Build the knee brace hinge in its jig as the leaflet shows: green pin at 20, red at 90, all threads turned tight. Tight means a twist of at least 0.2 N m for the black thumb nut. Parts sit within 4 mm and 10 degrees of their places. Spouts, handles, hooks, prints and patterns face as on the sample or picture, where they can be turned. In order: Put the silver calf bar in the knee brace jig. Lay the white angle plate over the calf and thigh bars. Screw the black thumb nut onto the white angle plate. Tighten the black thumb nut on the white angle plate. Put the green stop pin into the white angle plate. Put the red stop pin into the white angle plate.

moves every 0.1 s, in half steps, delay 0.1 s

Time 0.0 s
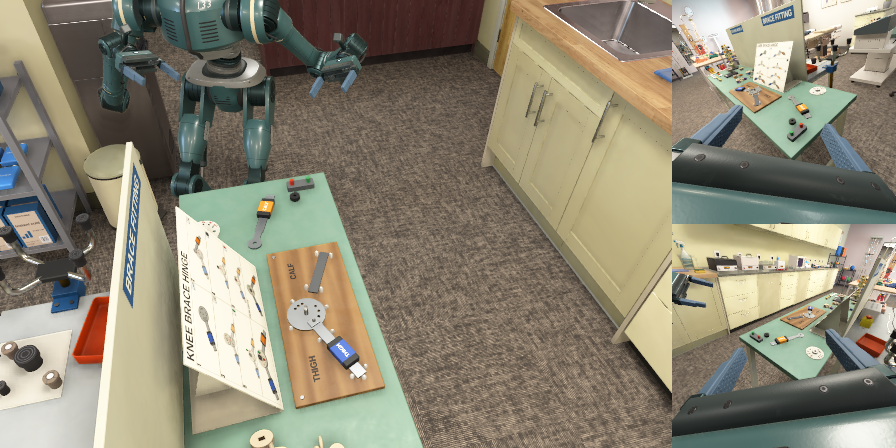C544 R374669571577520439445470422110e304721635 L492684577461523411421541545110e483714680

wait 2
B500502499
B500505498
B499508496
B499510495
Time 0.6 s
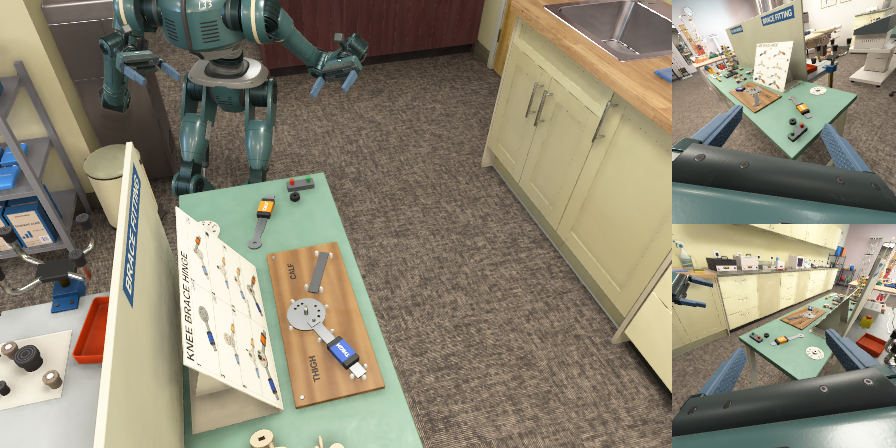C544 R376669571576520438445470422110e306721636 L493684576460523411421541546110e485714680

B499512494
B499514494
B499516493
B499518491
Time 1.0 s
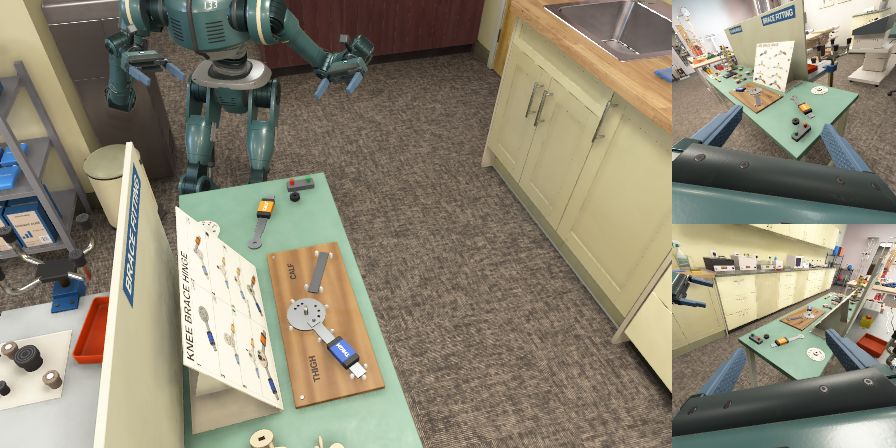C544 R380669571575520437443470423110e311721637 L497684574459523412422541547110e491714677

B499520490
B498522489
B498524489
B498526488
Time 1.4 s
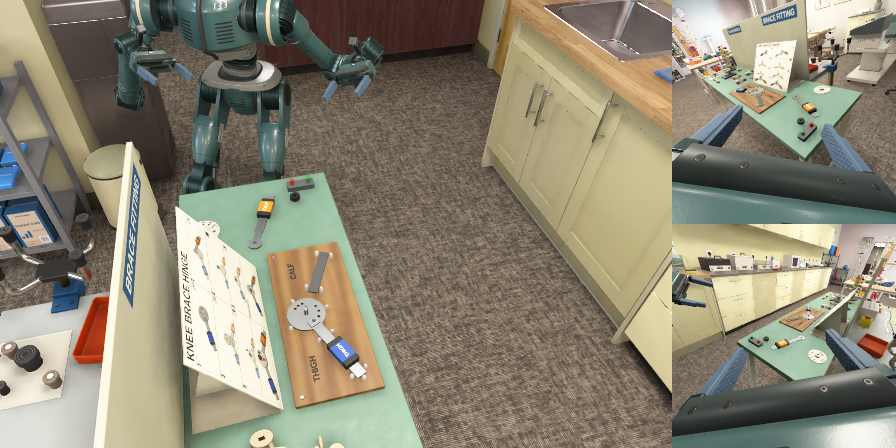C544 R386669570573520435441470425110e319721638 L504684570456523413424541550110e500714673

B498528487
B498530486
B498531485
B498532484
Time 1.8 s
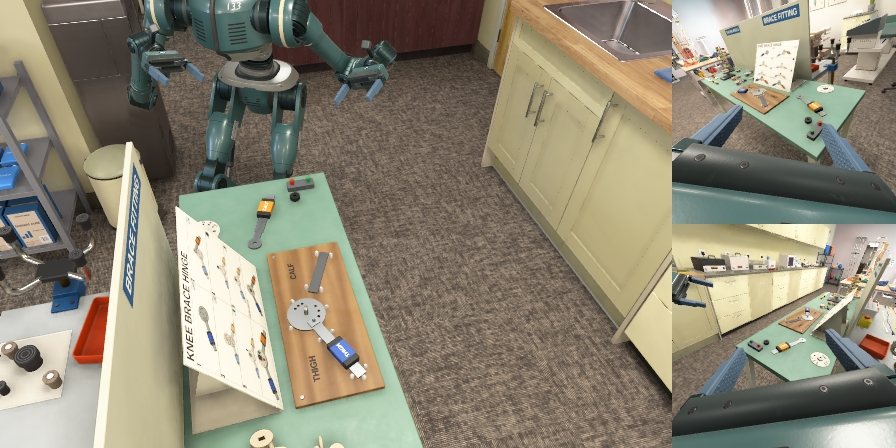C544 R394669569570520432438470428110e331721640 L512684563452523415426541553110e513714667

B498534484
B498535484
B498536483
B498537482
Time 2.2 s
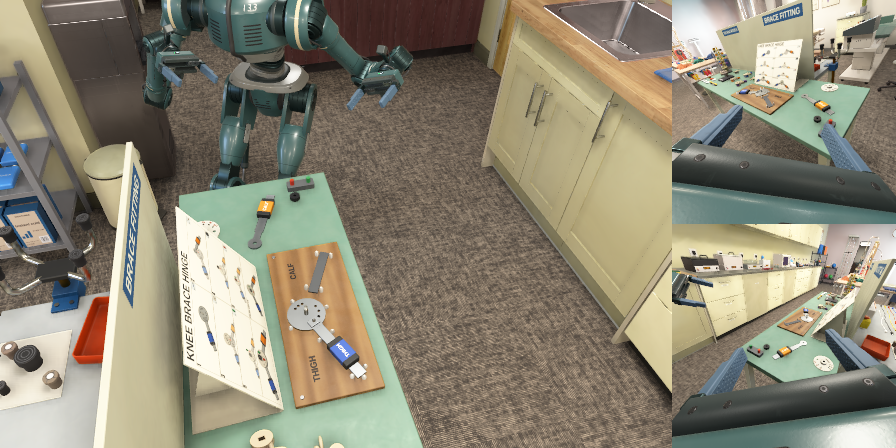C544 R403669567567520429435470430110e341721641 L520684557449523417428541556110e524714661

B498538482
B497539481
B497539481
B497540481
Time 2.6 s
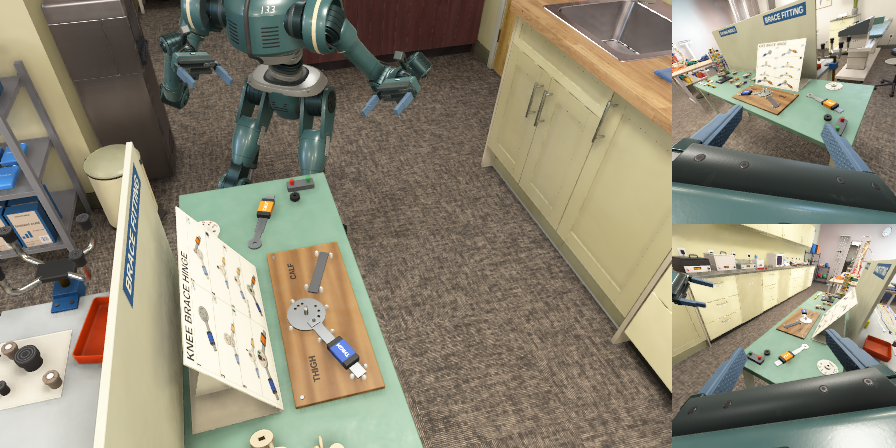C544 R415669565563520424430470435110e359721642 L531684546443523421432541561110e543714649

B498540481
B498540481
B498540481
B497541481
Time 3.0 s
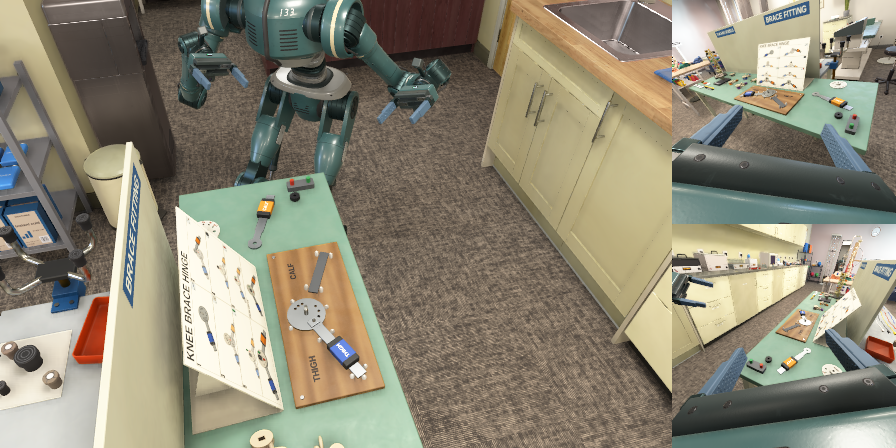C544 R426669561558520421427470439110e375721642 L541684536439523424435541565110e559714638

B497541481
B497540481
B498539481
B498538481
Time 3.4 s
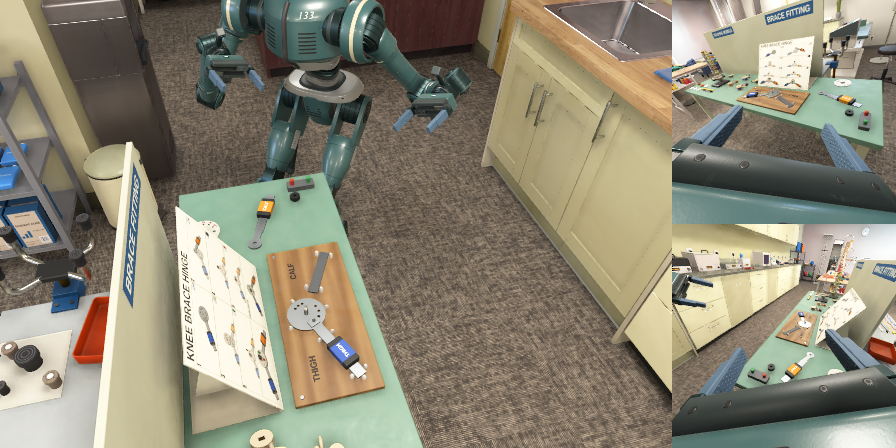C544 R437669557553520418423470443110e391721640 L551684526435523428439541568110e574714627

B498538482
B498537482
B498536483
B497535483
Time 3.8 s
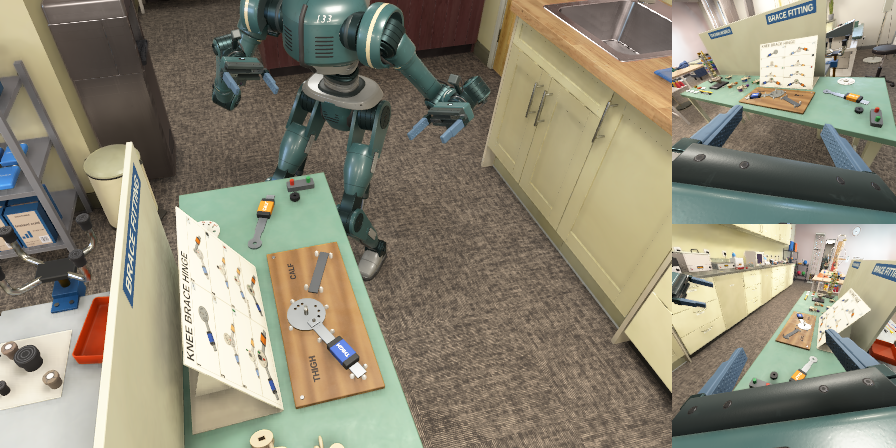C544 R447669553549520415420470447110e405721638 L558684515431523432443541571110e588714615

B497534484
B498533485
B498531486
B498529486
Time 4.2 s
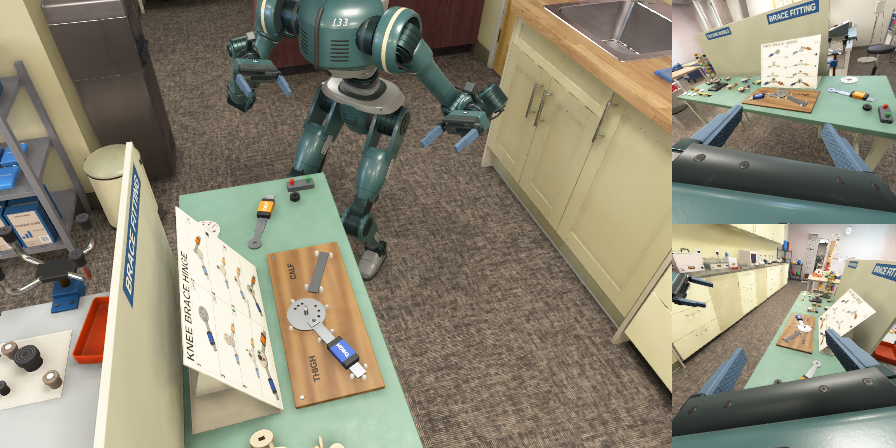C544 R456669549545520413418470451110e418721636 L565684506428523435446541574110e599714604

B498528486
B499526487
B499524489
B498522490
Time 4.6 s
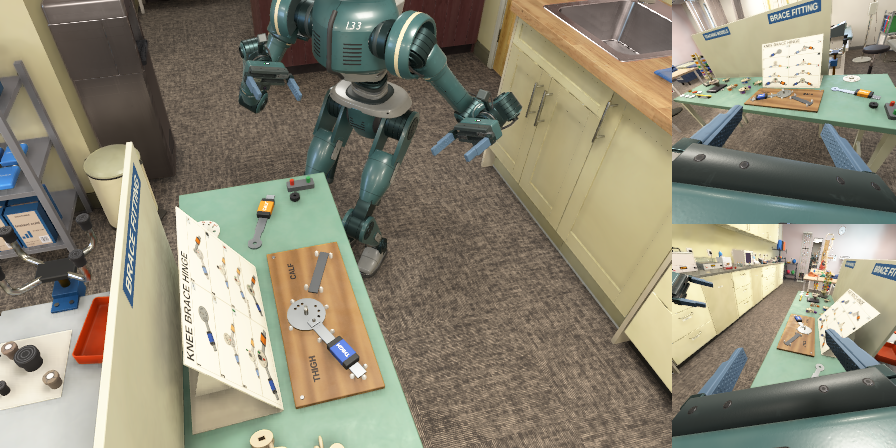C544 R462669545541520411416470454110e428721634 L570684498425523438449541576110e608714595

B498520491
B499518491
B499516492
B499513493
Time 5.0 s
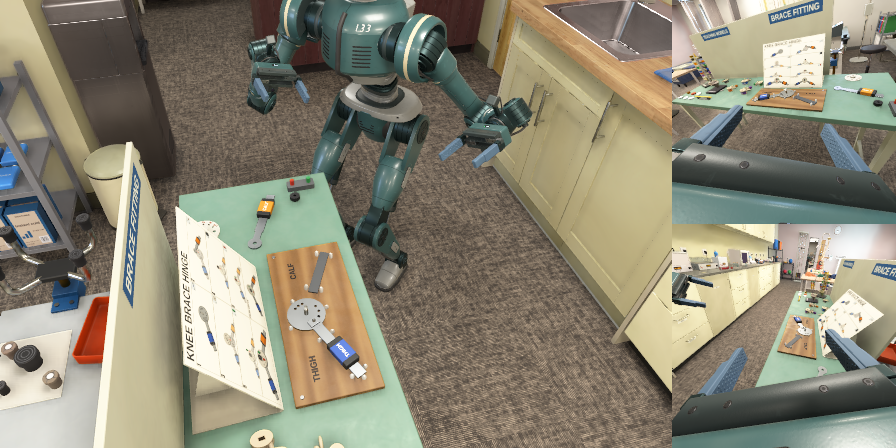C544 R467669542539520410415470457110e435721632 L573684492424523440451541577110e613714588

B499511495
B499509496
B500507497
B500505498
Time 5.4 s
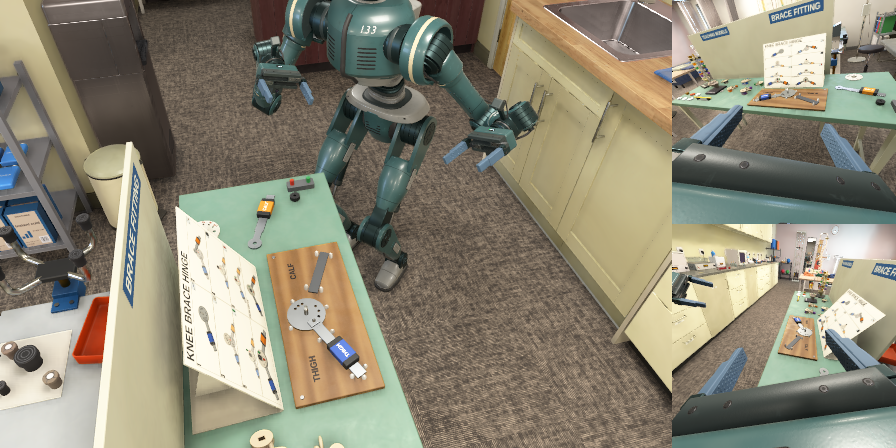C544 R469669541538520410414470458110e438721631 L575684490423523441452541578110e616714585

hold
hold
B500502499
B501505497
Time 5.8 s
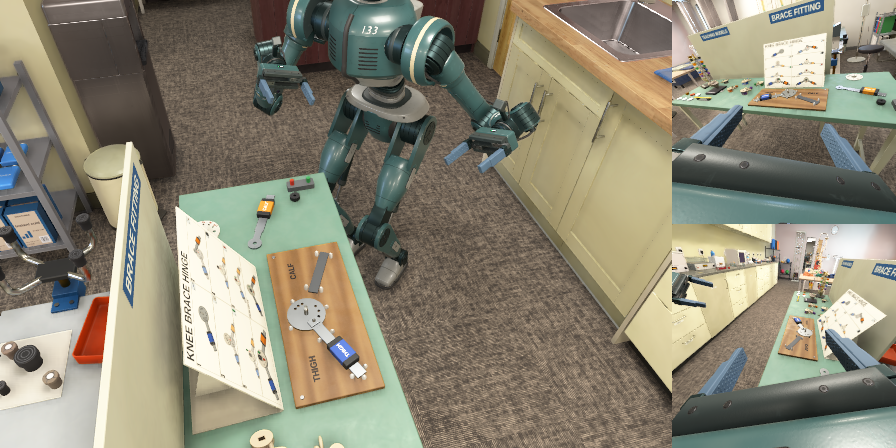C544 R469669541538520409414470458110e439721631 L575684489423523441453541578110e617714584

B501508496
B502510495
B502512494
B503514493
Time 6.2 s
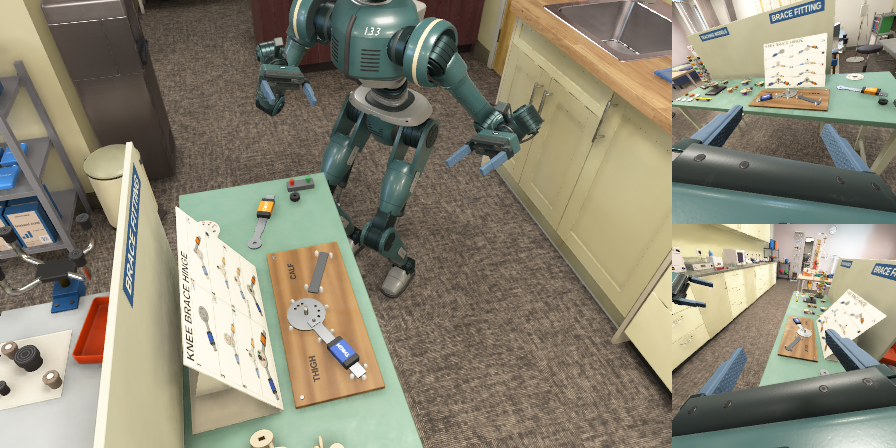C544 R471669538536520409414470459110e442721629 L576684485422523442454541579110e619714579

B503516493
B503518492
B504520490
B504522489
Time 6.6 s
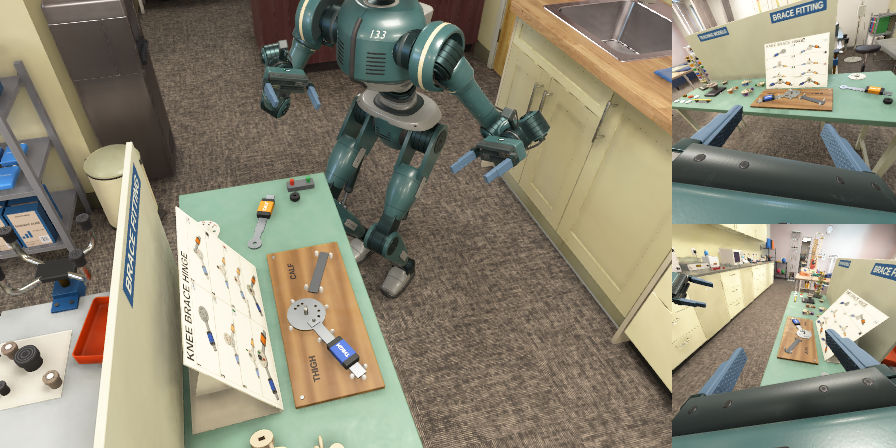C544 R474669534534520408413470461110e447721625 L578684478420523444456541580110e623714571

B505524488
B505526487
B505528487
B505529486
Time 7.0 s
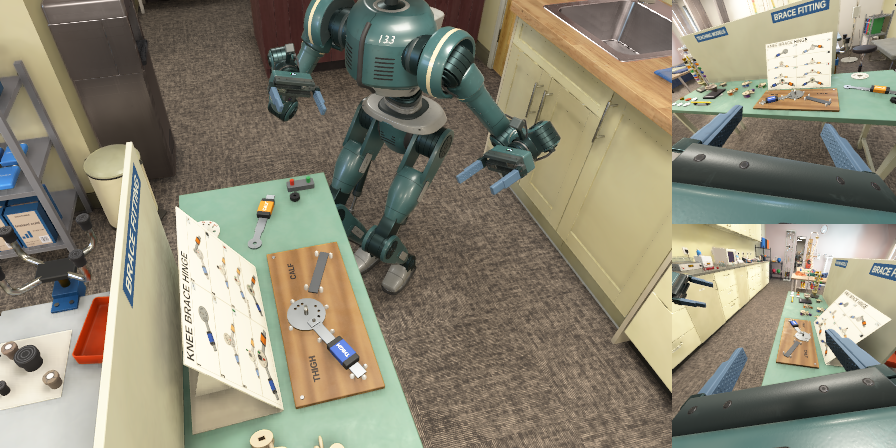C544 R478669527530520407411470465110e455721620 L580684468418523447459541581110e629714559

B506531485
B506532484
B507534484
B507535483
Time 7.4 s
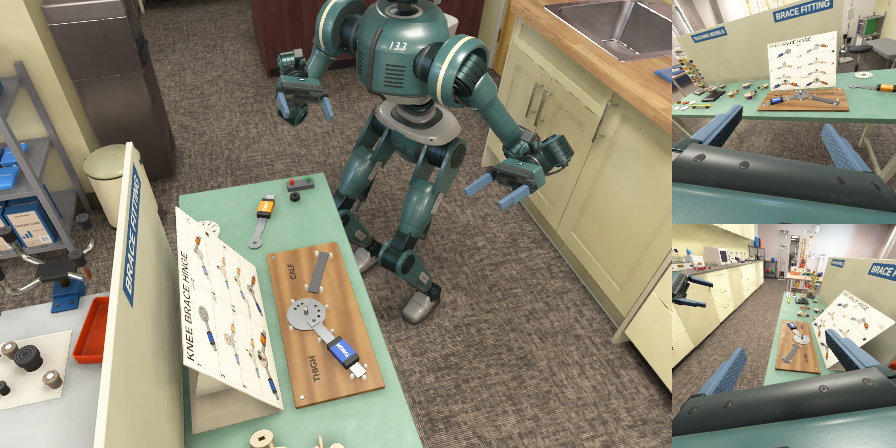C544 R483669519526520405410470469110e464721612 L582684455416523451463541583110e635714544

B507536483
B507537482
B507538482
B508539481
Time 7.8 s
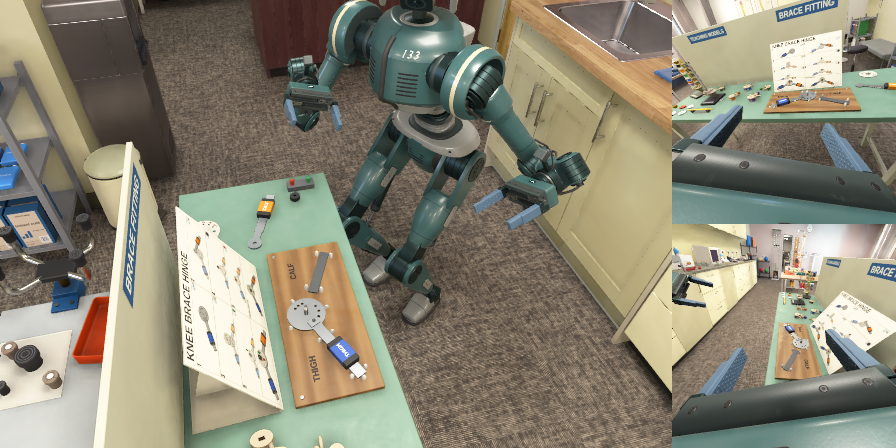C544 R488669509521520404408470474110e474721604 L583684440413523456467541585110e641714526

B508539481
B508540480
B507540481
B508540481
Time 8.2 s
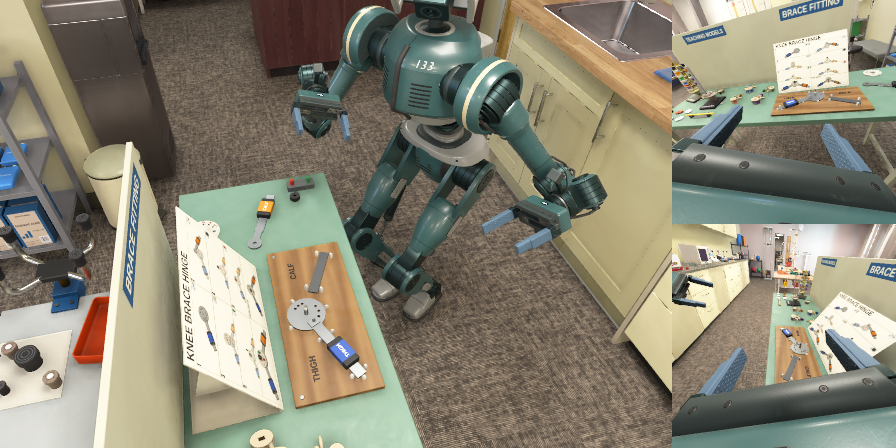C544 R493669498515520403407470479110e484721593 L584684423411523461472541587110e646714506

B508540480
B508540480
B508540481
B508540481
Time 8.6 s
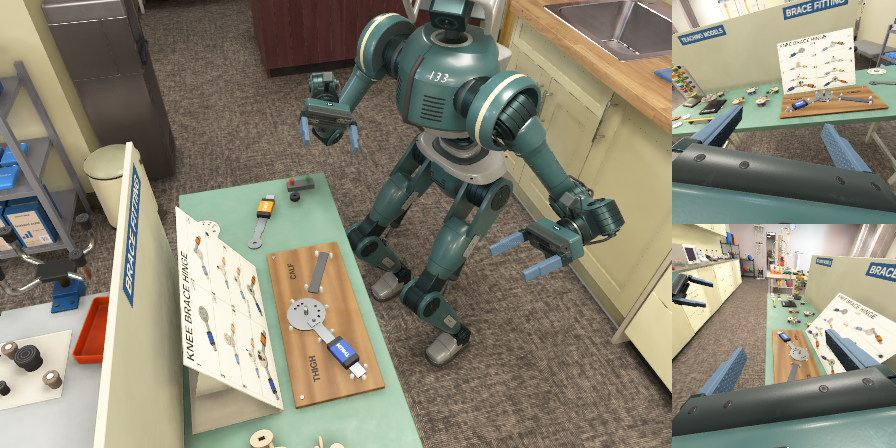C544 R497669487509520402406470485110e494721582 L583684407409523466478541588110e651714485

B508539481
B507539481
B507538481
B507537482
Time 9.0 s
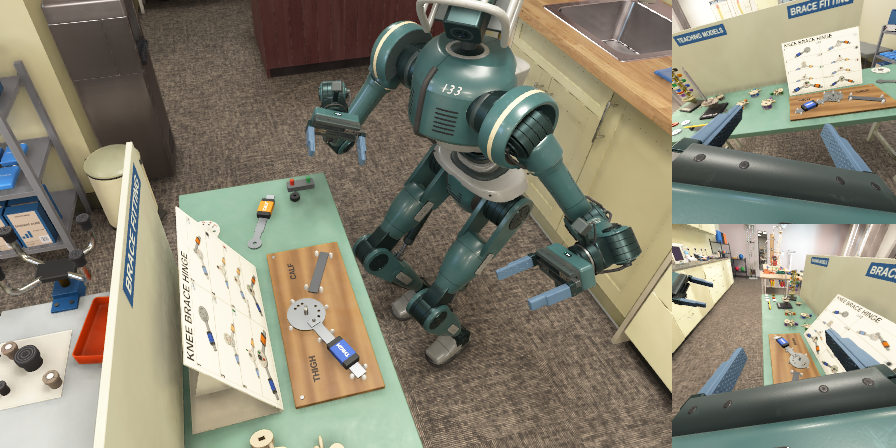C544 R500669476504520402405470490110e503721571 L582684391407523472483541590110e654714465

B507536483
B507535483
B507535483
B506533484
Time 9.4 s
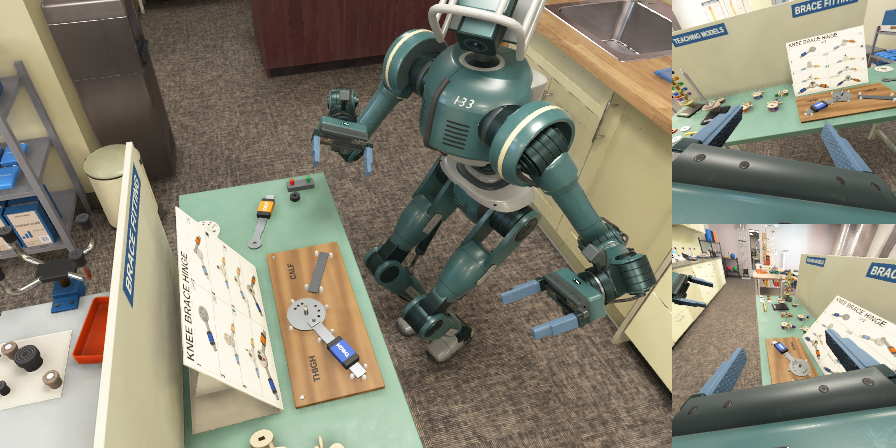C544 R503669466499520402405470495110e511721561 L580684376406523477487541590110e656714447

B506531485
B506530485
B506528486
B505526487
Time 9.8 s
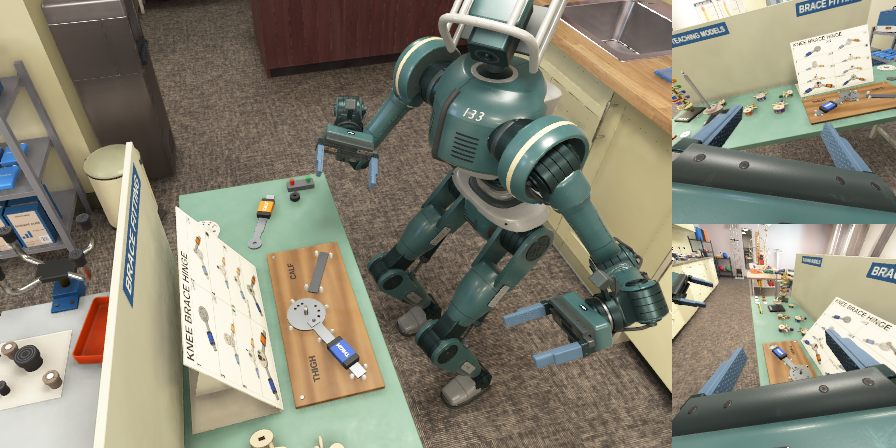C544 R505669457494520402405470500110e517721551 L577684364405523481492541591110e656714431

B504524488
B504523489
B504521490
B504519491
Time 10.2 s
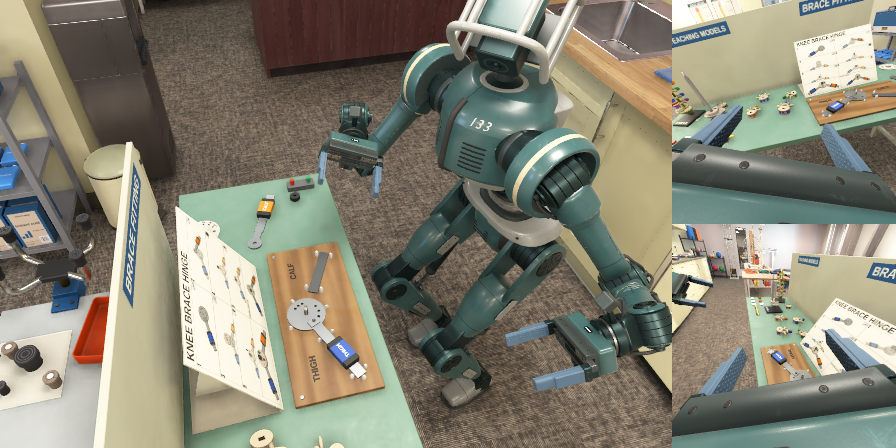C544 R506669450491520402405470503110e521721544 L575684355404523484495541591110e656714419

B503517492
B502515493
B502513494
B502510495
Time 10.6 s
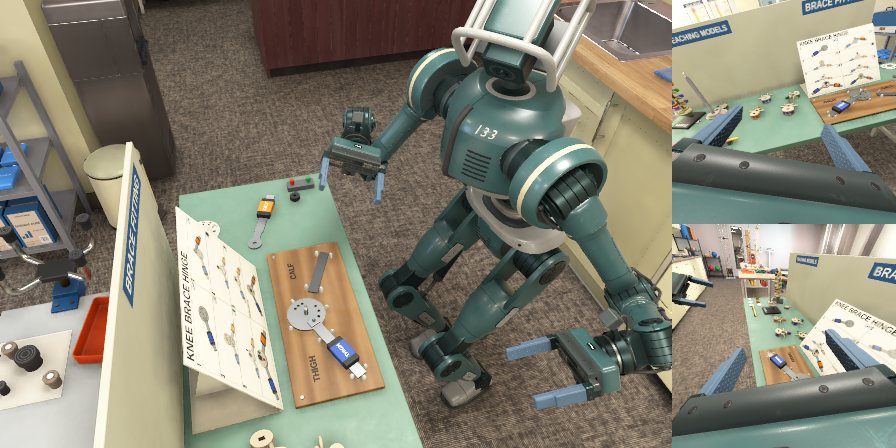C544 R506669446489520403405470505110e524721539 L574684349404523486497541591110e656714412

B502508496
B501505497
B501503498
hold
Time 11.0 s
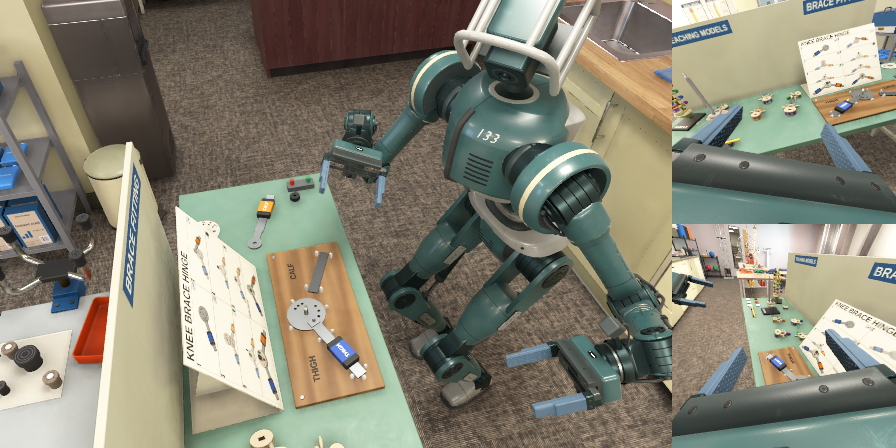C544 R506669444488520403405470506110e525721537 L573684347404523487498541591110e656714409

hold
hold
R490498509503500499460
R477496521503500497460
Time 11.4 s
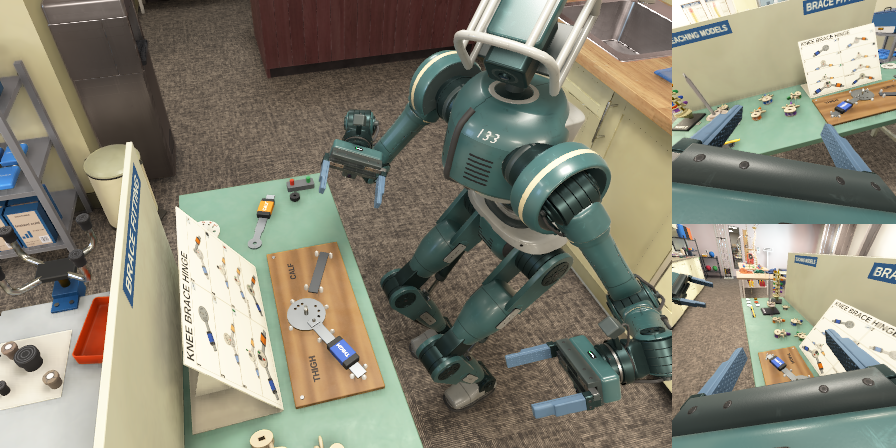C544 R506669445488520403405470506105e524721538 L573684347404523487497541591110e656714409

R458494538506502496460
R442492553508502495460
R425490570511504493466
R412486581512504492500e467464549
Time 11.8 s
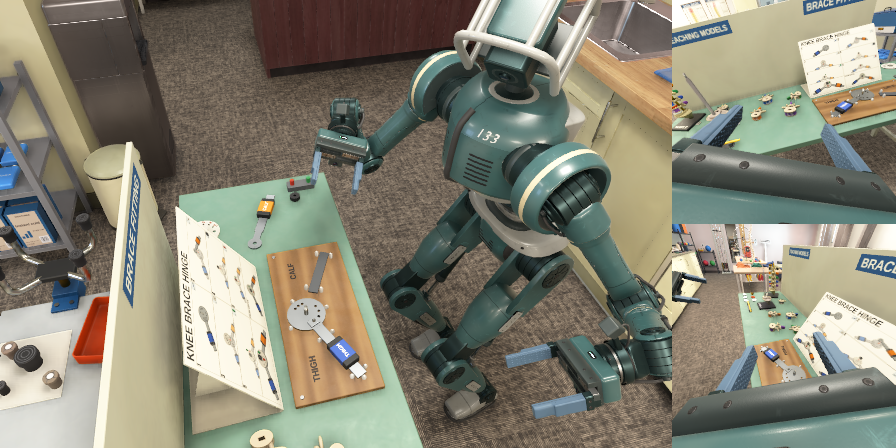C544 R494667456487527404404474506069e518716547 L573684347404523487498541591110e656714409

R408486587512504490500e468460546
R407484589514504490500e468456546
R408486592514504490500e469454544
R408494592514504490500e474456542
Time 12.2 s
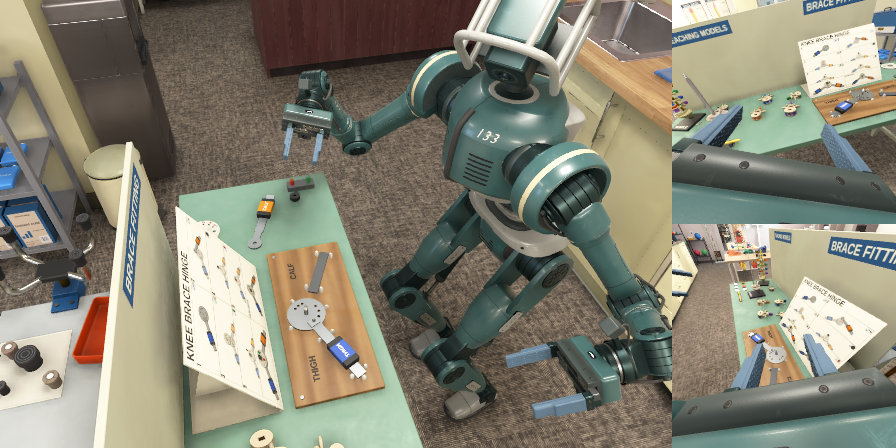C544 R474664476487537408402481506053e511706557 L573684347404523487498541591110e656714409

R409514590514504490500e486466537
R415538586514506492500
R430570574512506492500
R445598563512504492500
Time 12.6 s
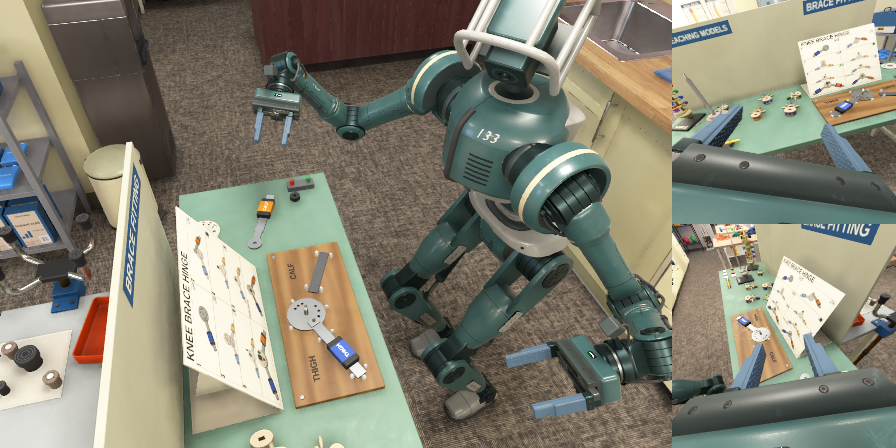C544 R457671495487546412401487508053e511701565 L573684347404523487498541591110e656714409

R463618548512504492500e535526521
R476626536512504492500e537532514
R483630530512504492500e536530511
R484630530514504490500e535524509
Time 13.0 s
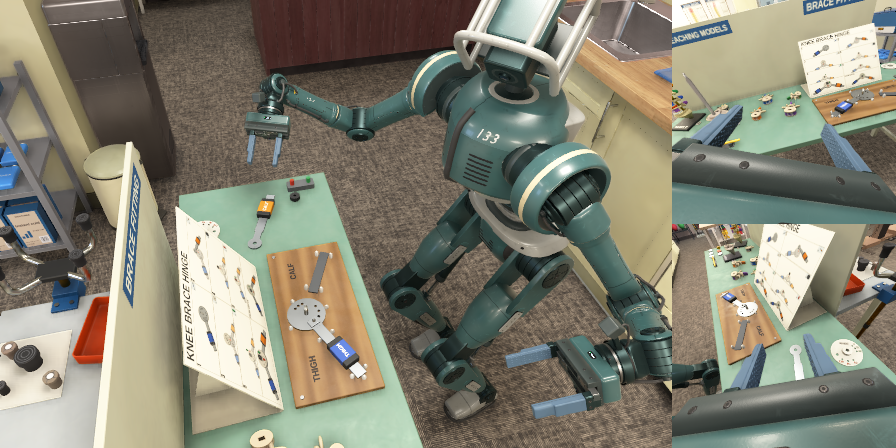C544 R450698504488553416401493510053e519707568 L573684347404523487497541591110e656714408

R487626529514504492500e528520506
R490620528512504492500e525518503
R491600524509504493500
R493576519508502495500
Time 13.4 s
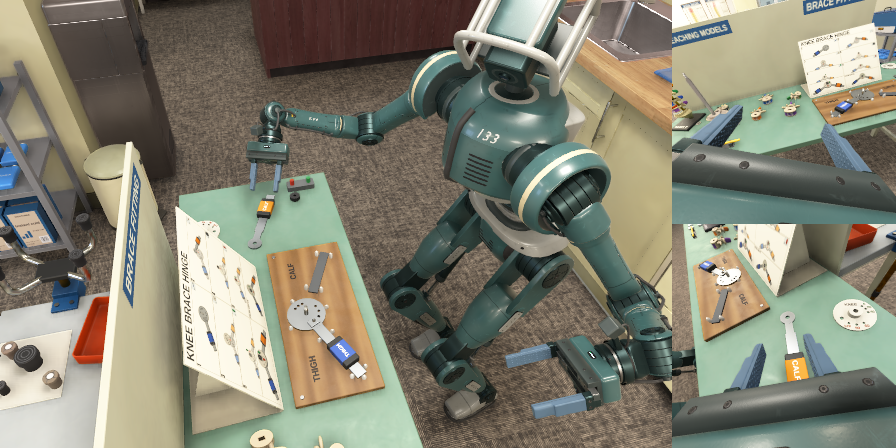C544 R448723510490561421401499512053e524711569 L573684347404523487498541591110e656714409

R495550513
R497530507503502499500
R499514504
hold
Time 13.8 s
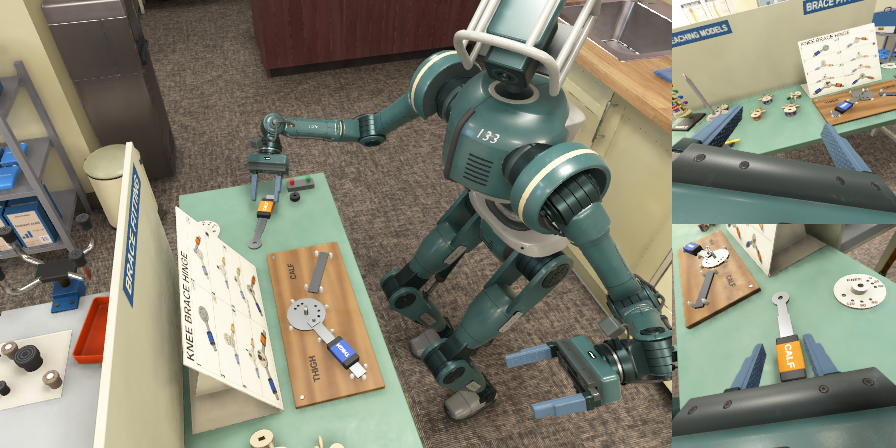C544 R447731512490563423401500513053e525712569 L573684347404523487498541591110e656714409

hold
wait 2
R498508493
R496520488
R497528486
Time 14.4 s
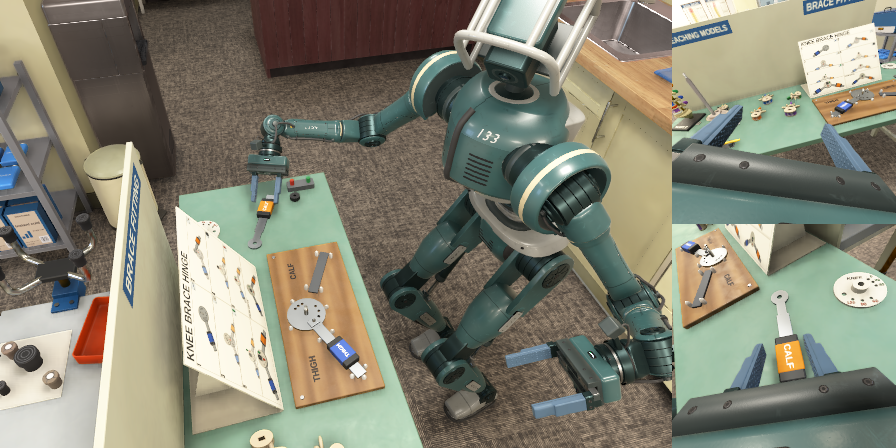C544 R447733511490563423401500513053e525712568 L573684347404523487497541591110e656714409

R495528490501500498500
R496524492
R500518494500500500460
R501510496500500500460
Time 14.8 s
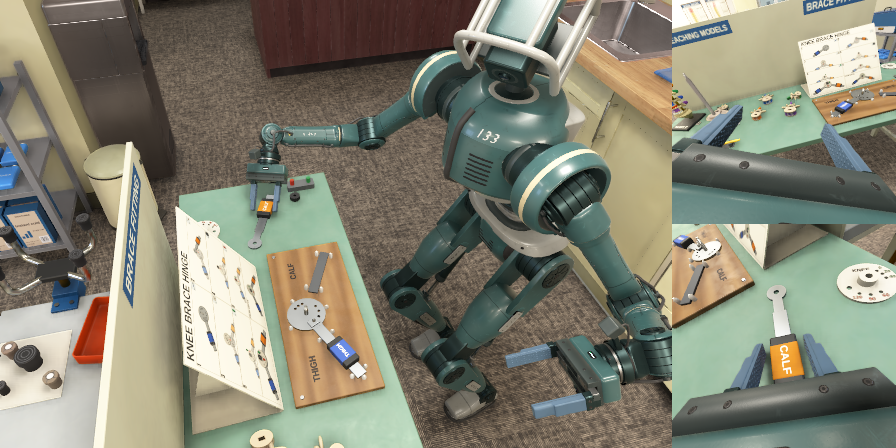C544 R446738509490563423401501513052e525713566 L573684347404523487498541591110e656714409

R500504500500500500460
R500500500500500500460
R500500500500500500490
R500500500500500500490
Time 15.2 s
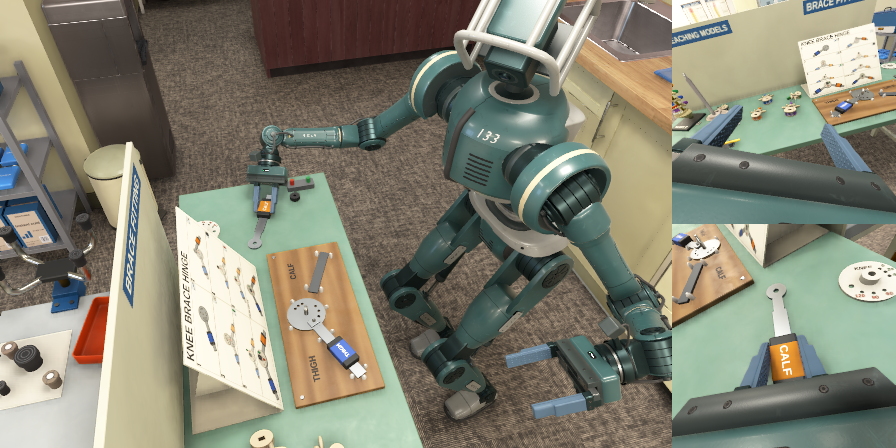C544 R446738509491563423401501513037e525713566 L573684347404523487498541591110e656714409

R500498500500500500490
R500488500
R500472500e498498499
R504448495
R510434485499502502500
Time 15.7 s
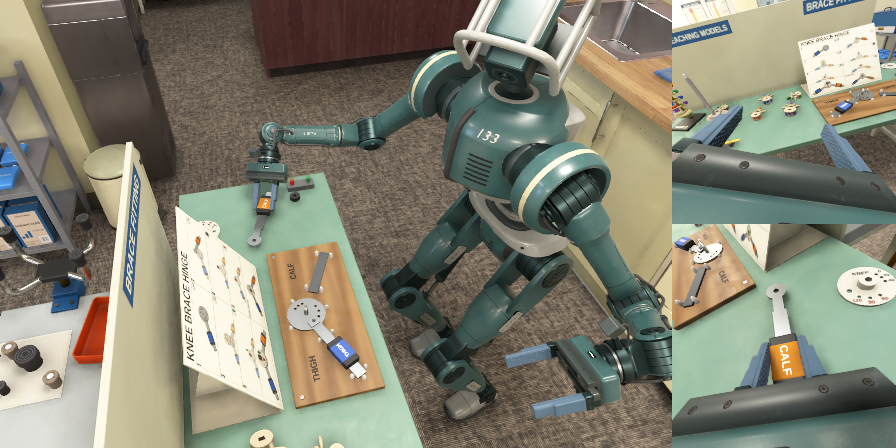C544 R446732508490563423401501513037e524713566 L573684347404523487498541591110e656714409

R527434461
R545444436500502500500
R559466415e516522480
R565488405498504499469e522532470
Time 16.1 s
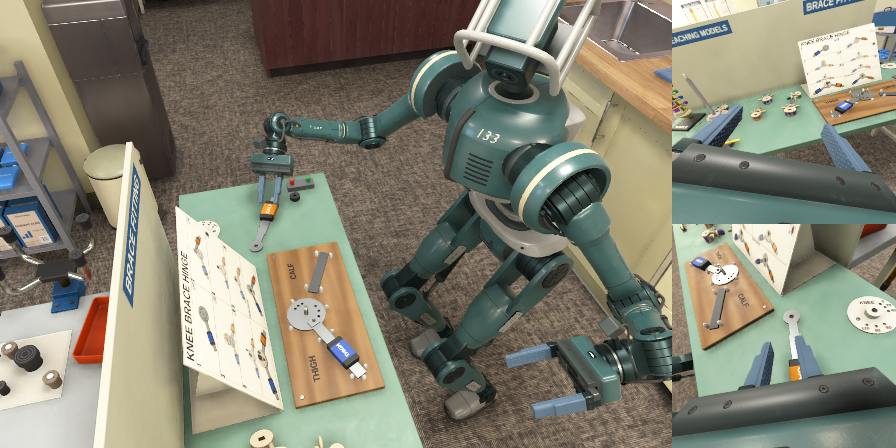C544 R455721496489563423401500515027e526714565 L573684347404523487497541591110e656714409

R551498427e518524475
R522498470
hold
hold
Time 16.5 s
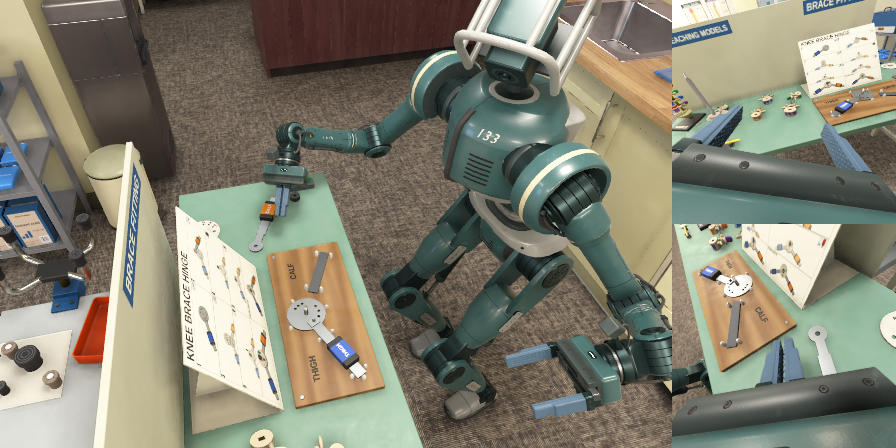C544 R461720486488563423401500516000e528717562 L573684347404523487498541591110e656714409

R492500516500500500540
R481502534500500500540
R468510557500502500540
R461518571500502500540
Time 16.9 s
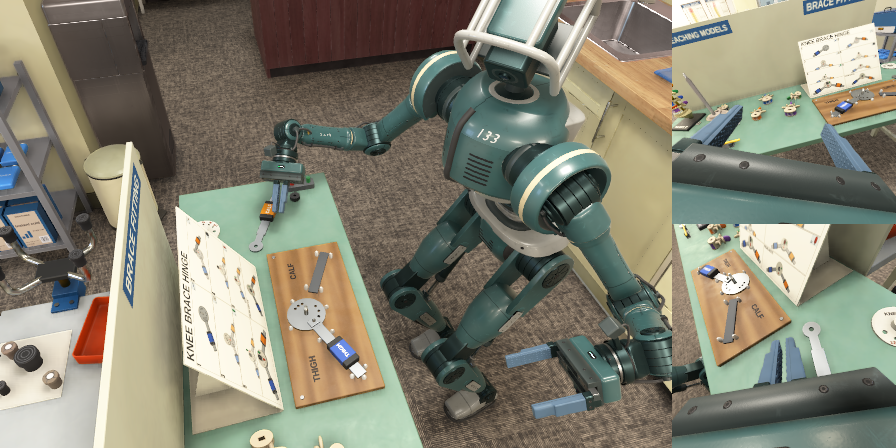C544 R457721493487563423401500517016e528716565 L573684347404523487498541591110e656714409

R459528576500502500537e501490520
R463536572
R472534552
R482526532
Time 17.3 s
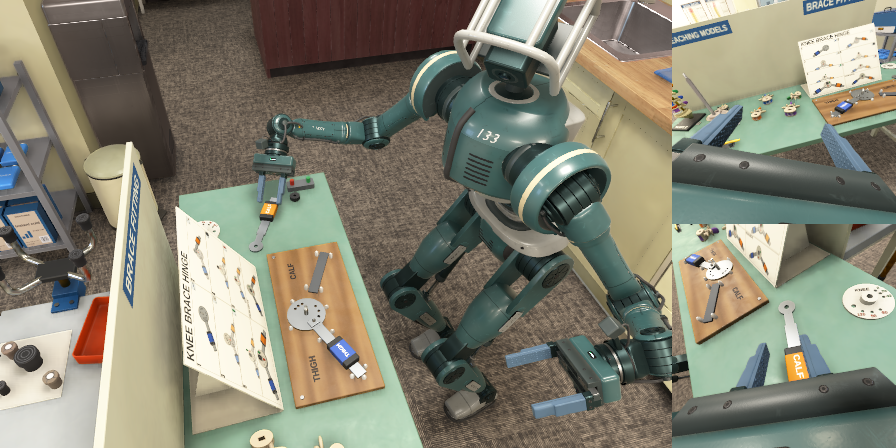C544 R451727507487563423402500518048e528714568 L573684347404523487498541591110e656714409

R491514514
hold
R500500500
hold
R500502500
R500512494
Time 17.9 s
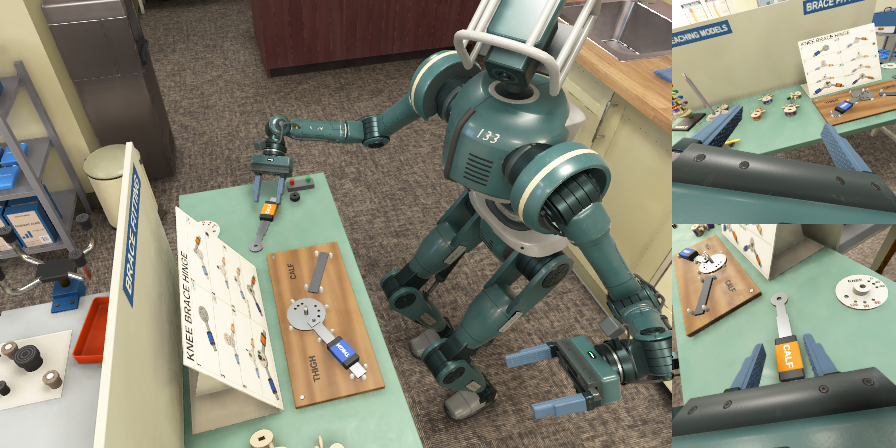C544 R449729509486563423402500518053e528713569 L573684347404523487497541591110e656714409

R500522489
R499530487
R499534487
R500530489
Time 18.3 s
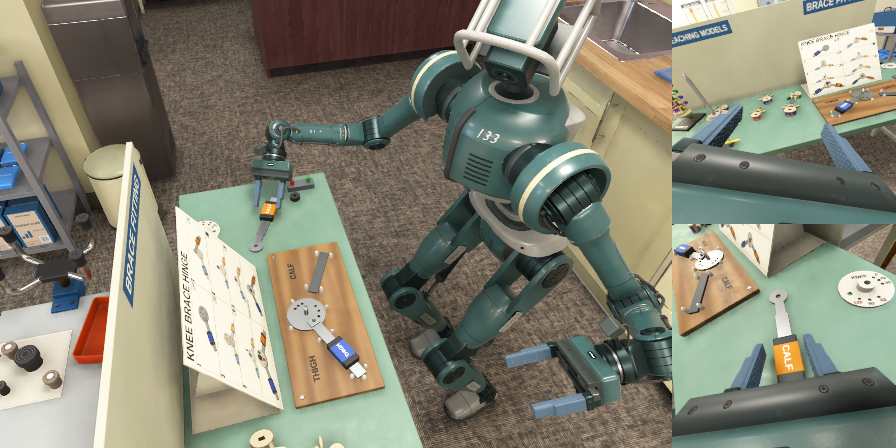C544 R449735507486563423402500518053e528715567 L573684347404523487498541591110e656714409

R500522494500500500460
R499510497500500500460
R500502500500500500460
R500500500500500500460
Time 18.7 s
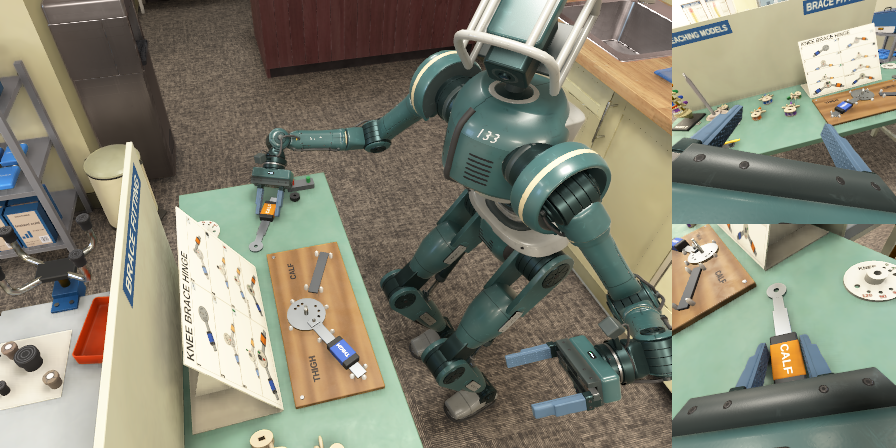C544 R448738506486563423402500518038e528715566 L573684347404523487498541591110e656714409

hold
hold
R500498500
R500484500
R501466498e496498500
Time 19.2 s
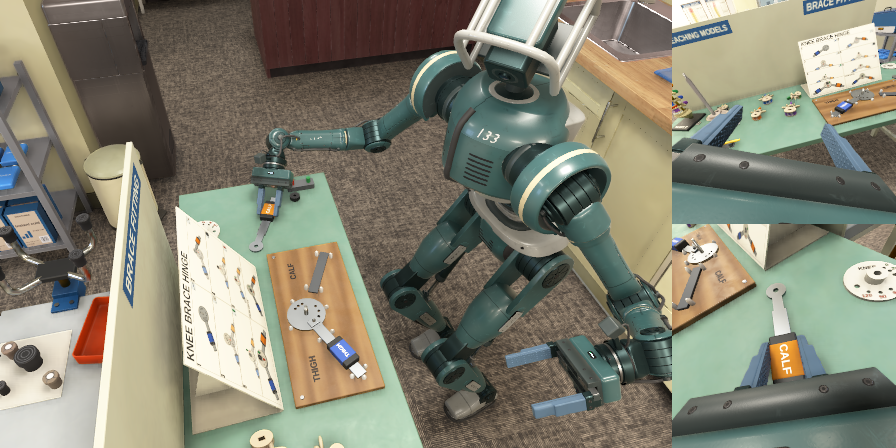C544 R449738506487563423402501518037e528715567 L573684347404523487498541591110e656714409

R503442491e493494502
R515428478e490492503
R534432449500502500500e500500496
R555448420e508514484
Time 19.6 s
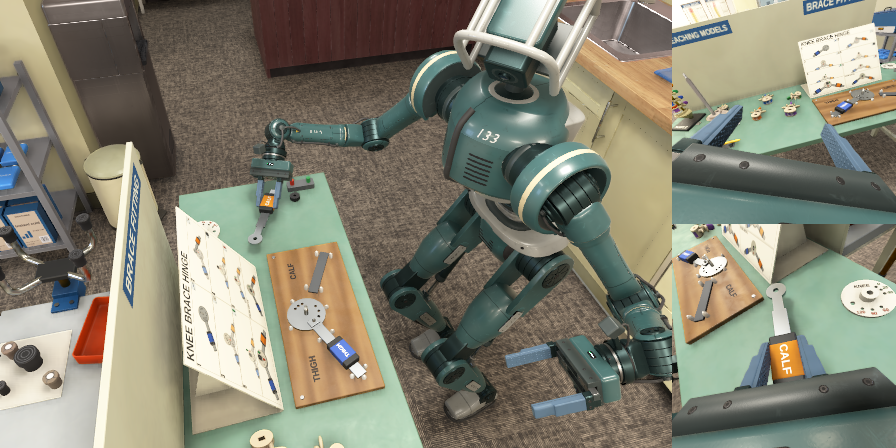C544 R451726502486563424402500518037e527714567 L573684347404523487498541591110e656714409

R567472401e514524473
R571490394e518528464
R575498391498502499500e519528456
R576500394e518528451
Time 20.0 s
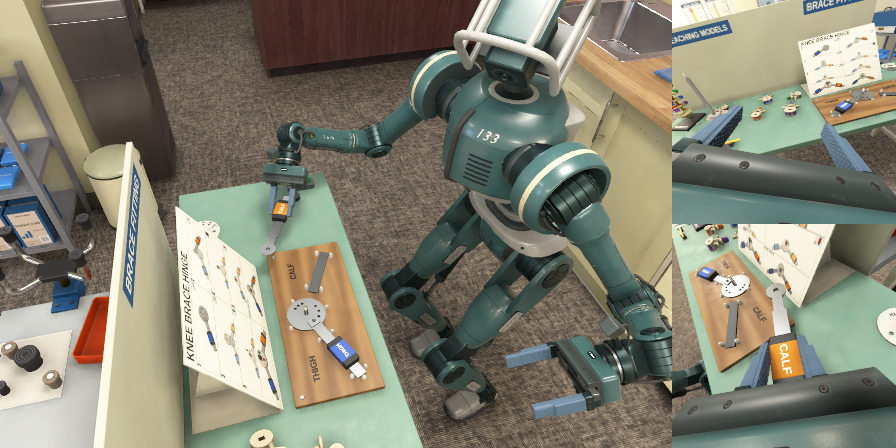C544 R465721481485563424402500519037e530720559 L573684347404523487498541591110e656714409

R573502395e516526446
R569502400e515522442
R560506413499500502500e518520447
R549512431
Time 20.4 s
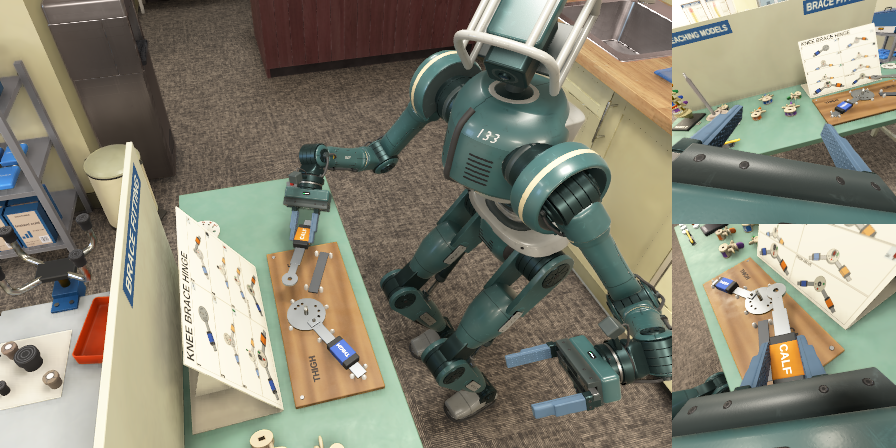C544 R480721458485563424402501520037e533725547 L573684347404523487498541591110e656714409

R534514455
R521510473
R509506488
hold
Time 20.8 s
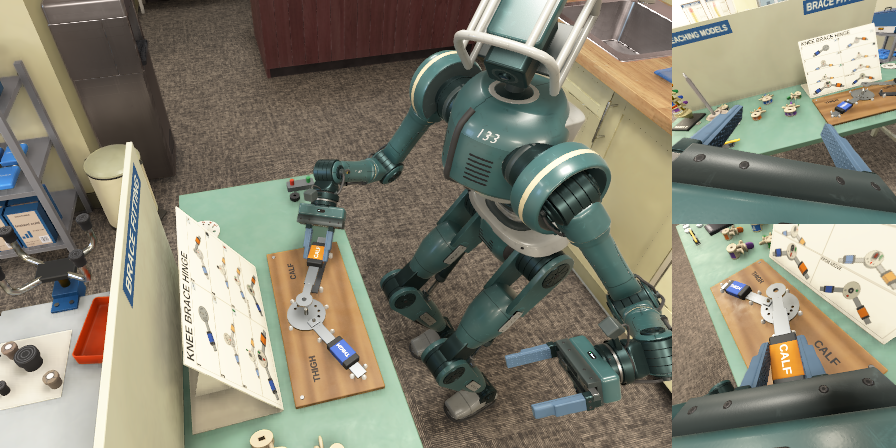C544 R486724449484563424402500520037e535726543 L573684347404523487497541591110e656714409

R500500500
hold
R500500500
R498504499501502498500
R498510499
R499512502
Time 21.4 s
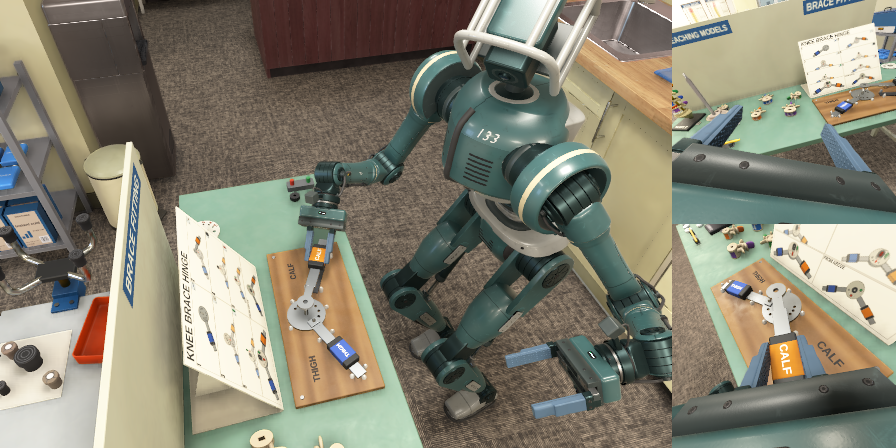C544 R486725449484563424402501521037e536727543 L573684347404523487498541591110e656714409

R499512502
R500510500
R500510500
R502510501
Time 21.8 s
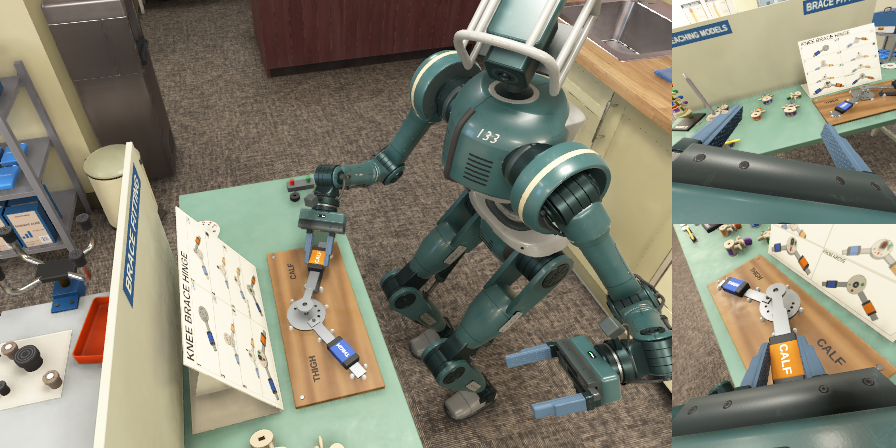C544 R486728449484563424402501521037e537727543 L573684347404523487498541591110e656714409

R502510501
R500512500
R500512500
R500510500
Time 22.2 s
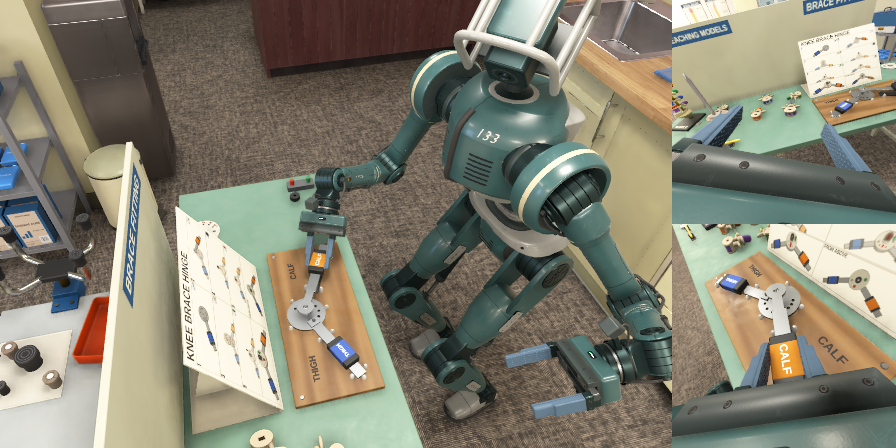C544 R486730449484563424402501521037e538727544 L573684347404523487498541591110e656714409

R500510500
R500510500
R500510500
R500510500
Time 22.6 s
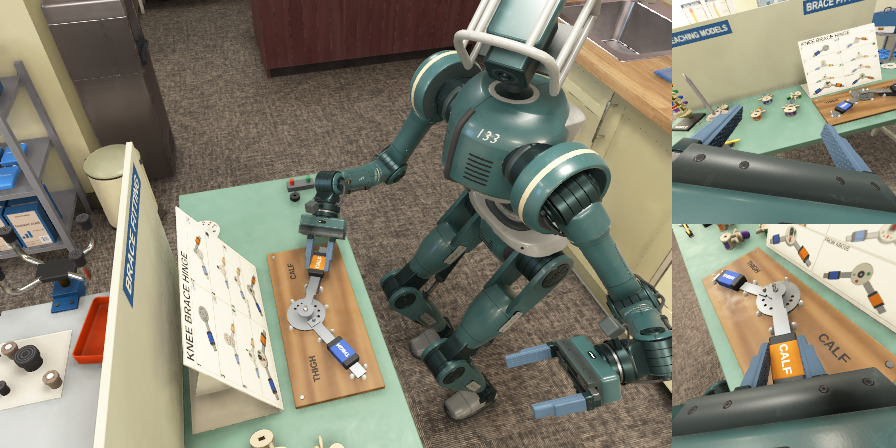C544 R486732449484563424402501521037e539727544 L573684347404523487498541591110e656714409

R502512501
R502512501
R500510500
R500506500
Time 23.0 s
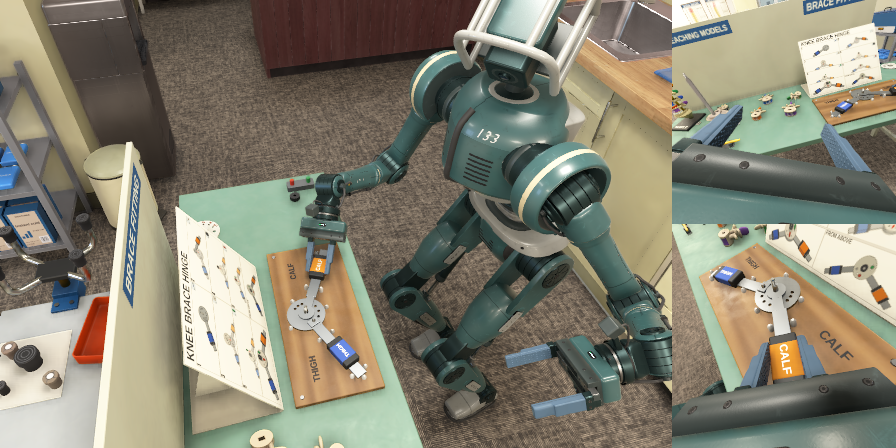C544 R486735449484563424402501521037e539728545 L573684347404523487498541591110e656714409

hold
hold
R500502500500500500510
R500500500
hold
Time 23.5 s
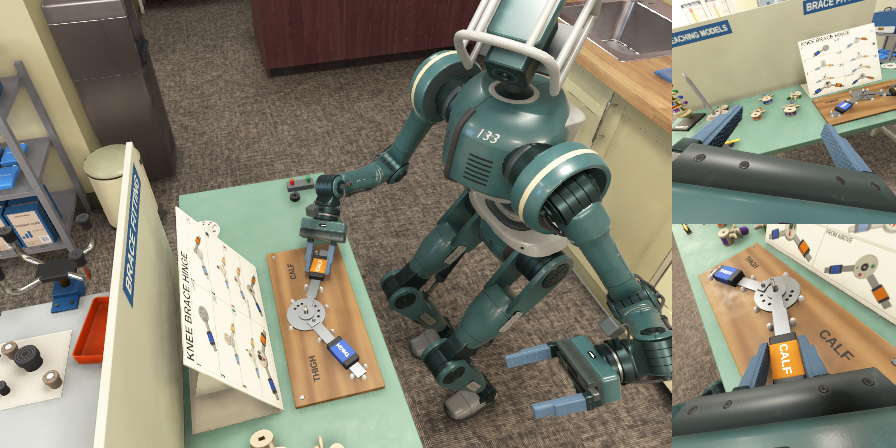C544 R486735449484563424402501521047e540728545 L573684347404523487498541591110e656714409

R498496499
R498484499
R497468501500502500500
R484450509500504500500e483494489
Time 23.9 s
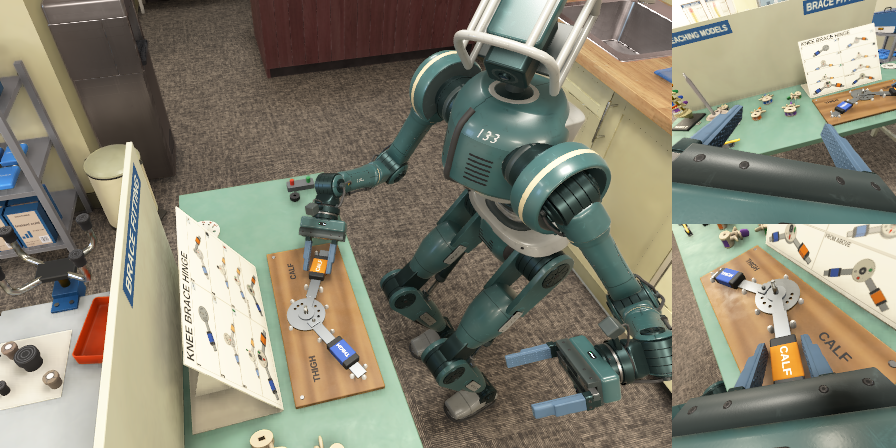C544 R485731449484563424402501521047e538727544 L573684347404523487497541591110e656714409

R463444520500508500500
R426462539500514500500
R396488555500520500500
R380500564500522500500
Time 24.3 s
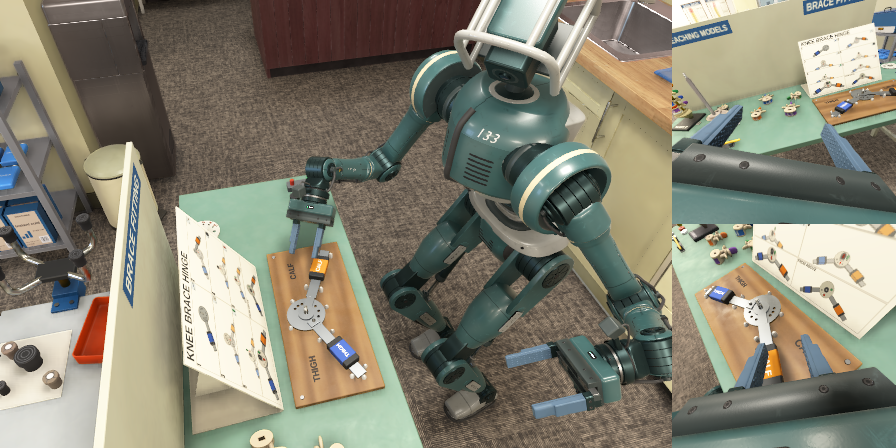C544 R471723457476563426405501531047e531724545 L573684347404523487498541591110e656714409

R378502565502522501500e465480508
R376502565502522501500
R378502565500524500500
R379504566500524500500
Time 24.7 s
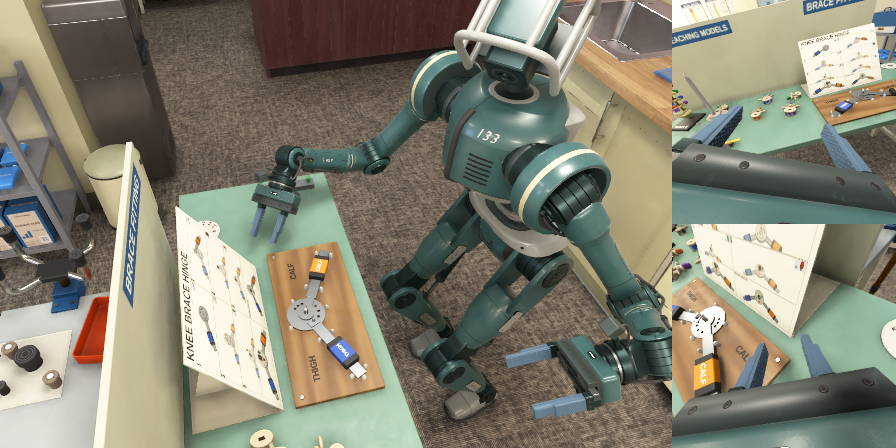C544 R448724470466563430410501544047e525721547 L573684347404523487497541591110e656714409

R380506564502522501500
R380510564502522501500e457468488
R387516563502522501500e459468483
R404520552502520501500
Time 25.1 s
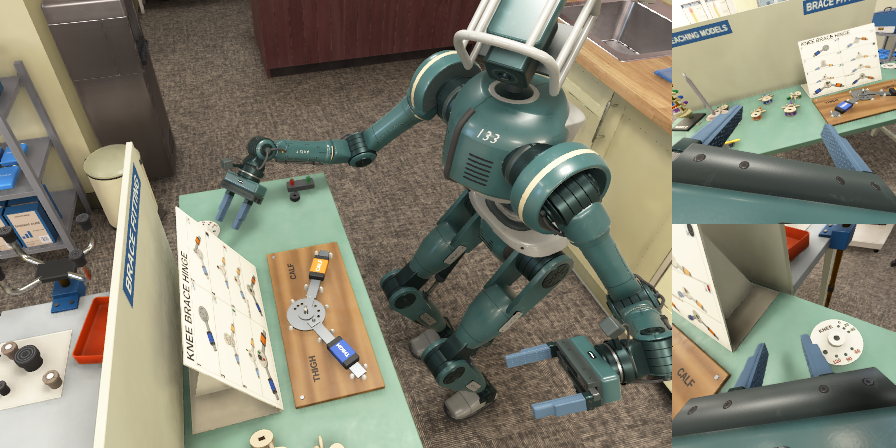C544 R420725486454563437420501560047e513712545 L573684347404523487497541591110e656714409

R423520542501516503500
R447518527499510502500
R468512516500506500500
R485506507502504501500
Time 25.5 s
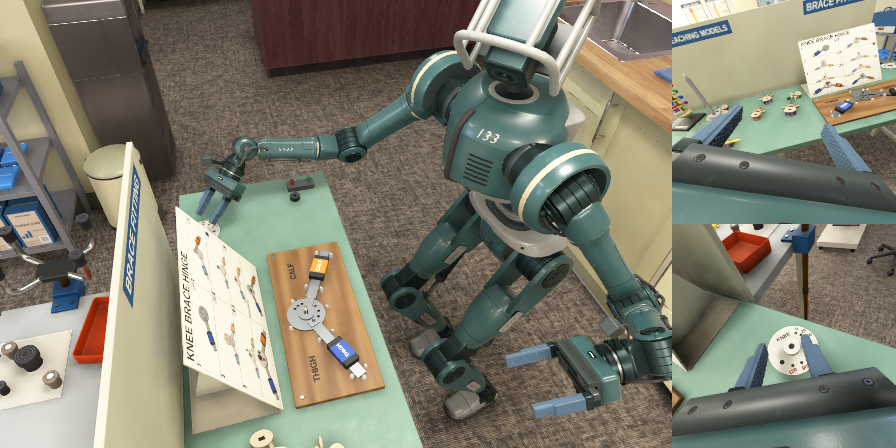C544 R407729493449563441425501566047e508706543 L573684347404523487498541591110e656714409

hold
hold
hold
R498512493
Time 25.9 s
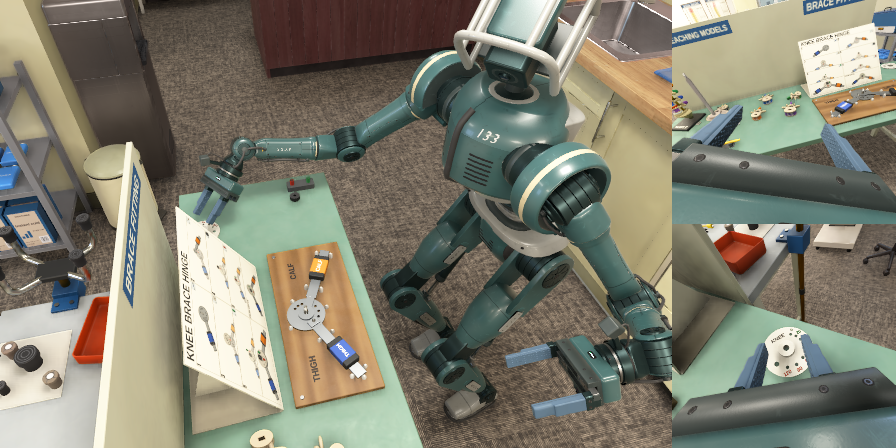C544 R407729494448563442426500567047e508706543 L573684347404523487498541591110e656714409

R493522489
R492530488498500499500
R493530491
R495528492
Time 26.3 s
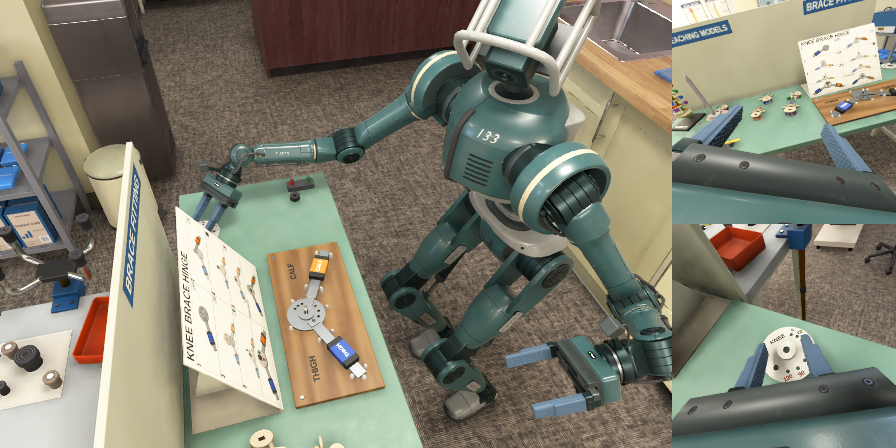C544 R405735491448563442426501567047e507706541 L573684347404523487498541591110e656714409

R496520494500500500460
R499510497500500500460
R500504500499500502460
R500502500500500500463
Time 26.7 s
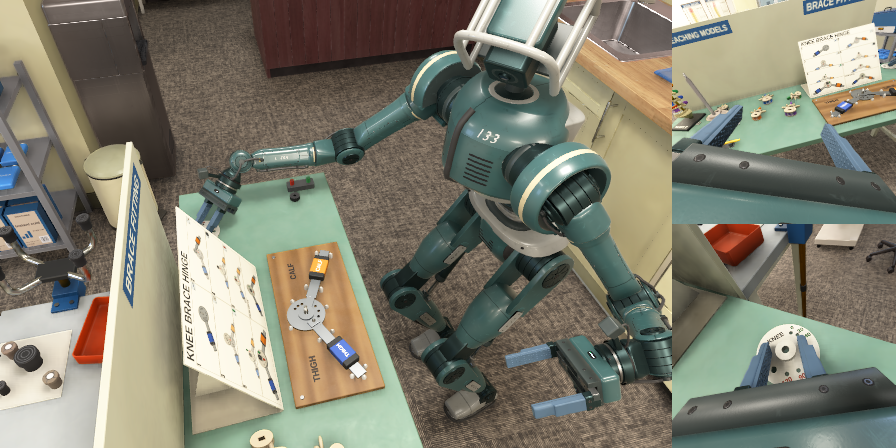C544 R405738491448562441426501567028e507706539 L573684347404523487498541591110e656714409

R500500500
hold
R500498500
R499488502
R499472502500502500500
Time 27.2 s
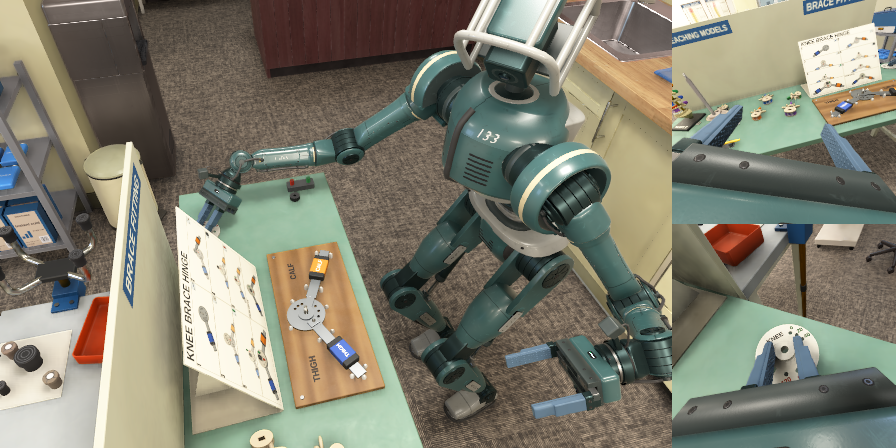C544 R405737491448563442426501567026e507705540 L573684347404523487498541591110e656714409

R500446500499506502500e500500504
R503424497500510500500e500500504
R509402488500514500500e497498503
R515386482500520500500e494494498
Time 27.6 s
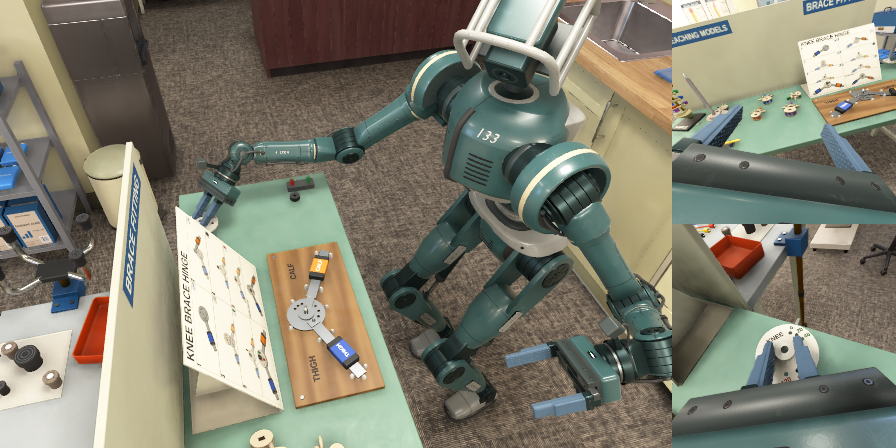C544 R405724490445563445430501571026e506705541 L573684347404523487497541591110e656714409

R530382471500522500500e496494488
R543388458500522500500e494492483
R557404444500524500500e487486495
R569420436500524500500e479472509
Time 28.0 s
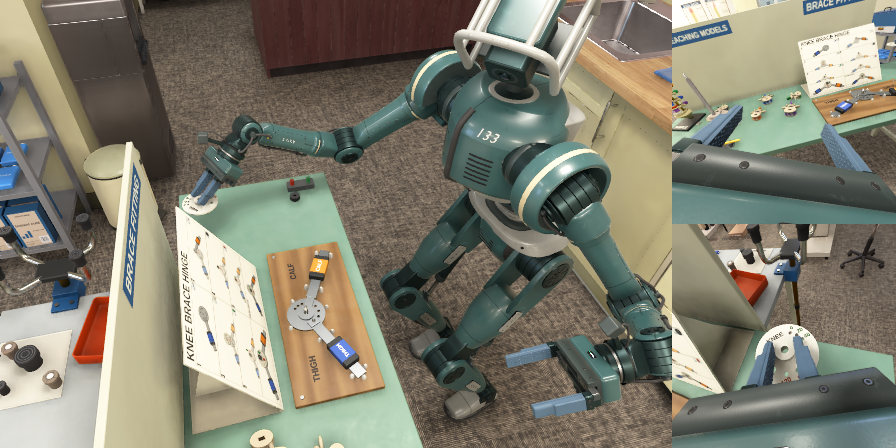C544 R413700483437563455442501582026e505703539 L573684347404523487498541591110e656714409

R580440427500522500500e475464510
R587458421500522500500e473458498
R591478416500522500500e470456483
R591486416499522497500e469450467
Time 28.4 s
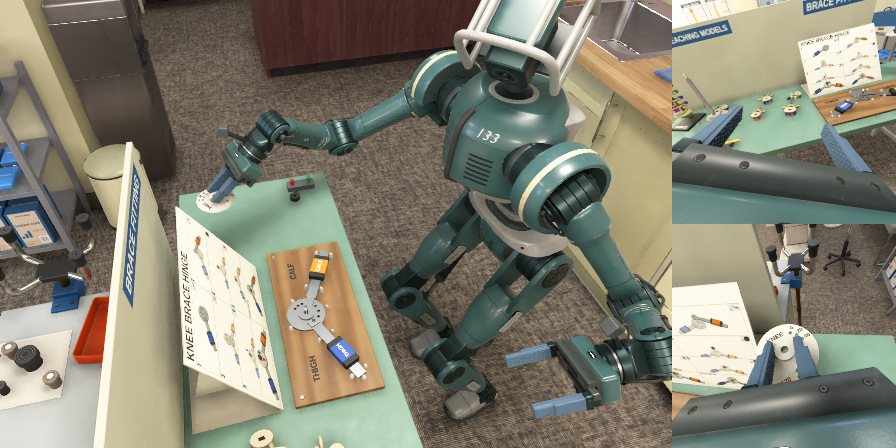C544 R428689469430563465455500589026e501697540 L573684347404523487498541591110e656714409

R593494417499522497500e471444451
R595498416500522500500e475438435
R595502416500524500500e481434420
R593504415499524497500e490430407
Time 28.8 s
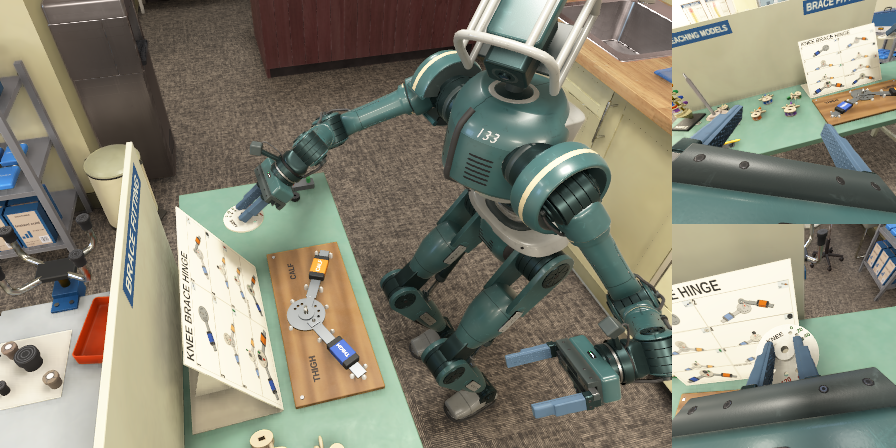C544 R450687448425563479473500596026e493682525 L573684347404523487497541591110e656714409

R591516416501522498500e503432399
R589532422500522500500e517440397
R578560433500522500500e527454405
R565584445498522499500e535470413
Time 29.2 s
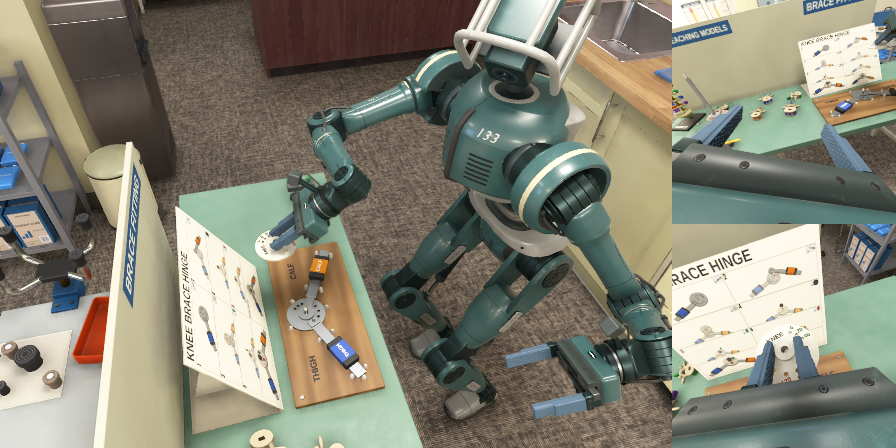C544 R469693430423563492490500600026e496669503 L573684347404523487497541591110e656714409

R544600461498522499500e537484430
R528606476499520497500e536488439
R515596488501516498500e531494452
R508574495500514500500e527510467
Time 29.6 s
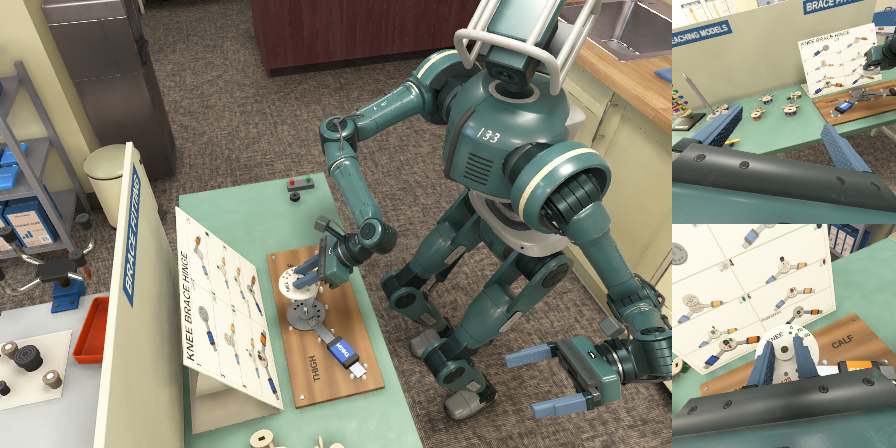C544 R478715422423563505506500600026e503666489 L573684347404523487497541591110e656715408

R506546496
R505528498498504499500
R503514499
hold
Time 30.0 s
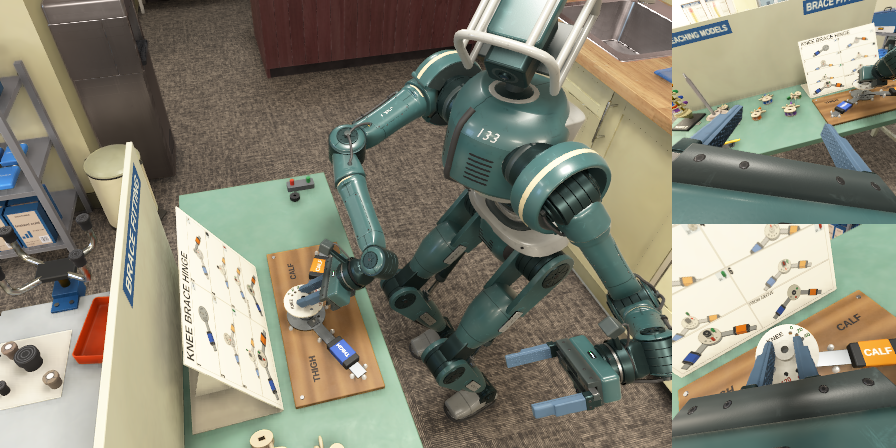C544 R479724421423563509512501599026e506670486 L573684347404523487498541591110e656714409

hold
hold
R502502501
R503506499500498500500
R503508499
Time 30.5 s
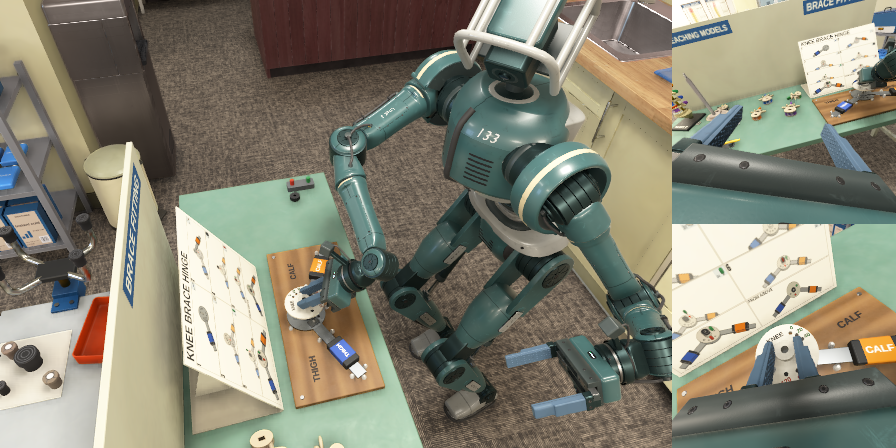C544 R479725421423563508512501599026e506670486 L573684347404523487497541591110e656714409

R503510499
R503510499
R503510499
R500510500
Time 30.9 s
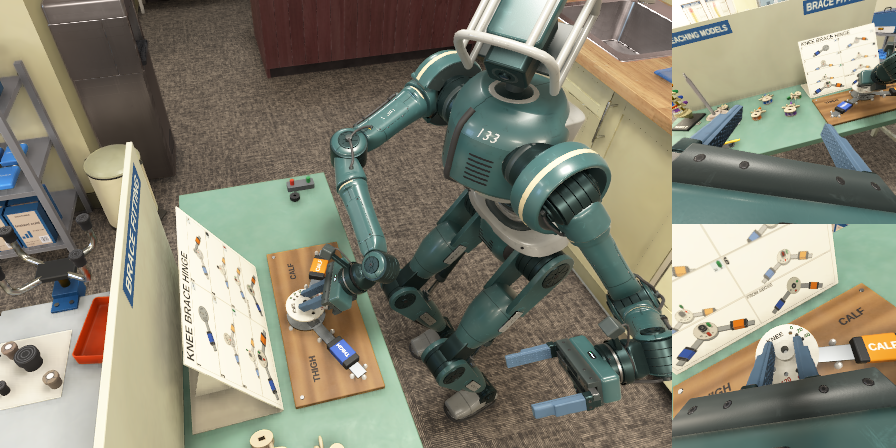C544 R479727421423563508511501599026e507671486 L573684347404523487497541591110e656714409

R500512500
R500510500
R500510500
R499510502
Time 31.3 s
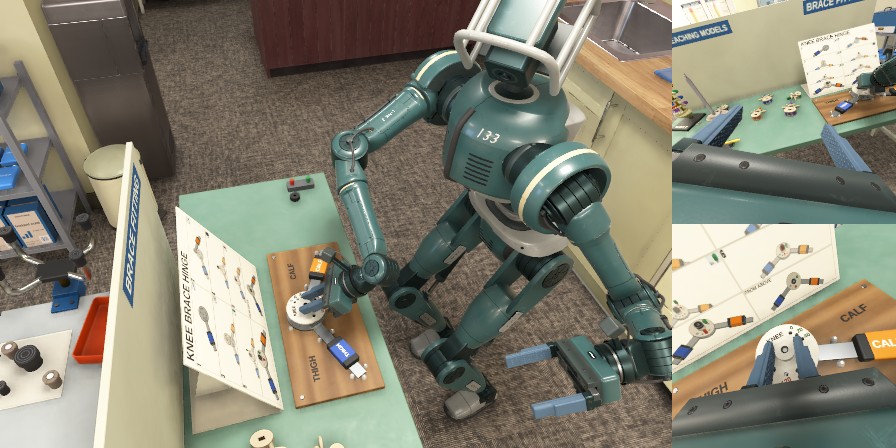C544 R479729420423563508511501599026e507672486 L573684347404523487498541591110e656714409

R500510500
R500510500
R502512501
R500512500
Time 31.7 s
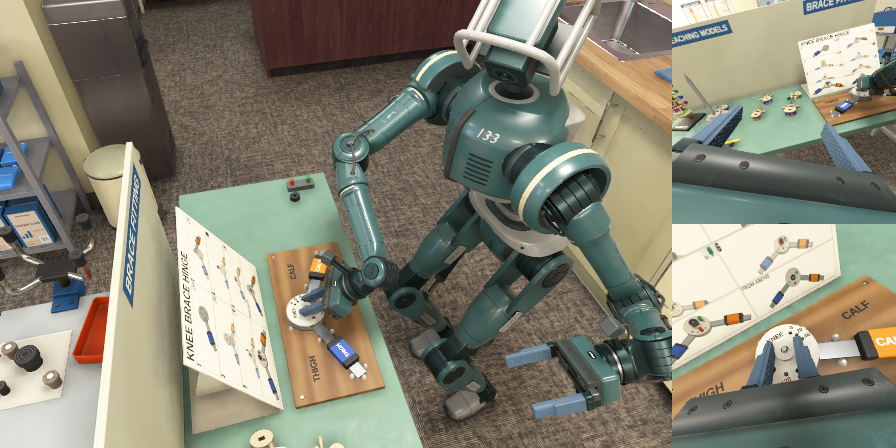C544 R479732421423563508511501599026e508674486 L573684347404523487498541591110e656714409

R500510500
R500508500
hold
R500504500500500500500
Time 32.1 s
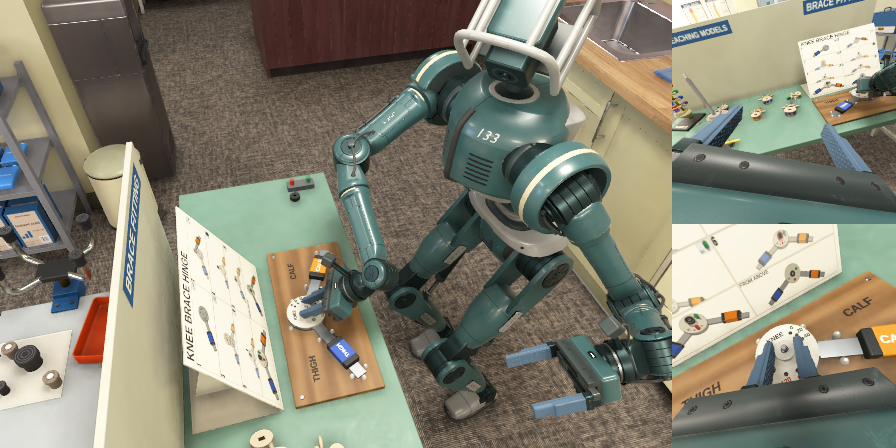C544 R479733421423563508511501599026e508675486 L573684347404523487498541591110e656714409

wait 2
R500502500500500500510
R500500500
hold
R499496502
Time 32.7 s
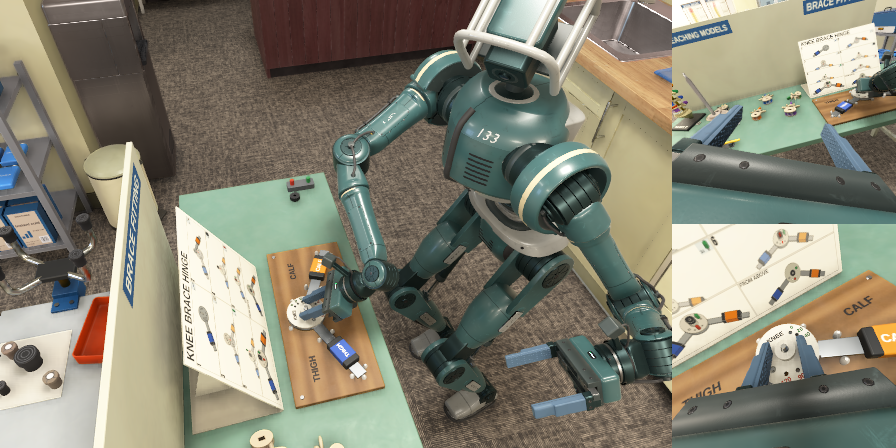C544 R479733420423563508511502599036e508675486 L573684347404523487497541591110e656714409

R499486502
R499472504501502498500
R498458516500508496500
R494452538499518491500
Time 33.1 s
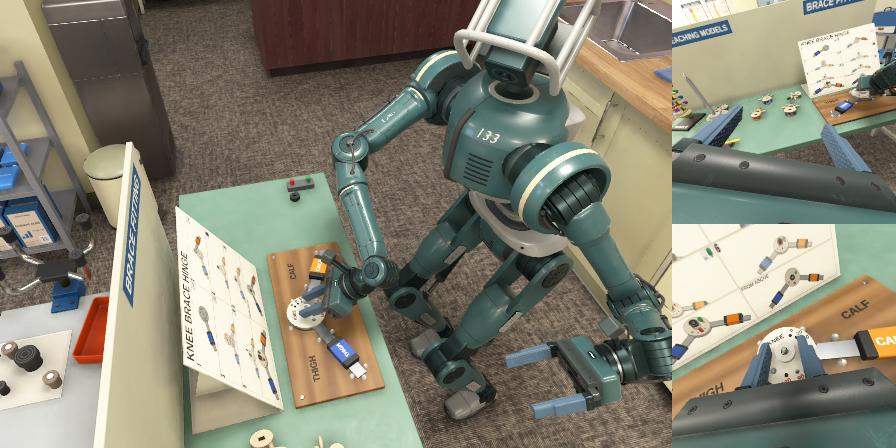C544 R479730421423563508512501599036e507673486 L573684347404523487497541591110e656714409

R488468572498532482500e463464537
R484490605495546475509e453468557
R483500622491554473500e449472579
R480500627489556472500e451464586
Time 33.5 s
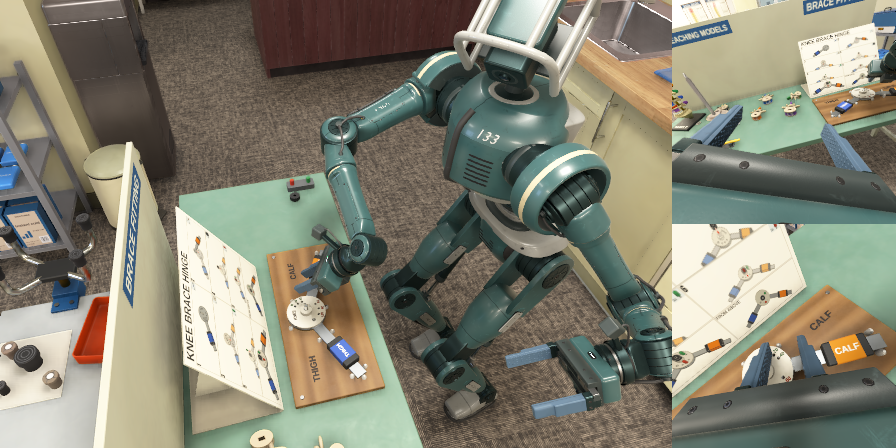C544 R477723439438574524538502593042e497665499 L573684347404523487498541591110e656714408

R482502628486556474500e454474600
R486502625484556475500
R483502626481556476500
R482502628479556477500
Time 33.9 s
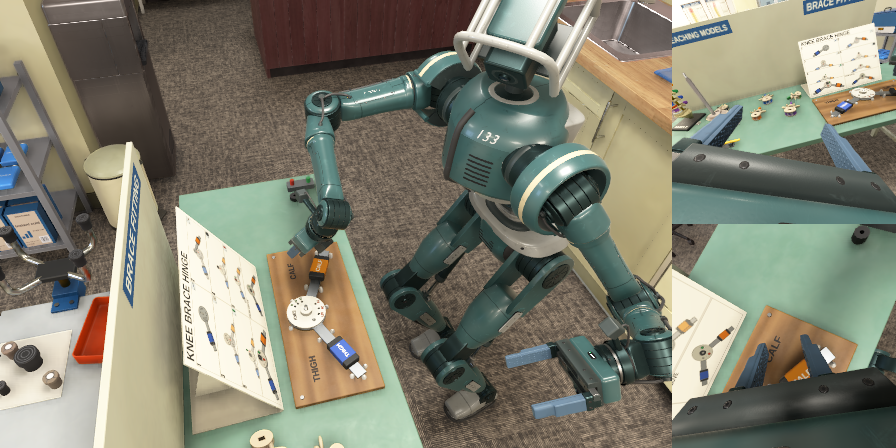C544 R474723466465587534572501570045e489662524 L573684347404523487498541591110e656715408

R483502626477556481500
R484502622476556485500
R486508618474554488500
R485512620474554490500
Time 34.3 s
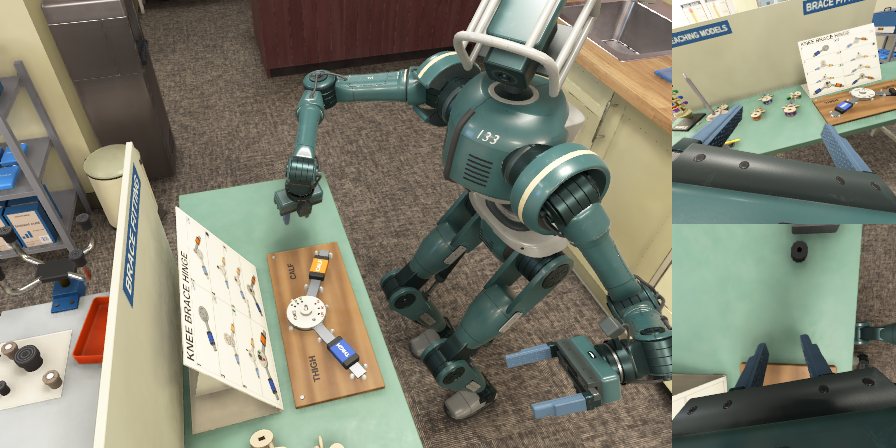C544 R471723493490596526594501535045e492664555 L573684347404523487498541591110e656715408

R485520616475552493500
R486526608474548495500
R489526588477540498500
R489524569483532500500
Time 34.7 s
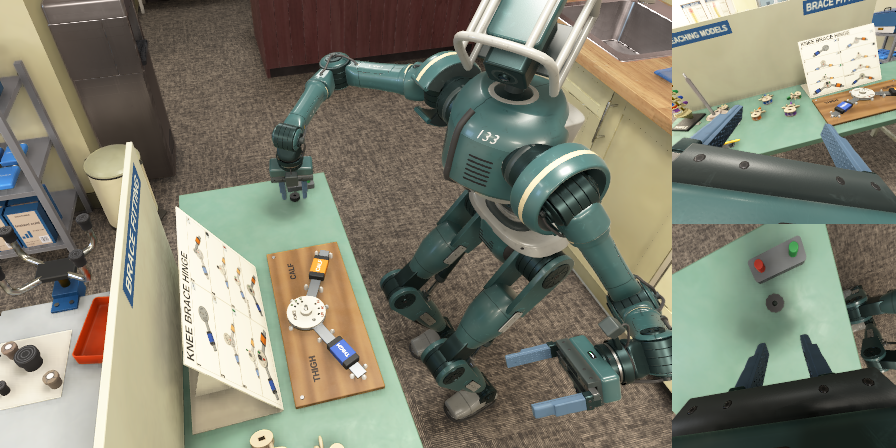C544 R468728517501600507600499498045e504665580 L573684347404523487498541591110e656715408

R494520545489522500500
R497514526494514500500
R498506512497506501500
hold
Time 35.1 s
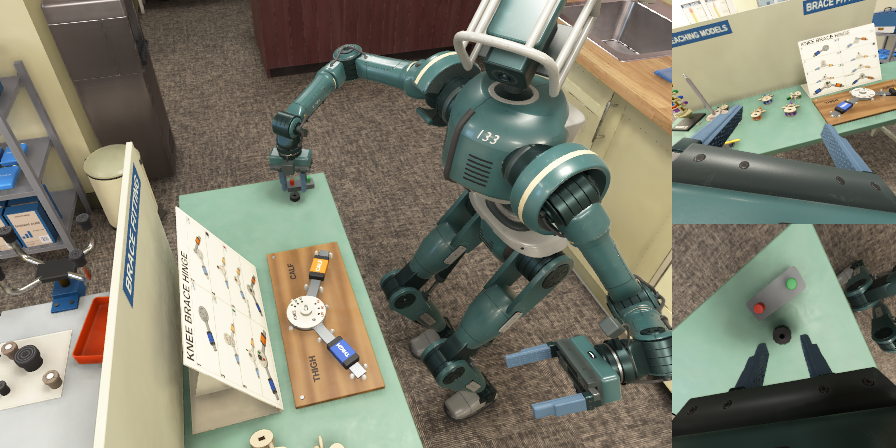C544 R467732525501600499599499483045e509665587 L573684347404523487498541591110e656715408

R500500500
hold
R500502500
R500512500
R498524499
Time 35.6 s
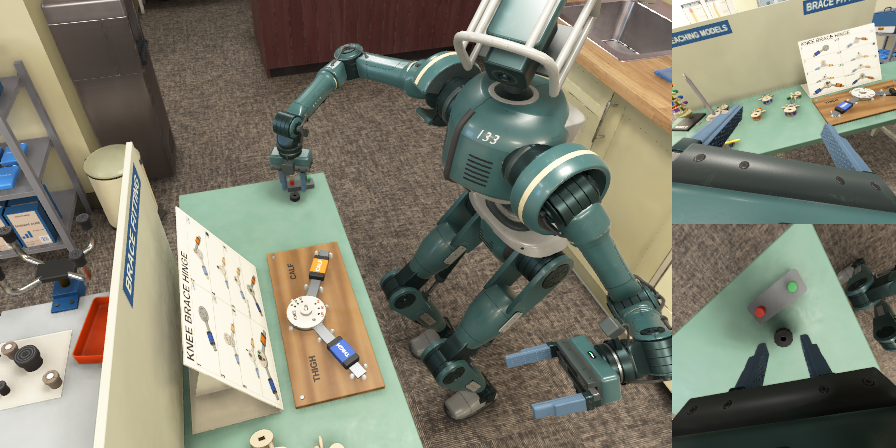C544 R467732526500600499599500483045e509665587 L573684347404523487497541591110e656715408

R498532499499500502500
R500534500
R502530501
R501522498500500500460
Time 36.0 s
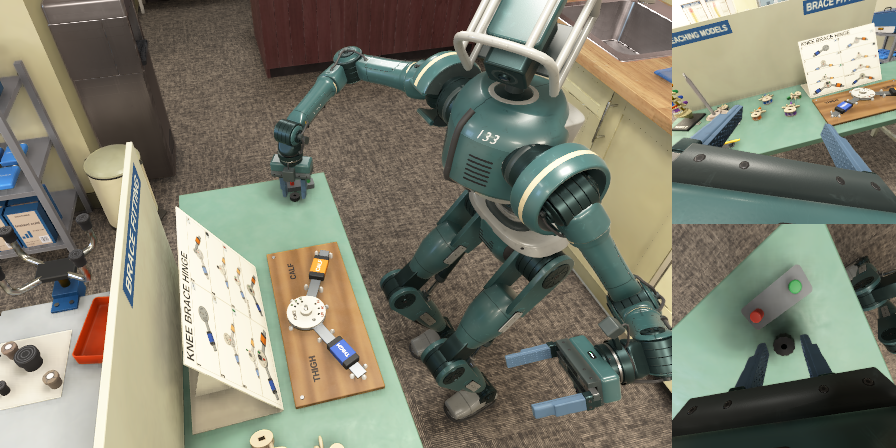C544 R467739526500600499599500483045e509668586 L573684347404523487498541591110e656715408

R501512498500500500460
R500504500500500500460
R500500500500500500464
hold
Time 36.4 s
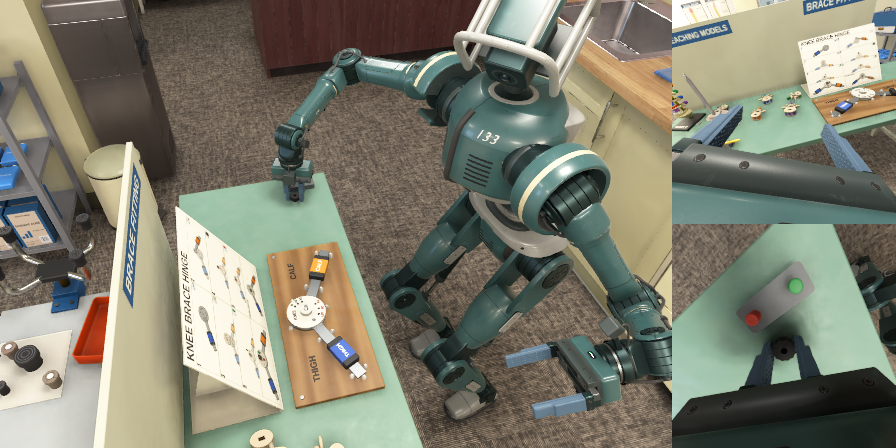C544 R467741525500600499599500483028e509668585 L573684347404523487498541591110e656715408

hold
R500496500
R500484500500498500500
R498470499500494500500
R500456496500474500500
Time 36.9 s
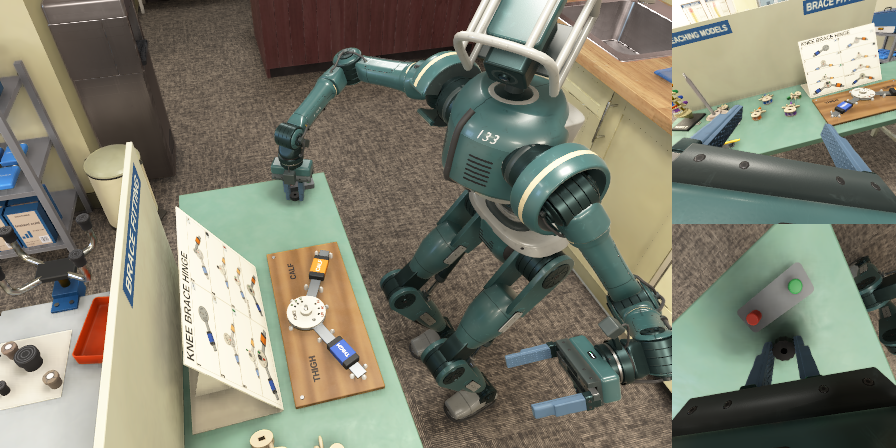C544 R467739525500600499599500484028e509667586 L573684347404523487498541591110e656715408

R501448492500452500500
R502446484500434500500
R504452472499422497500
R505462459499416497500e481488478
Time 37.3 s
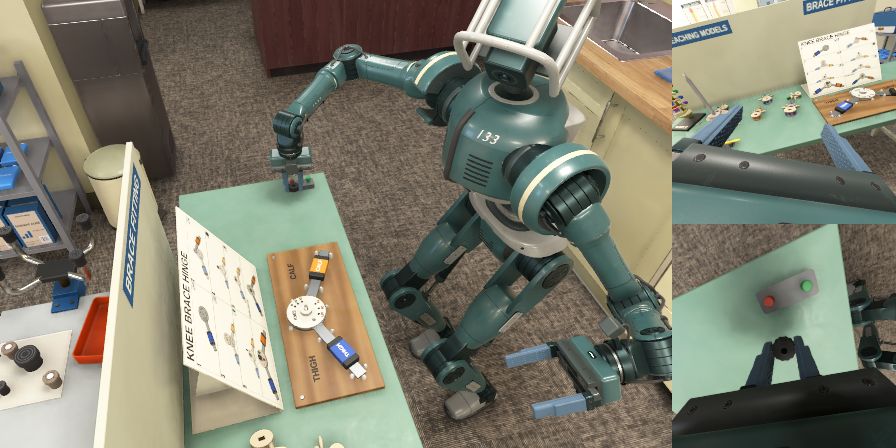C544 R467728523500600499597500523028e508665585 L573684347404523487497541591110e656715408

R505472451500414500500
R508484443500412500500
R509494441500414500500
R509498441498414499500
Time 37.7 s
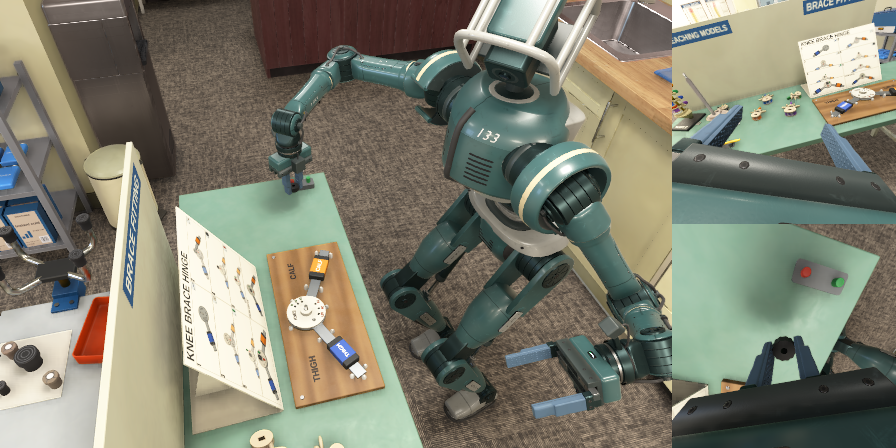C544 R469723512501600500564500577028e502664577 L573684347404523487497541591110e656714409

R509498441498414499500
R509500441498414499500
R509500441500414500500e476498450
R509500441500412500500e476496449
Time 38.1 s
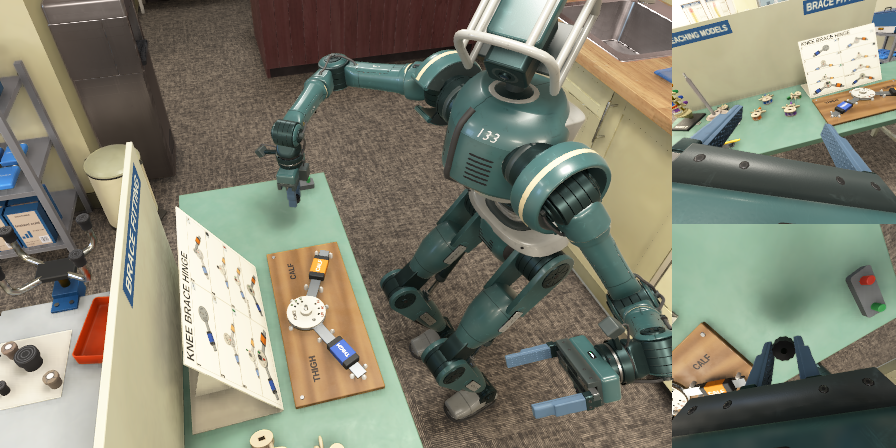C544 R470723499501600500505500600028e496665567 L573684347404523487497541591110e656714409

R509500441498412499500e479498447
R509502441498414499500
R509500441498414499500
R508500443500414500500
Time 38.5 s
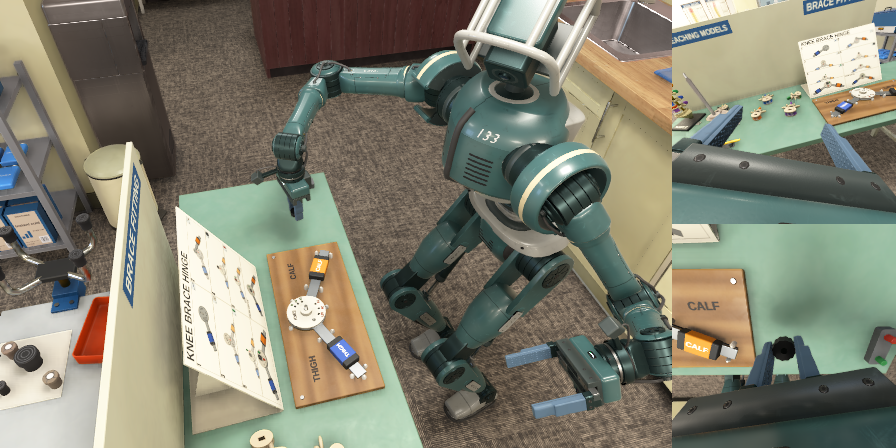C544 R472723486501600500443500582028e492665556 L573684347404523487498541591110e656714409

R509500441500412500500
R510500440498412499500
R509500441498414499500
R508500443498414499500
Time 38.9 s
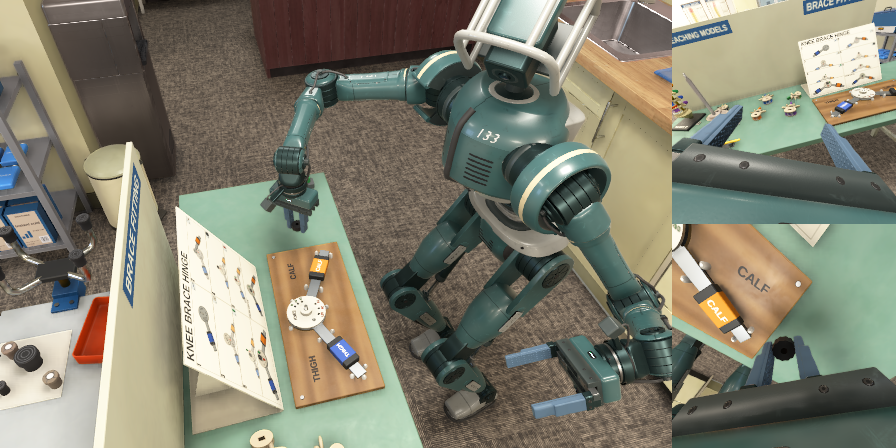C544 R474723473500600501405500530028e489665544 L573684347404523487497541591110e656714409

R509500441500412500500
R509500441500412500500
R509500441498414499500
R509500441498412499500
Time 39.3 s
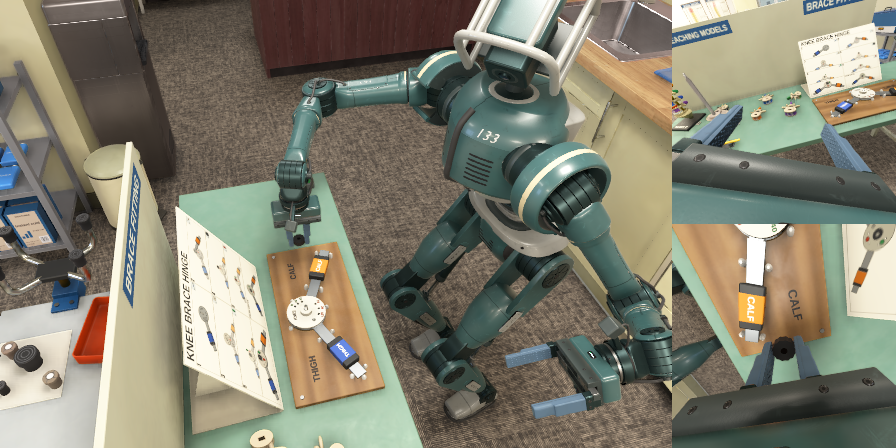C544 R475723460500600501406500466028e489665532 L573684347404523487497541591110e656714409

R509500441498414499500
R509500441500414500500
R509500441500414500500
R509500441498412499500
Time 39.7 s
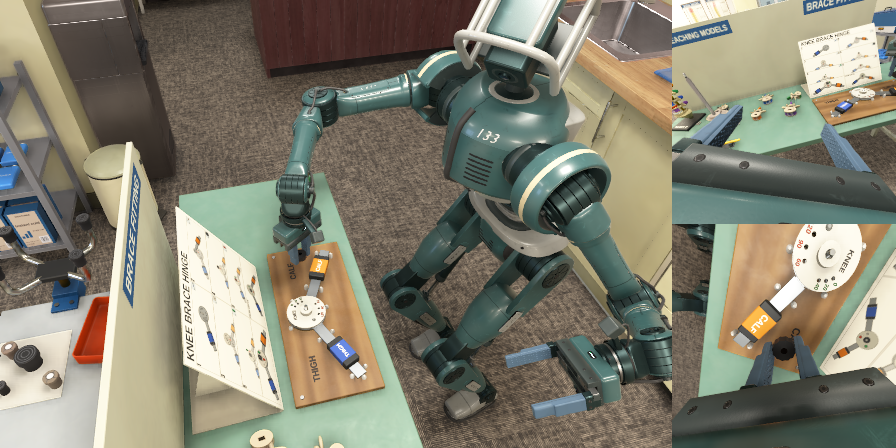C544 R477723448500600501446500416028e490664519 L573684347404523487497541591110e656714409

R509502441498412499500
R509504441498412499500
R509504441500414500500
R508506443500414500500
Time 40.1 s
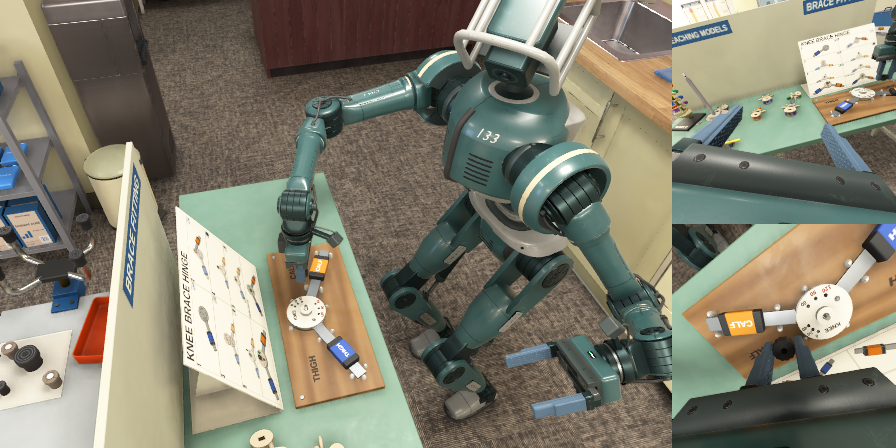C544 R479723435500600500508500400028e494664506 L573684347404523487497541591110e656714409

R507506447498420499500
R506510455498432499500
R506510462500446500500
R504510472499464502500
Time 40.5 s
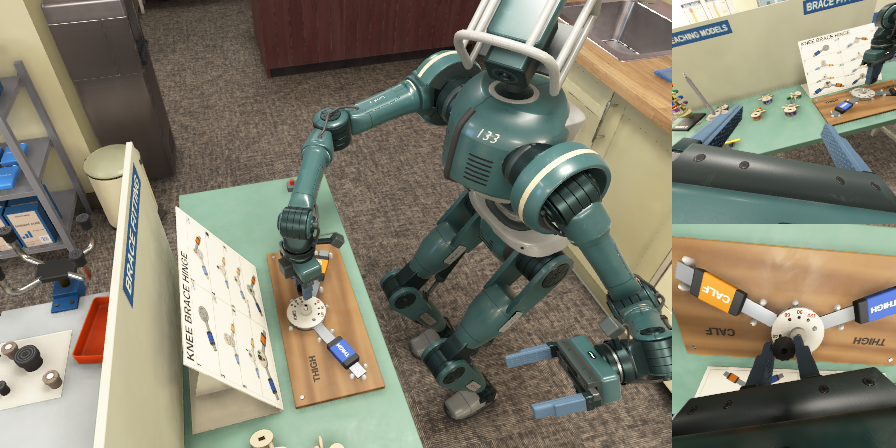C544 R480725424500600500559499419028e499665495 L573684347404523487497541591110e656714409

R503508482499478502500
hold
R501502498
hold
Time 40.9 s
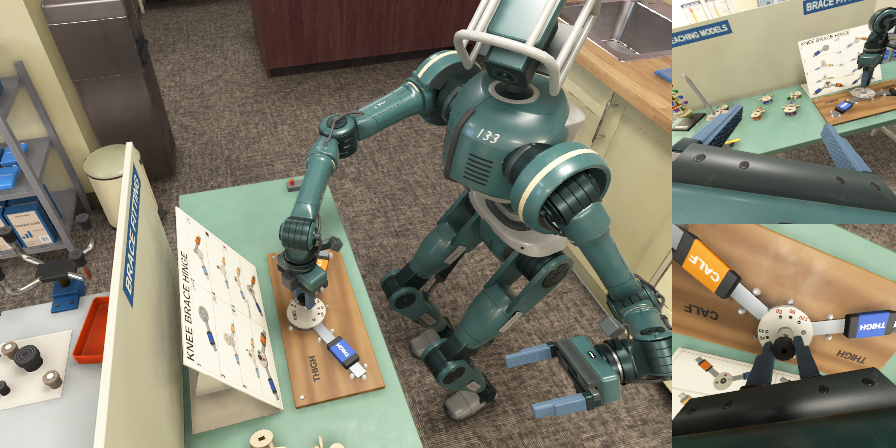C544 R481727420500600499570500428028e501665493 L573684347404523487498541591110e656714409

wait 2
R500504500
R500508500498500499500
R501512498497500501500
R501510498497500501500
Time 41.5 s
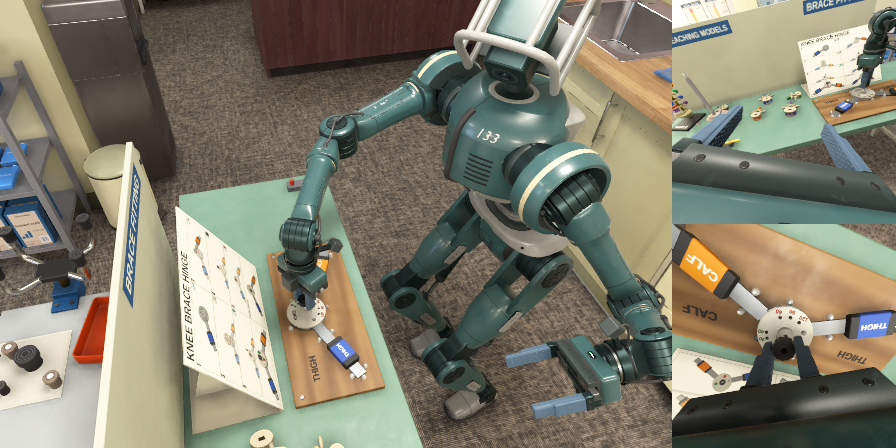C544 R481728420500600499570499428028e501666493 L573684347404523487498541591110e656714409

R501510498
R500510500
R500512500
R500516500
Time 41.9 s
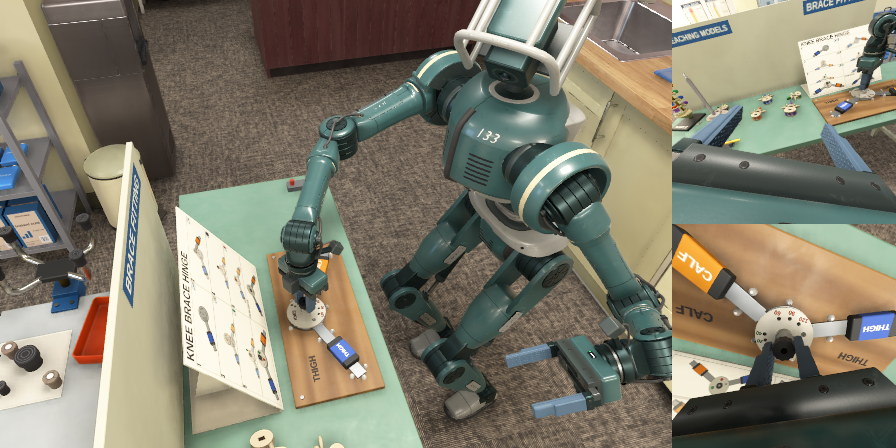C544 R481729420499600498570499428028e501667493 L573684347404523487497541591110e656714409

R500500500
hold
R498498499
hold
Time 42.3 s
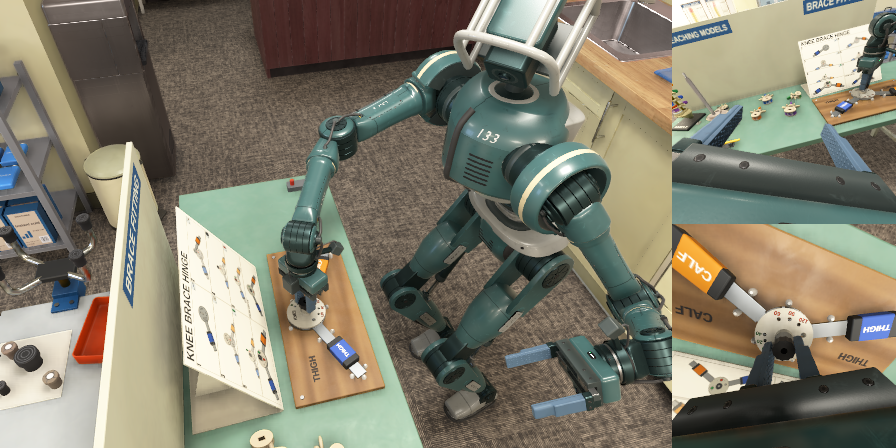C544 R481729420499600498570499428028e501667493 L573684347404523487498541591110e656714409

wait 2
R500500500
R500504500
R500508500
R500508500
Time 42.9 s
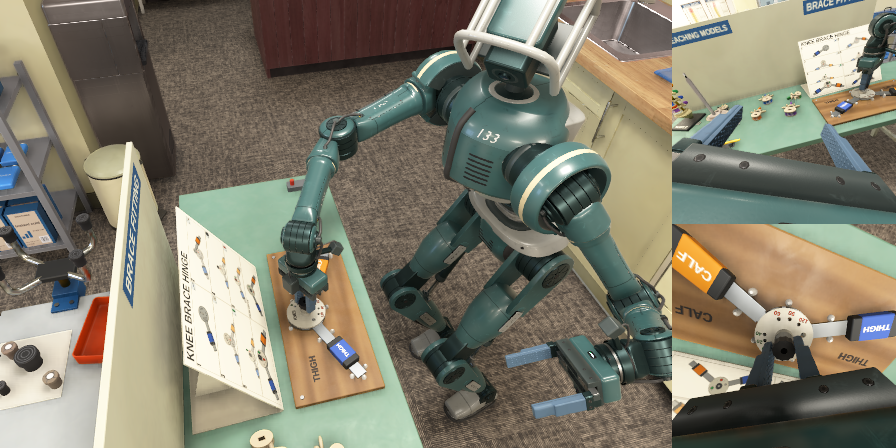C544 R481730420499600498570499428028e501667493 L573684347404523487498541591110e656714409

R500508500
R500508500
R500508500
R500508500
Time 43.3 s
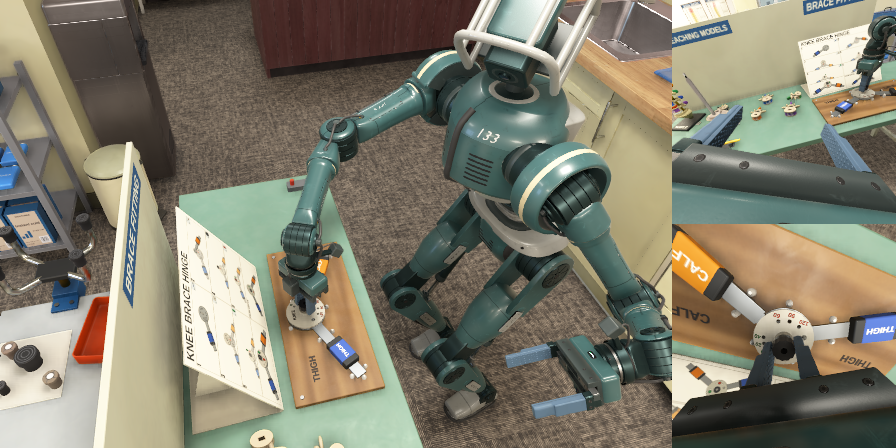C544 R481731420500600498570499428028e501668492 L573684347404523487498541591110e656714409

hold
hold
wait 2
R501508503
R502508501
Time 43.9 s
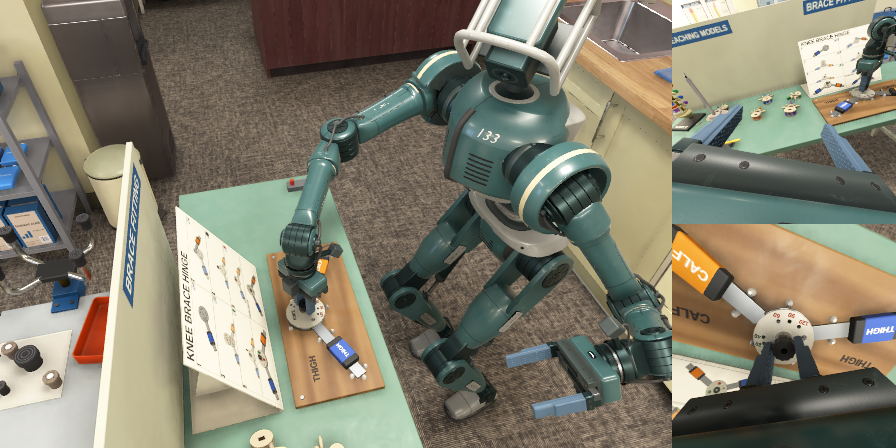C544 R481731420500600498570499428028e502668492 L573684347404523487497541591110e656714409

R501508498
R501508496
R500508496
R497508497
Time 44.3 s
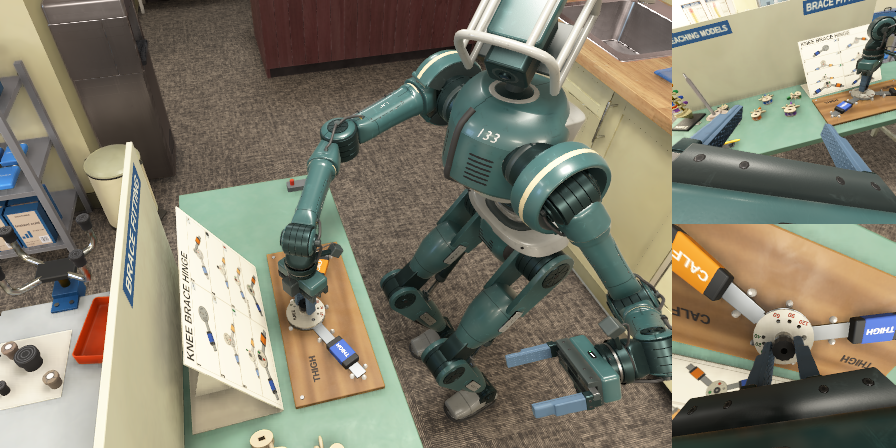C544 R481731420500600498570499428028e502668492 L573684347404523487497541591110e656714409

hold
R498508499
R497508501
R497506503
R499508504
R500508504
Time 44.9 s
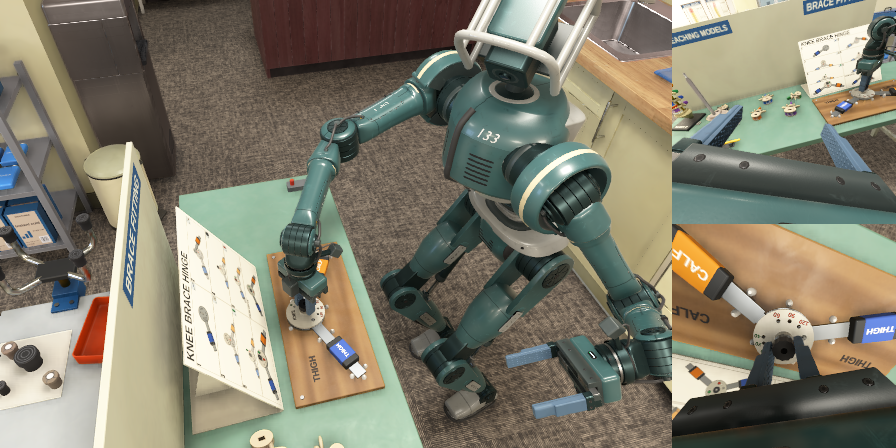C544 R481731420500600498570499428028e501668492 L573684347404523487497541591110e656714409

hold
R501508503
R503508503
R504508501
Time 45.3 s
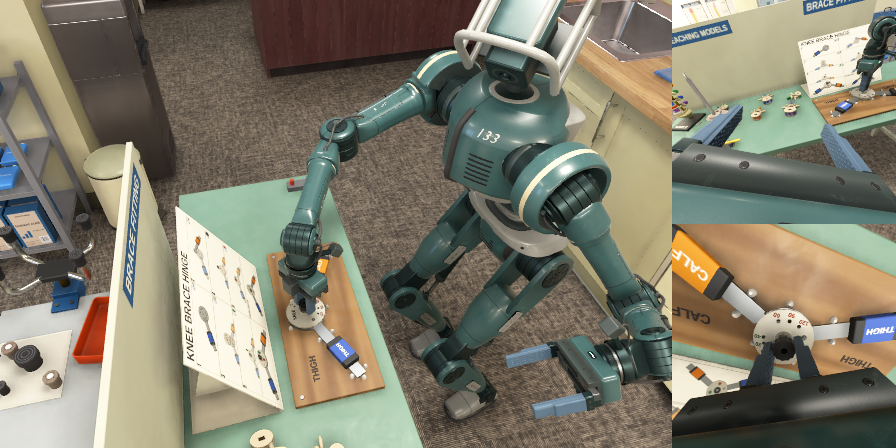C544 R481731421500600498570499428028e501668493 L573684347404523487498541591110e656714409

R501508496
R502508494
R502508494
R502508494
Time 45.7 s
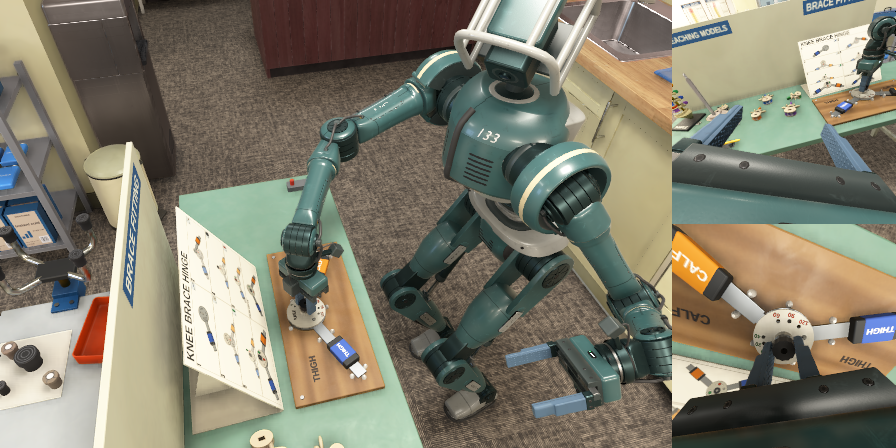C544 R481731420500600498570499428028e501668492 L573684347404523487498541591110e656714409

R501508492
R498506493
R498508495
hold
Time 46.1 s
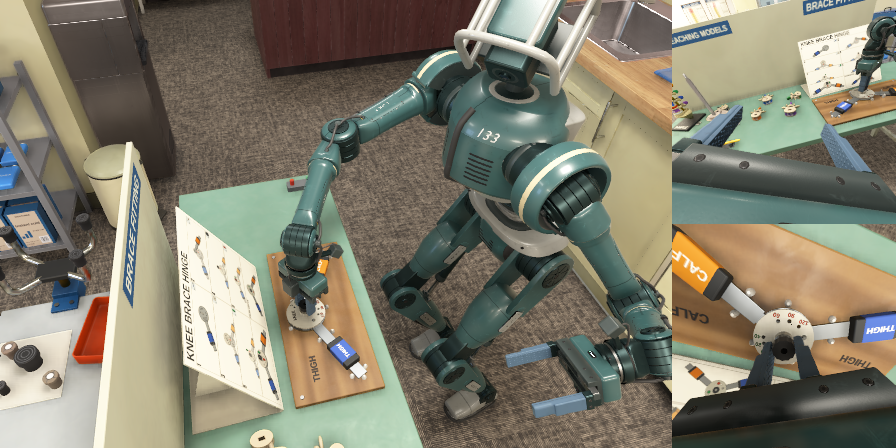C544 R481731420500600498570499428028e502668492 L573684347404523487497541591110e656714409

R496506494
R493506495
R493508495
R493508497
R496506500
R497506503
R500508504
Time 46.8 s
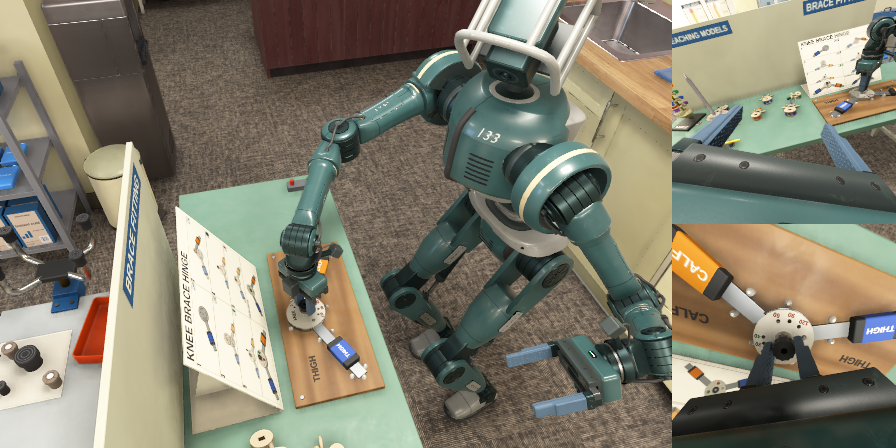C544 R481731420500600498570499428028e502668492 L573684347404523487497541591110e656714409

R500508504
R503508503
hold
hold
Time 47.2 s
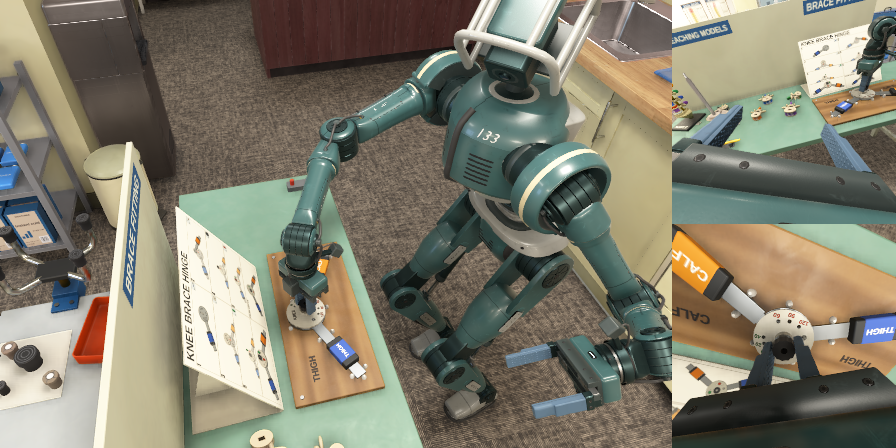C544 R481731420500600498570499428028e501668493 L573684347404523487497541591110e656714409

R500508500
R499508502
R499508504
R500508504
R500508506499502502500
R499508508
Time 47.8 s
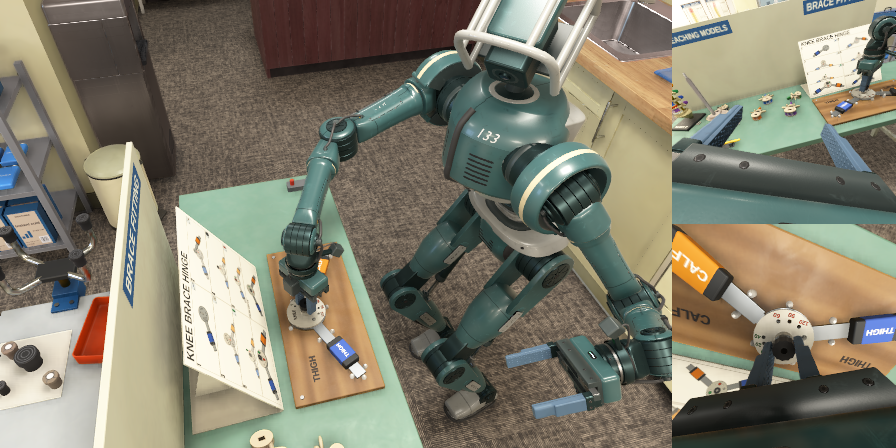C544 R481731420499600498569499428028e501667494 L573684347404523487497541591110e656714409

R501508509
R503510510
R505510510
hold
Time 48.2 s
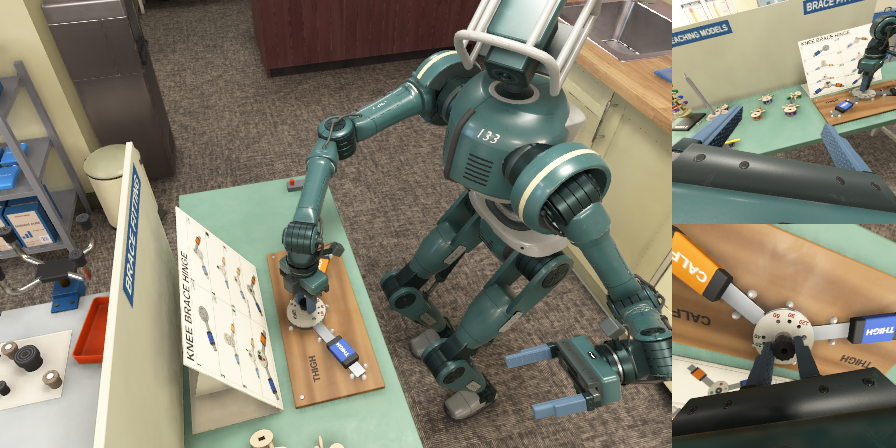C544 R481731421499600497569499428028e500667495 L573684347404523487497541591110e656714409

R502510505
R501510503
R498506499
R497504497
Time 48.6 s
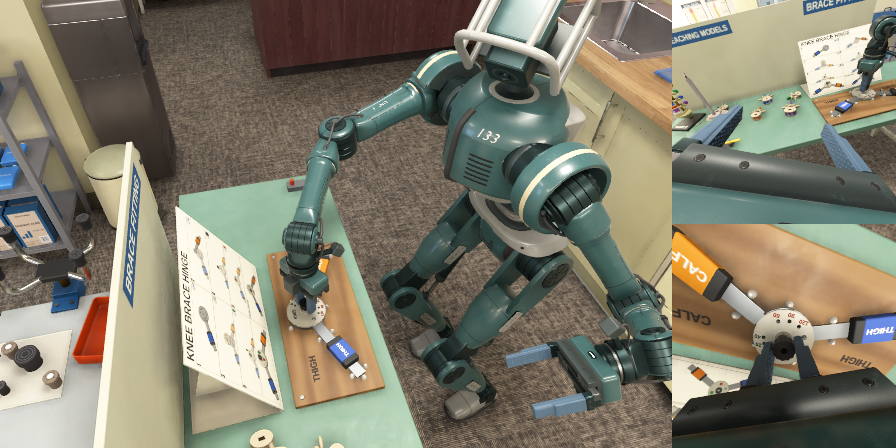C544 R481731421499600498569499428028e501667494 L573684347404523487498541591110e656714409

R499502502
R503504503
R501506503
hold
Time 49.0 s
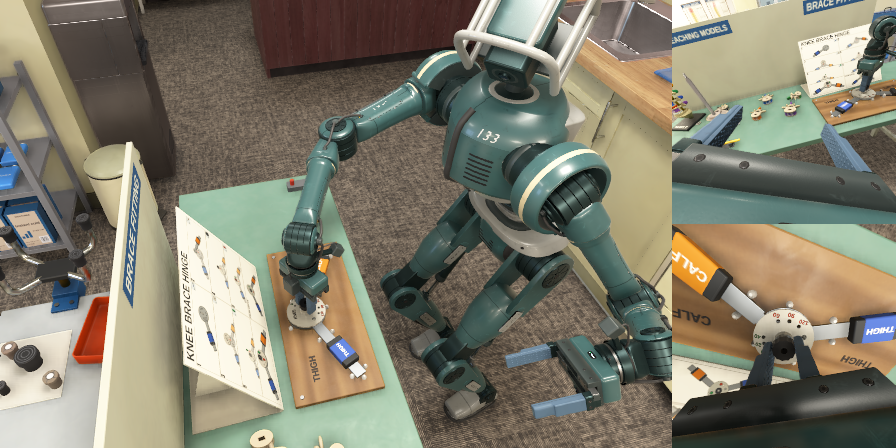C544 R481731421499600498569499428028e501667494 L573684347404523487497541591110e656714409

R502508501
R500510500
hold
R500508500
R501508496
R505508491
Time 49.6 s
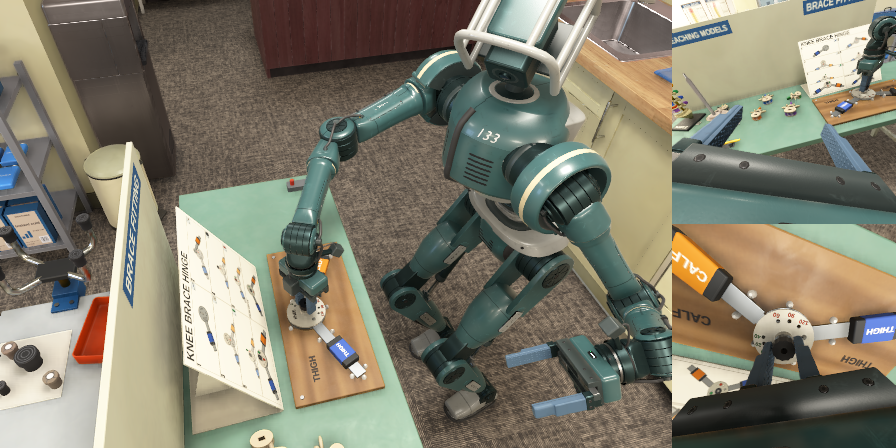C544 R481731421500600498569499428028e501668493 L573684347404523487498541591110e656714409

R507508492
R505508493
R505508491
R506508489
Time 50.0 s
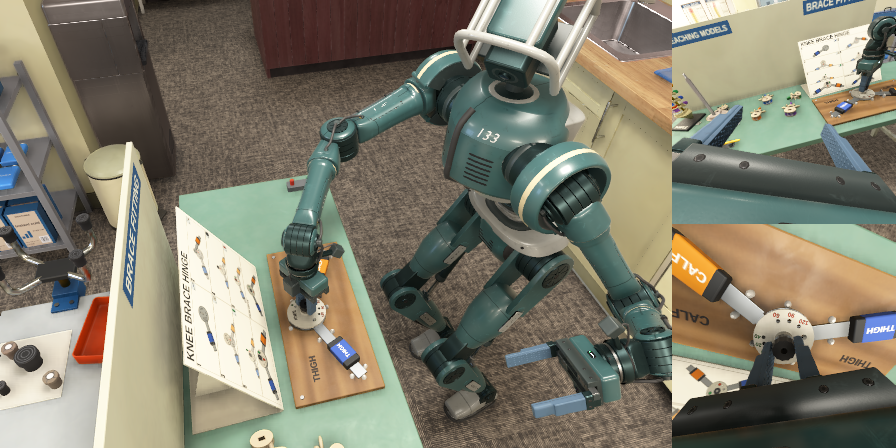C544 R481731420500600498569499427028e502668492 L573684347404523487498541591110e656714409

R507506488
R507506488
R507508488498498499500
R505508491
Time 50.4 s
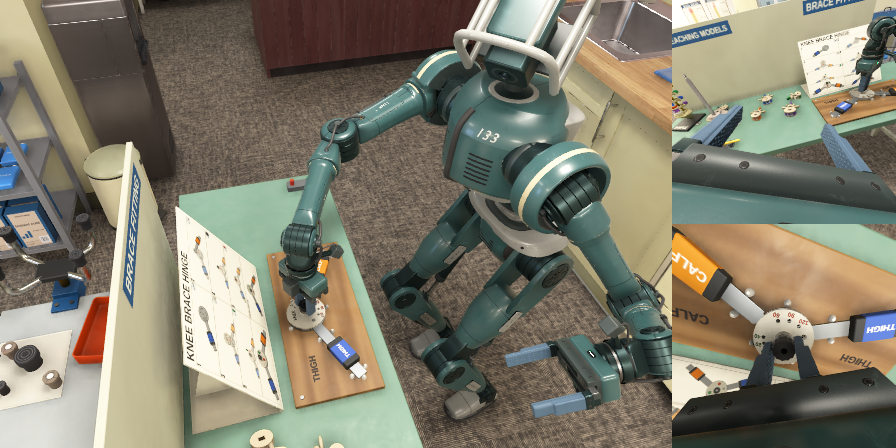C544 R481731420500600498569499427028e502668492 L573684347404523487498541591110e656714409

R504508495499498497500
R506506496
hold
R509506499
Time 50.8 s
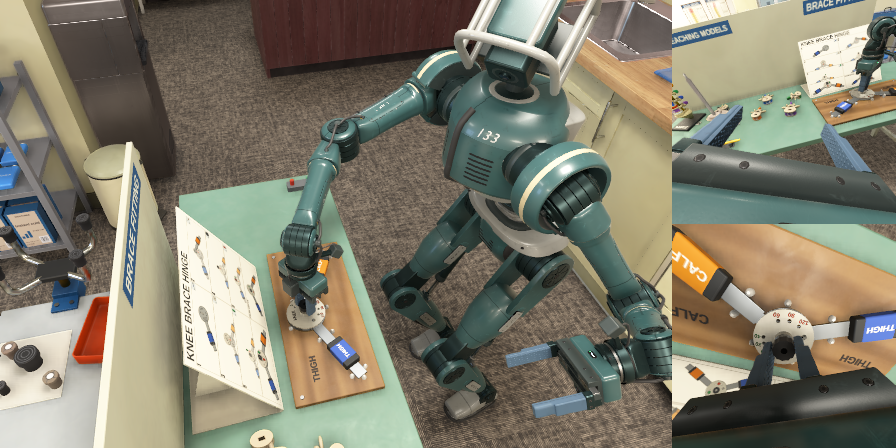C544 R481731420500600498569499428028e502668492 L573684347404523487497541591110e656714409

R511504500
R512500496
R511500493
R512500492
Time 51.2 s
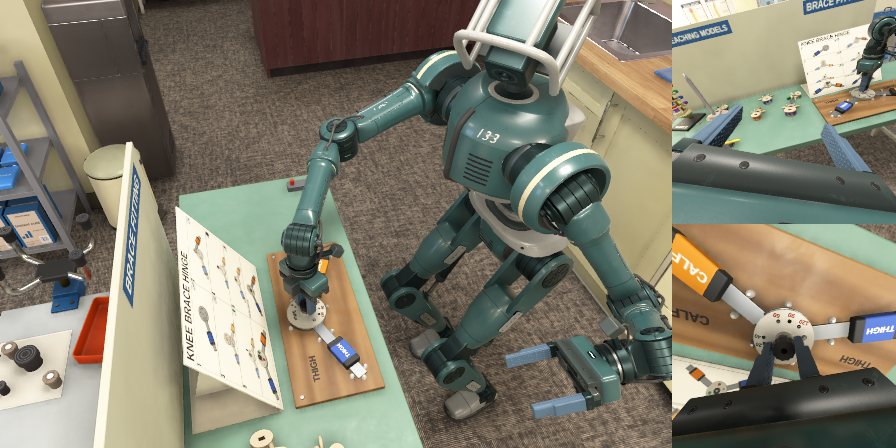C544 R481731420500600498569499428028e501667493 L573684347404523487498541591110e656714409

R510504491
R510506491
R512506490
R511508487
R510508489
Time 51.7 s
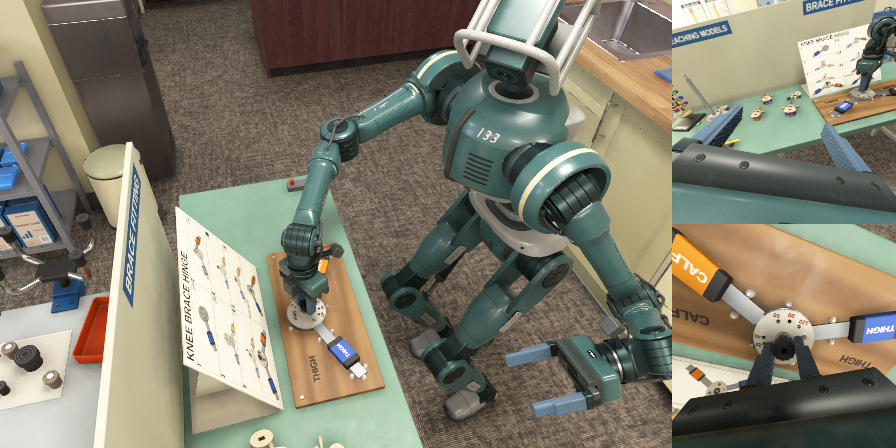C544 R481731420500600498569499428028e502668492 L573684347404523487498541591110e656714409

R509506493
R508506495
R507506498
R506506500
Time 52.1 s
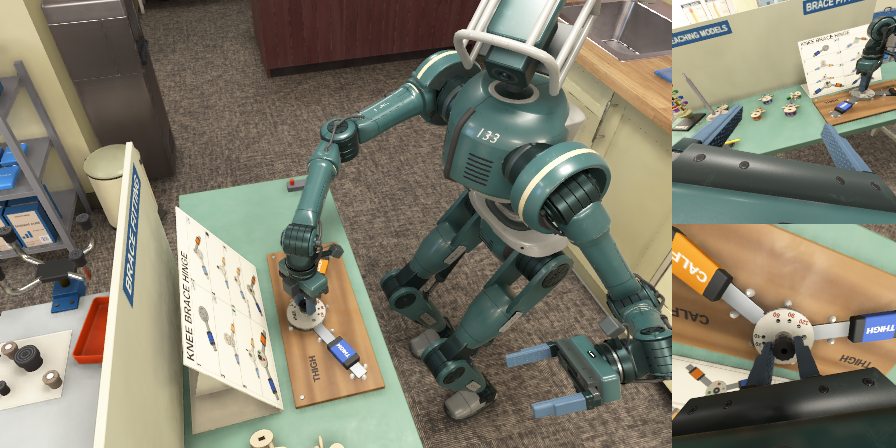C544 R481731420500600498569499428028e502668492 L573684347404523487497541591110e656714409

R504508501
R501508503499500497500
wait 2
R499508502
hold
R498508499
R496508500
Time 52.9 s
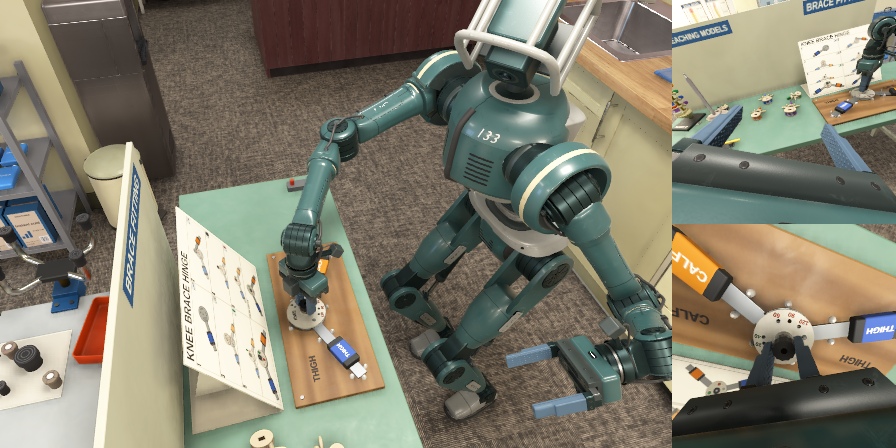C544 R481731420500600498569499428028e501668492 L573684347404523487497541591110e656714409

R494508500
hold
R496508500
R494508500
R491508501
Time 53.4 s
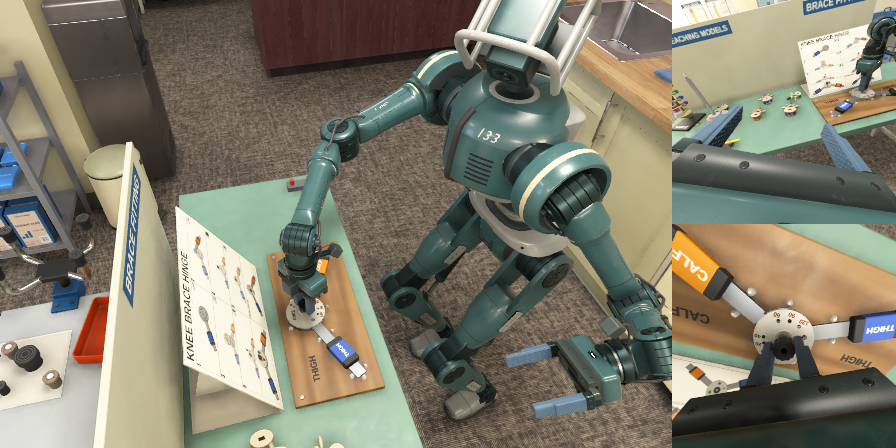C544 R480731420500600498569499428028e502668492 L573684347404523487497541591110e656714409

R490508503
hold
R488508504
R487508506
R486508508
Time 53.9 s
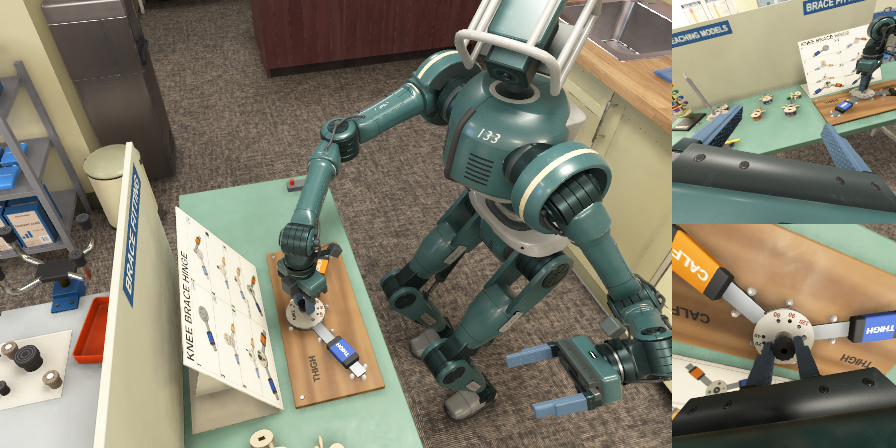C544 R480731420501600498570498428028e502668492 L573684347404523487497541591110e656714409

R488506508
R491502507
R495502507
R498502506
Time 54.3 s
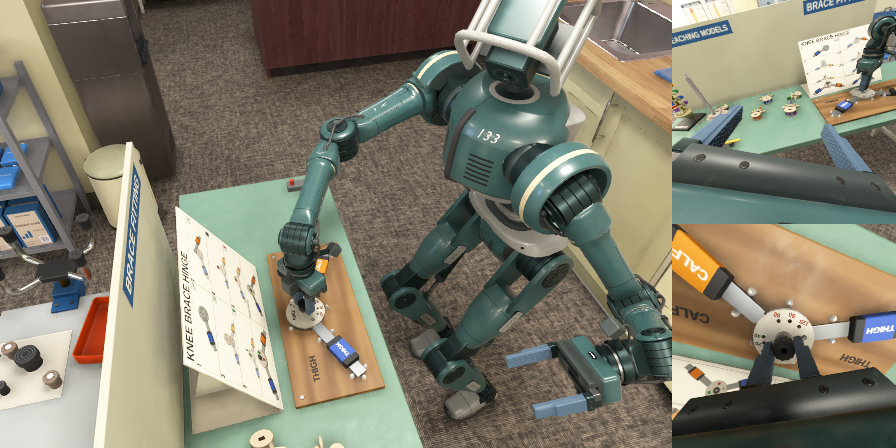C544 R480731420501600497570497428028e501668493 L573684347404523487497541591110e656714409

R499504504
R499506502
R499508502
R500508500
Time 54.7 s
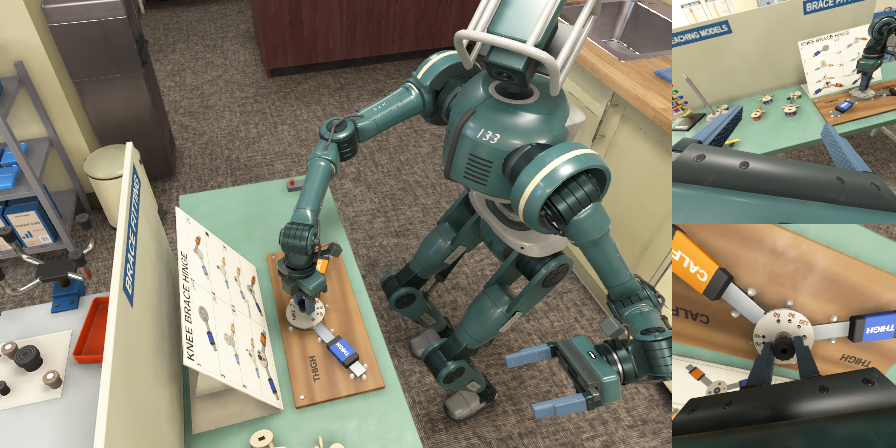C544 R480731420500600498569498428028e501668493 L573684347404523487498541591110e656714409

hold
R499508502
hold
R501508503
hold
R502508501
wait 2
R501508503
R502508505
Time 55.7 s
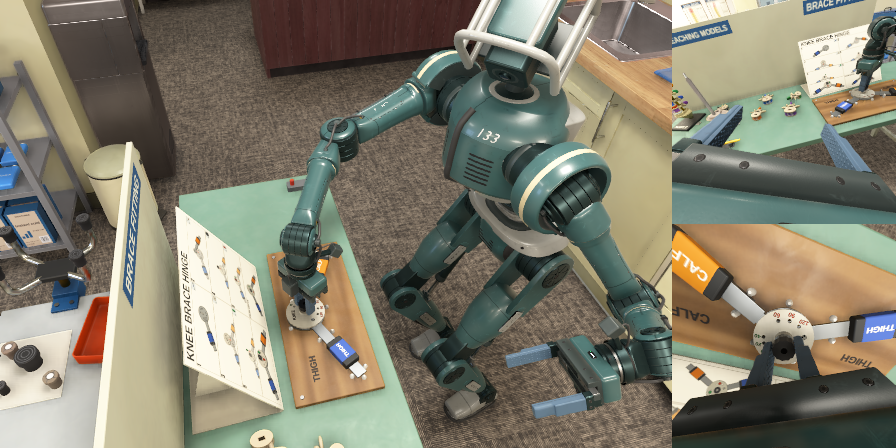C544 R480731420500600498569499428028e501668493 L573684347404523487497541591110e656714409

R504508506
hold
R504508506
R505508504
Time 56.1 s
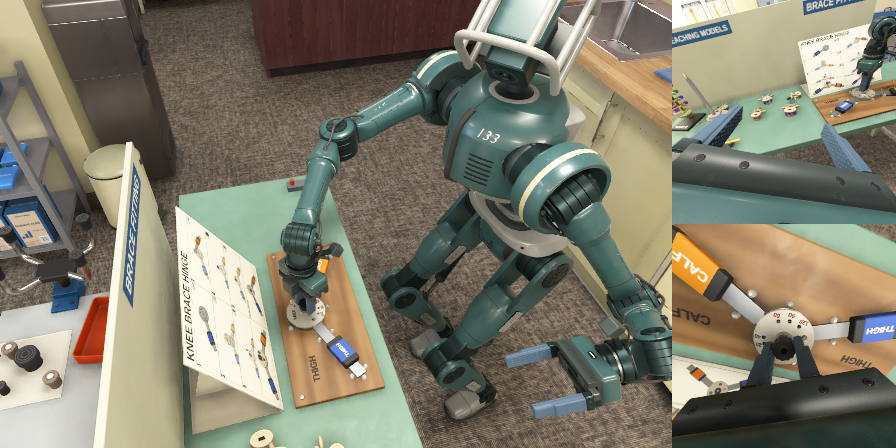C544 R481731421500600498569499428028e501667493 L573684347404523487497541591110e656714409

R505510504
R507508505
R509508503
hold
R512508502
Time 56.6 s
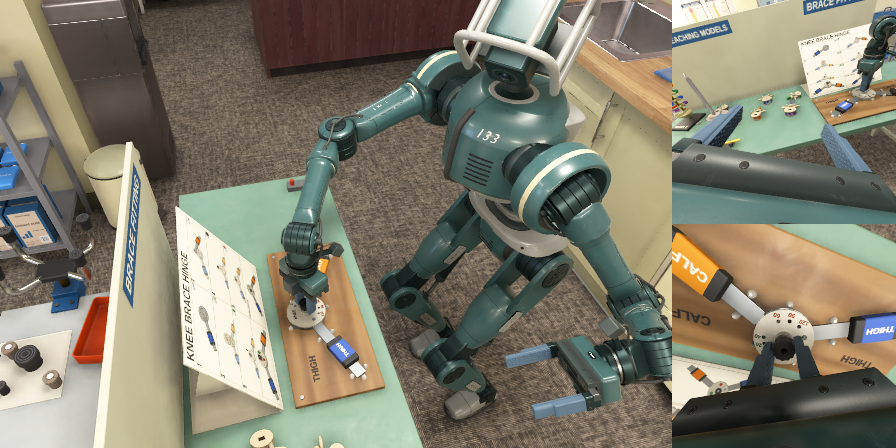C544 R481731421499600498569499428028e501667494 L573684347404523487498541591110e656714409

R508506501
R507504498
R503502497
R502504494
R500506496
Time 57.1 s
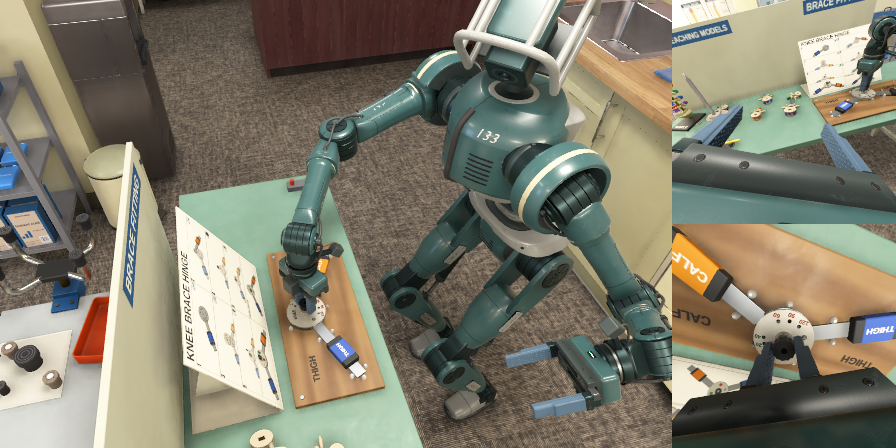C544 R481731420500600498569499428028e501668493 L573684347404523487498541591110e656714409

hold
R500508500
hold
R501508498
R501508496
R503508497
R504508495
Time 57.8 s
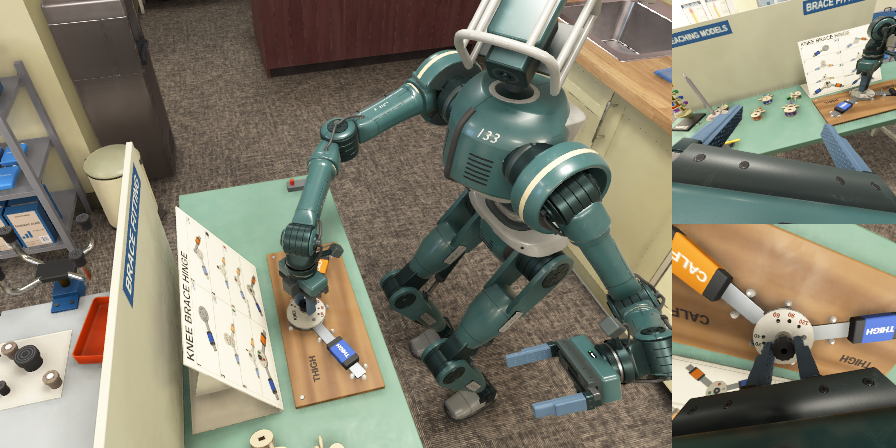C544 R481731420500600498569499428028e502668492 L573684347404523487497541591110e656714409

R502506494
R503506493
R505508491
R503508491
R502506488
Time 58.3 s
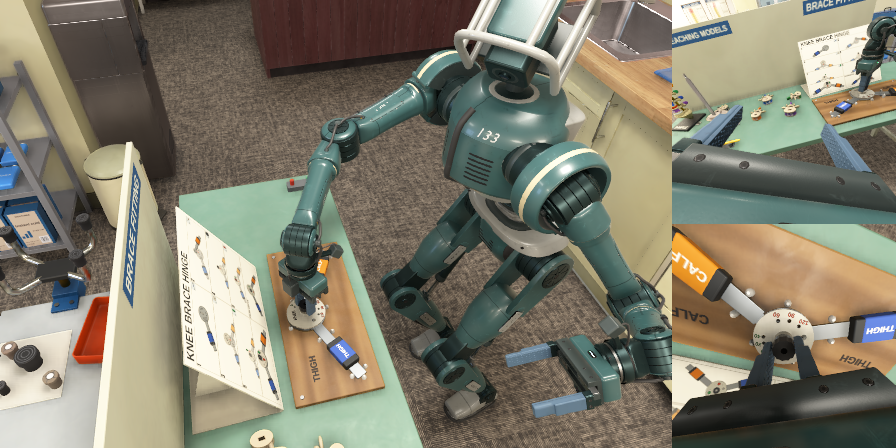C544 R481731420500600498569499428028e502668492 L573684347404523487498541591110e656714409

R502506490
R503508493
R503506497
R504506501
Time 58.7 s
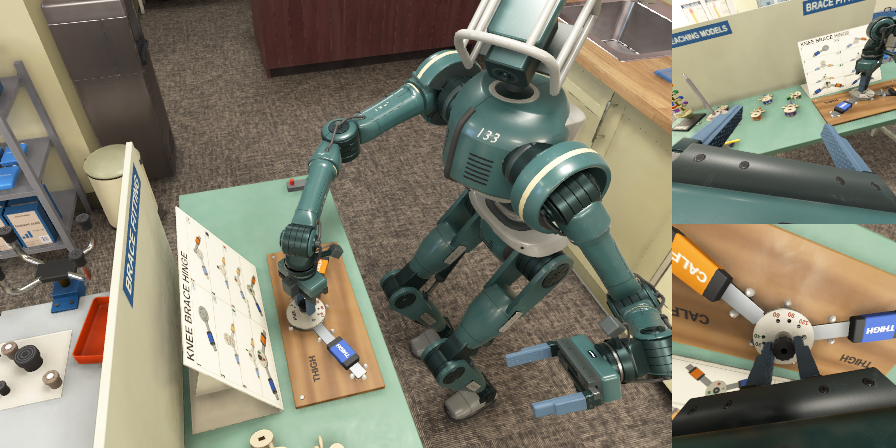C544 R481731420500600498569499428028e502668492 L573684347404523487497541591110e656714409

R503506503
R502506505
hold
R501508503
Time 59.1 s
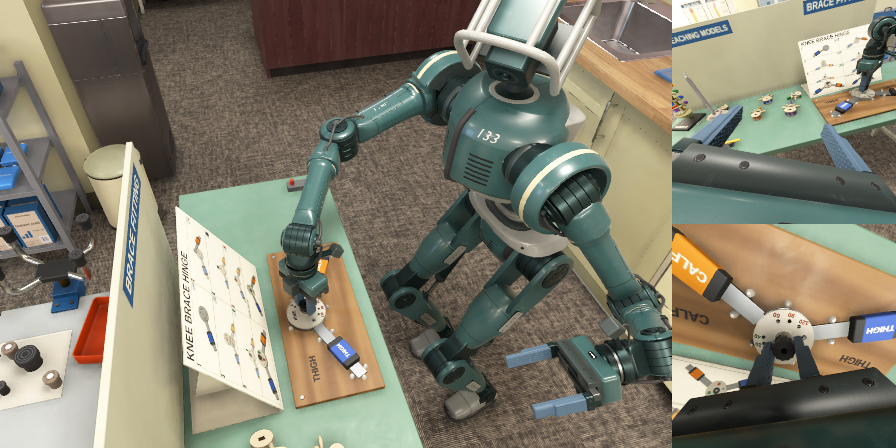C544 R481731420500600498569499428028e501667493 L573684347404523487497541591110e656714409

hold
R500508500
R499508502
R499508504
R496508505
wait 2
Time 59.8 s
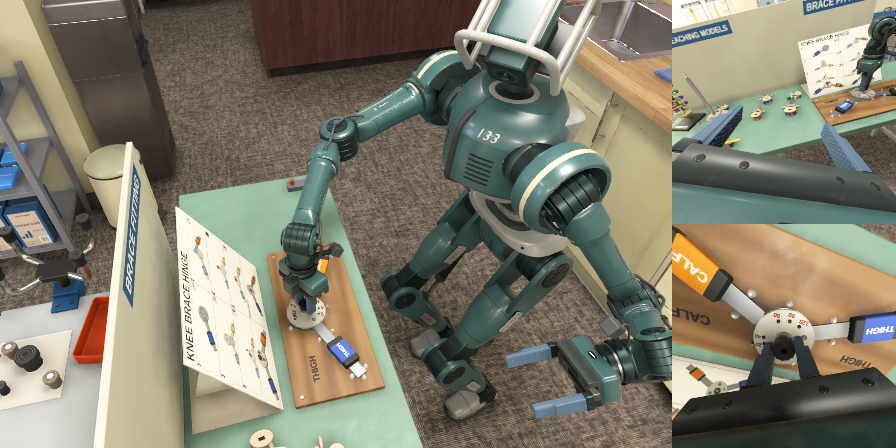C544 R481731420500600498569499428028e501667493 L573684347404523487497541591110e656714409

hold
R499508504499522497500
R499508504499544497500
R499508504500568496500
R499508504500588496500
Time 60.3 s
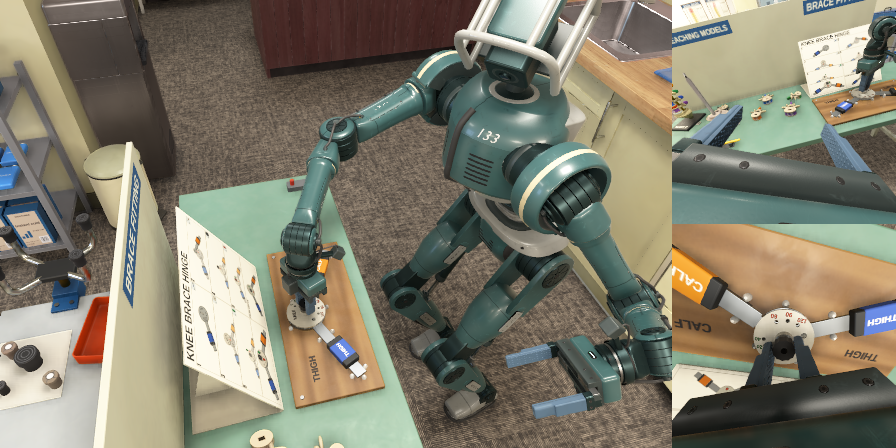C544 R481731421500600498553498415028e501668493 L573684347404523487497541591110e656714409

R499508504500602496500
R498510506500610496500
R498510506500614496500
R498510506500616496500
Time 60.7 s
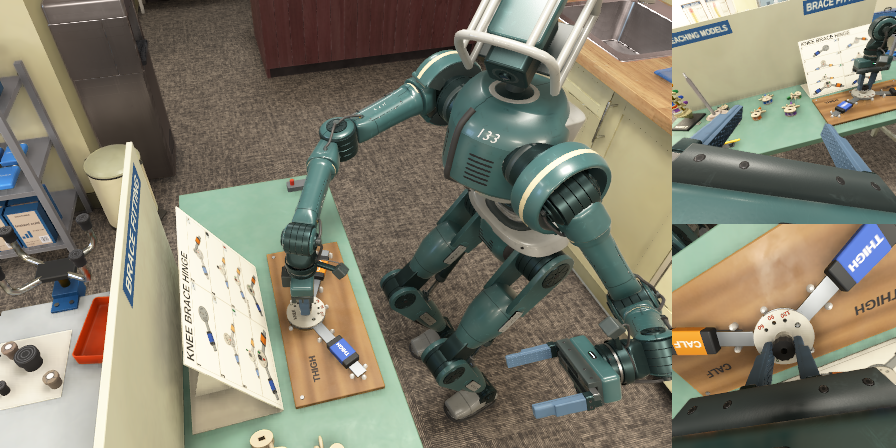C544 R481731421499600498480498402028e501668493 L573684347404523487497541591110e656714409

R498510506500616496500
R500510506500614496500
R500510506500614496500
R500510506500614496500
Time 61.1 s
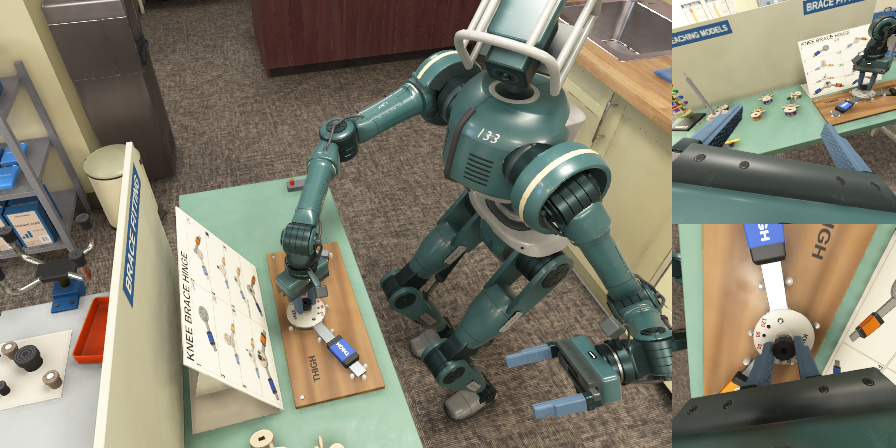C544 R481731421500600498413499450028e501668494 L573684347404523487497541591110e656714409

R500510506500614496500
R502510507500614496500
R502510507500616496500
R502510507500616494500
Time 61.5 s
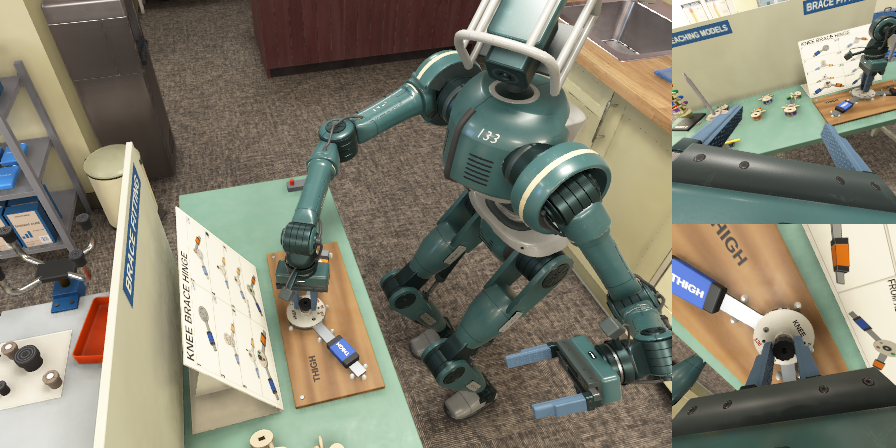C544 R481731421500600497405500531028e501669494 L573684347404523487497541591110e656714409

R502510505500614494500
R502510505502614494500
R503510503500614494500
R503510503500616496500
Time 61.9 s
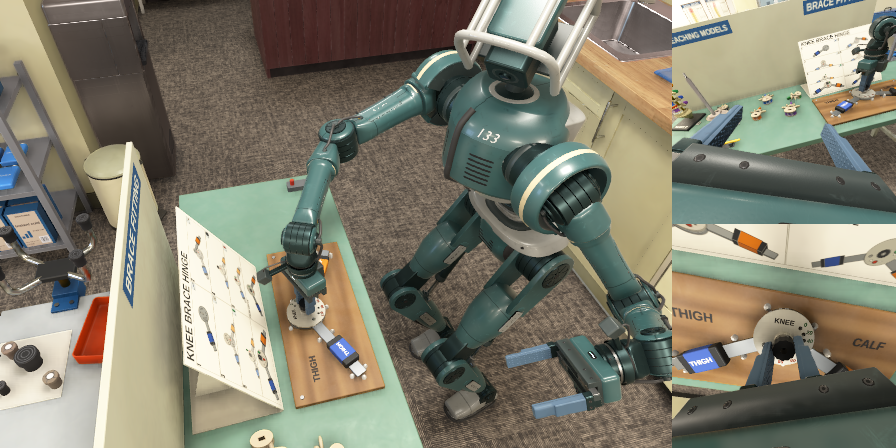C544 R481731421500600498460502592028e501670494 L573684347404523487497541591110e656714409

R503510503500614496500
R503510503500614494500
R504510501498614493500
R504510501498612495500e500520504
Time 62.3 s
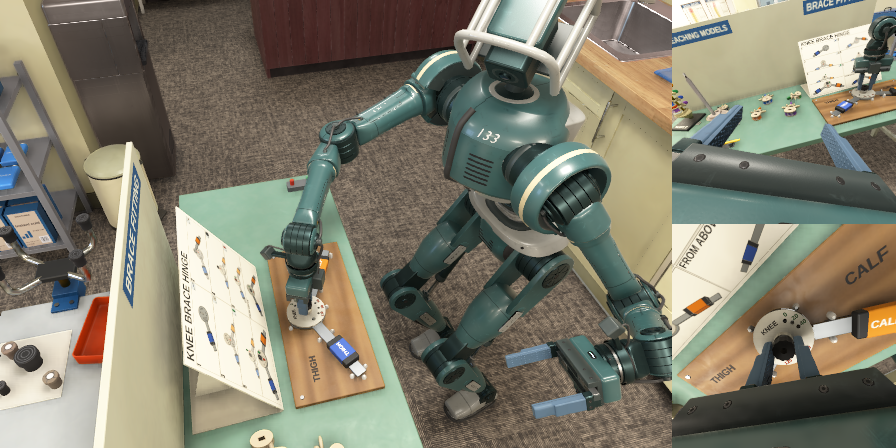C544 R481731421500600498542502591028e501670493 L573684347404523487497541591110e656714409

R502510501500606496500
R502510501500598496500
R502510501497578497500
R500510500496554499511
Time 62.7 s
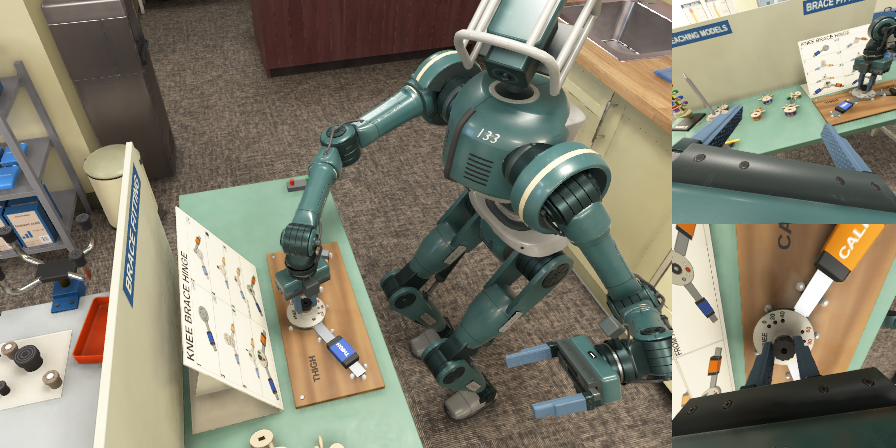C544 R481731421500600499592500538028e502672493 L573684347404523487497541591110e656714409

R500508500498510499500
R500504500498468499500
R500500500498434499500
R499500502497412501500
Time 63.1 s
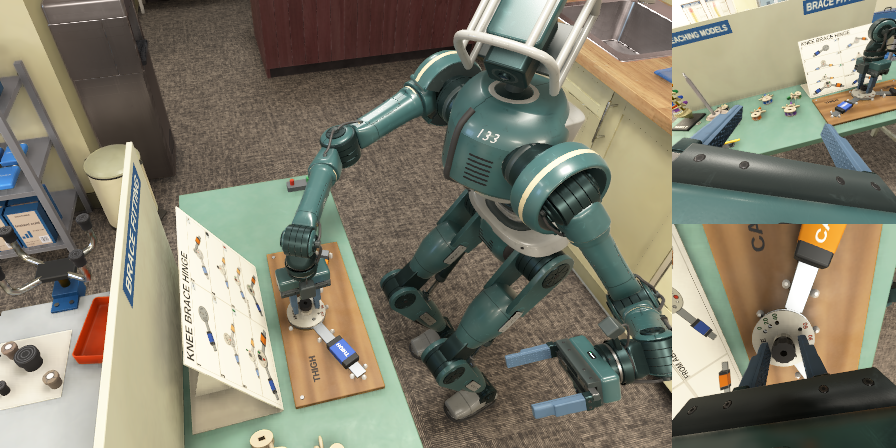C544 R481733421501600498591500541039e502673494 L573684347404523487497541591110e656714409

R498498499499396504500
R500498500499386504500
R500500500499384502500
R499502502499384502500
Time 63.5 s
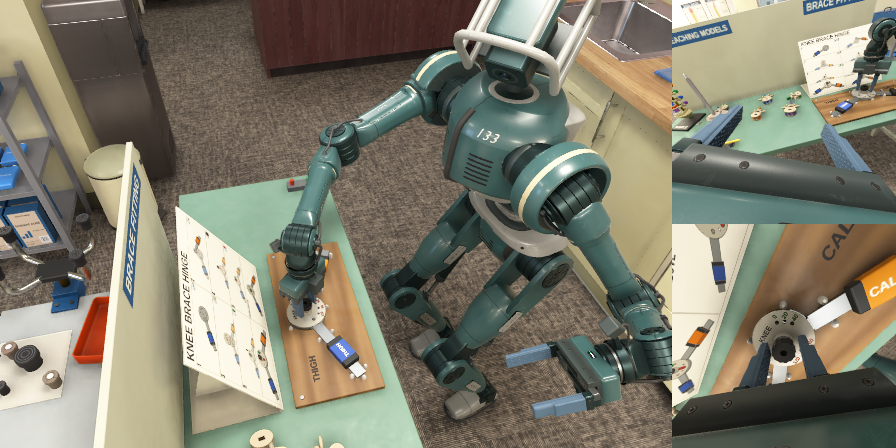C544 R481732421501600497535502593039e501671494 L573684347404523487498541591110e656714409

R500500500499382502500
R500500500499382502500
R500500500499384502500
R500500500497382501500
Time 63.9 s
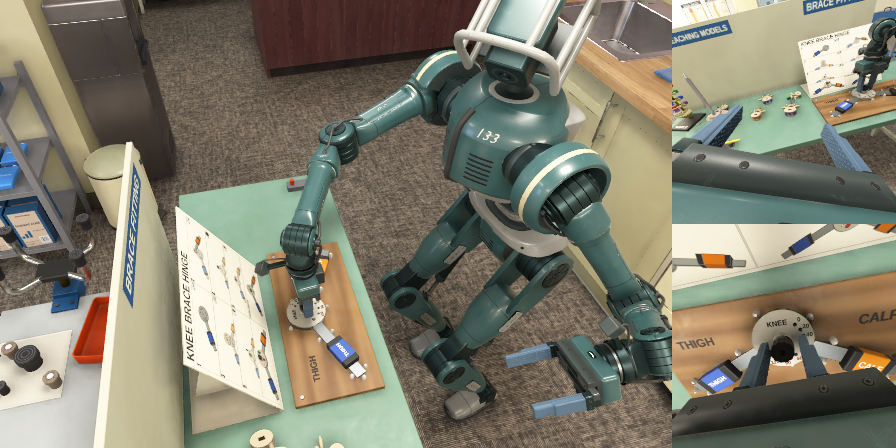C544 R481733421501600498451502587039e501670494 L573684347404523487498541591110e656714409

R500500500497382501500
R500500500499382502500
R500500500499384502500
R500500500499384502500
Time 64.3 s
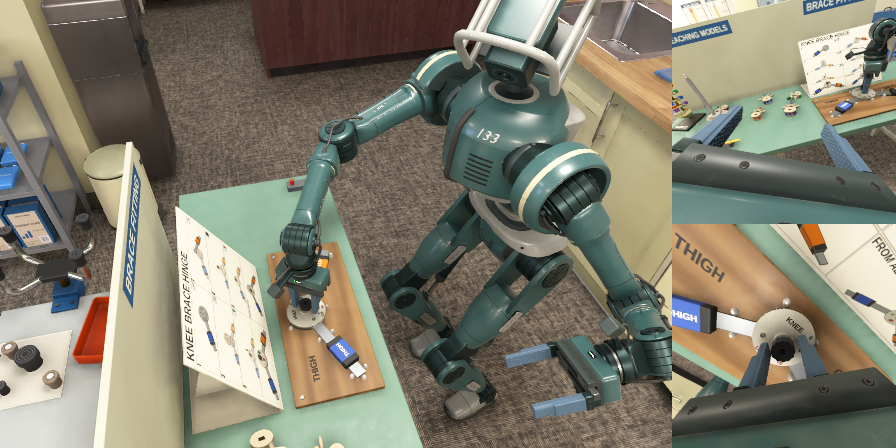C544 R481732421501600498402501518039e501669494 L573684347404523487498541591110e656714409

R499500502499384502500
R500500500497382501500
R500500500497382501500
R500500500499384504500
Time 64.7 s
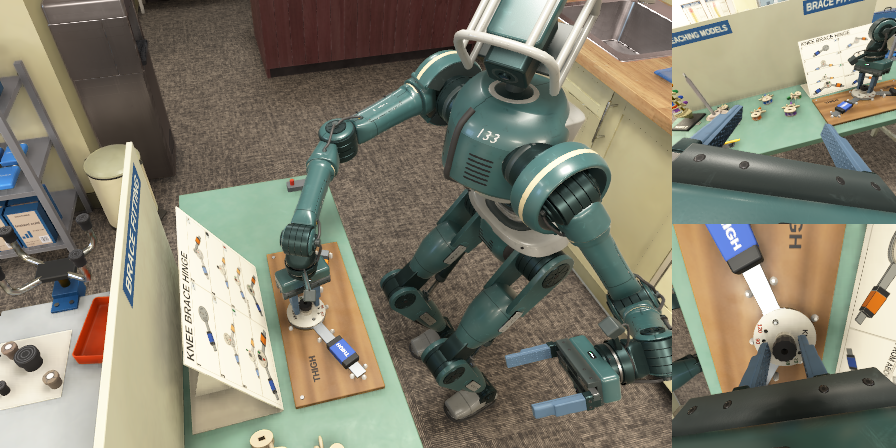C544 R481732421501600497423499437039e501669494 L573684347404523487498541591110e656714409

R500500500499384504500
R500500500499382502500
R500500500499384502500
R500500500499386502500
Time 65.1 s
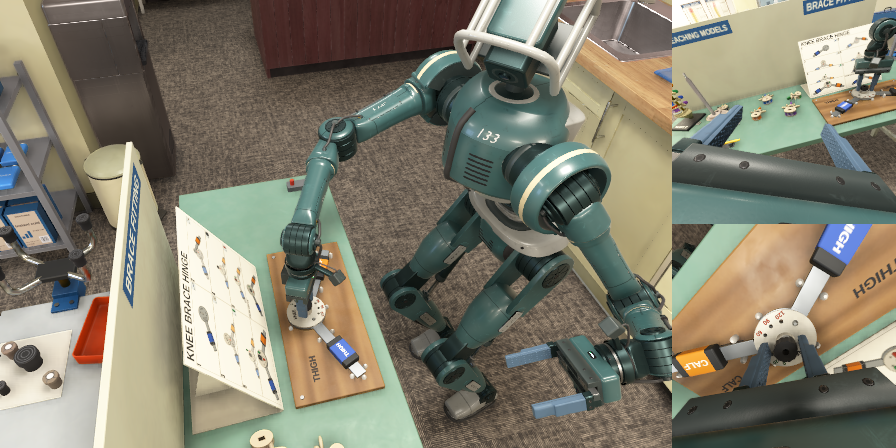C544 R481733421501600497499497400039e501668494 L573684347404523487498541591110e656714409

R500500500499390502500
R500500500499400502500
R500500500499420502500
R500500500500442500461
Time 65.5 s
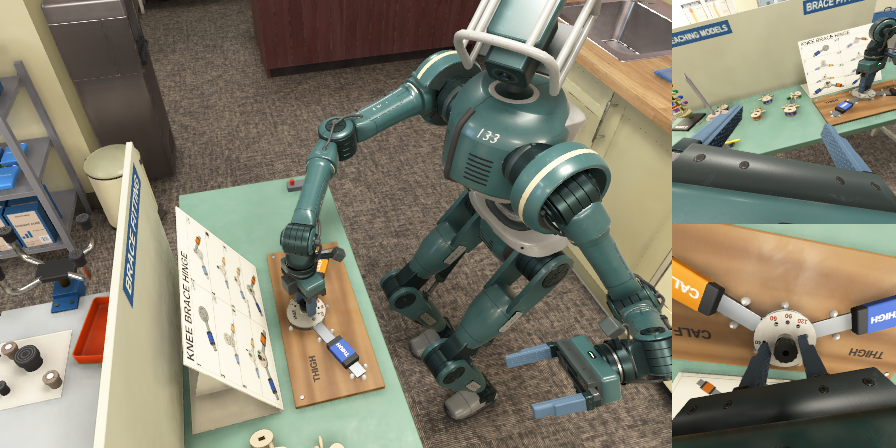C544 R481732421501600497569497428039e500668494 L573684347404523487498541591110e656714409

R500502500500470500500
R500502500500490500500
hold
hold
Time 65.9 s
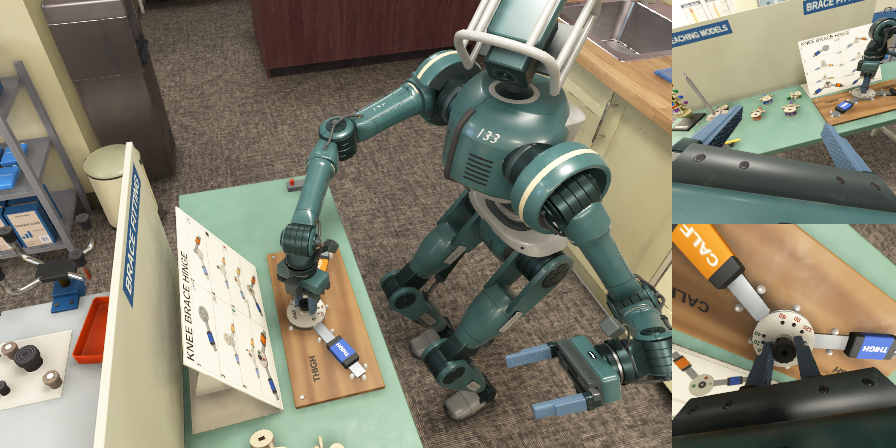C544 R481732421501600497582497443028e501668494 L573684347404523487497541591110e656714409

hold
R497502501500520500500
R497502501500544500500
R497502503503568499500
R497502503503584499500
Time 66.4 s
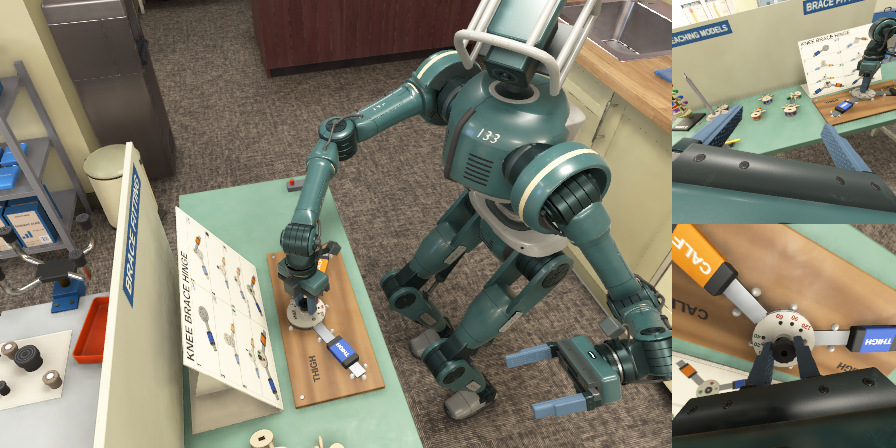C544 R481732421501600497569497427028e501668494 L573684347404523487497541591110e656714409

R497502503501598498500
R497502503501608496500
R497502503501610496500
R499502504503610497500
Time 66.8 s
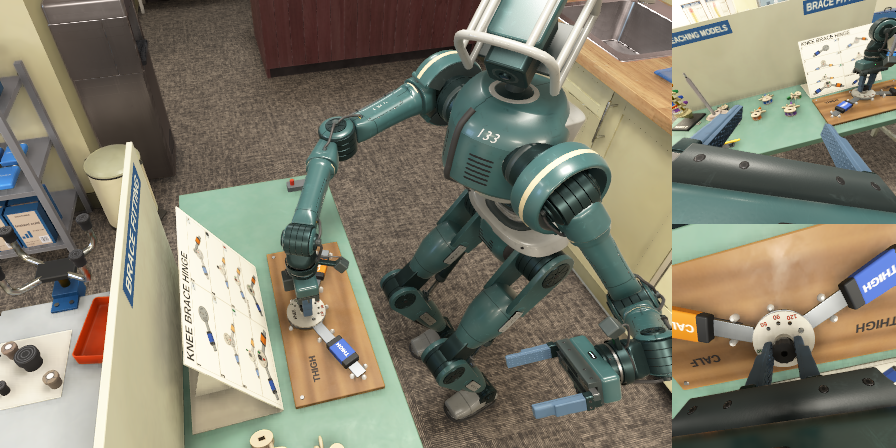C544 R481732421501600497504497400028e501668494 L573684347404523487497541591110e656714409

R499502504503612497500
R499504504501612496500
R498504506501612496500e500512504
R498504506501610496500
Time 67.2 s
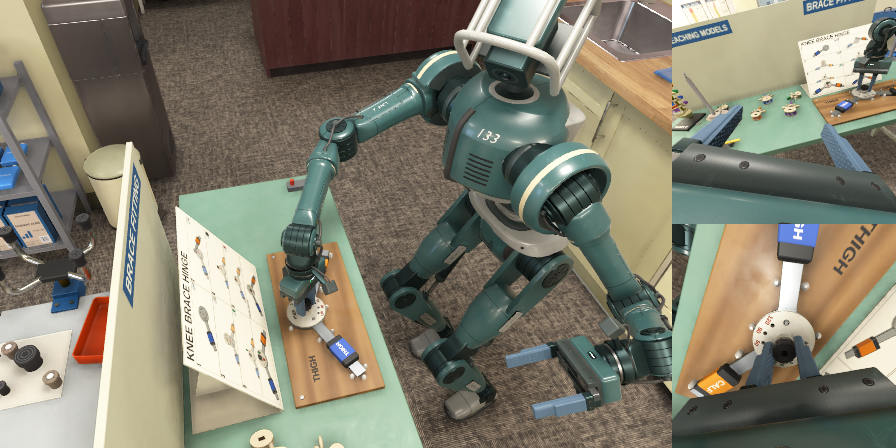C544 R481732420500600497430498429028e501669494 L573684347404523487497541591110e656714409

R500504506501612496500
R500504504500612496500
R500504504500612496500
R500504504500610494500
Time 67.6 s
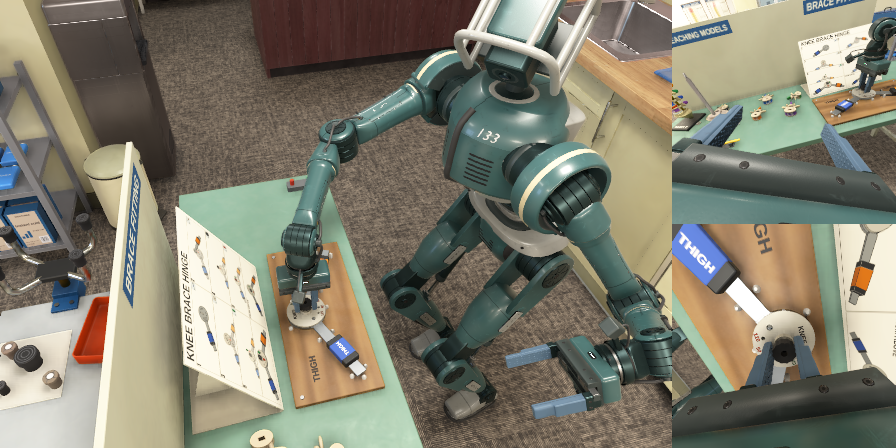C544 R481732421499600497400500502028e501669494 L573684347404523487498541591110e656714409

R500504504502610494500
R500504504501612496500
R500504504500610496500
R503504503500610496500
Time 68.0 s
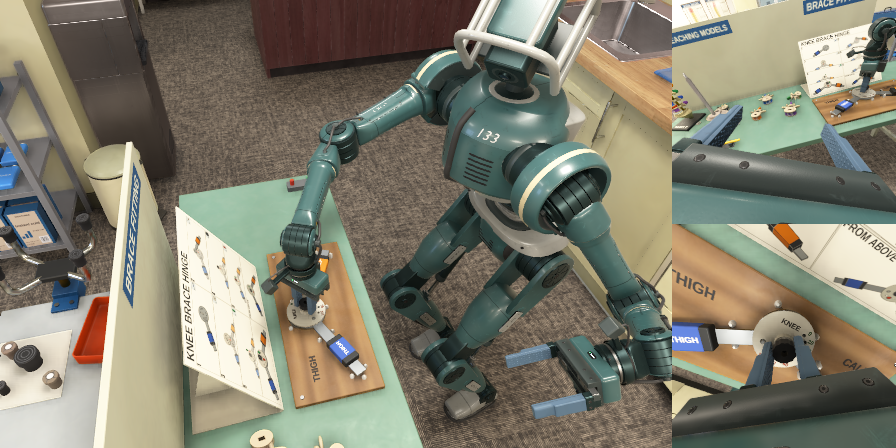C544 R481732421500600498432502573028e501670494 L573684347404523487498541591110e656714409

R501504503501612496500
R501506503501612496500
R501504503501612498500
R501504503499610497500
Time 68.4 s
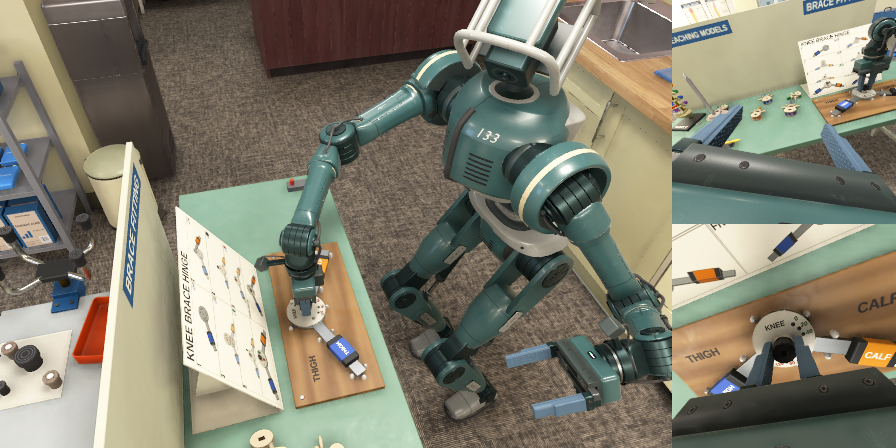C544 R481732421501600498506502600028e502671494 L573684347404523487497541591110e656714409

R502504501499610497500
R502504501499610497500
R502504501501604498500
R500504500501594498500
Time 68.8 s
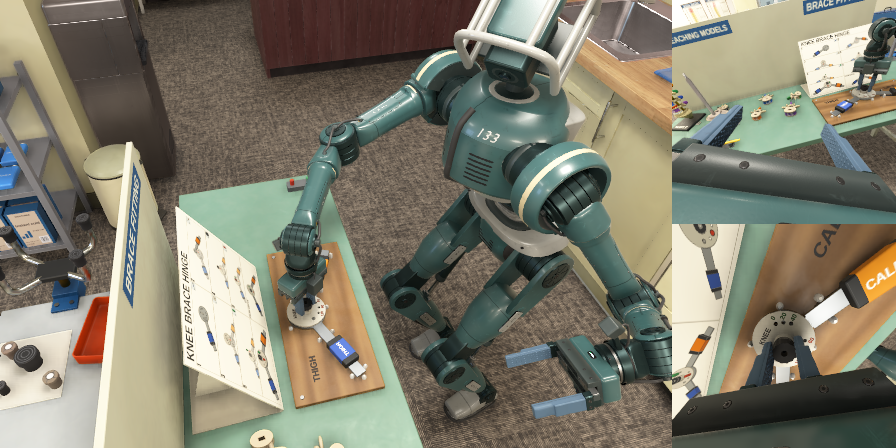C544 R481732421501600498576501565028e502672494 L573684347404523487498541591110e656714409

R500504500499576497500
R500502500498552499511
R500502500498510499500
R500502500497468501500
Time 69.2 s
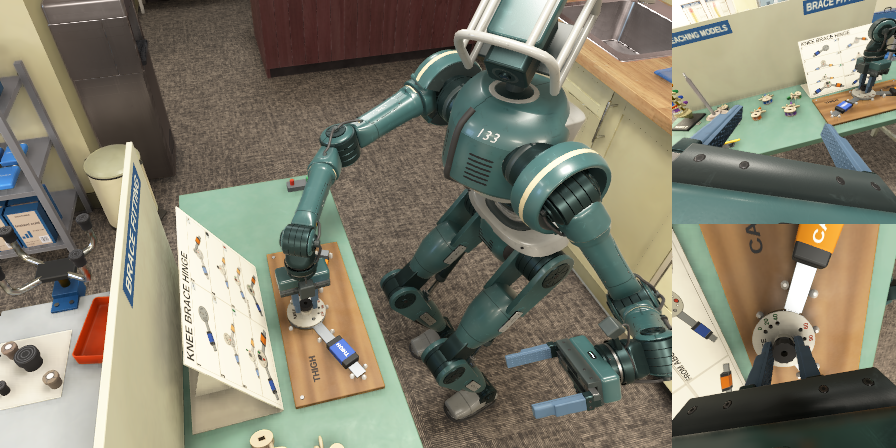C544 R481733421501600498597500524037e502672494 L573684347404523487498541591110e656714409

R500500500499434502500
R500500500499412502500
R500500500499396502500
R499500502499386502500
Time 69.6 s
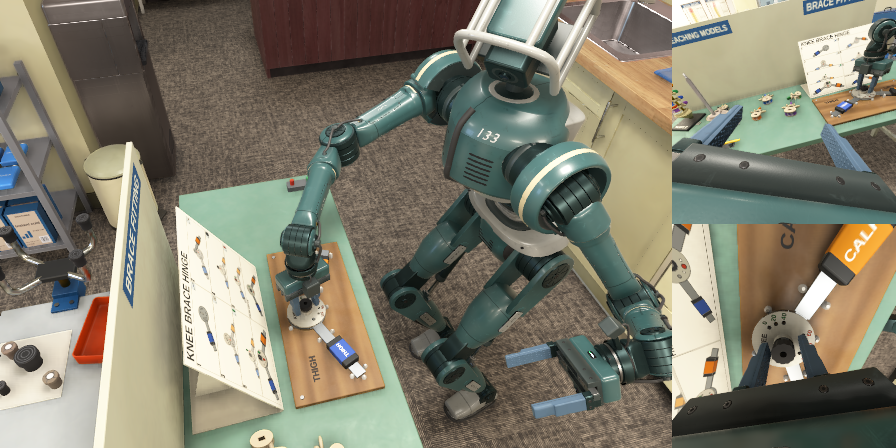C544 R481733421501600497572501570039e501672494 L573684347404523487498541591110e656714409

R500500500497384501500
R500500500497384501500
R498500499499382502500
R500500500499382504500
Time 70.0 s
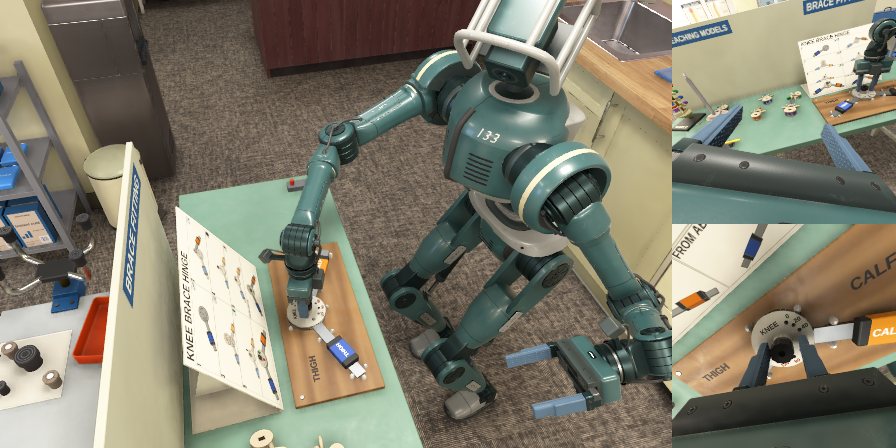C544 R481733421501600497493503600039e501671494 L573684347404523487498541591110e656714409

R501500498497384503500
R500500500499384502500
R500500500499384502500
R500500500499382502500
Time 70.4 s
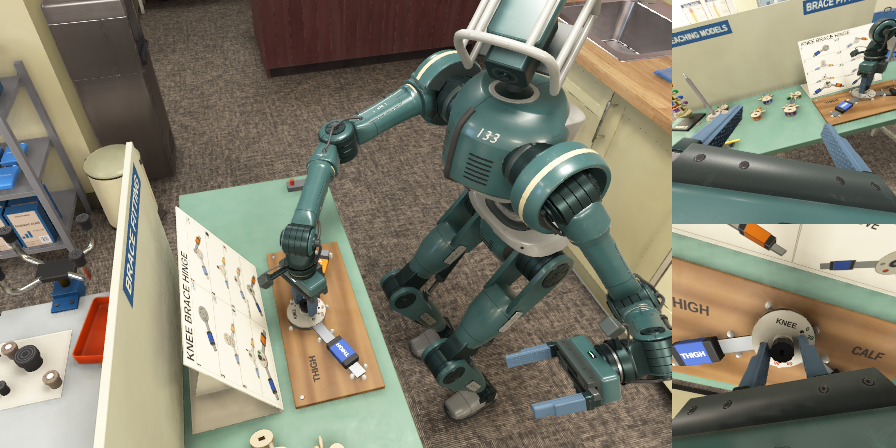C544 R481733421501600498419502559039e501670494 L573684347404523487498541591110e656714409

R499500502499382502500
R500500500499384502500
R500500500497382501500
R500500500497384501500
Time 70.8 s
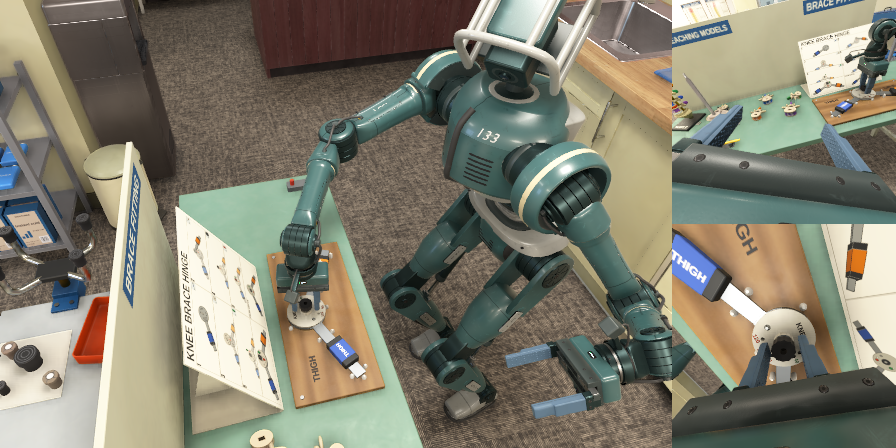C544 R481733421501600498403500475039e501669494 L573684347404523487498541591110e656714409

R500500500499384502500
R501500498499382502500
R501500498499382502500
R500500500497382503500
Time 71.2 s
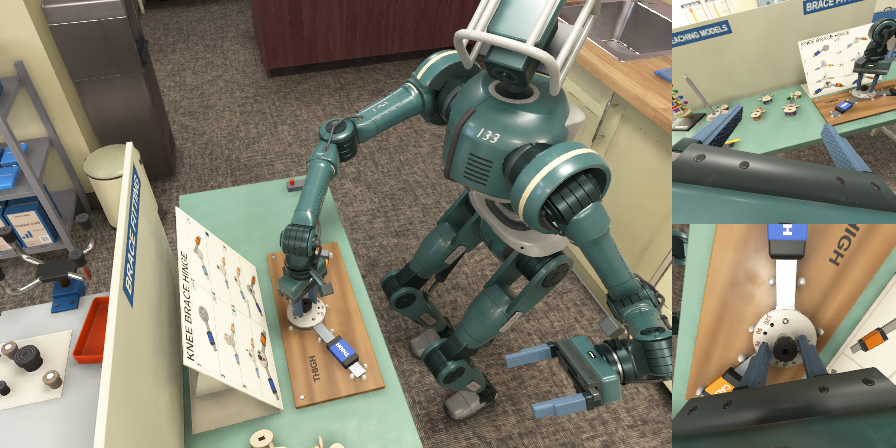C544 R481733421501600498456498410039e501668494 L573684347404523487497541591110e656714409

R499500502497384501500
R497500501499384502500
R500500500499390502500
R500500500499400502500
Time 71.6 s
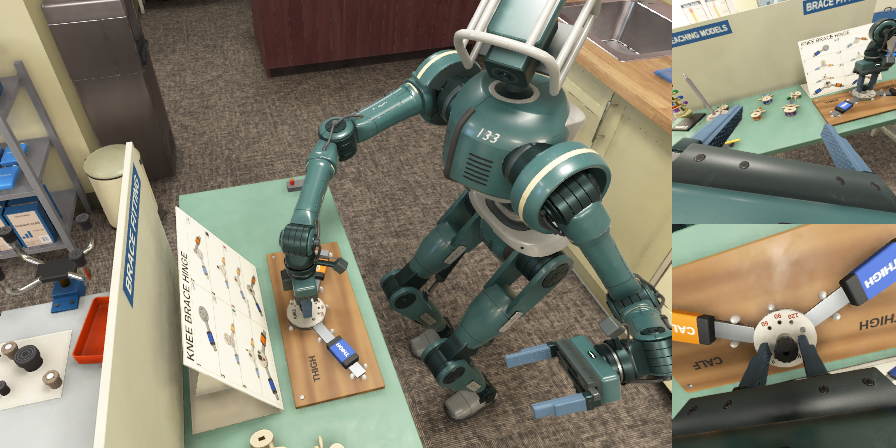C544 R481733421501600497540497408039e501668494 L573684347404523487498541591110e656714409

R500500500499420502500
R500500500499442502461
R500500500500470500500
R500500500500490500500
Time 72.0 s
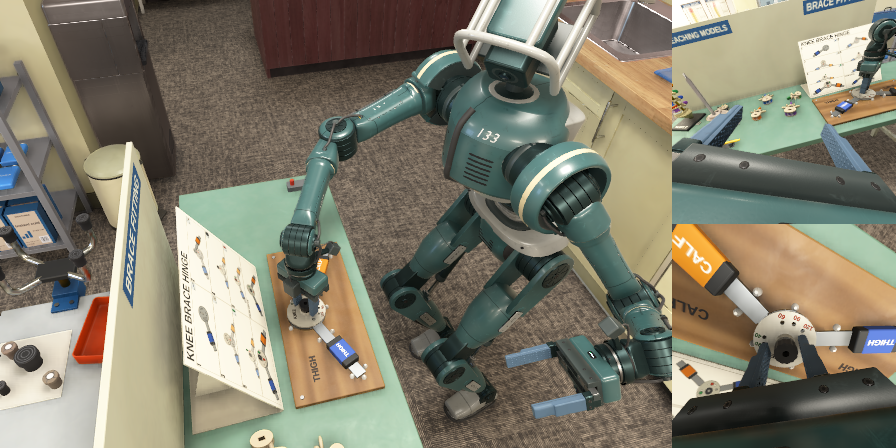C544 R481733421501600497581498441033e501668494 L573684347404523487498541591110e656714409

hold
hold
hold
R497500501500520500500
R497500501500544500500
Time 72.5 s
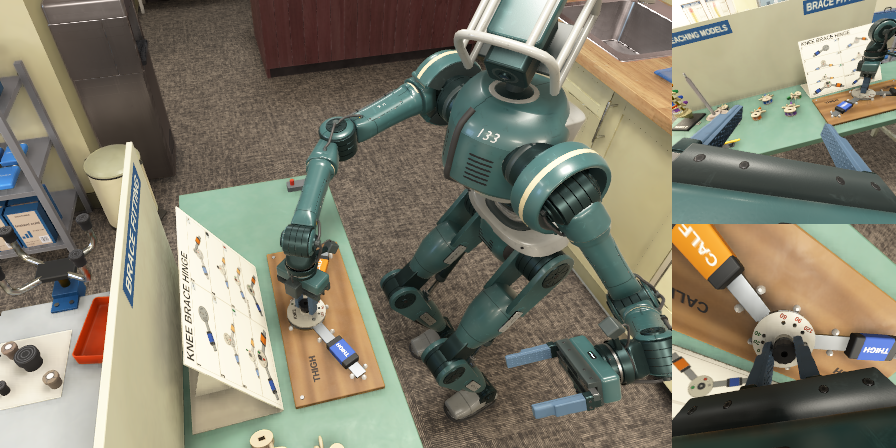C544 R481733421501600497581497442028e501668494 L573684347404523487497541591110e656714409

R497500501501568498500
R497500503501584498500
R497500503501598498500
R497500503503608499500
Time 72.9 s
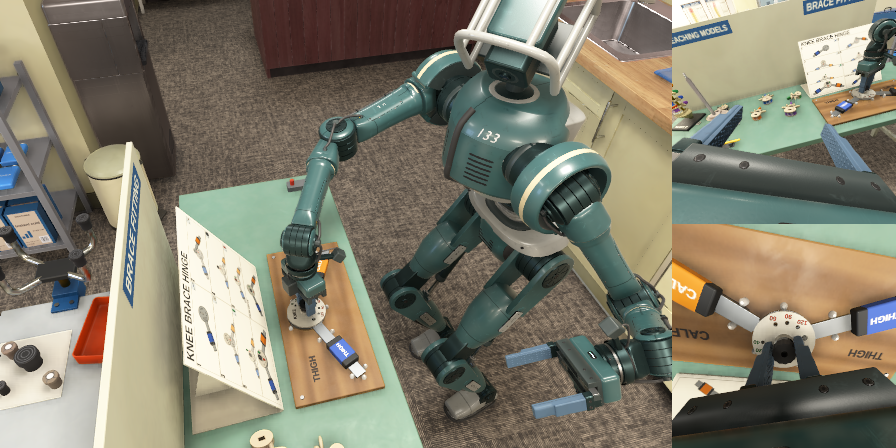C544 R481733421501600497542497409028e501668494 L573684347404523487497541591110e656714409

R497500503503610497500
R497500503501610496500e501510503
R499502504501612496500
R498502506501612496500
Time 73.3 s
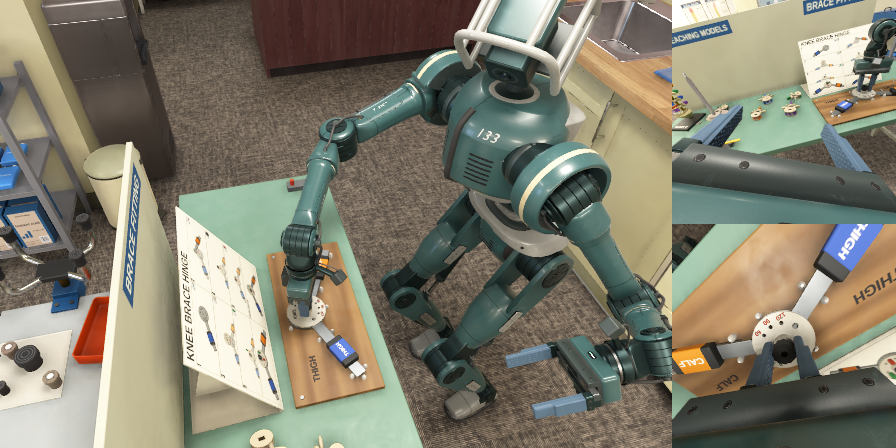C544 R481733420501600497464497407028e501669494 L573684347404523487498541591110e656714409

R498502506501610496500
R498502506501612496500
R498502506501612496500
R500502504501612496500
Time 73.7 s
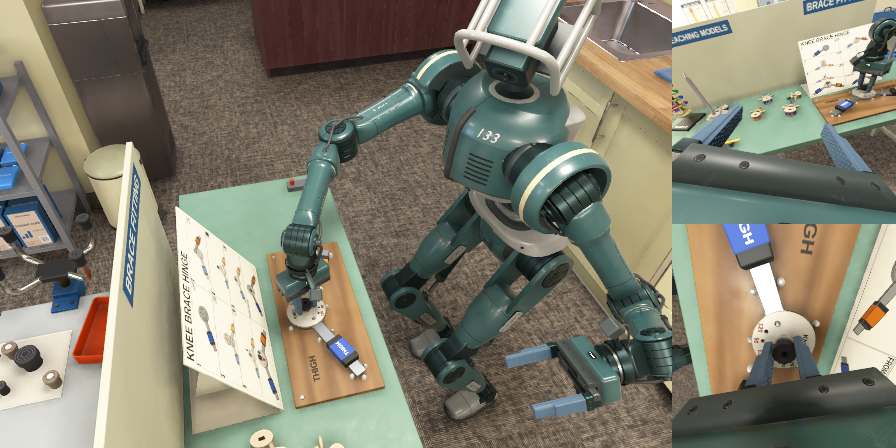C544 R481733420500600497407499462028e501669494 L573684347404523487497541591110e656714409

R500502504502610494500
R500504504502610494500
R500504504501612496500
R502504505501610496500
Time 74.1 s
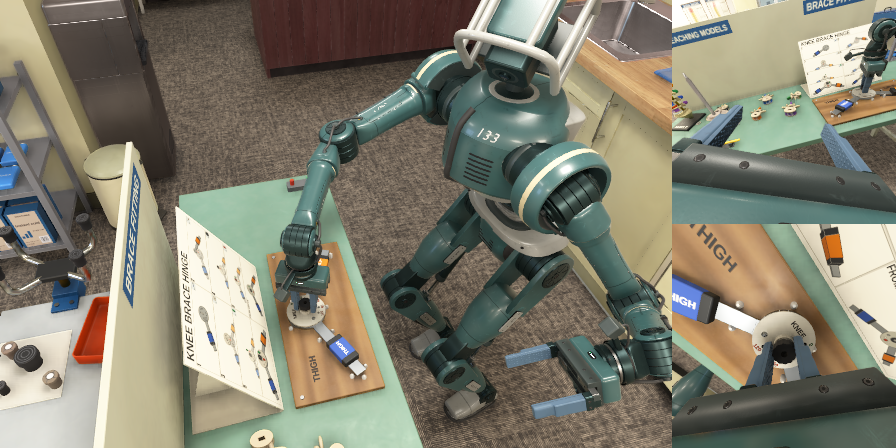C544 R481733421500600497409501541028e501670494 L573684347404523487498541591110e656714409

R502504505501610496500
R502504505501612496500
R503504503501612496500
R503504503501610496500
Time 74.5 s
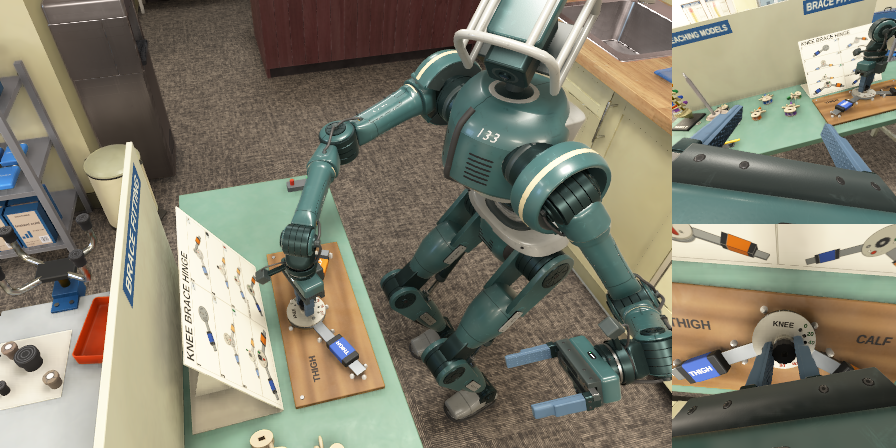C544 R481733421500600497467503594028e501671494 L573684347404523487498541591110e656714409

R503504503501610496500
R501504503501610498500
R502502501501612498500
R502502501499608497500
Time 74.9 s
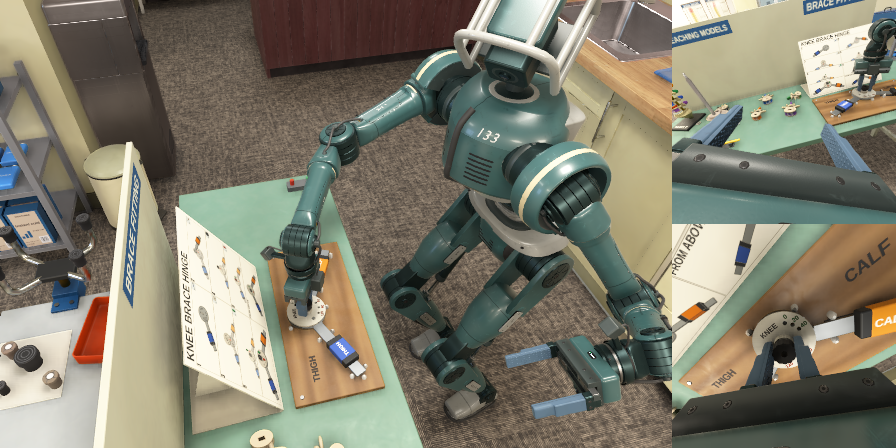C544 R481733421500600498545502589028e502671494 L573684347404523487497541591110e656714409

R502502501499602497500
R502502501501592498500
R500502500501574498500
R500502500499552497511
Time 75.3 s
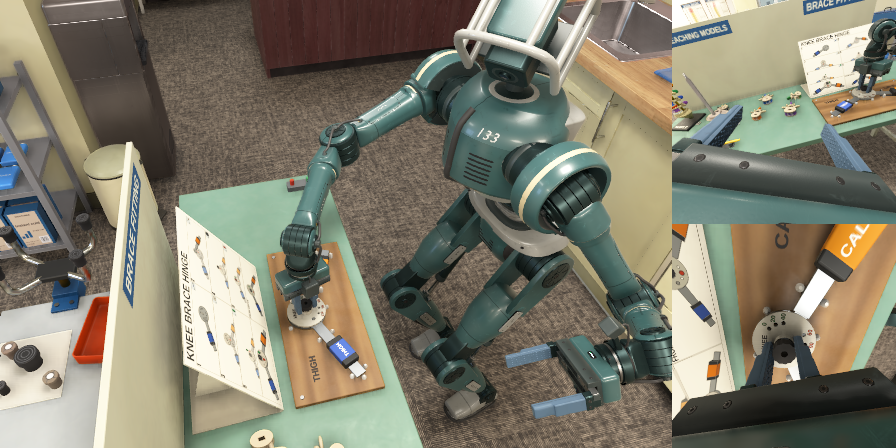C544 R481733421501600498593500537028e502672494 L573684347404523487498541591110e656714409

R500502500498510499500
R500500500497470501500
R500498500499438502500
R500498500499418502500
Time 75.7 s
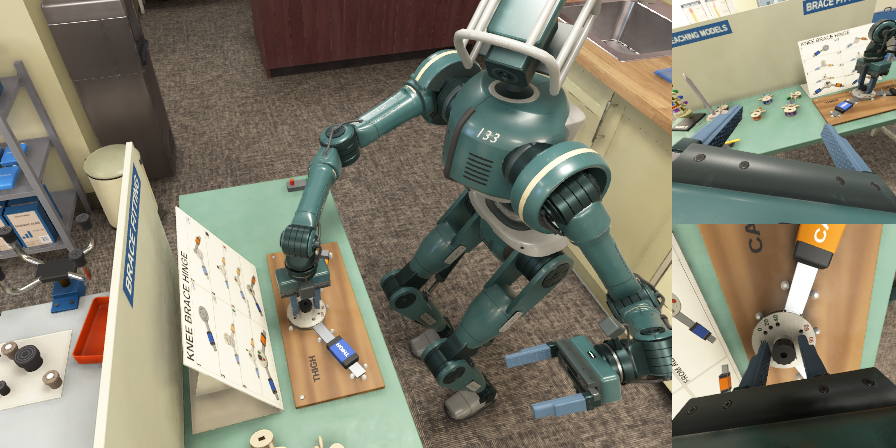C544 R481733421501600497592500539039e502672494 L573684347404523487498541591110e656714409

R500500500499406502500
R500500500499398502500
R500500500499396502500
R500500500497396501500
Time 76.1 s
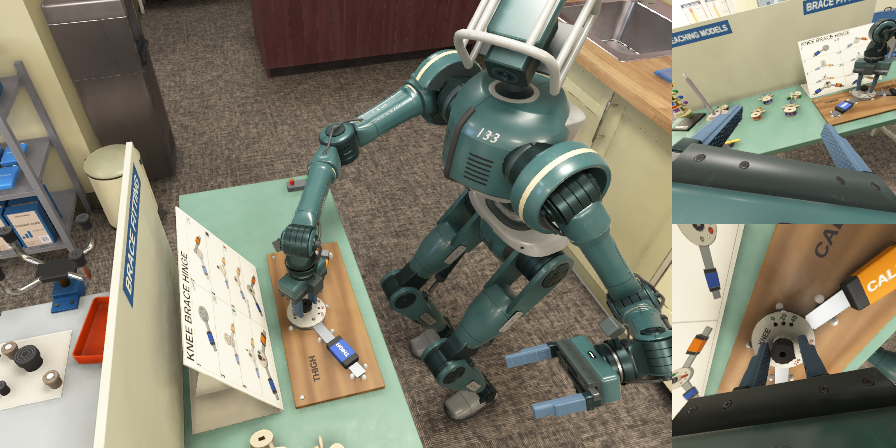C544 R481733421501600498544502590039e501671494 L573684347404523487498541591110e656714409

R500500500497394501500
R498500499499394502500
R501500498499394502500
R500500500499394502500
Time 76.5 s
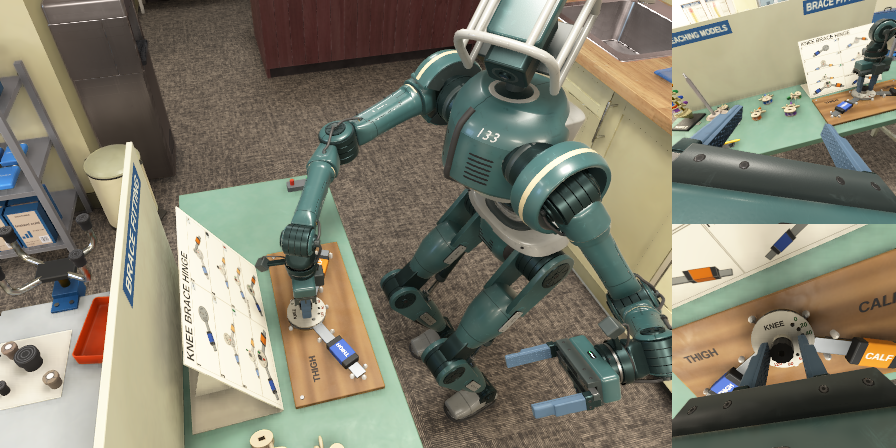C544 R481733421501600497468503595039e501670494 L573684347404523487498541591110e656714409

R500500500499394502500
R500500500499394502500
R500500500497394501500
R500500500497394501500
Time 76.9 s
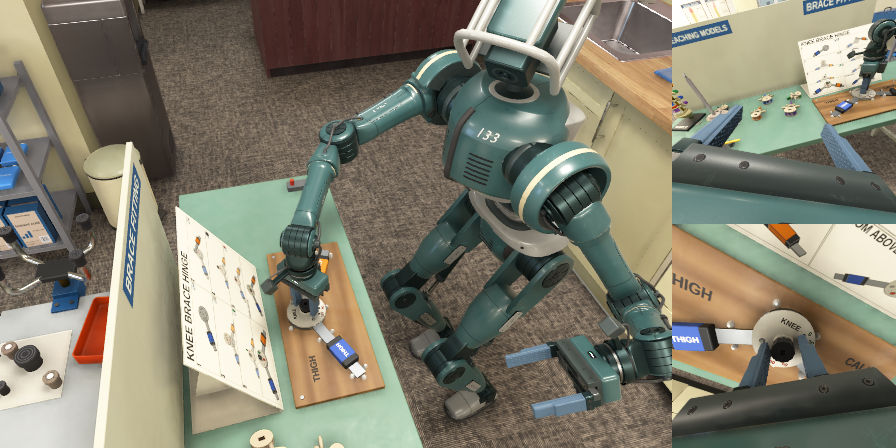C544 R481733421501600498410502544039e501670494 L573684347404523487498541591110e656714409

R499500502499394502500
R500500500499394502500
R500500500499394502500
R500500500497394501500
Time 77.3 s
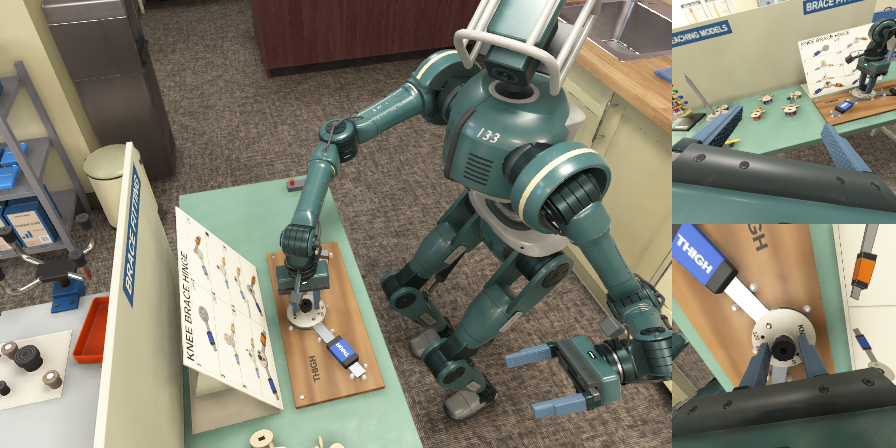C544 R481733421501600498406500467039e501669494 L573684347404523487498541591110e656714409

R500500500497402501500
R500500500499412502500
R500500500499428502500
R500500500499448502461
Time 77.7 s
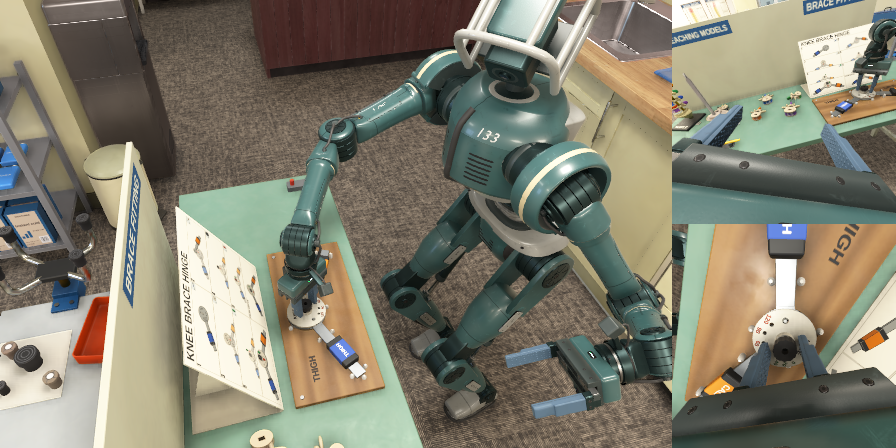C544 R481733421501600497444498417039e501669494 L573684347404523487498541591110e656714409

R500500500500472500500
hold
hold
R501500503500500500500
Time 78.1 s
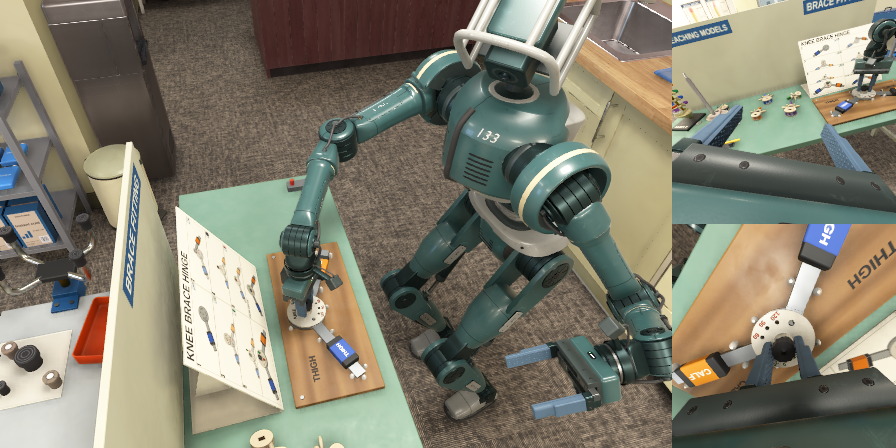C544 R481733421501600497466498406028e501668494 L573684347404523487497541591110e656714409

hold
hold
R501500503501522498500
R501500503501548498500
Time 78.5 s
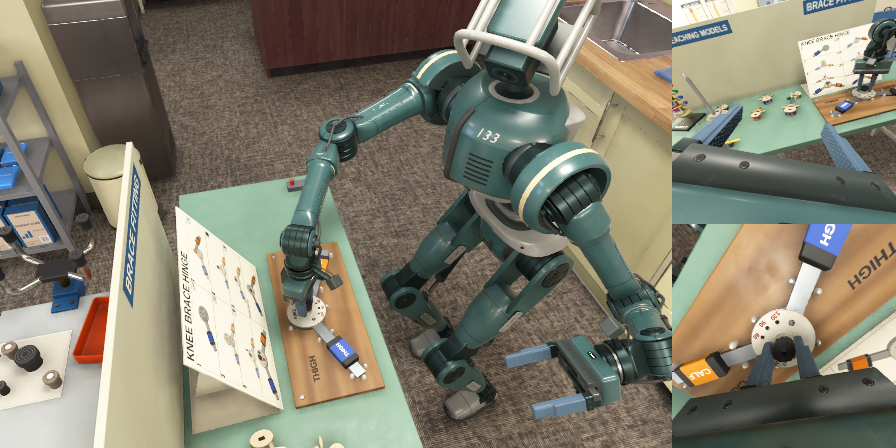C544 R481733421501600497465497406028e501668494 L573684347404523487498541591110e656714409

R501500503501572498500
R501500503501590498500
R501500503501600496500
R501500503501606496500e500508500
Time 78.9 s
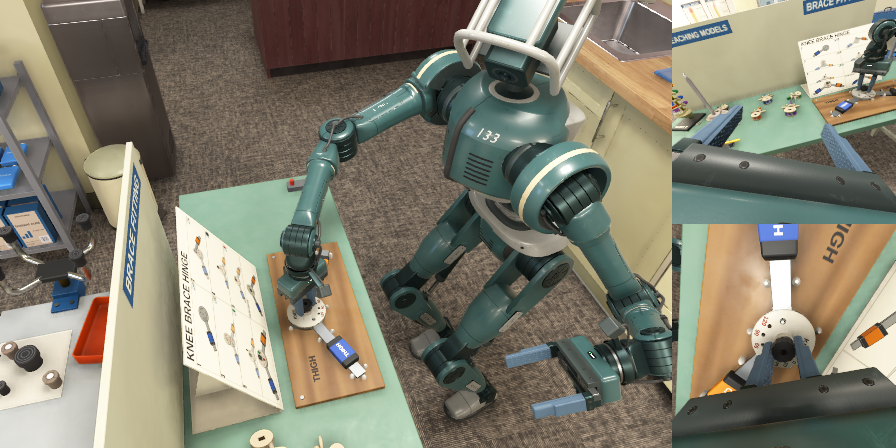C544 R481733421500600497421498439028e501669494 L573684347404523487498541591110e656714409

R501500503501604496500
R501500503501602496500
R501502503501602496500
R501502503501602496500
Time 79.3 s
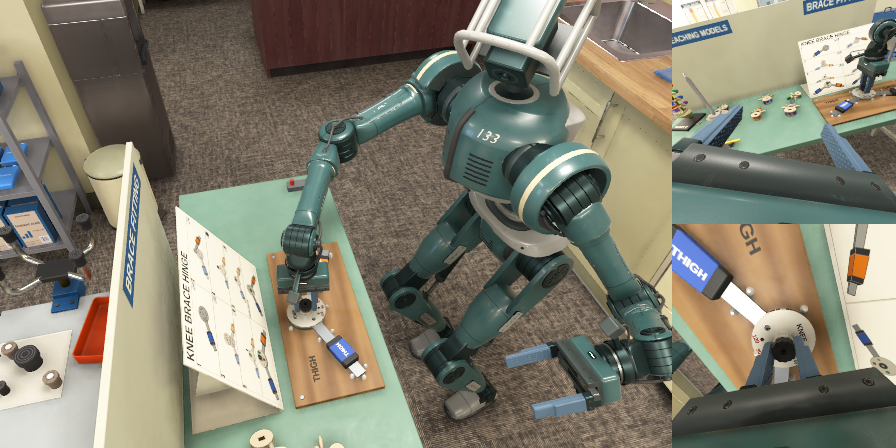C544 R481733421500600497401500512028e501670494 L573684347404523487497541591110e656714409

R499502502501604496500
R499502502500604496500
R499502502500602496500
R499502502500602496500
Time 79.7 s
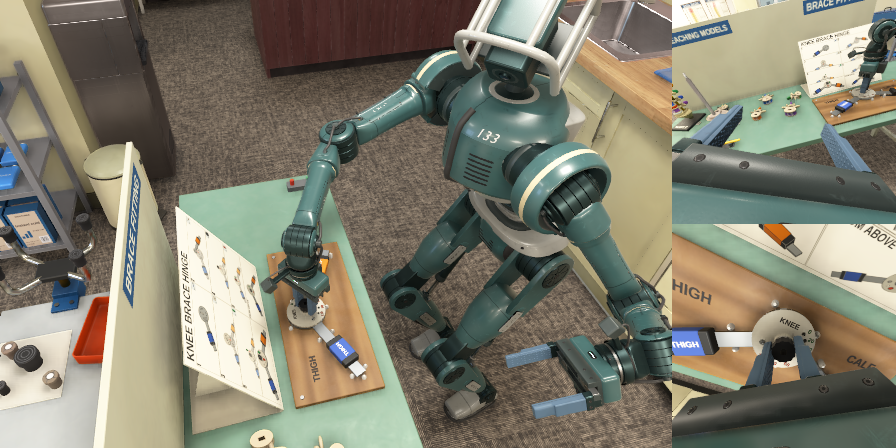C544 R481733421500600497436502577028e501670494 L573684347404523487498541591110e656714409

R499504502501604496500
R499504502499604497500
R499504502499604497500
R499504502497604497500
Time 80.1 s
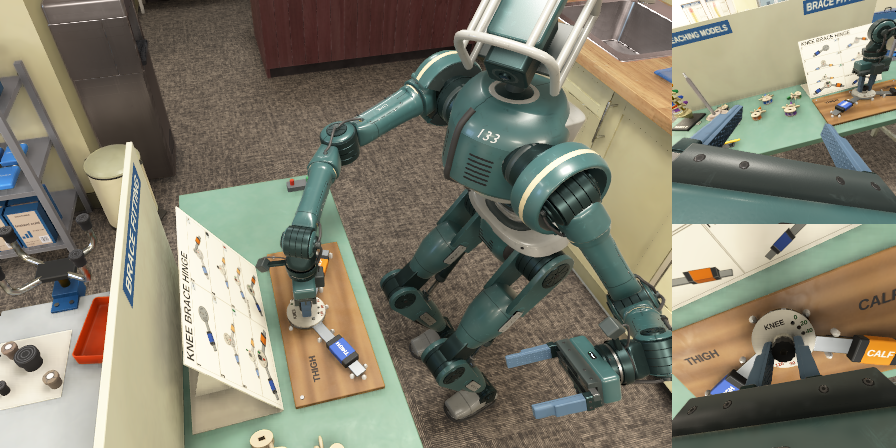C544 R481733421501600499507501600028e502671493 L573684347404523487497541591110e656714409

R499504504496606499500
R500500500500496500500
hold
hold
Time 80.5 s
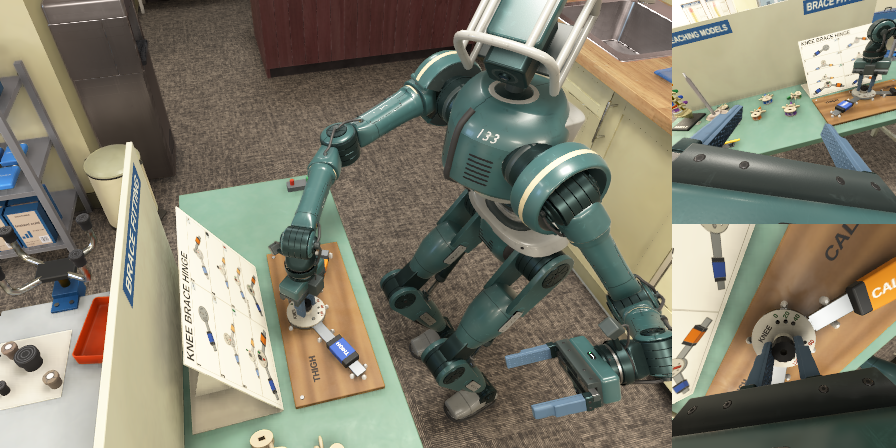C544 R481733420501600499536501593028e502671492 L573684347404523487498541591110e656714409

hold
hold
R499498502500504500500
R499498502500510500500
R499498502501510498500
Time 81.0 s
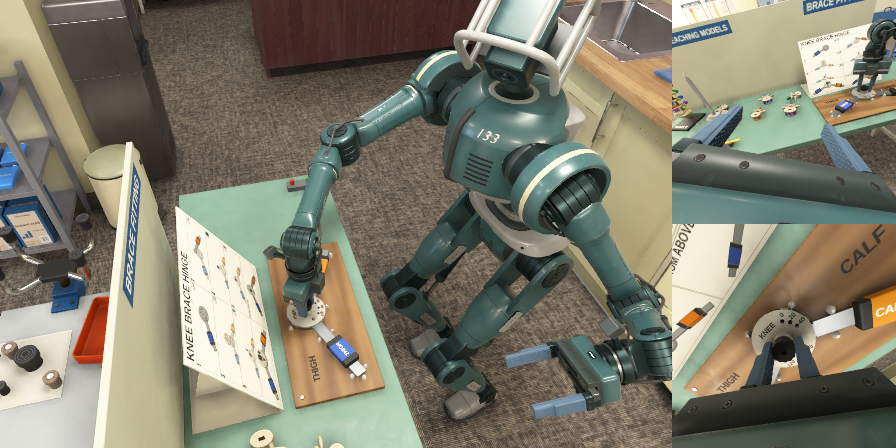C544 R481733421501600499536501593028e502671493 L573684347404523487498541591110e656714409

hold
hold
R499498502500502500510
hold
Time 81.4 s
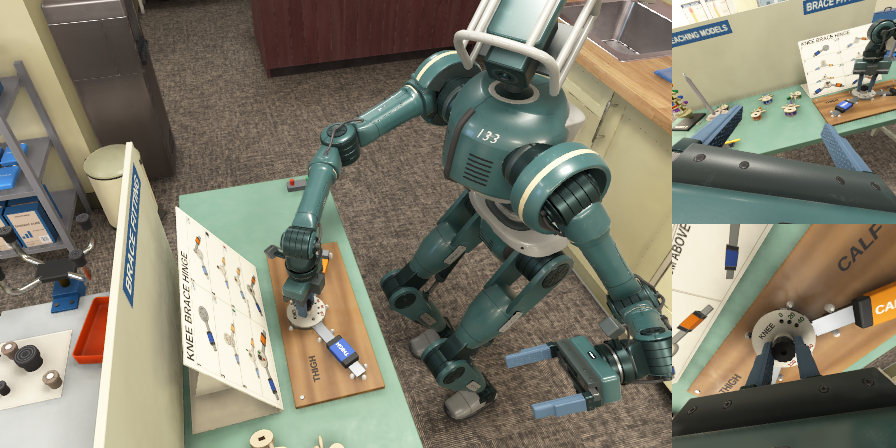C544 R481733421501600499538501593028e502671493 L573684347404523487498541591110e656714409

R499498502501500498500
R501498498
R501488498500500500500
R499474502
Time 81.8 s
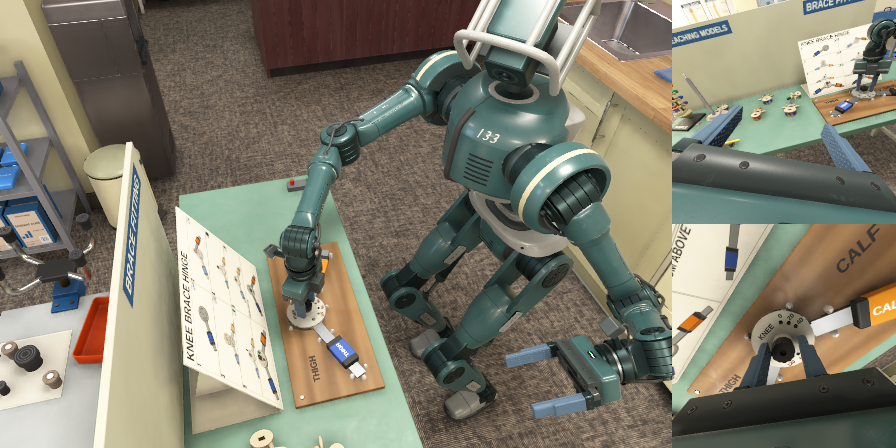C544 R481733421501600499538500593038e502670493 L573684347404523487498541591110e656714409

R497456514501498503500
R494448534502494505500
R488468572504486512500
R485498610504478517491
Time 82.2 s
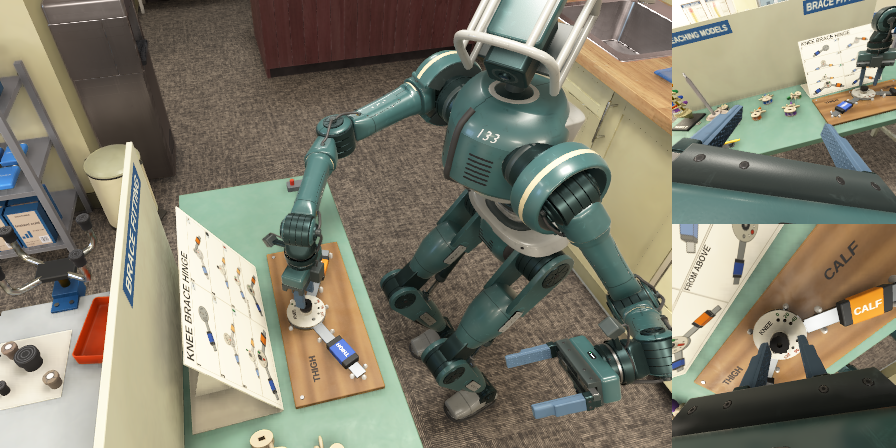C544 R480723426497600500535501594038e496666502 L573684347404523487498541591110e656714409

R482514628506476519500
R481516632505474521500
R480516629504472523500
R479516631504472523500
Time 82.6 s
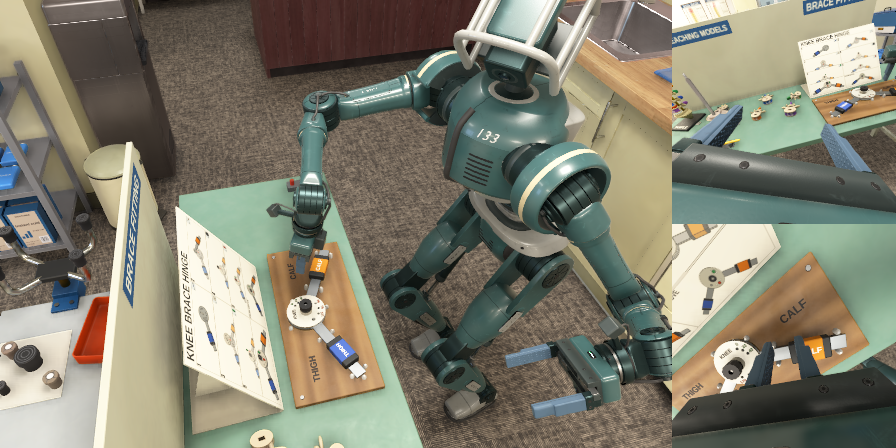C544 R477726453481598502516501599029e489665530 L573684347404523487498541591110e656714409

R482512630502472524500
R482510630501470526500
R482508628498468527500
R484506624497468526500
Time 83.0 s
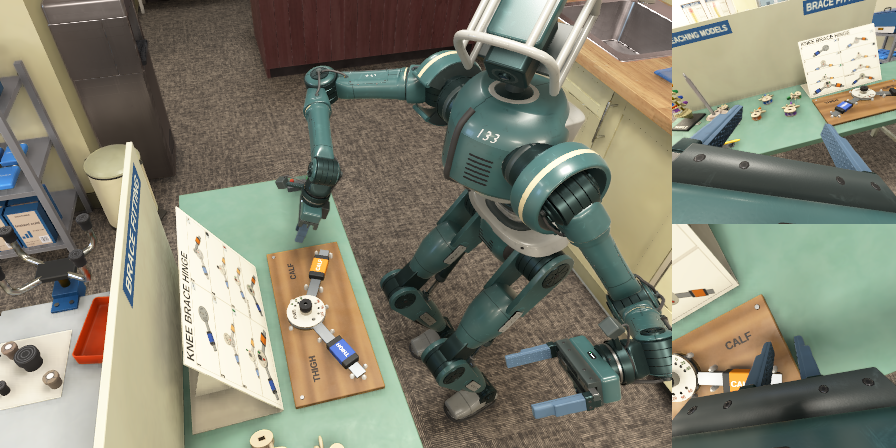C544 R473728482462592497494501600029e493663561 L573684347404523487498541591110e656714409

R488502624496468528500
R494498626493466530500
R498496627489464530500
R505494625487464529500
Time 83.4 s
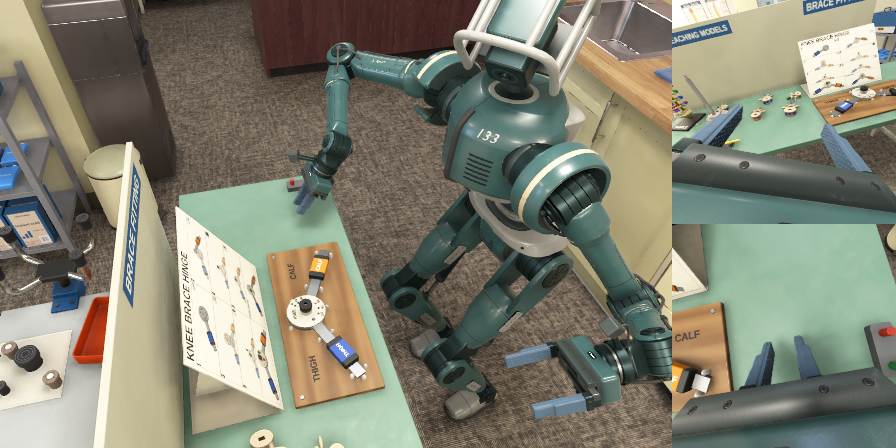C544 R471728508445582481469501595029e516661594 L573684347404523487498541591110e656714409

R513490620485464529500
R520488614483466528500e671462579
R522490596485470524500e645472547
R522492574485476518500e607482523
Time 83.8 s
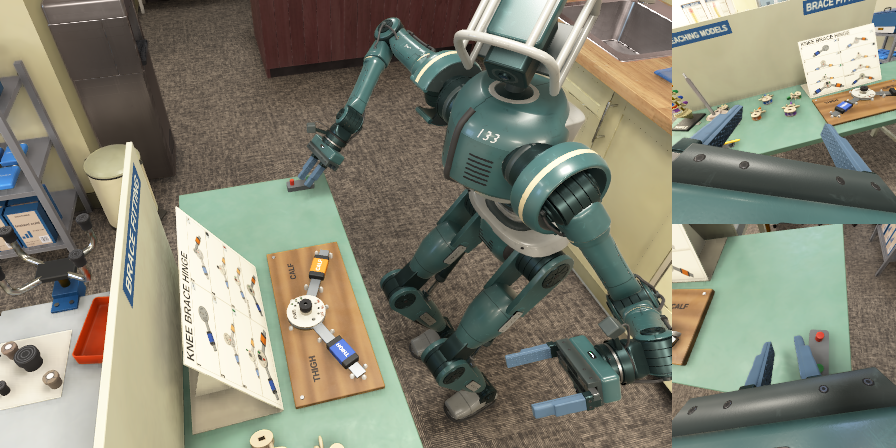C544 R475727534437566458445501584029e552654611 L573684347404523487498541591110e656714408

R515494551490484511500e567488510
R510498529493490506500e533490504
R506498513e511492500
R500500504499498502500e502494501
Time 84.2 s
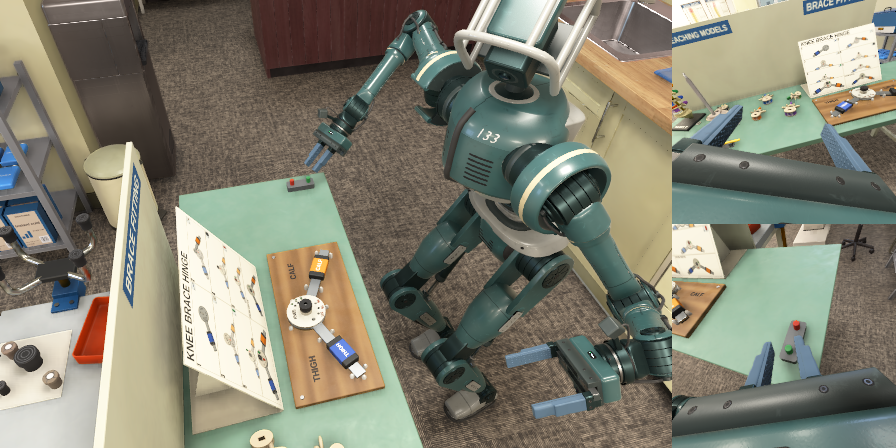C544 R478725543437558448436501577029e561652612 L573684347404523487497541591110e656714409

hold
hold
hold
R496510494
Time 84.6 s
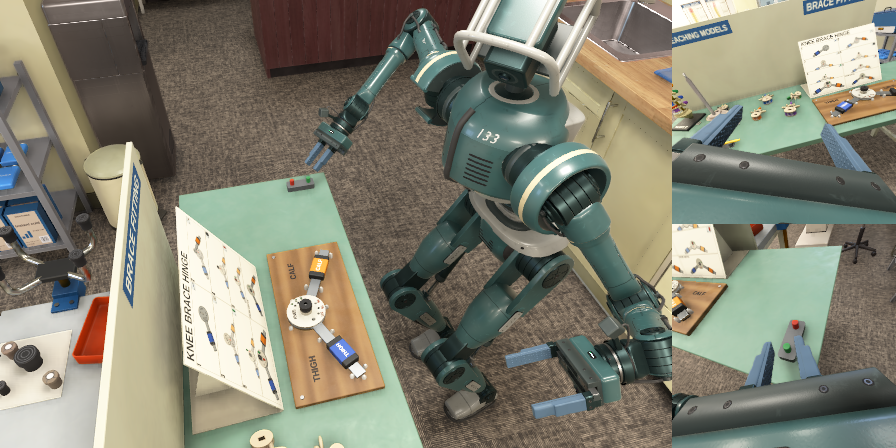C544 R479725544437557447436501576029e561652612 L573684347404523487497541591110e656714408

R489522490
R487532489
R489536490e493548497
R490532492
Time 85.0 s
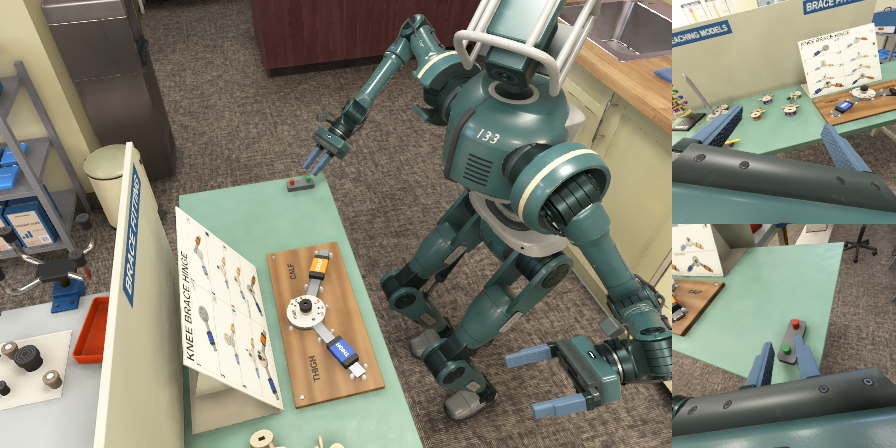C544 R476731542437557447436501577029e558659611 L573684347404523487498541591110e656715408

R494522493500500500471
R499512497
hold
hold
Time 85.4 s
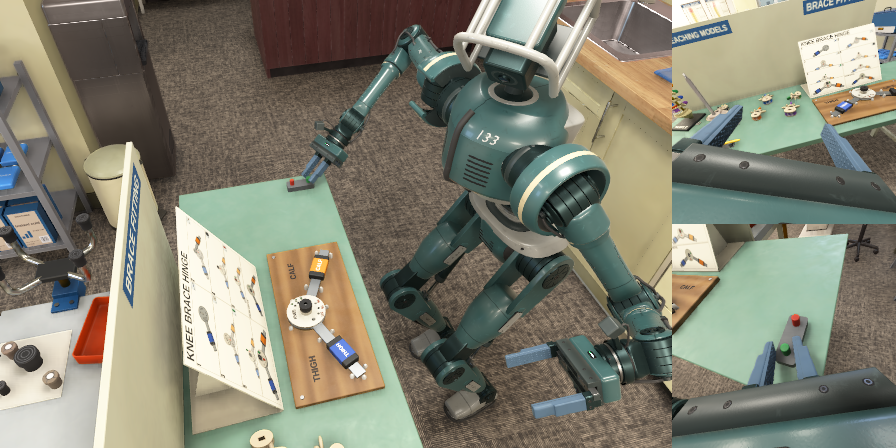C544 R475735541437557447436501577016e558663611 L573684347404523487498541591110e656715408

hold
hold
R500498500
R500488500
R502474501
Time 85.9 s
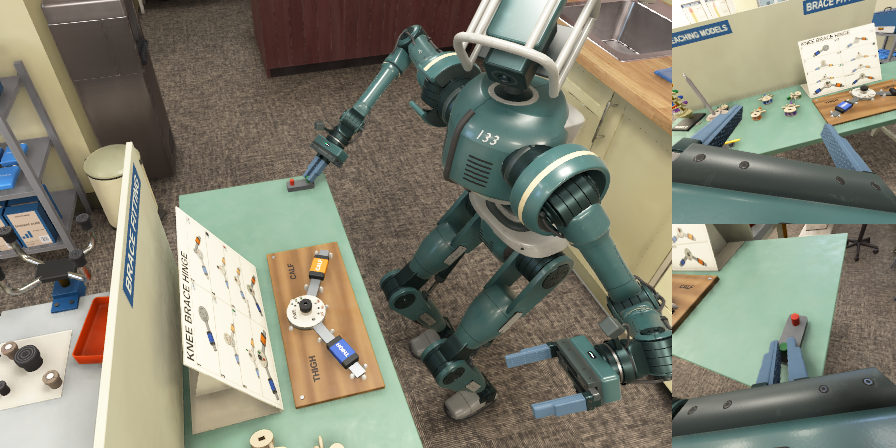C544 R475734541437557447436501577011e558662611 L573684347404523487498541591110e656715408

R502456494500498500500
R504442484498492499500
R502438456498484499500e470448493
R500442425499478502500e453464489
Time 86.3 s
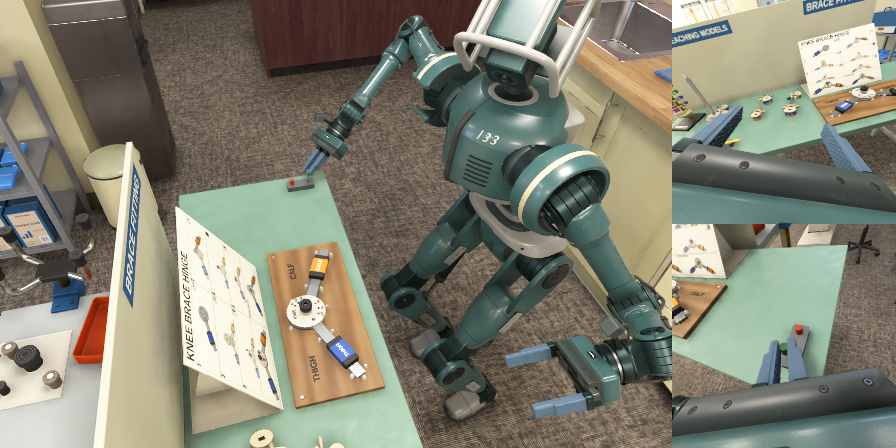C544 R476724538440557444433501574011e555652611 L573684347404523487497541591110e656715408

R498458397499474502500
R498484380500472500500
R494496372500470500500
R497500371500470500500
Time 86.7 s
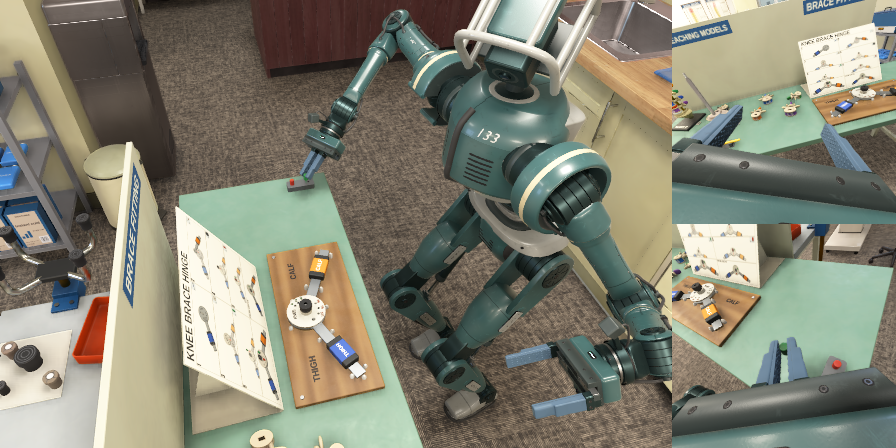C544 R475717515452557433419501559011e537655606 L573684347404523487497541591110e656714409

R499500371498470499500
R499498370497468501500
R501500370500466500500
R501500372500466500500
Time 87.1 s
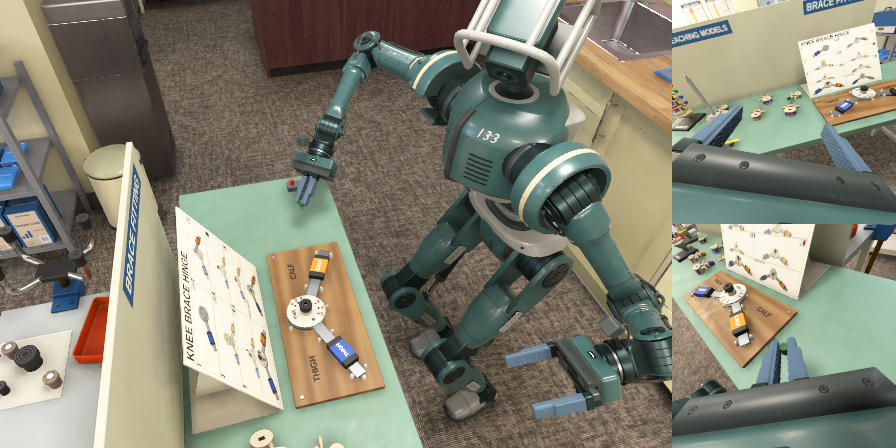C544 R474717487469556423408501538011e516666593 L573684347404523487497541591110e656714409

R502500373500466500500
R503500371499466502500e424520395
R505500372499464502500
R505502376500464500500
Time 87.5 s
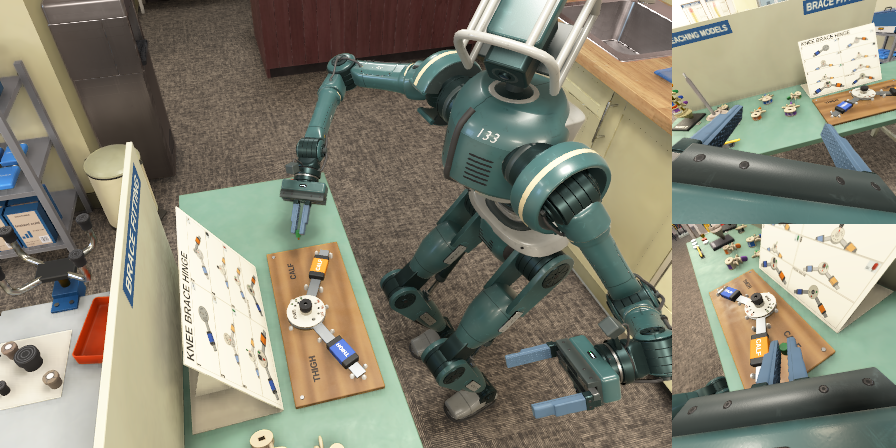C544 R474717459490557418401501513011e499671571 L573684347404523487497541591110e656714409

R504508380500464500500
R506520385499464502500
R507530407499470502500
R508538433499476502500
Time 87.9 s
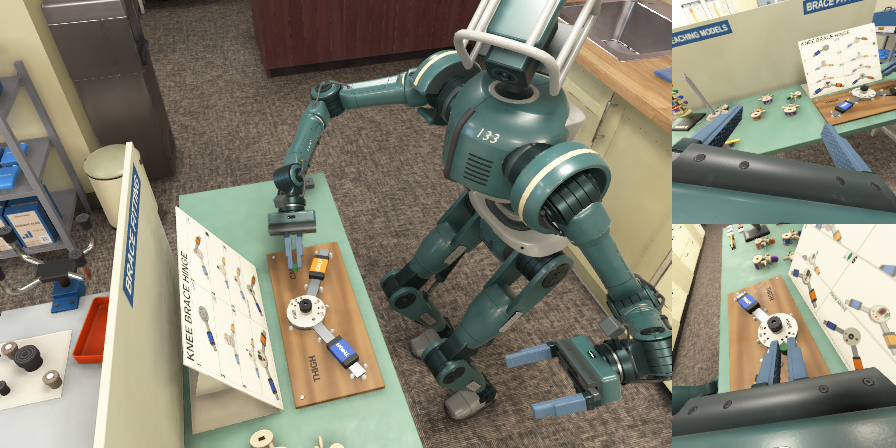C544 R475720433512557418401501486011e493680546 L573684347404523487497541591110e656714409

R506534460500484500500
R503526480500492500500
R501514492
R501506498
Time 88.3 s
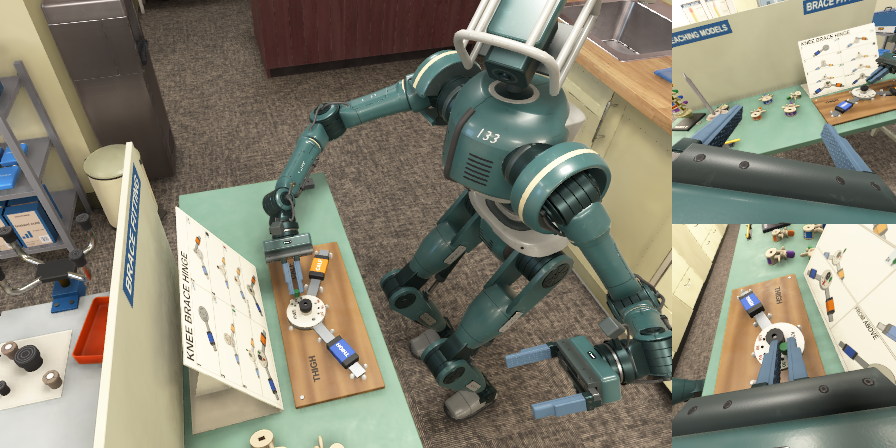C544 R476726425520557420403501476011e494685537 L573684347404523487498541591110e656714409

R497502501500500500500
hold
R500500500
hold
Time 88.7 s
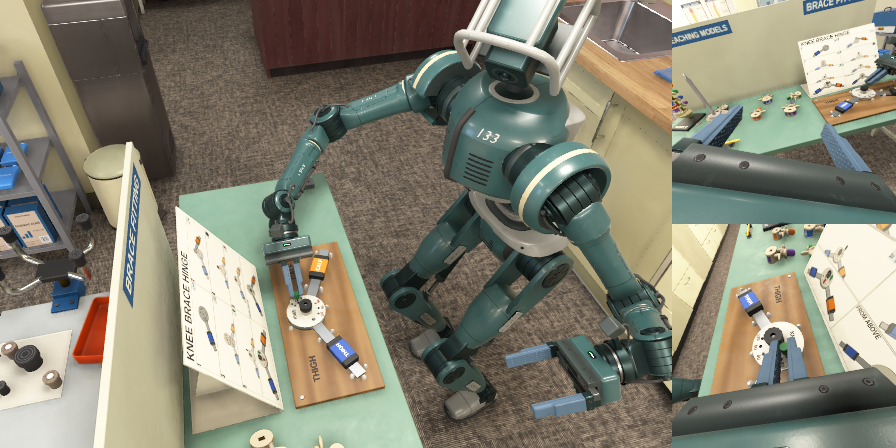C544 R475727425521557420403501476011e494685537 L573684347404523487498541591110e656714409

R502504501
R502508501
R502510501
R500510500
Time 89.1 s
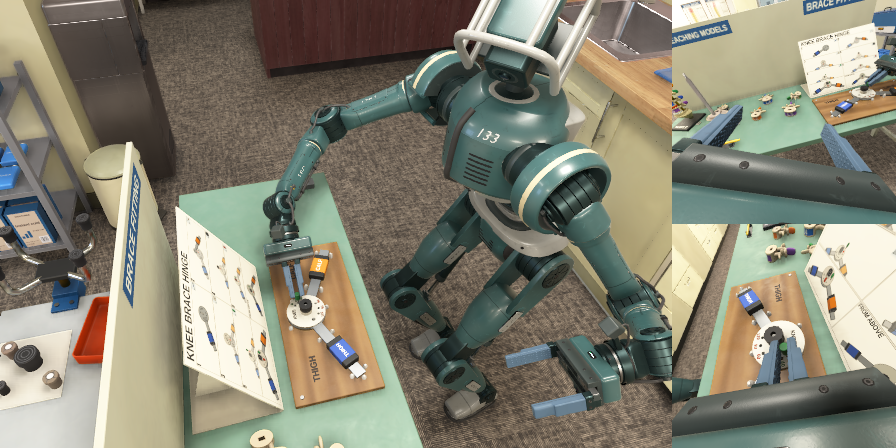C544 R476728425521557420403501476011e494686537 L573684347404523487498541591110e656714409

R500512500
R500512500
R500512500
R500516500
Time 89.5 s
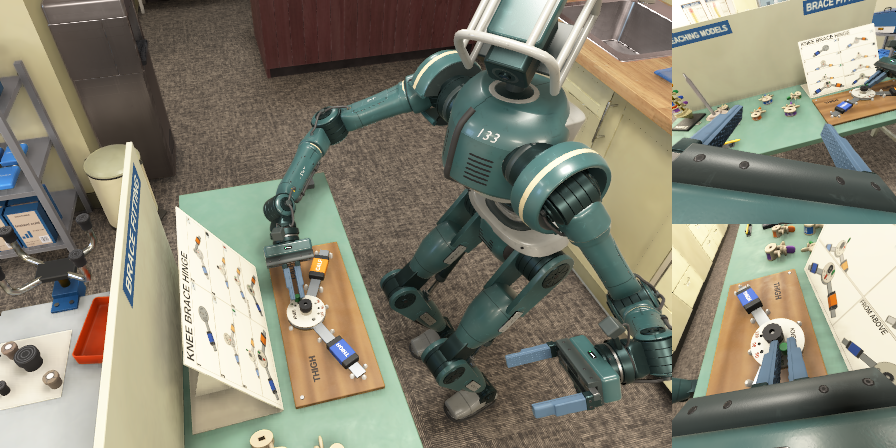C544 R476729425520556420403501476011e495687537 L573684347404523487497541591110e656714409

R500520500502500501500
R500522500
R502522501
R502522501
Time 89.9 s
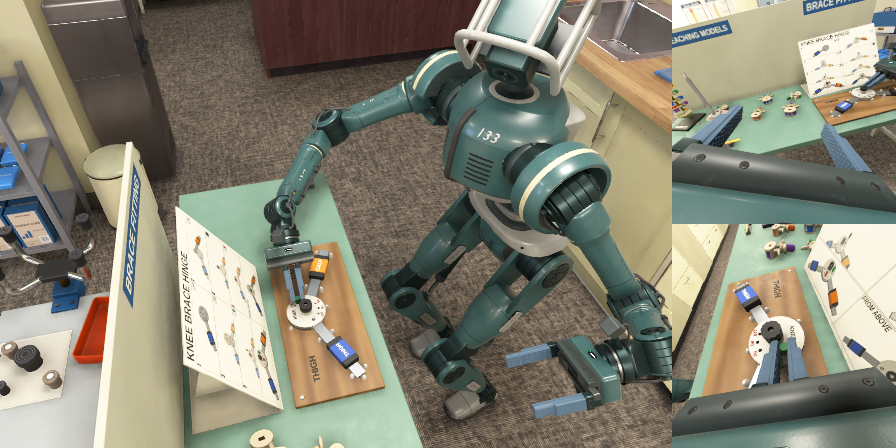C544 R476732425520556420403500476011e495688536 L573684347404523487497541591110e656714409

R500522500
R500524500
R500530500
R502534501504500501500
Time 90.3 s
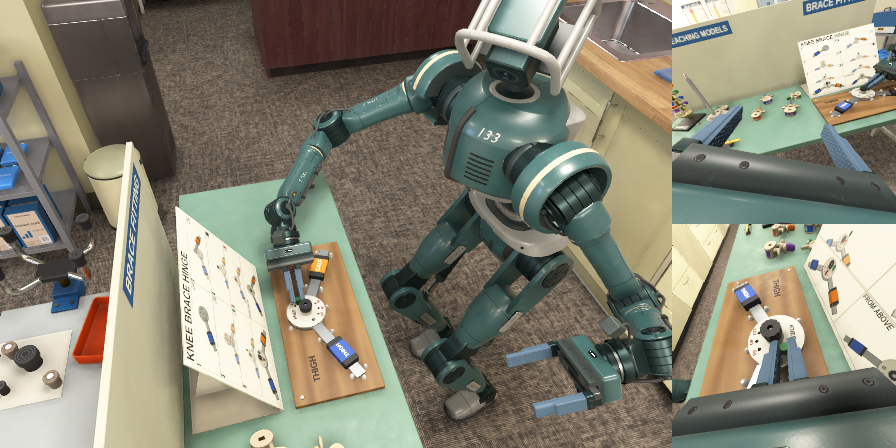C544 R476732425520555419403500476011e496689536 L573684347404523487497541591110e656714409

R500502500502500501500
hold
hold
hold
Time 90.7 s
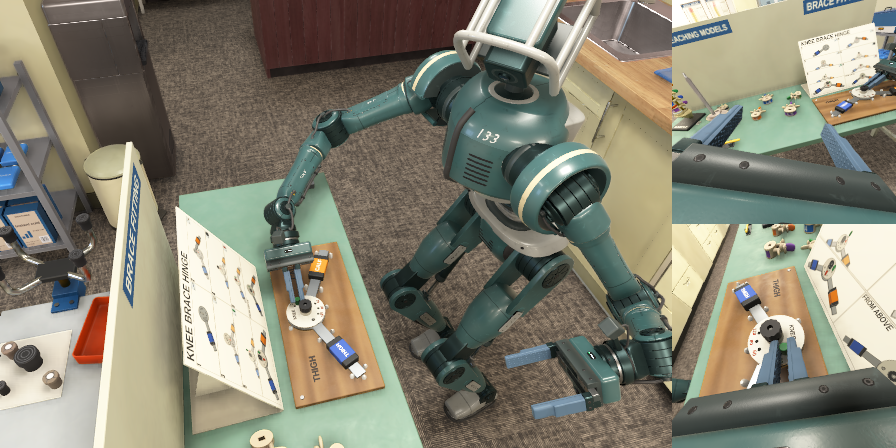C544 R475732425520555419403500476011e495688536 L573684347404523487497541591110e656714409

hold
hold
R502504501502500501510
hold
hold
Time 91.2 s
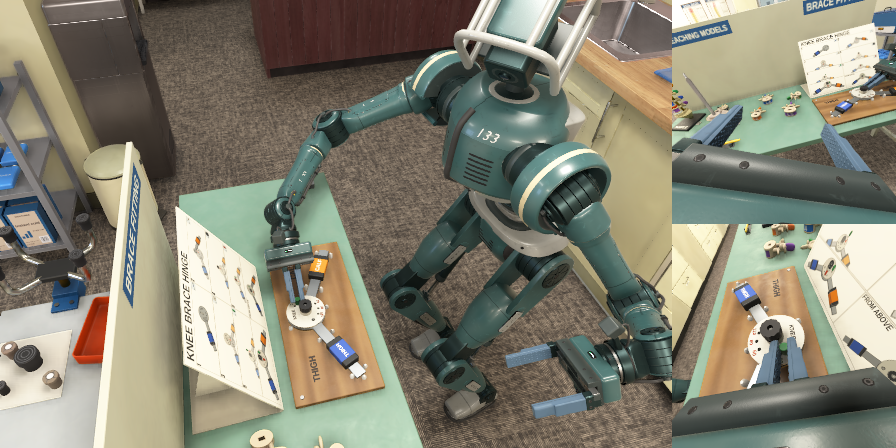C544 R476733425520556420403500476020e495688536 L573684347404523487498541591110e656714409

hold
hold
hold
R500490500
R500478500
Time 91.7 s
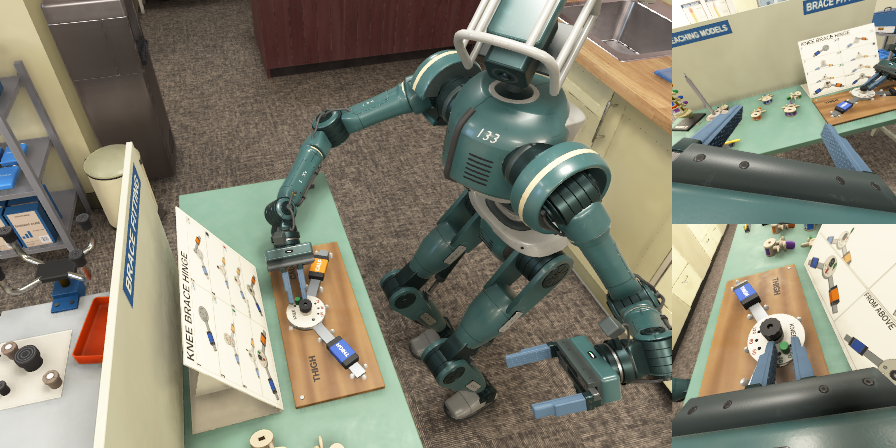C544 R476732425520556420403500476021e495688536 L573684347404523487498541591110e656714409

R497464509502504501500
R492452527502510501500
R487458559502520501500
R482480596503532499500
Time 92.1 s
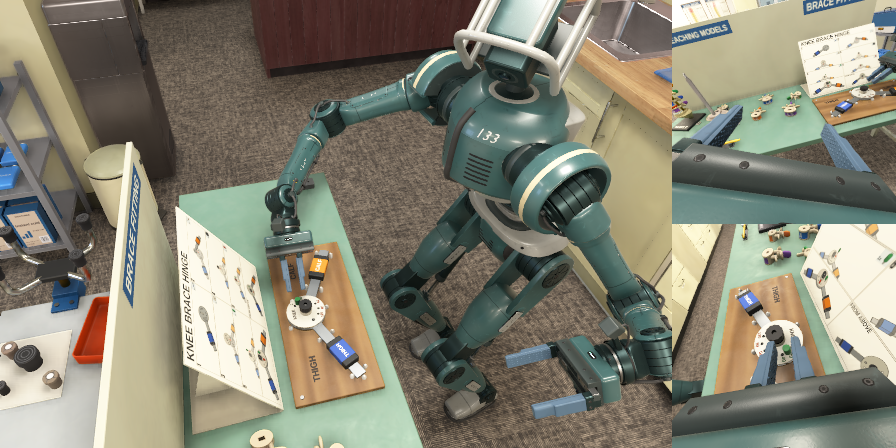C544 R474723431513557419401500483021e493681545 L573684347404523487498541591110e656714409

R476492621503540499508
R477496630502540501500
R480498629503540499500
R482498630503538499500
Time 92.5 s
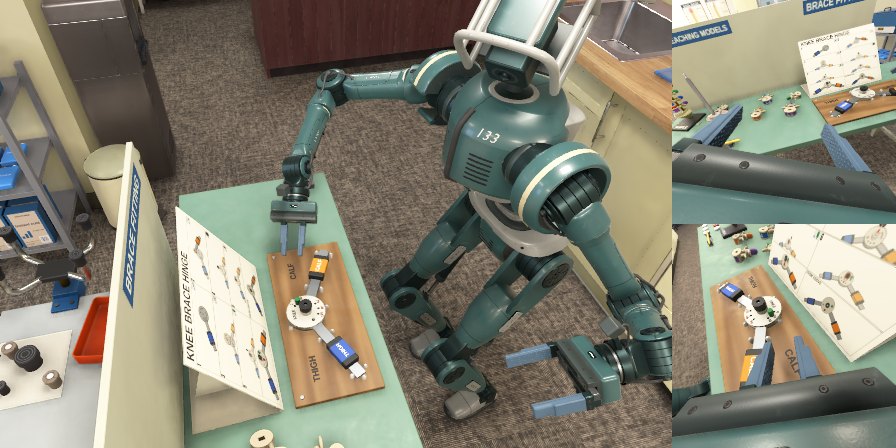C544 R471722456492558419400499510029e497674566 L573684347404523487498541591110e656714409

R482498630503538499500
R483500632503538499500
R484498630503536499500
R486500636503536497500
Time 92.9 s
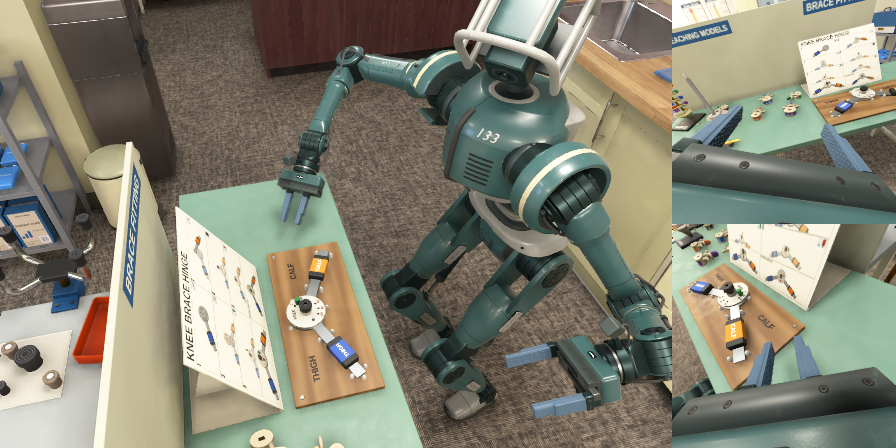C544 R467721488467560427409500541029e516667593 L573684347404523487498541591110e656714409

R488500634503534499500
R491504633503534499500
R492506631503532499500
R495510628503530499500
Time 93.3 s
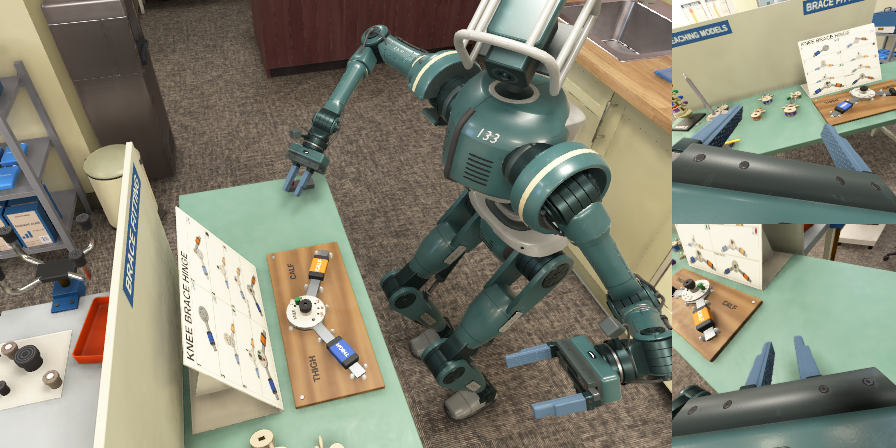C544 R466722517451561438422500562029e534657605 L573684347404523487498541591110e656714409

R498512614503528499500e564466528
R498512591501524498500e552480520
R496510567501516498500
R499508542503510499500
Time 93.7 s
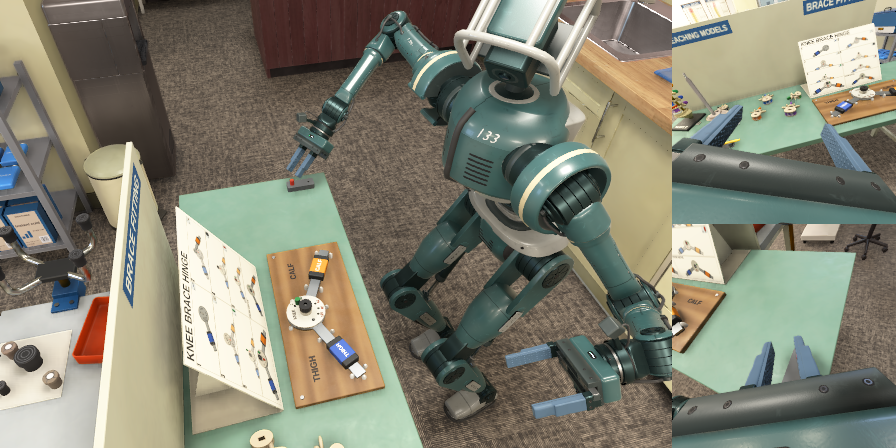C544 R466724537442562448434500575029e545651609 L573684347404523487497541591110e656714409

R501504522
R499502508500502500500
hold
hold
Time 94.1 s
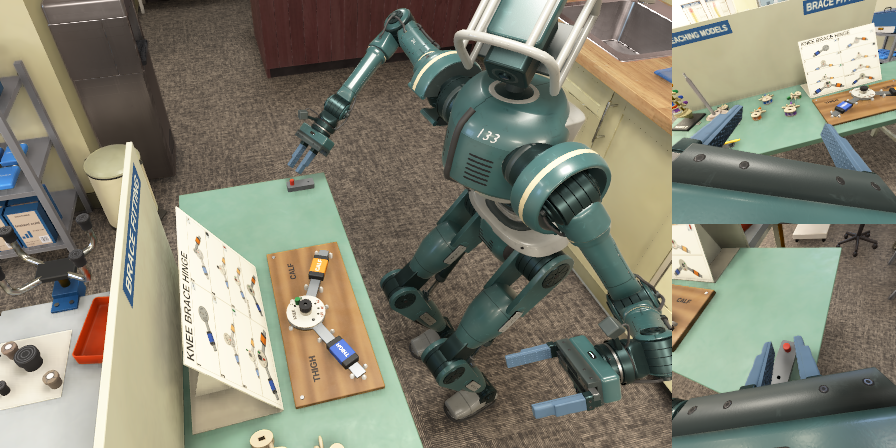C544 R466725540440563450435500576029e547651609 L573684347404523487498541591110e656714409

hold
R495512496
R490526492
R489534490
R491536490498500499500
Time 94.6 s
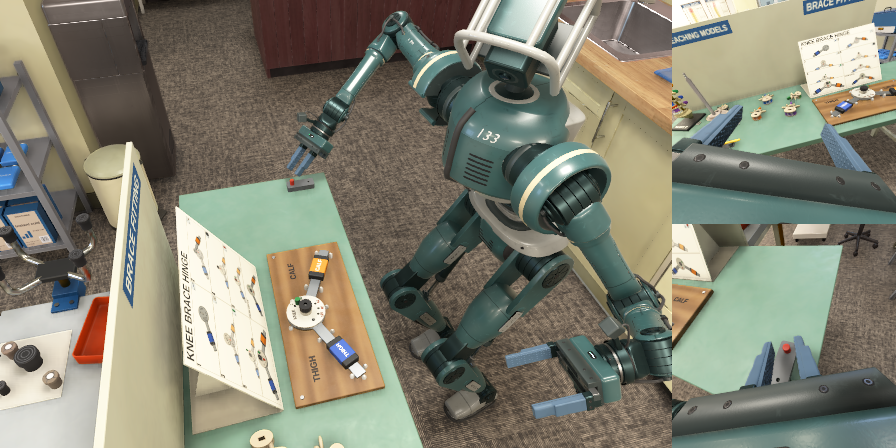C544 R465728539441563450435500576029e543654609 L573684347404523487498541591110e656714409

R494532493
R495524496500500500471
hold
R500504500
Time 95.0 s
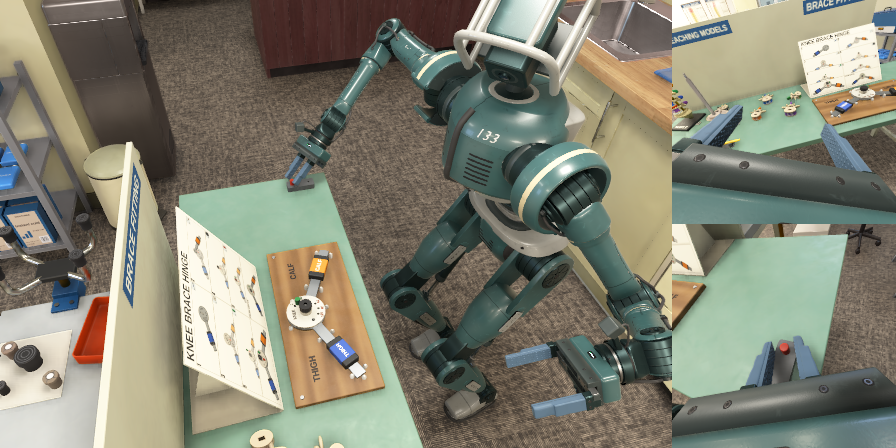C544 R463734538441562449435501576019e540657608 L573684347404523487498541591110e656714409

hold
hold
hold
R500500500
R500488500
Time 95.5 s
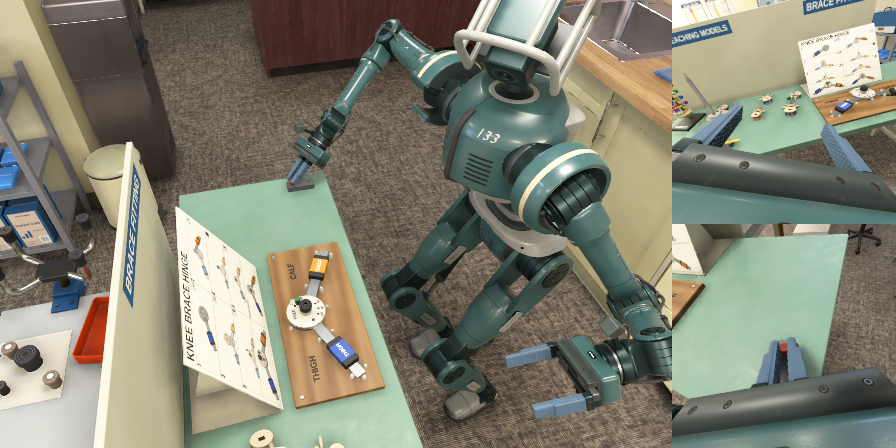C544 R463734538441562449435501576011e541657608 L573684347404523487498541591110e656714409

R500472500
R501456496500502500500
R500442489500504500500
R495436462500508500500
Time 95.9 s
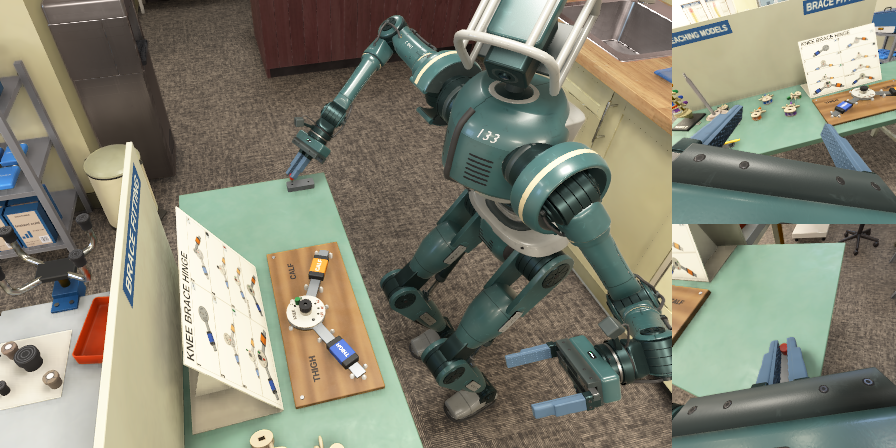C544 R463727537440563450436501577011e543655608 L573684347404523487497541591110e656714409

R493440431500514500500
R491460403502518501500
R489484385501520503500
R488496376499520502500
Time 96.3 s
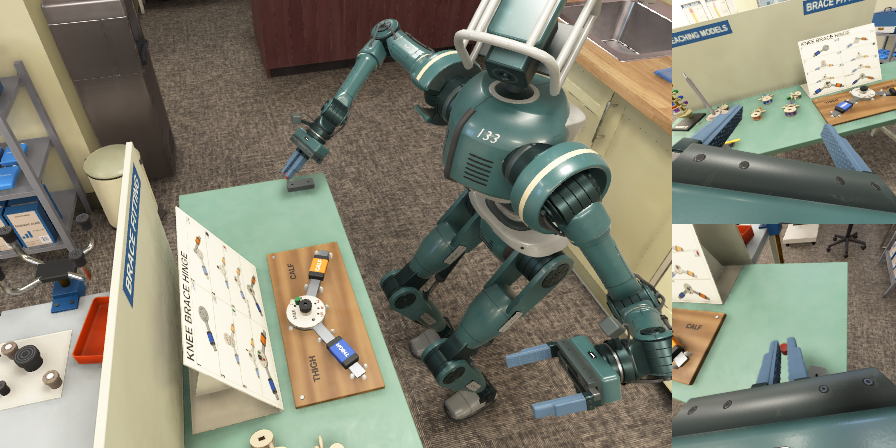C544 R461717518434563458446500584011e530658603 L573684347404523487497541591110e656714409

R492500378500520500500
R496500379500520500500e381524390
R501502377500520500500e391524374
R507500377499520502500e408526363
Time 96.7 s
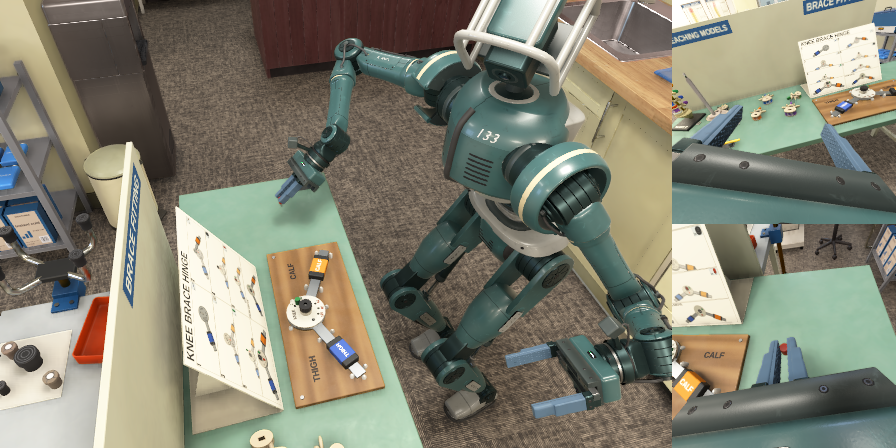C544 R460717491429563468459500591011e504664581 L573684347404523487497541591110e656714409

R518502377500520500500e425526353
R527502380500518500500
R536500381500518500500
R546500387500518500500
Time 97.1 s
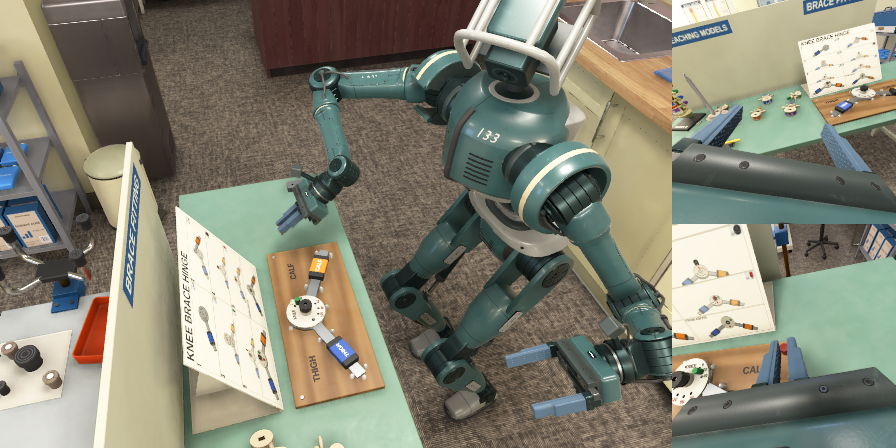C544 R464717465425563479473501596011e491670549 L573684347404523487497541591110e656714409

R556500389500518500500e495508342
R563502393500518500500e507474338
R566504397499518502500e522452337
R565514400500518500500e541458344
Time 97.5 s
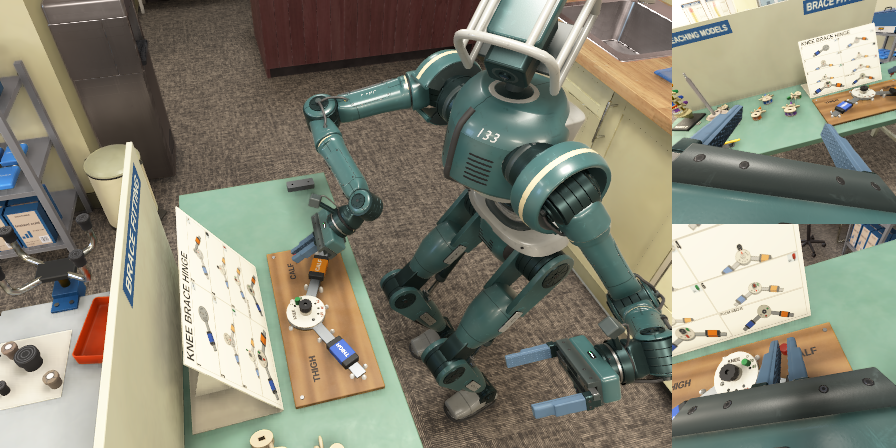C544 R477718441423563490487501599011e492667514 L573684347404523487497541591110e656714409

R558522408500516500500e552470366
R542528426500514500500e551494402
R531534445498510499500
R517530466498506499500
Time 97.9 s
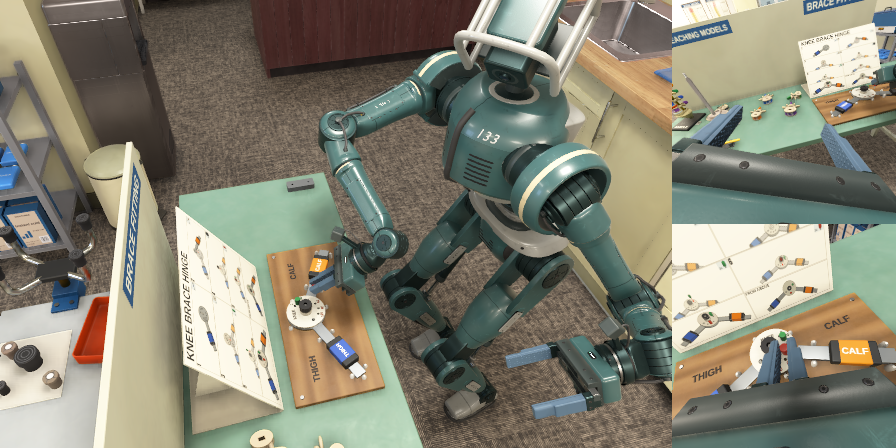C544 R486724425422563499499501600011e502665491 L573684347404523487497541591110e656714408

R509522482
R503510493
hold
hold
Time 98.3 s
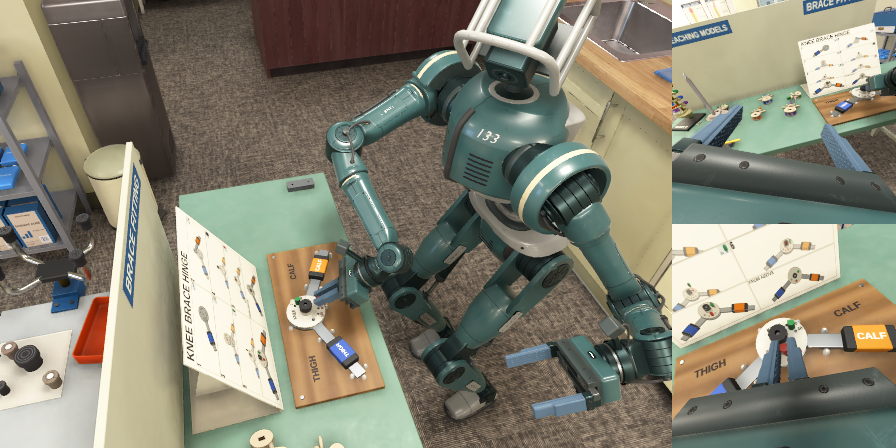C544 R487727423422563499500501600011e504668488 L573684347404523487498541591110e656714409

R500500500
R498504499
R498508499498500499500
R498510499
R498512499
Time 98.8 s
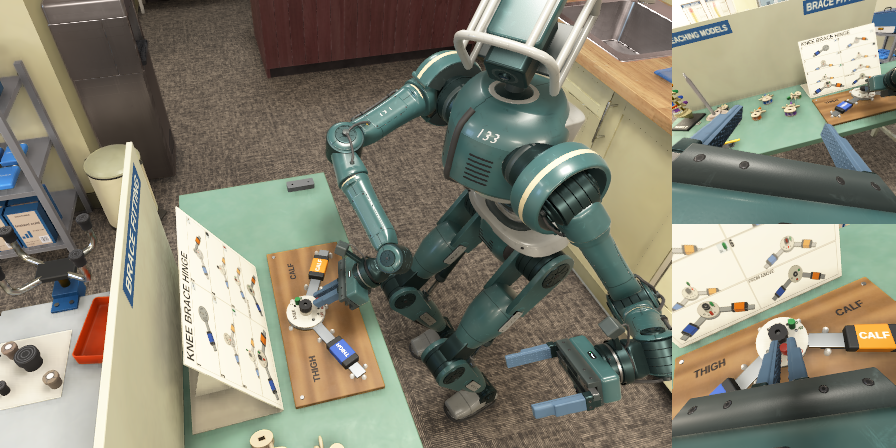C544 R487728422422563498499502600011e504668489 L573684347404523487497541591110e656714409

R500512500
R502510501
R500512500498500499500
R500516500
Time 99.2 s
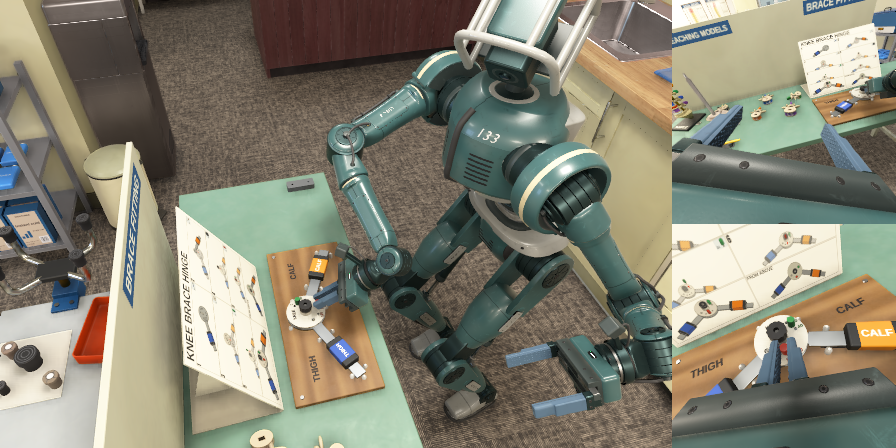C544 R487730422422563498500502600011e505670489 L573684347404523487497541591110e656714409

R500516500
R500516500
R500518500
R500518500
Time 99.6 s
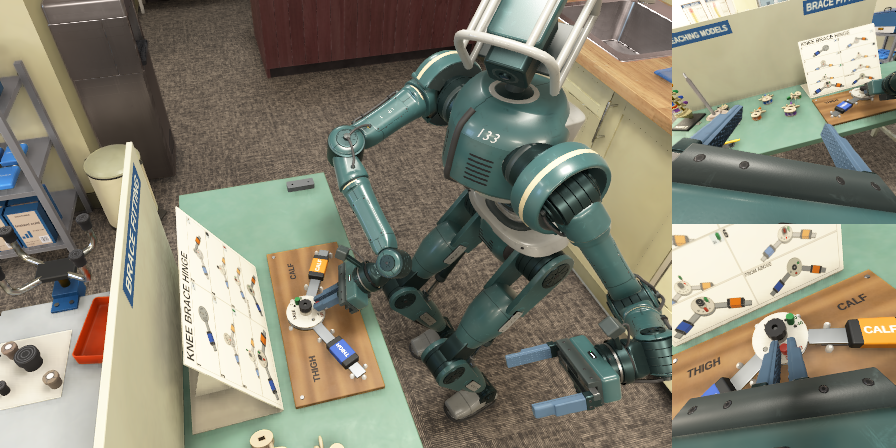C544 R487732422422563498500503600011e505671488 L573684347404523487497541591110e656714409

R500518500
R500522500
R500526500
R498502499501500498500
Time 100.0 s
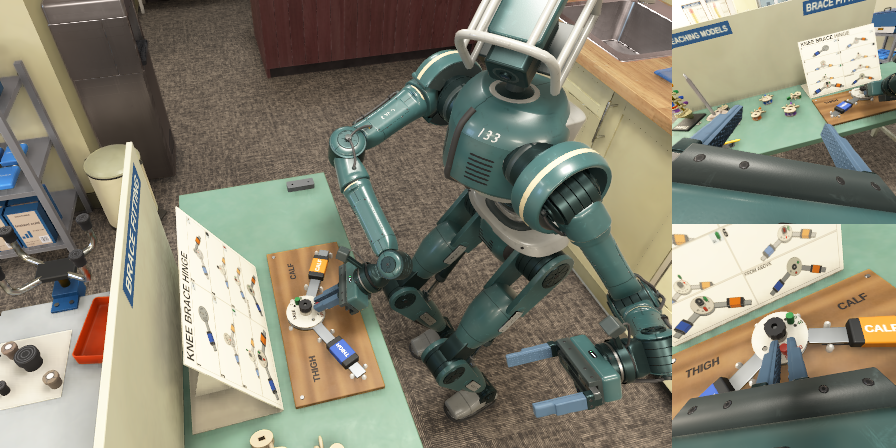C544 R487732422421561498500502600011e506671488 L573684347404523487497541591110e656714409

hold
hold
hold
hold
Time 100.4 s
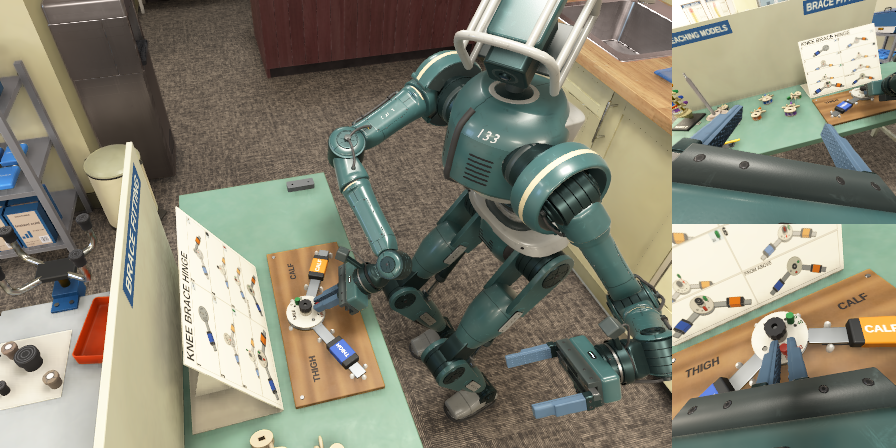C544 R487732422422562499500502600011e505671488 L573684347404523487497541591110e656714408

hold
R500502500499500497510
hold
R499502502501500498500
hold
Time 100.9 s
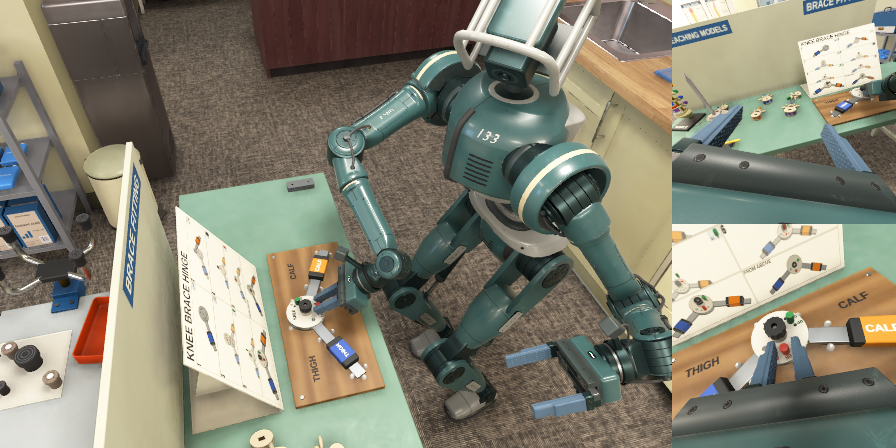C544 R487733422423563498500502600021e505671489 L573684347404523487498541591110e656714408

R500500500
hold
R500492500
R500478500
R498456499500496500500
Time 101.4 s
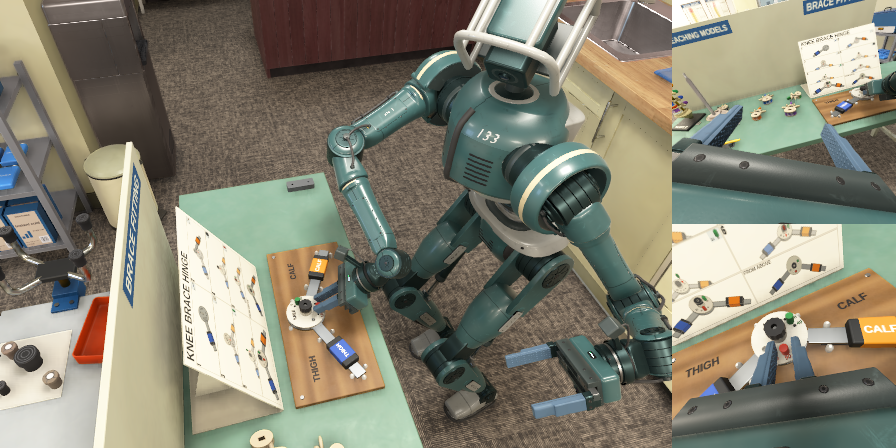C544 R487731423423563499500502600021e505671489 L573684347404523487498541591110e656714408

R499432497500490500500
R504410500500484500500
R517390500500476500500
R539396499500468500540
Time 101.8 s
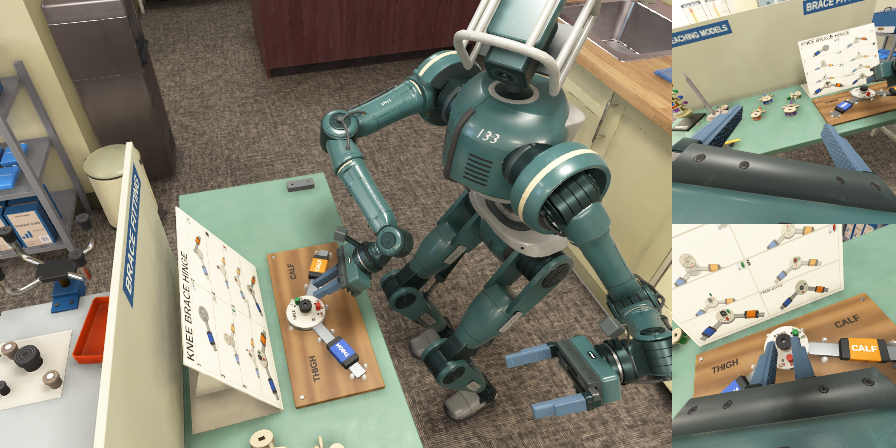C544 R488712422423563489488502599021e500658494 L573684347404523487498541591110e656714409

R576430496500466500540
R598468496500468500540
R596498495500472500540
R576512496500478500536
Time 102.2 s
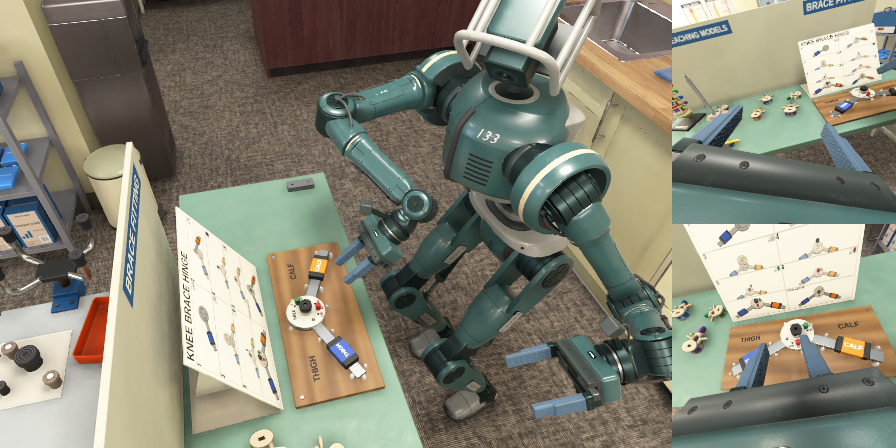C544 R504702421427563472466503594048e499652495 L573684347404523487497541591110e656714409

R555516497500486500500
R531510497500492500500
R513506499
hold
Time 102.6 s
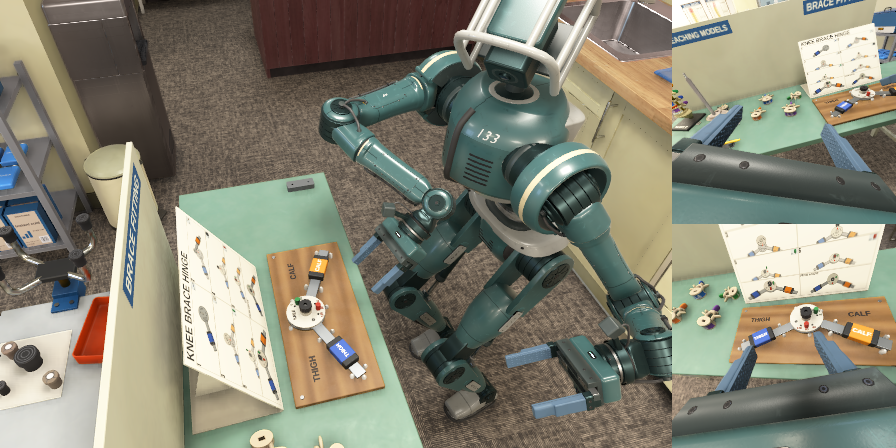C544 R514705420430563466457502590080e501654491 L573684347404523487497541591110e656714409

hold
hold
hold
hold
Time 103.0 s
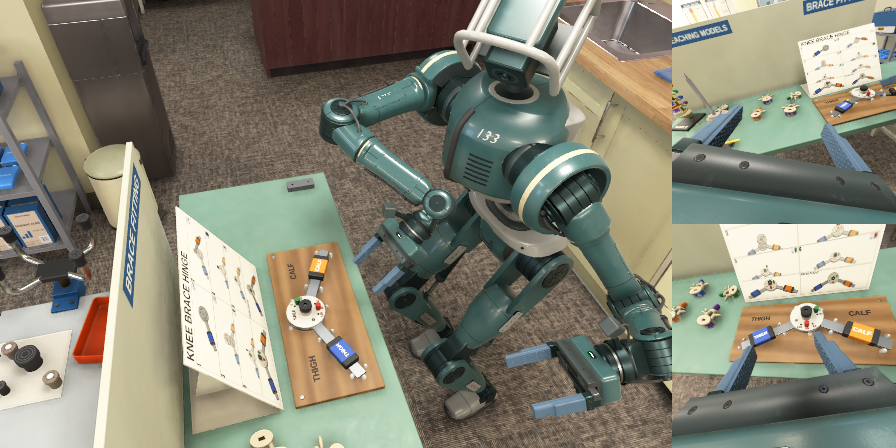C544 R514705421430563466457502590080e501654491 L573684347404523487498541591110e656714409

hold
hold
hold
hold
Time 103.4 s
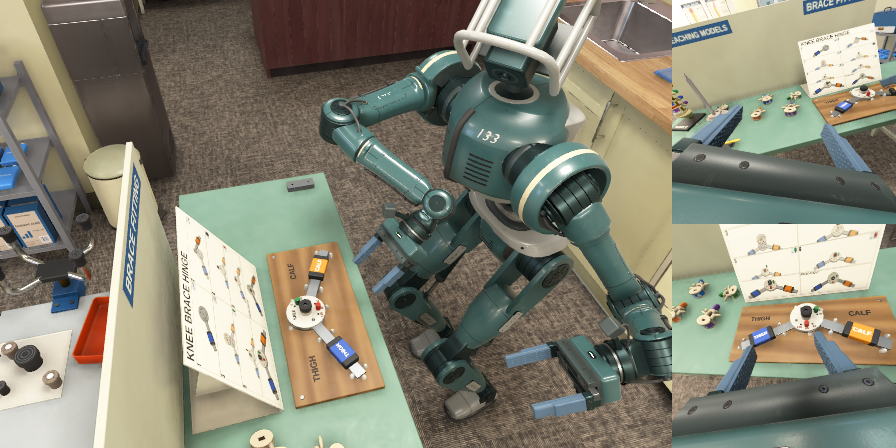C544 R514705421430563466458502591080e501654491 L573684347404523487498541591110e656714409

done
